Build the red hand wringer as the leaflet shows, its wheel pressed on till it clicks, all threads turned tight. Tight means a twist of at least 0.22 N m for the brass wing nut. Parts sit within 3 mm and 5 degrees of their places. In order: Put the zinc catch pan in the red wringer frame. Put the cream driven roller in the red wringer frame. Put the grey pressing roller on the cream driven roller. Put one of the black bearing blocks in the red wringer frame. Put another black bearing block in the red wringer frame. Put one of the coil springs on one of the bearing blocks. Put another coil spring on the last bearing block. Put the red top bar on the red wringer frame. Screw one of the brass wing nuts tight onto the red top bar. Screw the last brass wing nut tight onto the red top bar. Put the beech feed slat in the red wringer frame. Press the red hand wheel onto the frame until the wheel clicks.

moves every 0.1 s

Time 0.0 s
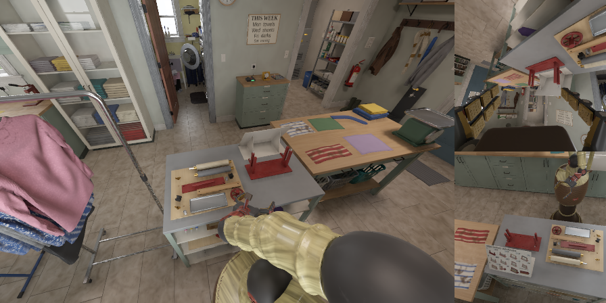C543 R539675352550552570415513551132e542555255

R501499500
B501496500
B503486500
B507473500
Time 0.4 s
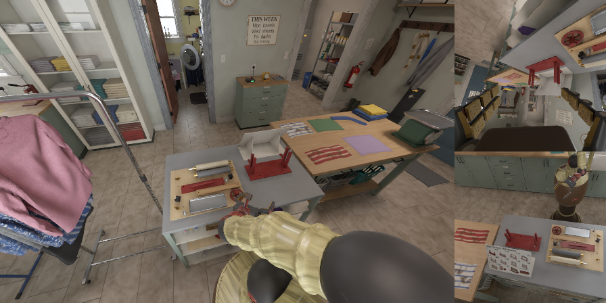C543 R539674353550551570415514551132e543554256

B510460499
B513450499
B515442499
B516438500
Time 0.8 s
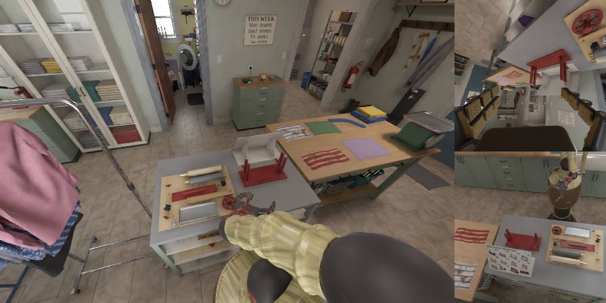C543 R539675352550552569415513551132e540555252

B516437500
B516440499
B514446499
B511456499
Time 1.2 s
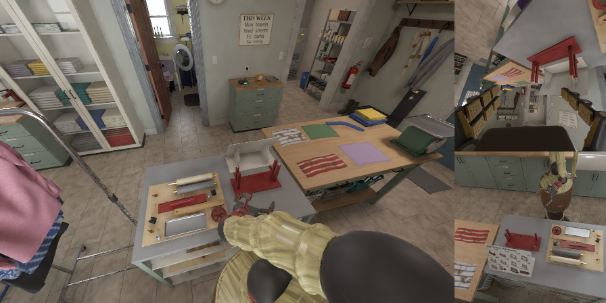C543 R538675351550552569415513551132e540555252

B508468500
B504482500
hold
hold
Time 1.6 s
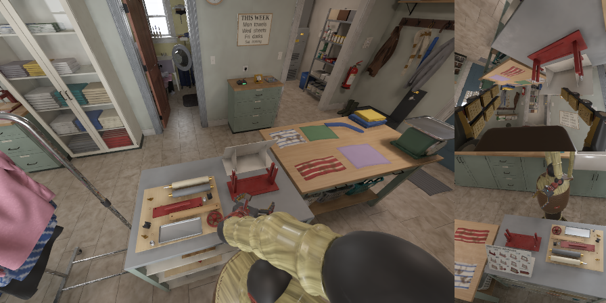C543 R538675350550552570415513551132e542555254

hold
hold
hold
hold
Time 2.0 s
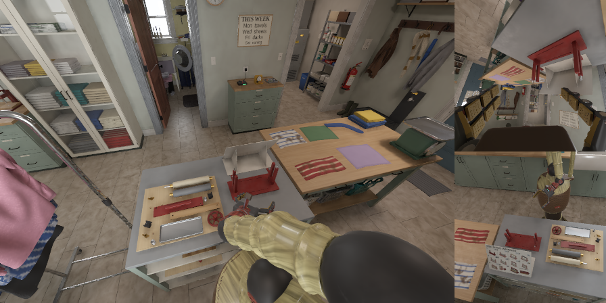C543 R539675352550552569415513551132e542555255

hold
hold
hold
R501500499
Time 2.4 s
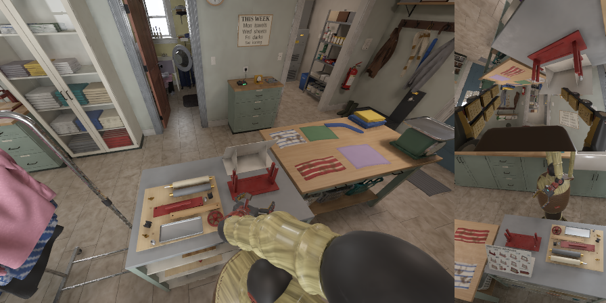C543 R539675352550552570415513551132e542555255

R501506500e500507500
R501513500e500515500
R501520500e500521501
R501524500e498523503
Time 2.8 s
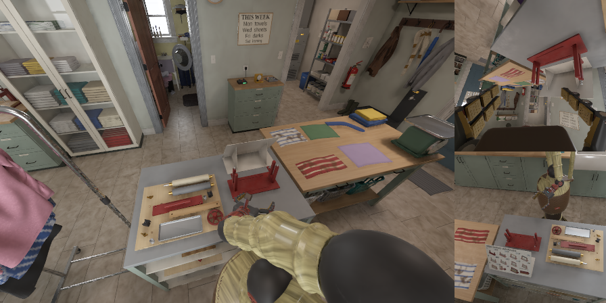C543 R539675352550552569415513551132e542554255

R501527500e497525503
R501525500e499525501
R501523499e500524500
R501521499e501522499
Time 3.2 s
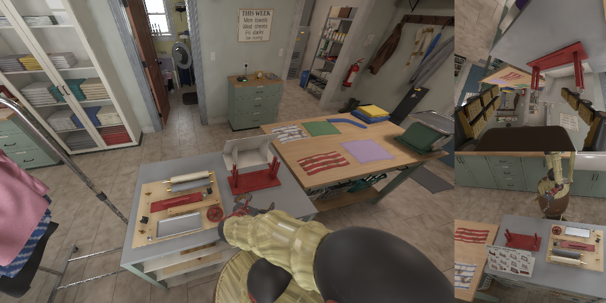C543 R539677352550552569415513551132e541554256

R501521499e500522500
R501519500e501521499
R501520500e500521500
R501519500e501521499
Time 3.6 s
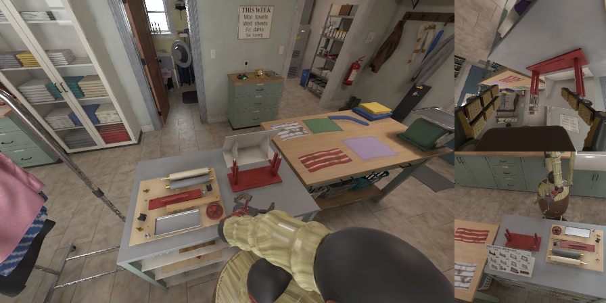C543 R539677352550552569415513551132e541554256

R501518499e501521498
R501514500e503518496
R501507500e503512496
hold
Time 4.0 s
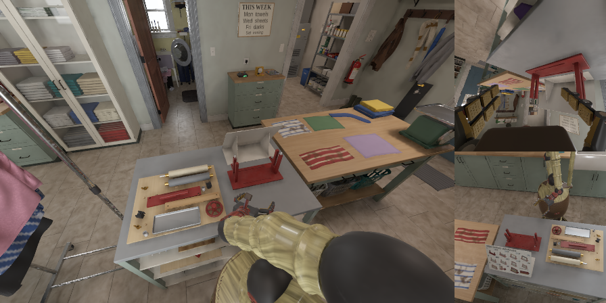C543 R539675352550552570415513551132e542555255

hold
hold
hold
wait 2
R501498501
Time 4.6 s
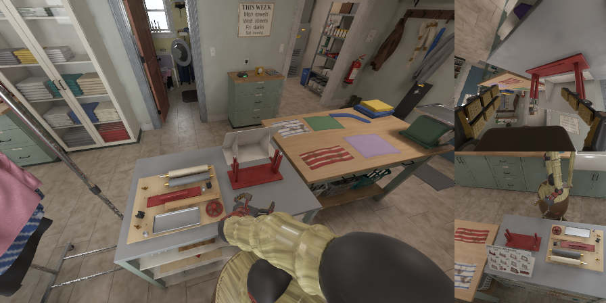C543 R539675352550552570415513551132e542555255

R500496503500501500500
R499494505
R498492507499502500500
R498490510499502499500
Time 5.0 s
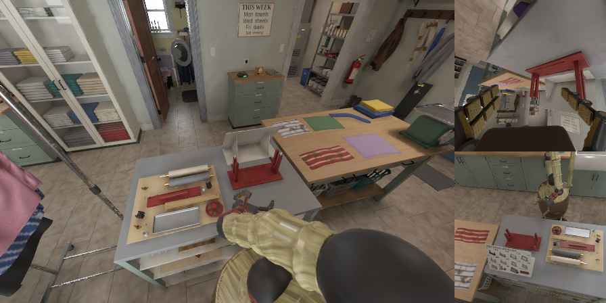C543 R538673354551552568416514552132e541554256

R497488512499503499500
R497487513499503499500
R496485515499503500500
R496484518499504500500
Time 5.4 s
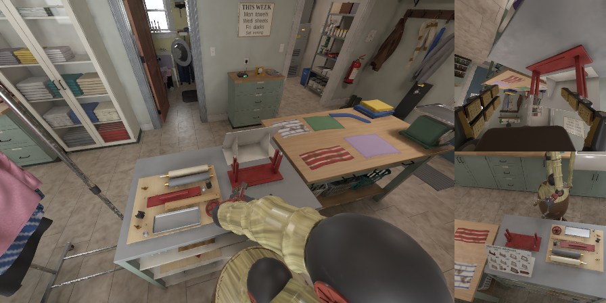C543 R536669359555553565418516556132e538552259

R495483520499504499500
R495482522498505499500
R494481523498505499500
R494480525497505500500
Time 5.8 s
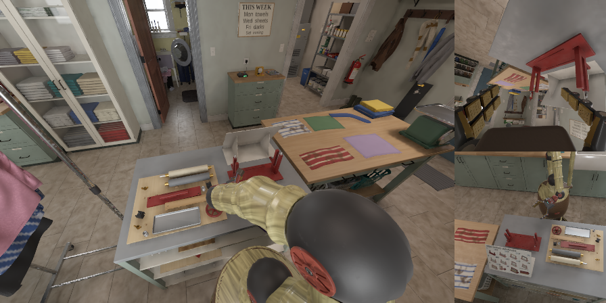C543 R534662368560554560423518561132e533549266

R494481527497505500500
R494480529497505501500
R493480530497505501500
R493480532496505501500
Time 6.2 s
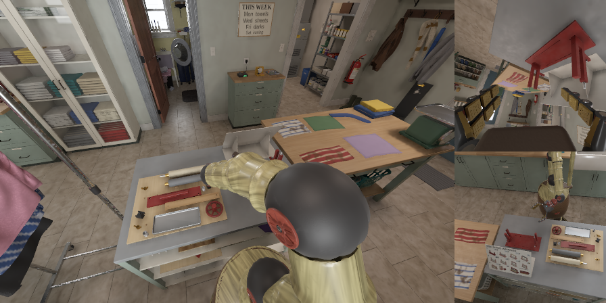C543 R531654380563557552427521565132e528547275

R493482533496504501500
R493482535495504502500
R493482536495504503500
R493483538495504503500
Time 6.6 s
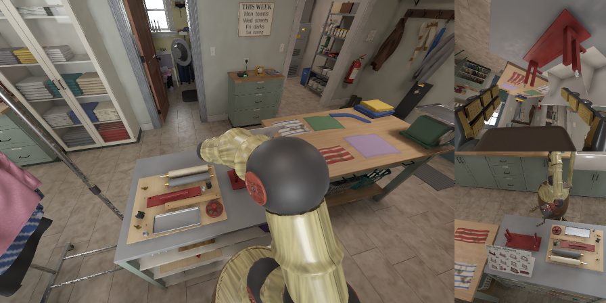C543 R527647394565563543431524568132e523546286

R494485538495503504500
R494487539495503504500
R494487540496502505500
R495489541496502505500
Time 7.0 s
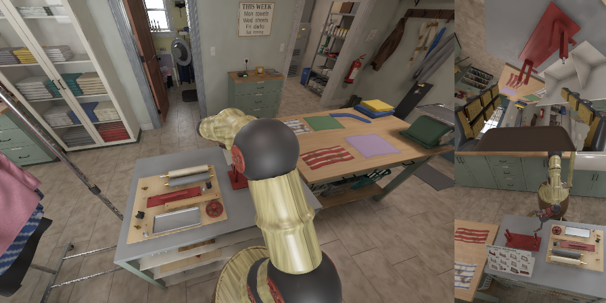C543 R524642411563570534433526570132e518547300

R495489541495501506500
R495491541495500506500
R496492541496500507500
R497494540497499507500
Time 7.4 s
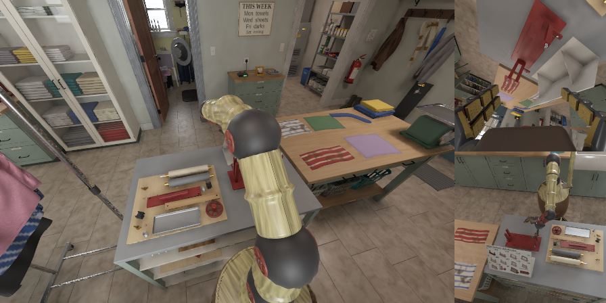C543 R522639428557577527432526569132e516551315

R497494540497498507500
R498495538497498507500
R499496538498498507500
R499497537498497508500
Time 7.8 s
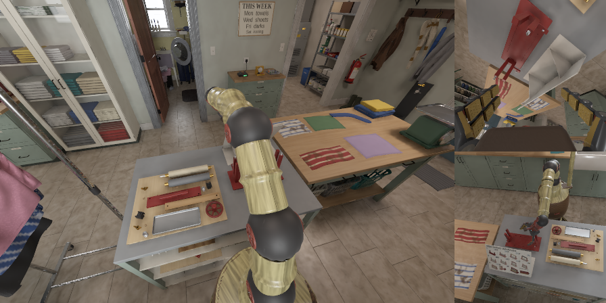C543 R520638445549584524429523566132e515557328

R500497535498496508500
R501497533499496507500
R501498532500496507500
R501498530500495507500
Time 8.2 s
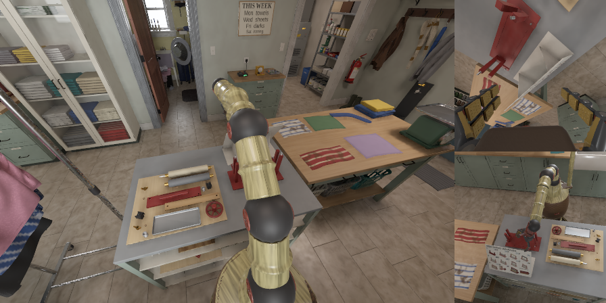C543 R520638459538590523423517562132e517565340

R502498527501495506500
R503498525501495506500
R502498523501495506500
R503499522501496505500
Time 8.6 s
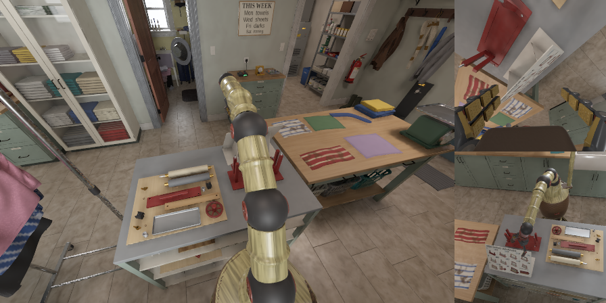C543 R521638471528593524418510556132e519572349

R503499519502496505500
R503499517502496504500
R504498514502496504500
R502498512501496503500
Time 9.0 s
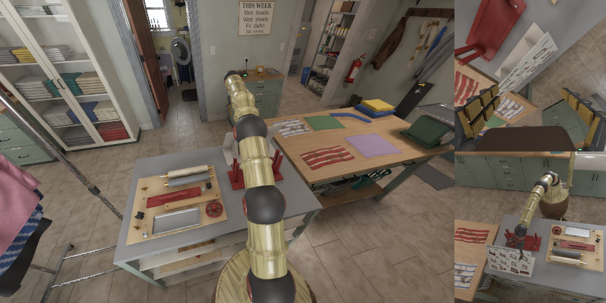C543 R523638479521594527415504552132e522578355

R502498510501497503500
R502499508502497502500
R503499506502498502500
R502497503501498502500e502518511
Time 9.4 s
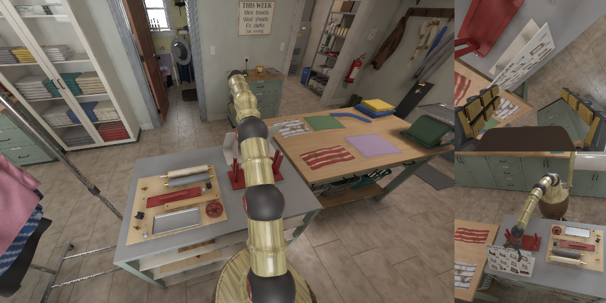C543 R524639483517594529412501548132e523582358

R501497502
hold
R499499499501499500500
hold
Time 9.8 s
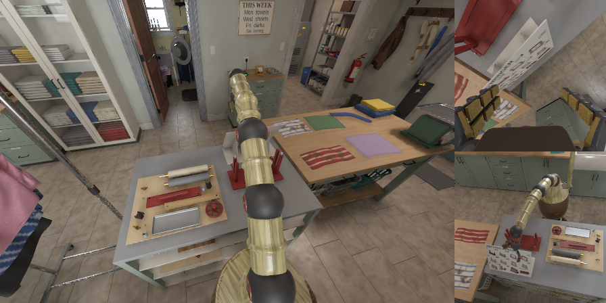C543 R524638485515594530412500547132e524584359

hold
hold
hold
hold
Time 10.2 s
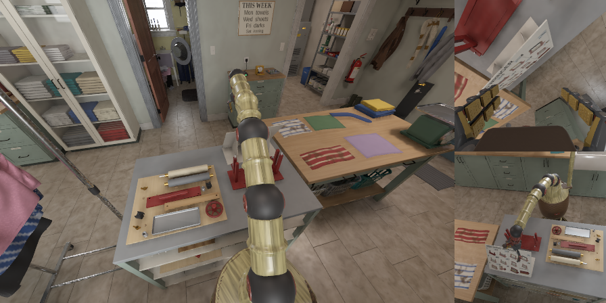C543 R524638485515594530411499547132e524583359

R500497497
R500496495
hold
hold
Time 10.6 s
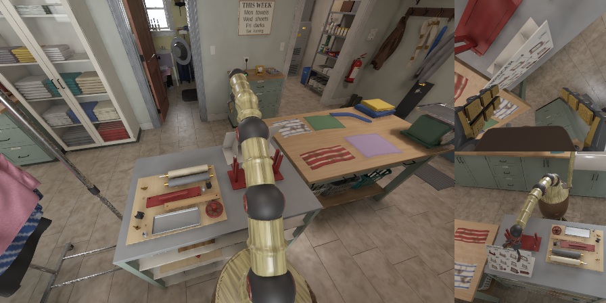C543 R524637484515594530411499547132e524582358

hold
R499499496500501500484
R493503488500502501500
R486507477501503503500
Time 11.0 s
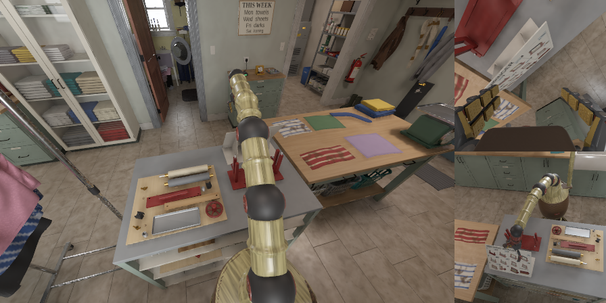C543 R523638483515594530412499548132e523581356

R478511464501505504500
R474513457501506504500
R472517455501507505500
R471519456500507505500
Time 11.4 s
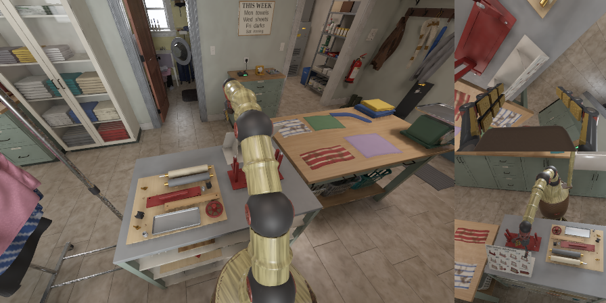C543 R513644468512594531417492555116e521566342

R471520456500507505500
R471519456500506505500
R471518455500506505500
R471517455500507505500
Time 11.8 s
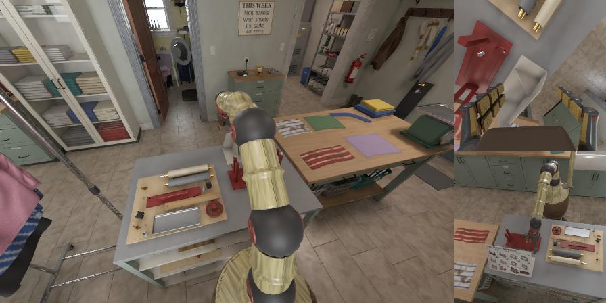C543 R501653450508595531423486562116e519558329

R471518455500507505500
R472519456500507505500
R471519456499507505500
R471519456498507504500
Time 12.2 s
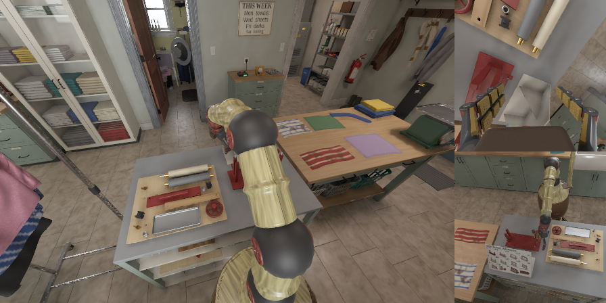C543 R489662433505595531431481570116e516554318

R471518456498507504500
R472519455498507504500
R472518455497506504500
R472519456497506503500
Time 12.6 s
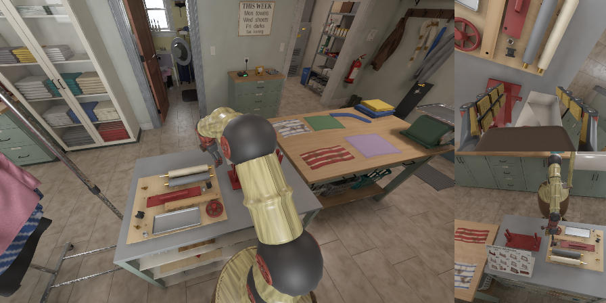C543 R478670414504596529440479577116e513552310

R472518457496507503500
R472519456496507503500
R471518456496507503500
R472520455495507503500
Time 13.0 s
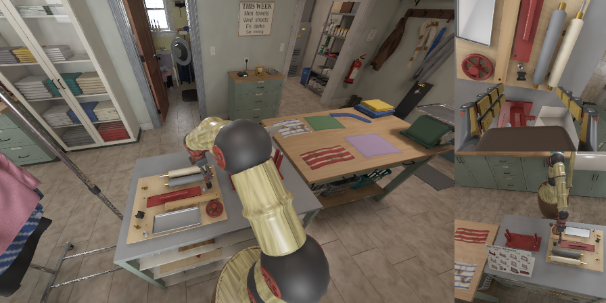C543 R466678397503597524449481584116e510552305

R472519456494507503500
R473519456494507502500
R472519457493507502500
R472519456493507502500
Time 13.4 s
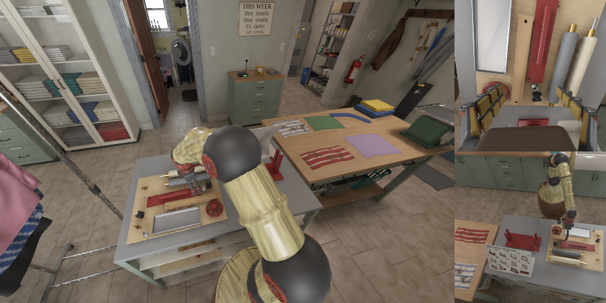C543 R454687379503599517459486590116e505553302

R472519457493506502500
R472518456493506503500
R472518457493507503500
R473518457493507502500
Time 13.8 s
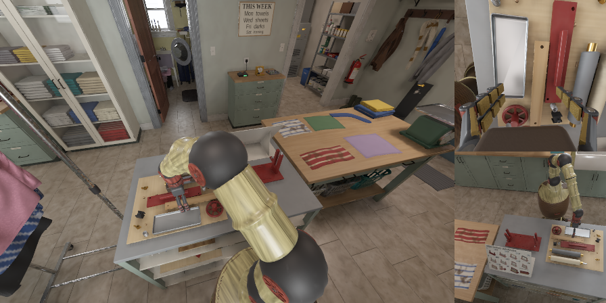C543 R443695361502600508469493595116e498555301

R475518460494506502500
R478516465495505502500
R485515477496504502500
R493514488497502502500
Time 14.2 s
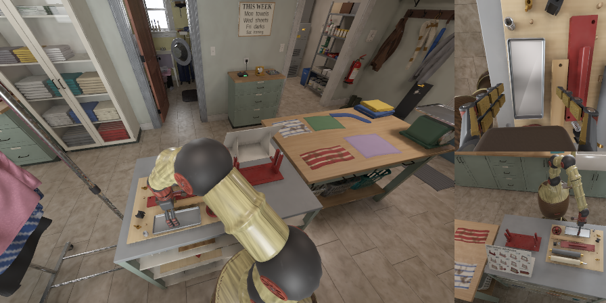C543 R434703347501600502477499597116e492558300

R498509496
R500503500
hold
hold
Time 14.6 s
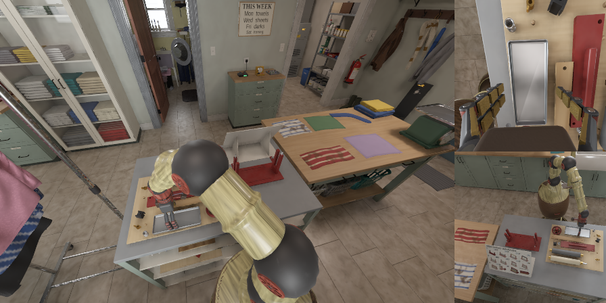C543 R433706345500600500477500597116e491560301

hold
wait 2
R502498501
R503498501
hold
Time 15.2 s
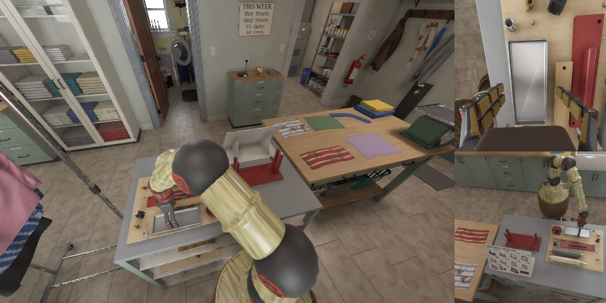C543 R433705346500600500477500597116e491560301

R502498500
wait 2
R504504500
R507512499500501500500
R508518499
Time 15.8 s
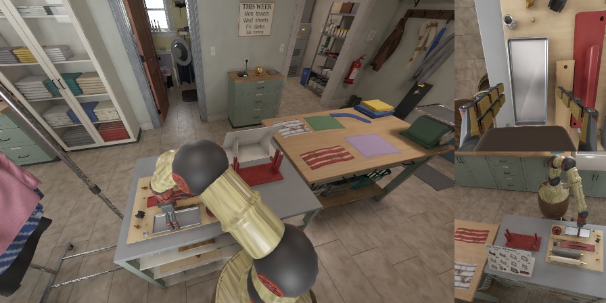C543 R434708346500600500478500597116e490560302

R504518500
R502515500
R501512499500500500472
R502507499
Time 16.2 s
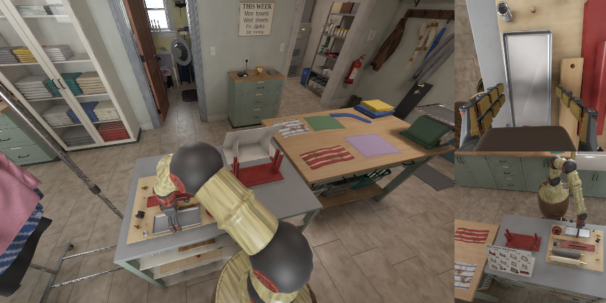C543 R435715346501600500478500598116e488564304

R501502500
R501499500
hold
hold
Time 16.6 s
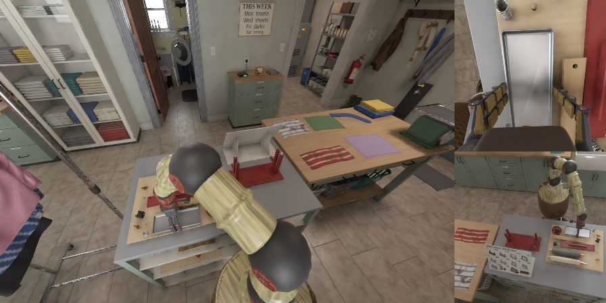C543 R435716346501600500478500598099e487565304

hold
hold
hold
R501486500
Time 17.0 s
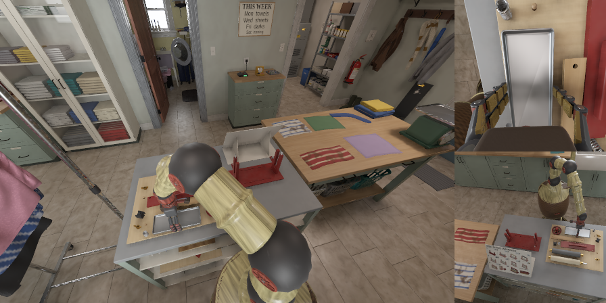C543 R435716346501600500478500598099e487565304

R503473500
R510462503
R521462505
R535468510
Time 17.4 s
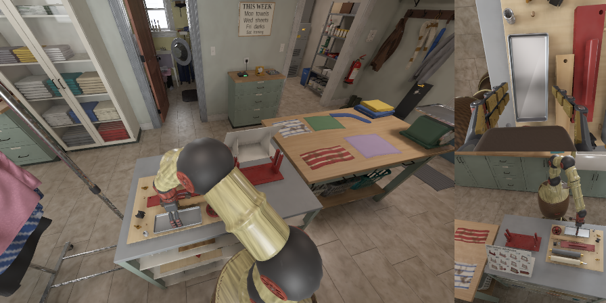C543 R439704347500600500478500598100e495557300

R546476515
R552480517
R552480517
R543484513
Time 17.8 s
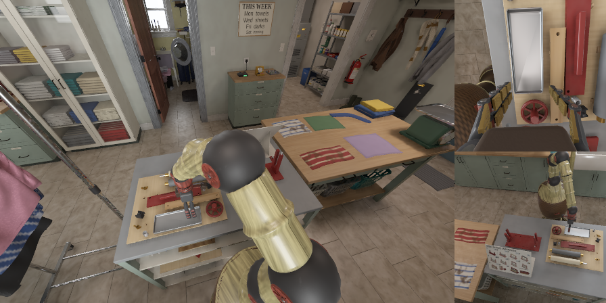C543 R458695353499600500478500598088e508551297

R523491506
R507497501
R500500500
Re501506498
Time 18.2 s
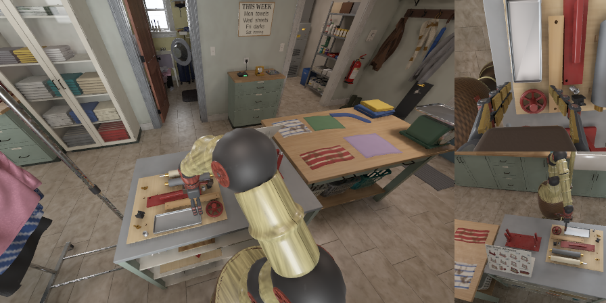C543 R463693355500600500478500598088e510550296

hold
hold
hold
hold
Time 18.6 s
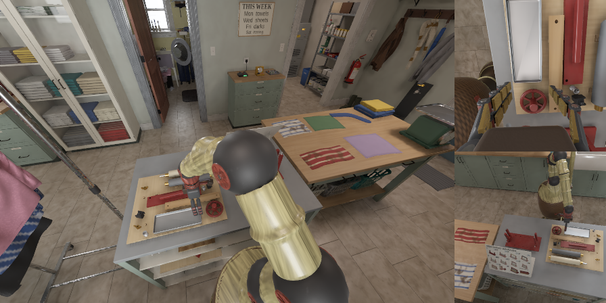C543 R463693355500600500478500598088e511551296

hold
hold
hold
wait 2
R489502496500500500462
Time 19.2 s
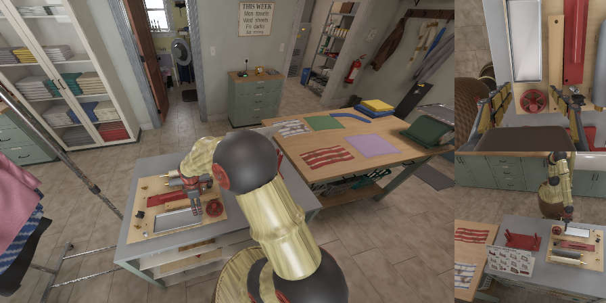C543 R463693355500600500478500598088e511551296

R475506492
R461511487
R454514485
R454515485
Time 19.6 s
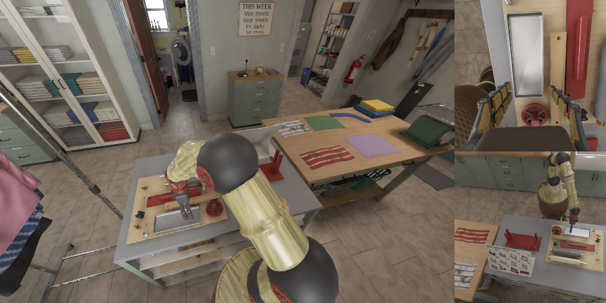C543 R449697351502600500478500598086e502554298

R459514487
R473514491
R486514495
R497509498
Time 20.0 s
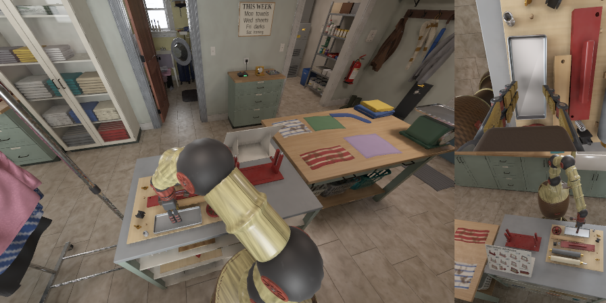C543 R437704347502600500478500598054e493559300

R500502499
hold
hold
hold
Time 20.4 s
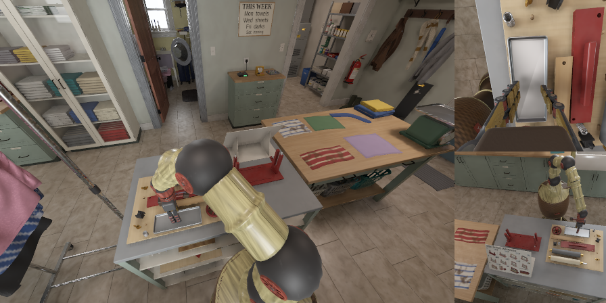C543 R436705347501600500478500598050e493559301

hold
R502499500501500500540
R502499500501500500540
R502498499500500500540
R501498499500500500540
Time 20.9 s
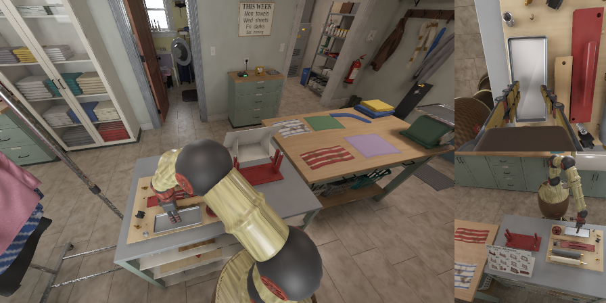C543 R436705347501600501478500598050e493559300

R501498500500500500540
R501499500500500500540
R502499500500500500540
R502499500500500500539
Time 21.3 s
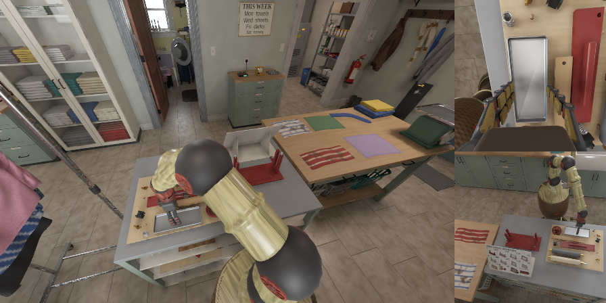C543 R436705347501600501478500598080e492559300

hold
hold
hold
hold
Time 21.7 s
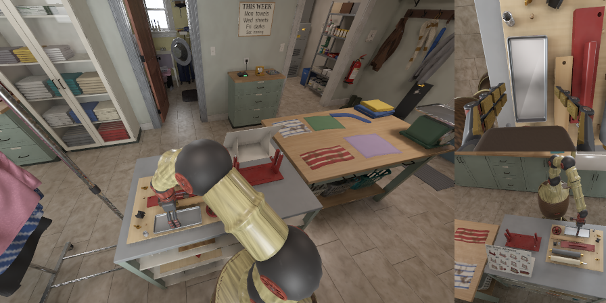C543 R436705347501600501478500598110e492559301

hold
hold
R501507499500500501500
R501516498
R502521499500499501500
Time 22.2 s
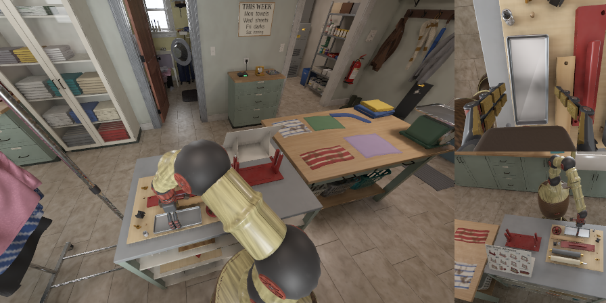C543 R436709346501600500478500598110e491561302

R501518500
R502514500500500501500
R501510499500500500478
R501505500500500500500
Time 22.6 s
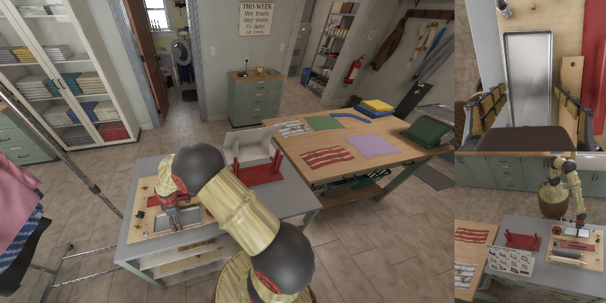C543 R436716346500600500477500597110e488564304

R501502500
R502500500
hold
hold
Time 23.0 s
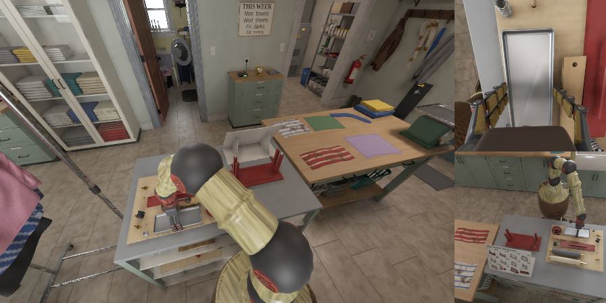C543 R436717346500600500477500597100e488565304

hold
hold
hold
R501486499
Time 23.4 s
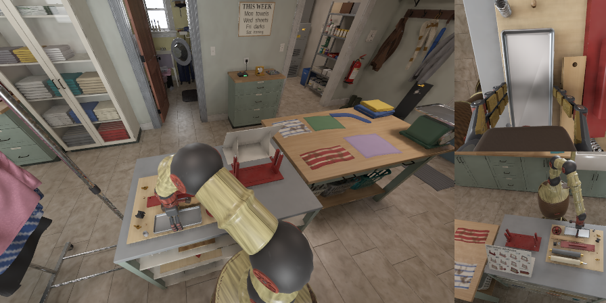C543 R436717346500600500477500597099e488565305

R503473500
R509463503
R520462505
R533467510
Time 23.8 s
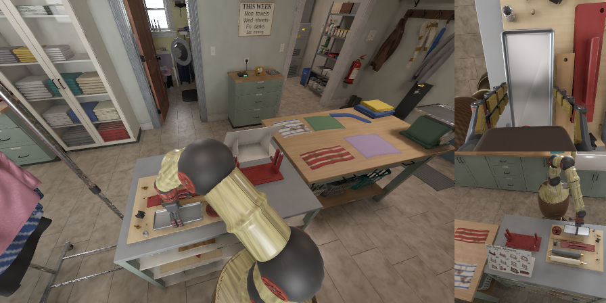C543 R440705347500600500477499597099e496558300

R545474515
R551478517
R552478517
R552479517
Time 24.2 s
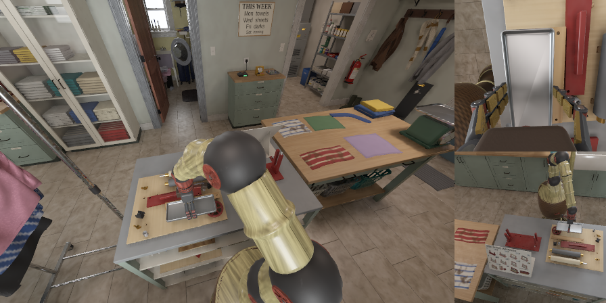C543 R458695354499600500477500597099e508552297

R552480517
R553481517
R553483517
R554487517
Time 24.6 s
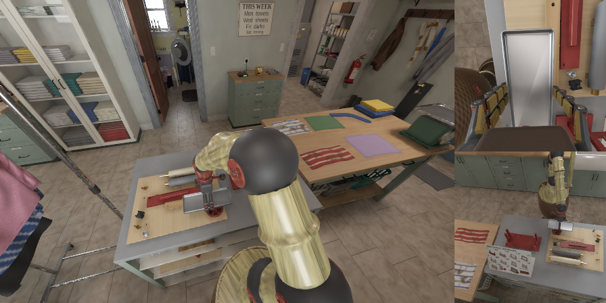C543 R479688361499600500477500597099e518548293

R555490518
R555494518500499499500
R555498518
R555503518
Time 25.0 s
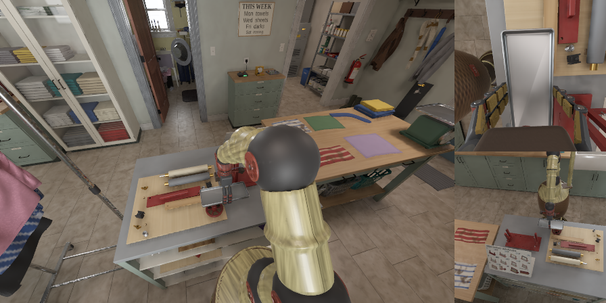C543 R501686368498600499476500597099e525546293

R555506518501500498500
R554509517
R553512517
R552515517
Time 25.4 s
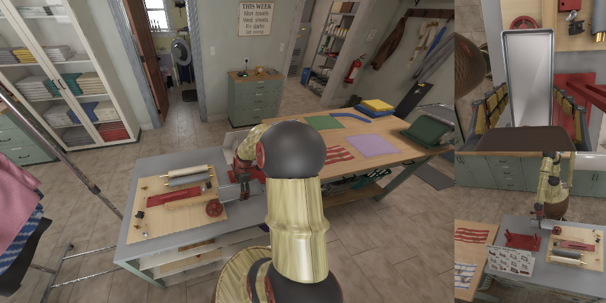C543 R522690376499600500476500597099e530548299

R552518517
R551519517
R551519516
R550518515
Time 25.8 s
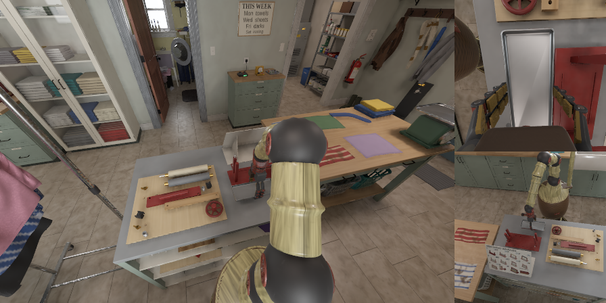C543 R543698383498600500476500597099e537553310

R547517516
R536514518
R523511521
R508507521
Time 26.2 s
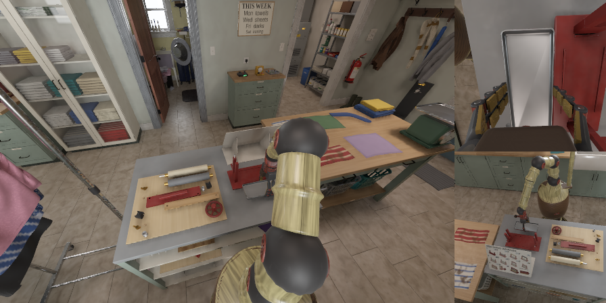C543 R558705390499600500476500597099e543559319

R499503519
R497499512501499499500
R499498504
hold
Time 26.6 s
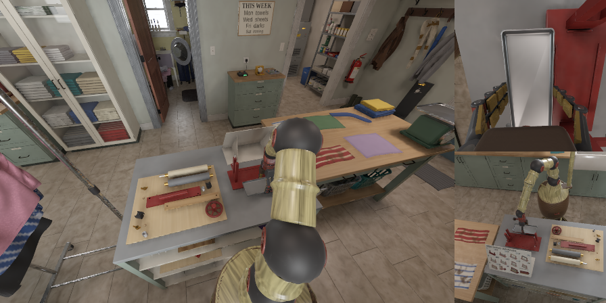C543 R558706396500600500475500597099e544561323

hold
hold
R499498499
R498498498
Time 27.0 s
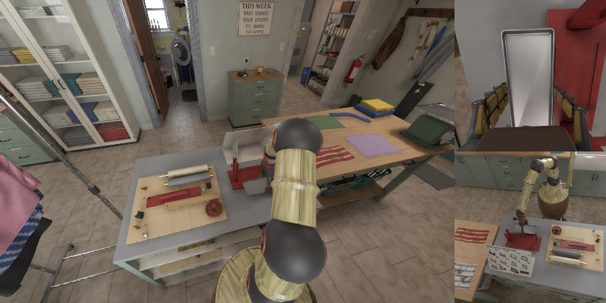C543 R558706396500600500475500597099e543562323

hold
hold
hold
R497499509
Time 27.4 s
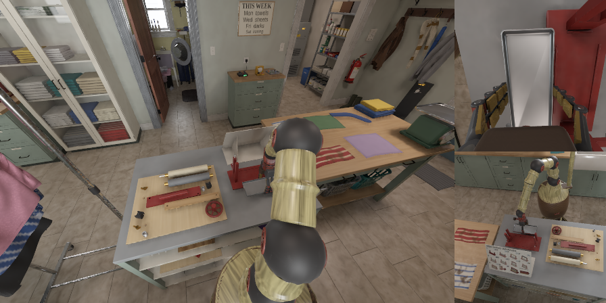C543 R557706396500600500475500597099e543561323

R494501520
R491503530
R490504534500501500500
R490504535
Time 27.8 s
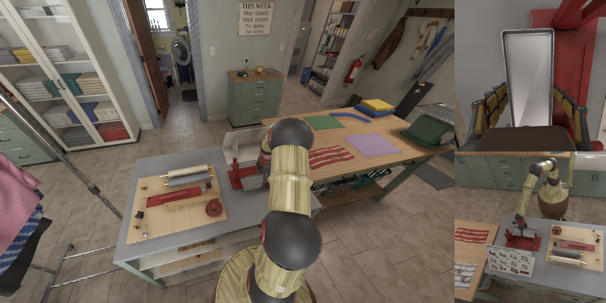C543 R554708407500600499476501597099e542566331

R491503535501500501500
R491504533
R492504530
R493505522
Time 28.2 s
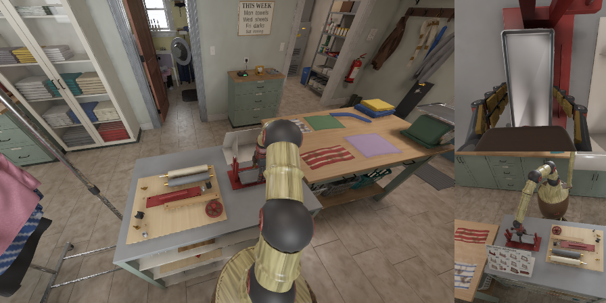C543 R550711421499600499476501597099e541574341

R495504515
R497502507
hold
hold
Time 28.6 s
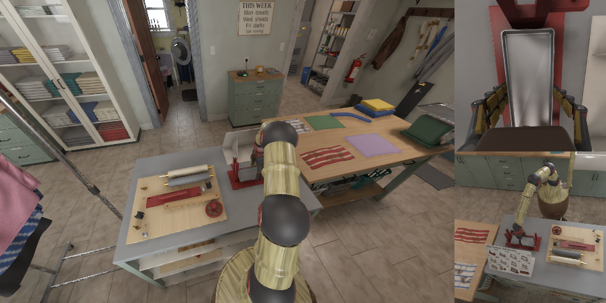C543 R549713425499600500476500597099e541577343

hold
hold
hold
R500499499499501500500
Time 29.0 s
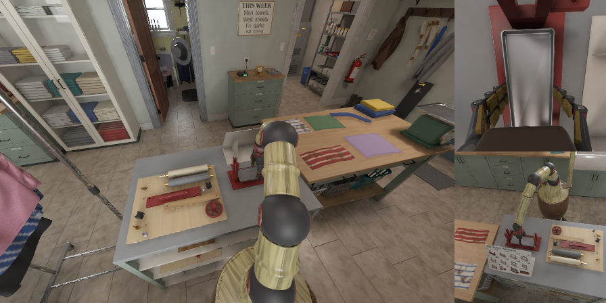C543 R549713425499600500476500597099e541576343

R499500498
R499503498
R499506498
R500504499
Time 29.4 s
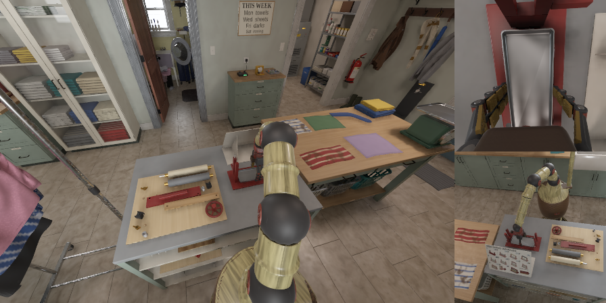C543 R549715425499600500476500597099e541578345

hold
R500500498
hold
R500500498499500500510
R500500498499500500508
R500499498
hold
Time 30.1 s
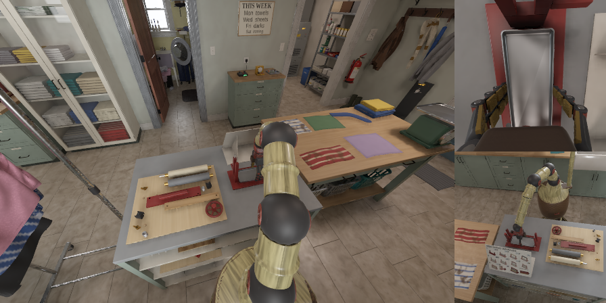C543 R549715425499600500477500597100e541578345

hold
R500498498500500500500
hold
hold
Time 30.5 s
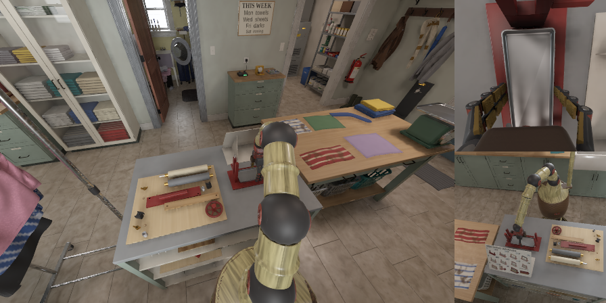C543 R549716425499600499477501597107e541578345

hold
hold
R500486499
R500473499
R500461499501500500500
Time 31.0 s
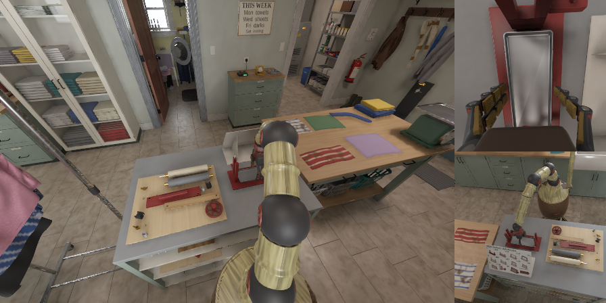C543 R549711425499600499477500597107e541575342

R500457498501500500500
R500450498501500500500
R499445499502500501500
R495444499502500501500
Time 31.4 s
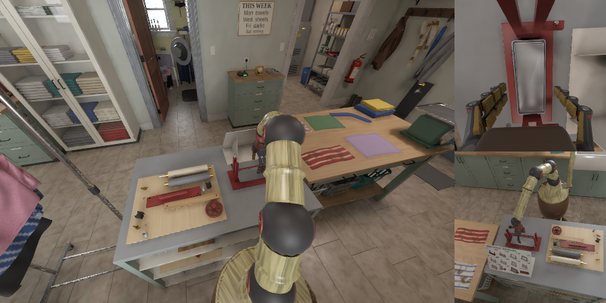C543 R549692425499600502477498597107e540566335

R489445499503500501460
R478451499504500501460
R467457500506500501460
R456467501507500502500
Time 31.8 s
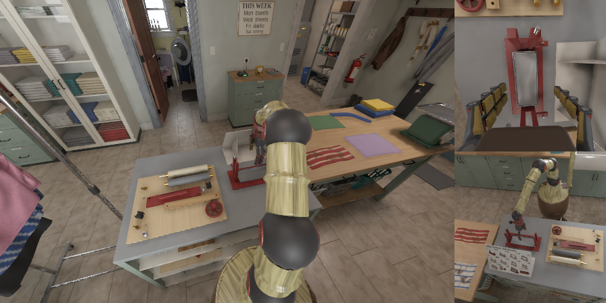C543 R541672426498600508477491597107e536556325

R450476500508499502500
R447483500508499503500
R447485501509500503500
R446488501508500503500
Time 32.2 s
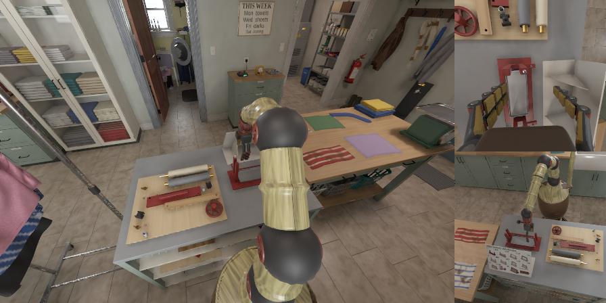C543 R520664427495598520477480595102e529552317

R446491500507500502460
R445497500506500502460
R445501501505499502466
R445506500504499502500
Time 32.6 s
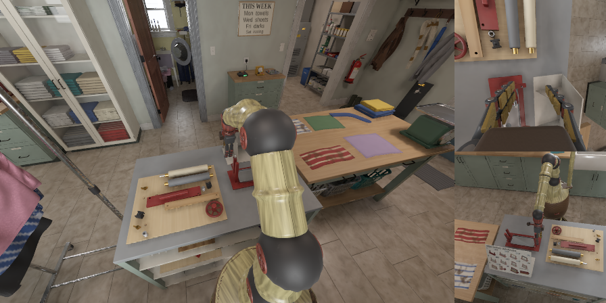C543 R497663427493596528477471593067e522551314

R446510500
R448515500
R450519501
R451524500499500500500
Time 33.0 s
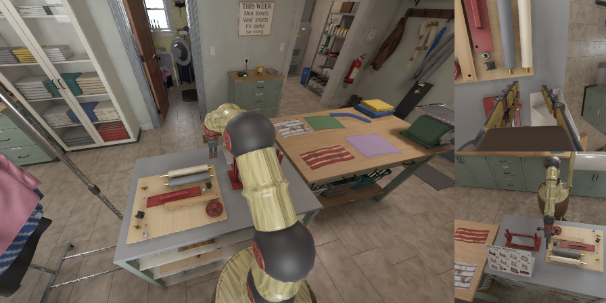C543 R476669428493595530477469592052e514555319

R453526500498500500500
R454528500498500500500
R454528500498500500500
R454528499497500500500
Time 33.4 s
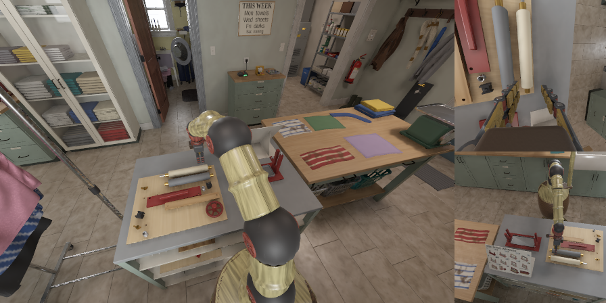C543 R456681428494596526477473593052e503563326

R455528500497500500500
R459526500498499500500
R465523500498499501500
R477519499
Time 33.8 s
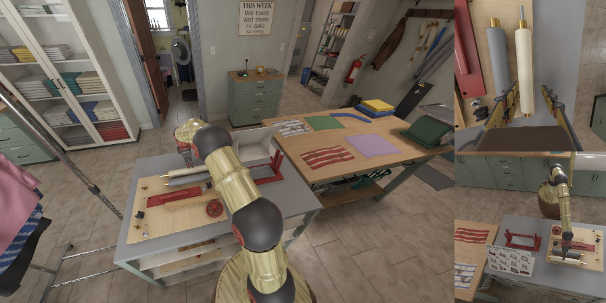C543 R439693428495597522476477594052e492574333

R490517499
R498509500
R501502500500500500500
R501498500
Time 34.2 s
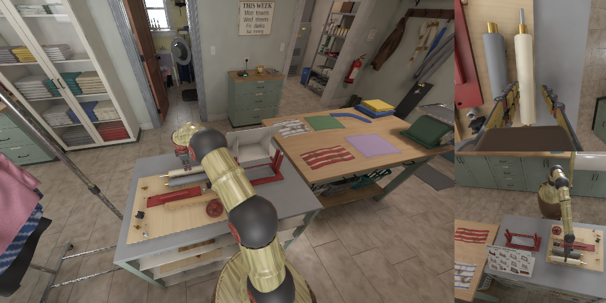C543 R436697428495597522477478595052e490577335

hold
hold
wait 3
R502498499
R503498499
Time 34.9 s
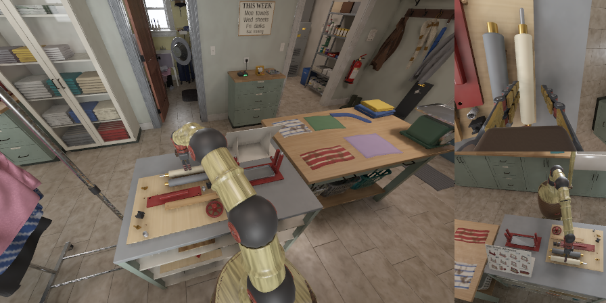C543 R436698428495597522476478595052e490577335

hold
hold
hold
R500502500497500500503
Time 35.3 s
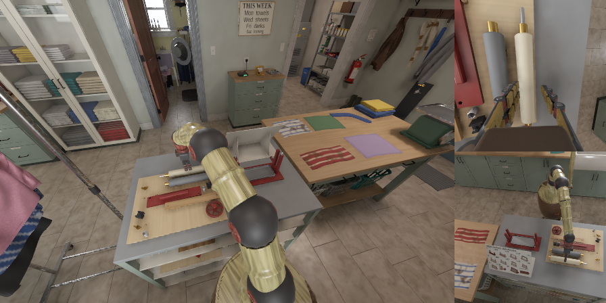C543 R436698428495597522476478595052e490577335

R499508500494500499500
R499516500494500499500
R500521500496500499500
R501522499
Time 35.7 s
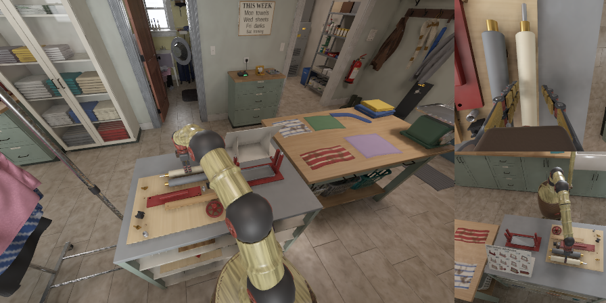C543 R436704428496599514476485596055e488583340

R501520498499500500500
R501516499
R501512499500500500481
R501506500
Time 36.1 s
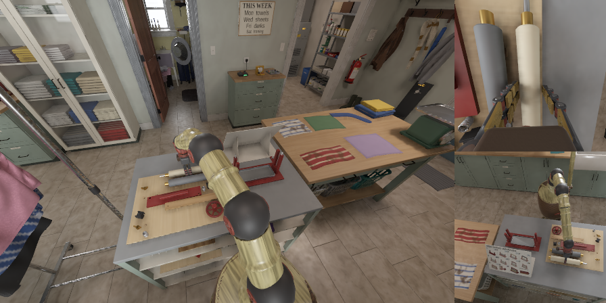C543 R436712428497599513476486596055e486587342

R501503499
hold
hold
hold
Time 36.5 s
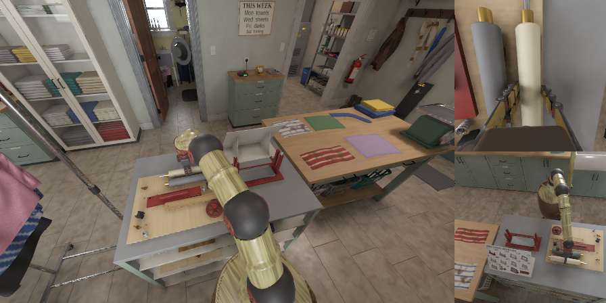C543 R436713428497599514476486596047e486587342

hold
hold
R501486499
R502472499
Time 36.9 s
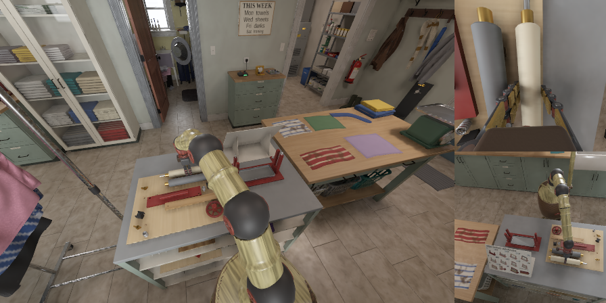C543 R436712427497599513476487596046e487587342

R508456500501500501500
R517447499503500501500
R531450498504500501500
R540455498504500501500
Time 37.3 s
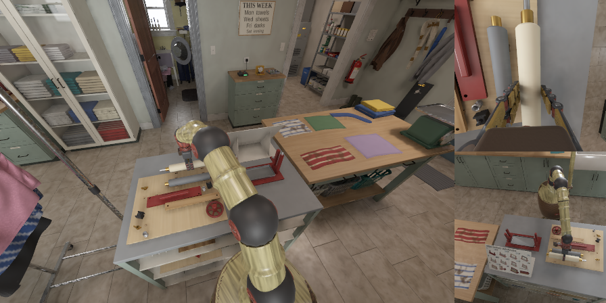C543 R443695427496599517476483596046e494575335

R544459499504501501500
R544459499504501501500
R544459499505500500500
R544459498505500500500
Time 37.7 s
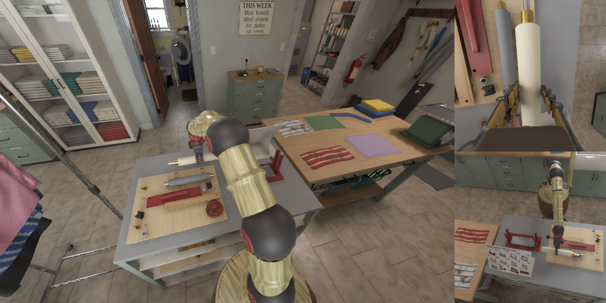C543 R460680427494597523477476594046e505562326

R545458498505500501500
R545459498504500501500
R547461498504500500500
R548465498503501500500
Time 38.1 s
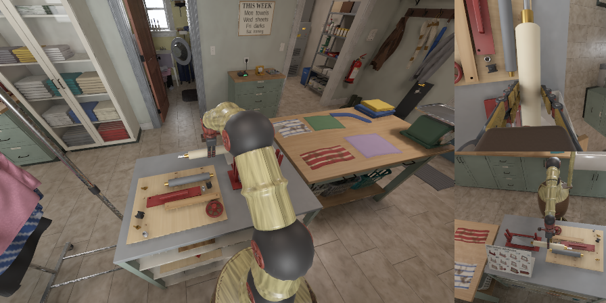C543 R478665427492595529477470593046e516553316

R551469498
R553473497
R555478497499500499500
R556483496498500498500
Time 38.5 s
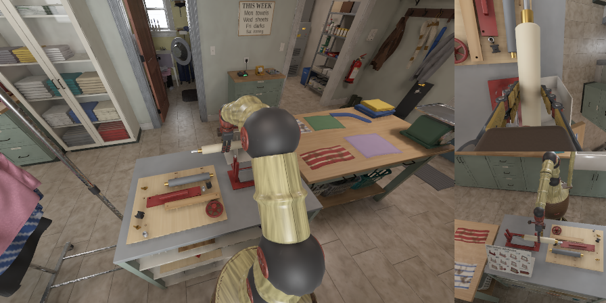C543 R500655426492595529477469593046e524548310

R557487497496501498500
R557491497495501498500
R557495497495500498500
R557497496494500498500
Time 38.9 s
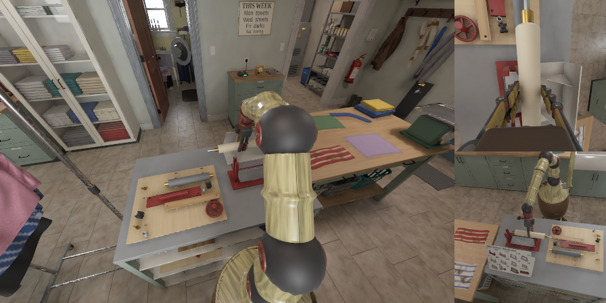C543 R523652426493597523477476594046e531547310

R558498496494501497500
R556500496494501497500
R545510497495500498500
R531520498
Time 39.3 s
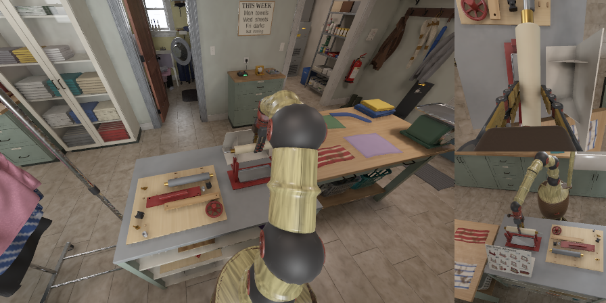C543 R545655425495599515477485596046e537549315

R514524498499500499500
R503520498
R499509498
R499501498
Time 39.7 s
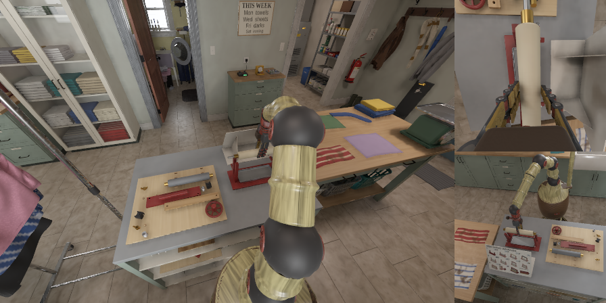C543 R549664424496599513477486596046e539552319

hold
hold
Re499509503
hold
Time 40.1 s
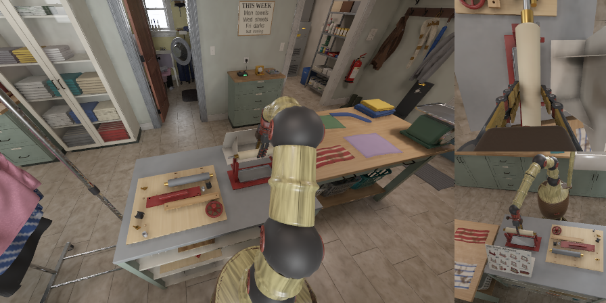C543 R549664425496599513477486596046e539553319

R500496498
hold
hold
hold
R499496498
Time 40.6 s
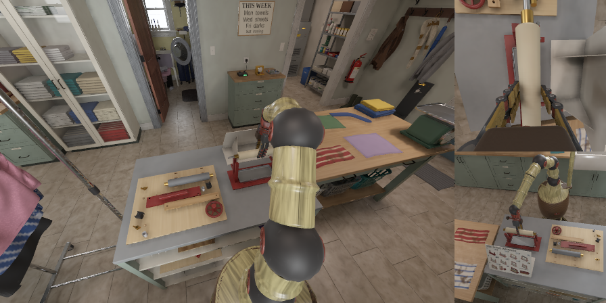C543 R549665425496599514477486596046e539553319

R498495497
hold
R499495498
hold
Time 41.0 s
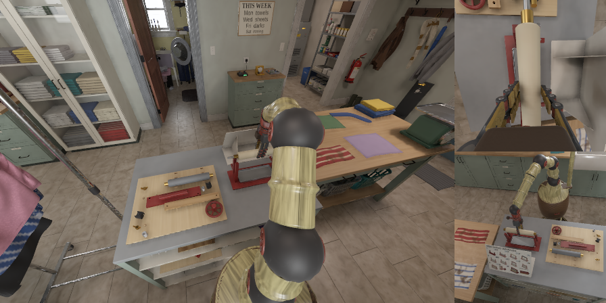C543 R548664424496599514477486596046e539553318

hold
R500498499
R500501500
R500504500
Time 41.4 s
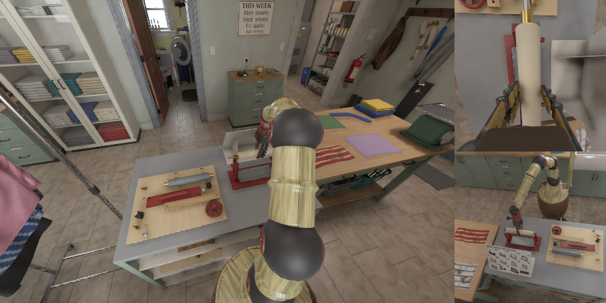C543 R548666425496599513477486596046e539553319

R500506499
R500512498
R500518497
R500525498
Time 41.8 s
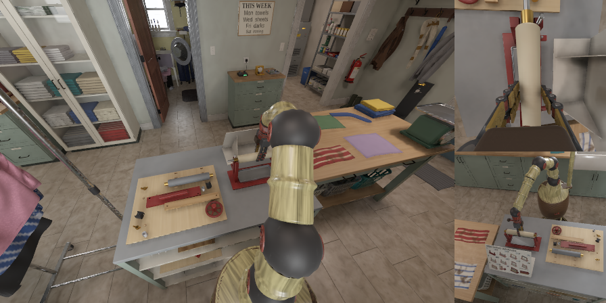C543 R548673425496599514477486596046e539555321

R500530499
R499533498500500500500
R499533498
R499532498
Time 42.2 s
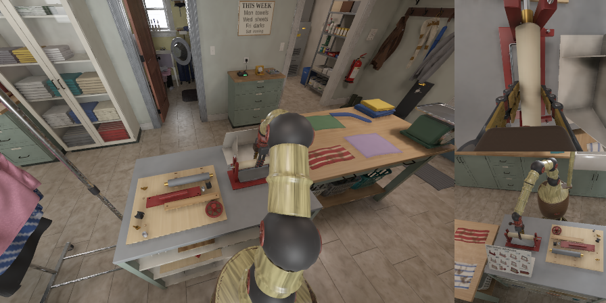C543 R548688425496599513476486596046e540561327

R500532498
R500528498
R500523499
R500516499
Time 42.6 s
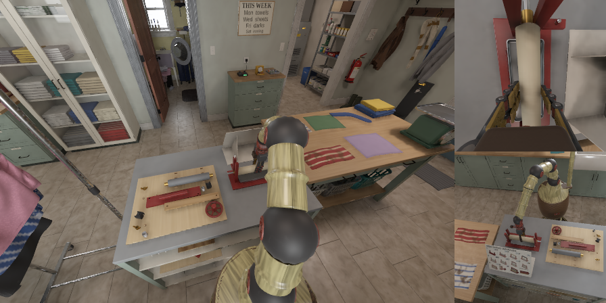C543 R548701425496599513476486596046e541566332

R500511498
R500503498
Re499507502
hold
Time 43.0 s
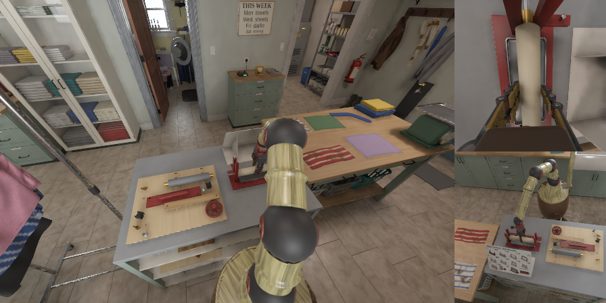C543 R548704425496599513476486596046e541568334

hold
R499499499500500500510
R499498499500500500509
hold
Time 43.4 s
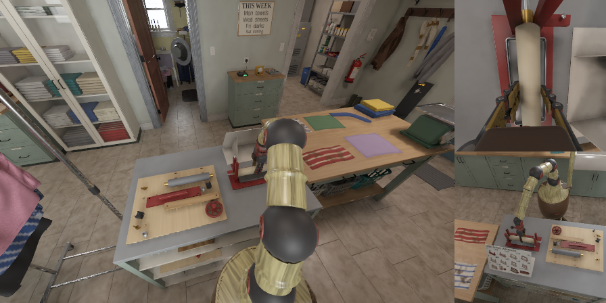C543 R548704425496599513476486596048e541569334

hold
hold
hold
hold
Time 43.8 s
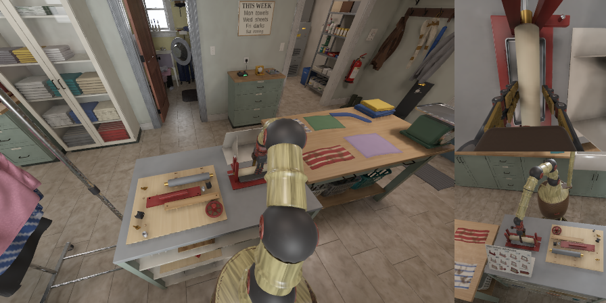C543 R548704425496599513476486596056e541569334

hold
R501486497
R501473495
R501460495501500500500
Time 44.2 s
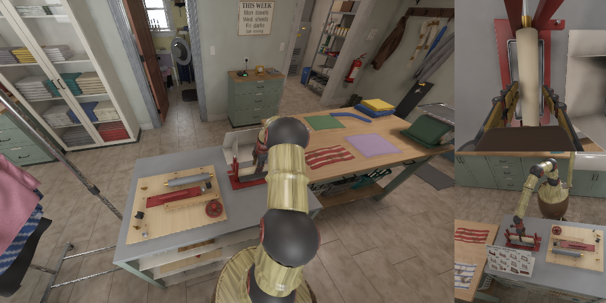C543 R548697424496599514476486596056e541566331

R500456495501500500500
R498449497502500500500
R493447497502500500508
R481450495502500501500
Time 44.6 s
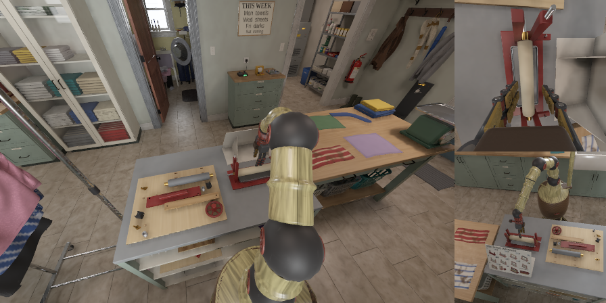C543 R547677424496598517477483596056e539557322

R468457494503500501500
R456468493504500501500
R449476493505499501500
R447481492505499502500
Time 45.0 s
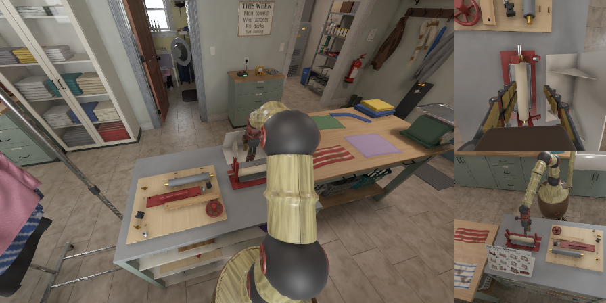C543 R529665421495597523476477594064e533551312

R447483493505500502500
R446485493505500502500
R445488492505500502500
R445493492504500502500
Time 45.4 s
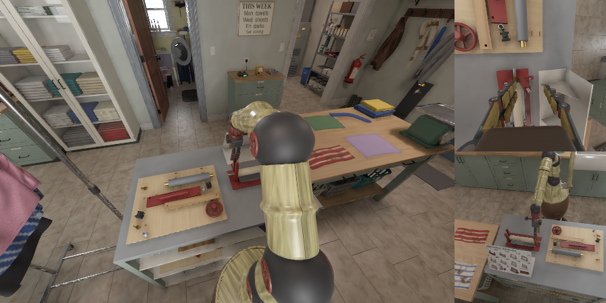C543 R506660419494595530477469592064e527548305

R445498492504500502500
R445505492503499502500
R446509492
R447514492501500501500
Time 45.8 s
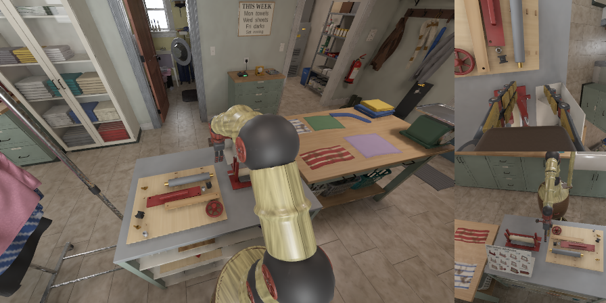C543 R484663416492594533477466591064e521548304

R449519493501500501500
R450523493
R452525493
R453527493
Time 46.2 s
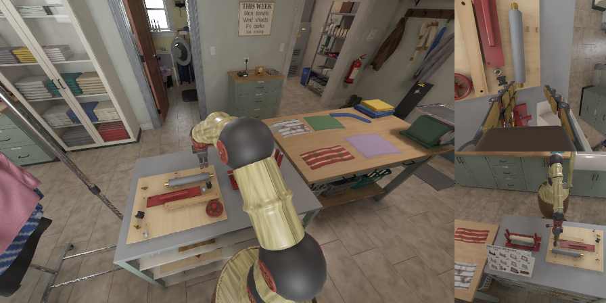C543 R464673413493594534478466591064e512552309

R453528493499499501500
R453527493
R455528494
R465531495500500501500
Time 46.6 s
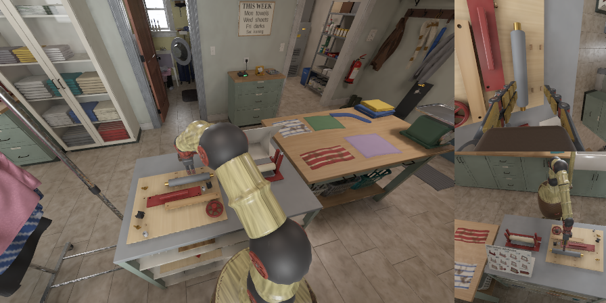C543 R445685410492594533477466591064e501559315

R477533497
R490529498
R499523499501500501500
R503512500
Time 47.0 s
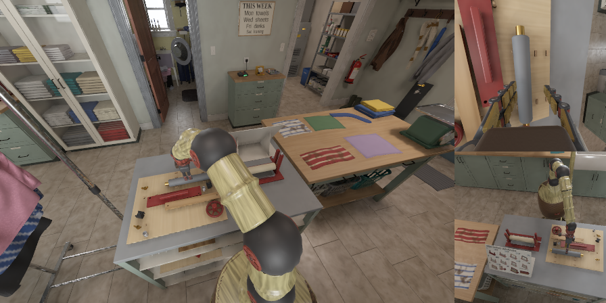C543 R440697409492594533478466591064e496566319

hold
hold
hold
hold
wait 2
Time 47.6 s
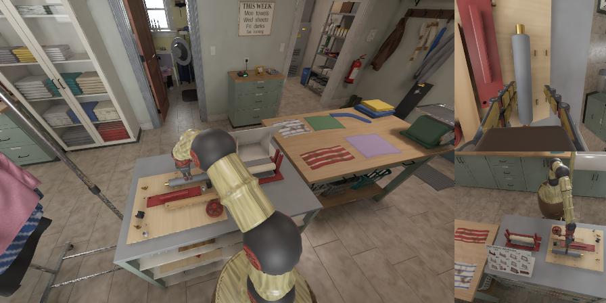C543 R440697410492594533478466591064e495566319

R502499501
R503499501
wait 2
R501498499
R501499499
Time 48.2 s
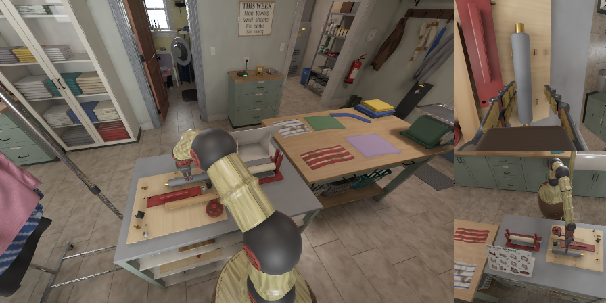C543 R441698410492594533478466591064e495566320

R501508499
R501520500
R501527500
R501526500
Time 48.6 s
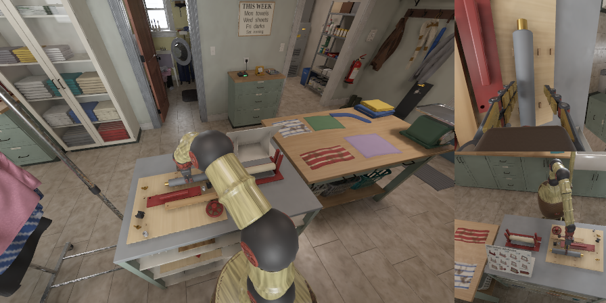C543 R441705410492594533478466591064e493570323

R501520500
R502515499500499500472
R502508499
hold
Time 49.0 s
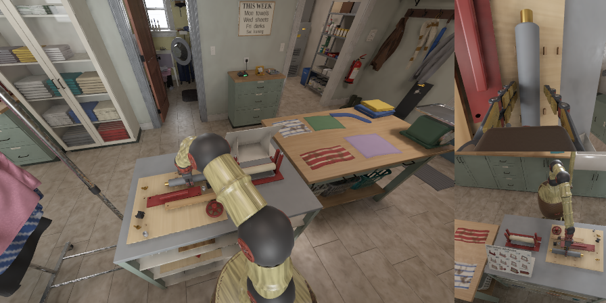C543 R441712410492594533477466591063e492574325

R501499500
hold
hold
hold
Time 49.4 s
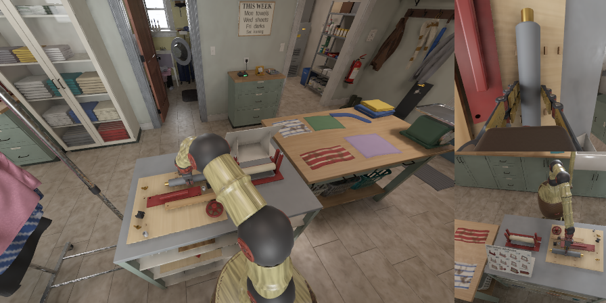C543 R441713410492594533477466591047e492574325

hold
hold
R501486499
R501473499
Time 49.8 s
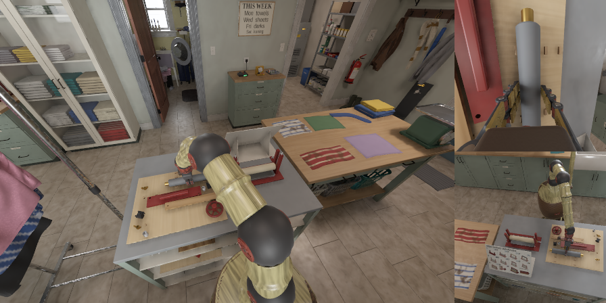C543 R441712410492594532477467591047e492574324

R500456500501500501500
R501446499
R502440499
R503439499
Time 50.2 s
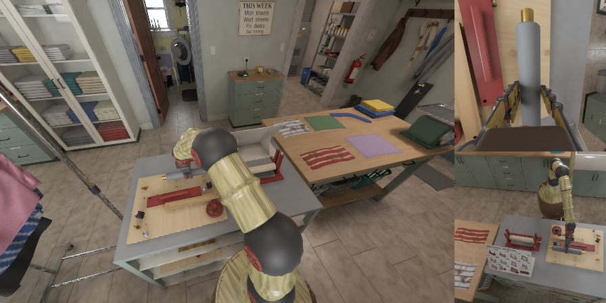C543 R441694409492594533477466591047e497564318

R508440500
R515442499
R528449496
R539456493
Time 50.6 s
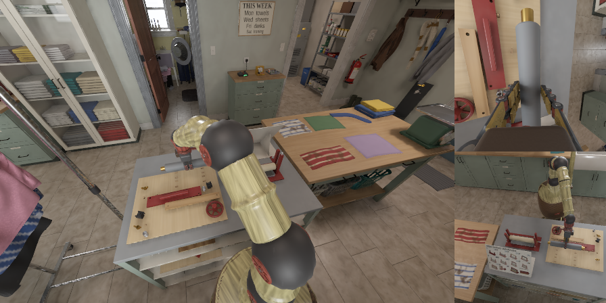C543 R447672409491594533477466591047e505554309

R548467492
R552475492
R555481492
R555483492
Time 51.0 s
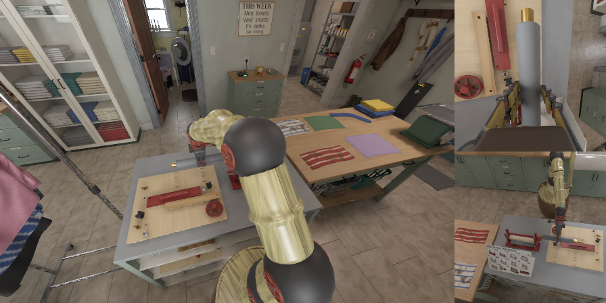C543 R467662406491594533477466591047e516547300

R555484492500501499500
R556485494
R556486498
R557488502
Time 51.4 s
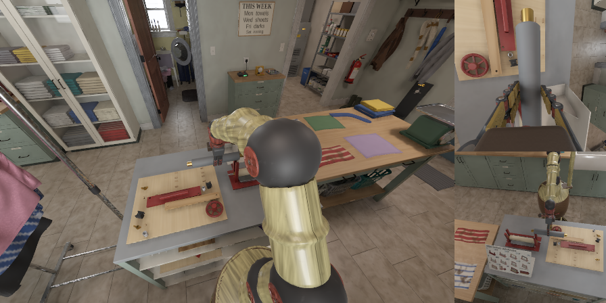C543 R489658404491594533477466591047e525543292

R556491507
R556493510
R555495513
R555496516
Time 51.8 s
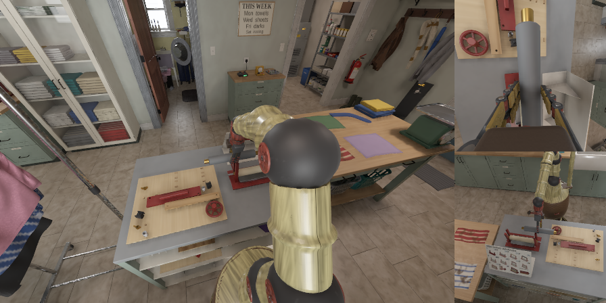C543 R511657408491594533478466591047e529543292

R553499519
R552500522
R551501523
R550500522
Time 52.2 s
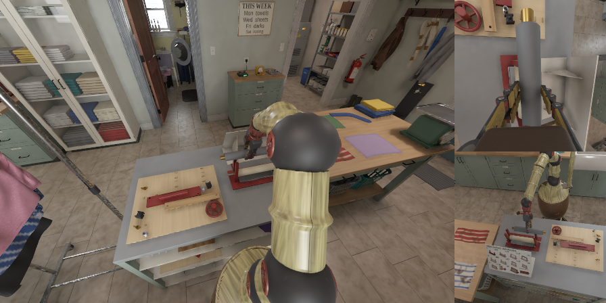C543 R533658417490594532478466591047e534545300

R547501520
R540501517
R526506511
R511510504
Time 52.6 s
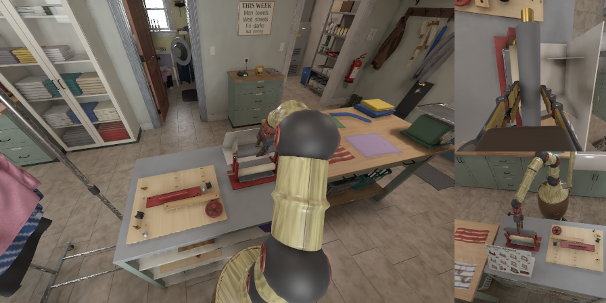C543 R548661424491594532478466591047e539549308

R502508499
R499501498501500499500
hold
hold
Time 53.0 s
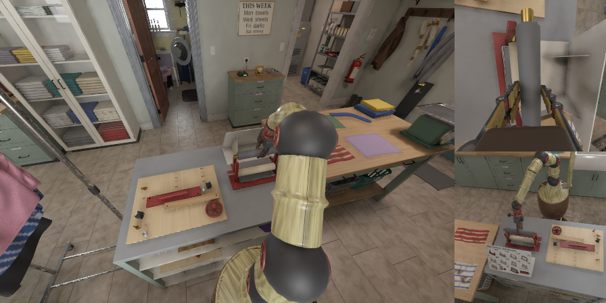C543 R549664425492594533477466591047e539549309

hold
hold
Re500508501
hold
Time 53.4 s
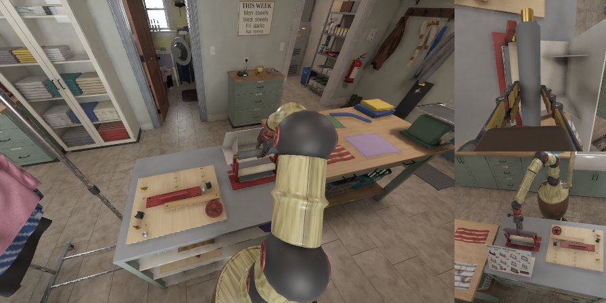C543 R549665425492594533478466591047e539550309

hold
R500497498
R500500498
R499503497
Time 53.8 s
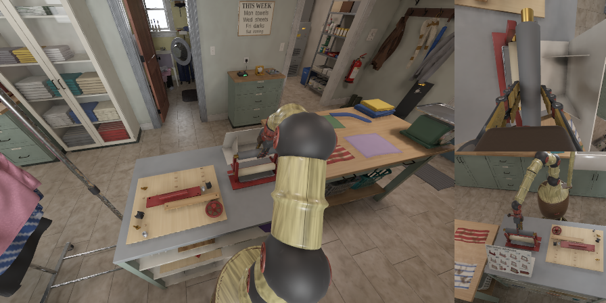C543 R549665425492594533477466591047e539551309

R499505498
R500509498
R500513498
R500521498
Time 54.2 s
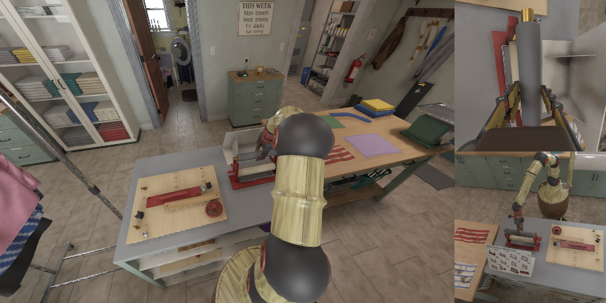C543 R549671425492594533478466591047e540552311

R500526498
R500529498
R500528499501500500500
R500524498
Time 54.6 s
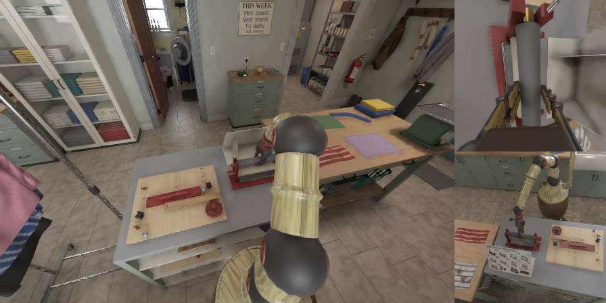C543 R549684425492594533477466591047e541557317

R500518498
R500512498
R500508498
R500504498
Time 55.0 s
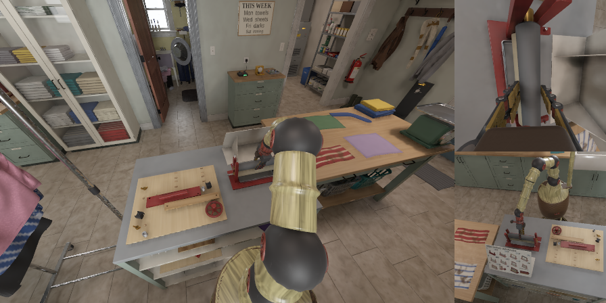C543 R549691425492594533477466591047e541560320

hold
hold
hold
R499497498
R498497497
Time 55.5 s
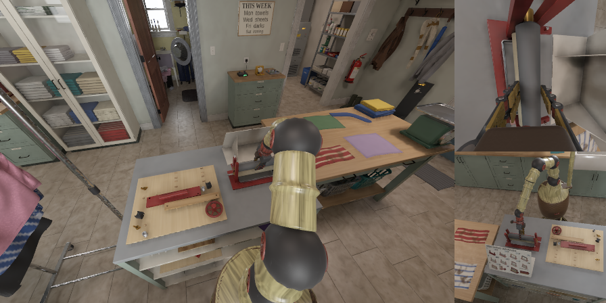C543 R549692425492594533477466591047e541560320

hold
hold
hold
R499497498500500500510
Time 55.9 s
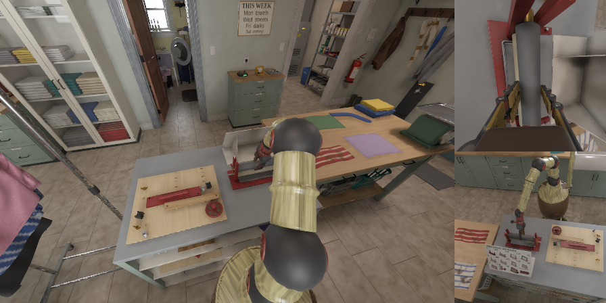C543 R549692424492594533477466591047e541560320

R499498499500500500509
hold
R500498498
hold
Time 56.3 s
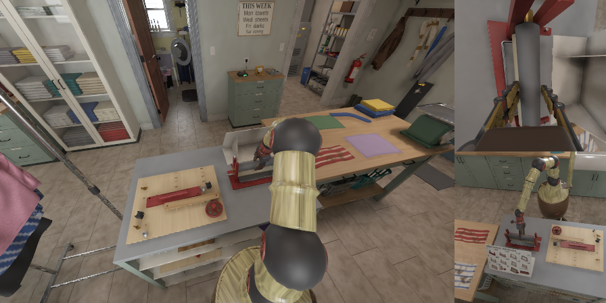C543 R549692425492594533477466591055e541560320

hold
hold
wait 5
R499497498
hold
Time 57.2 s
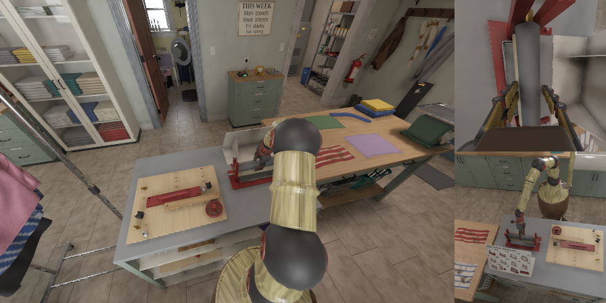C543 R549692425492594533477466591056e541560320

hold
hold
R501487495
R502475491
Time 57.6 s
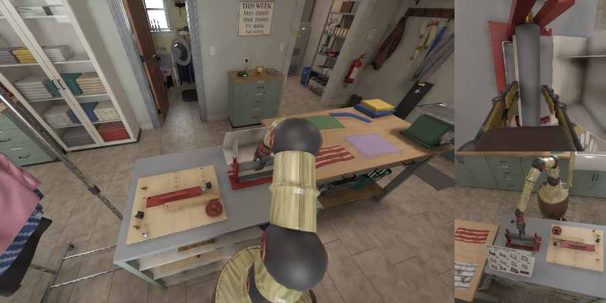C543 R549690424492594533477466591056e541559319

R503463489499503501500
R500459489498507502481
R492456491497512503500
R482458491497515505500
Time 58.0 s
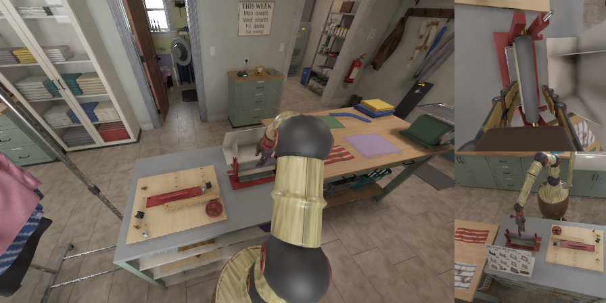C543 R548675421492594532487467593056e539552311

R470467489498517506500
R460477488499517506500
R456483487500518506500
R456484488500518507500
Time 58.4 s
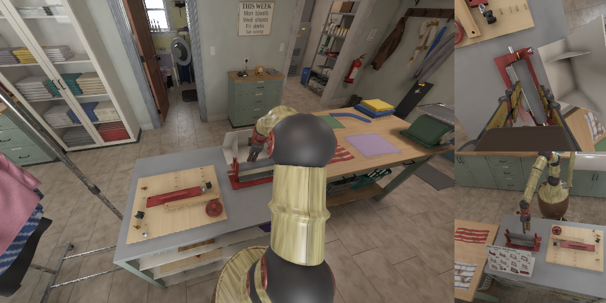C543 R534664416493594533513468594037e534547302

R458486488499518507500
R459490488499518506500
R459496488498518505500
R460500489497517505500
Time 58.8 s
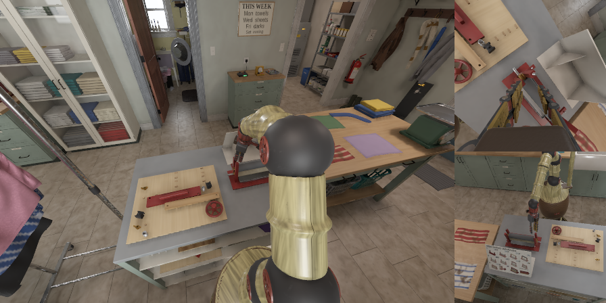C543 R517661412495594533540471587037e529545297

R462505489495517505500
R464511490494518504500
R466516490494518503500
R467521490493517503500
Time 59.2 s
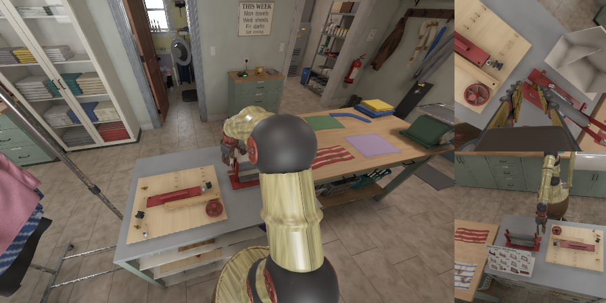C543 R502665408498596527562480576037e525546300

R469524490493517503500
R470526490492517503500
R470526491492517503500
R470527491491517502500
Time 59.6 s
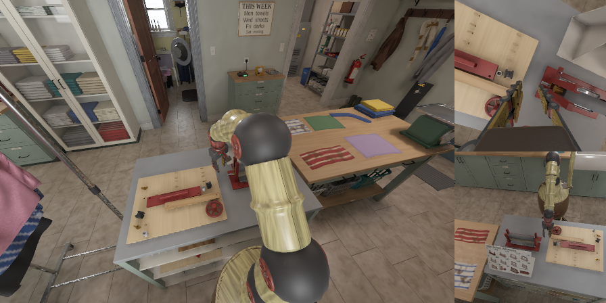C543 R489676404501599516579489560037e518550309

R470527491492516502500
R470526491492516502500
R473524491493515503500
R476521492494513503500
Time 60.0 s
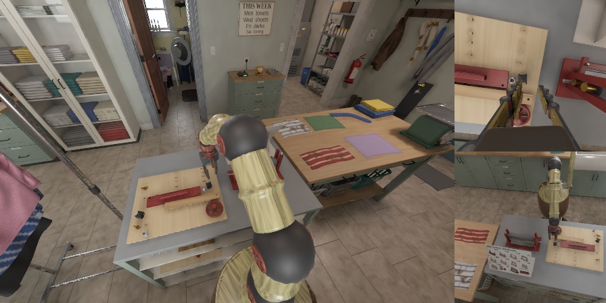C543 R477688401501600505591497541037e511557318

R485519494496509502500
R492516497498505501500
R498511498
Re498509505
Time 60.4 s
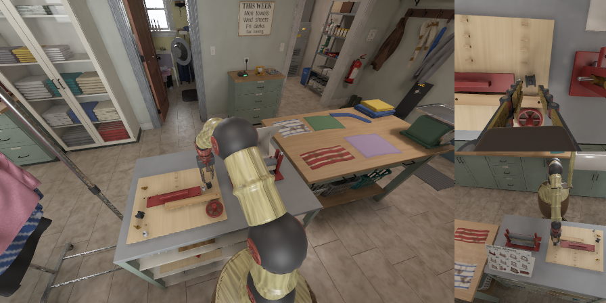C543 R473695399501600500595499532037e508561323

hold
hold
hold
hold
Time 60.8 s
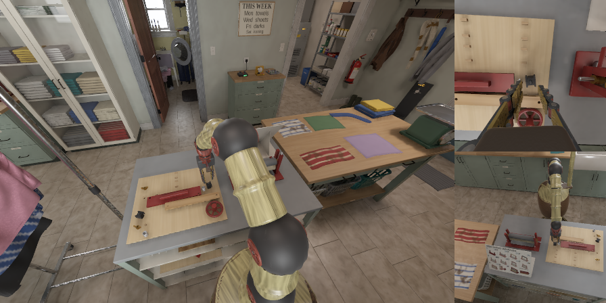C543 R472695399500600500595500533037e508561323

hold
hold
R502498500
hold
R501499500
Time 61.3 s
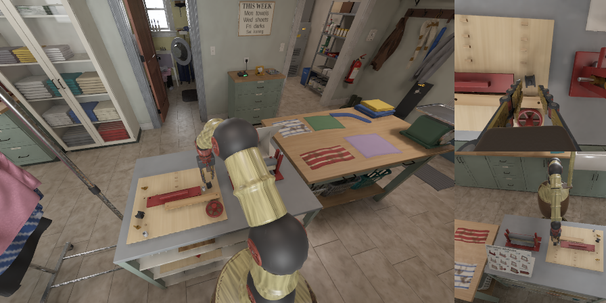C543 R473695399500600501595500533037e508561323

hold
hold
R500507500499497500500
R500517500499494500500
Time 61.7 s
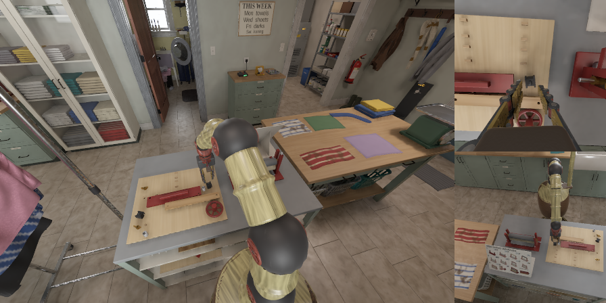C543 R473696400500600500594500534037e507562324

R500525500
R500525500
R500521499
R500514499501500501482
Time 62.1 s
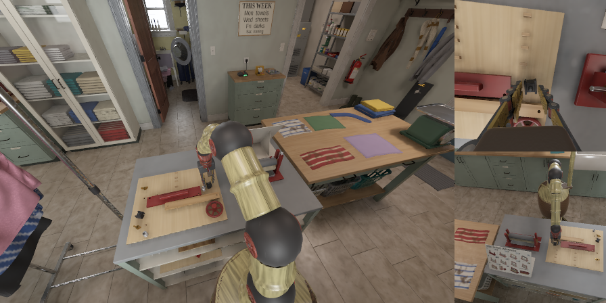C543 R473707400500600499593500537037e505567328

R501507499
R501502499
hold
hold
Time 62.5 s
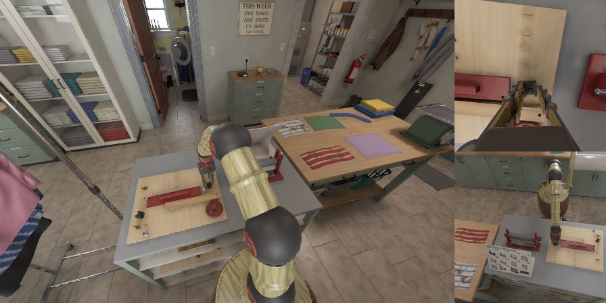C543 R472709400500600500593500538030e505568329

hold
hold
R501486499
R501472499
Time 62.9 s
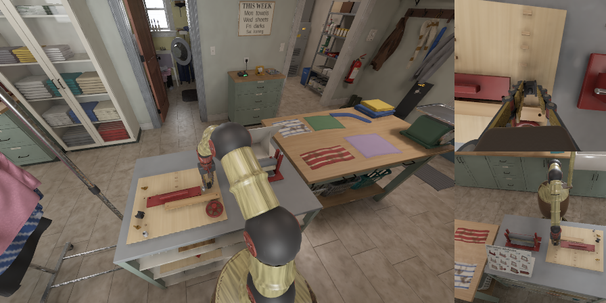C543 R473708399500600500593500538030e506567328

R501458499500500500500
R501452498
R500446499499501499500
R500442499
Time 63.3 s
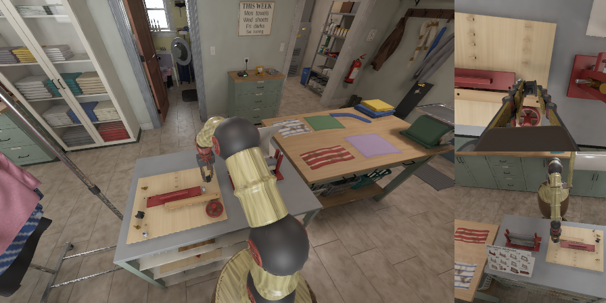C543 R472689400500600500593500537030e509559321

R501441499500502500500
R503441501
R510443504501502500500
R517447509502502500500
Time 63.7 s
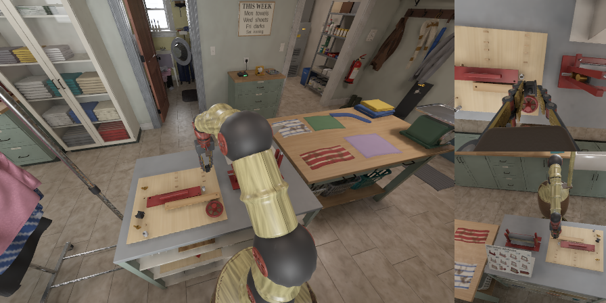C543 R474666401500600501594500535030e513551312

R529458517505502500500
R539469524507502500500
R546481528508502500500
R549490530509501500500
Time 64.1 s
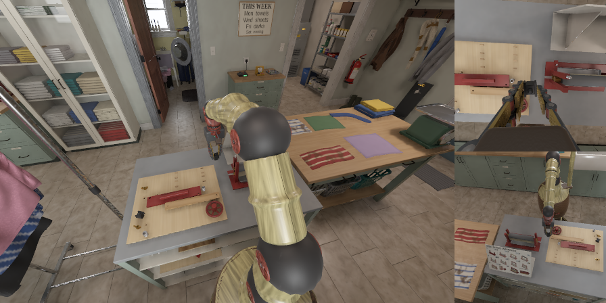C543 R488652410499600510595498532030e519547309

R549495530510501499500
R549495529510501499500
R550496527509502499500
R551497526508502500500
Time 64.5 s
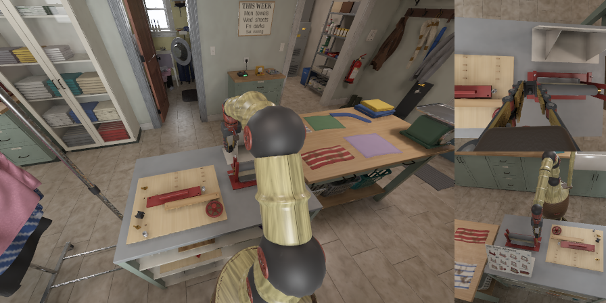C543 R508651423499598522595494530030e526547309

R552498523506502500500
R553498520
R554500516501501499500
R555501513499502499500
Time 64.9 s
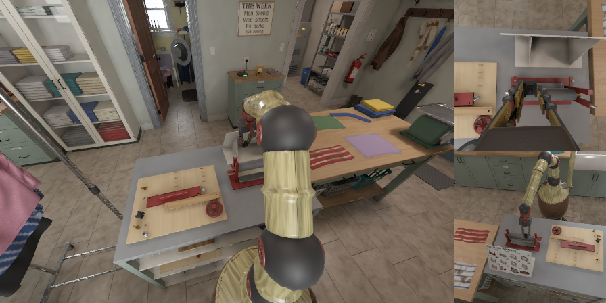C543 R530651432499596526596494528030e532549314

R556502509497502499500
R556503505495502499500
R556504501493502499500
R556505499491502499500
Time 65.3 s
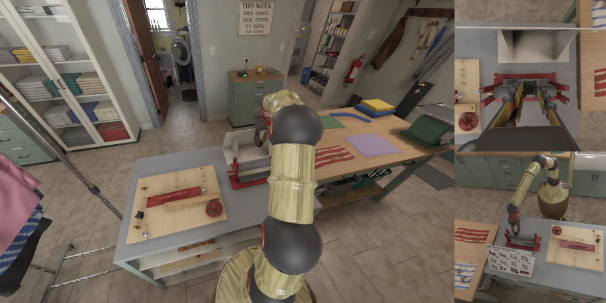C543 R553653435499598519596495526030e540552321

R557505498490501500500
R556505497490501500500
R552505497491502499500
R545506497492502499500
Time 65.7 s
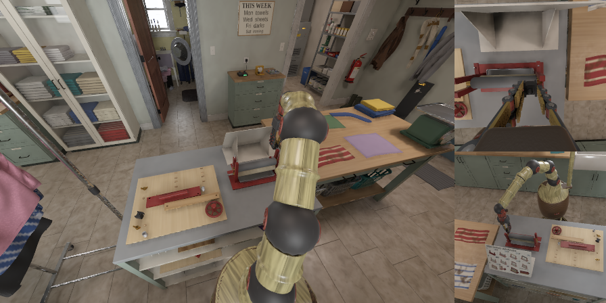C543 R575656434499600505597500525030e549559331

R529510497494501499500
R513514498
R502510498
R499502498
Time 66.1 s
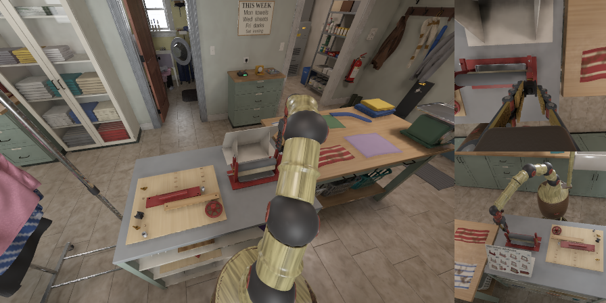C543 R583661434500600500597500524030e553564336

hold
hold
hold
hold
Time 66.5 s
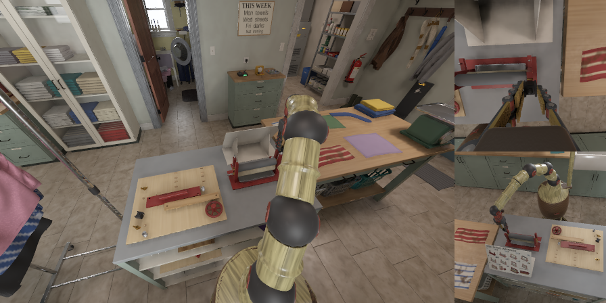C543 R583661434500600500597500524030e553564336

hold
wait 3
R499498498
hold
hold
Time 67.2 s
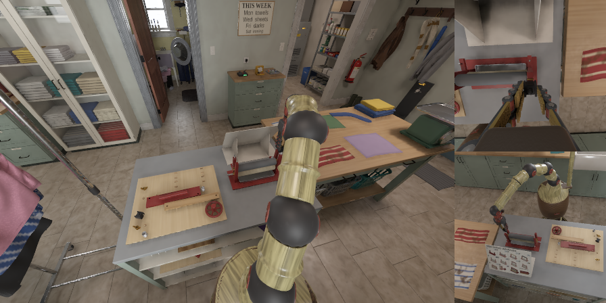C543 R583661434500600500597500524030e553564336

R499498498
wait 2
R500500498
R500503499
R500505499
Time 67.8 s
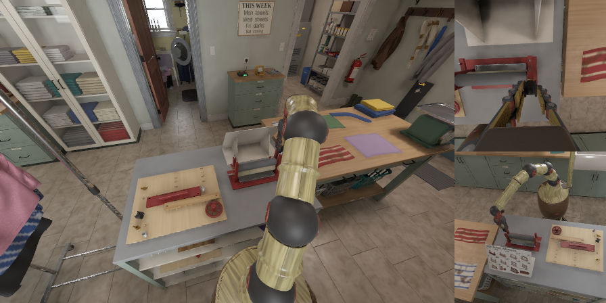C543 R583662434500600500597500524030e553564336

R499507499
R499510498
R499514498
R500519498
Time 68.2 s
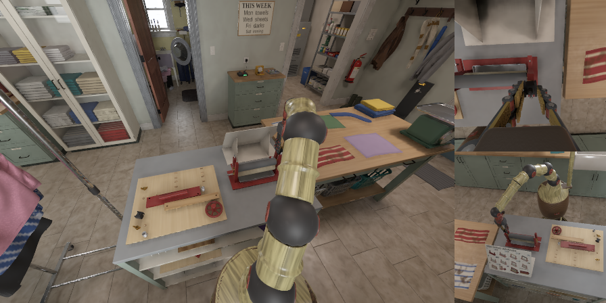C543 R583667434500600500597500524030e554565337

R500524499
R500523498
R500518498
R500513498
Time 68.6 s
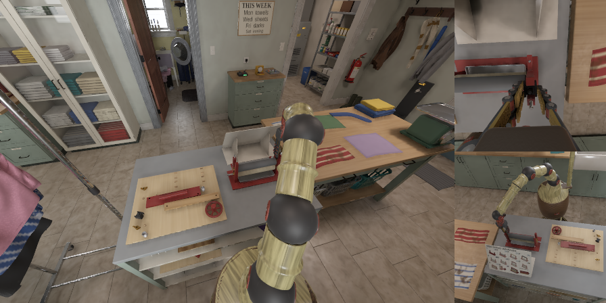C543 R583677434500600500597500524030e554569339

R499510498
R499505498
hold
hold
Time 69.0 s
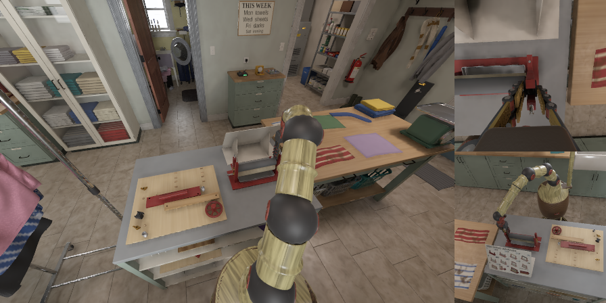C543 R583680434500600500597500524030e554570340

hold
R500497499500500501510
R500497499500500501509
hold
hold
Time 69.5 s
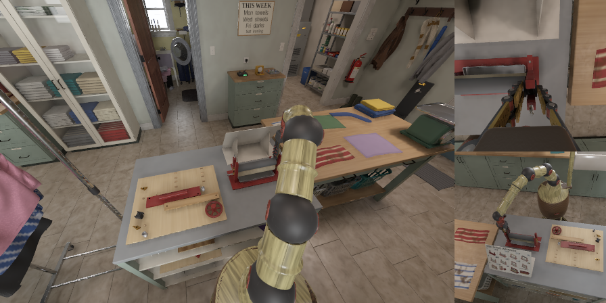C543 R583680434499600500597501524034e555570340

hold
hold
R500498498
hold
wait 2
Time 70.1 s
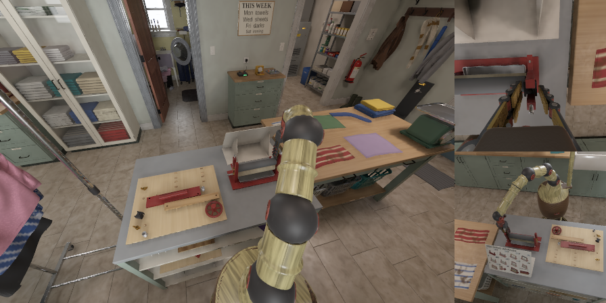C543 R583680434499600500597501524039e555570340

R499485498
R500472498
R500459498501499500500
R497456496501497500508
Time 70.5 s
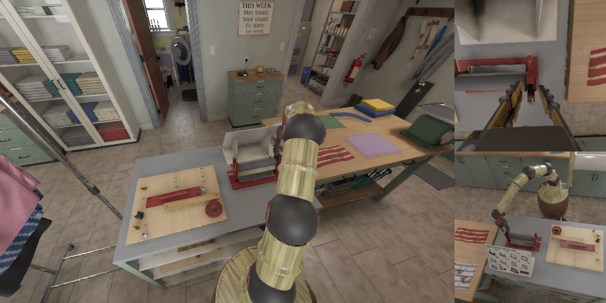C543 R583671434499600500597501524039e554566337

R484459492501494501500
R469468486502493502500
R456484481503492503500
R449496478504492503500
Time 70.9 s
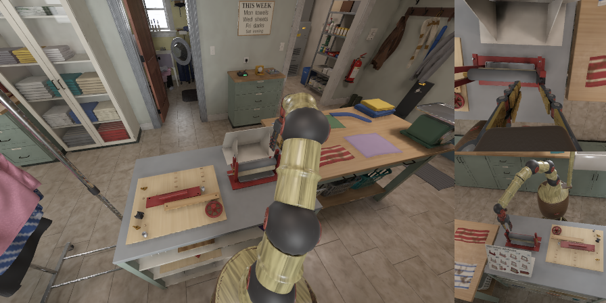C543 R572658430497600504594502533047e548558329

R447503477503492503500
R447503477504492503500
R448503478504492503500
R448503477504492503500
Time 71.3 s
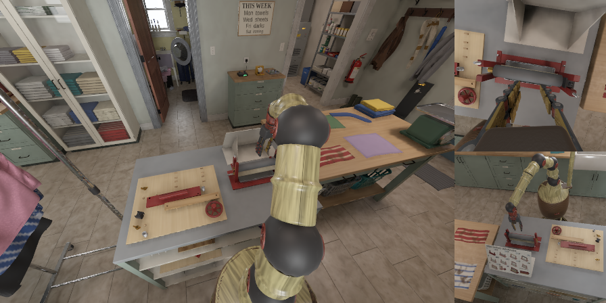C543 R551660421493599509590502544047e540551318

R447503477503492503500
R447503477504492503500
R447503477504492504500
R448503477504492504500
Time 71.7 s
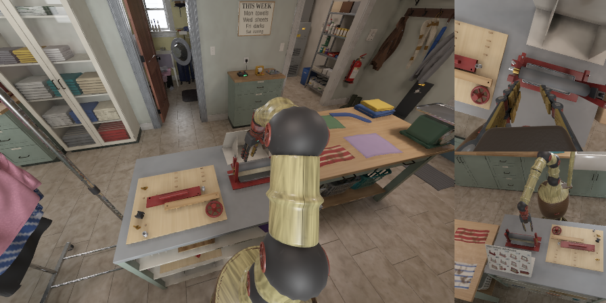C543 R529662412488598514584503554047e534547308

R448503477503491503500
R447504477503491503500
R447505477503492503500
R447506477503492503500
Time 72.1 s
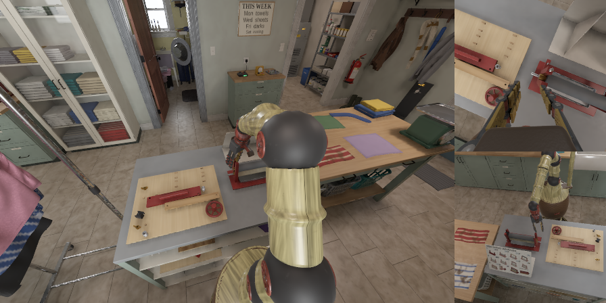C543 R507664403483597517577502564047e529545300

R447505477503492503500
R447506477502492503500
R448507477502492503500
R448508478502492503500
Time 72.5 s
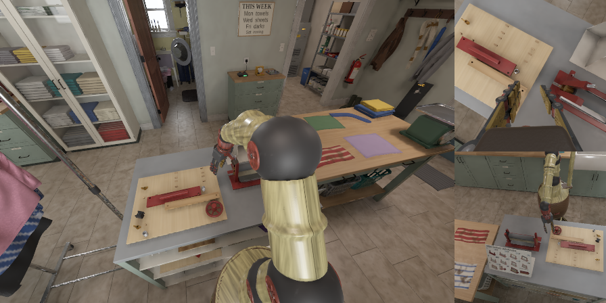C543 R486667394479596518569502572047e525544295

R448509478502492502500
R448509478501492502500
R448510478501492502500
R449510478501492502500
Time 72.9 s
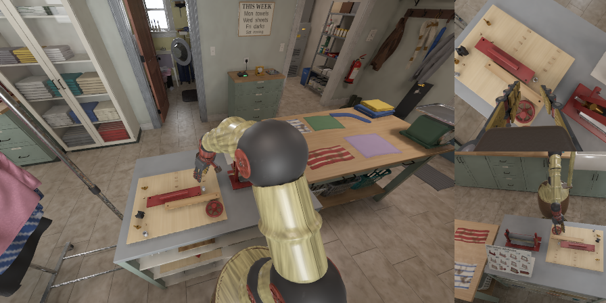C543 R464672385476595518561501579047e519545295

R449511478501492502500
R448511479501492502500
R449512479500492502500
R449513479500492502500
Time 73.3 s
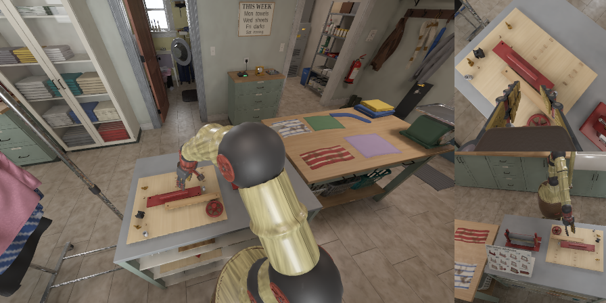C543 R443677376473595516552500586047e512548297

R449513478500492502500
R449513478500492502500
R450512478500492502500
R450512479500492501500
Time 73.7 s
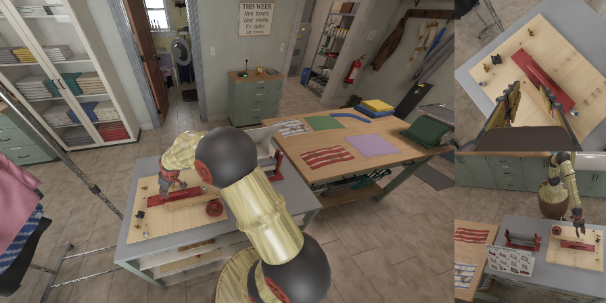C543 R422683367470595514542500591047e502552299

R450513479500492501500
R449513479500492501500
R449513479500492502500
R450512480500492502500
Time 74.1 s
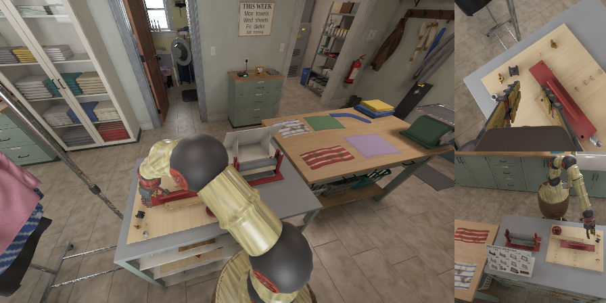C543 R401689358469595510531500595047e489557301

R454512481500493502500
R459511483500493501500
R472512488
R485512494500498502500
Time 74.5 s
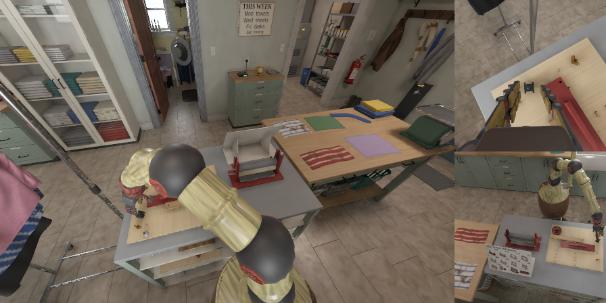C543 R385695351468594508523500597047e479564302

R496508498500499502500
R500502501
hold
hold
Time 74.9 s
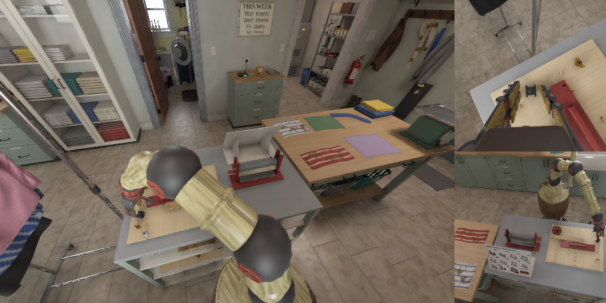C543 R384698350467594507522500598047e477565302

hold
hold
hold
R503498501
R504498501
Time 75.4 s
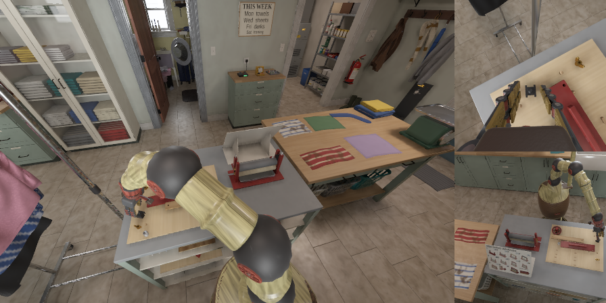C543 R384698351467594507522500598047e477565303

hold
hold
hold
R503509499500498500500
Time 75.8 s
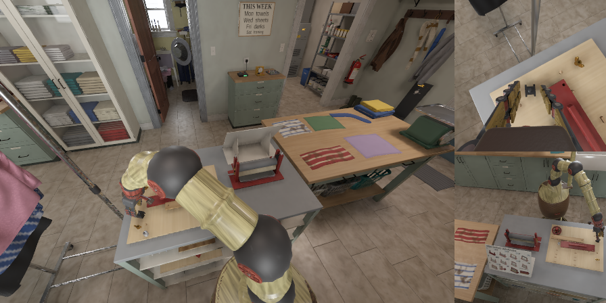C543 R384698351467594507522500598047e477565303

R505519498500497499500
R505526499
R501522500
R502519499
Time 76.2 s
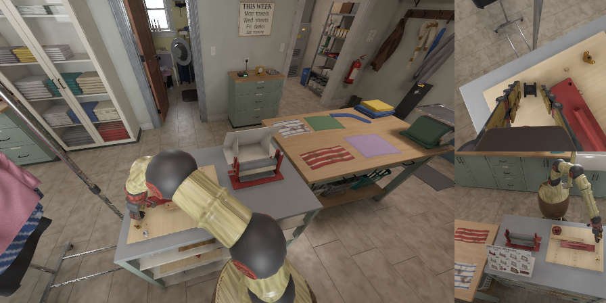C543 R385709350468594506519500598047e474570305

R501512499500500501472
R502506500
R502502500
hold
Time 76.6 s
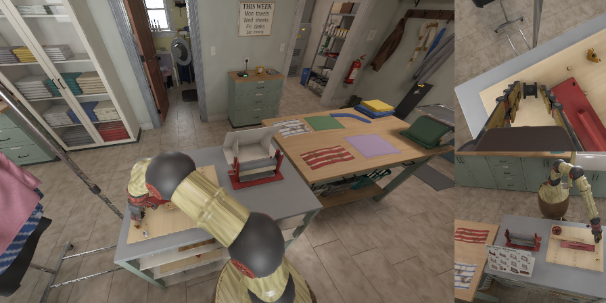C543 R385712350467594506519500598046e473572306

hold
hold
hold
hold
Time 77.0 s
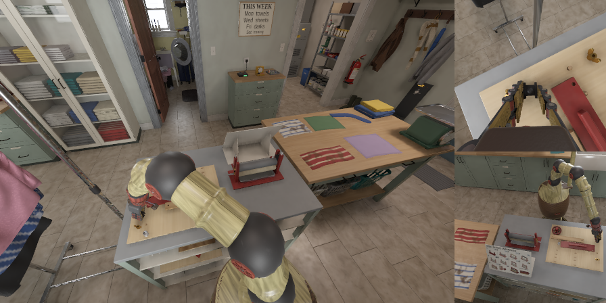C543 R385712350467594506519500598030e473572306

hold
R501486500
R503474500
R509464503500501500500
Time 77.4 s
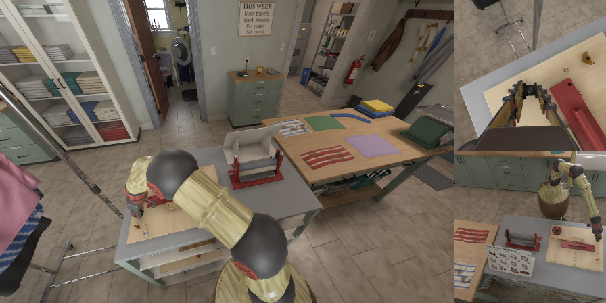C543 R386705350467594506520500598029e475570305

R518465507500504500500
R531471515500507500500
R543479521500510500500
R548484524500512500500
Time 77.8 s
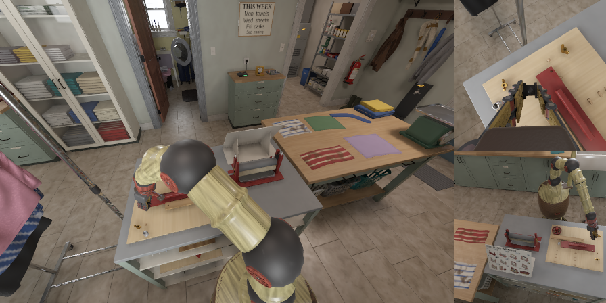C543 R399695357467594510530500595029e485561303

R549484525501512500500
R549484524501512499500
R549484524501512499500
R549484524501513499500
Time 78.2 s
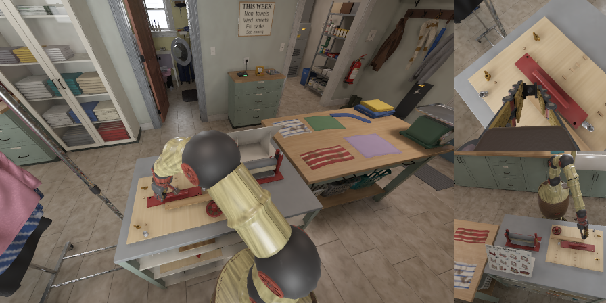C543 R418689367469594517546500589029e496555301

R549485525501513500500
R550485525500512500500
R550484524500512499500
R550484524500512499500
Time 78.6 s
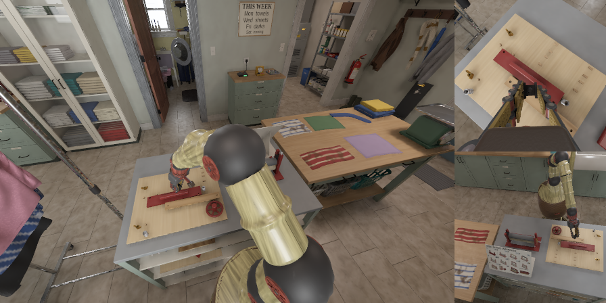C543 R437683377472594522561500580029e506550299

R549484524501512499500
R549484525501512499500
R550484524500513499500
R550484524500513499500
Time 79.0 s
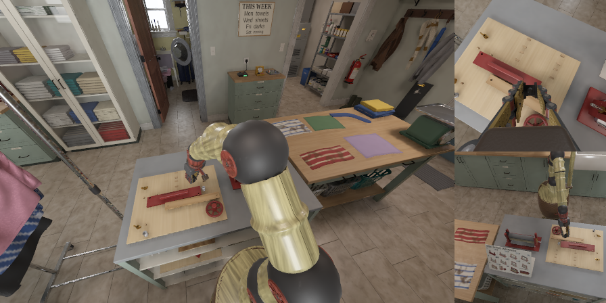C543 R457677388476593526573500568029e515547298

R550485524500512499500
R549484524500512499500
R549484524500512499500
R549484525500513499500
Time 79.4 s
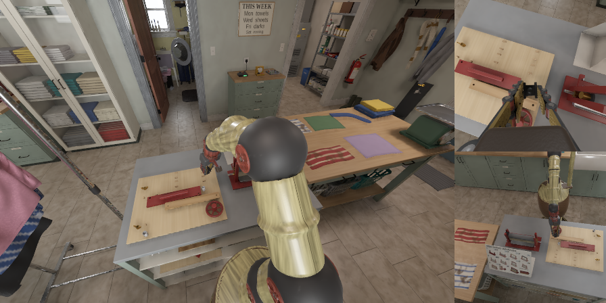C543 R476671398481594530584500555029e521545297

R549485524500513500500
R549484524500512499500
R549484524500512499500
R549484524500513499500
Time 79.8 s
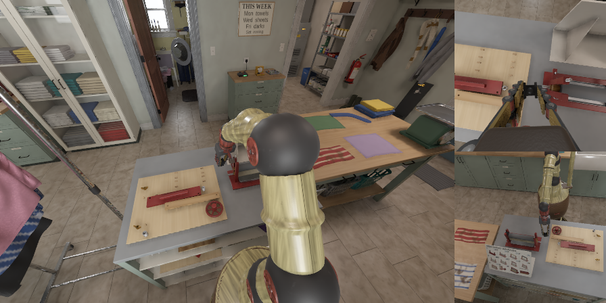C543 R496665408486594532592500540029e525544298

R549485523500512499500
R545485522500511499500
R539489518500510499500
R525499512500507499500
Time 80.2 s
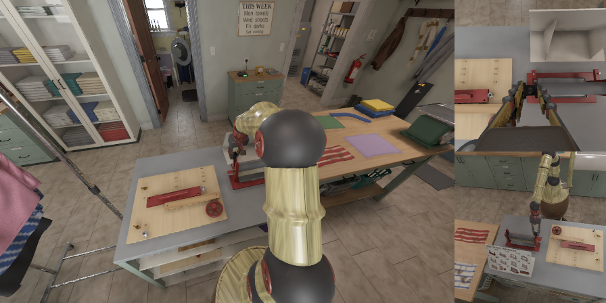C543 R513660416491594533597500525029e528544301

R512509505
R503510501
R500503499501501500500
hold
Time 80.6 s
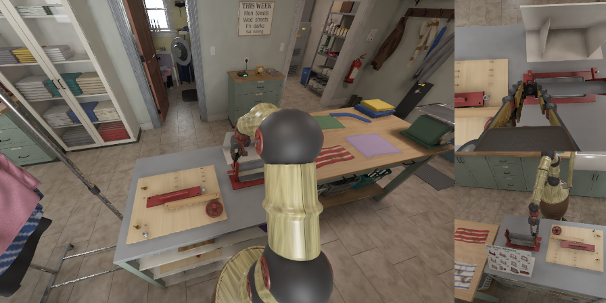C543 R515664417492594533597500524029e529545303

R500497498
hold
hold
hold
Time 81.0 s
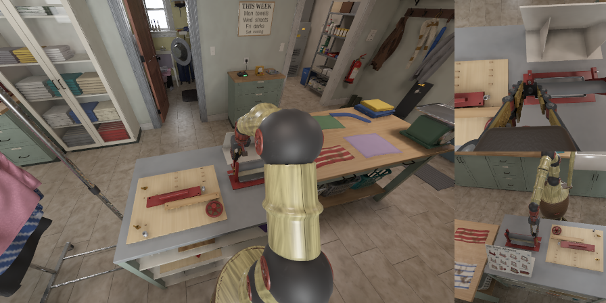C543 R515664417492594533597500524029e529545303

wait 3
R499498498
R498498497
hold
hold
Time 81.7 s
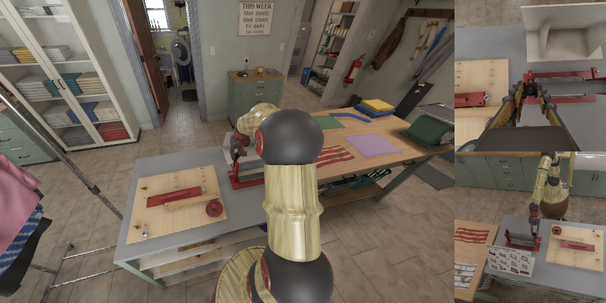C543 R514663417492594533597500523029e529545303

hold
R501501496500499500500
R501503494
R501505494
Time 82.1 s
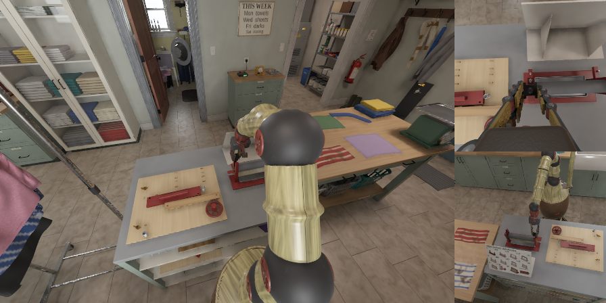C543 R514665416492594533597500524029e529545302

R500507497
R500510499
R499514499
R500520498
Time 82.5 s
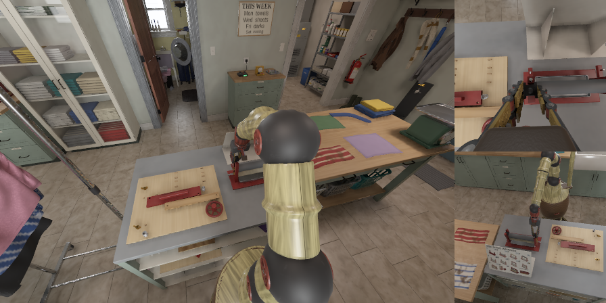C543 R514670416492594533597500524029e529546304

R500524498
R499523498
R499519498
R499514498
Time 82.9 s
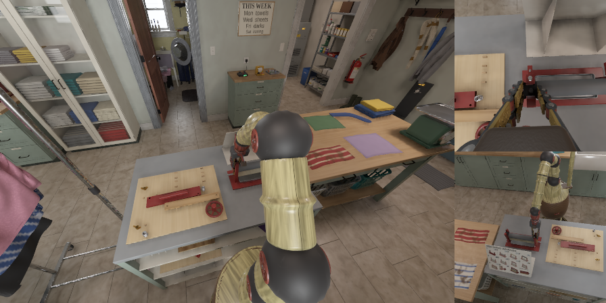C543 R514680415492594533597500524029e528549309

R499510498
R499505498
R499502498
hold
hold
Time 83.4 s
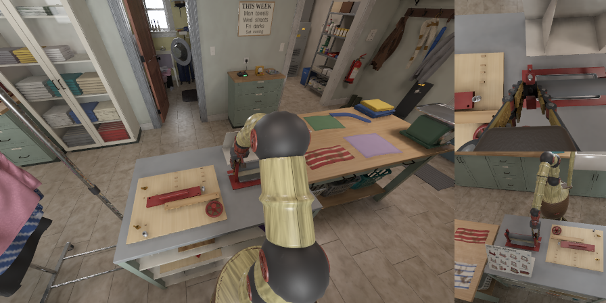C543 R514682416492594533597500524029e528550311

R499499498499500500510
R499498498499500500509
hold
hold
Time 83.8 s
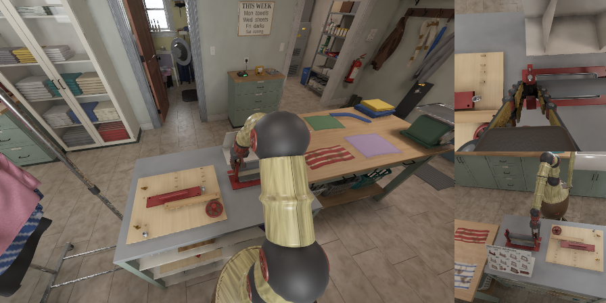C543 R514682415492594533597500524030e528550311

hold
hold
hold
hold
hold
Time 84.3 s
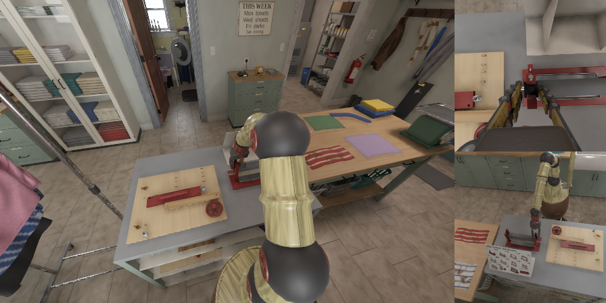C543 R514682415492594533597500524039e528550311

R501487494
R502473490500499500500
R502459489500494499500
R501455490499489497492
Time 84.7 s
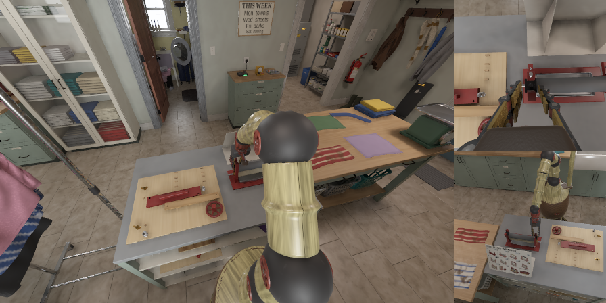C543 R515673413491594532596500527039e529547304

R494455492499485497500
R486460491499482496500
R477469490501481496500
R470476490502480497500
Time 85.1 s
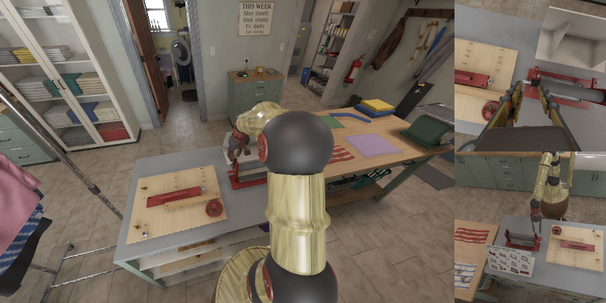C543 R510657410489595530587495549034e529542296

R468481489502480498500
R468483489502480498500
R470488489502480498500
R471493490501480499500
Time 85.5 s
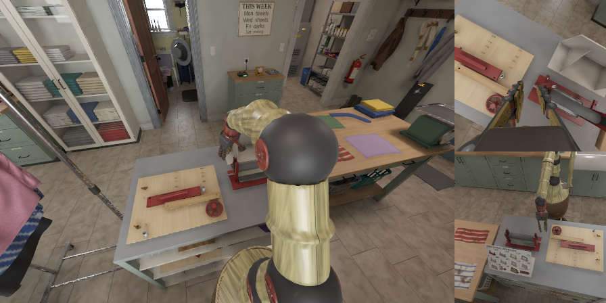C543 R497651406484594529569490571031e527541292

R473500490500480499500
R474506491499480499500
R475513492498480499500
R477518492498480499500
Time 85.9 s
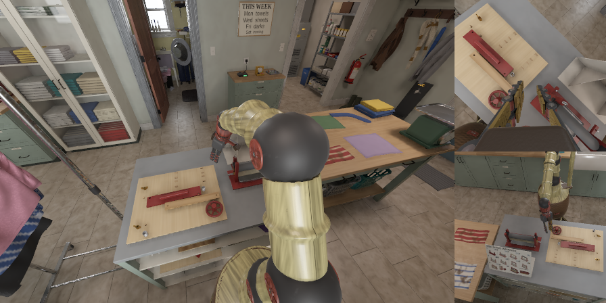C543 R486653402479595523546489588031e525542295

R479524492497480499500
R480527492496481498500
R480528492496481498500
R480528492496480499500
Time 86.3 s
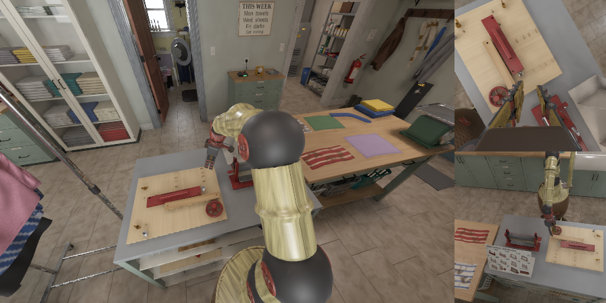C543 R477665399477597511519494598031e521546303

R480528492496480499500
R480528492496481499500
R482529493497481499500
R485531494498481500500
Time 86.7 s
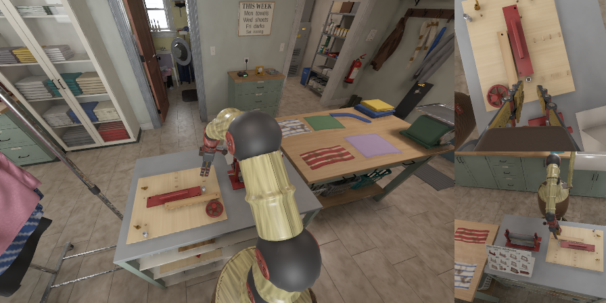C543 R469677396477597499491499600031e516552314

R489534495498480501500
R493537496499480502500
R497537498499482503500
R500534499500484503500
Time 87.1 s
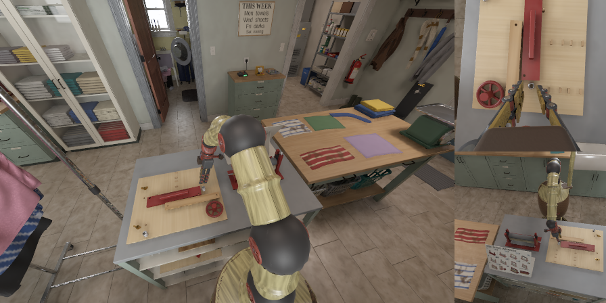C543 R465693395477597490464501593031e511560324

R501526500500488503500
R501519498500492502500
R501509498501495501500
Re499512500
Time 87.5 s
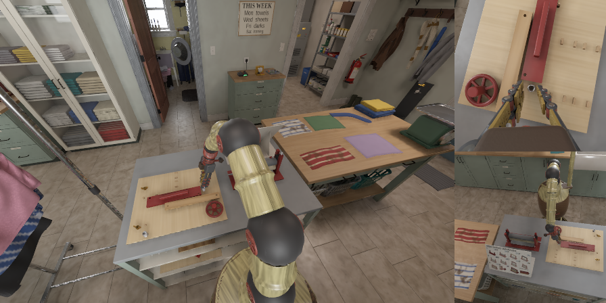C543 R466702394476596486451500587031e510565329

R500498499
Re499509501
hold
hold
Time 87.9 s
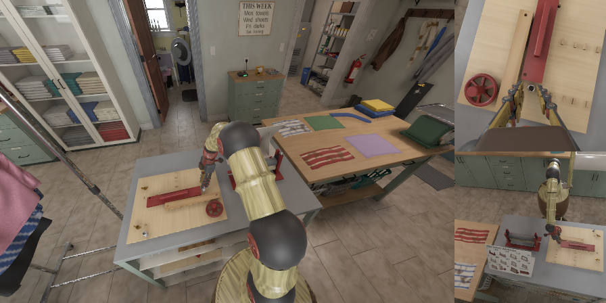C543 R465702395476596487451500587031e510567328

hold
hold
R501499499
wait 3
R500508500500500500494
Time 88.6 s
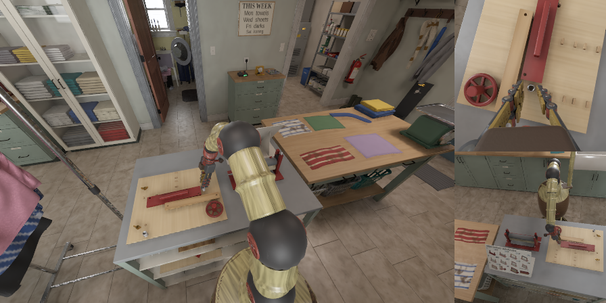C543 R465702395476596487451500587031e510567328

R499518500
R499523500
R499520500
R501516499
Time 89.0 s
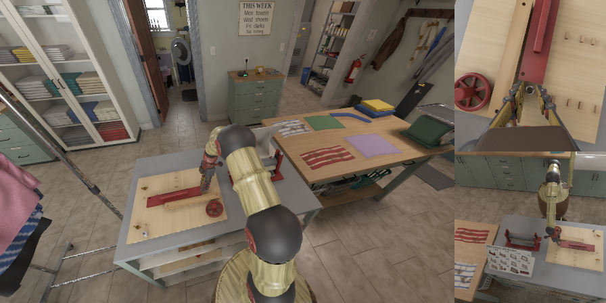C543 R465712395476596486451500587025e509571332

R501512498501501500488
R501506499
R500502498500500500500
R500501499
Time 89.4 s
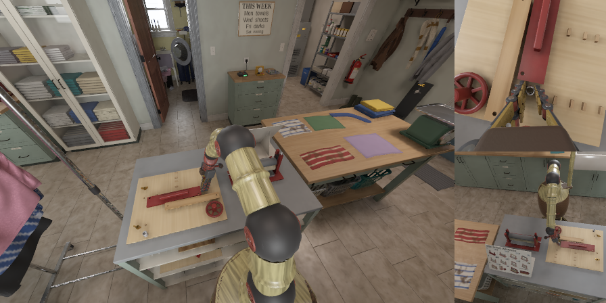C543 R465714395476596487451500587020e508573333

hold
R500501499500500500496
hold
R500499499
R501489499
R501476498500501500500
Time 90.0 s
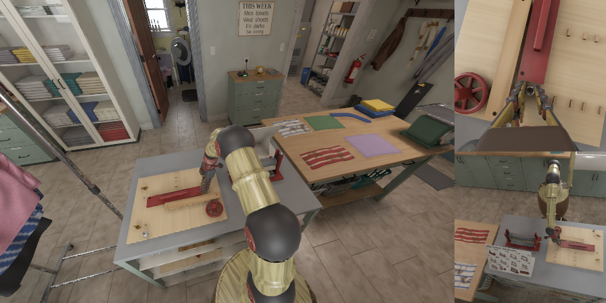C543 R465713395476596487451500587020e509573333

R501465499500507499500
R501463498500514498500
R500462499500518497500
R501463499499519497500
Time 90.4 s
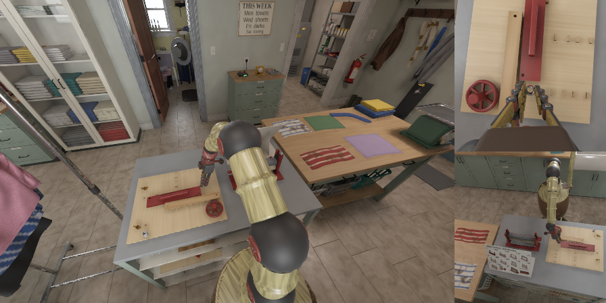C543 R465699395476597491467500594020e511564325

R503464501500519497500
R506467502500520498500
R510471503501520498500
R514474505501520499500
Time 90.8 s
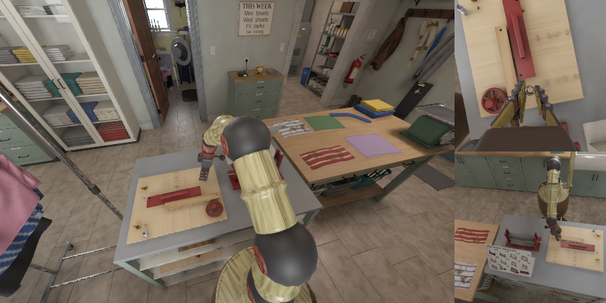C543 R467686396478598498495501600020e514556317

R518480507503519500500
R521484508503519501500
R523486508504519501500
R524487509504520501500
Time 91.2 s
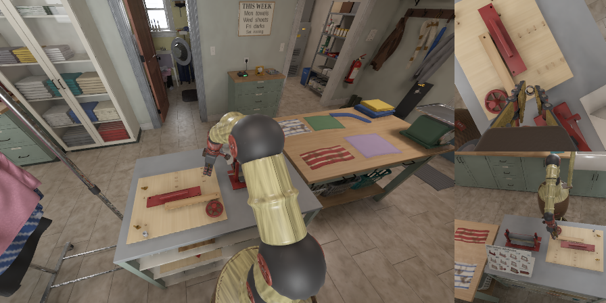C543 R475679400478597508523497597020e518552311

R524488509504520501500
R525488509503520501500
R525487509503519501500
R525488509502519501500
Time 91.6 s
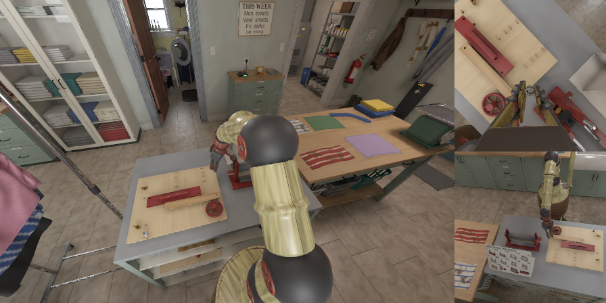C543 R485674404480596519549493587020e522549306

R525488509502520501500
R526488509501520501500
R526488509500520502500
R525487509500520502500
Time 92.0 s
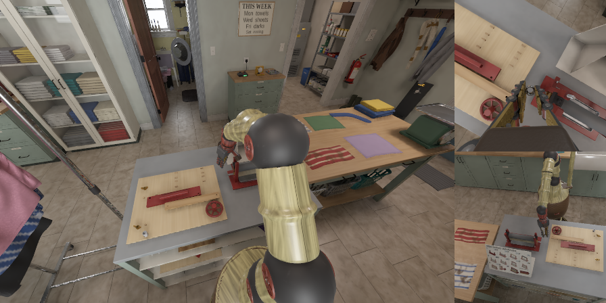C543 R496670409484595525572494569020e525547303

R525487509499520501500
R525487508498520501500
R525488508498520502500
R525488508498519502500
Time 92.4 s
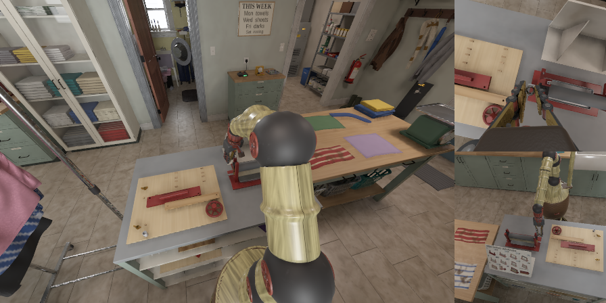C543 R506665413489596527589497546020e527546303

R524489508498518501500
R521491507499516501500
R513500504499511501500
R506509501500505500500
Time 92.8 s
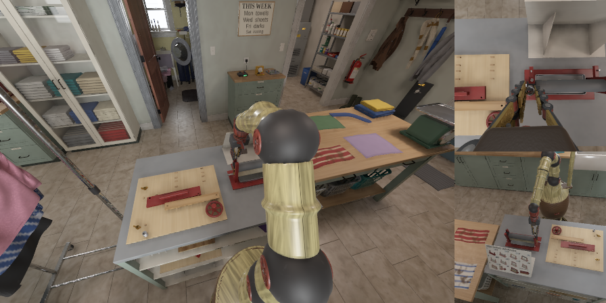C543 R514663416493596527597500526020e528546305

R502509499500502500500
hold
R500498498
hold
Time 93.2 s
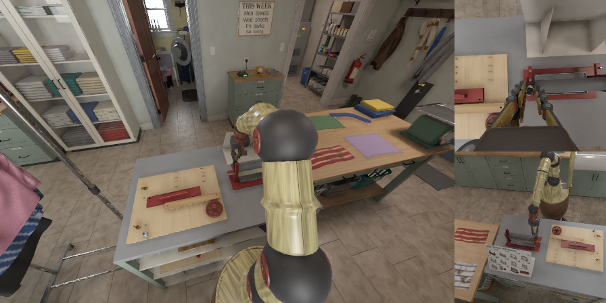C543 R515666416493596527597500524020e529547306

hold
hold
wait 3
R499498498
hold
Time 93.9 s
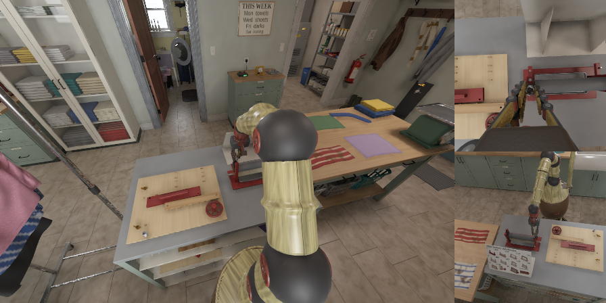C543 R514666416493596527597500524020e528547306

hold
hold
R500501500
R500504501
R500506500499500499500
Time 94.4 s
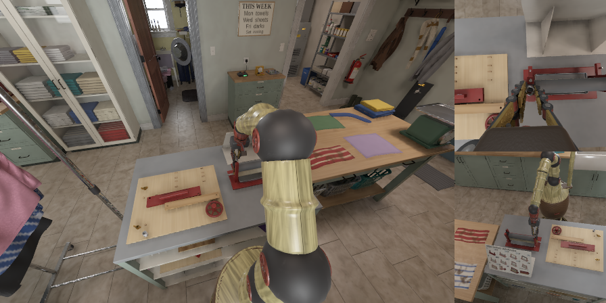C543 R514667416493596526597500524020e528548307

R500506499
R500506499500500500500
R500507498
R500509498
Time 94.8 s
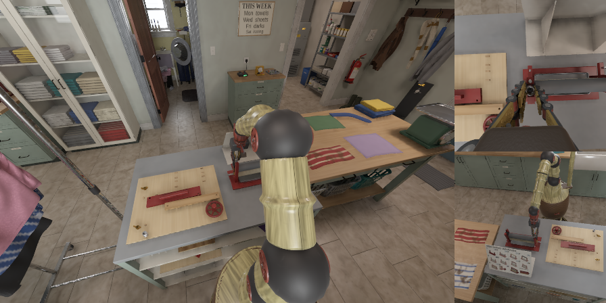C543 R514671417494596526597500524020e528549309

R500510498
R500510499
R500508499
R500504498
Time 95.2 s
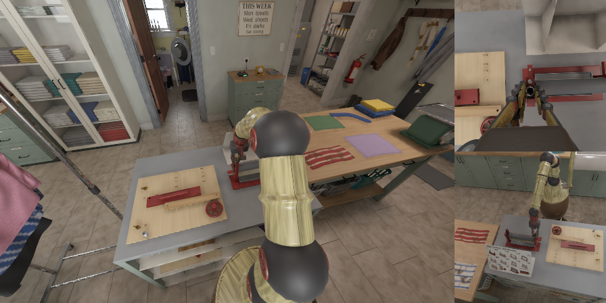C543 R514675417494596526597500524020e528550311

hold
hold
hold
R499500499500500500510
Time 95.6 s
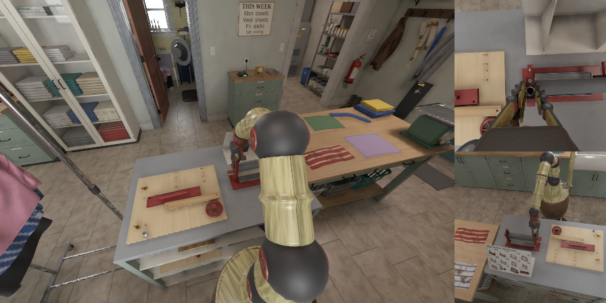C543 R514675417494596526597500524020e528550311

R500500499500500500509
R500500498
hold
hold
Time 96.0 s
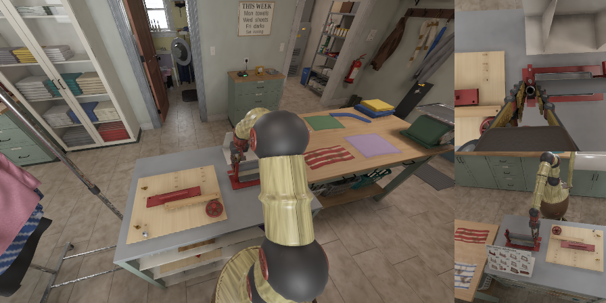C543 R514676417494596526597500524028e528550311

hold
hold
hold
hold
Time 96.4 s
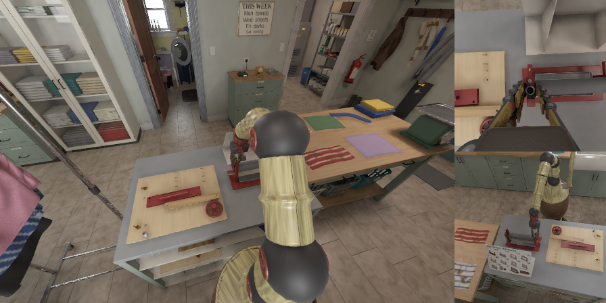C543 R514676416494596526597500524029e528550311

R500486496
R500475492500500500508
R497466487
R491470482500499500500
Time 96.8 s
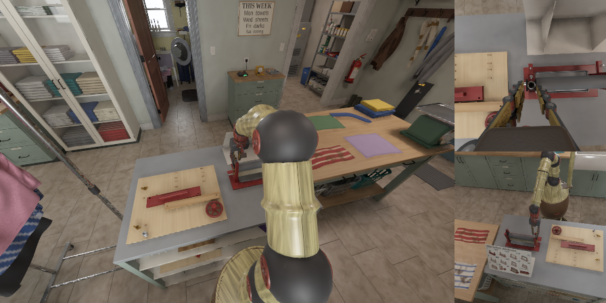C543 R514666413494596526597500524030e528547305

R478485476500498500500
R465502471500497500500
R457512468501497501500
R455512467501497501500
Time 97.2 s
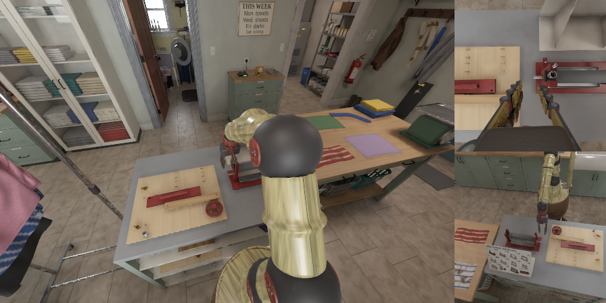C543 R500667402492596527596500527037e526544297

R457512466
R458511467500497501500
R458512467500497502500
R457512468501497502500
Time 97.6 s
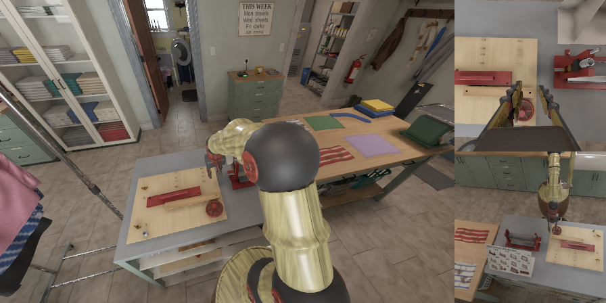C543 R482672389491596528595500531037e523544292

R457512467500497501500
R457512467500497501500
R457512468500497501500
R457512468500497502500e488507498
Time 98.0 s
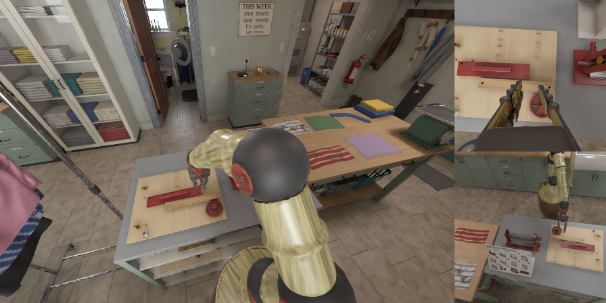C543 R464678376490595529594499534037e519545289

R457512468499496502500
R458513467499496501500
R458512468
R458512468499497501500
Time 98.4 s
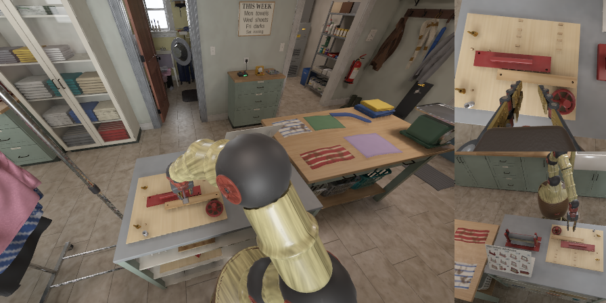C543 R446683362489595528592500538037e513547288

R457512468499497501500
R458512468499497501500
R458512468499497501500
R458511468499496501500
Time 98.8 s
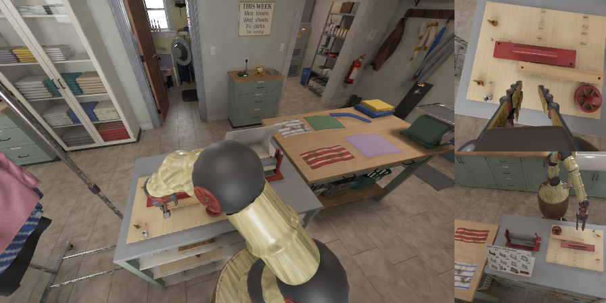C543 R429688349488596527591499542037e504550288

R458512468
R458513468499497501500
R458512468499497500500
R458512468498497500500
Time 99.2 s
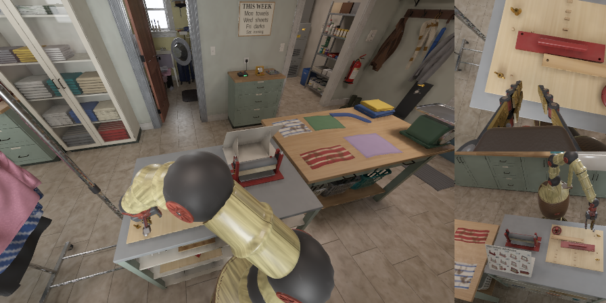C543 R411693336488596526589499546037e492554287

R461510471498497501500
R467510475499497501500
R478511483
R489513491
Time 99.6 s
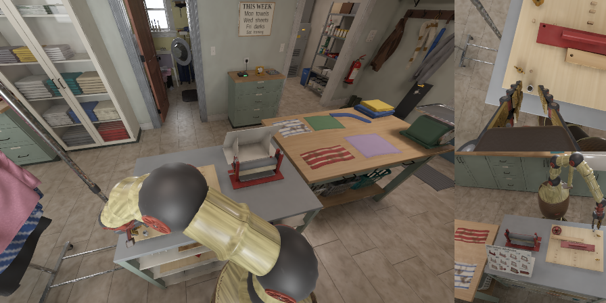C543 R400699327488596525588499548037e483559285

R497509497
hold
hold
R502498500
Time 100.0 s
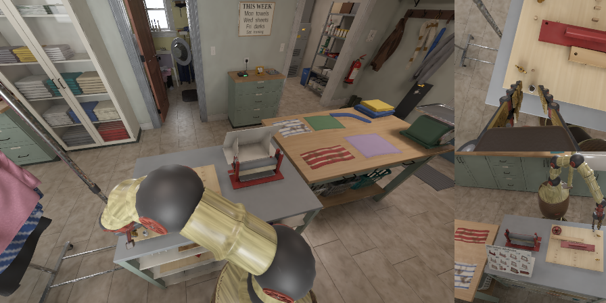C543 R399701326487596524588500548037e481561285

hold
hold
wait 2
R503498501
R503498502
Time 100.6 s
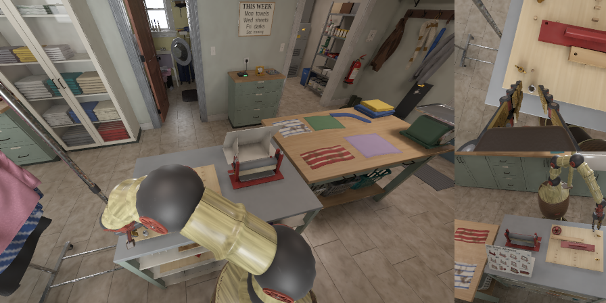C543 R399701327487596524588500548037e481561286

hold
hold
hold
R503508500
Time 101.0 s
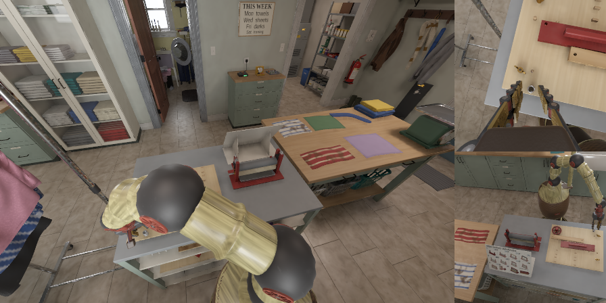C543 R399701327487596524588500548037e481561286

R504517500
R504523501
R502521500
R502517500
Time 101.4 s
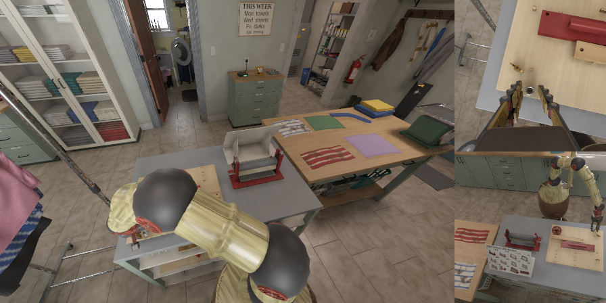C543 R400710327487596524588500548037e477565287

R502511499500499501479
R502506499
R502502500500500500500
R501499500
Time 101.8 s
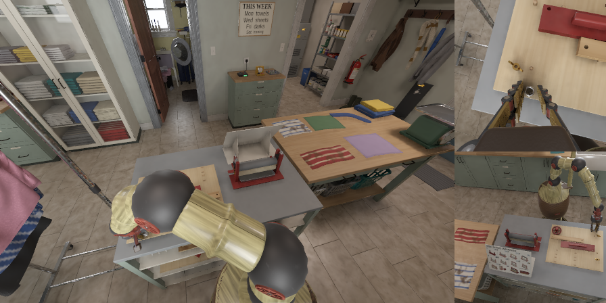C543 R400713327487596524587500549028e476567288

hold
hold
R501498500
hold
hold
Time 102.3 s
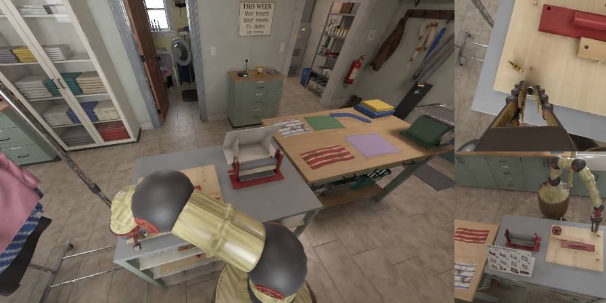C543 R400713327487596524587500549020e476567288

R501486500
R503473500
R510463504
R522464510499501500500
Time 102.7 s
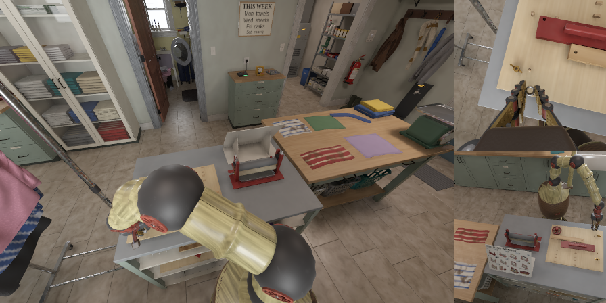C543 R403703328486596524587500549020e481562287

R533470519
R544479525500502499500
R549484527500503499500
R549483527
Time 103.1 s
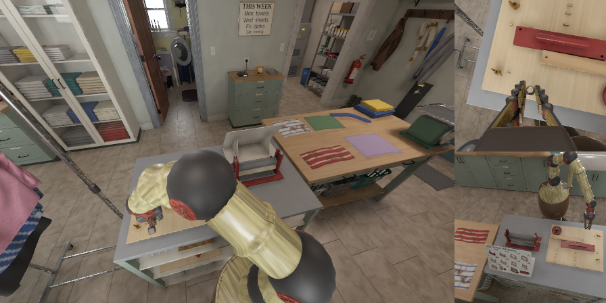C543 R419695338486596524589501546020e494554287

R549483527501502499500
R550483527501502499500
R550483527501503499500
R550483528500503499500
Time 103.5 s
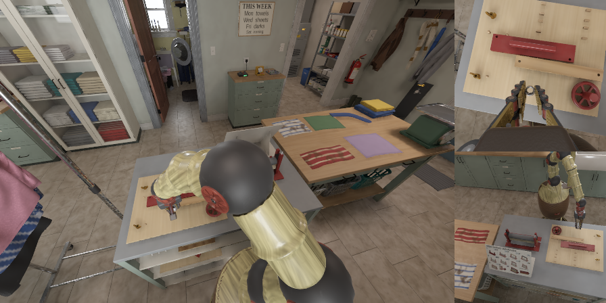C543 R439688349487596524590501544020e507549287

R550484528
R550484528500502499500
R550484528501503499500
R550484528501503499500
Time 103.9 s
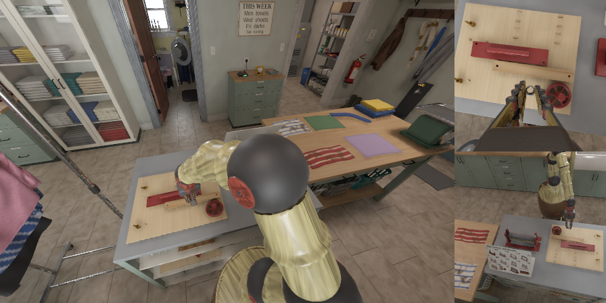C543 R458682361487596524591501541020e517545285

R551484528
R551485528500502498500
R551486528500503498500
R550487528501503499500
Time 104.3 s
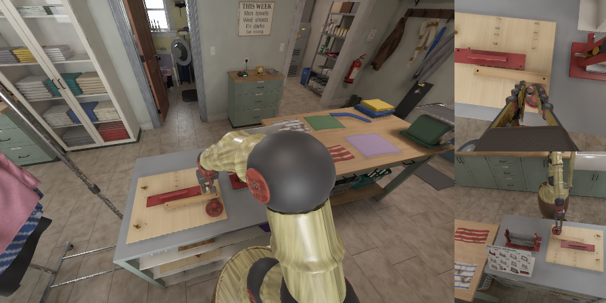C543 R478676373489596524592501539020e523543284

R551487528501503499500
R551487528
R551488529501502499500
R551489528500503499500
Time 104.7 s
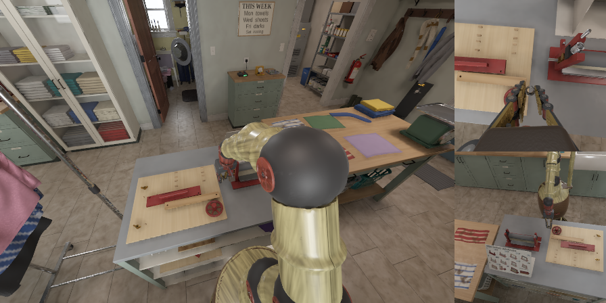C543 R498672384489596525593502536020e527542285

R551489528
R551490528500502498500
R551491529501502498500
R551492529501503499500
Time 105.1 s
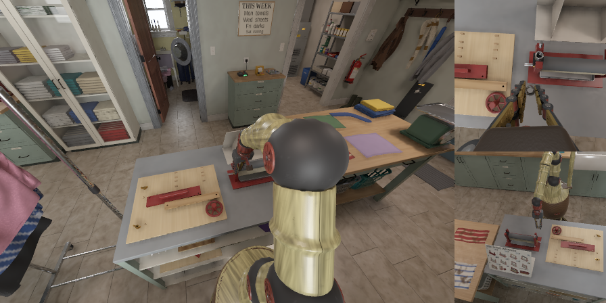C543 R518668396490596525594501534020e530542290

R552492528501503499500
R551492528
R551492528501502498500
R551493528500503499500
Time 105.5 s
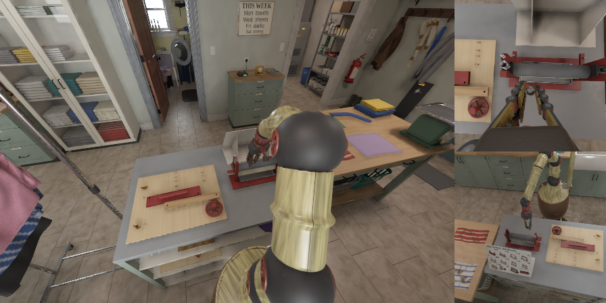C543 R539666408491596526595501531020e535544299

R551494528500503499500
R550494528
R550493527501502499500
R550492527501503499500
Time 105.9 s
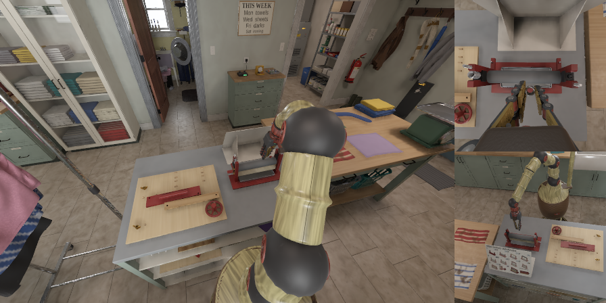C543 R560664419491596525596501528020e542548309

R550493527501503499500
R549493527501502499500
R545494525501502499500
R540495522501502499500
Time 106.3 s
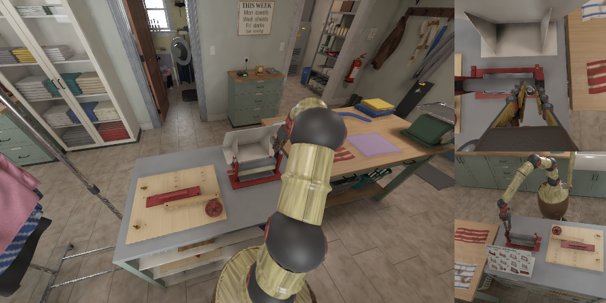C543 R579662431492596526597501525020e550553319

R526503513
R512510505
R502509499
R499502498
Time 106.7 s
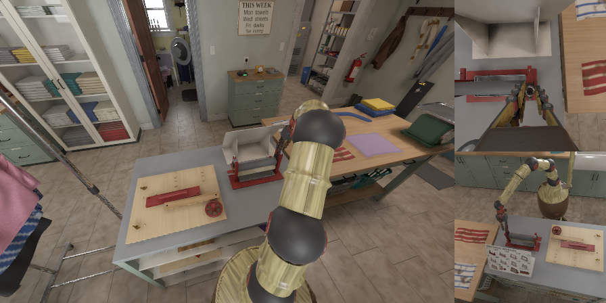C543 R584665433493596527597500524020e554557324

hold
hold
R500499499
hold
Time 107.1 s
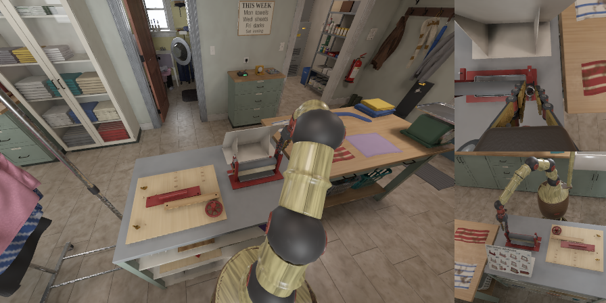C543 R584665434493596527597500524020e554557324

hold
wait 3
R499498498
R499498497
hold
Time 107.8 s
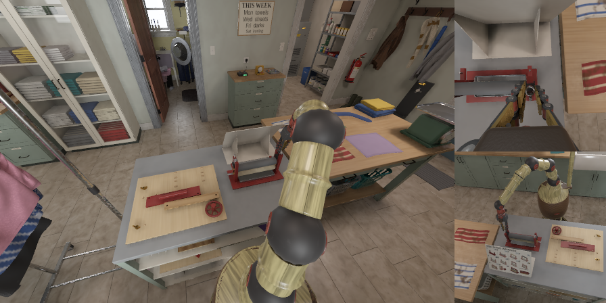C543 R584665433493596527597500524020e554557324

R499498497
R499498498
hold
R500499499
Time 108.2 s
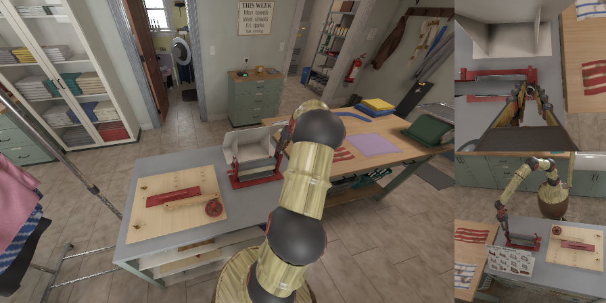C543 R583665433493596527597500524020e554556324

R500501500
R500503500
R500505500
R499506499
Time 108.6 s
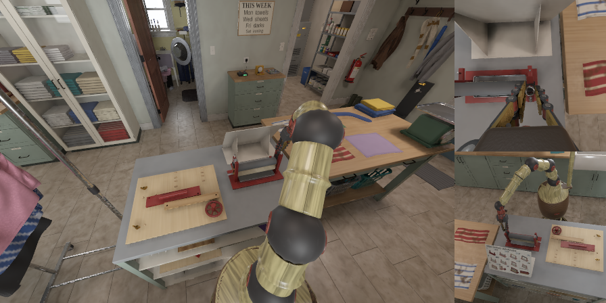C543 R583668434493596526597500524020e554557325

R499507499
R500508498
R500509498
R500510498
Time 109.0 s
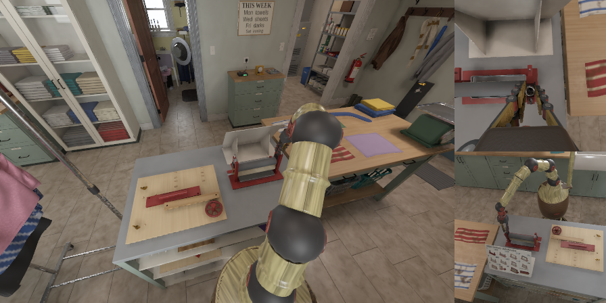C543 R583672434493596527597500524020e554559326

R500510498
R500508499
R500503499
hold
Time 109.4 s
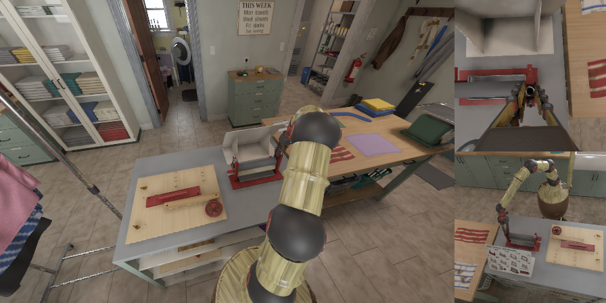C543 R583675434493596527597500524020e555560327

hold
hold
R499497498500500500510
R499497498500500501509
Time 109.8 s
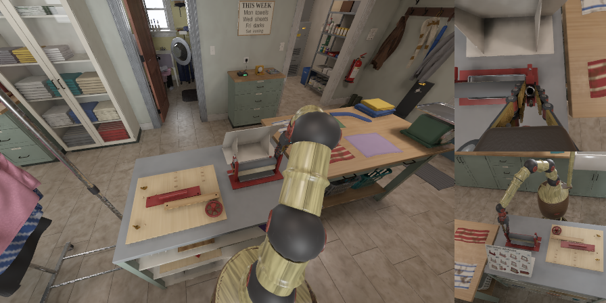C543 R583675434493596526597500524020e555560327

hold
hold
hold
hold
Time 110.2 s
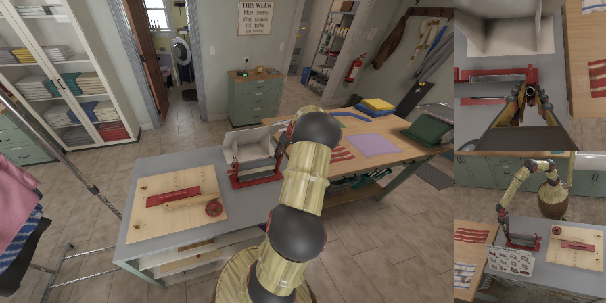C543 R583675434492596526597501524020e555560327

hold
hold
hold
hold
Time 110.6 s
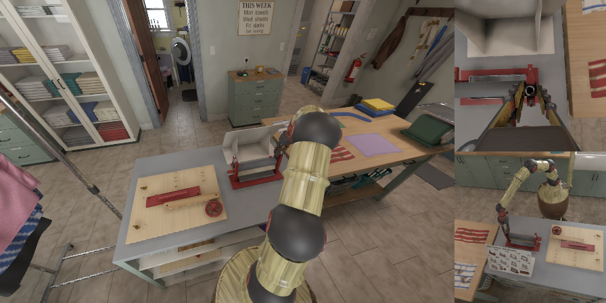C543 R583675434492596526597501524029e555560327

hold
R501486495
R502472492500501500500
R502458491500503500500
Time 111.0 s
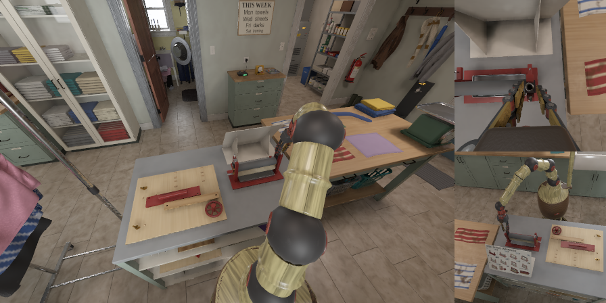C543 R584668432493596527597501523029e554558324

R498455490499505501505
R484461486499509502500
R468473480499512504500
R455490474499513505500
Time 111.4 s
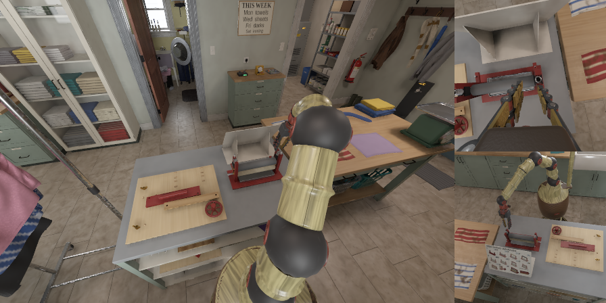C543 R575655426493596527599505510034e549550316

R450500473500513505500
R449506472500513505500
R449506472501513505500
R449506472501513505500
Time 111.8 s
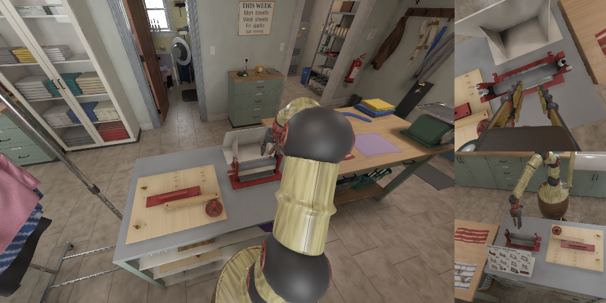C543 R555657415492595529599511491034e541545304

R448506472500513505500
R448506473500513505500
R448507474500513505500
R447508475500513505500
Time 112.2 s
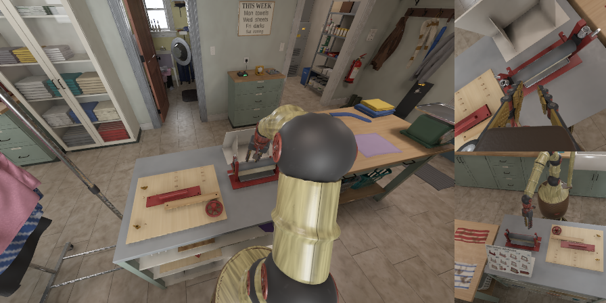C543 R534661405493595531595516472034e534542293

R447509477499513505500
R447510478499513504500
R446510480498513504500
R446511481497513504500
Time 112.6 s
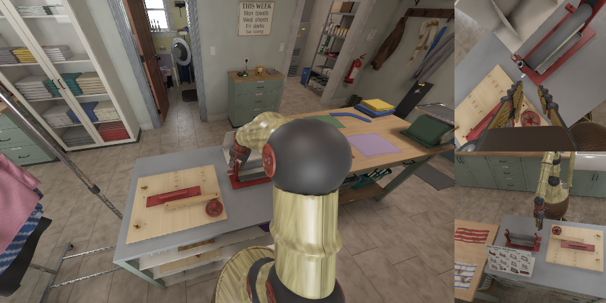C543 R511665397495595531587520454034e529541289

R446512483497513504500
R446514485497514504500
R445515486496514503500
R445515488495513503500
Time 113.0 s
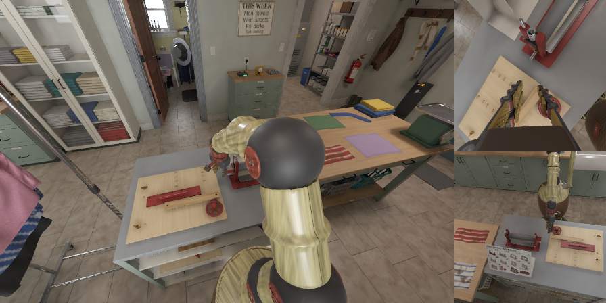C543 R489672390498596527575519437034e523542292

R445516490495513503500
R446517492494514503500
R446518493494514503500
R446518494494513503500
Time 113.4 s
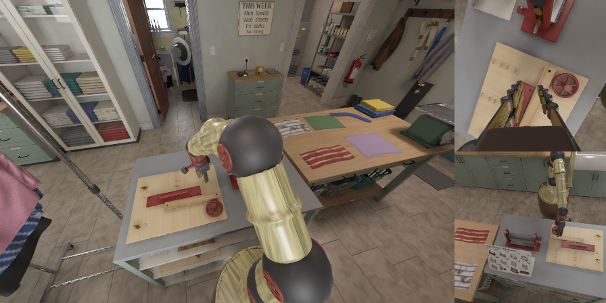C543 R467679387500598520560516422034e513547300

R446518495493513503500
R446518496493514503500
R446519496493514502500
R446519495493513502500
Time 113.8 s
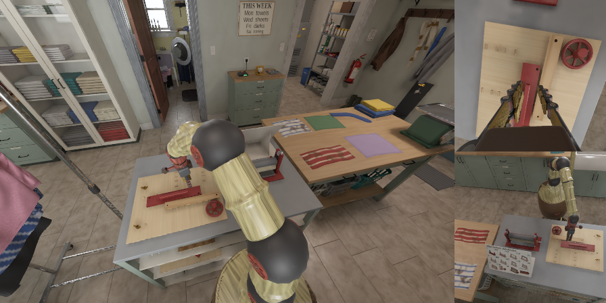C543 R444688385502599510544508410034e499554310

R447518495493513503500
R451517496494513503500
R457516497495511502500
R470516498496507502500
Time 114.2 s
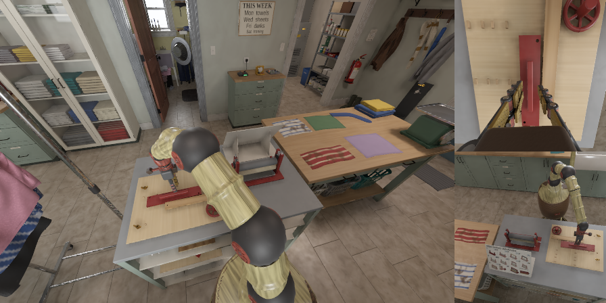C543 R425695383502600502528501404034e486564318

R485515500498504502500
R496509500499502502500
R501502500
hold
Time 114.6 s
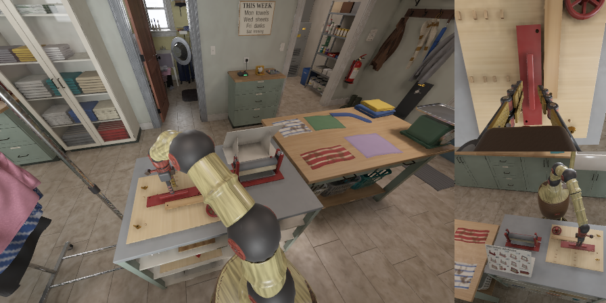C543 R422699382501600500525500403034e482568320

hold
hold
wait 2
R502498501
R503499501
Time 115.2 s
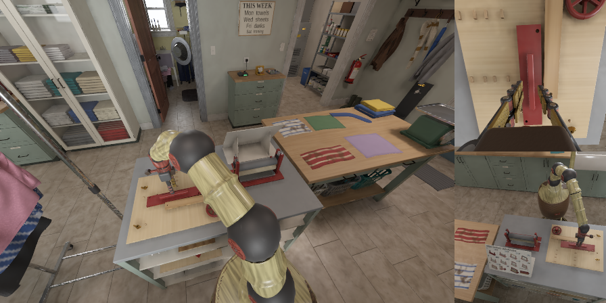C543 R422699383500600500525500403034e483568320

R503499501
hold
hold
R501508497
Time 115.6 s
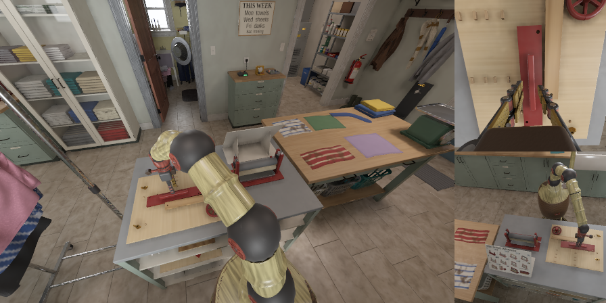C543 R423699383500600500525500403034e483568321

R501517496
R501523496
R501521499
R502518500
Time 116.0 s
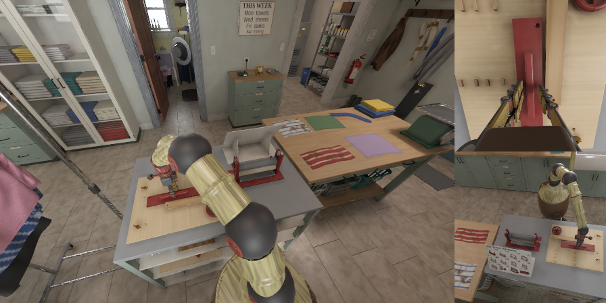C543 R423709382501600500525500403034e480572322

R502512500500500501474
R502506500
R502502499
hold
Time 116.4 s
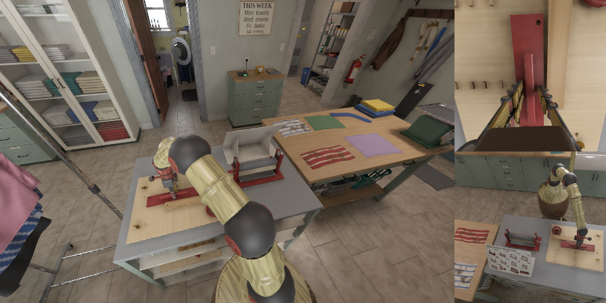C543 R423712382500600500525500403034e479574324

hold
hold
hold
R501498500
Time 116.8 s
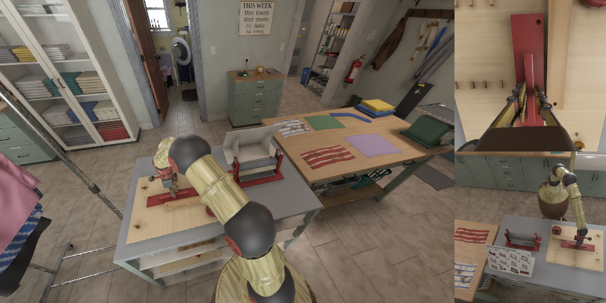C543 R423712382500600500526500403018e479574324

hold
hold
R501486500
R503473500
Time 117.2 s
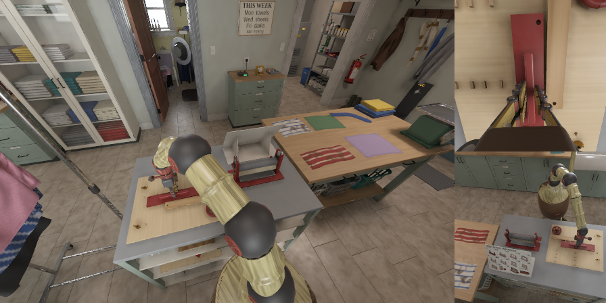C543 R423710381500600500526500403017e480573323

R510460501502500501500
R522457500503500501500
R537463501505500502500
R549473502505500502500
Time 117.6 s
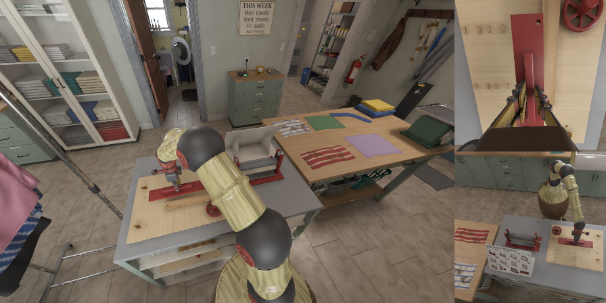C543 R434696382498600505526506404017e489563317

R556479502506500501500
R555479503506501501500
R554479502507501501500
R555479502506500502500
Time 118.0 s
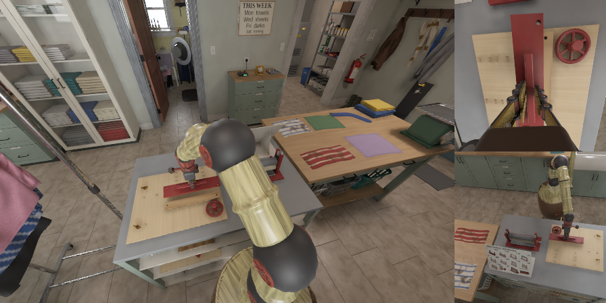C543 R455689383495599514525515404017e504553308

R555479501506500501500
R555478502505501501500
R555479502504501500500
R555480502503501500500
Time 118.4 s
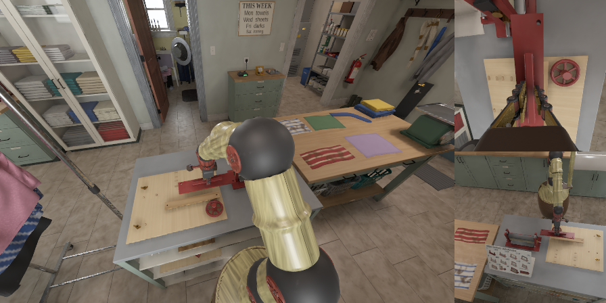C543 R477681385492597521524522405017e517546298

R555480502
R555479502
R555478502
R555479502499500499500
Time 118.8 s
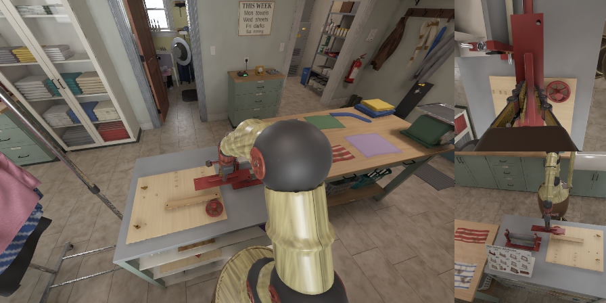C543 R499674386492597522524523406017e526543290

R555479501497500498500
R555479501496501498500
R555479502495501497500
R555479501495501497500
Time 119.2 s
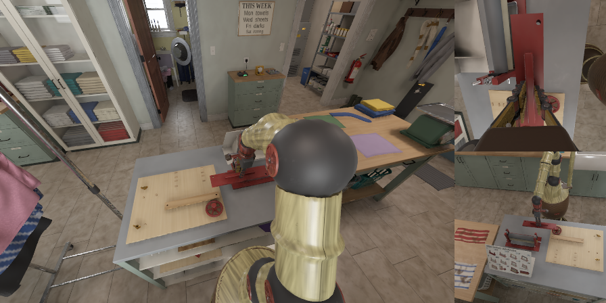C543 R522667386494599515524516404017e531541288

R555479501494501497500
R555478501494500497500
R555479501493500496500
R554479502493500496500
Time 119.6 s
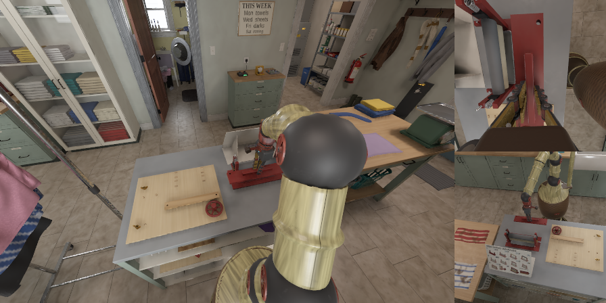C543 R544660387497600506524507403017e534540290

R549481503494501497500
R542484504495501497500
R523491510
R506497515
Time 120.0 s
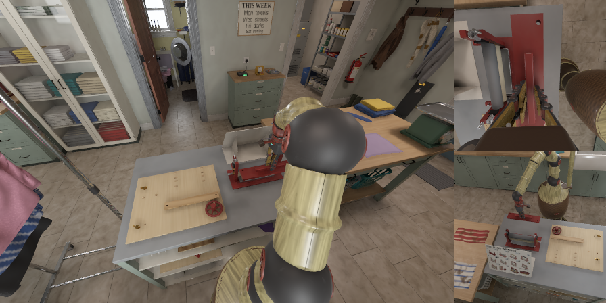C543 R558656390499600500524500403017e538541296

R497499513
R497498505
hold
hold
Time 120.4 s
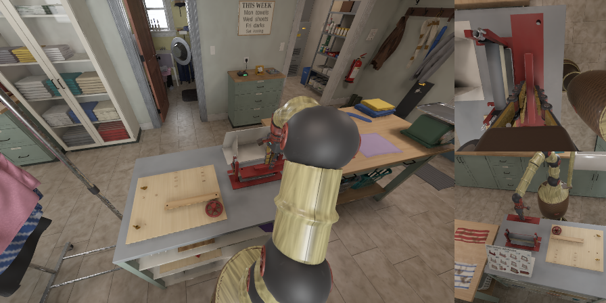C543 R557657392500600500524500403017e539542299

hold
hold
hold
hold
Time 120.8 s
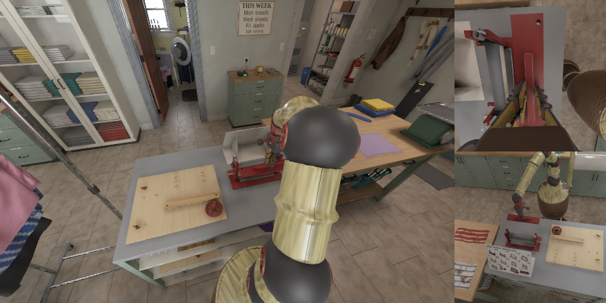C543 R557657393500600500524500403017e538542299

hold
hold
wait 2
R499496497
R498496497
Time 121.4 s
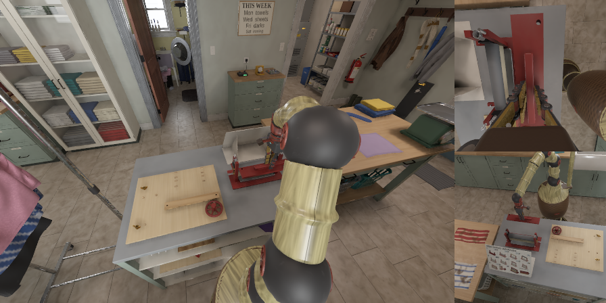C543 R557657392500600500524500403017e538542299

hold
hold
hold
R498496510
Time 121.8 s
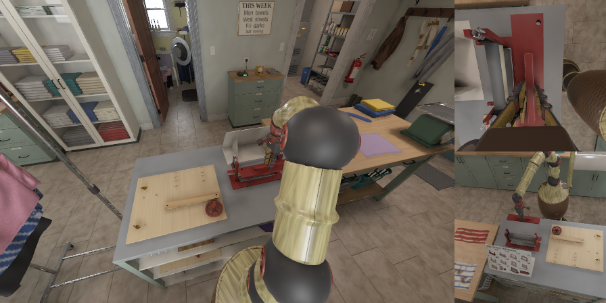C543 R557657392500600500524500403017e538542299

R495497522
R492498533
R490499538500500501500
R490497539
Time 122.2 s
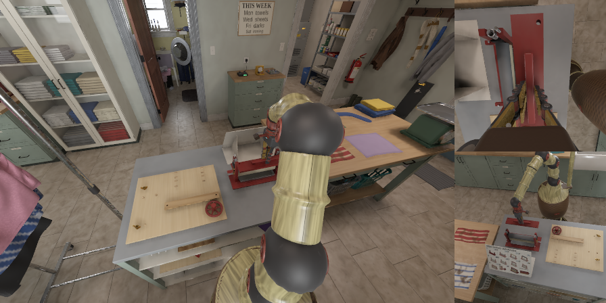C543 R554658405500600499524499403017e539545309

R491496538
R492497535
R492498532
R494499526
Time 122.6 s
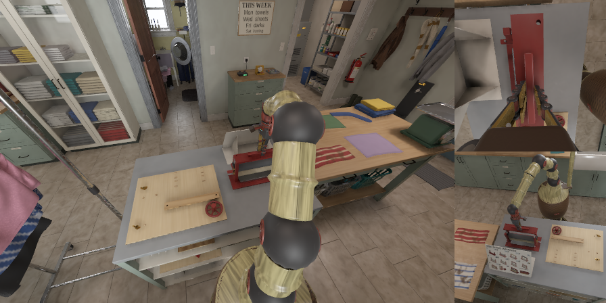C543 R551658420499600499523499403017e539551322

R495498519
R497498509
hold
hold
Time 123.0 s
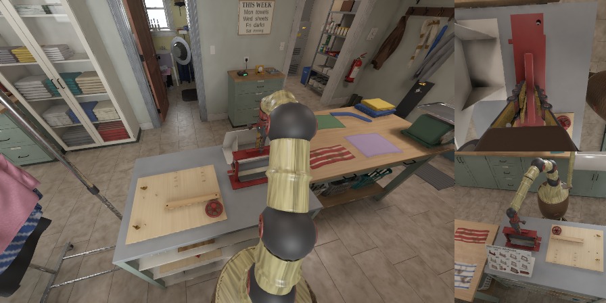C543 R549659425499600500524500403017e539554325

hold
hold
hold
hold
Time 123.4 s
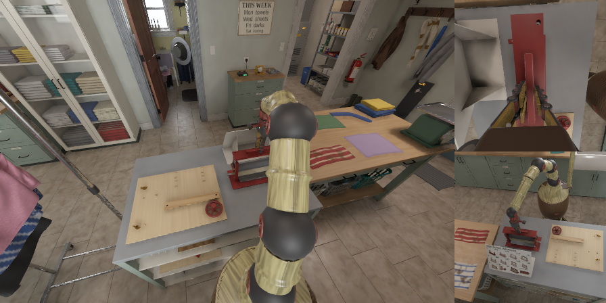C543 R549659425499600500524500403017e539554326

R499500498
R499504498
R499507498
R500507499
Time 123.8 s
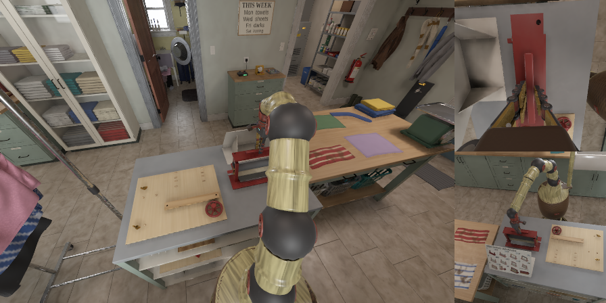C543 R549662425499600500524500403017e539554327

R500508499
R500508498
R500503498
R500498498
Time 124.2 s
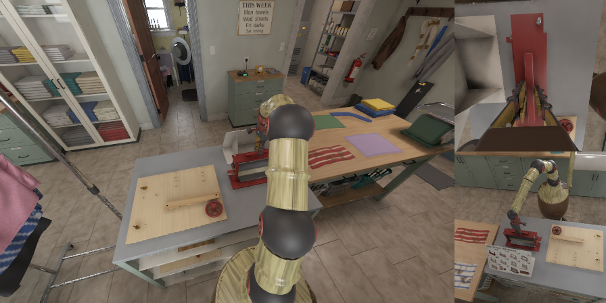C543 R549666426499600500524500403017e539556328

hold
hold
R500499498500500500510
R500498498500500500508
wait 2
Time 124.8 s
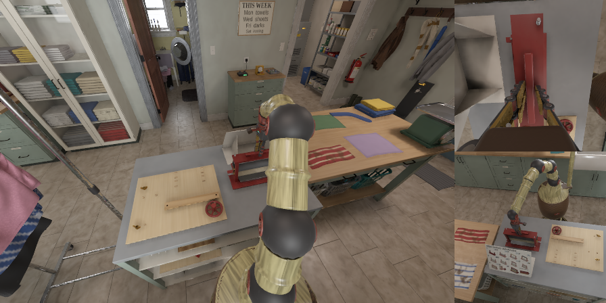C543 R549666426499600500524500403025e539556328

hold
hold
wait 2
R499486499
R499473498500499500507
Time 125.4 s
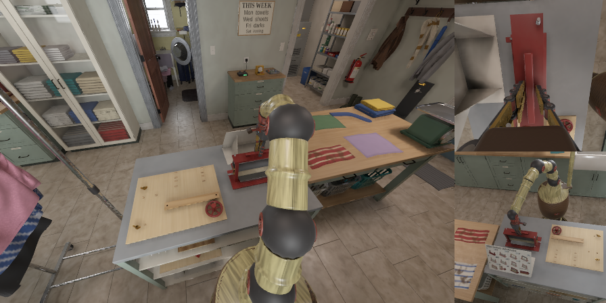C543 R549665426499600500524500403025e539555328

R495464496501497500500
R488468493502494500500
R476481490503489499500
R467496487504484499500
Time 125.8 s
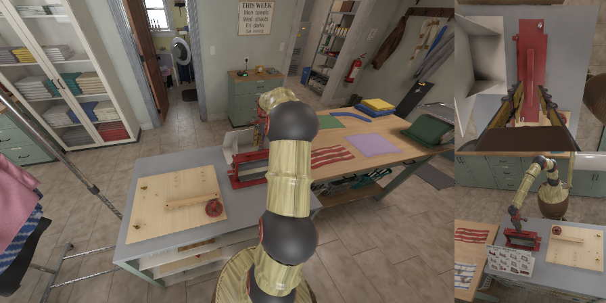C543 R544653424500600503532503405032e536550322

R462505485505481498500
R462505485505481499500
R462504484505481499500
R463504485505481499500
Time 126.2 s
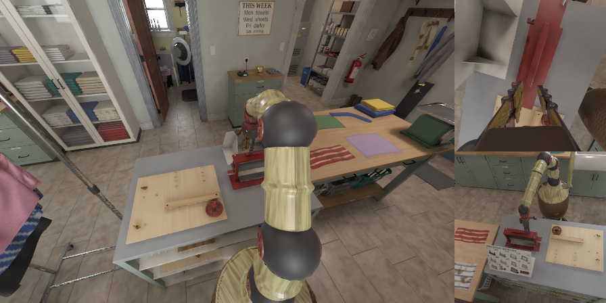C543 R529656418500600510556508418032e531547313

R462505485505481499500
R462505485505481499500
R462504485505480499500
R462504485505480499500
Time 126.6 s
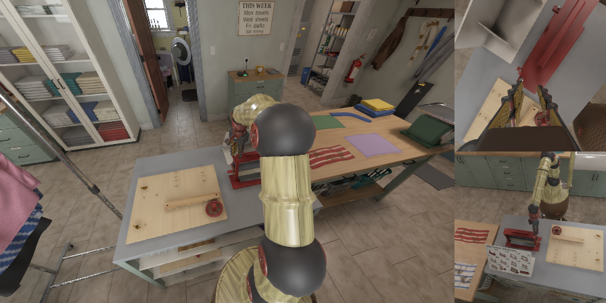C543 R513658413499599517577512437032e527545306

R462504485505481499500
R462505484505481499500
R462504485505481500500
R462504486505481500500
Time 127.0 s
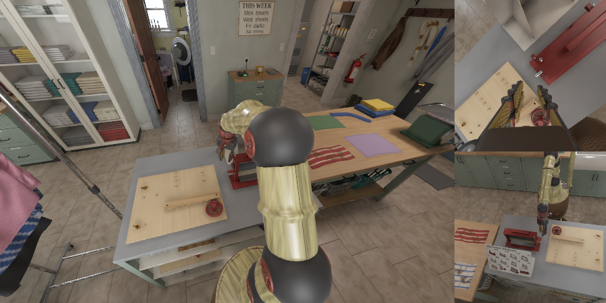C543 R497661407495597523591514462032e524543301

R462506487504481499500
R462506488504481499500
R461507488503480499500
R462507489503480499500
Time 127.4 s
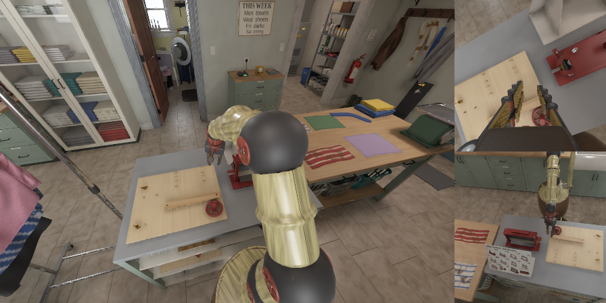C543 R482664403490596527599513489032e521544299

R462507490503480499500
R462507491502481498500
R461508492502481498500
R461509493501480498500
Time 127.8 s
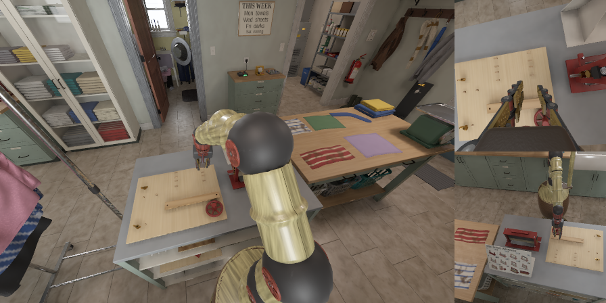C543 R465668399486595527598509517032e516545301

R461509494501480498500
R462509495501480498500
R462510495500480498500
R462510496500480497500
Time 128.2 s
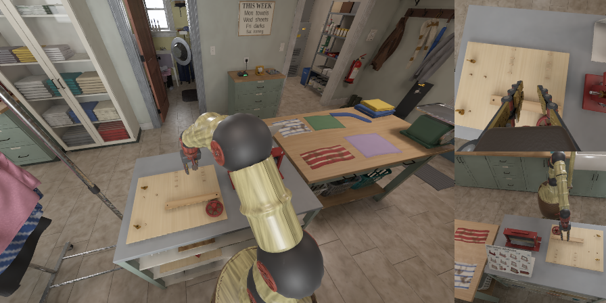C543 R449672397483596523589505545032e509549305

R462511498500481497500
R462511498499481497500
R462511498499481497500
R463511500499481496500
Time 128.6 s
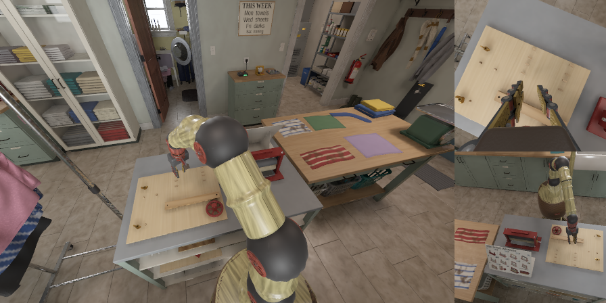C543 R433678396483597517574501567032e499554312

R463512500499481496500
R463512500499480496500
R463512499499480497500
R462511499499481497500
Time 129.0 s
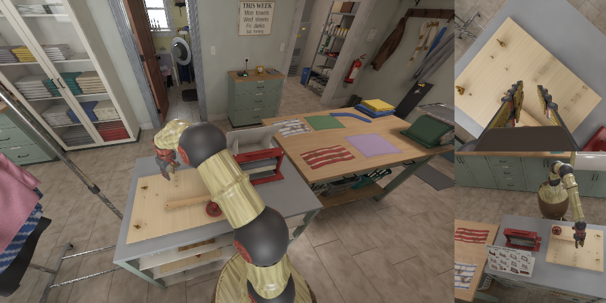C543 R417683395486598511552498585032e488562319

R463511500499481496500
R463511500500481496500
R463512500499481497500
R463512500499481497500
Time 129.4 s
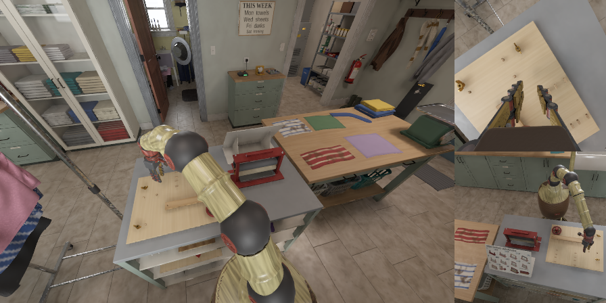C543 R401689395490599506527497596032e476573324

R463511500499481496500
R463511500500481496500
R463512500499481496500
R464512500499481497500
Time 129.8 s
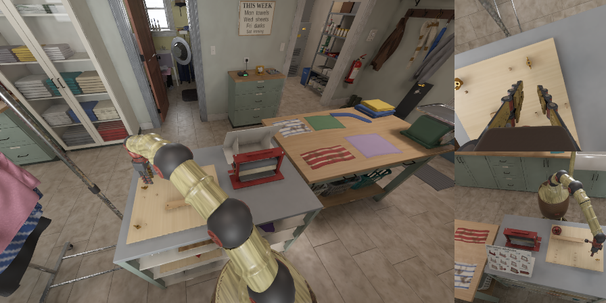C543 R386694395496600502499498600032e464587329

R466511500499482497500
R470510499500484497500
R480512499500489498500
R490513499500494500500
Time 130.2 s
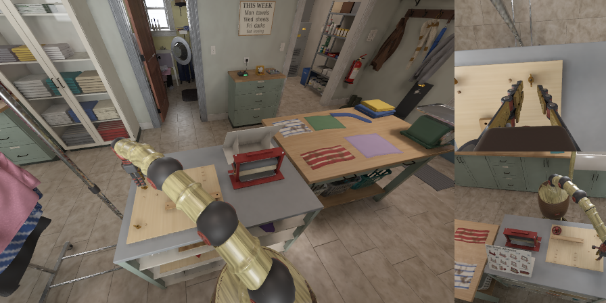C543 R373700395501600500476500597032e454604331

R498508500
hold
hold
hold
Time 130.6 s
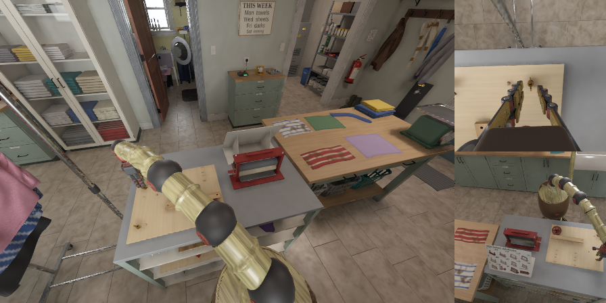C543 R372702395500600500475500597032e453606332

hold
hold
hold
R503498500
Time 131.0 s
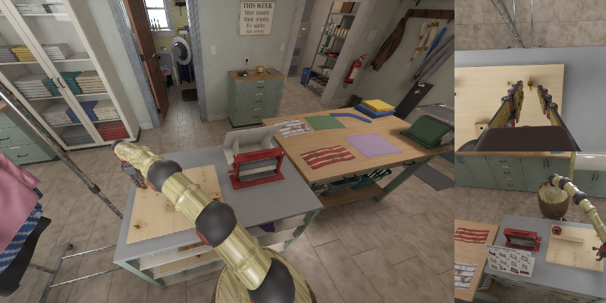C543 R372703395500600500475500597032e453606332

R504498500
R504498500
R503497500
hold
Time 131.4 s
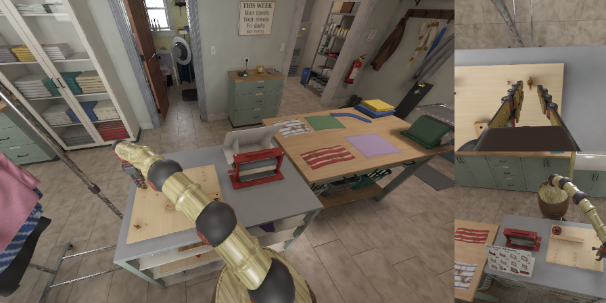C543 R372702396500600500475500597032e453605332

hold
R501508499
R501517499500501500500
R501523499
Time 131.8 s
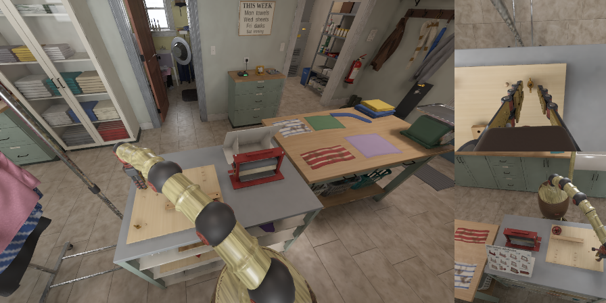C543 R372707396500600500476501597032e453608332

R501520500
R502516499
R502511499501500500475
R502505499
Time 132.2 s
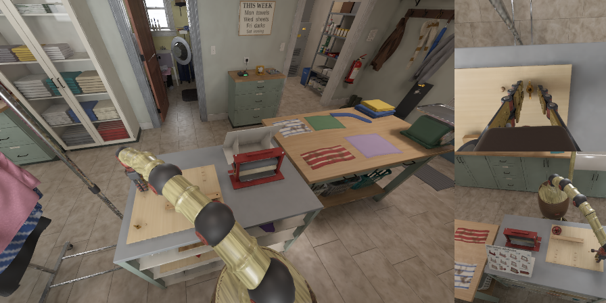C543 R372714396501600500476500597032e452612333

R502502499
hold
hold
hold
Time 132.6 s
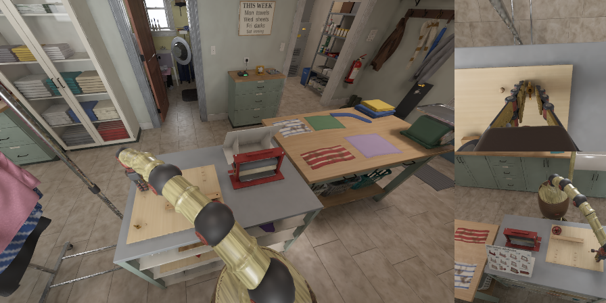C543 R372715396501600500476500597018e452612333

hold
hold
hold
R502486499
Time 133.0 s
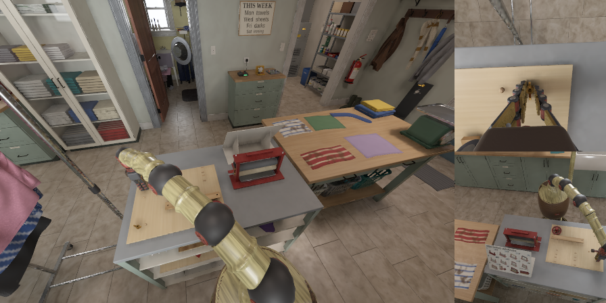C543 R372715396501600500476500597015e452612333

R503473499
R511462501501500501500
R523462503502499502500
R538467506504498503500
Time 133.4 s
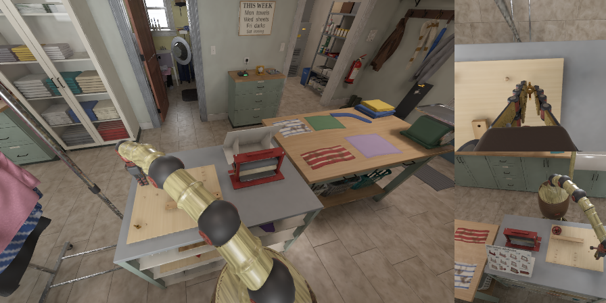C543 R378701397498600503475497597015e456600331

R549474508506497503500
R555479508507496503500
R555479509507496503500
R555479509507497503500e534463493
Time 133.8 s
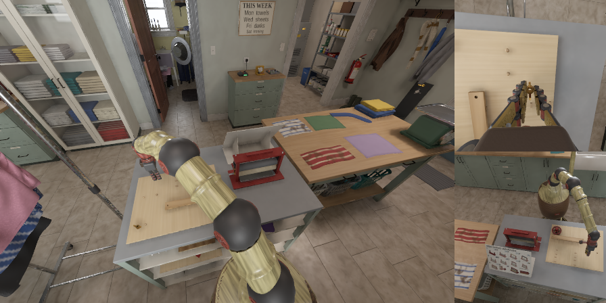C543 R399693401492599513470486594015e471579326

R554480509507497503500e533467493
R554479509506496503500e533470492
R555480508505496502500
R555479509504497501500
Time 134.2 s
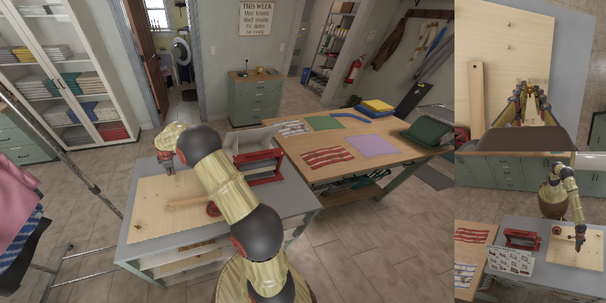C543 R421686405486597521466476591015e487565321

R555479509503497500500
R555480509502497500500
R555480508501497500500
R555480508500497499500
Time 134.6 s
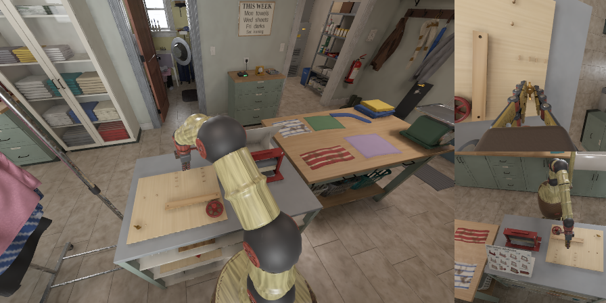C543 R443679409484596523463473589015e500557317

R555479509499496498500
R555480509497496497500
R555480509496497496500
R554480508495497495500
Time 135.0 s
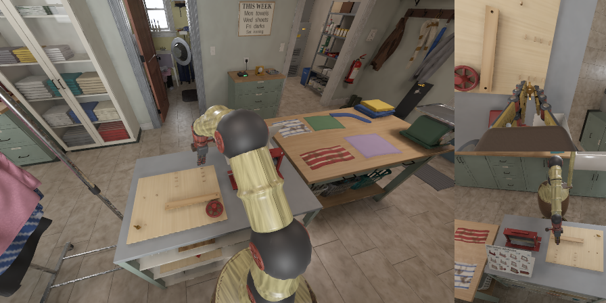C543 R465671413487597518457478588015e511552315

R555480508495497495500
R555480508494497494500
R555480508493496494500
R554480508493496494500
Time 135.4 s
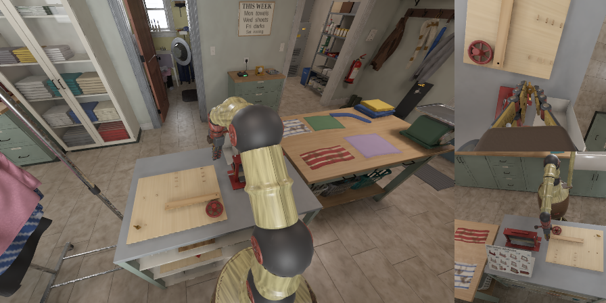C543 R487663416492599509451488586015e518550317

R554480508493497494500
R551481507494497494500
R544484506495497495500
R529496503497498496500
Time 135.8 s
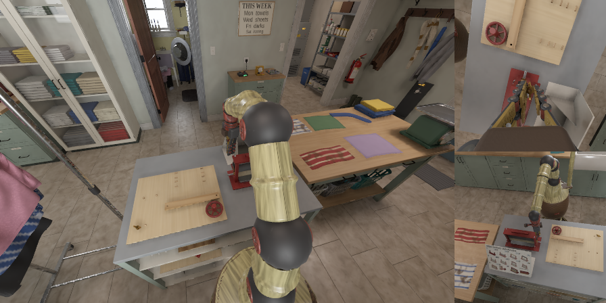C543 R506657419498600501447498585015e523550320

R514507501
R503509499499500498500
R500503499
hold
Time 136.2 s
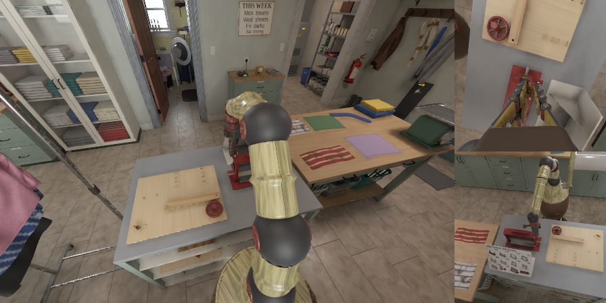C543 R508660420500600500447500585015e524552322

R500498498
hold
hold
hold
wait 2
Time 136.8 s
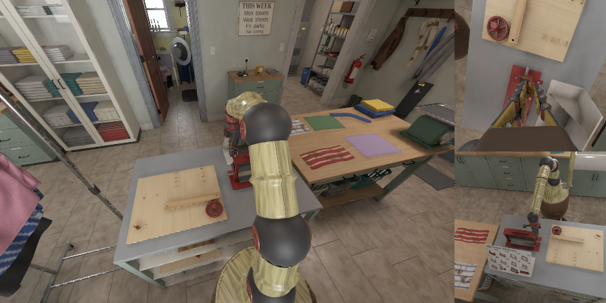C543 R508660420500600500447500585015e524552322

R498498498
R498498497
hold
R499498498
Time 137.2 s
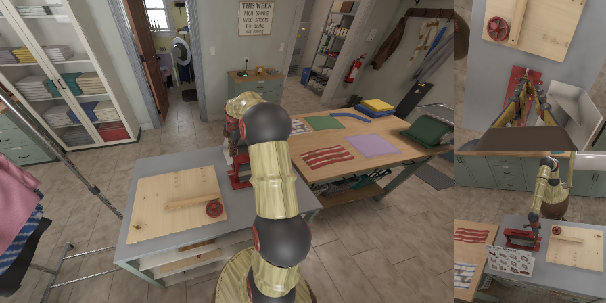C543 R508660419500600500447500585015e524551322

hold
hold
R504500501
R510501504
R513504505
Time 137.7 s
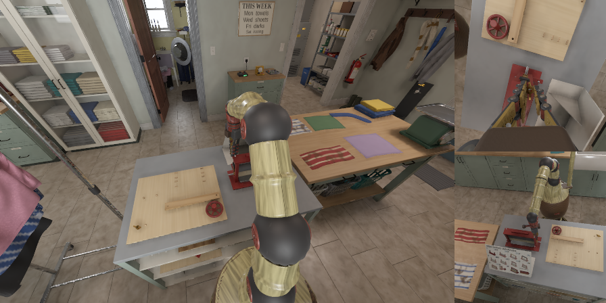C543 R510661421500600500447500585015e524552323

R511506505
R507507502
R502506500
R500506498
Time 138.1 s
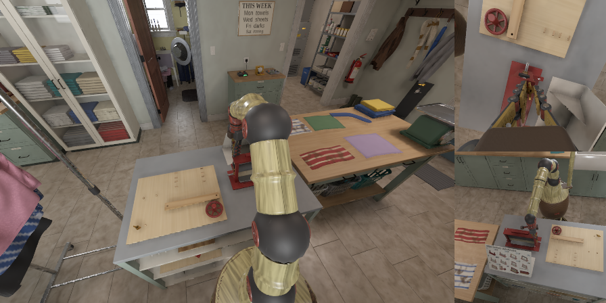C543 R513664422500600500447500585015e525553325

R499506498
R499506498500514501500
R499502498500536501500
R499501498500552500500
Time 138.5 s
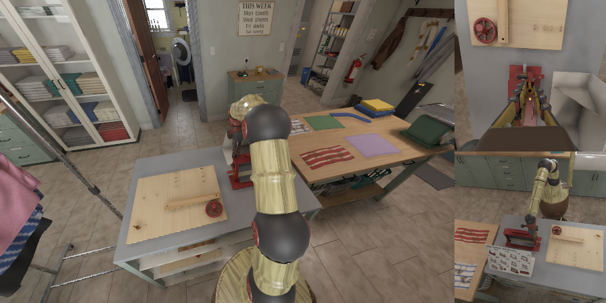C543 R513666423500600500476500597015e525554326

R499501498500557500500
R499501498500558501500
R499501498500558501500
R498501498500558501500
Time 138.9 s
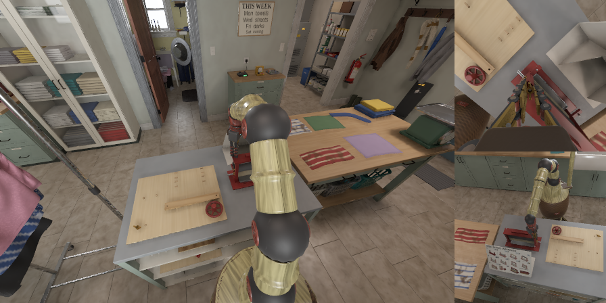C543 R513666423500600500555500584015e525554327

R498501498501558501500
R498501498501558501500
R498501498500557501500
R498501498500557501500
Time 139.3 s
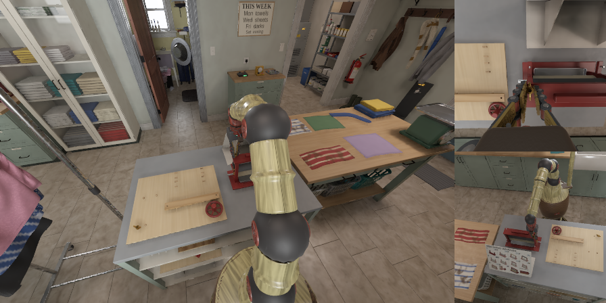C543 R513666423501600500598500518015e525554327

R498501498500558501500
R498501498501558501500
R498501498501558501500
R498501498501558501500
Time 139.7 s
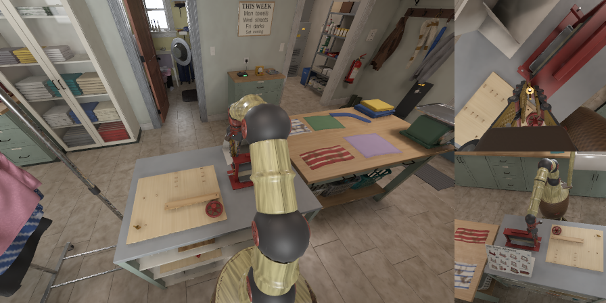C543 R513666423501600500580499440015e525554326

R498501498500558501500
R498501498501557501500
R498501498501557501500
R498501498501558501500
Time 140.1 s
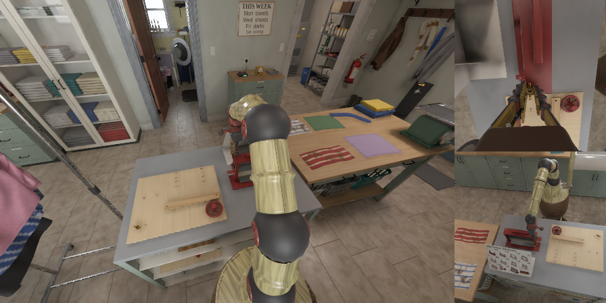C543 R513666422501600500512500401015e525554326

R498501499501558501500
R498501499501558501500
R498501499501558501500
R498501499501558501500
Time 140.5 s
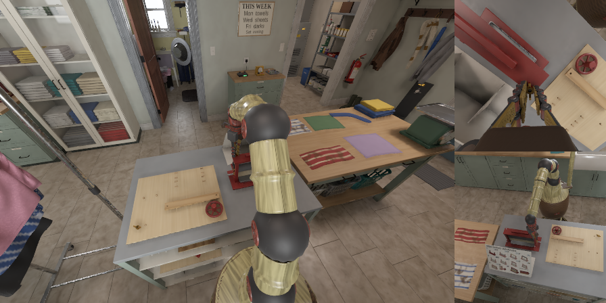C543 R512666423501600500435500424015e524554327

R499501499501557501500
R499501498501543501500
R499501498500522500500
hold
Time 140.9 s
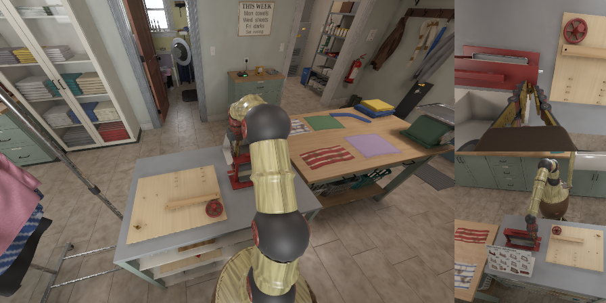C543 R513666423500600500407500464015e525554327

hold
R499501498501500501510
R499501498500500501508
R499501498500500500500
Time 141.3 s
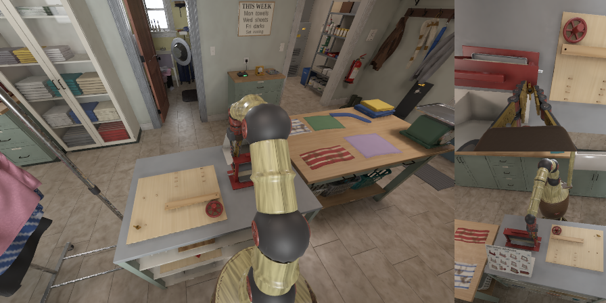C543 R513666423500600500407500464016e525554326

hold
R499498498
hold
hold
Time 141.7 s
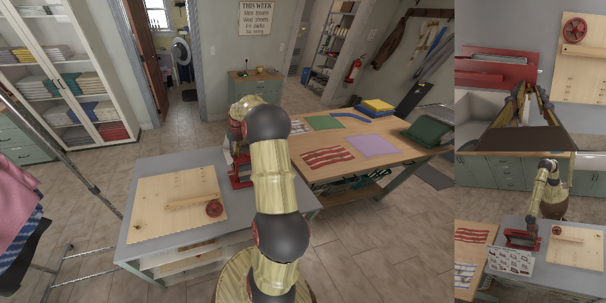C543 R513667422500600500407500464023e525554326

R500491498
R500480499500500500477
R500478499500487500500
R500487498500466500500
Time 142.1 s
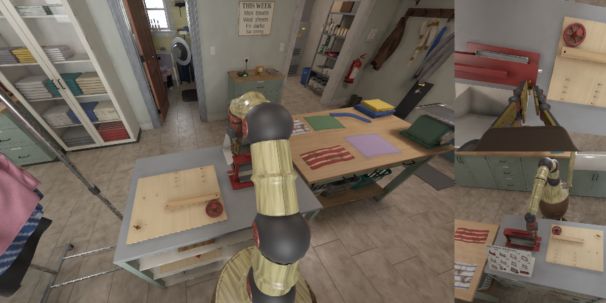C543 R513661422500600500412500452009e525552324

R492498497500464500500
R480502497500480500500
R479506497
R488510497
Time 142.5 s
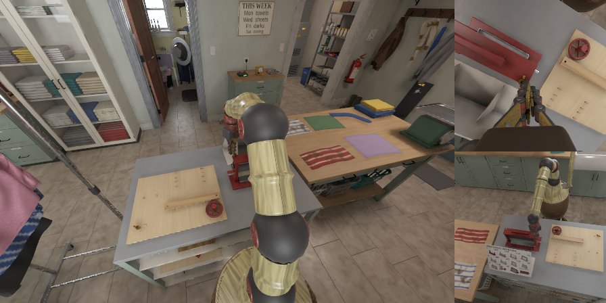C543 R507663422500600500428500431000e523553325

R496509504
R496503515
R501498522
R511500522
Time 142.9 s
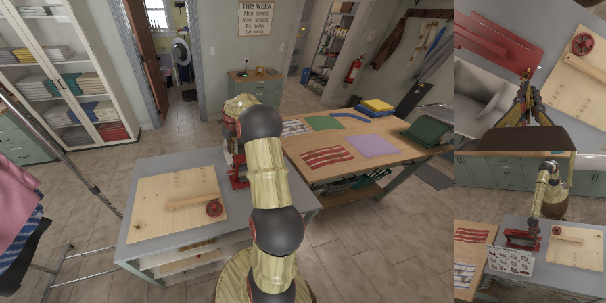C543 R506665428500600499428500431000e522556330

R521500512
R527497500
R529497484
R530497472
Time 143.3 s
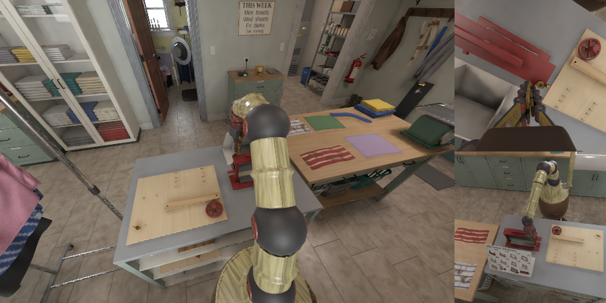C543 R517665426499600500427500431000e526556329

R521498468
R509498469
R494499474
R483500479
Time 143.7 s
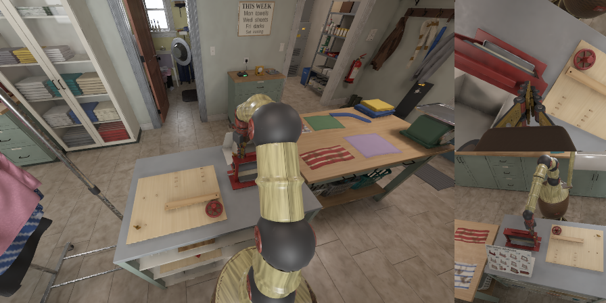C543 R519665416500600501427500431000e528551321

R476499489
R472499501
R470498515
R470498527
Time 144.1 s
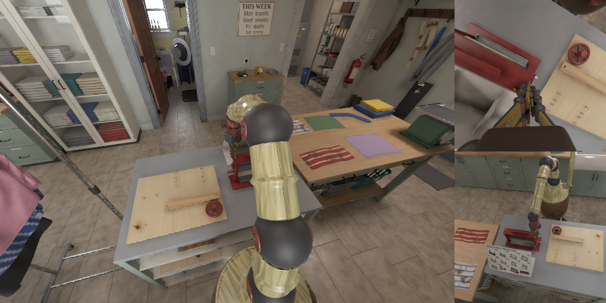C543 R508665419500600500427500431000e524551322

R479498531
R495499526
R511498521
R520498517
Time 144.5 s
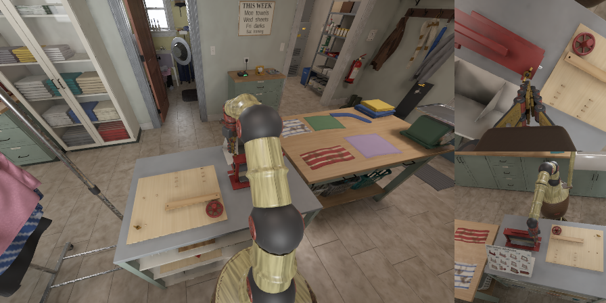C543 R507665429500600499427500431000e523557331

R525498507
R528499492
R529498477
R529497467
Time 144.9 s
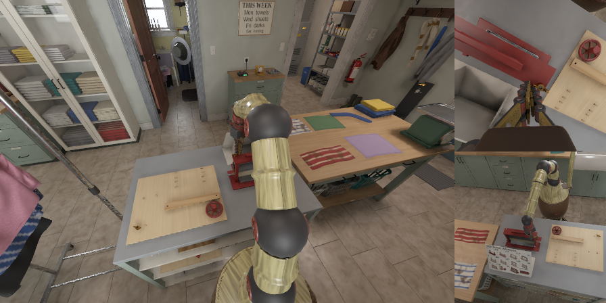C543 R518665425499600500427500431000e527555328

R518497466
R502498471
R486499478
R478500482
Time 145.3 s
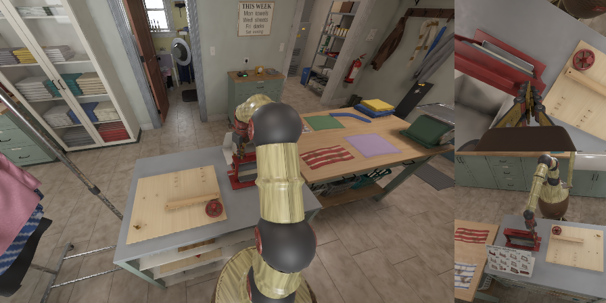C543 R518665415500600501427500431000e527550320

R473500494
R470499509
R471498523
R473498530
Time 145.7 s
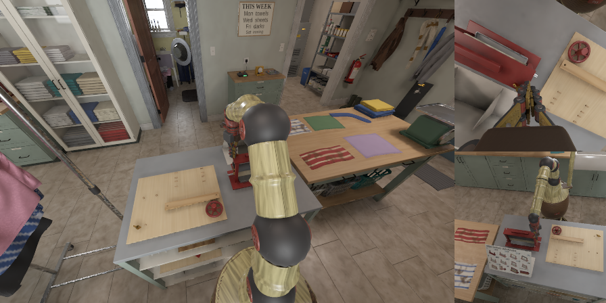C543 R507665420500600500427500431000e523552324

R486499529
R502498524
R516497518
R522498514
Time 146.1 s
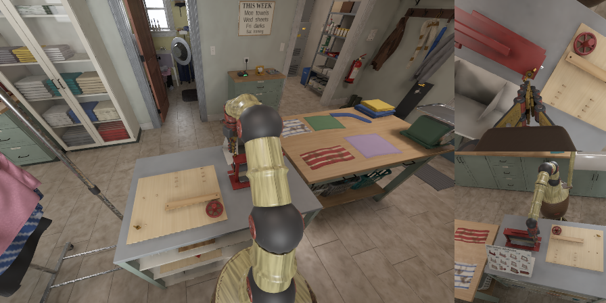C543 R508665429500600499427500431000e523557331

R526498502
R530499485
R529498471
R524497466
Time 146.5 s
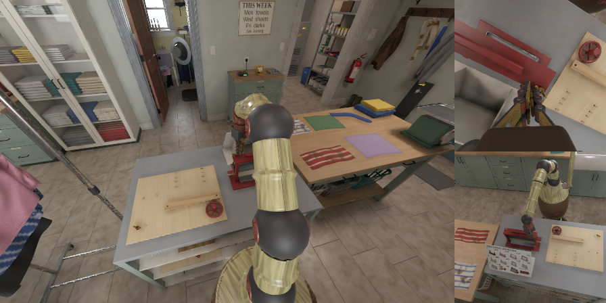C543 R519666423499600500427500431000e527555327

R511498468
R494499473
R481500481
R476499487
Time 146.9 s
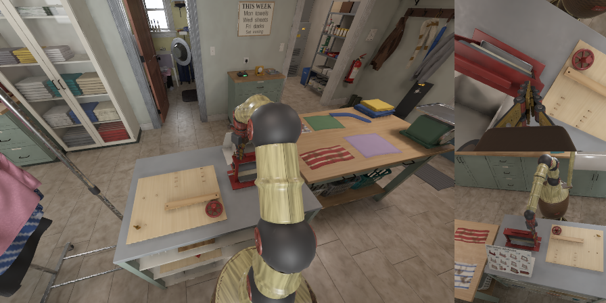C543 R517665415500600501427500431000e527550320

R473499500
R469498515
R472498527
R478498531
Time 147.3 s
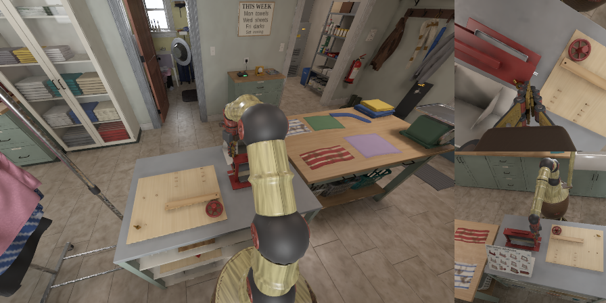C543 R506666422500600500427500431000e523553325

R494499526
R511497520
R517498511
R511498504
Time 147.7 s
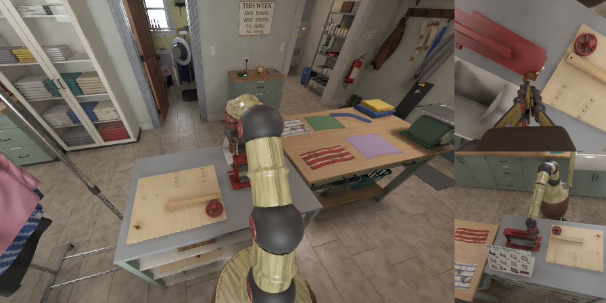C543 R509666429500600499427499431000e523557331

hold
hold
R499497498
R499489498
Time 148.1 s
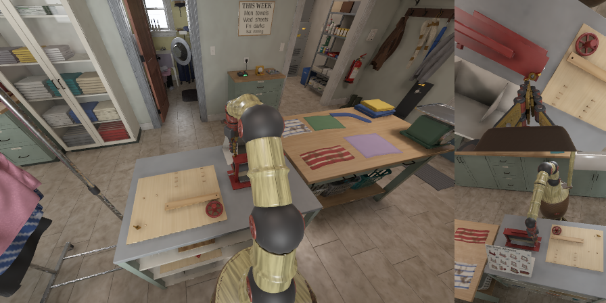C543 R509665429500600500427500431000e523557331

R501482496500499500540
R508484485500500500540
R515493475500496500540
R512497479500477500540
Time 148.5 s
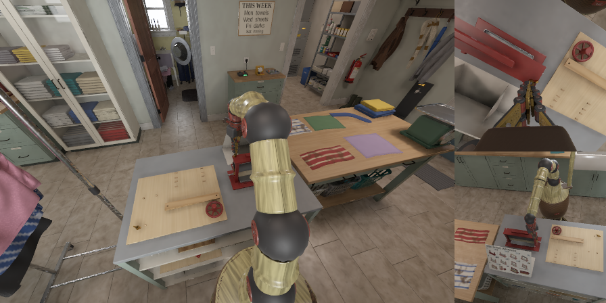C543 R513661423500600500431500427000e525553326

R504498490500456500540
R499499498500445499540
R499501500500442499540
R500499499500442499540
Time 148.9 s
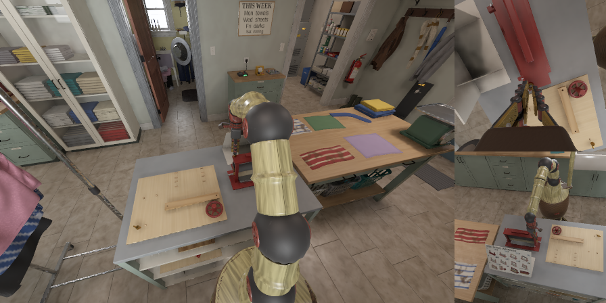C543 R513661422500600500502500400012e526552324

R501498498500442500534
R500497497500442500500
R500497498500443499500
R499498498500443499500
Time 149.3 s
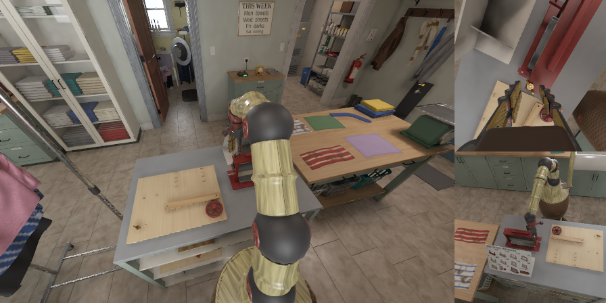C543 R513661422500600500575500433041e525552324

R499499499500446500506
R500499499500465500500
R501498499500486500500
hold
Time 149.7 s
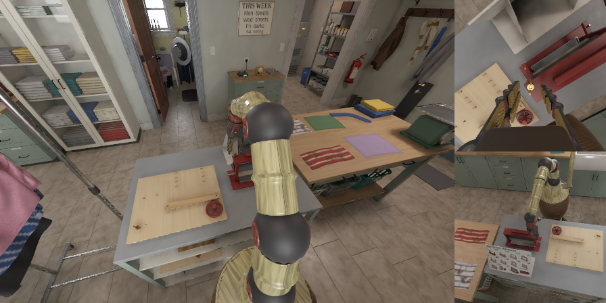C543 R513661422500600500595500470048e526552324

R500499498
R499505498
R499512498
R500513498
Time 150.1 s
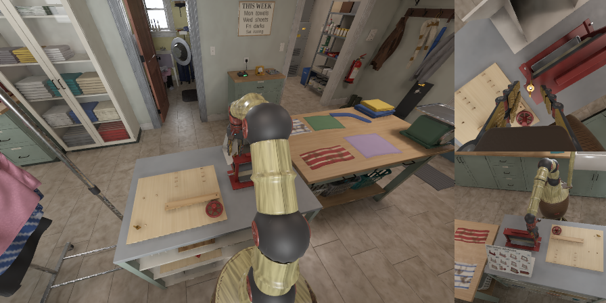C543 R513665422500600500595500470048e525553325

R500509499
R500503499
R500500498
hold
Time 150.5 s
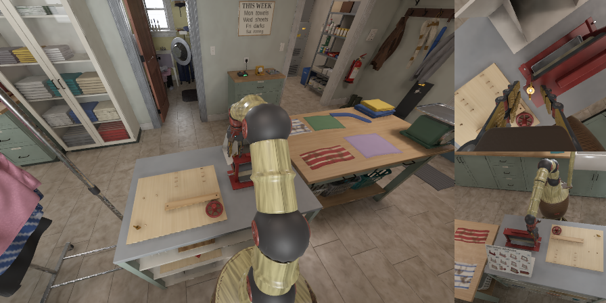C543 R513667422500600500595500469048e525554326

R500498498500500500461
hold
hold
hold
hold
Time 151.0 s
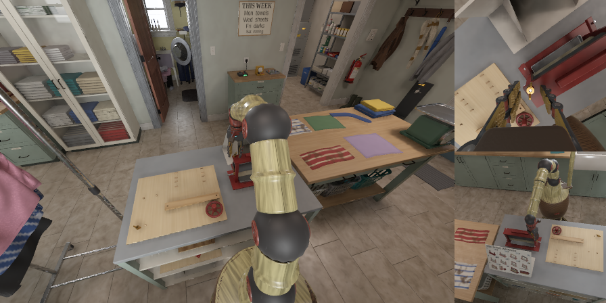C543 R513667422500600500595500469044e525554326

hold
hold
hold
hold
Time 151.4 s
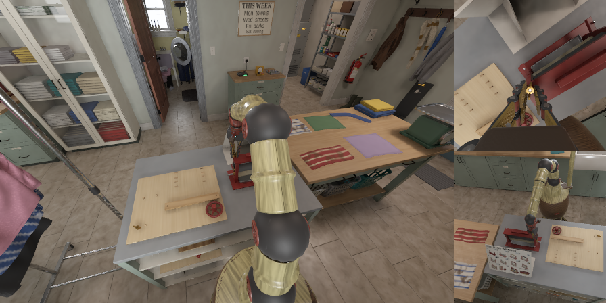C543 R513667422500600500595500469016e525554326

hold
hold
hold
R499498499501503500500
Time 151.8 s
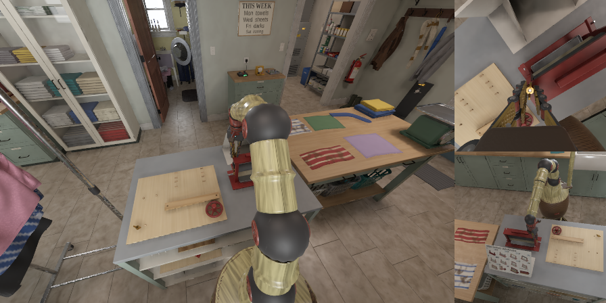C543 R513667422500600500595500469015e525554326

R499498499501521500500
R499498499500541500500
R499498499500551500500
R499498499500553500500
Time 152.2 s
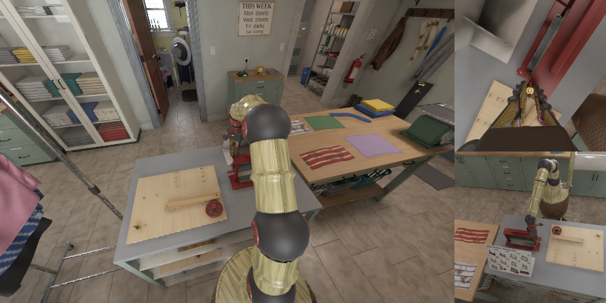C543 R513667422500600499564499423015e525554326

R499498499501554500500
R499498499501554500500
R499498499501554501500
R499498499501554501500
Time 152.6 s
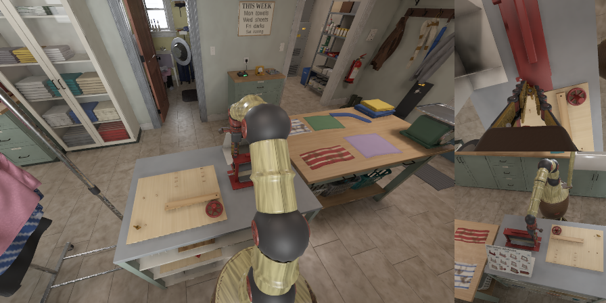C543 R513667422500600500494500400015e525554326

R499498499501555501500
R499498499500551500500
R500498498500534500500
R500498497501515500500
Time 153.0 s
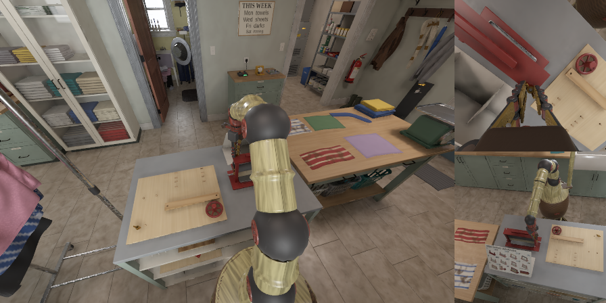C543 R513667422500600499442499418018e525554326

R500498497
hold
hold
R500498497500500500500
R500498497500498500514
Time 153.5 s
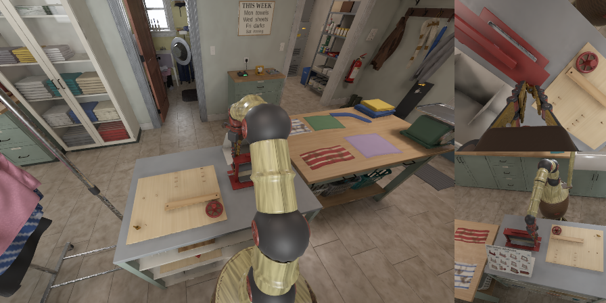C543 R513667422500600500442500418018e525554326

R500498497500497500500
R499498497501497500500
hold
hold
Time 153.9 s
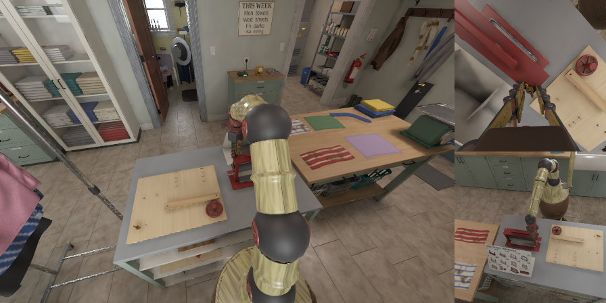C543 R513667422500600500446500416031e525554326

hold
hold
hold
hold
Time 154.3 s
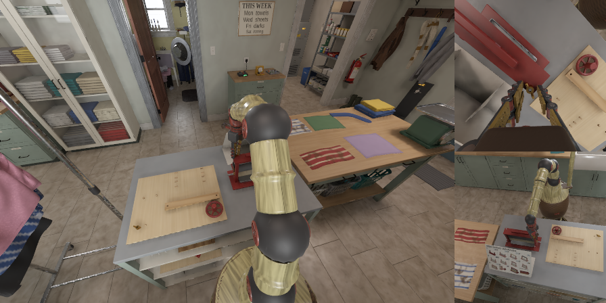C543 R513667422500600500446500416032e525554326

R500485498
R500473498
R497465496501497500500
R493470492501494499500
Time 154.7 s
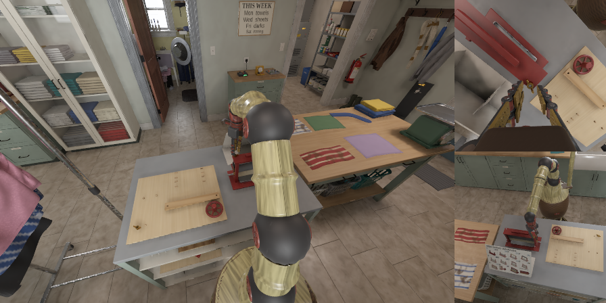C543 R513658422500600501447501415032e525551323

R485483488502489499500
R478498486503484499500
R475507483504481499500
R475507483505481499500
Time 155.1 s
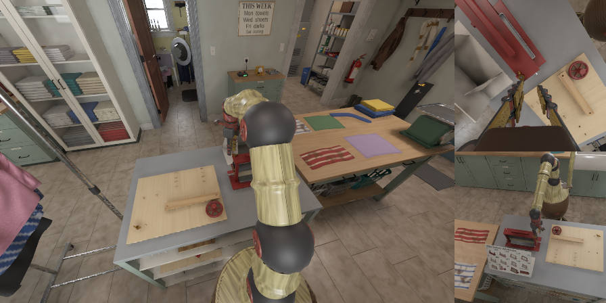C543 R505656417501600505465505406032e523548316

R476507482505481499500
R476507482504481499500
R475508482504481499500
R475507483504481499500
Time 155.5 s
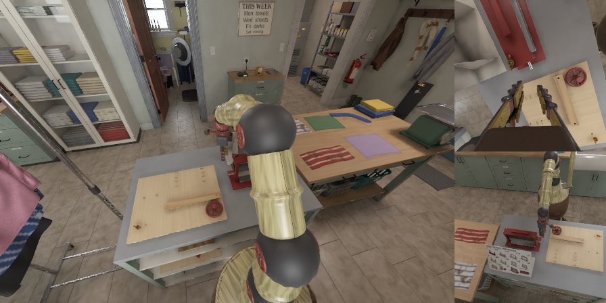C543 R495660410500599512492512401032e521546310

R475507482504481499500
R475507483505481499500
R476507483505481499500
R476507482504481500500
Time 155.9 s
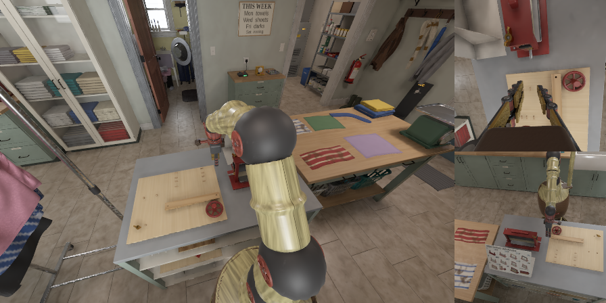C543 R484663404498598518520518404032e519545304

R476507483504481500500
R476507483504481499500
R476508483504481499500
R475508483504481499500
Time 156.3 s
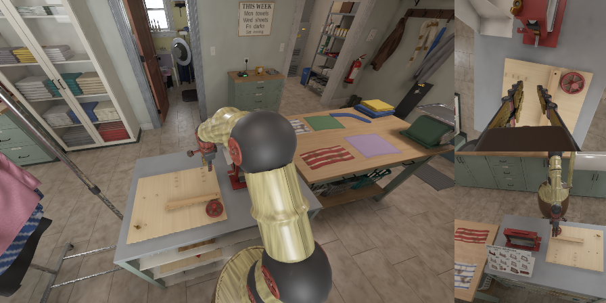C543 R474667397494597523545523414032e517544300

R476508483504481500500
R476507483504481500500
R476507482504481499500
R476507483504480499500
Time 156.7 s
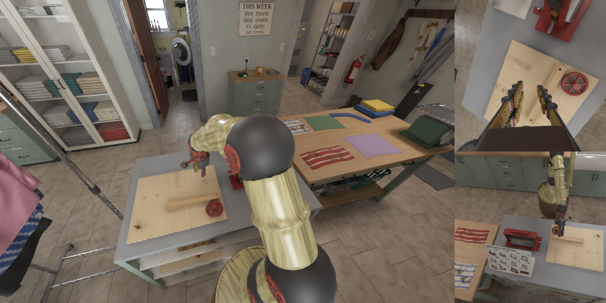C543 R464671390489596526567527431032e516544297

R476507483503480499500
R476508483502481499500
R476508483502481499500
R476508483502481498500
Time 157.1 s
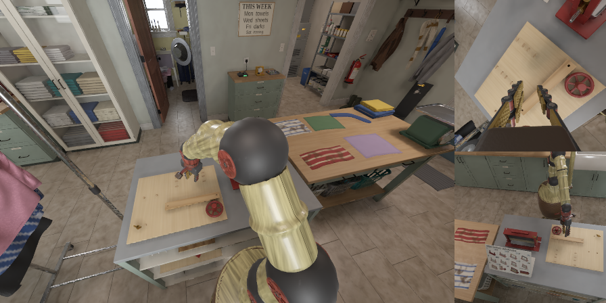C543 R453675383484595526584527454032e513545296

R476507483502481498500
R476507483502480498500
R477507483501480498500
R477508483501481498500
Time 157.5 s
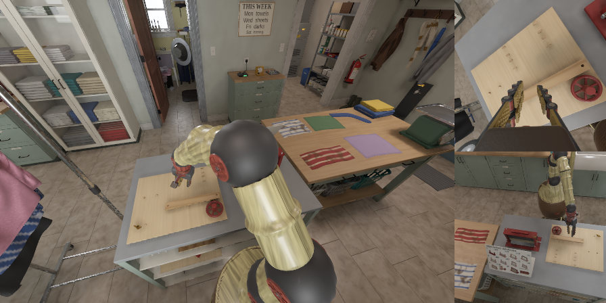C543 R443678376480595524595525480032e509546296

R477508483501481498500
R476507483501480497500
R476507483500480497500
R477508482500481497500
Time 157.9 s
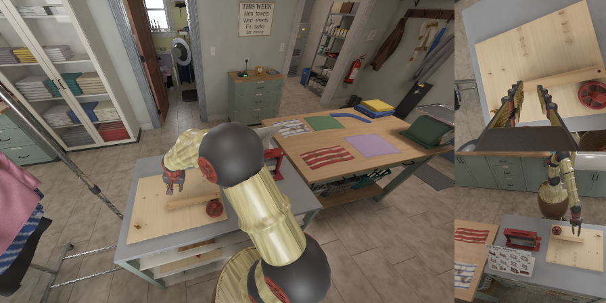C543 R433682369479596519598520507032e504548297

R477508483500481497500
R477507483500481496500
R477507483499481496500
R477507483499481496500
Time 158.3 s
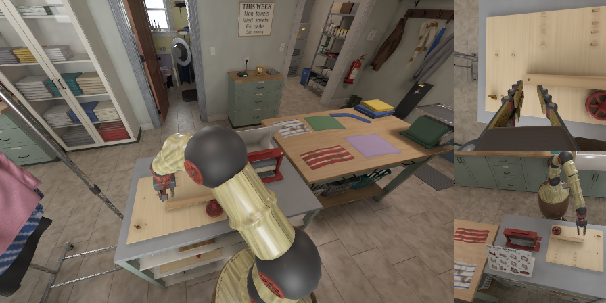C543 R423686362480597513593514534032e498551299

R477507483499481496500
R477507483500481496500
R477507483500481496500
R477507483500481496500
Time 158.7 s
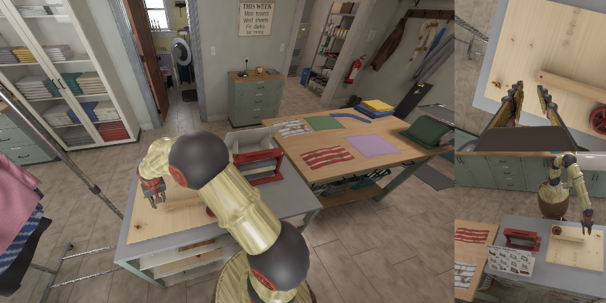C543 R413690355484598508581509558032e490554300

R477507483500481496500
R478507483499481496500
R477507484499481496500
R477507484500481496500
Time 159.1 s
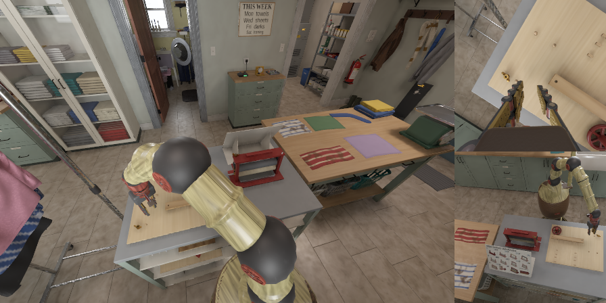C543 R403693348489599503563504578032e481559301

R477508483500481496500
R478508482500481496500
R478507483499481496500
R478506484499481496500
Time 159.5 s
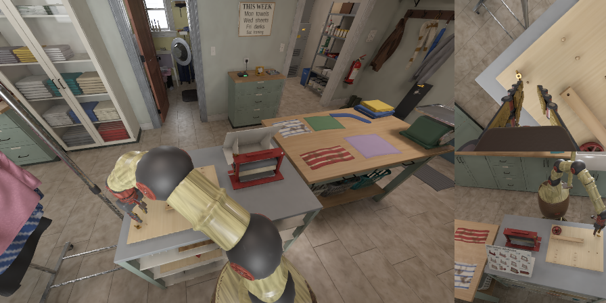C543 R394697341495600501539501592032e472564301

R478506485500483497500
R482507487500485497500
R488509490500490498500
R494511495500494499500
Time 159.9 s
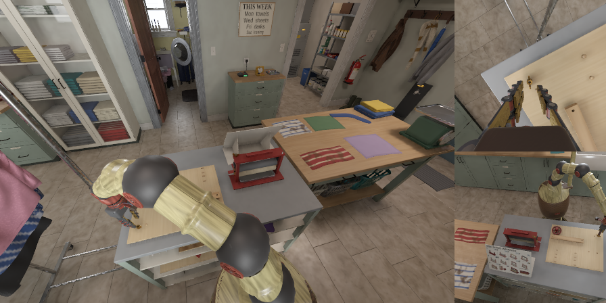C543 R386701336500600500519500598032e465570300

R499508498
hold
R502498500500500501500
hold
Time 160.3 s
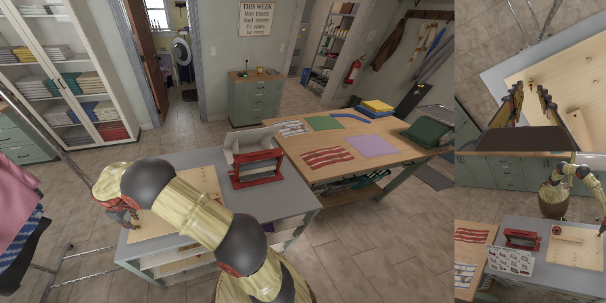C543 R385704336500600500517500599032e463571300

hold
hold
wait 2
R503498500
R503498501
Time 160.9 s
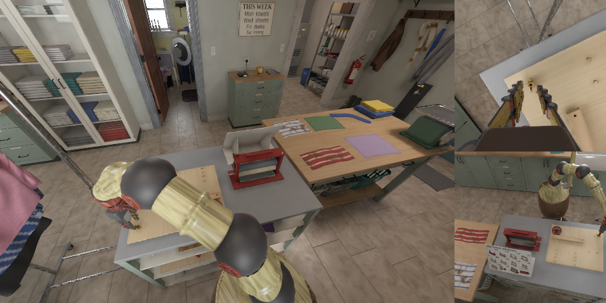C543 R385704336500600500517500599032e463571300

hold
hold
hold
R502507500500499500500
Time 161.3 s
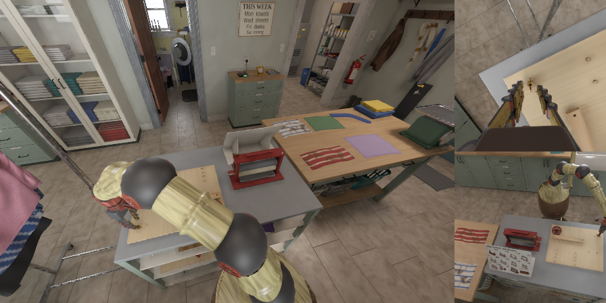C543 R385704336500600500517500599032e463571300

R503517501500498500500
R503523501
R501521500
R501516499
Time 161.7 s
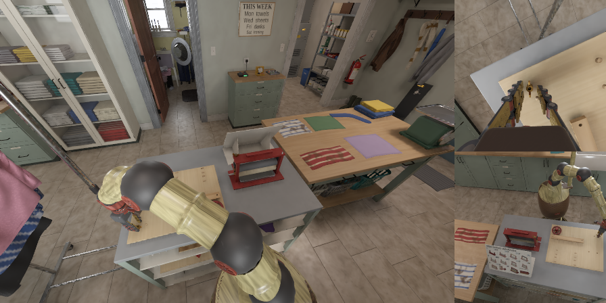C543 R386713336501600500515500599032e461576302

R502511499500500501475
R502506499
R502502500
R501499500500500500500
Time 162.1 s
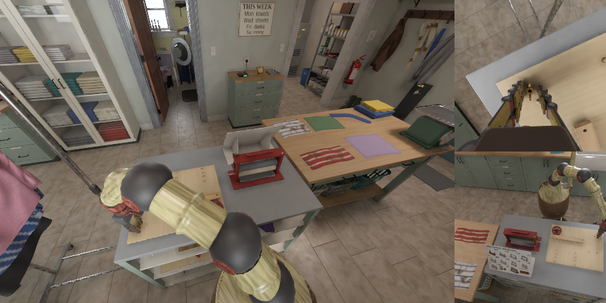C543 R386716336500600500515500599032e459578302

hold
hold
hold
hold
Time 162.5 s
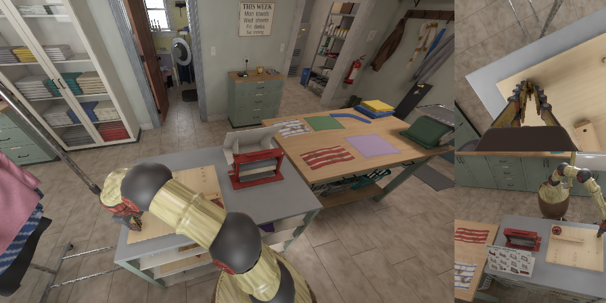C543 R386716336500600500515500599016e459578302

hold
R501486500
R503473500
R510463502
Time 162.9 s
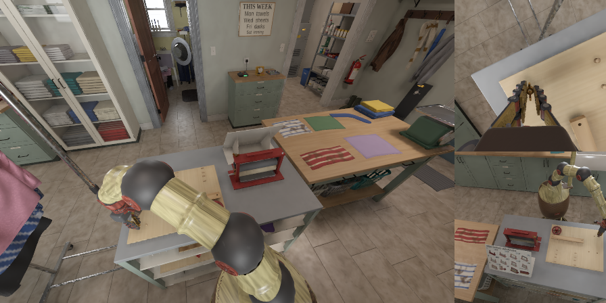C543 R386710336500600500515500599015e462575301

R521464504
R534470509501499500500
R546477513501498500500
R553482515501498500500
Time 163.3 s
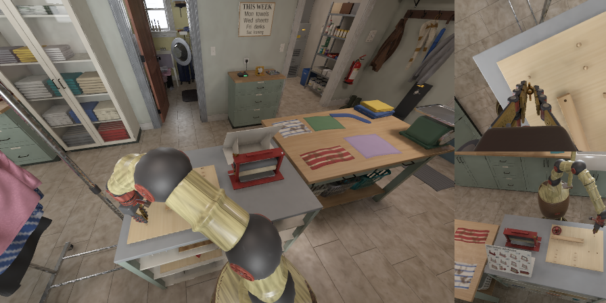C543 R401699341499600501513499599015e473564300

R553482515502498500500
R553483514502498499500
R553482514502498499500
R553481515501498499500
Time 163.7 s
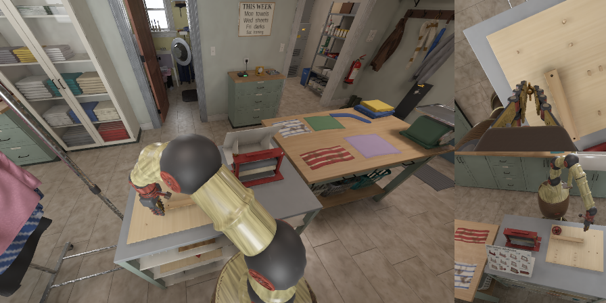C543 R421692347498600504510497599015e488555299

R553482515501498499500
R553482514501498499500
R553483514502498499500
R553482515
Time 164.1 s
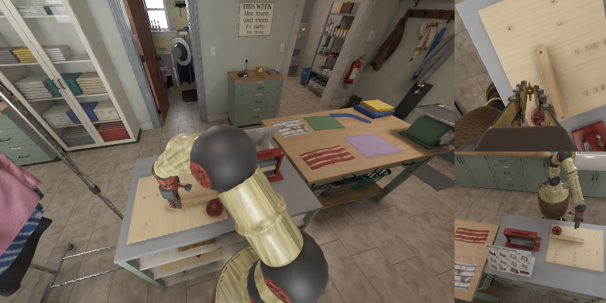C543 R442685353497600505507495600015e502548295

R553482516502499500500
R552482517501498500500
R553484517501498499500
R552484518501498499500
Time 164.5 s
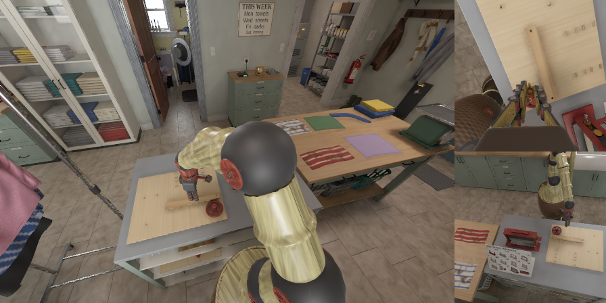C543 R463679360496600506505494600015e514543291

R552484520501498499500
R552485521501498499500
R552486521501498498500
R552486522501498498500
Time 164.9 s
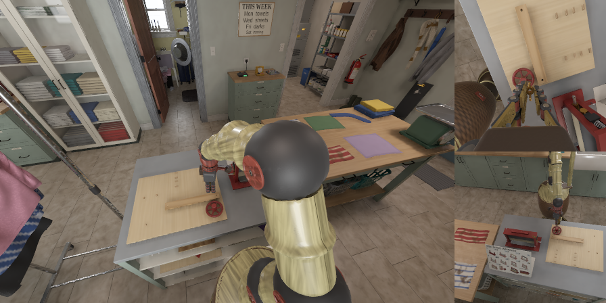C543 R484673368496600507502493600015e522541287

R551486524
R551487525500498499500
R550488526
R550489526500498498500
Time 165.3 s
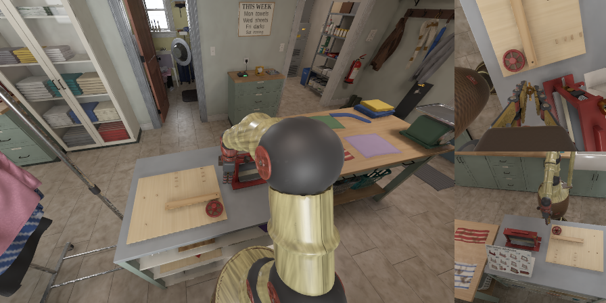C543 R504668379495600507500493600015e527540288

R550489527500498498500
R549489528500498498500
R548490530500498498500
R548491530499498498500
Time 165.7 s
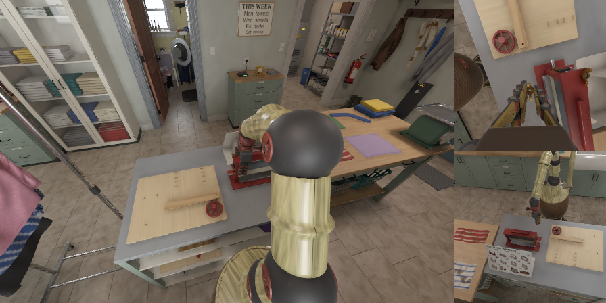C543 R523665390496600506496494600015e530541295

R548491531499498498500
R547491531
R547491531499498498500
R547491531499498498500
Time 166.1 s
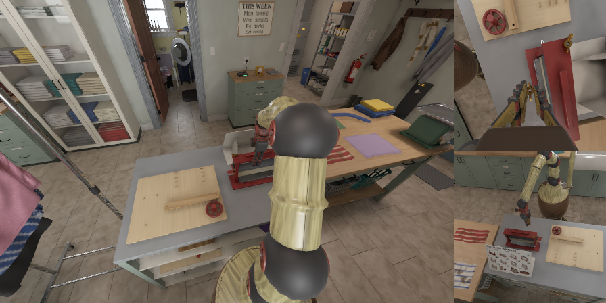C543 R543662403497600503493497600015e535544305

R547491531499498498500
R546492530
R546491530500498498500
R546491530499498498500
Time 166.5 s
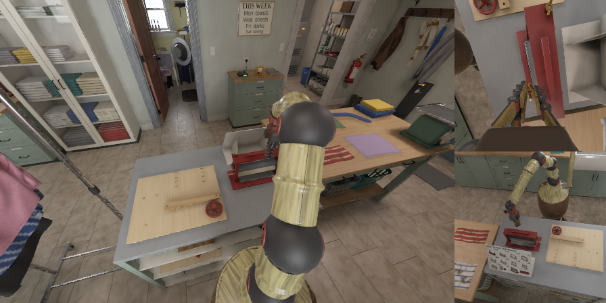C543 R561659416499600501491498600015e542549317

R545491530499498499500
R542493527499498499500
R537494523
R523502514
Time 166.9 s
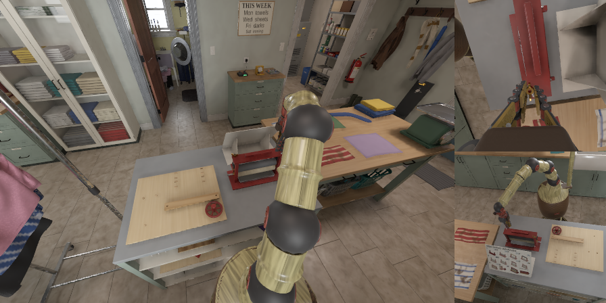C543 R578657427499600499489500599015e549556328

R510510505
R502510500
hold
hold
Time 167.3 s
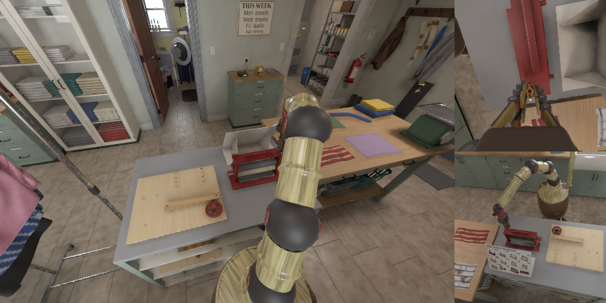C543 R579660428500600500489500599015e551558331

hold
hold
hold
R499498498
hold
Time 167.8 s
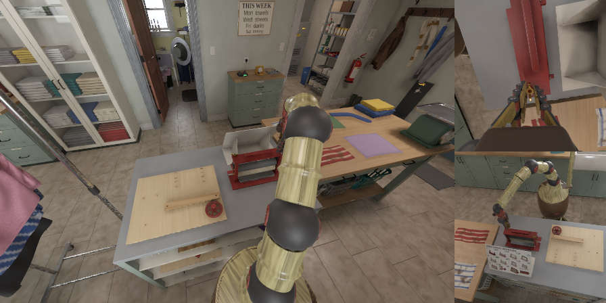C543 R579660428500600500489500599015e551558331

hold
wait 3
R499498497
R498498497
hold
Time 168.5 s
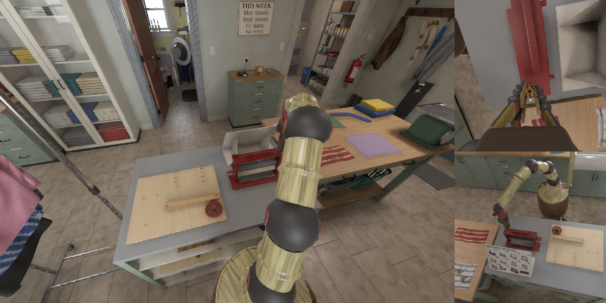C543 R579660428500600500489500599015e551558331

hold
hold
R507501500
R513503502500500499500
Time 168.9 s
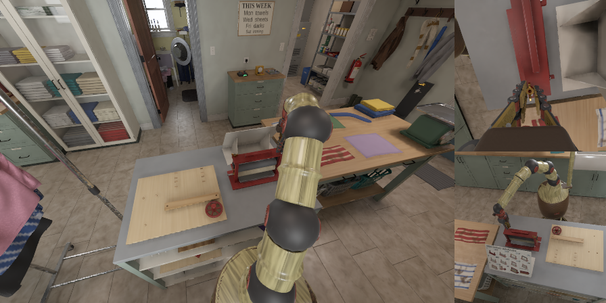C543 R579661428500600500489500599015e551558331

R515506502
R511506501
R506507499
R501506499
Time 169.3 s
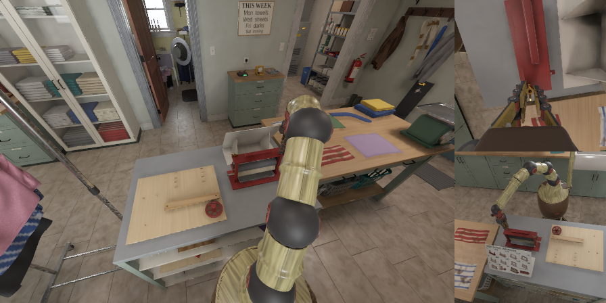C543 R584664429500600500489500599015e553561333

R499506499
R499506498500503500500
R499503498500522500500
R499501498500543500500
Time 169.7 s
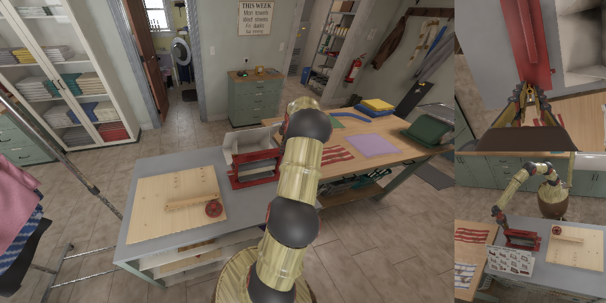C543 R584666429501600500500500600015e553561334

R499501498500555500500
R499501498501558500500
R499501498501558500500
R499501498501558500500
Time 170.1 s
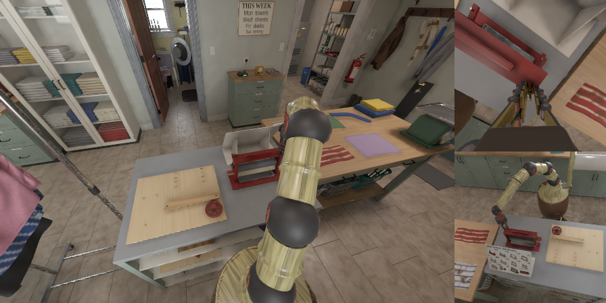C543 R585666429501600500572499570015e553561334

R499501498501558501500
R499501498501558501500
R499501498501558500500
R499501498501557500500
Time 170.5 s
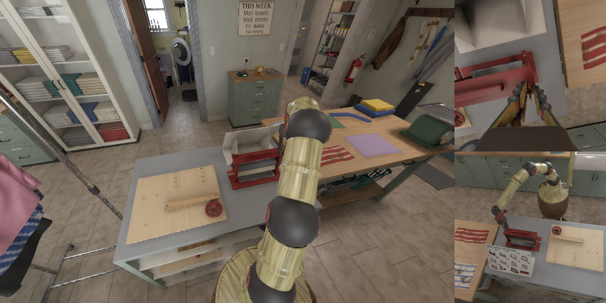C543 R585666429501600499600499495015e554562335

R498501498501557500500
R498501498501558500500
R498501498501558500500
R498501498501558500500
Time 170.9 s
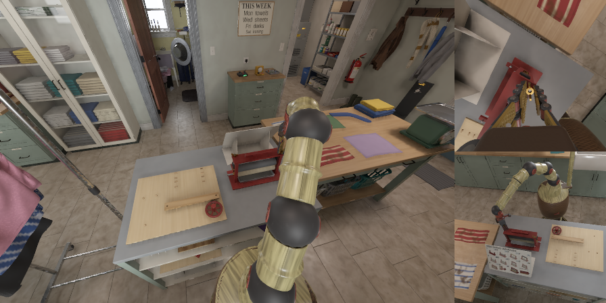C543 R585667429501600499565499424015e553562335

R498501498501558500500
R498501498501558501500
R498501498501558501500
R498501498501558500500
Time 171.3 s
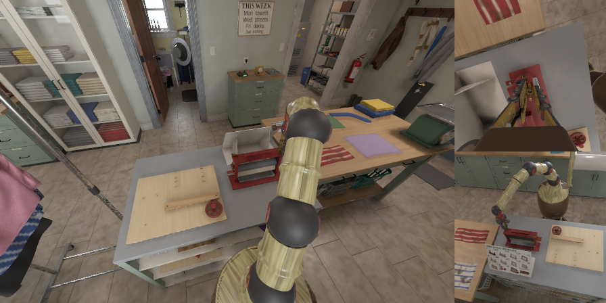C543 R585667429501600499489499401015e554562335

R498501498501557500500
R498501498501557500500
R498501498501558500500
R498501498501558500500
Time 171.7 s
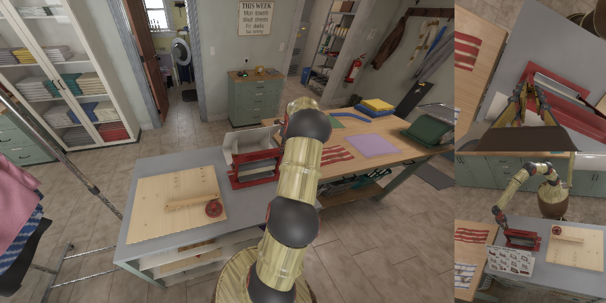C543 R584667429501600499420500440015e553562334

R498501498501558500500
R498501498501554500500
R499501498501535500500
R499501498501514500500
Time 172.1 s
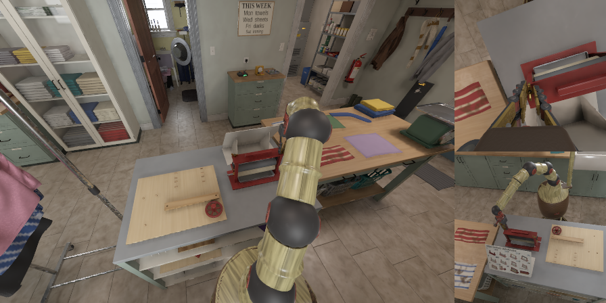C543 R584667429501600499400501505015e553562334

hold
R499501498500501500500
hold
hold
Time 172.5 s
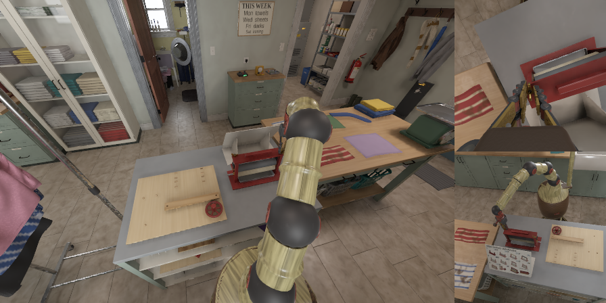C543 R584667429501600500400501508015e554561334

R499501497500500500510
R499501497500500500508
hold
hold
hold
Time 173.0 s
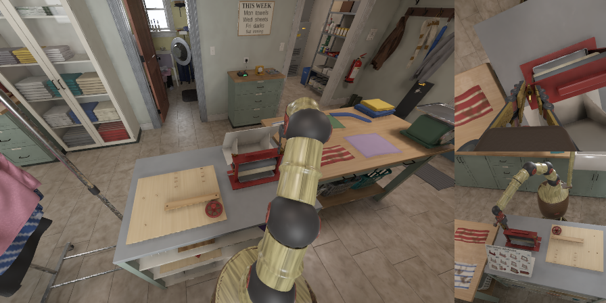C543 R584668429501600500400501508023e554562334

hold
R499495498
R499485499
R500476499500497500477
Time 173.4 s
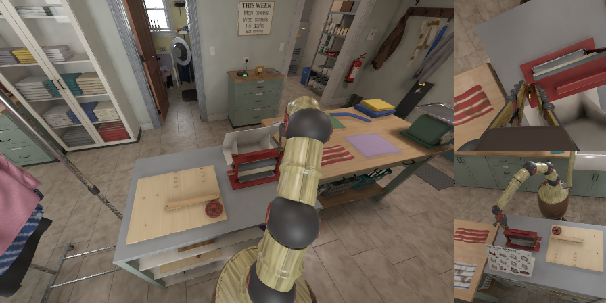C543 R584664429501600500400501508022e553561333

R500479499500484500500
R500491498500470500500
R500499498500463500500
R500499499499461500500
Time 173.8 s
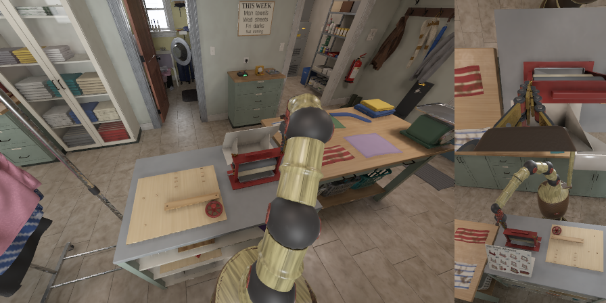C543 R584661429501600500406501466000e553560332

R500498498499461500500
R497498499500463500500
R484500503500476500500
R473502507
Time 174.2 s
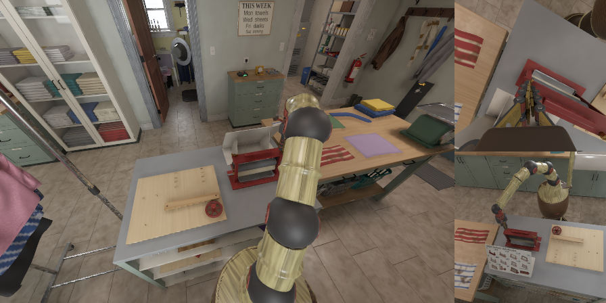C543 R580661430501600499428500430000e552560333

R477507506500499501500
R492510503
R506507508
R513501516
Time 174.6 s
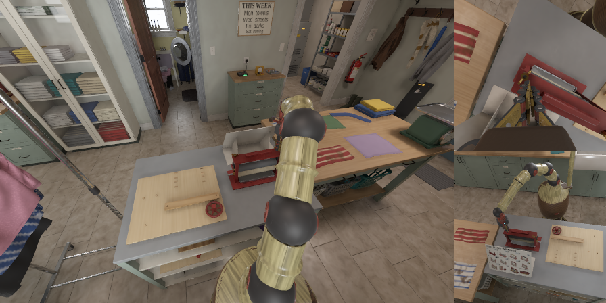C543 R578665434500600499428499431000e551562336

R519499515
R524499506
R529498487
R531497472501500499500
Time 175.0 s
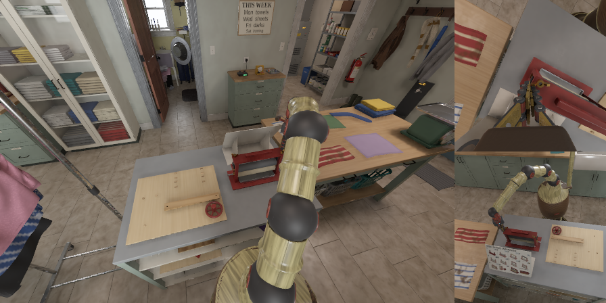C543 R588665433499600499428499431000e556565338

R522496465
R510497466
R493499472
R480500480
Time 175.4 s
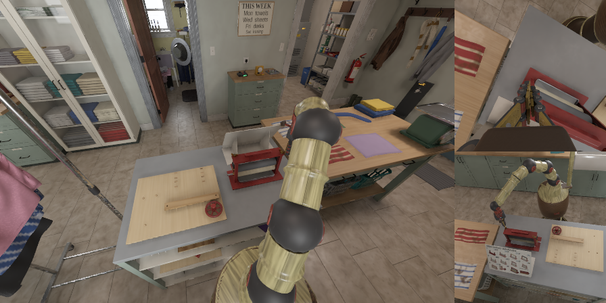C543 R590665422500600500428500431000e556559330

R471498494
R468498508
R468498523
R472499532
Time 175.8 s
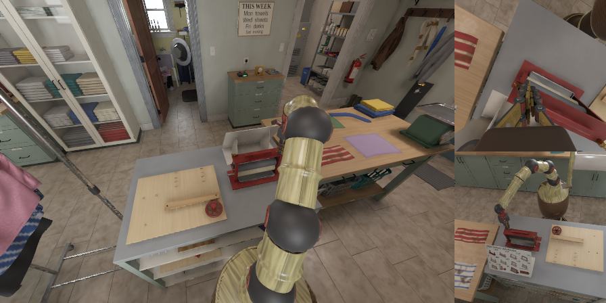C543 R578665428501600500428500431000e551558331

R488499531
R507499524
R521498517
R526498509
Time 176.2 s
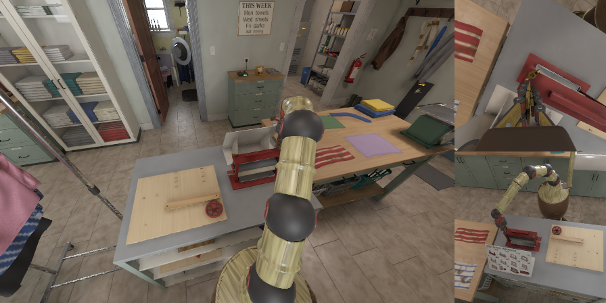C543 R581665437500600499428500431000e553565339

R530497492
R531498474
R525497465
R514497465
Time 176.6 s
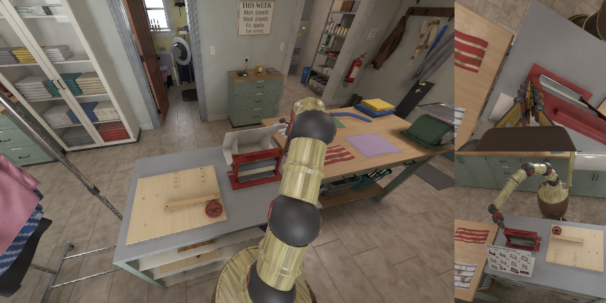C543 R592665428500600500428500431000e557563334

R497498470
R483499477
R473499491
R469499504
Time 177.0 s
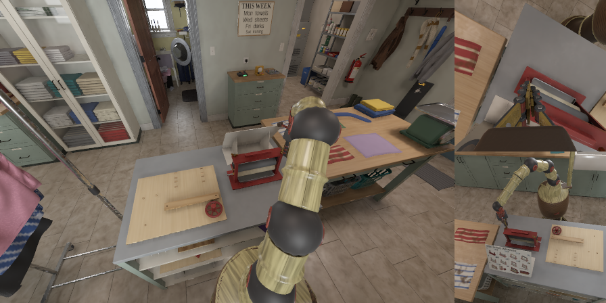C543 R586665422501600501428501431000e553557328

R468499519
R469500530
R484499533
R502499526
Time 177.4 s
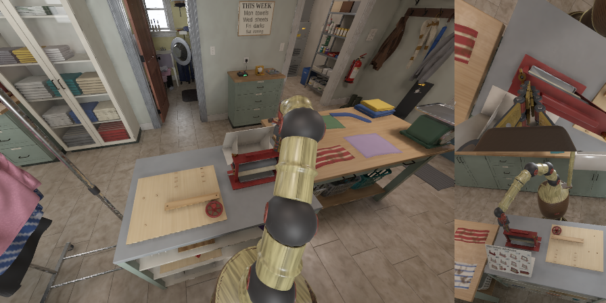C543 R577666433501600499428500431000e551561335

R517498519
R524498512
R530497496
R532498478
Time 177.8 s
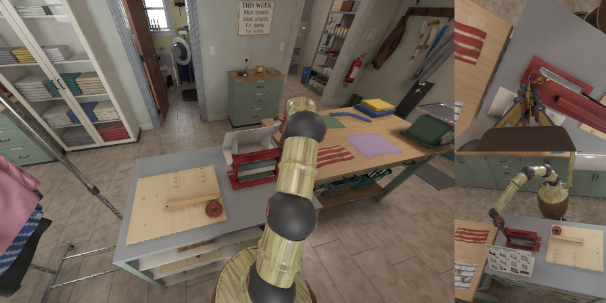C543 R587666435500600499428499431000e555566339

R527497466
R518497464
R501497469
R486499475
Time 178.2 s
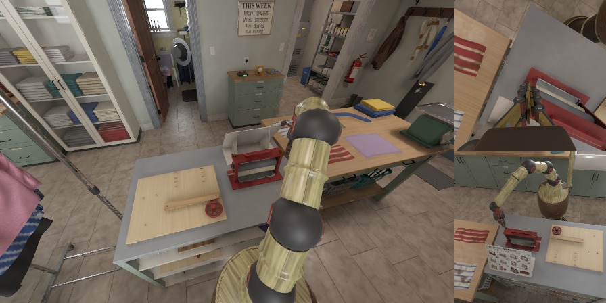C543 R591666423500600500428500431000e556560331

R474499488
R470499499
R468499515
R468501528
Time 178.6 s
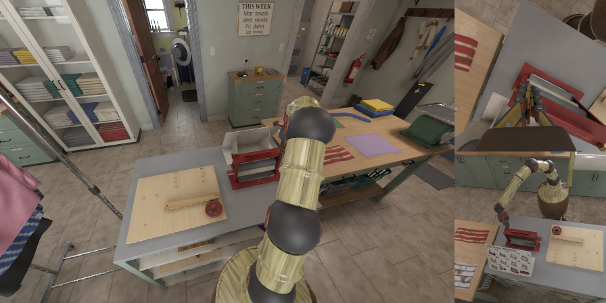C543 R580665426500600500428500431000e551558330

R480500533
R497499528
R514497520
R522497512
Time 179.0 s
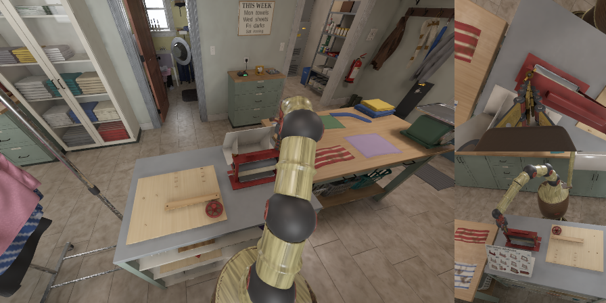C543 R580666436500600499428499431000e552564338

R517498505
R506498500
hold
hold
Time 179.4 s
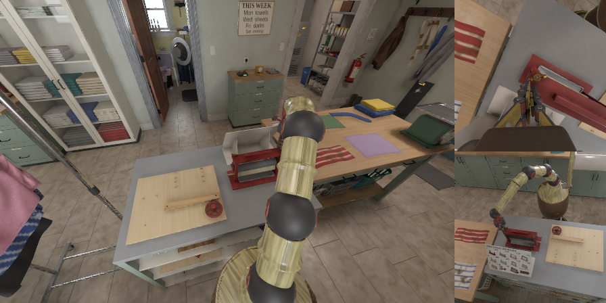C543 R582666437500600500428500431000e554566340

R500498499
R501497499
R501490499
R500482496500500500540
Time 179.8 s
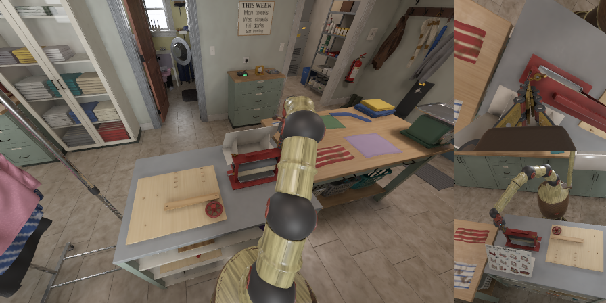C543 R583664437500600500428500431000e554566339

R503484482500500500540
R506492469500496500540
R505498474500478500540
R502498489500457500540
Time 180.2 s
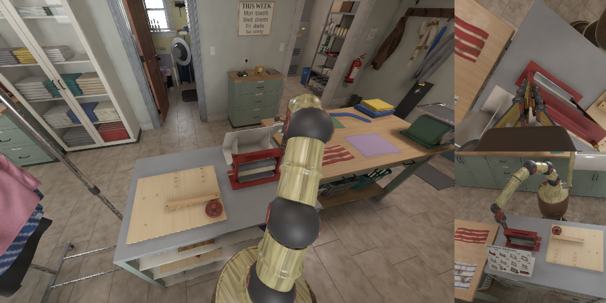C543 R585661429500600500444500417005e553560333

R499499499500446500540
R499500501499444500500
R500498499500443500500
R500497498500443500500
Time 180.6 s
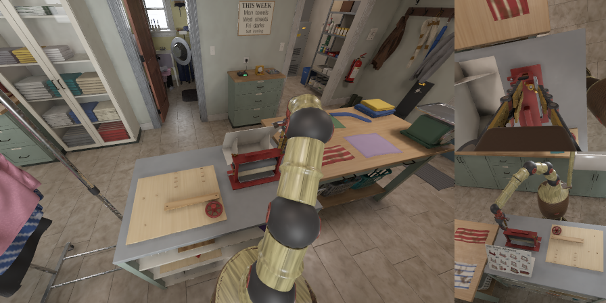C543 R585661429500600500521500402040e554560333

R500496497500444499500
R500498498500447499506
R499499499500466500500
R500499499500487500500
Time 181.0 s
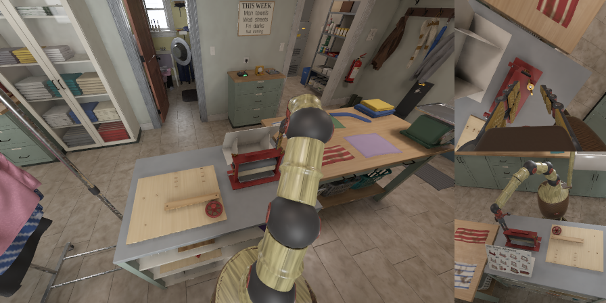C543 R585661429500600500573500431048e554560333

R500498498500498500500
R500499498
R499505498
R500511498
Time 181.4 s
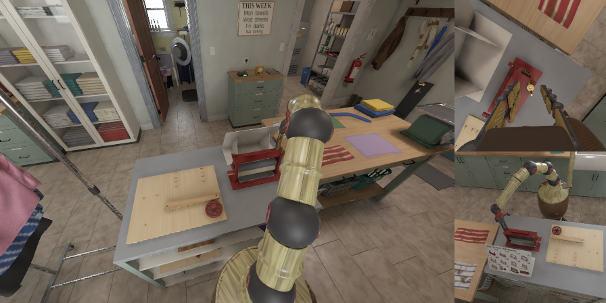C543 R585663429500600500573500431048e554560333

R500513498
R500509499
R499504499
hold
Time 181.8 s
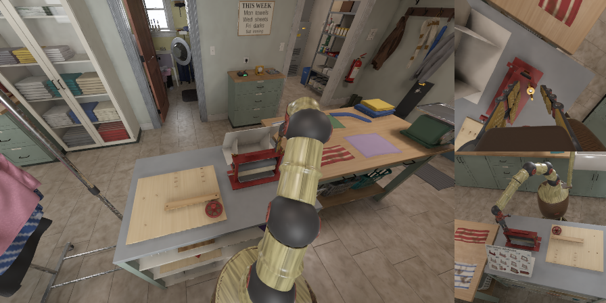C543 R585667429500600500573500431048e554562334

hold
R500497498500500500461
hold
hold
hold
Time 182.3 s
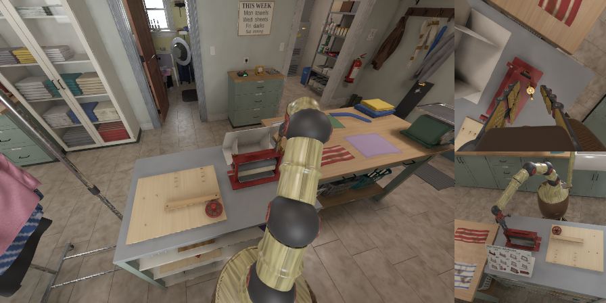C543 R585667429500600500573500431048e554562334

hold
hold
hold
hold
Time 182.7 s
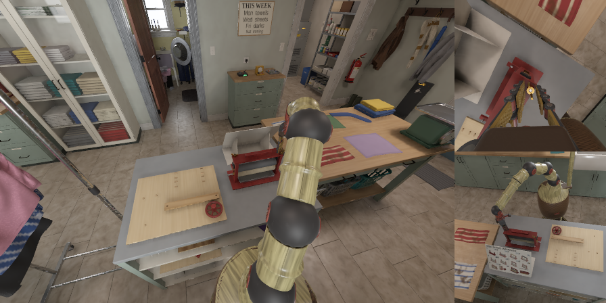C543 R585667429500600500573500431021e554562334

hold
R499498499
hold
hold
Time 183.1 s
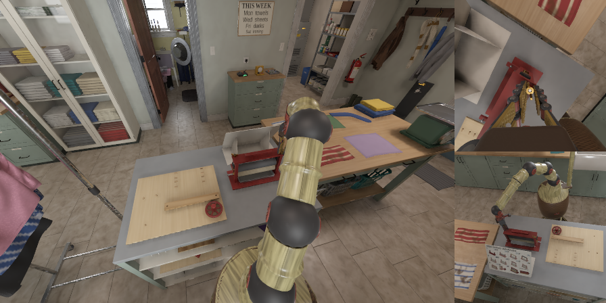C543 R585667429500600499573500431015e554562334

R499498499501503500500
R499498499501521500500
R499498499501541500492
R499498499500551500500
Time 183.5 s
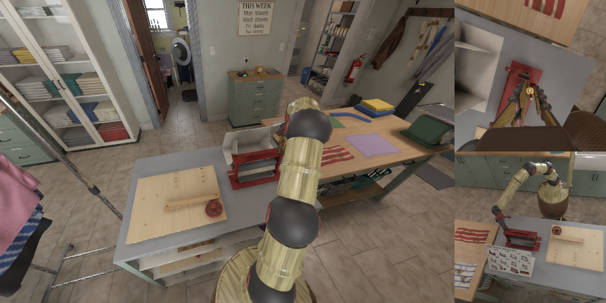C543 R585667429500600500551500414015e554562334

R499498499501553500500
R499498499501554500500
R499498499501554501500
R499498499501554501500
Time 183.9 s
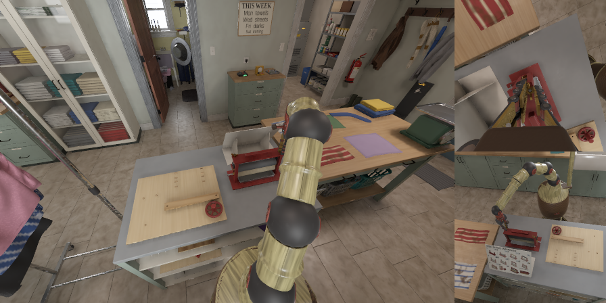C543 R585667429500600499478499402015e554562334

R499498499501554500500
R500498499501554500500
R500498499501551500500
R500498499501534500500
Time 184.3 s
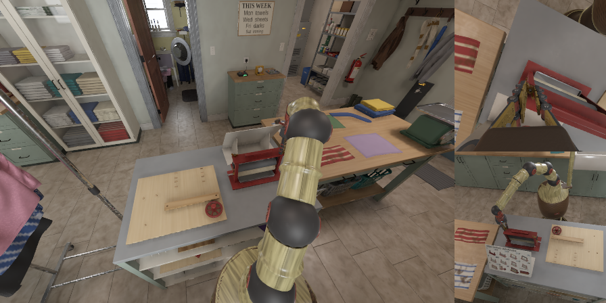C543 R585667429500600500419500442016e554562334

R500498498501516500500
hold
hold
R499498497500500500500
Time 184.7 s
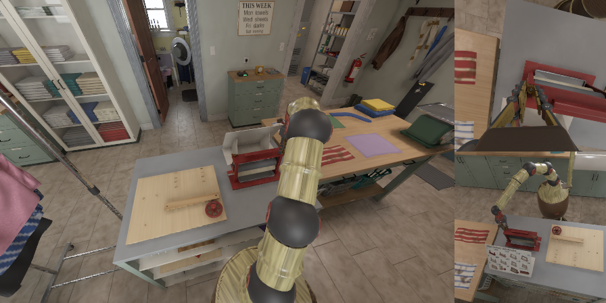C543 R585667429500600500412500452018e554562334

R499498497500498500514
R499498497500497499500
R499498497500497499500
hold
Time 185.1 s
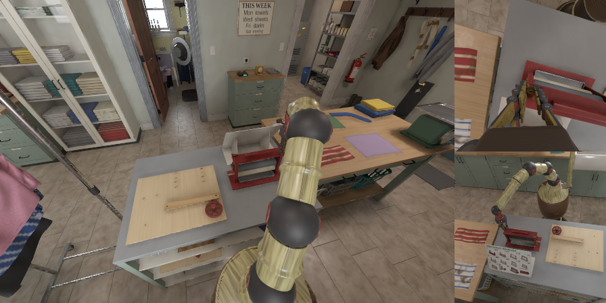C543 R584667429500600500415500447019e554562334

hold
hold
hold
hold
R500498499
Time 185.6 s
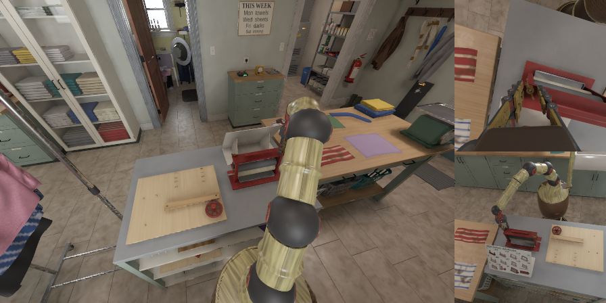C543 R585667429500600500415500447032e554562334

hold
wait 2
R500486498
R499473497500500500529
R494465494501498500500
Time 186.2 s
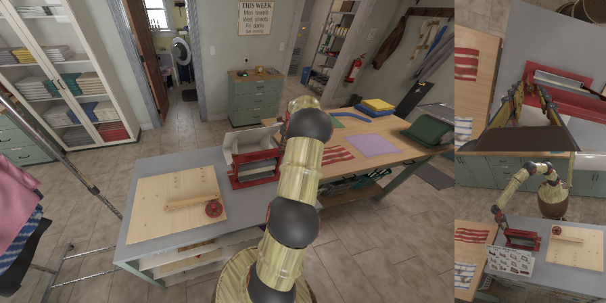C543 R585662429500600500415500447032e553560333

R486469488501496500500
R472483480501493500500
R460498472501489499500
R453508468502487499500
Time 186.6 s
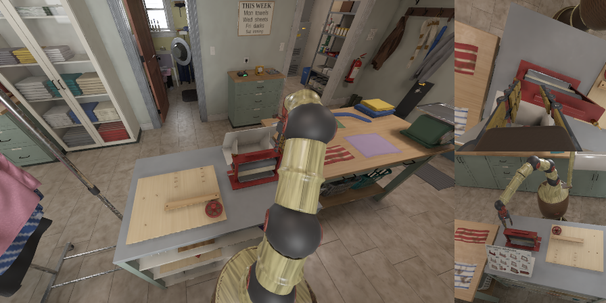C543 R574655422501600501421501439049e547553324

R453508468502487499500
R454508467502487500500
R455508467502487500500
R454508468501487500500
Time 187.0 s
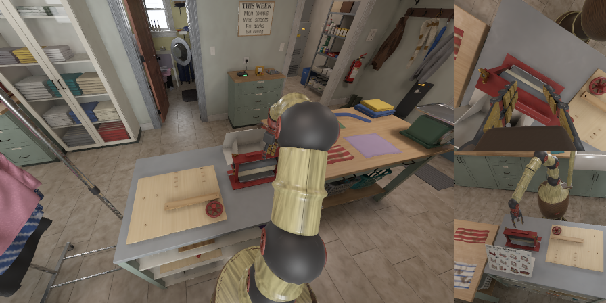C543 R556659409502600506434505426061e539546311

R453509468501487500500
R452510470501487500500
R452511471500487500500
R451512473499487501500
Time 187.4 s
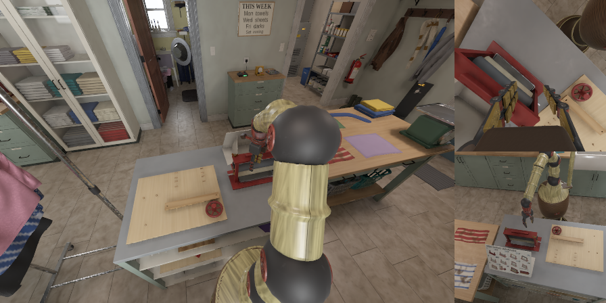C543 R536664398502600508449507414061e533543301

R451514475498487501500
R450515477498487501500
R450516479497486501500
R449517481496486501500
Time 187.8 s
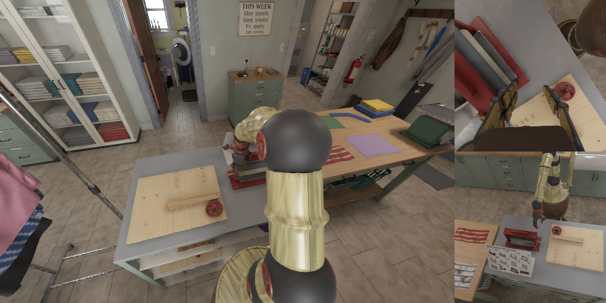C543 R516671388501600505466505406061e528543298

R449518483495487501500
R449519485494487501500
R449520487494487501500
R449522489493487501500
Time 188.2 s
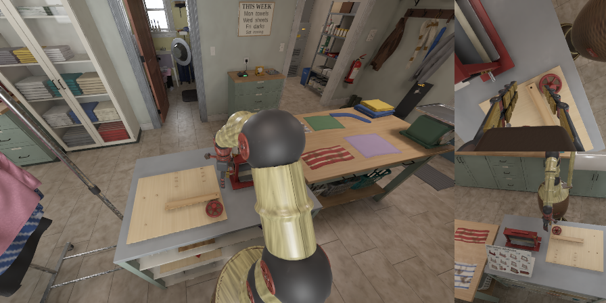C543 R495679382501600498485498401061e521546304

R449523490492487501500
R449523491492487501500
R449524492492487501500
R449523492492487501500
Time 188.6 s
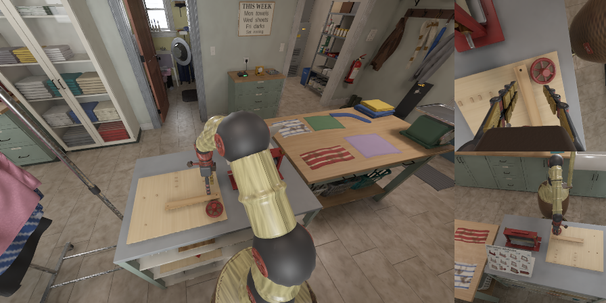C543 R474689378503599487504487401061e509553314

R450523492492488501500
R454521493493489501500
R459520494494490502500
R472518496496493502500
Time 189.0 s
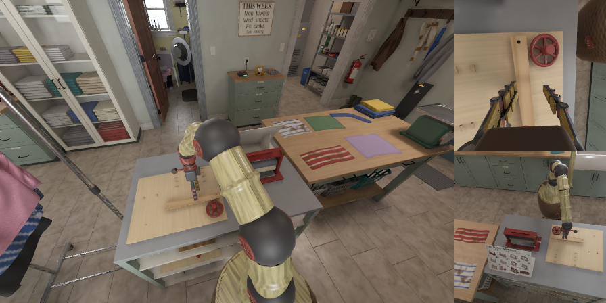C543 R455699374506597477520477405061e496562323

R486517498498496501500
R496510500
hold
R501498501
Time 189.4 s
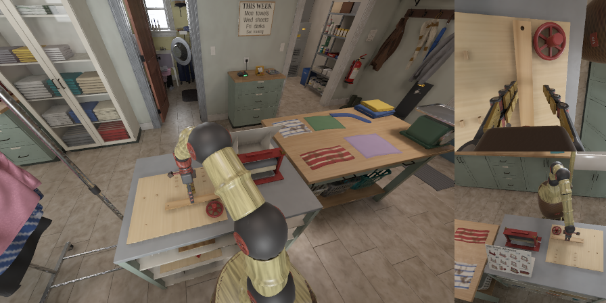C543 R451704374507597476523475406061e493566325

hold
hold
hold
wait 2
R503499500
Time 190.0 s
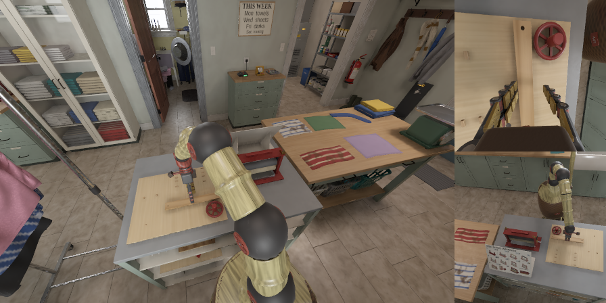C543 R451704374506597476523475406061e493566325

R503499501
hold
R501498500
hold
R501499499
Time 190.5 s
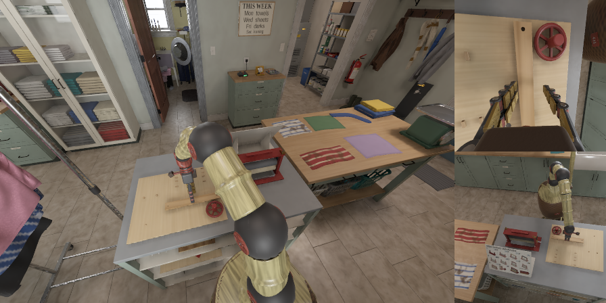C543 R452704374506597476523475406061e493566326

R501506501
R502515502
R502520502
R502519501
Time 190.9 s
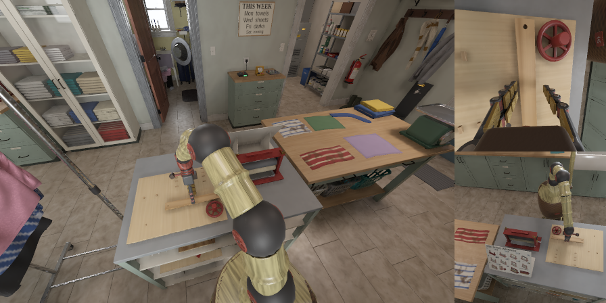C543 R452709375506597476523475406061e491569328

R501515500
R501511499500500500472
R501506499
R501502500
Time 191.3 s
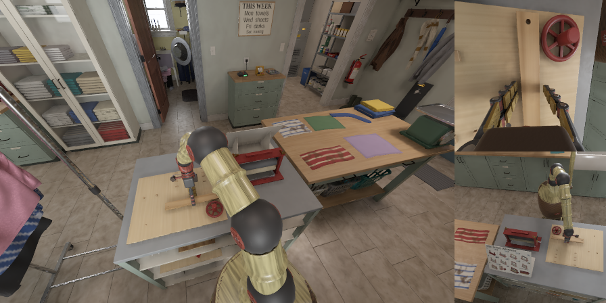C543 R452714375507597476523475406061e490572330

hold
hold
R502502497
hold
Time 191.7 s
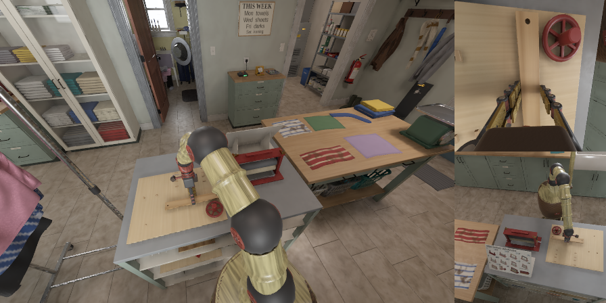C543 R452715375506597476523476406044e490572330

hold
hold
R502488498
R503474501
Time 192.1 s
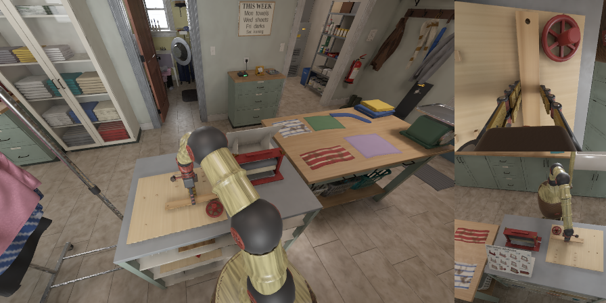C543 R452714375507597475523475406043e490571330

R504459512
R508453519
R509449526
R510450528
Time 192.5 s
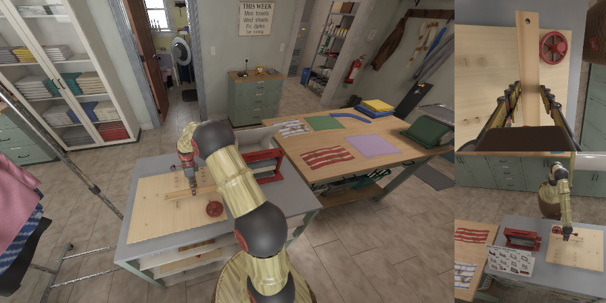C543 R454696382506597476523475406043e495565327

R510451527
R510450527
R509450526500500500500
R510451526
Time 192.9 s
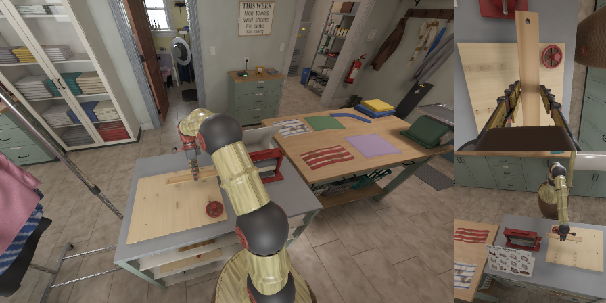C543 R457676393506597476523475406043e500561327

R511452527
R513452528
R517456530
R523462531
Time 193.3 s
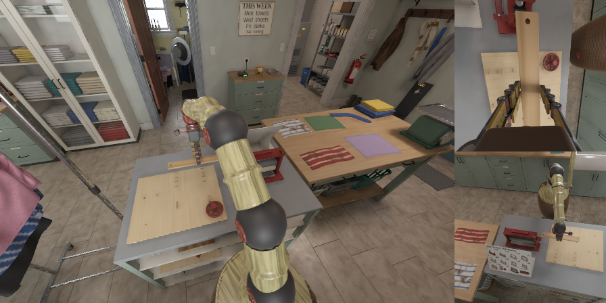C543 R462657405506597476523475406043e503560330

R531471533
R538479533
R544491531
R546500529
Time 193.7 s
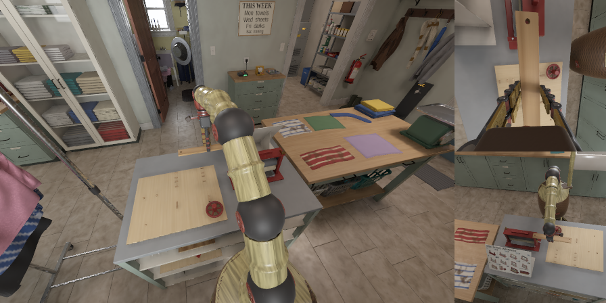C543 R477649419506597475523475406043e508563338

R547508527
R546512525
R546516523
R546516522
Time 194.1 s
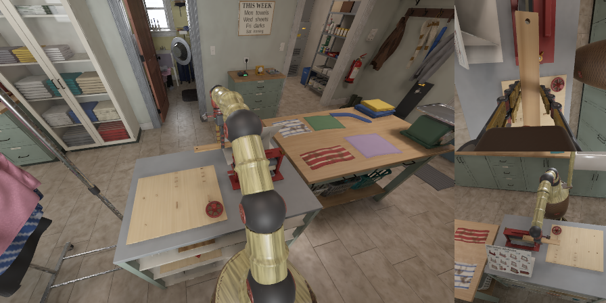C543 R496654431505597475523474406043e515568345

R546517522
R546516522
R546517522
R546517521
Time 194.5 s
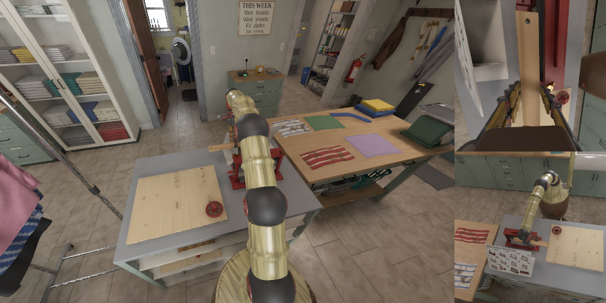C543 R515661440505597475524474406043e523576353

R542521516
R538524511
R533527506
R529527502
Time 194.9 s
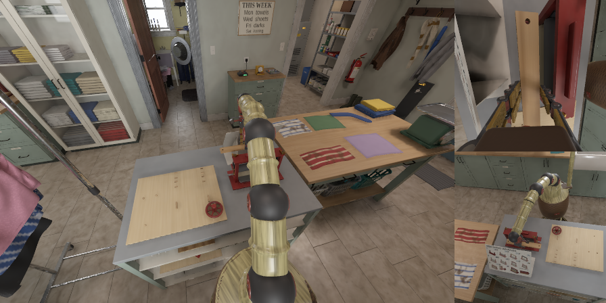C543 R531672446505597475523474406043e530584359

R524528498
R522527496
R520527496
R519527495
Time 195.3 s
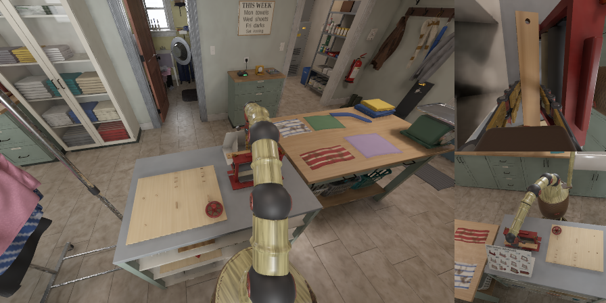C543 R540684446506597475523475406043e535588361

R513525495
R507519494
R502510495
hold
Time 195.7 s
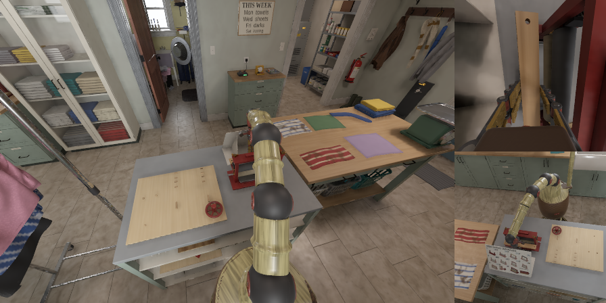C543 R544693444506597475523475406043e536590361

hold
hold
hold
R500498498
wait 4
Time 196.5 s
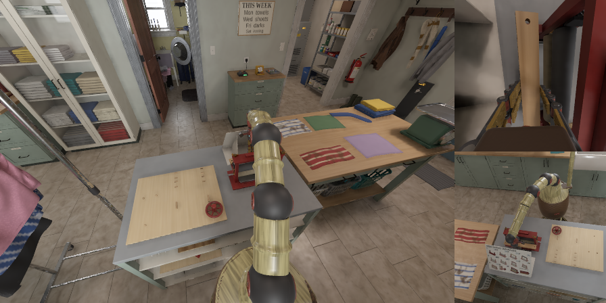C543 R544693444506597475523475406043e536590361

R499497497
hold
R499497497
hold
hold
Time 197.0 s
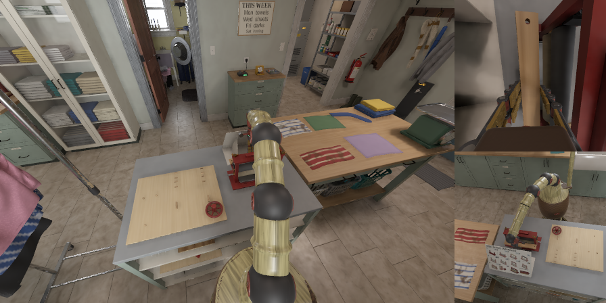C543 R544693444506597475523475406043e536589361

R502502492499500499500
R505506487
R504508489
R502507495
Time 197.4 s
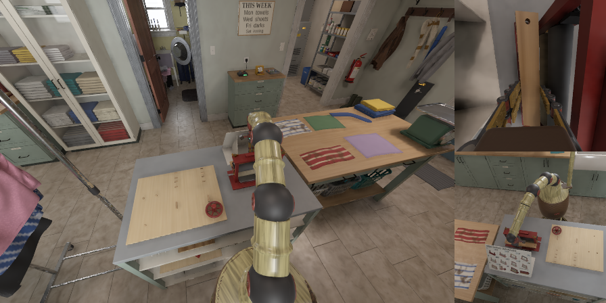C543 R545696441506597475523474406043e537588360

R500509498
R500510499
R500506499
hold
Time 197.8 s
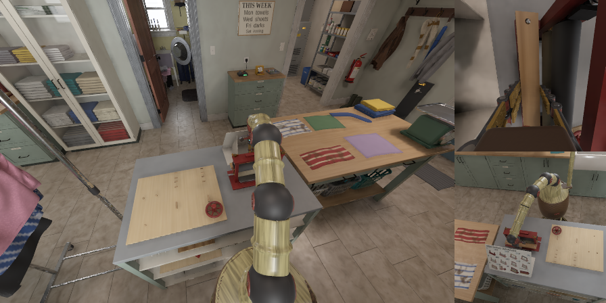C543 R545700441507596475523474406043e537590361

hold
R499498498499500500510
R499498499499500500506
hold
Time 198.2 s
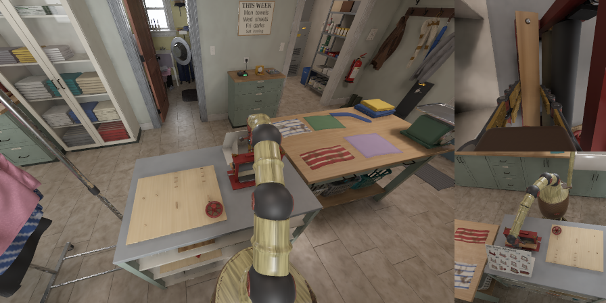C543 R545700441507596474523473407043e537591361

hold
hold
hold
hold
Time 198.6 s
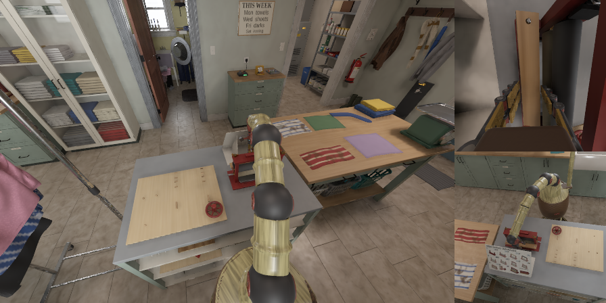C543 R545700441506596474523473407049e537591361

R499486503
R498474508
R499461512
R500457510
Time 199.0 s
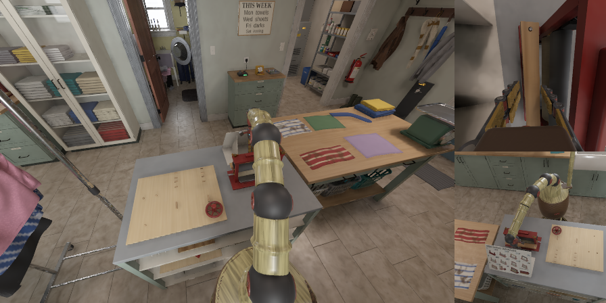C543 R545689445506596474523473407049e536590362

R500452510500500501500
R498451506500500502494
R493451496499500504500
R487452485499499506500
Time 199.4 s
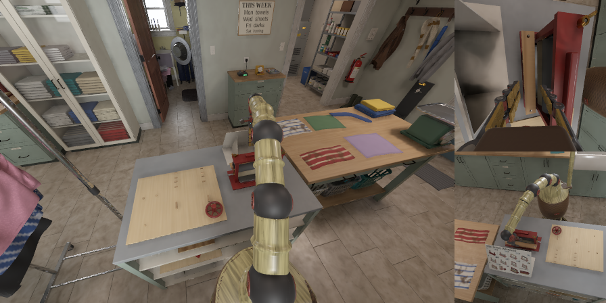C543 R543670446503596474525474407049e537586360

R481457471499498509500
R476463461498498511500
R474469454497498511500
R472473453498498512500
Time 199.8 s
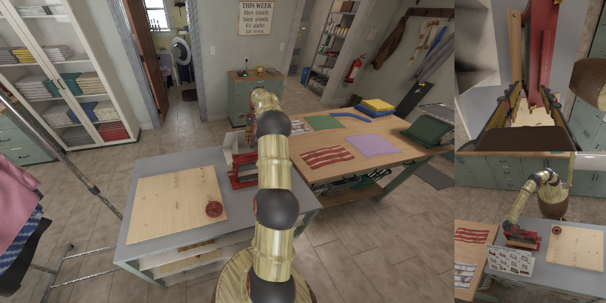C543 R533655432490595472531476408043e536570349

R471479452498498513500
R470484451498498513500
R469493450498497513500
R468502450498497513500
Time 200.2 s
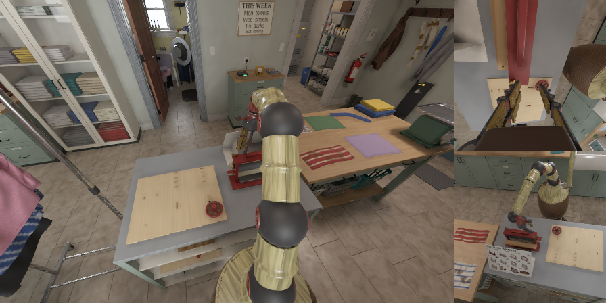C543 R521651412474592470538481410043e535557333

R469513452498498513500
R470521455498499512500
R471529458499499511500
R472533460499498510500
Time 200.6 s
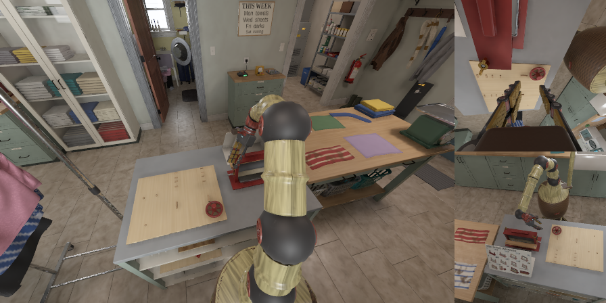C543 R509660395461586468543486411043e534552324

R472536462499498510500
R473537463500499510500
R473537462500499510500
R474536462500499510500
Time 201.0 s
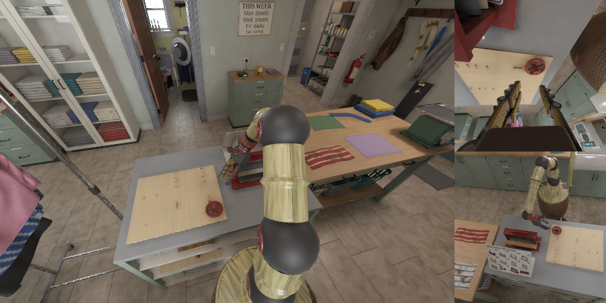C543 R498675380450580466546492412043e533553321

R473536462500499510500
R474536463501499510500
R476535466500499509500
R480532471500499507500
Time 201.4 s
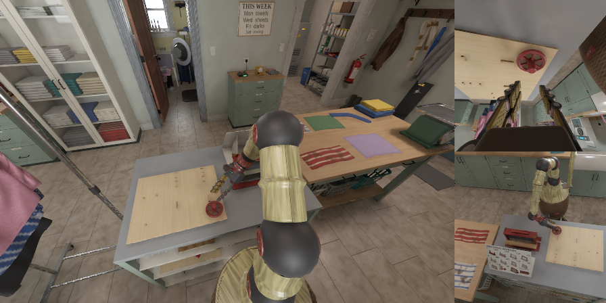C543 R488690366440572465549498413043e531557324

R487528481500500504500
R494523490500500502500
R498513496
hold
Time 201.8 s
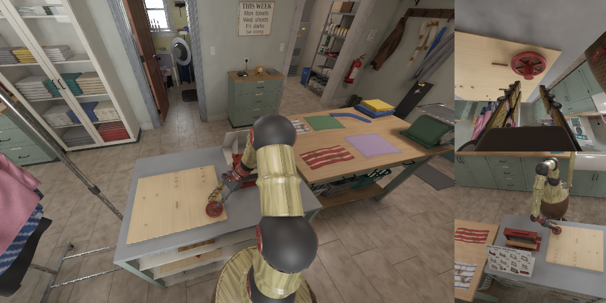C543 R485699362438570465549499413043e531562328

R500499498501500500500e500503498
R500498498
hold
hold
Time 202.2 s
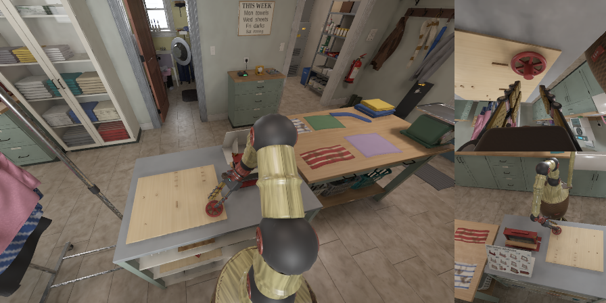C543 R486697363438571465549500413043e531561327

hold
hold
R500499499
hold
R500499499
R500499499
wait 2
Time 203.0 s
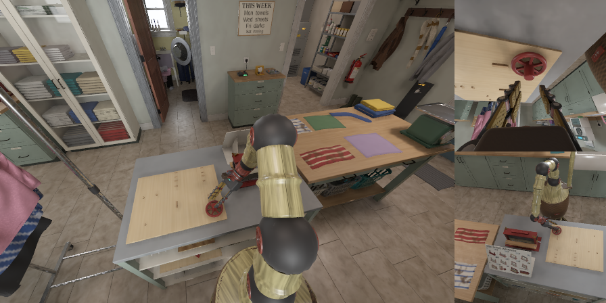C543 R486698363438571465549500413043e531561327

R499508499
R497517499
R497522498
R499519499
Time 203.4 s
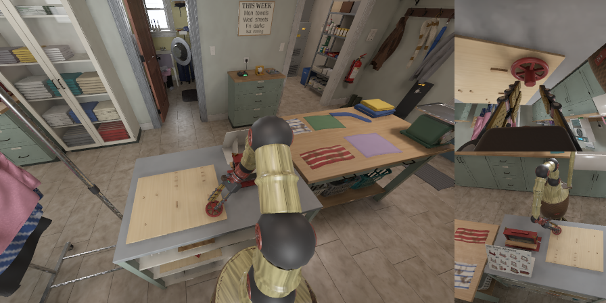C543 R485704363438571465549500413043e530565331

R500516498
R500512498500501500472
R500506499
R500502499
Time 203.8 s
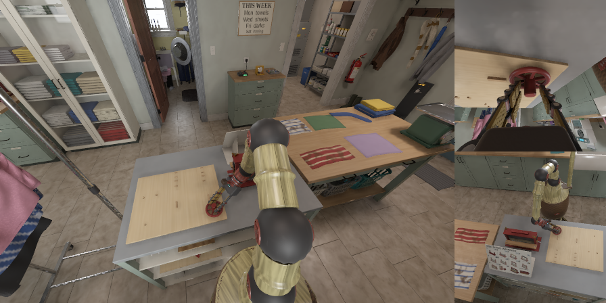C543 R485709362438570465548499412043e530569335

hold
hold
hold
hold
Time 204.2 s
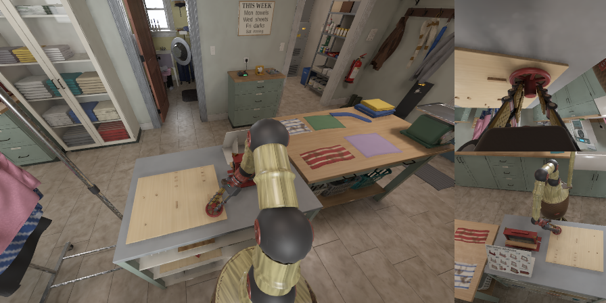C543 R485710363438570465548499412028e530569335

hold
hold
R500486499
R500474499500500499500
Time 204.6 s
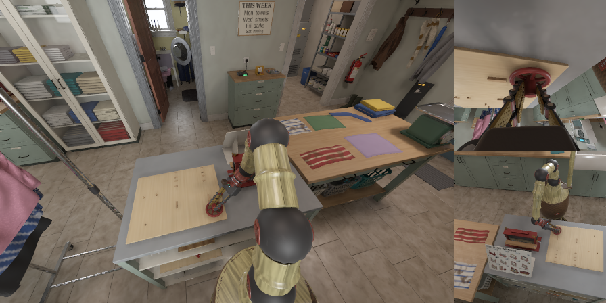C543 R485708362438570465548499412027e530568334

R502467503501500496500
R504469506502500493500
R507480513503500488500
R508491518504501484500
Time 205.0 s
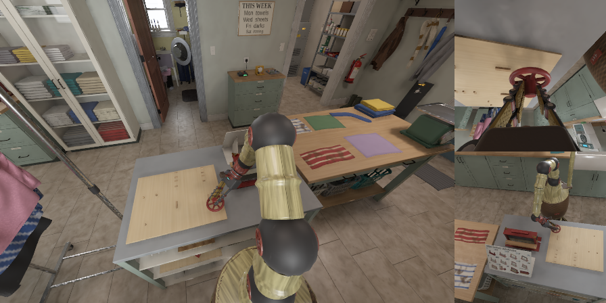C543 R486697366446577468548497412027e529559326

R505498521505502482500
R501499522507502481500
R497498522508502482500
R496498521508503482500
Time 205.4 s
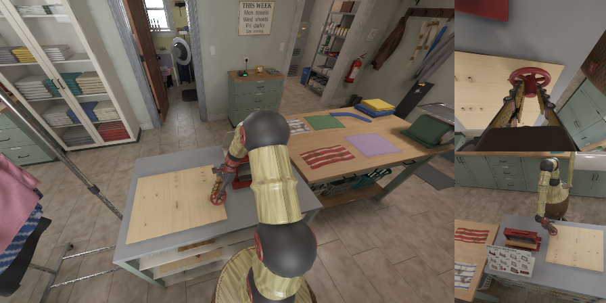C543 R488697375467591476544492411027e523555322

R496498521508503482500
R495498522508503482500
R495498523508503482500
R495498523508503482500
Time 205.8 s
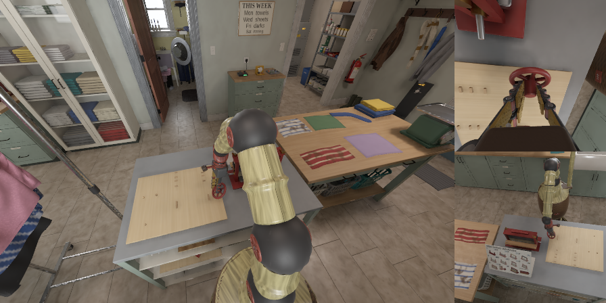C543 R486697384491599487538491408027e515555321

R495498523508502482500
R496498523508502482500
R496498522508503482500
R496498522508503482500
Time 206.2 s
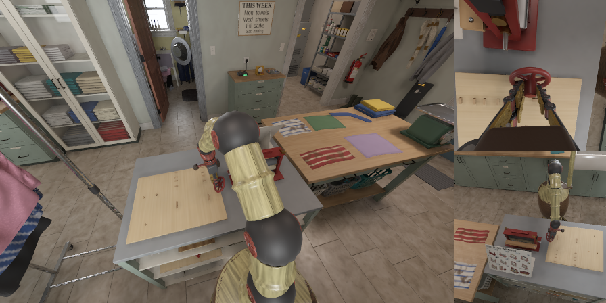C543 R484697393516599497533492406027e507558324

R496498522508502482500
R496498522508502482500
R496498522509502482500
R496499521509502482500
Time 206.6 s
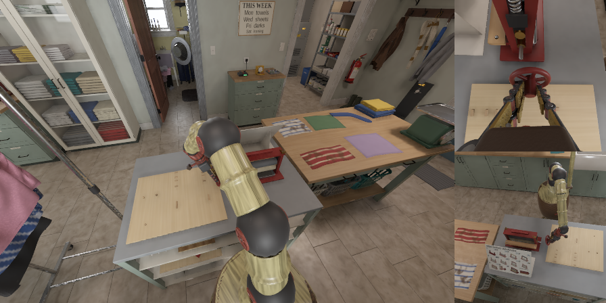C543 R483697403540591507528495404027e497565328

R499503518508502482500
R503508513509502483500
R506513508509502484500
R509513504509501486500
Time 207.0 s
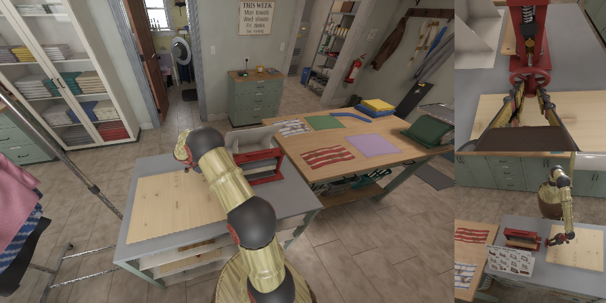C543 R484700409561578515524500403027e487575333

R512510502506500490500
R514505502503500495500
R511501501
hold
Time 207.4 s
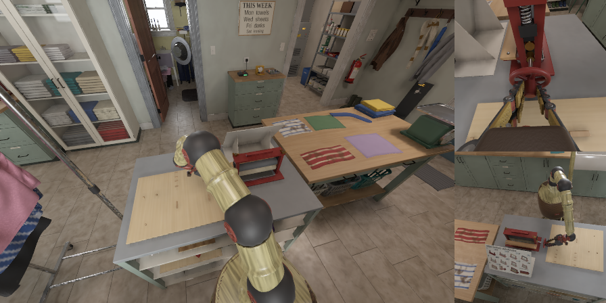C543 R488704410568571519524504403027e485579335

hold
R501498499500500499500
hold
hold
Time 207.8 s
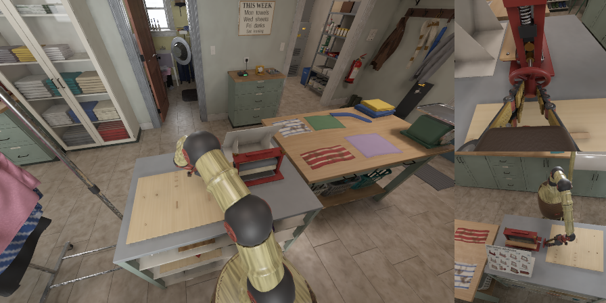C543 R488704410568571519524503403027e485580335

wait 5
R501498500
hold
hold
hold
R505498500
R510498500501499499500
R512498500
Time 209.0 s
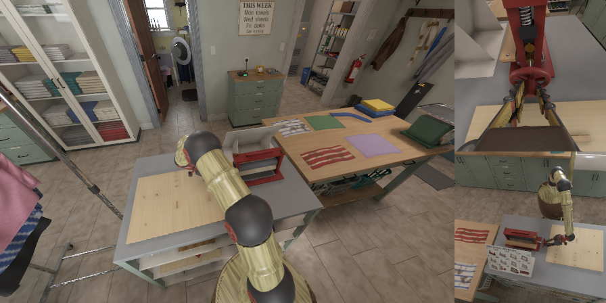C543 R490704410568570520524503403027e486579335

R511498499500499499500
R510498500500499499500
R509498501
R508498501
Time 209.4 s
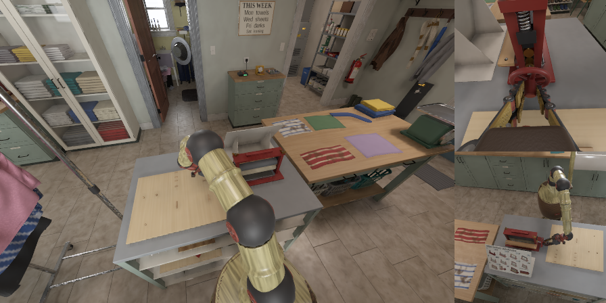C543 R494704410569570521526503403027e487579335

R508498501
R509498501
R509498501
R508498501
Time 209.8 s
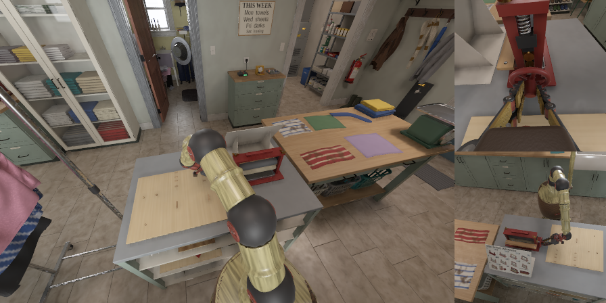C543 R497704411569570521526504403027e489578336

R507498501
hold
hold
hold
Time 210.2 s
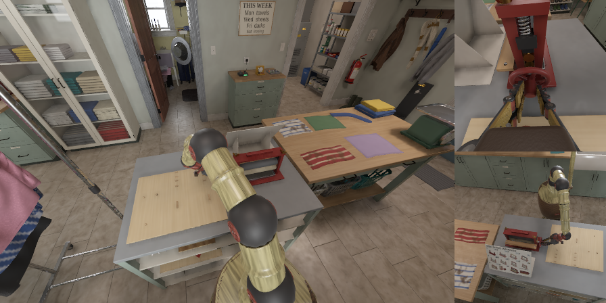C543 R498704412569570521525504403027e490578336

R502499499
R499499499
R498499498
hold
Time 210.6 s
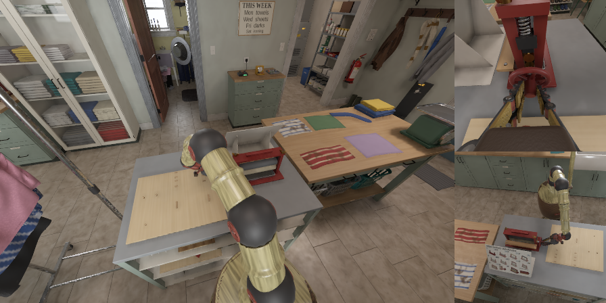C543 R497704411569570521526504403027e489578336

hold
R500499499500500500515
R501499499
hold
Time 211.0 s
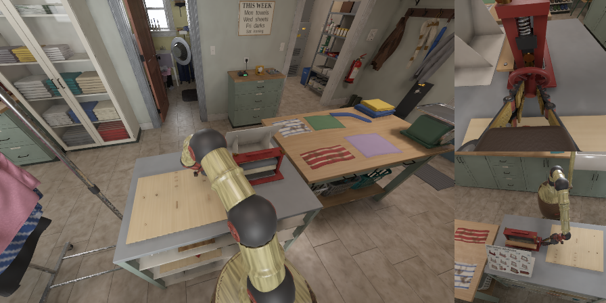C543 R497704412569570521525504403028e489578336

R501499499
hold
hold
hold
hold
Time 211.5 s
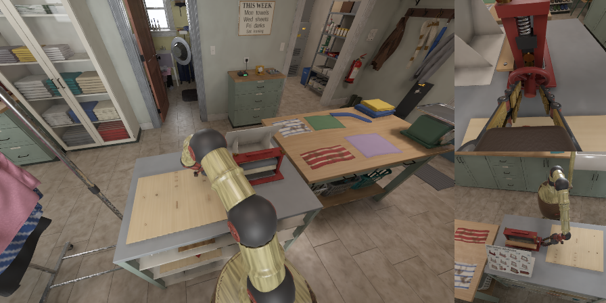C543 R497704412569570521526504403042e489578336

R499490498
R498480498500500500538
R496469497
R496463497
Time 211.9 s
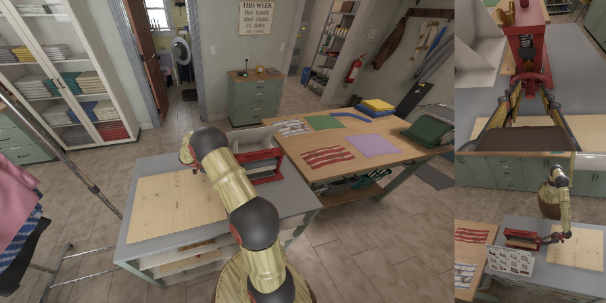C543 R496696411569570521526504403043e490574333

R495457497
R496455497
R497459497
R498464498
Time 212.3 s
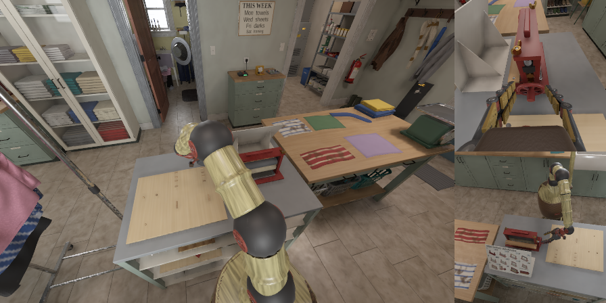C543 R494679410568570521526504404074e493565327

R498472498
R499479499
R500488499
hold
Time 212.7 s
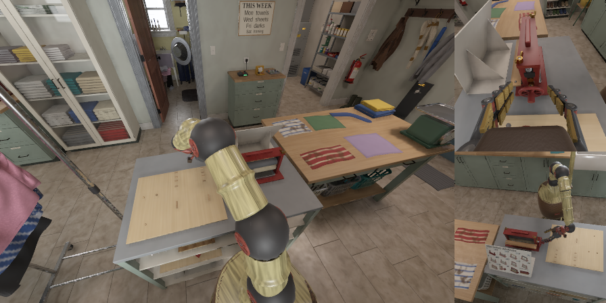C543 R493672410569570521526504403080e495562324

hold
hold
hold
hold
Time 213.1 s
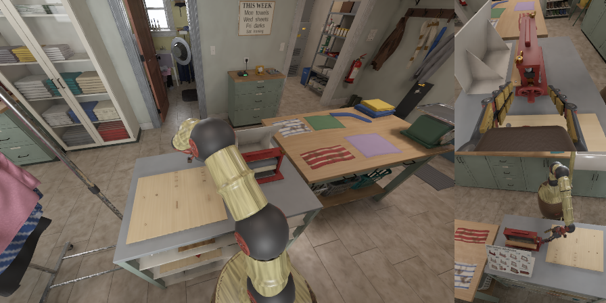C543 R493672410569570521526504403080e495562324

hold
hold
hold
hold
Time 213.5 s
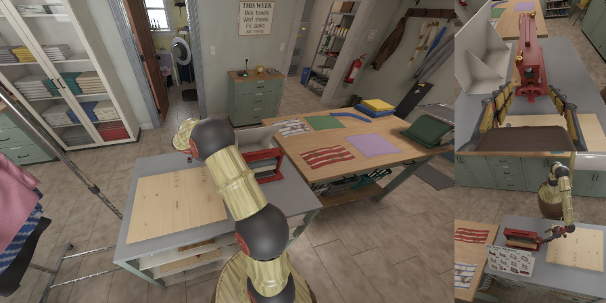C543 R493672410569570521526504403080e495562324

done
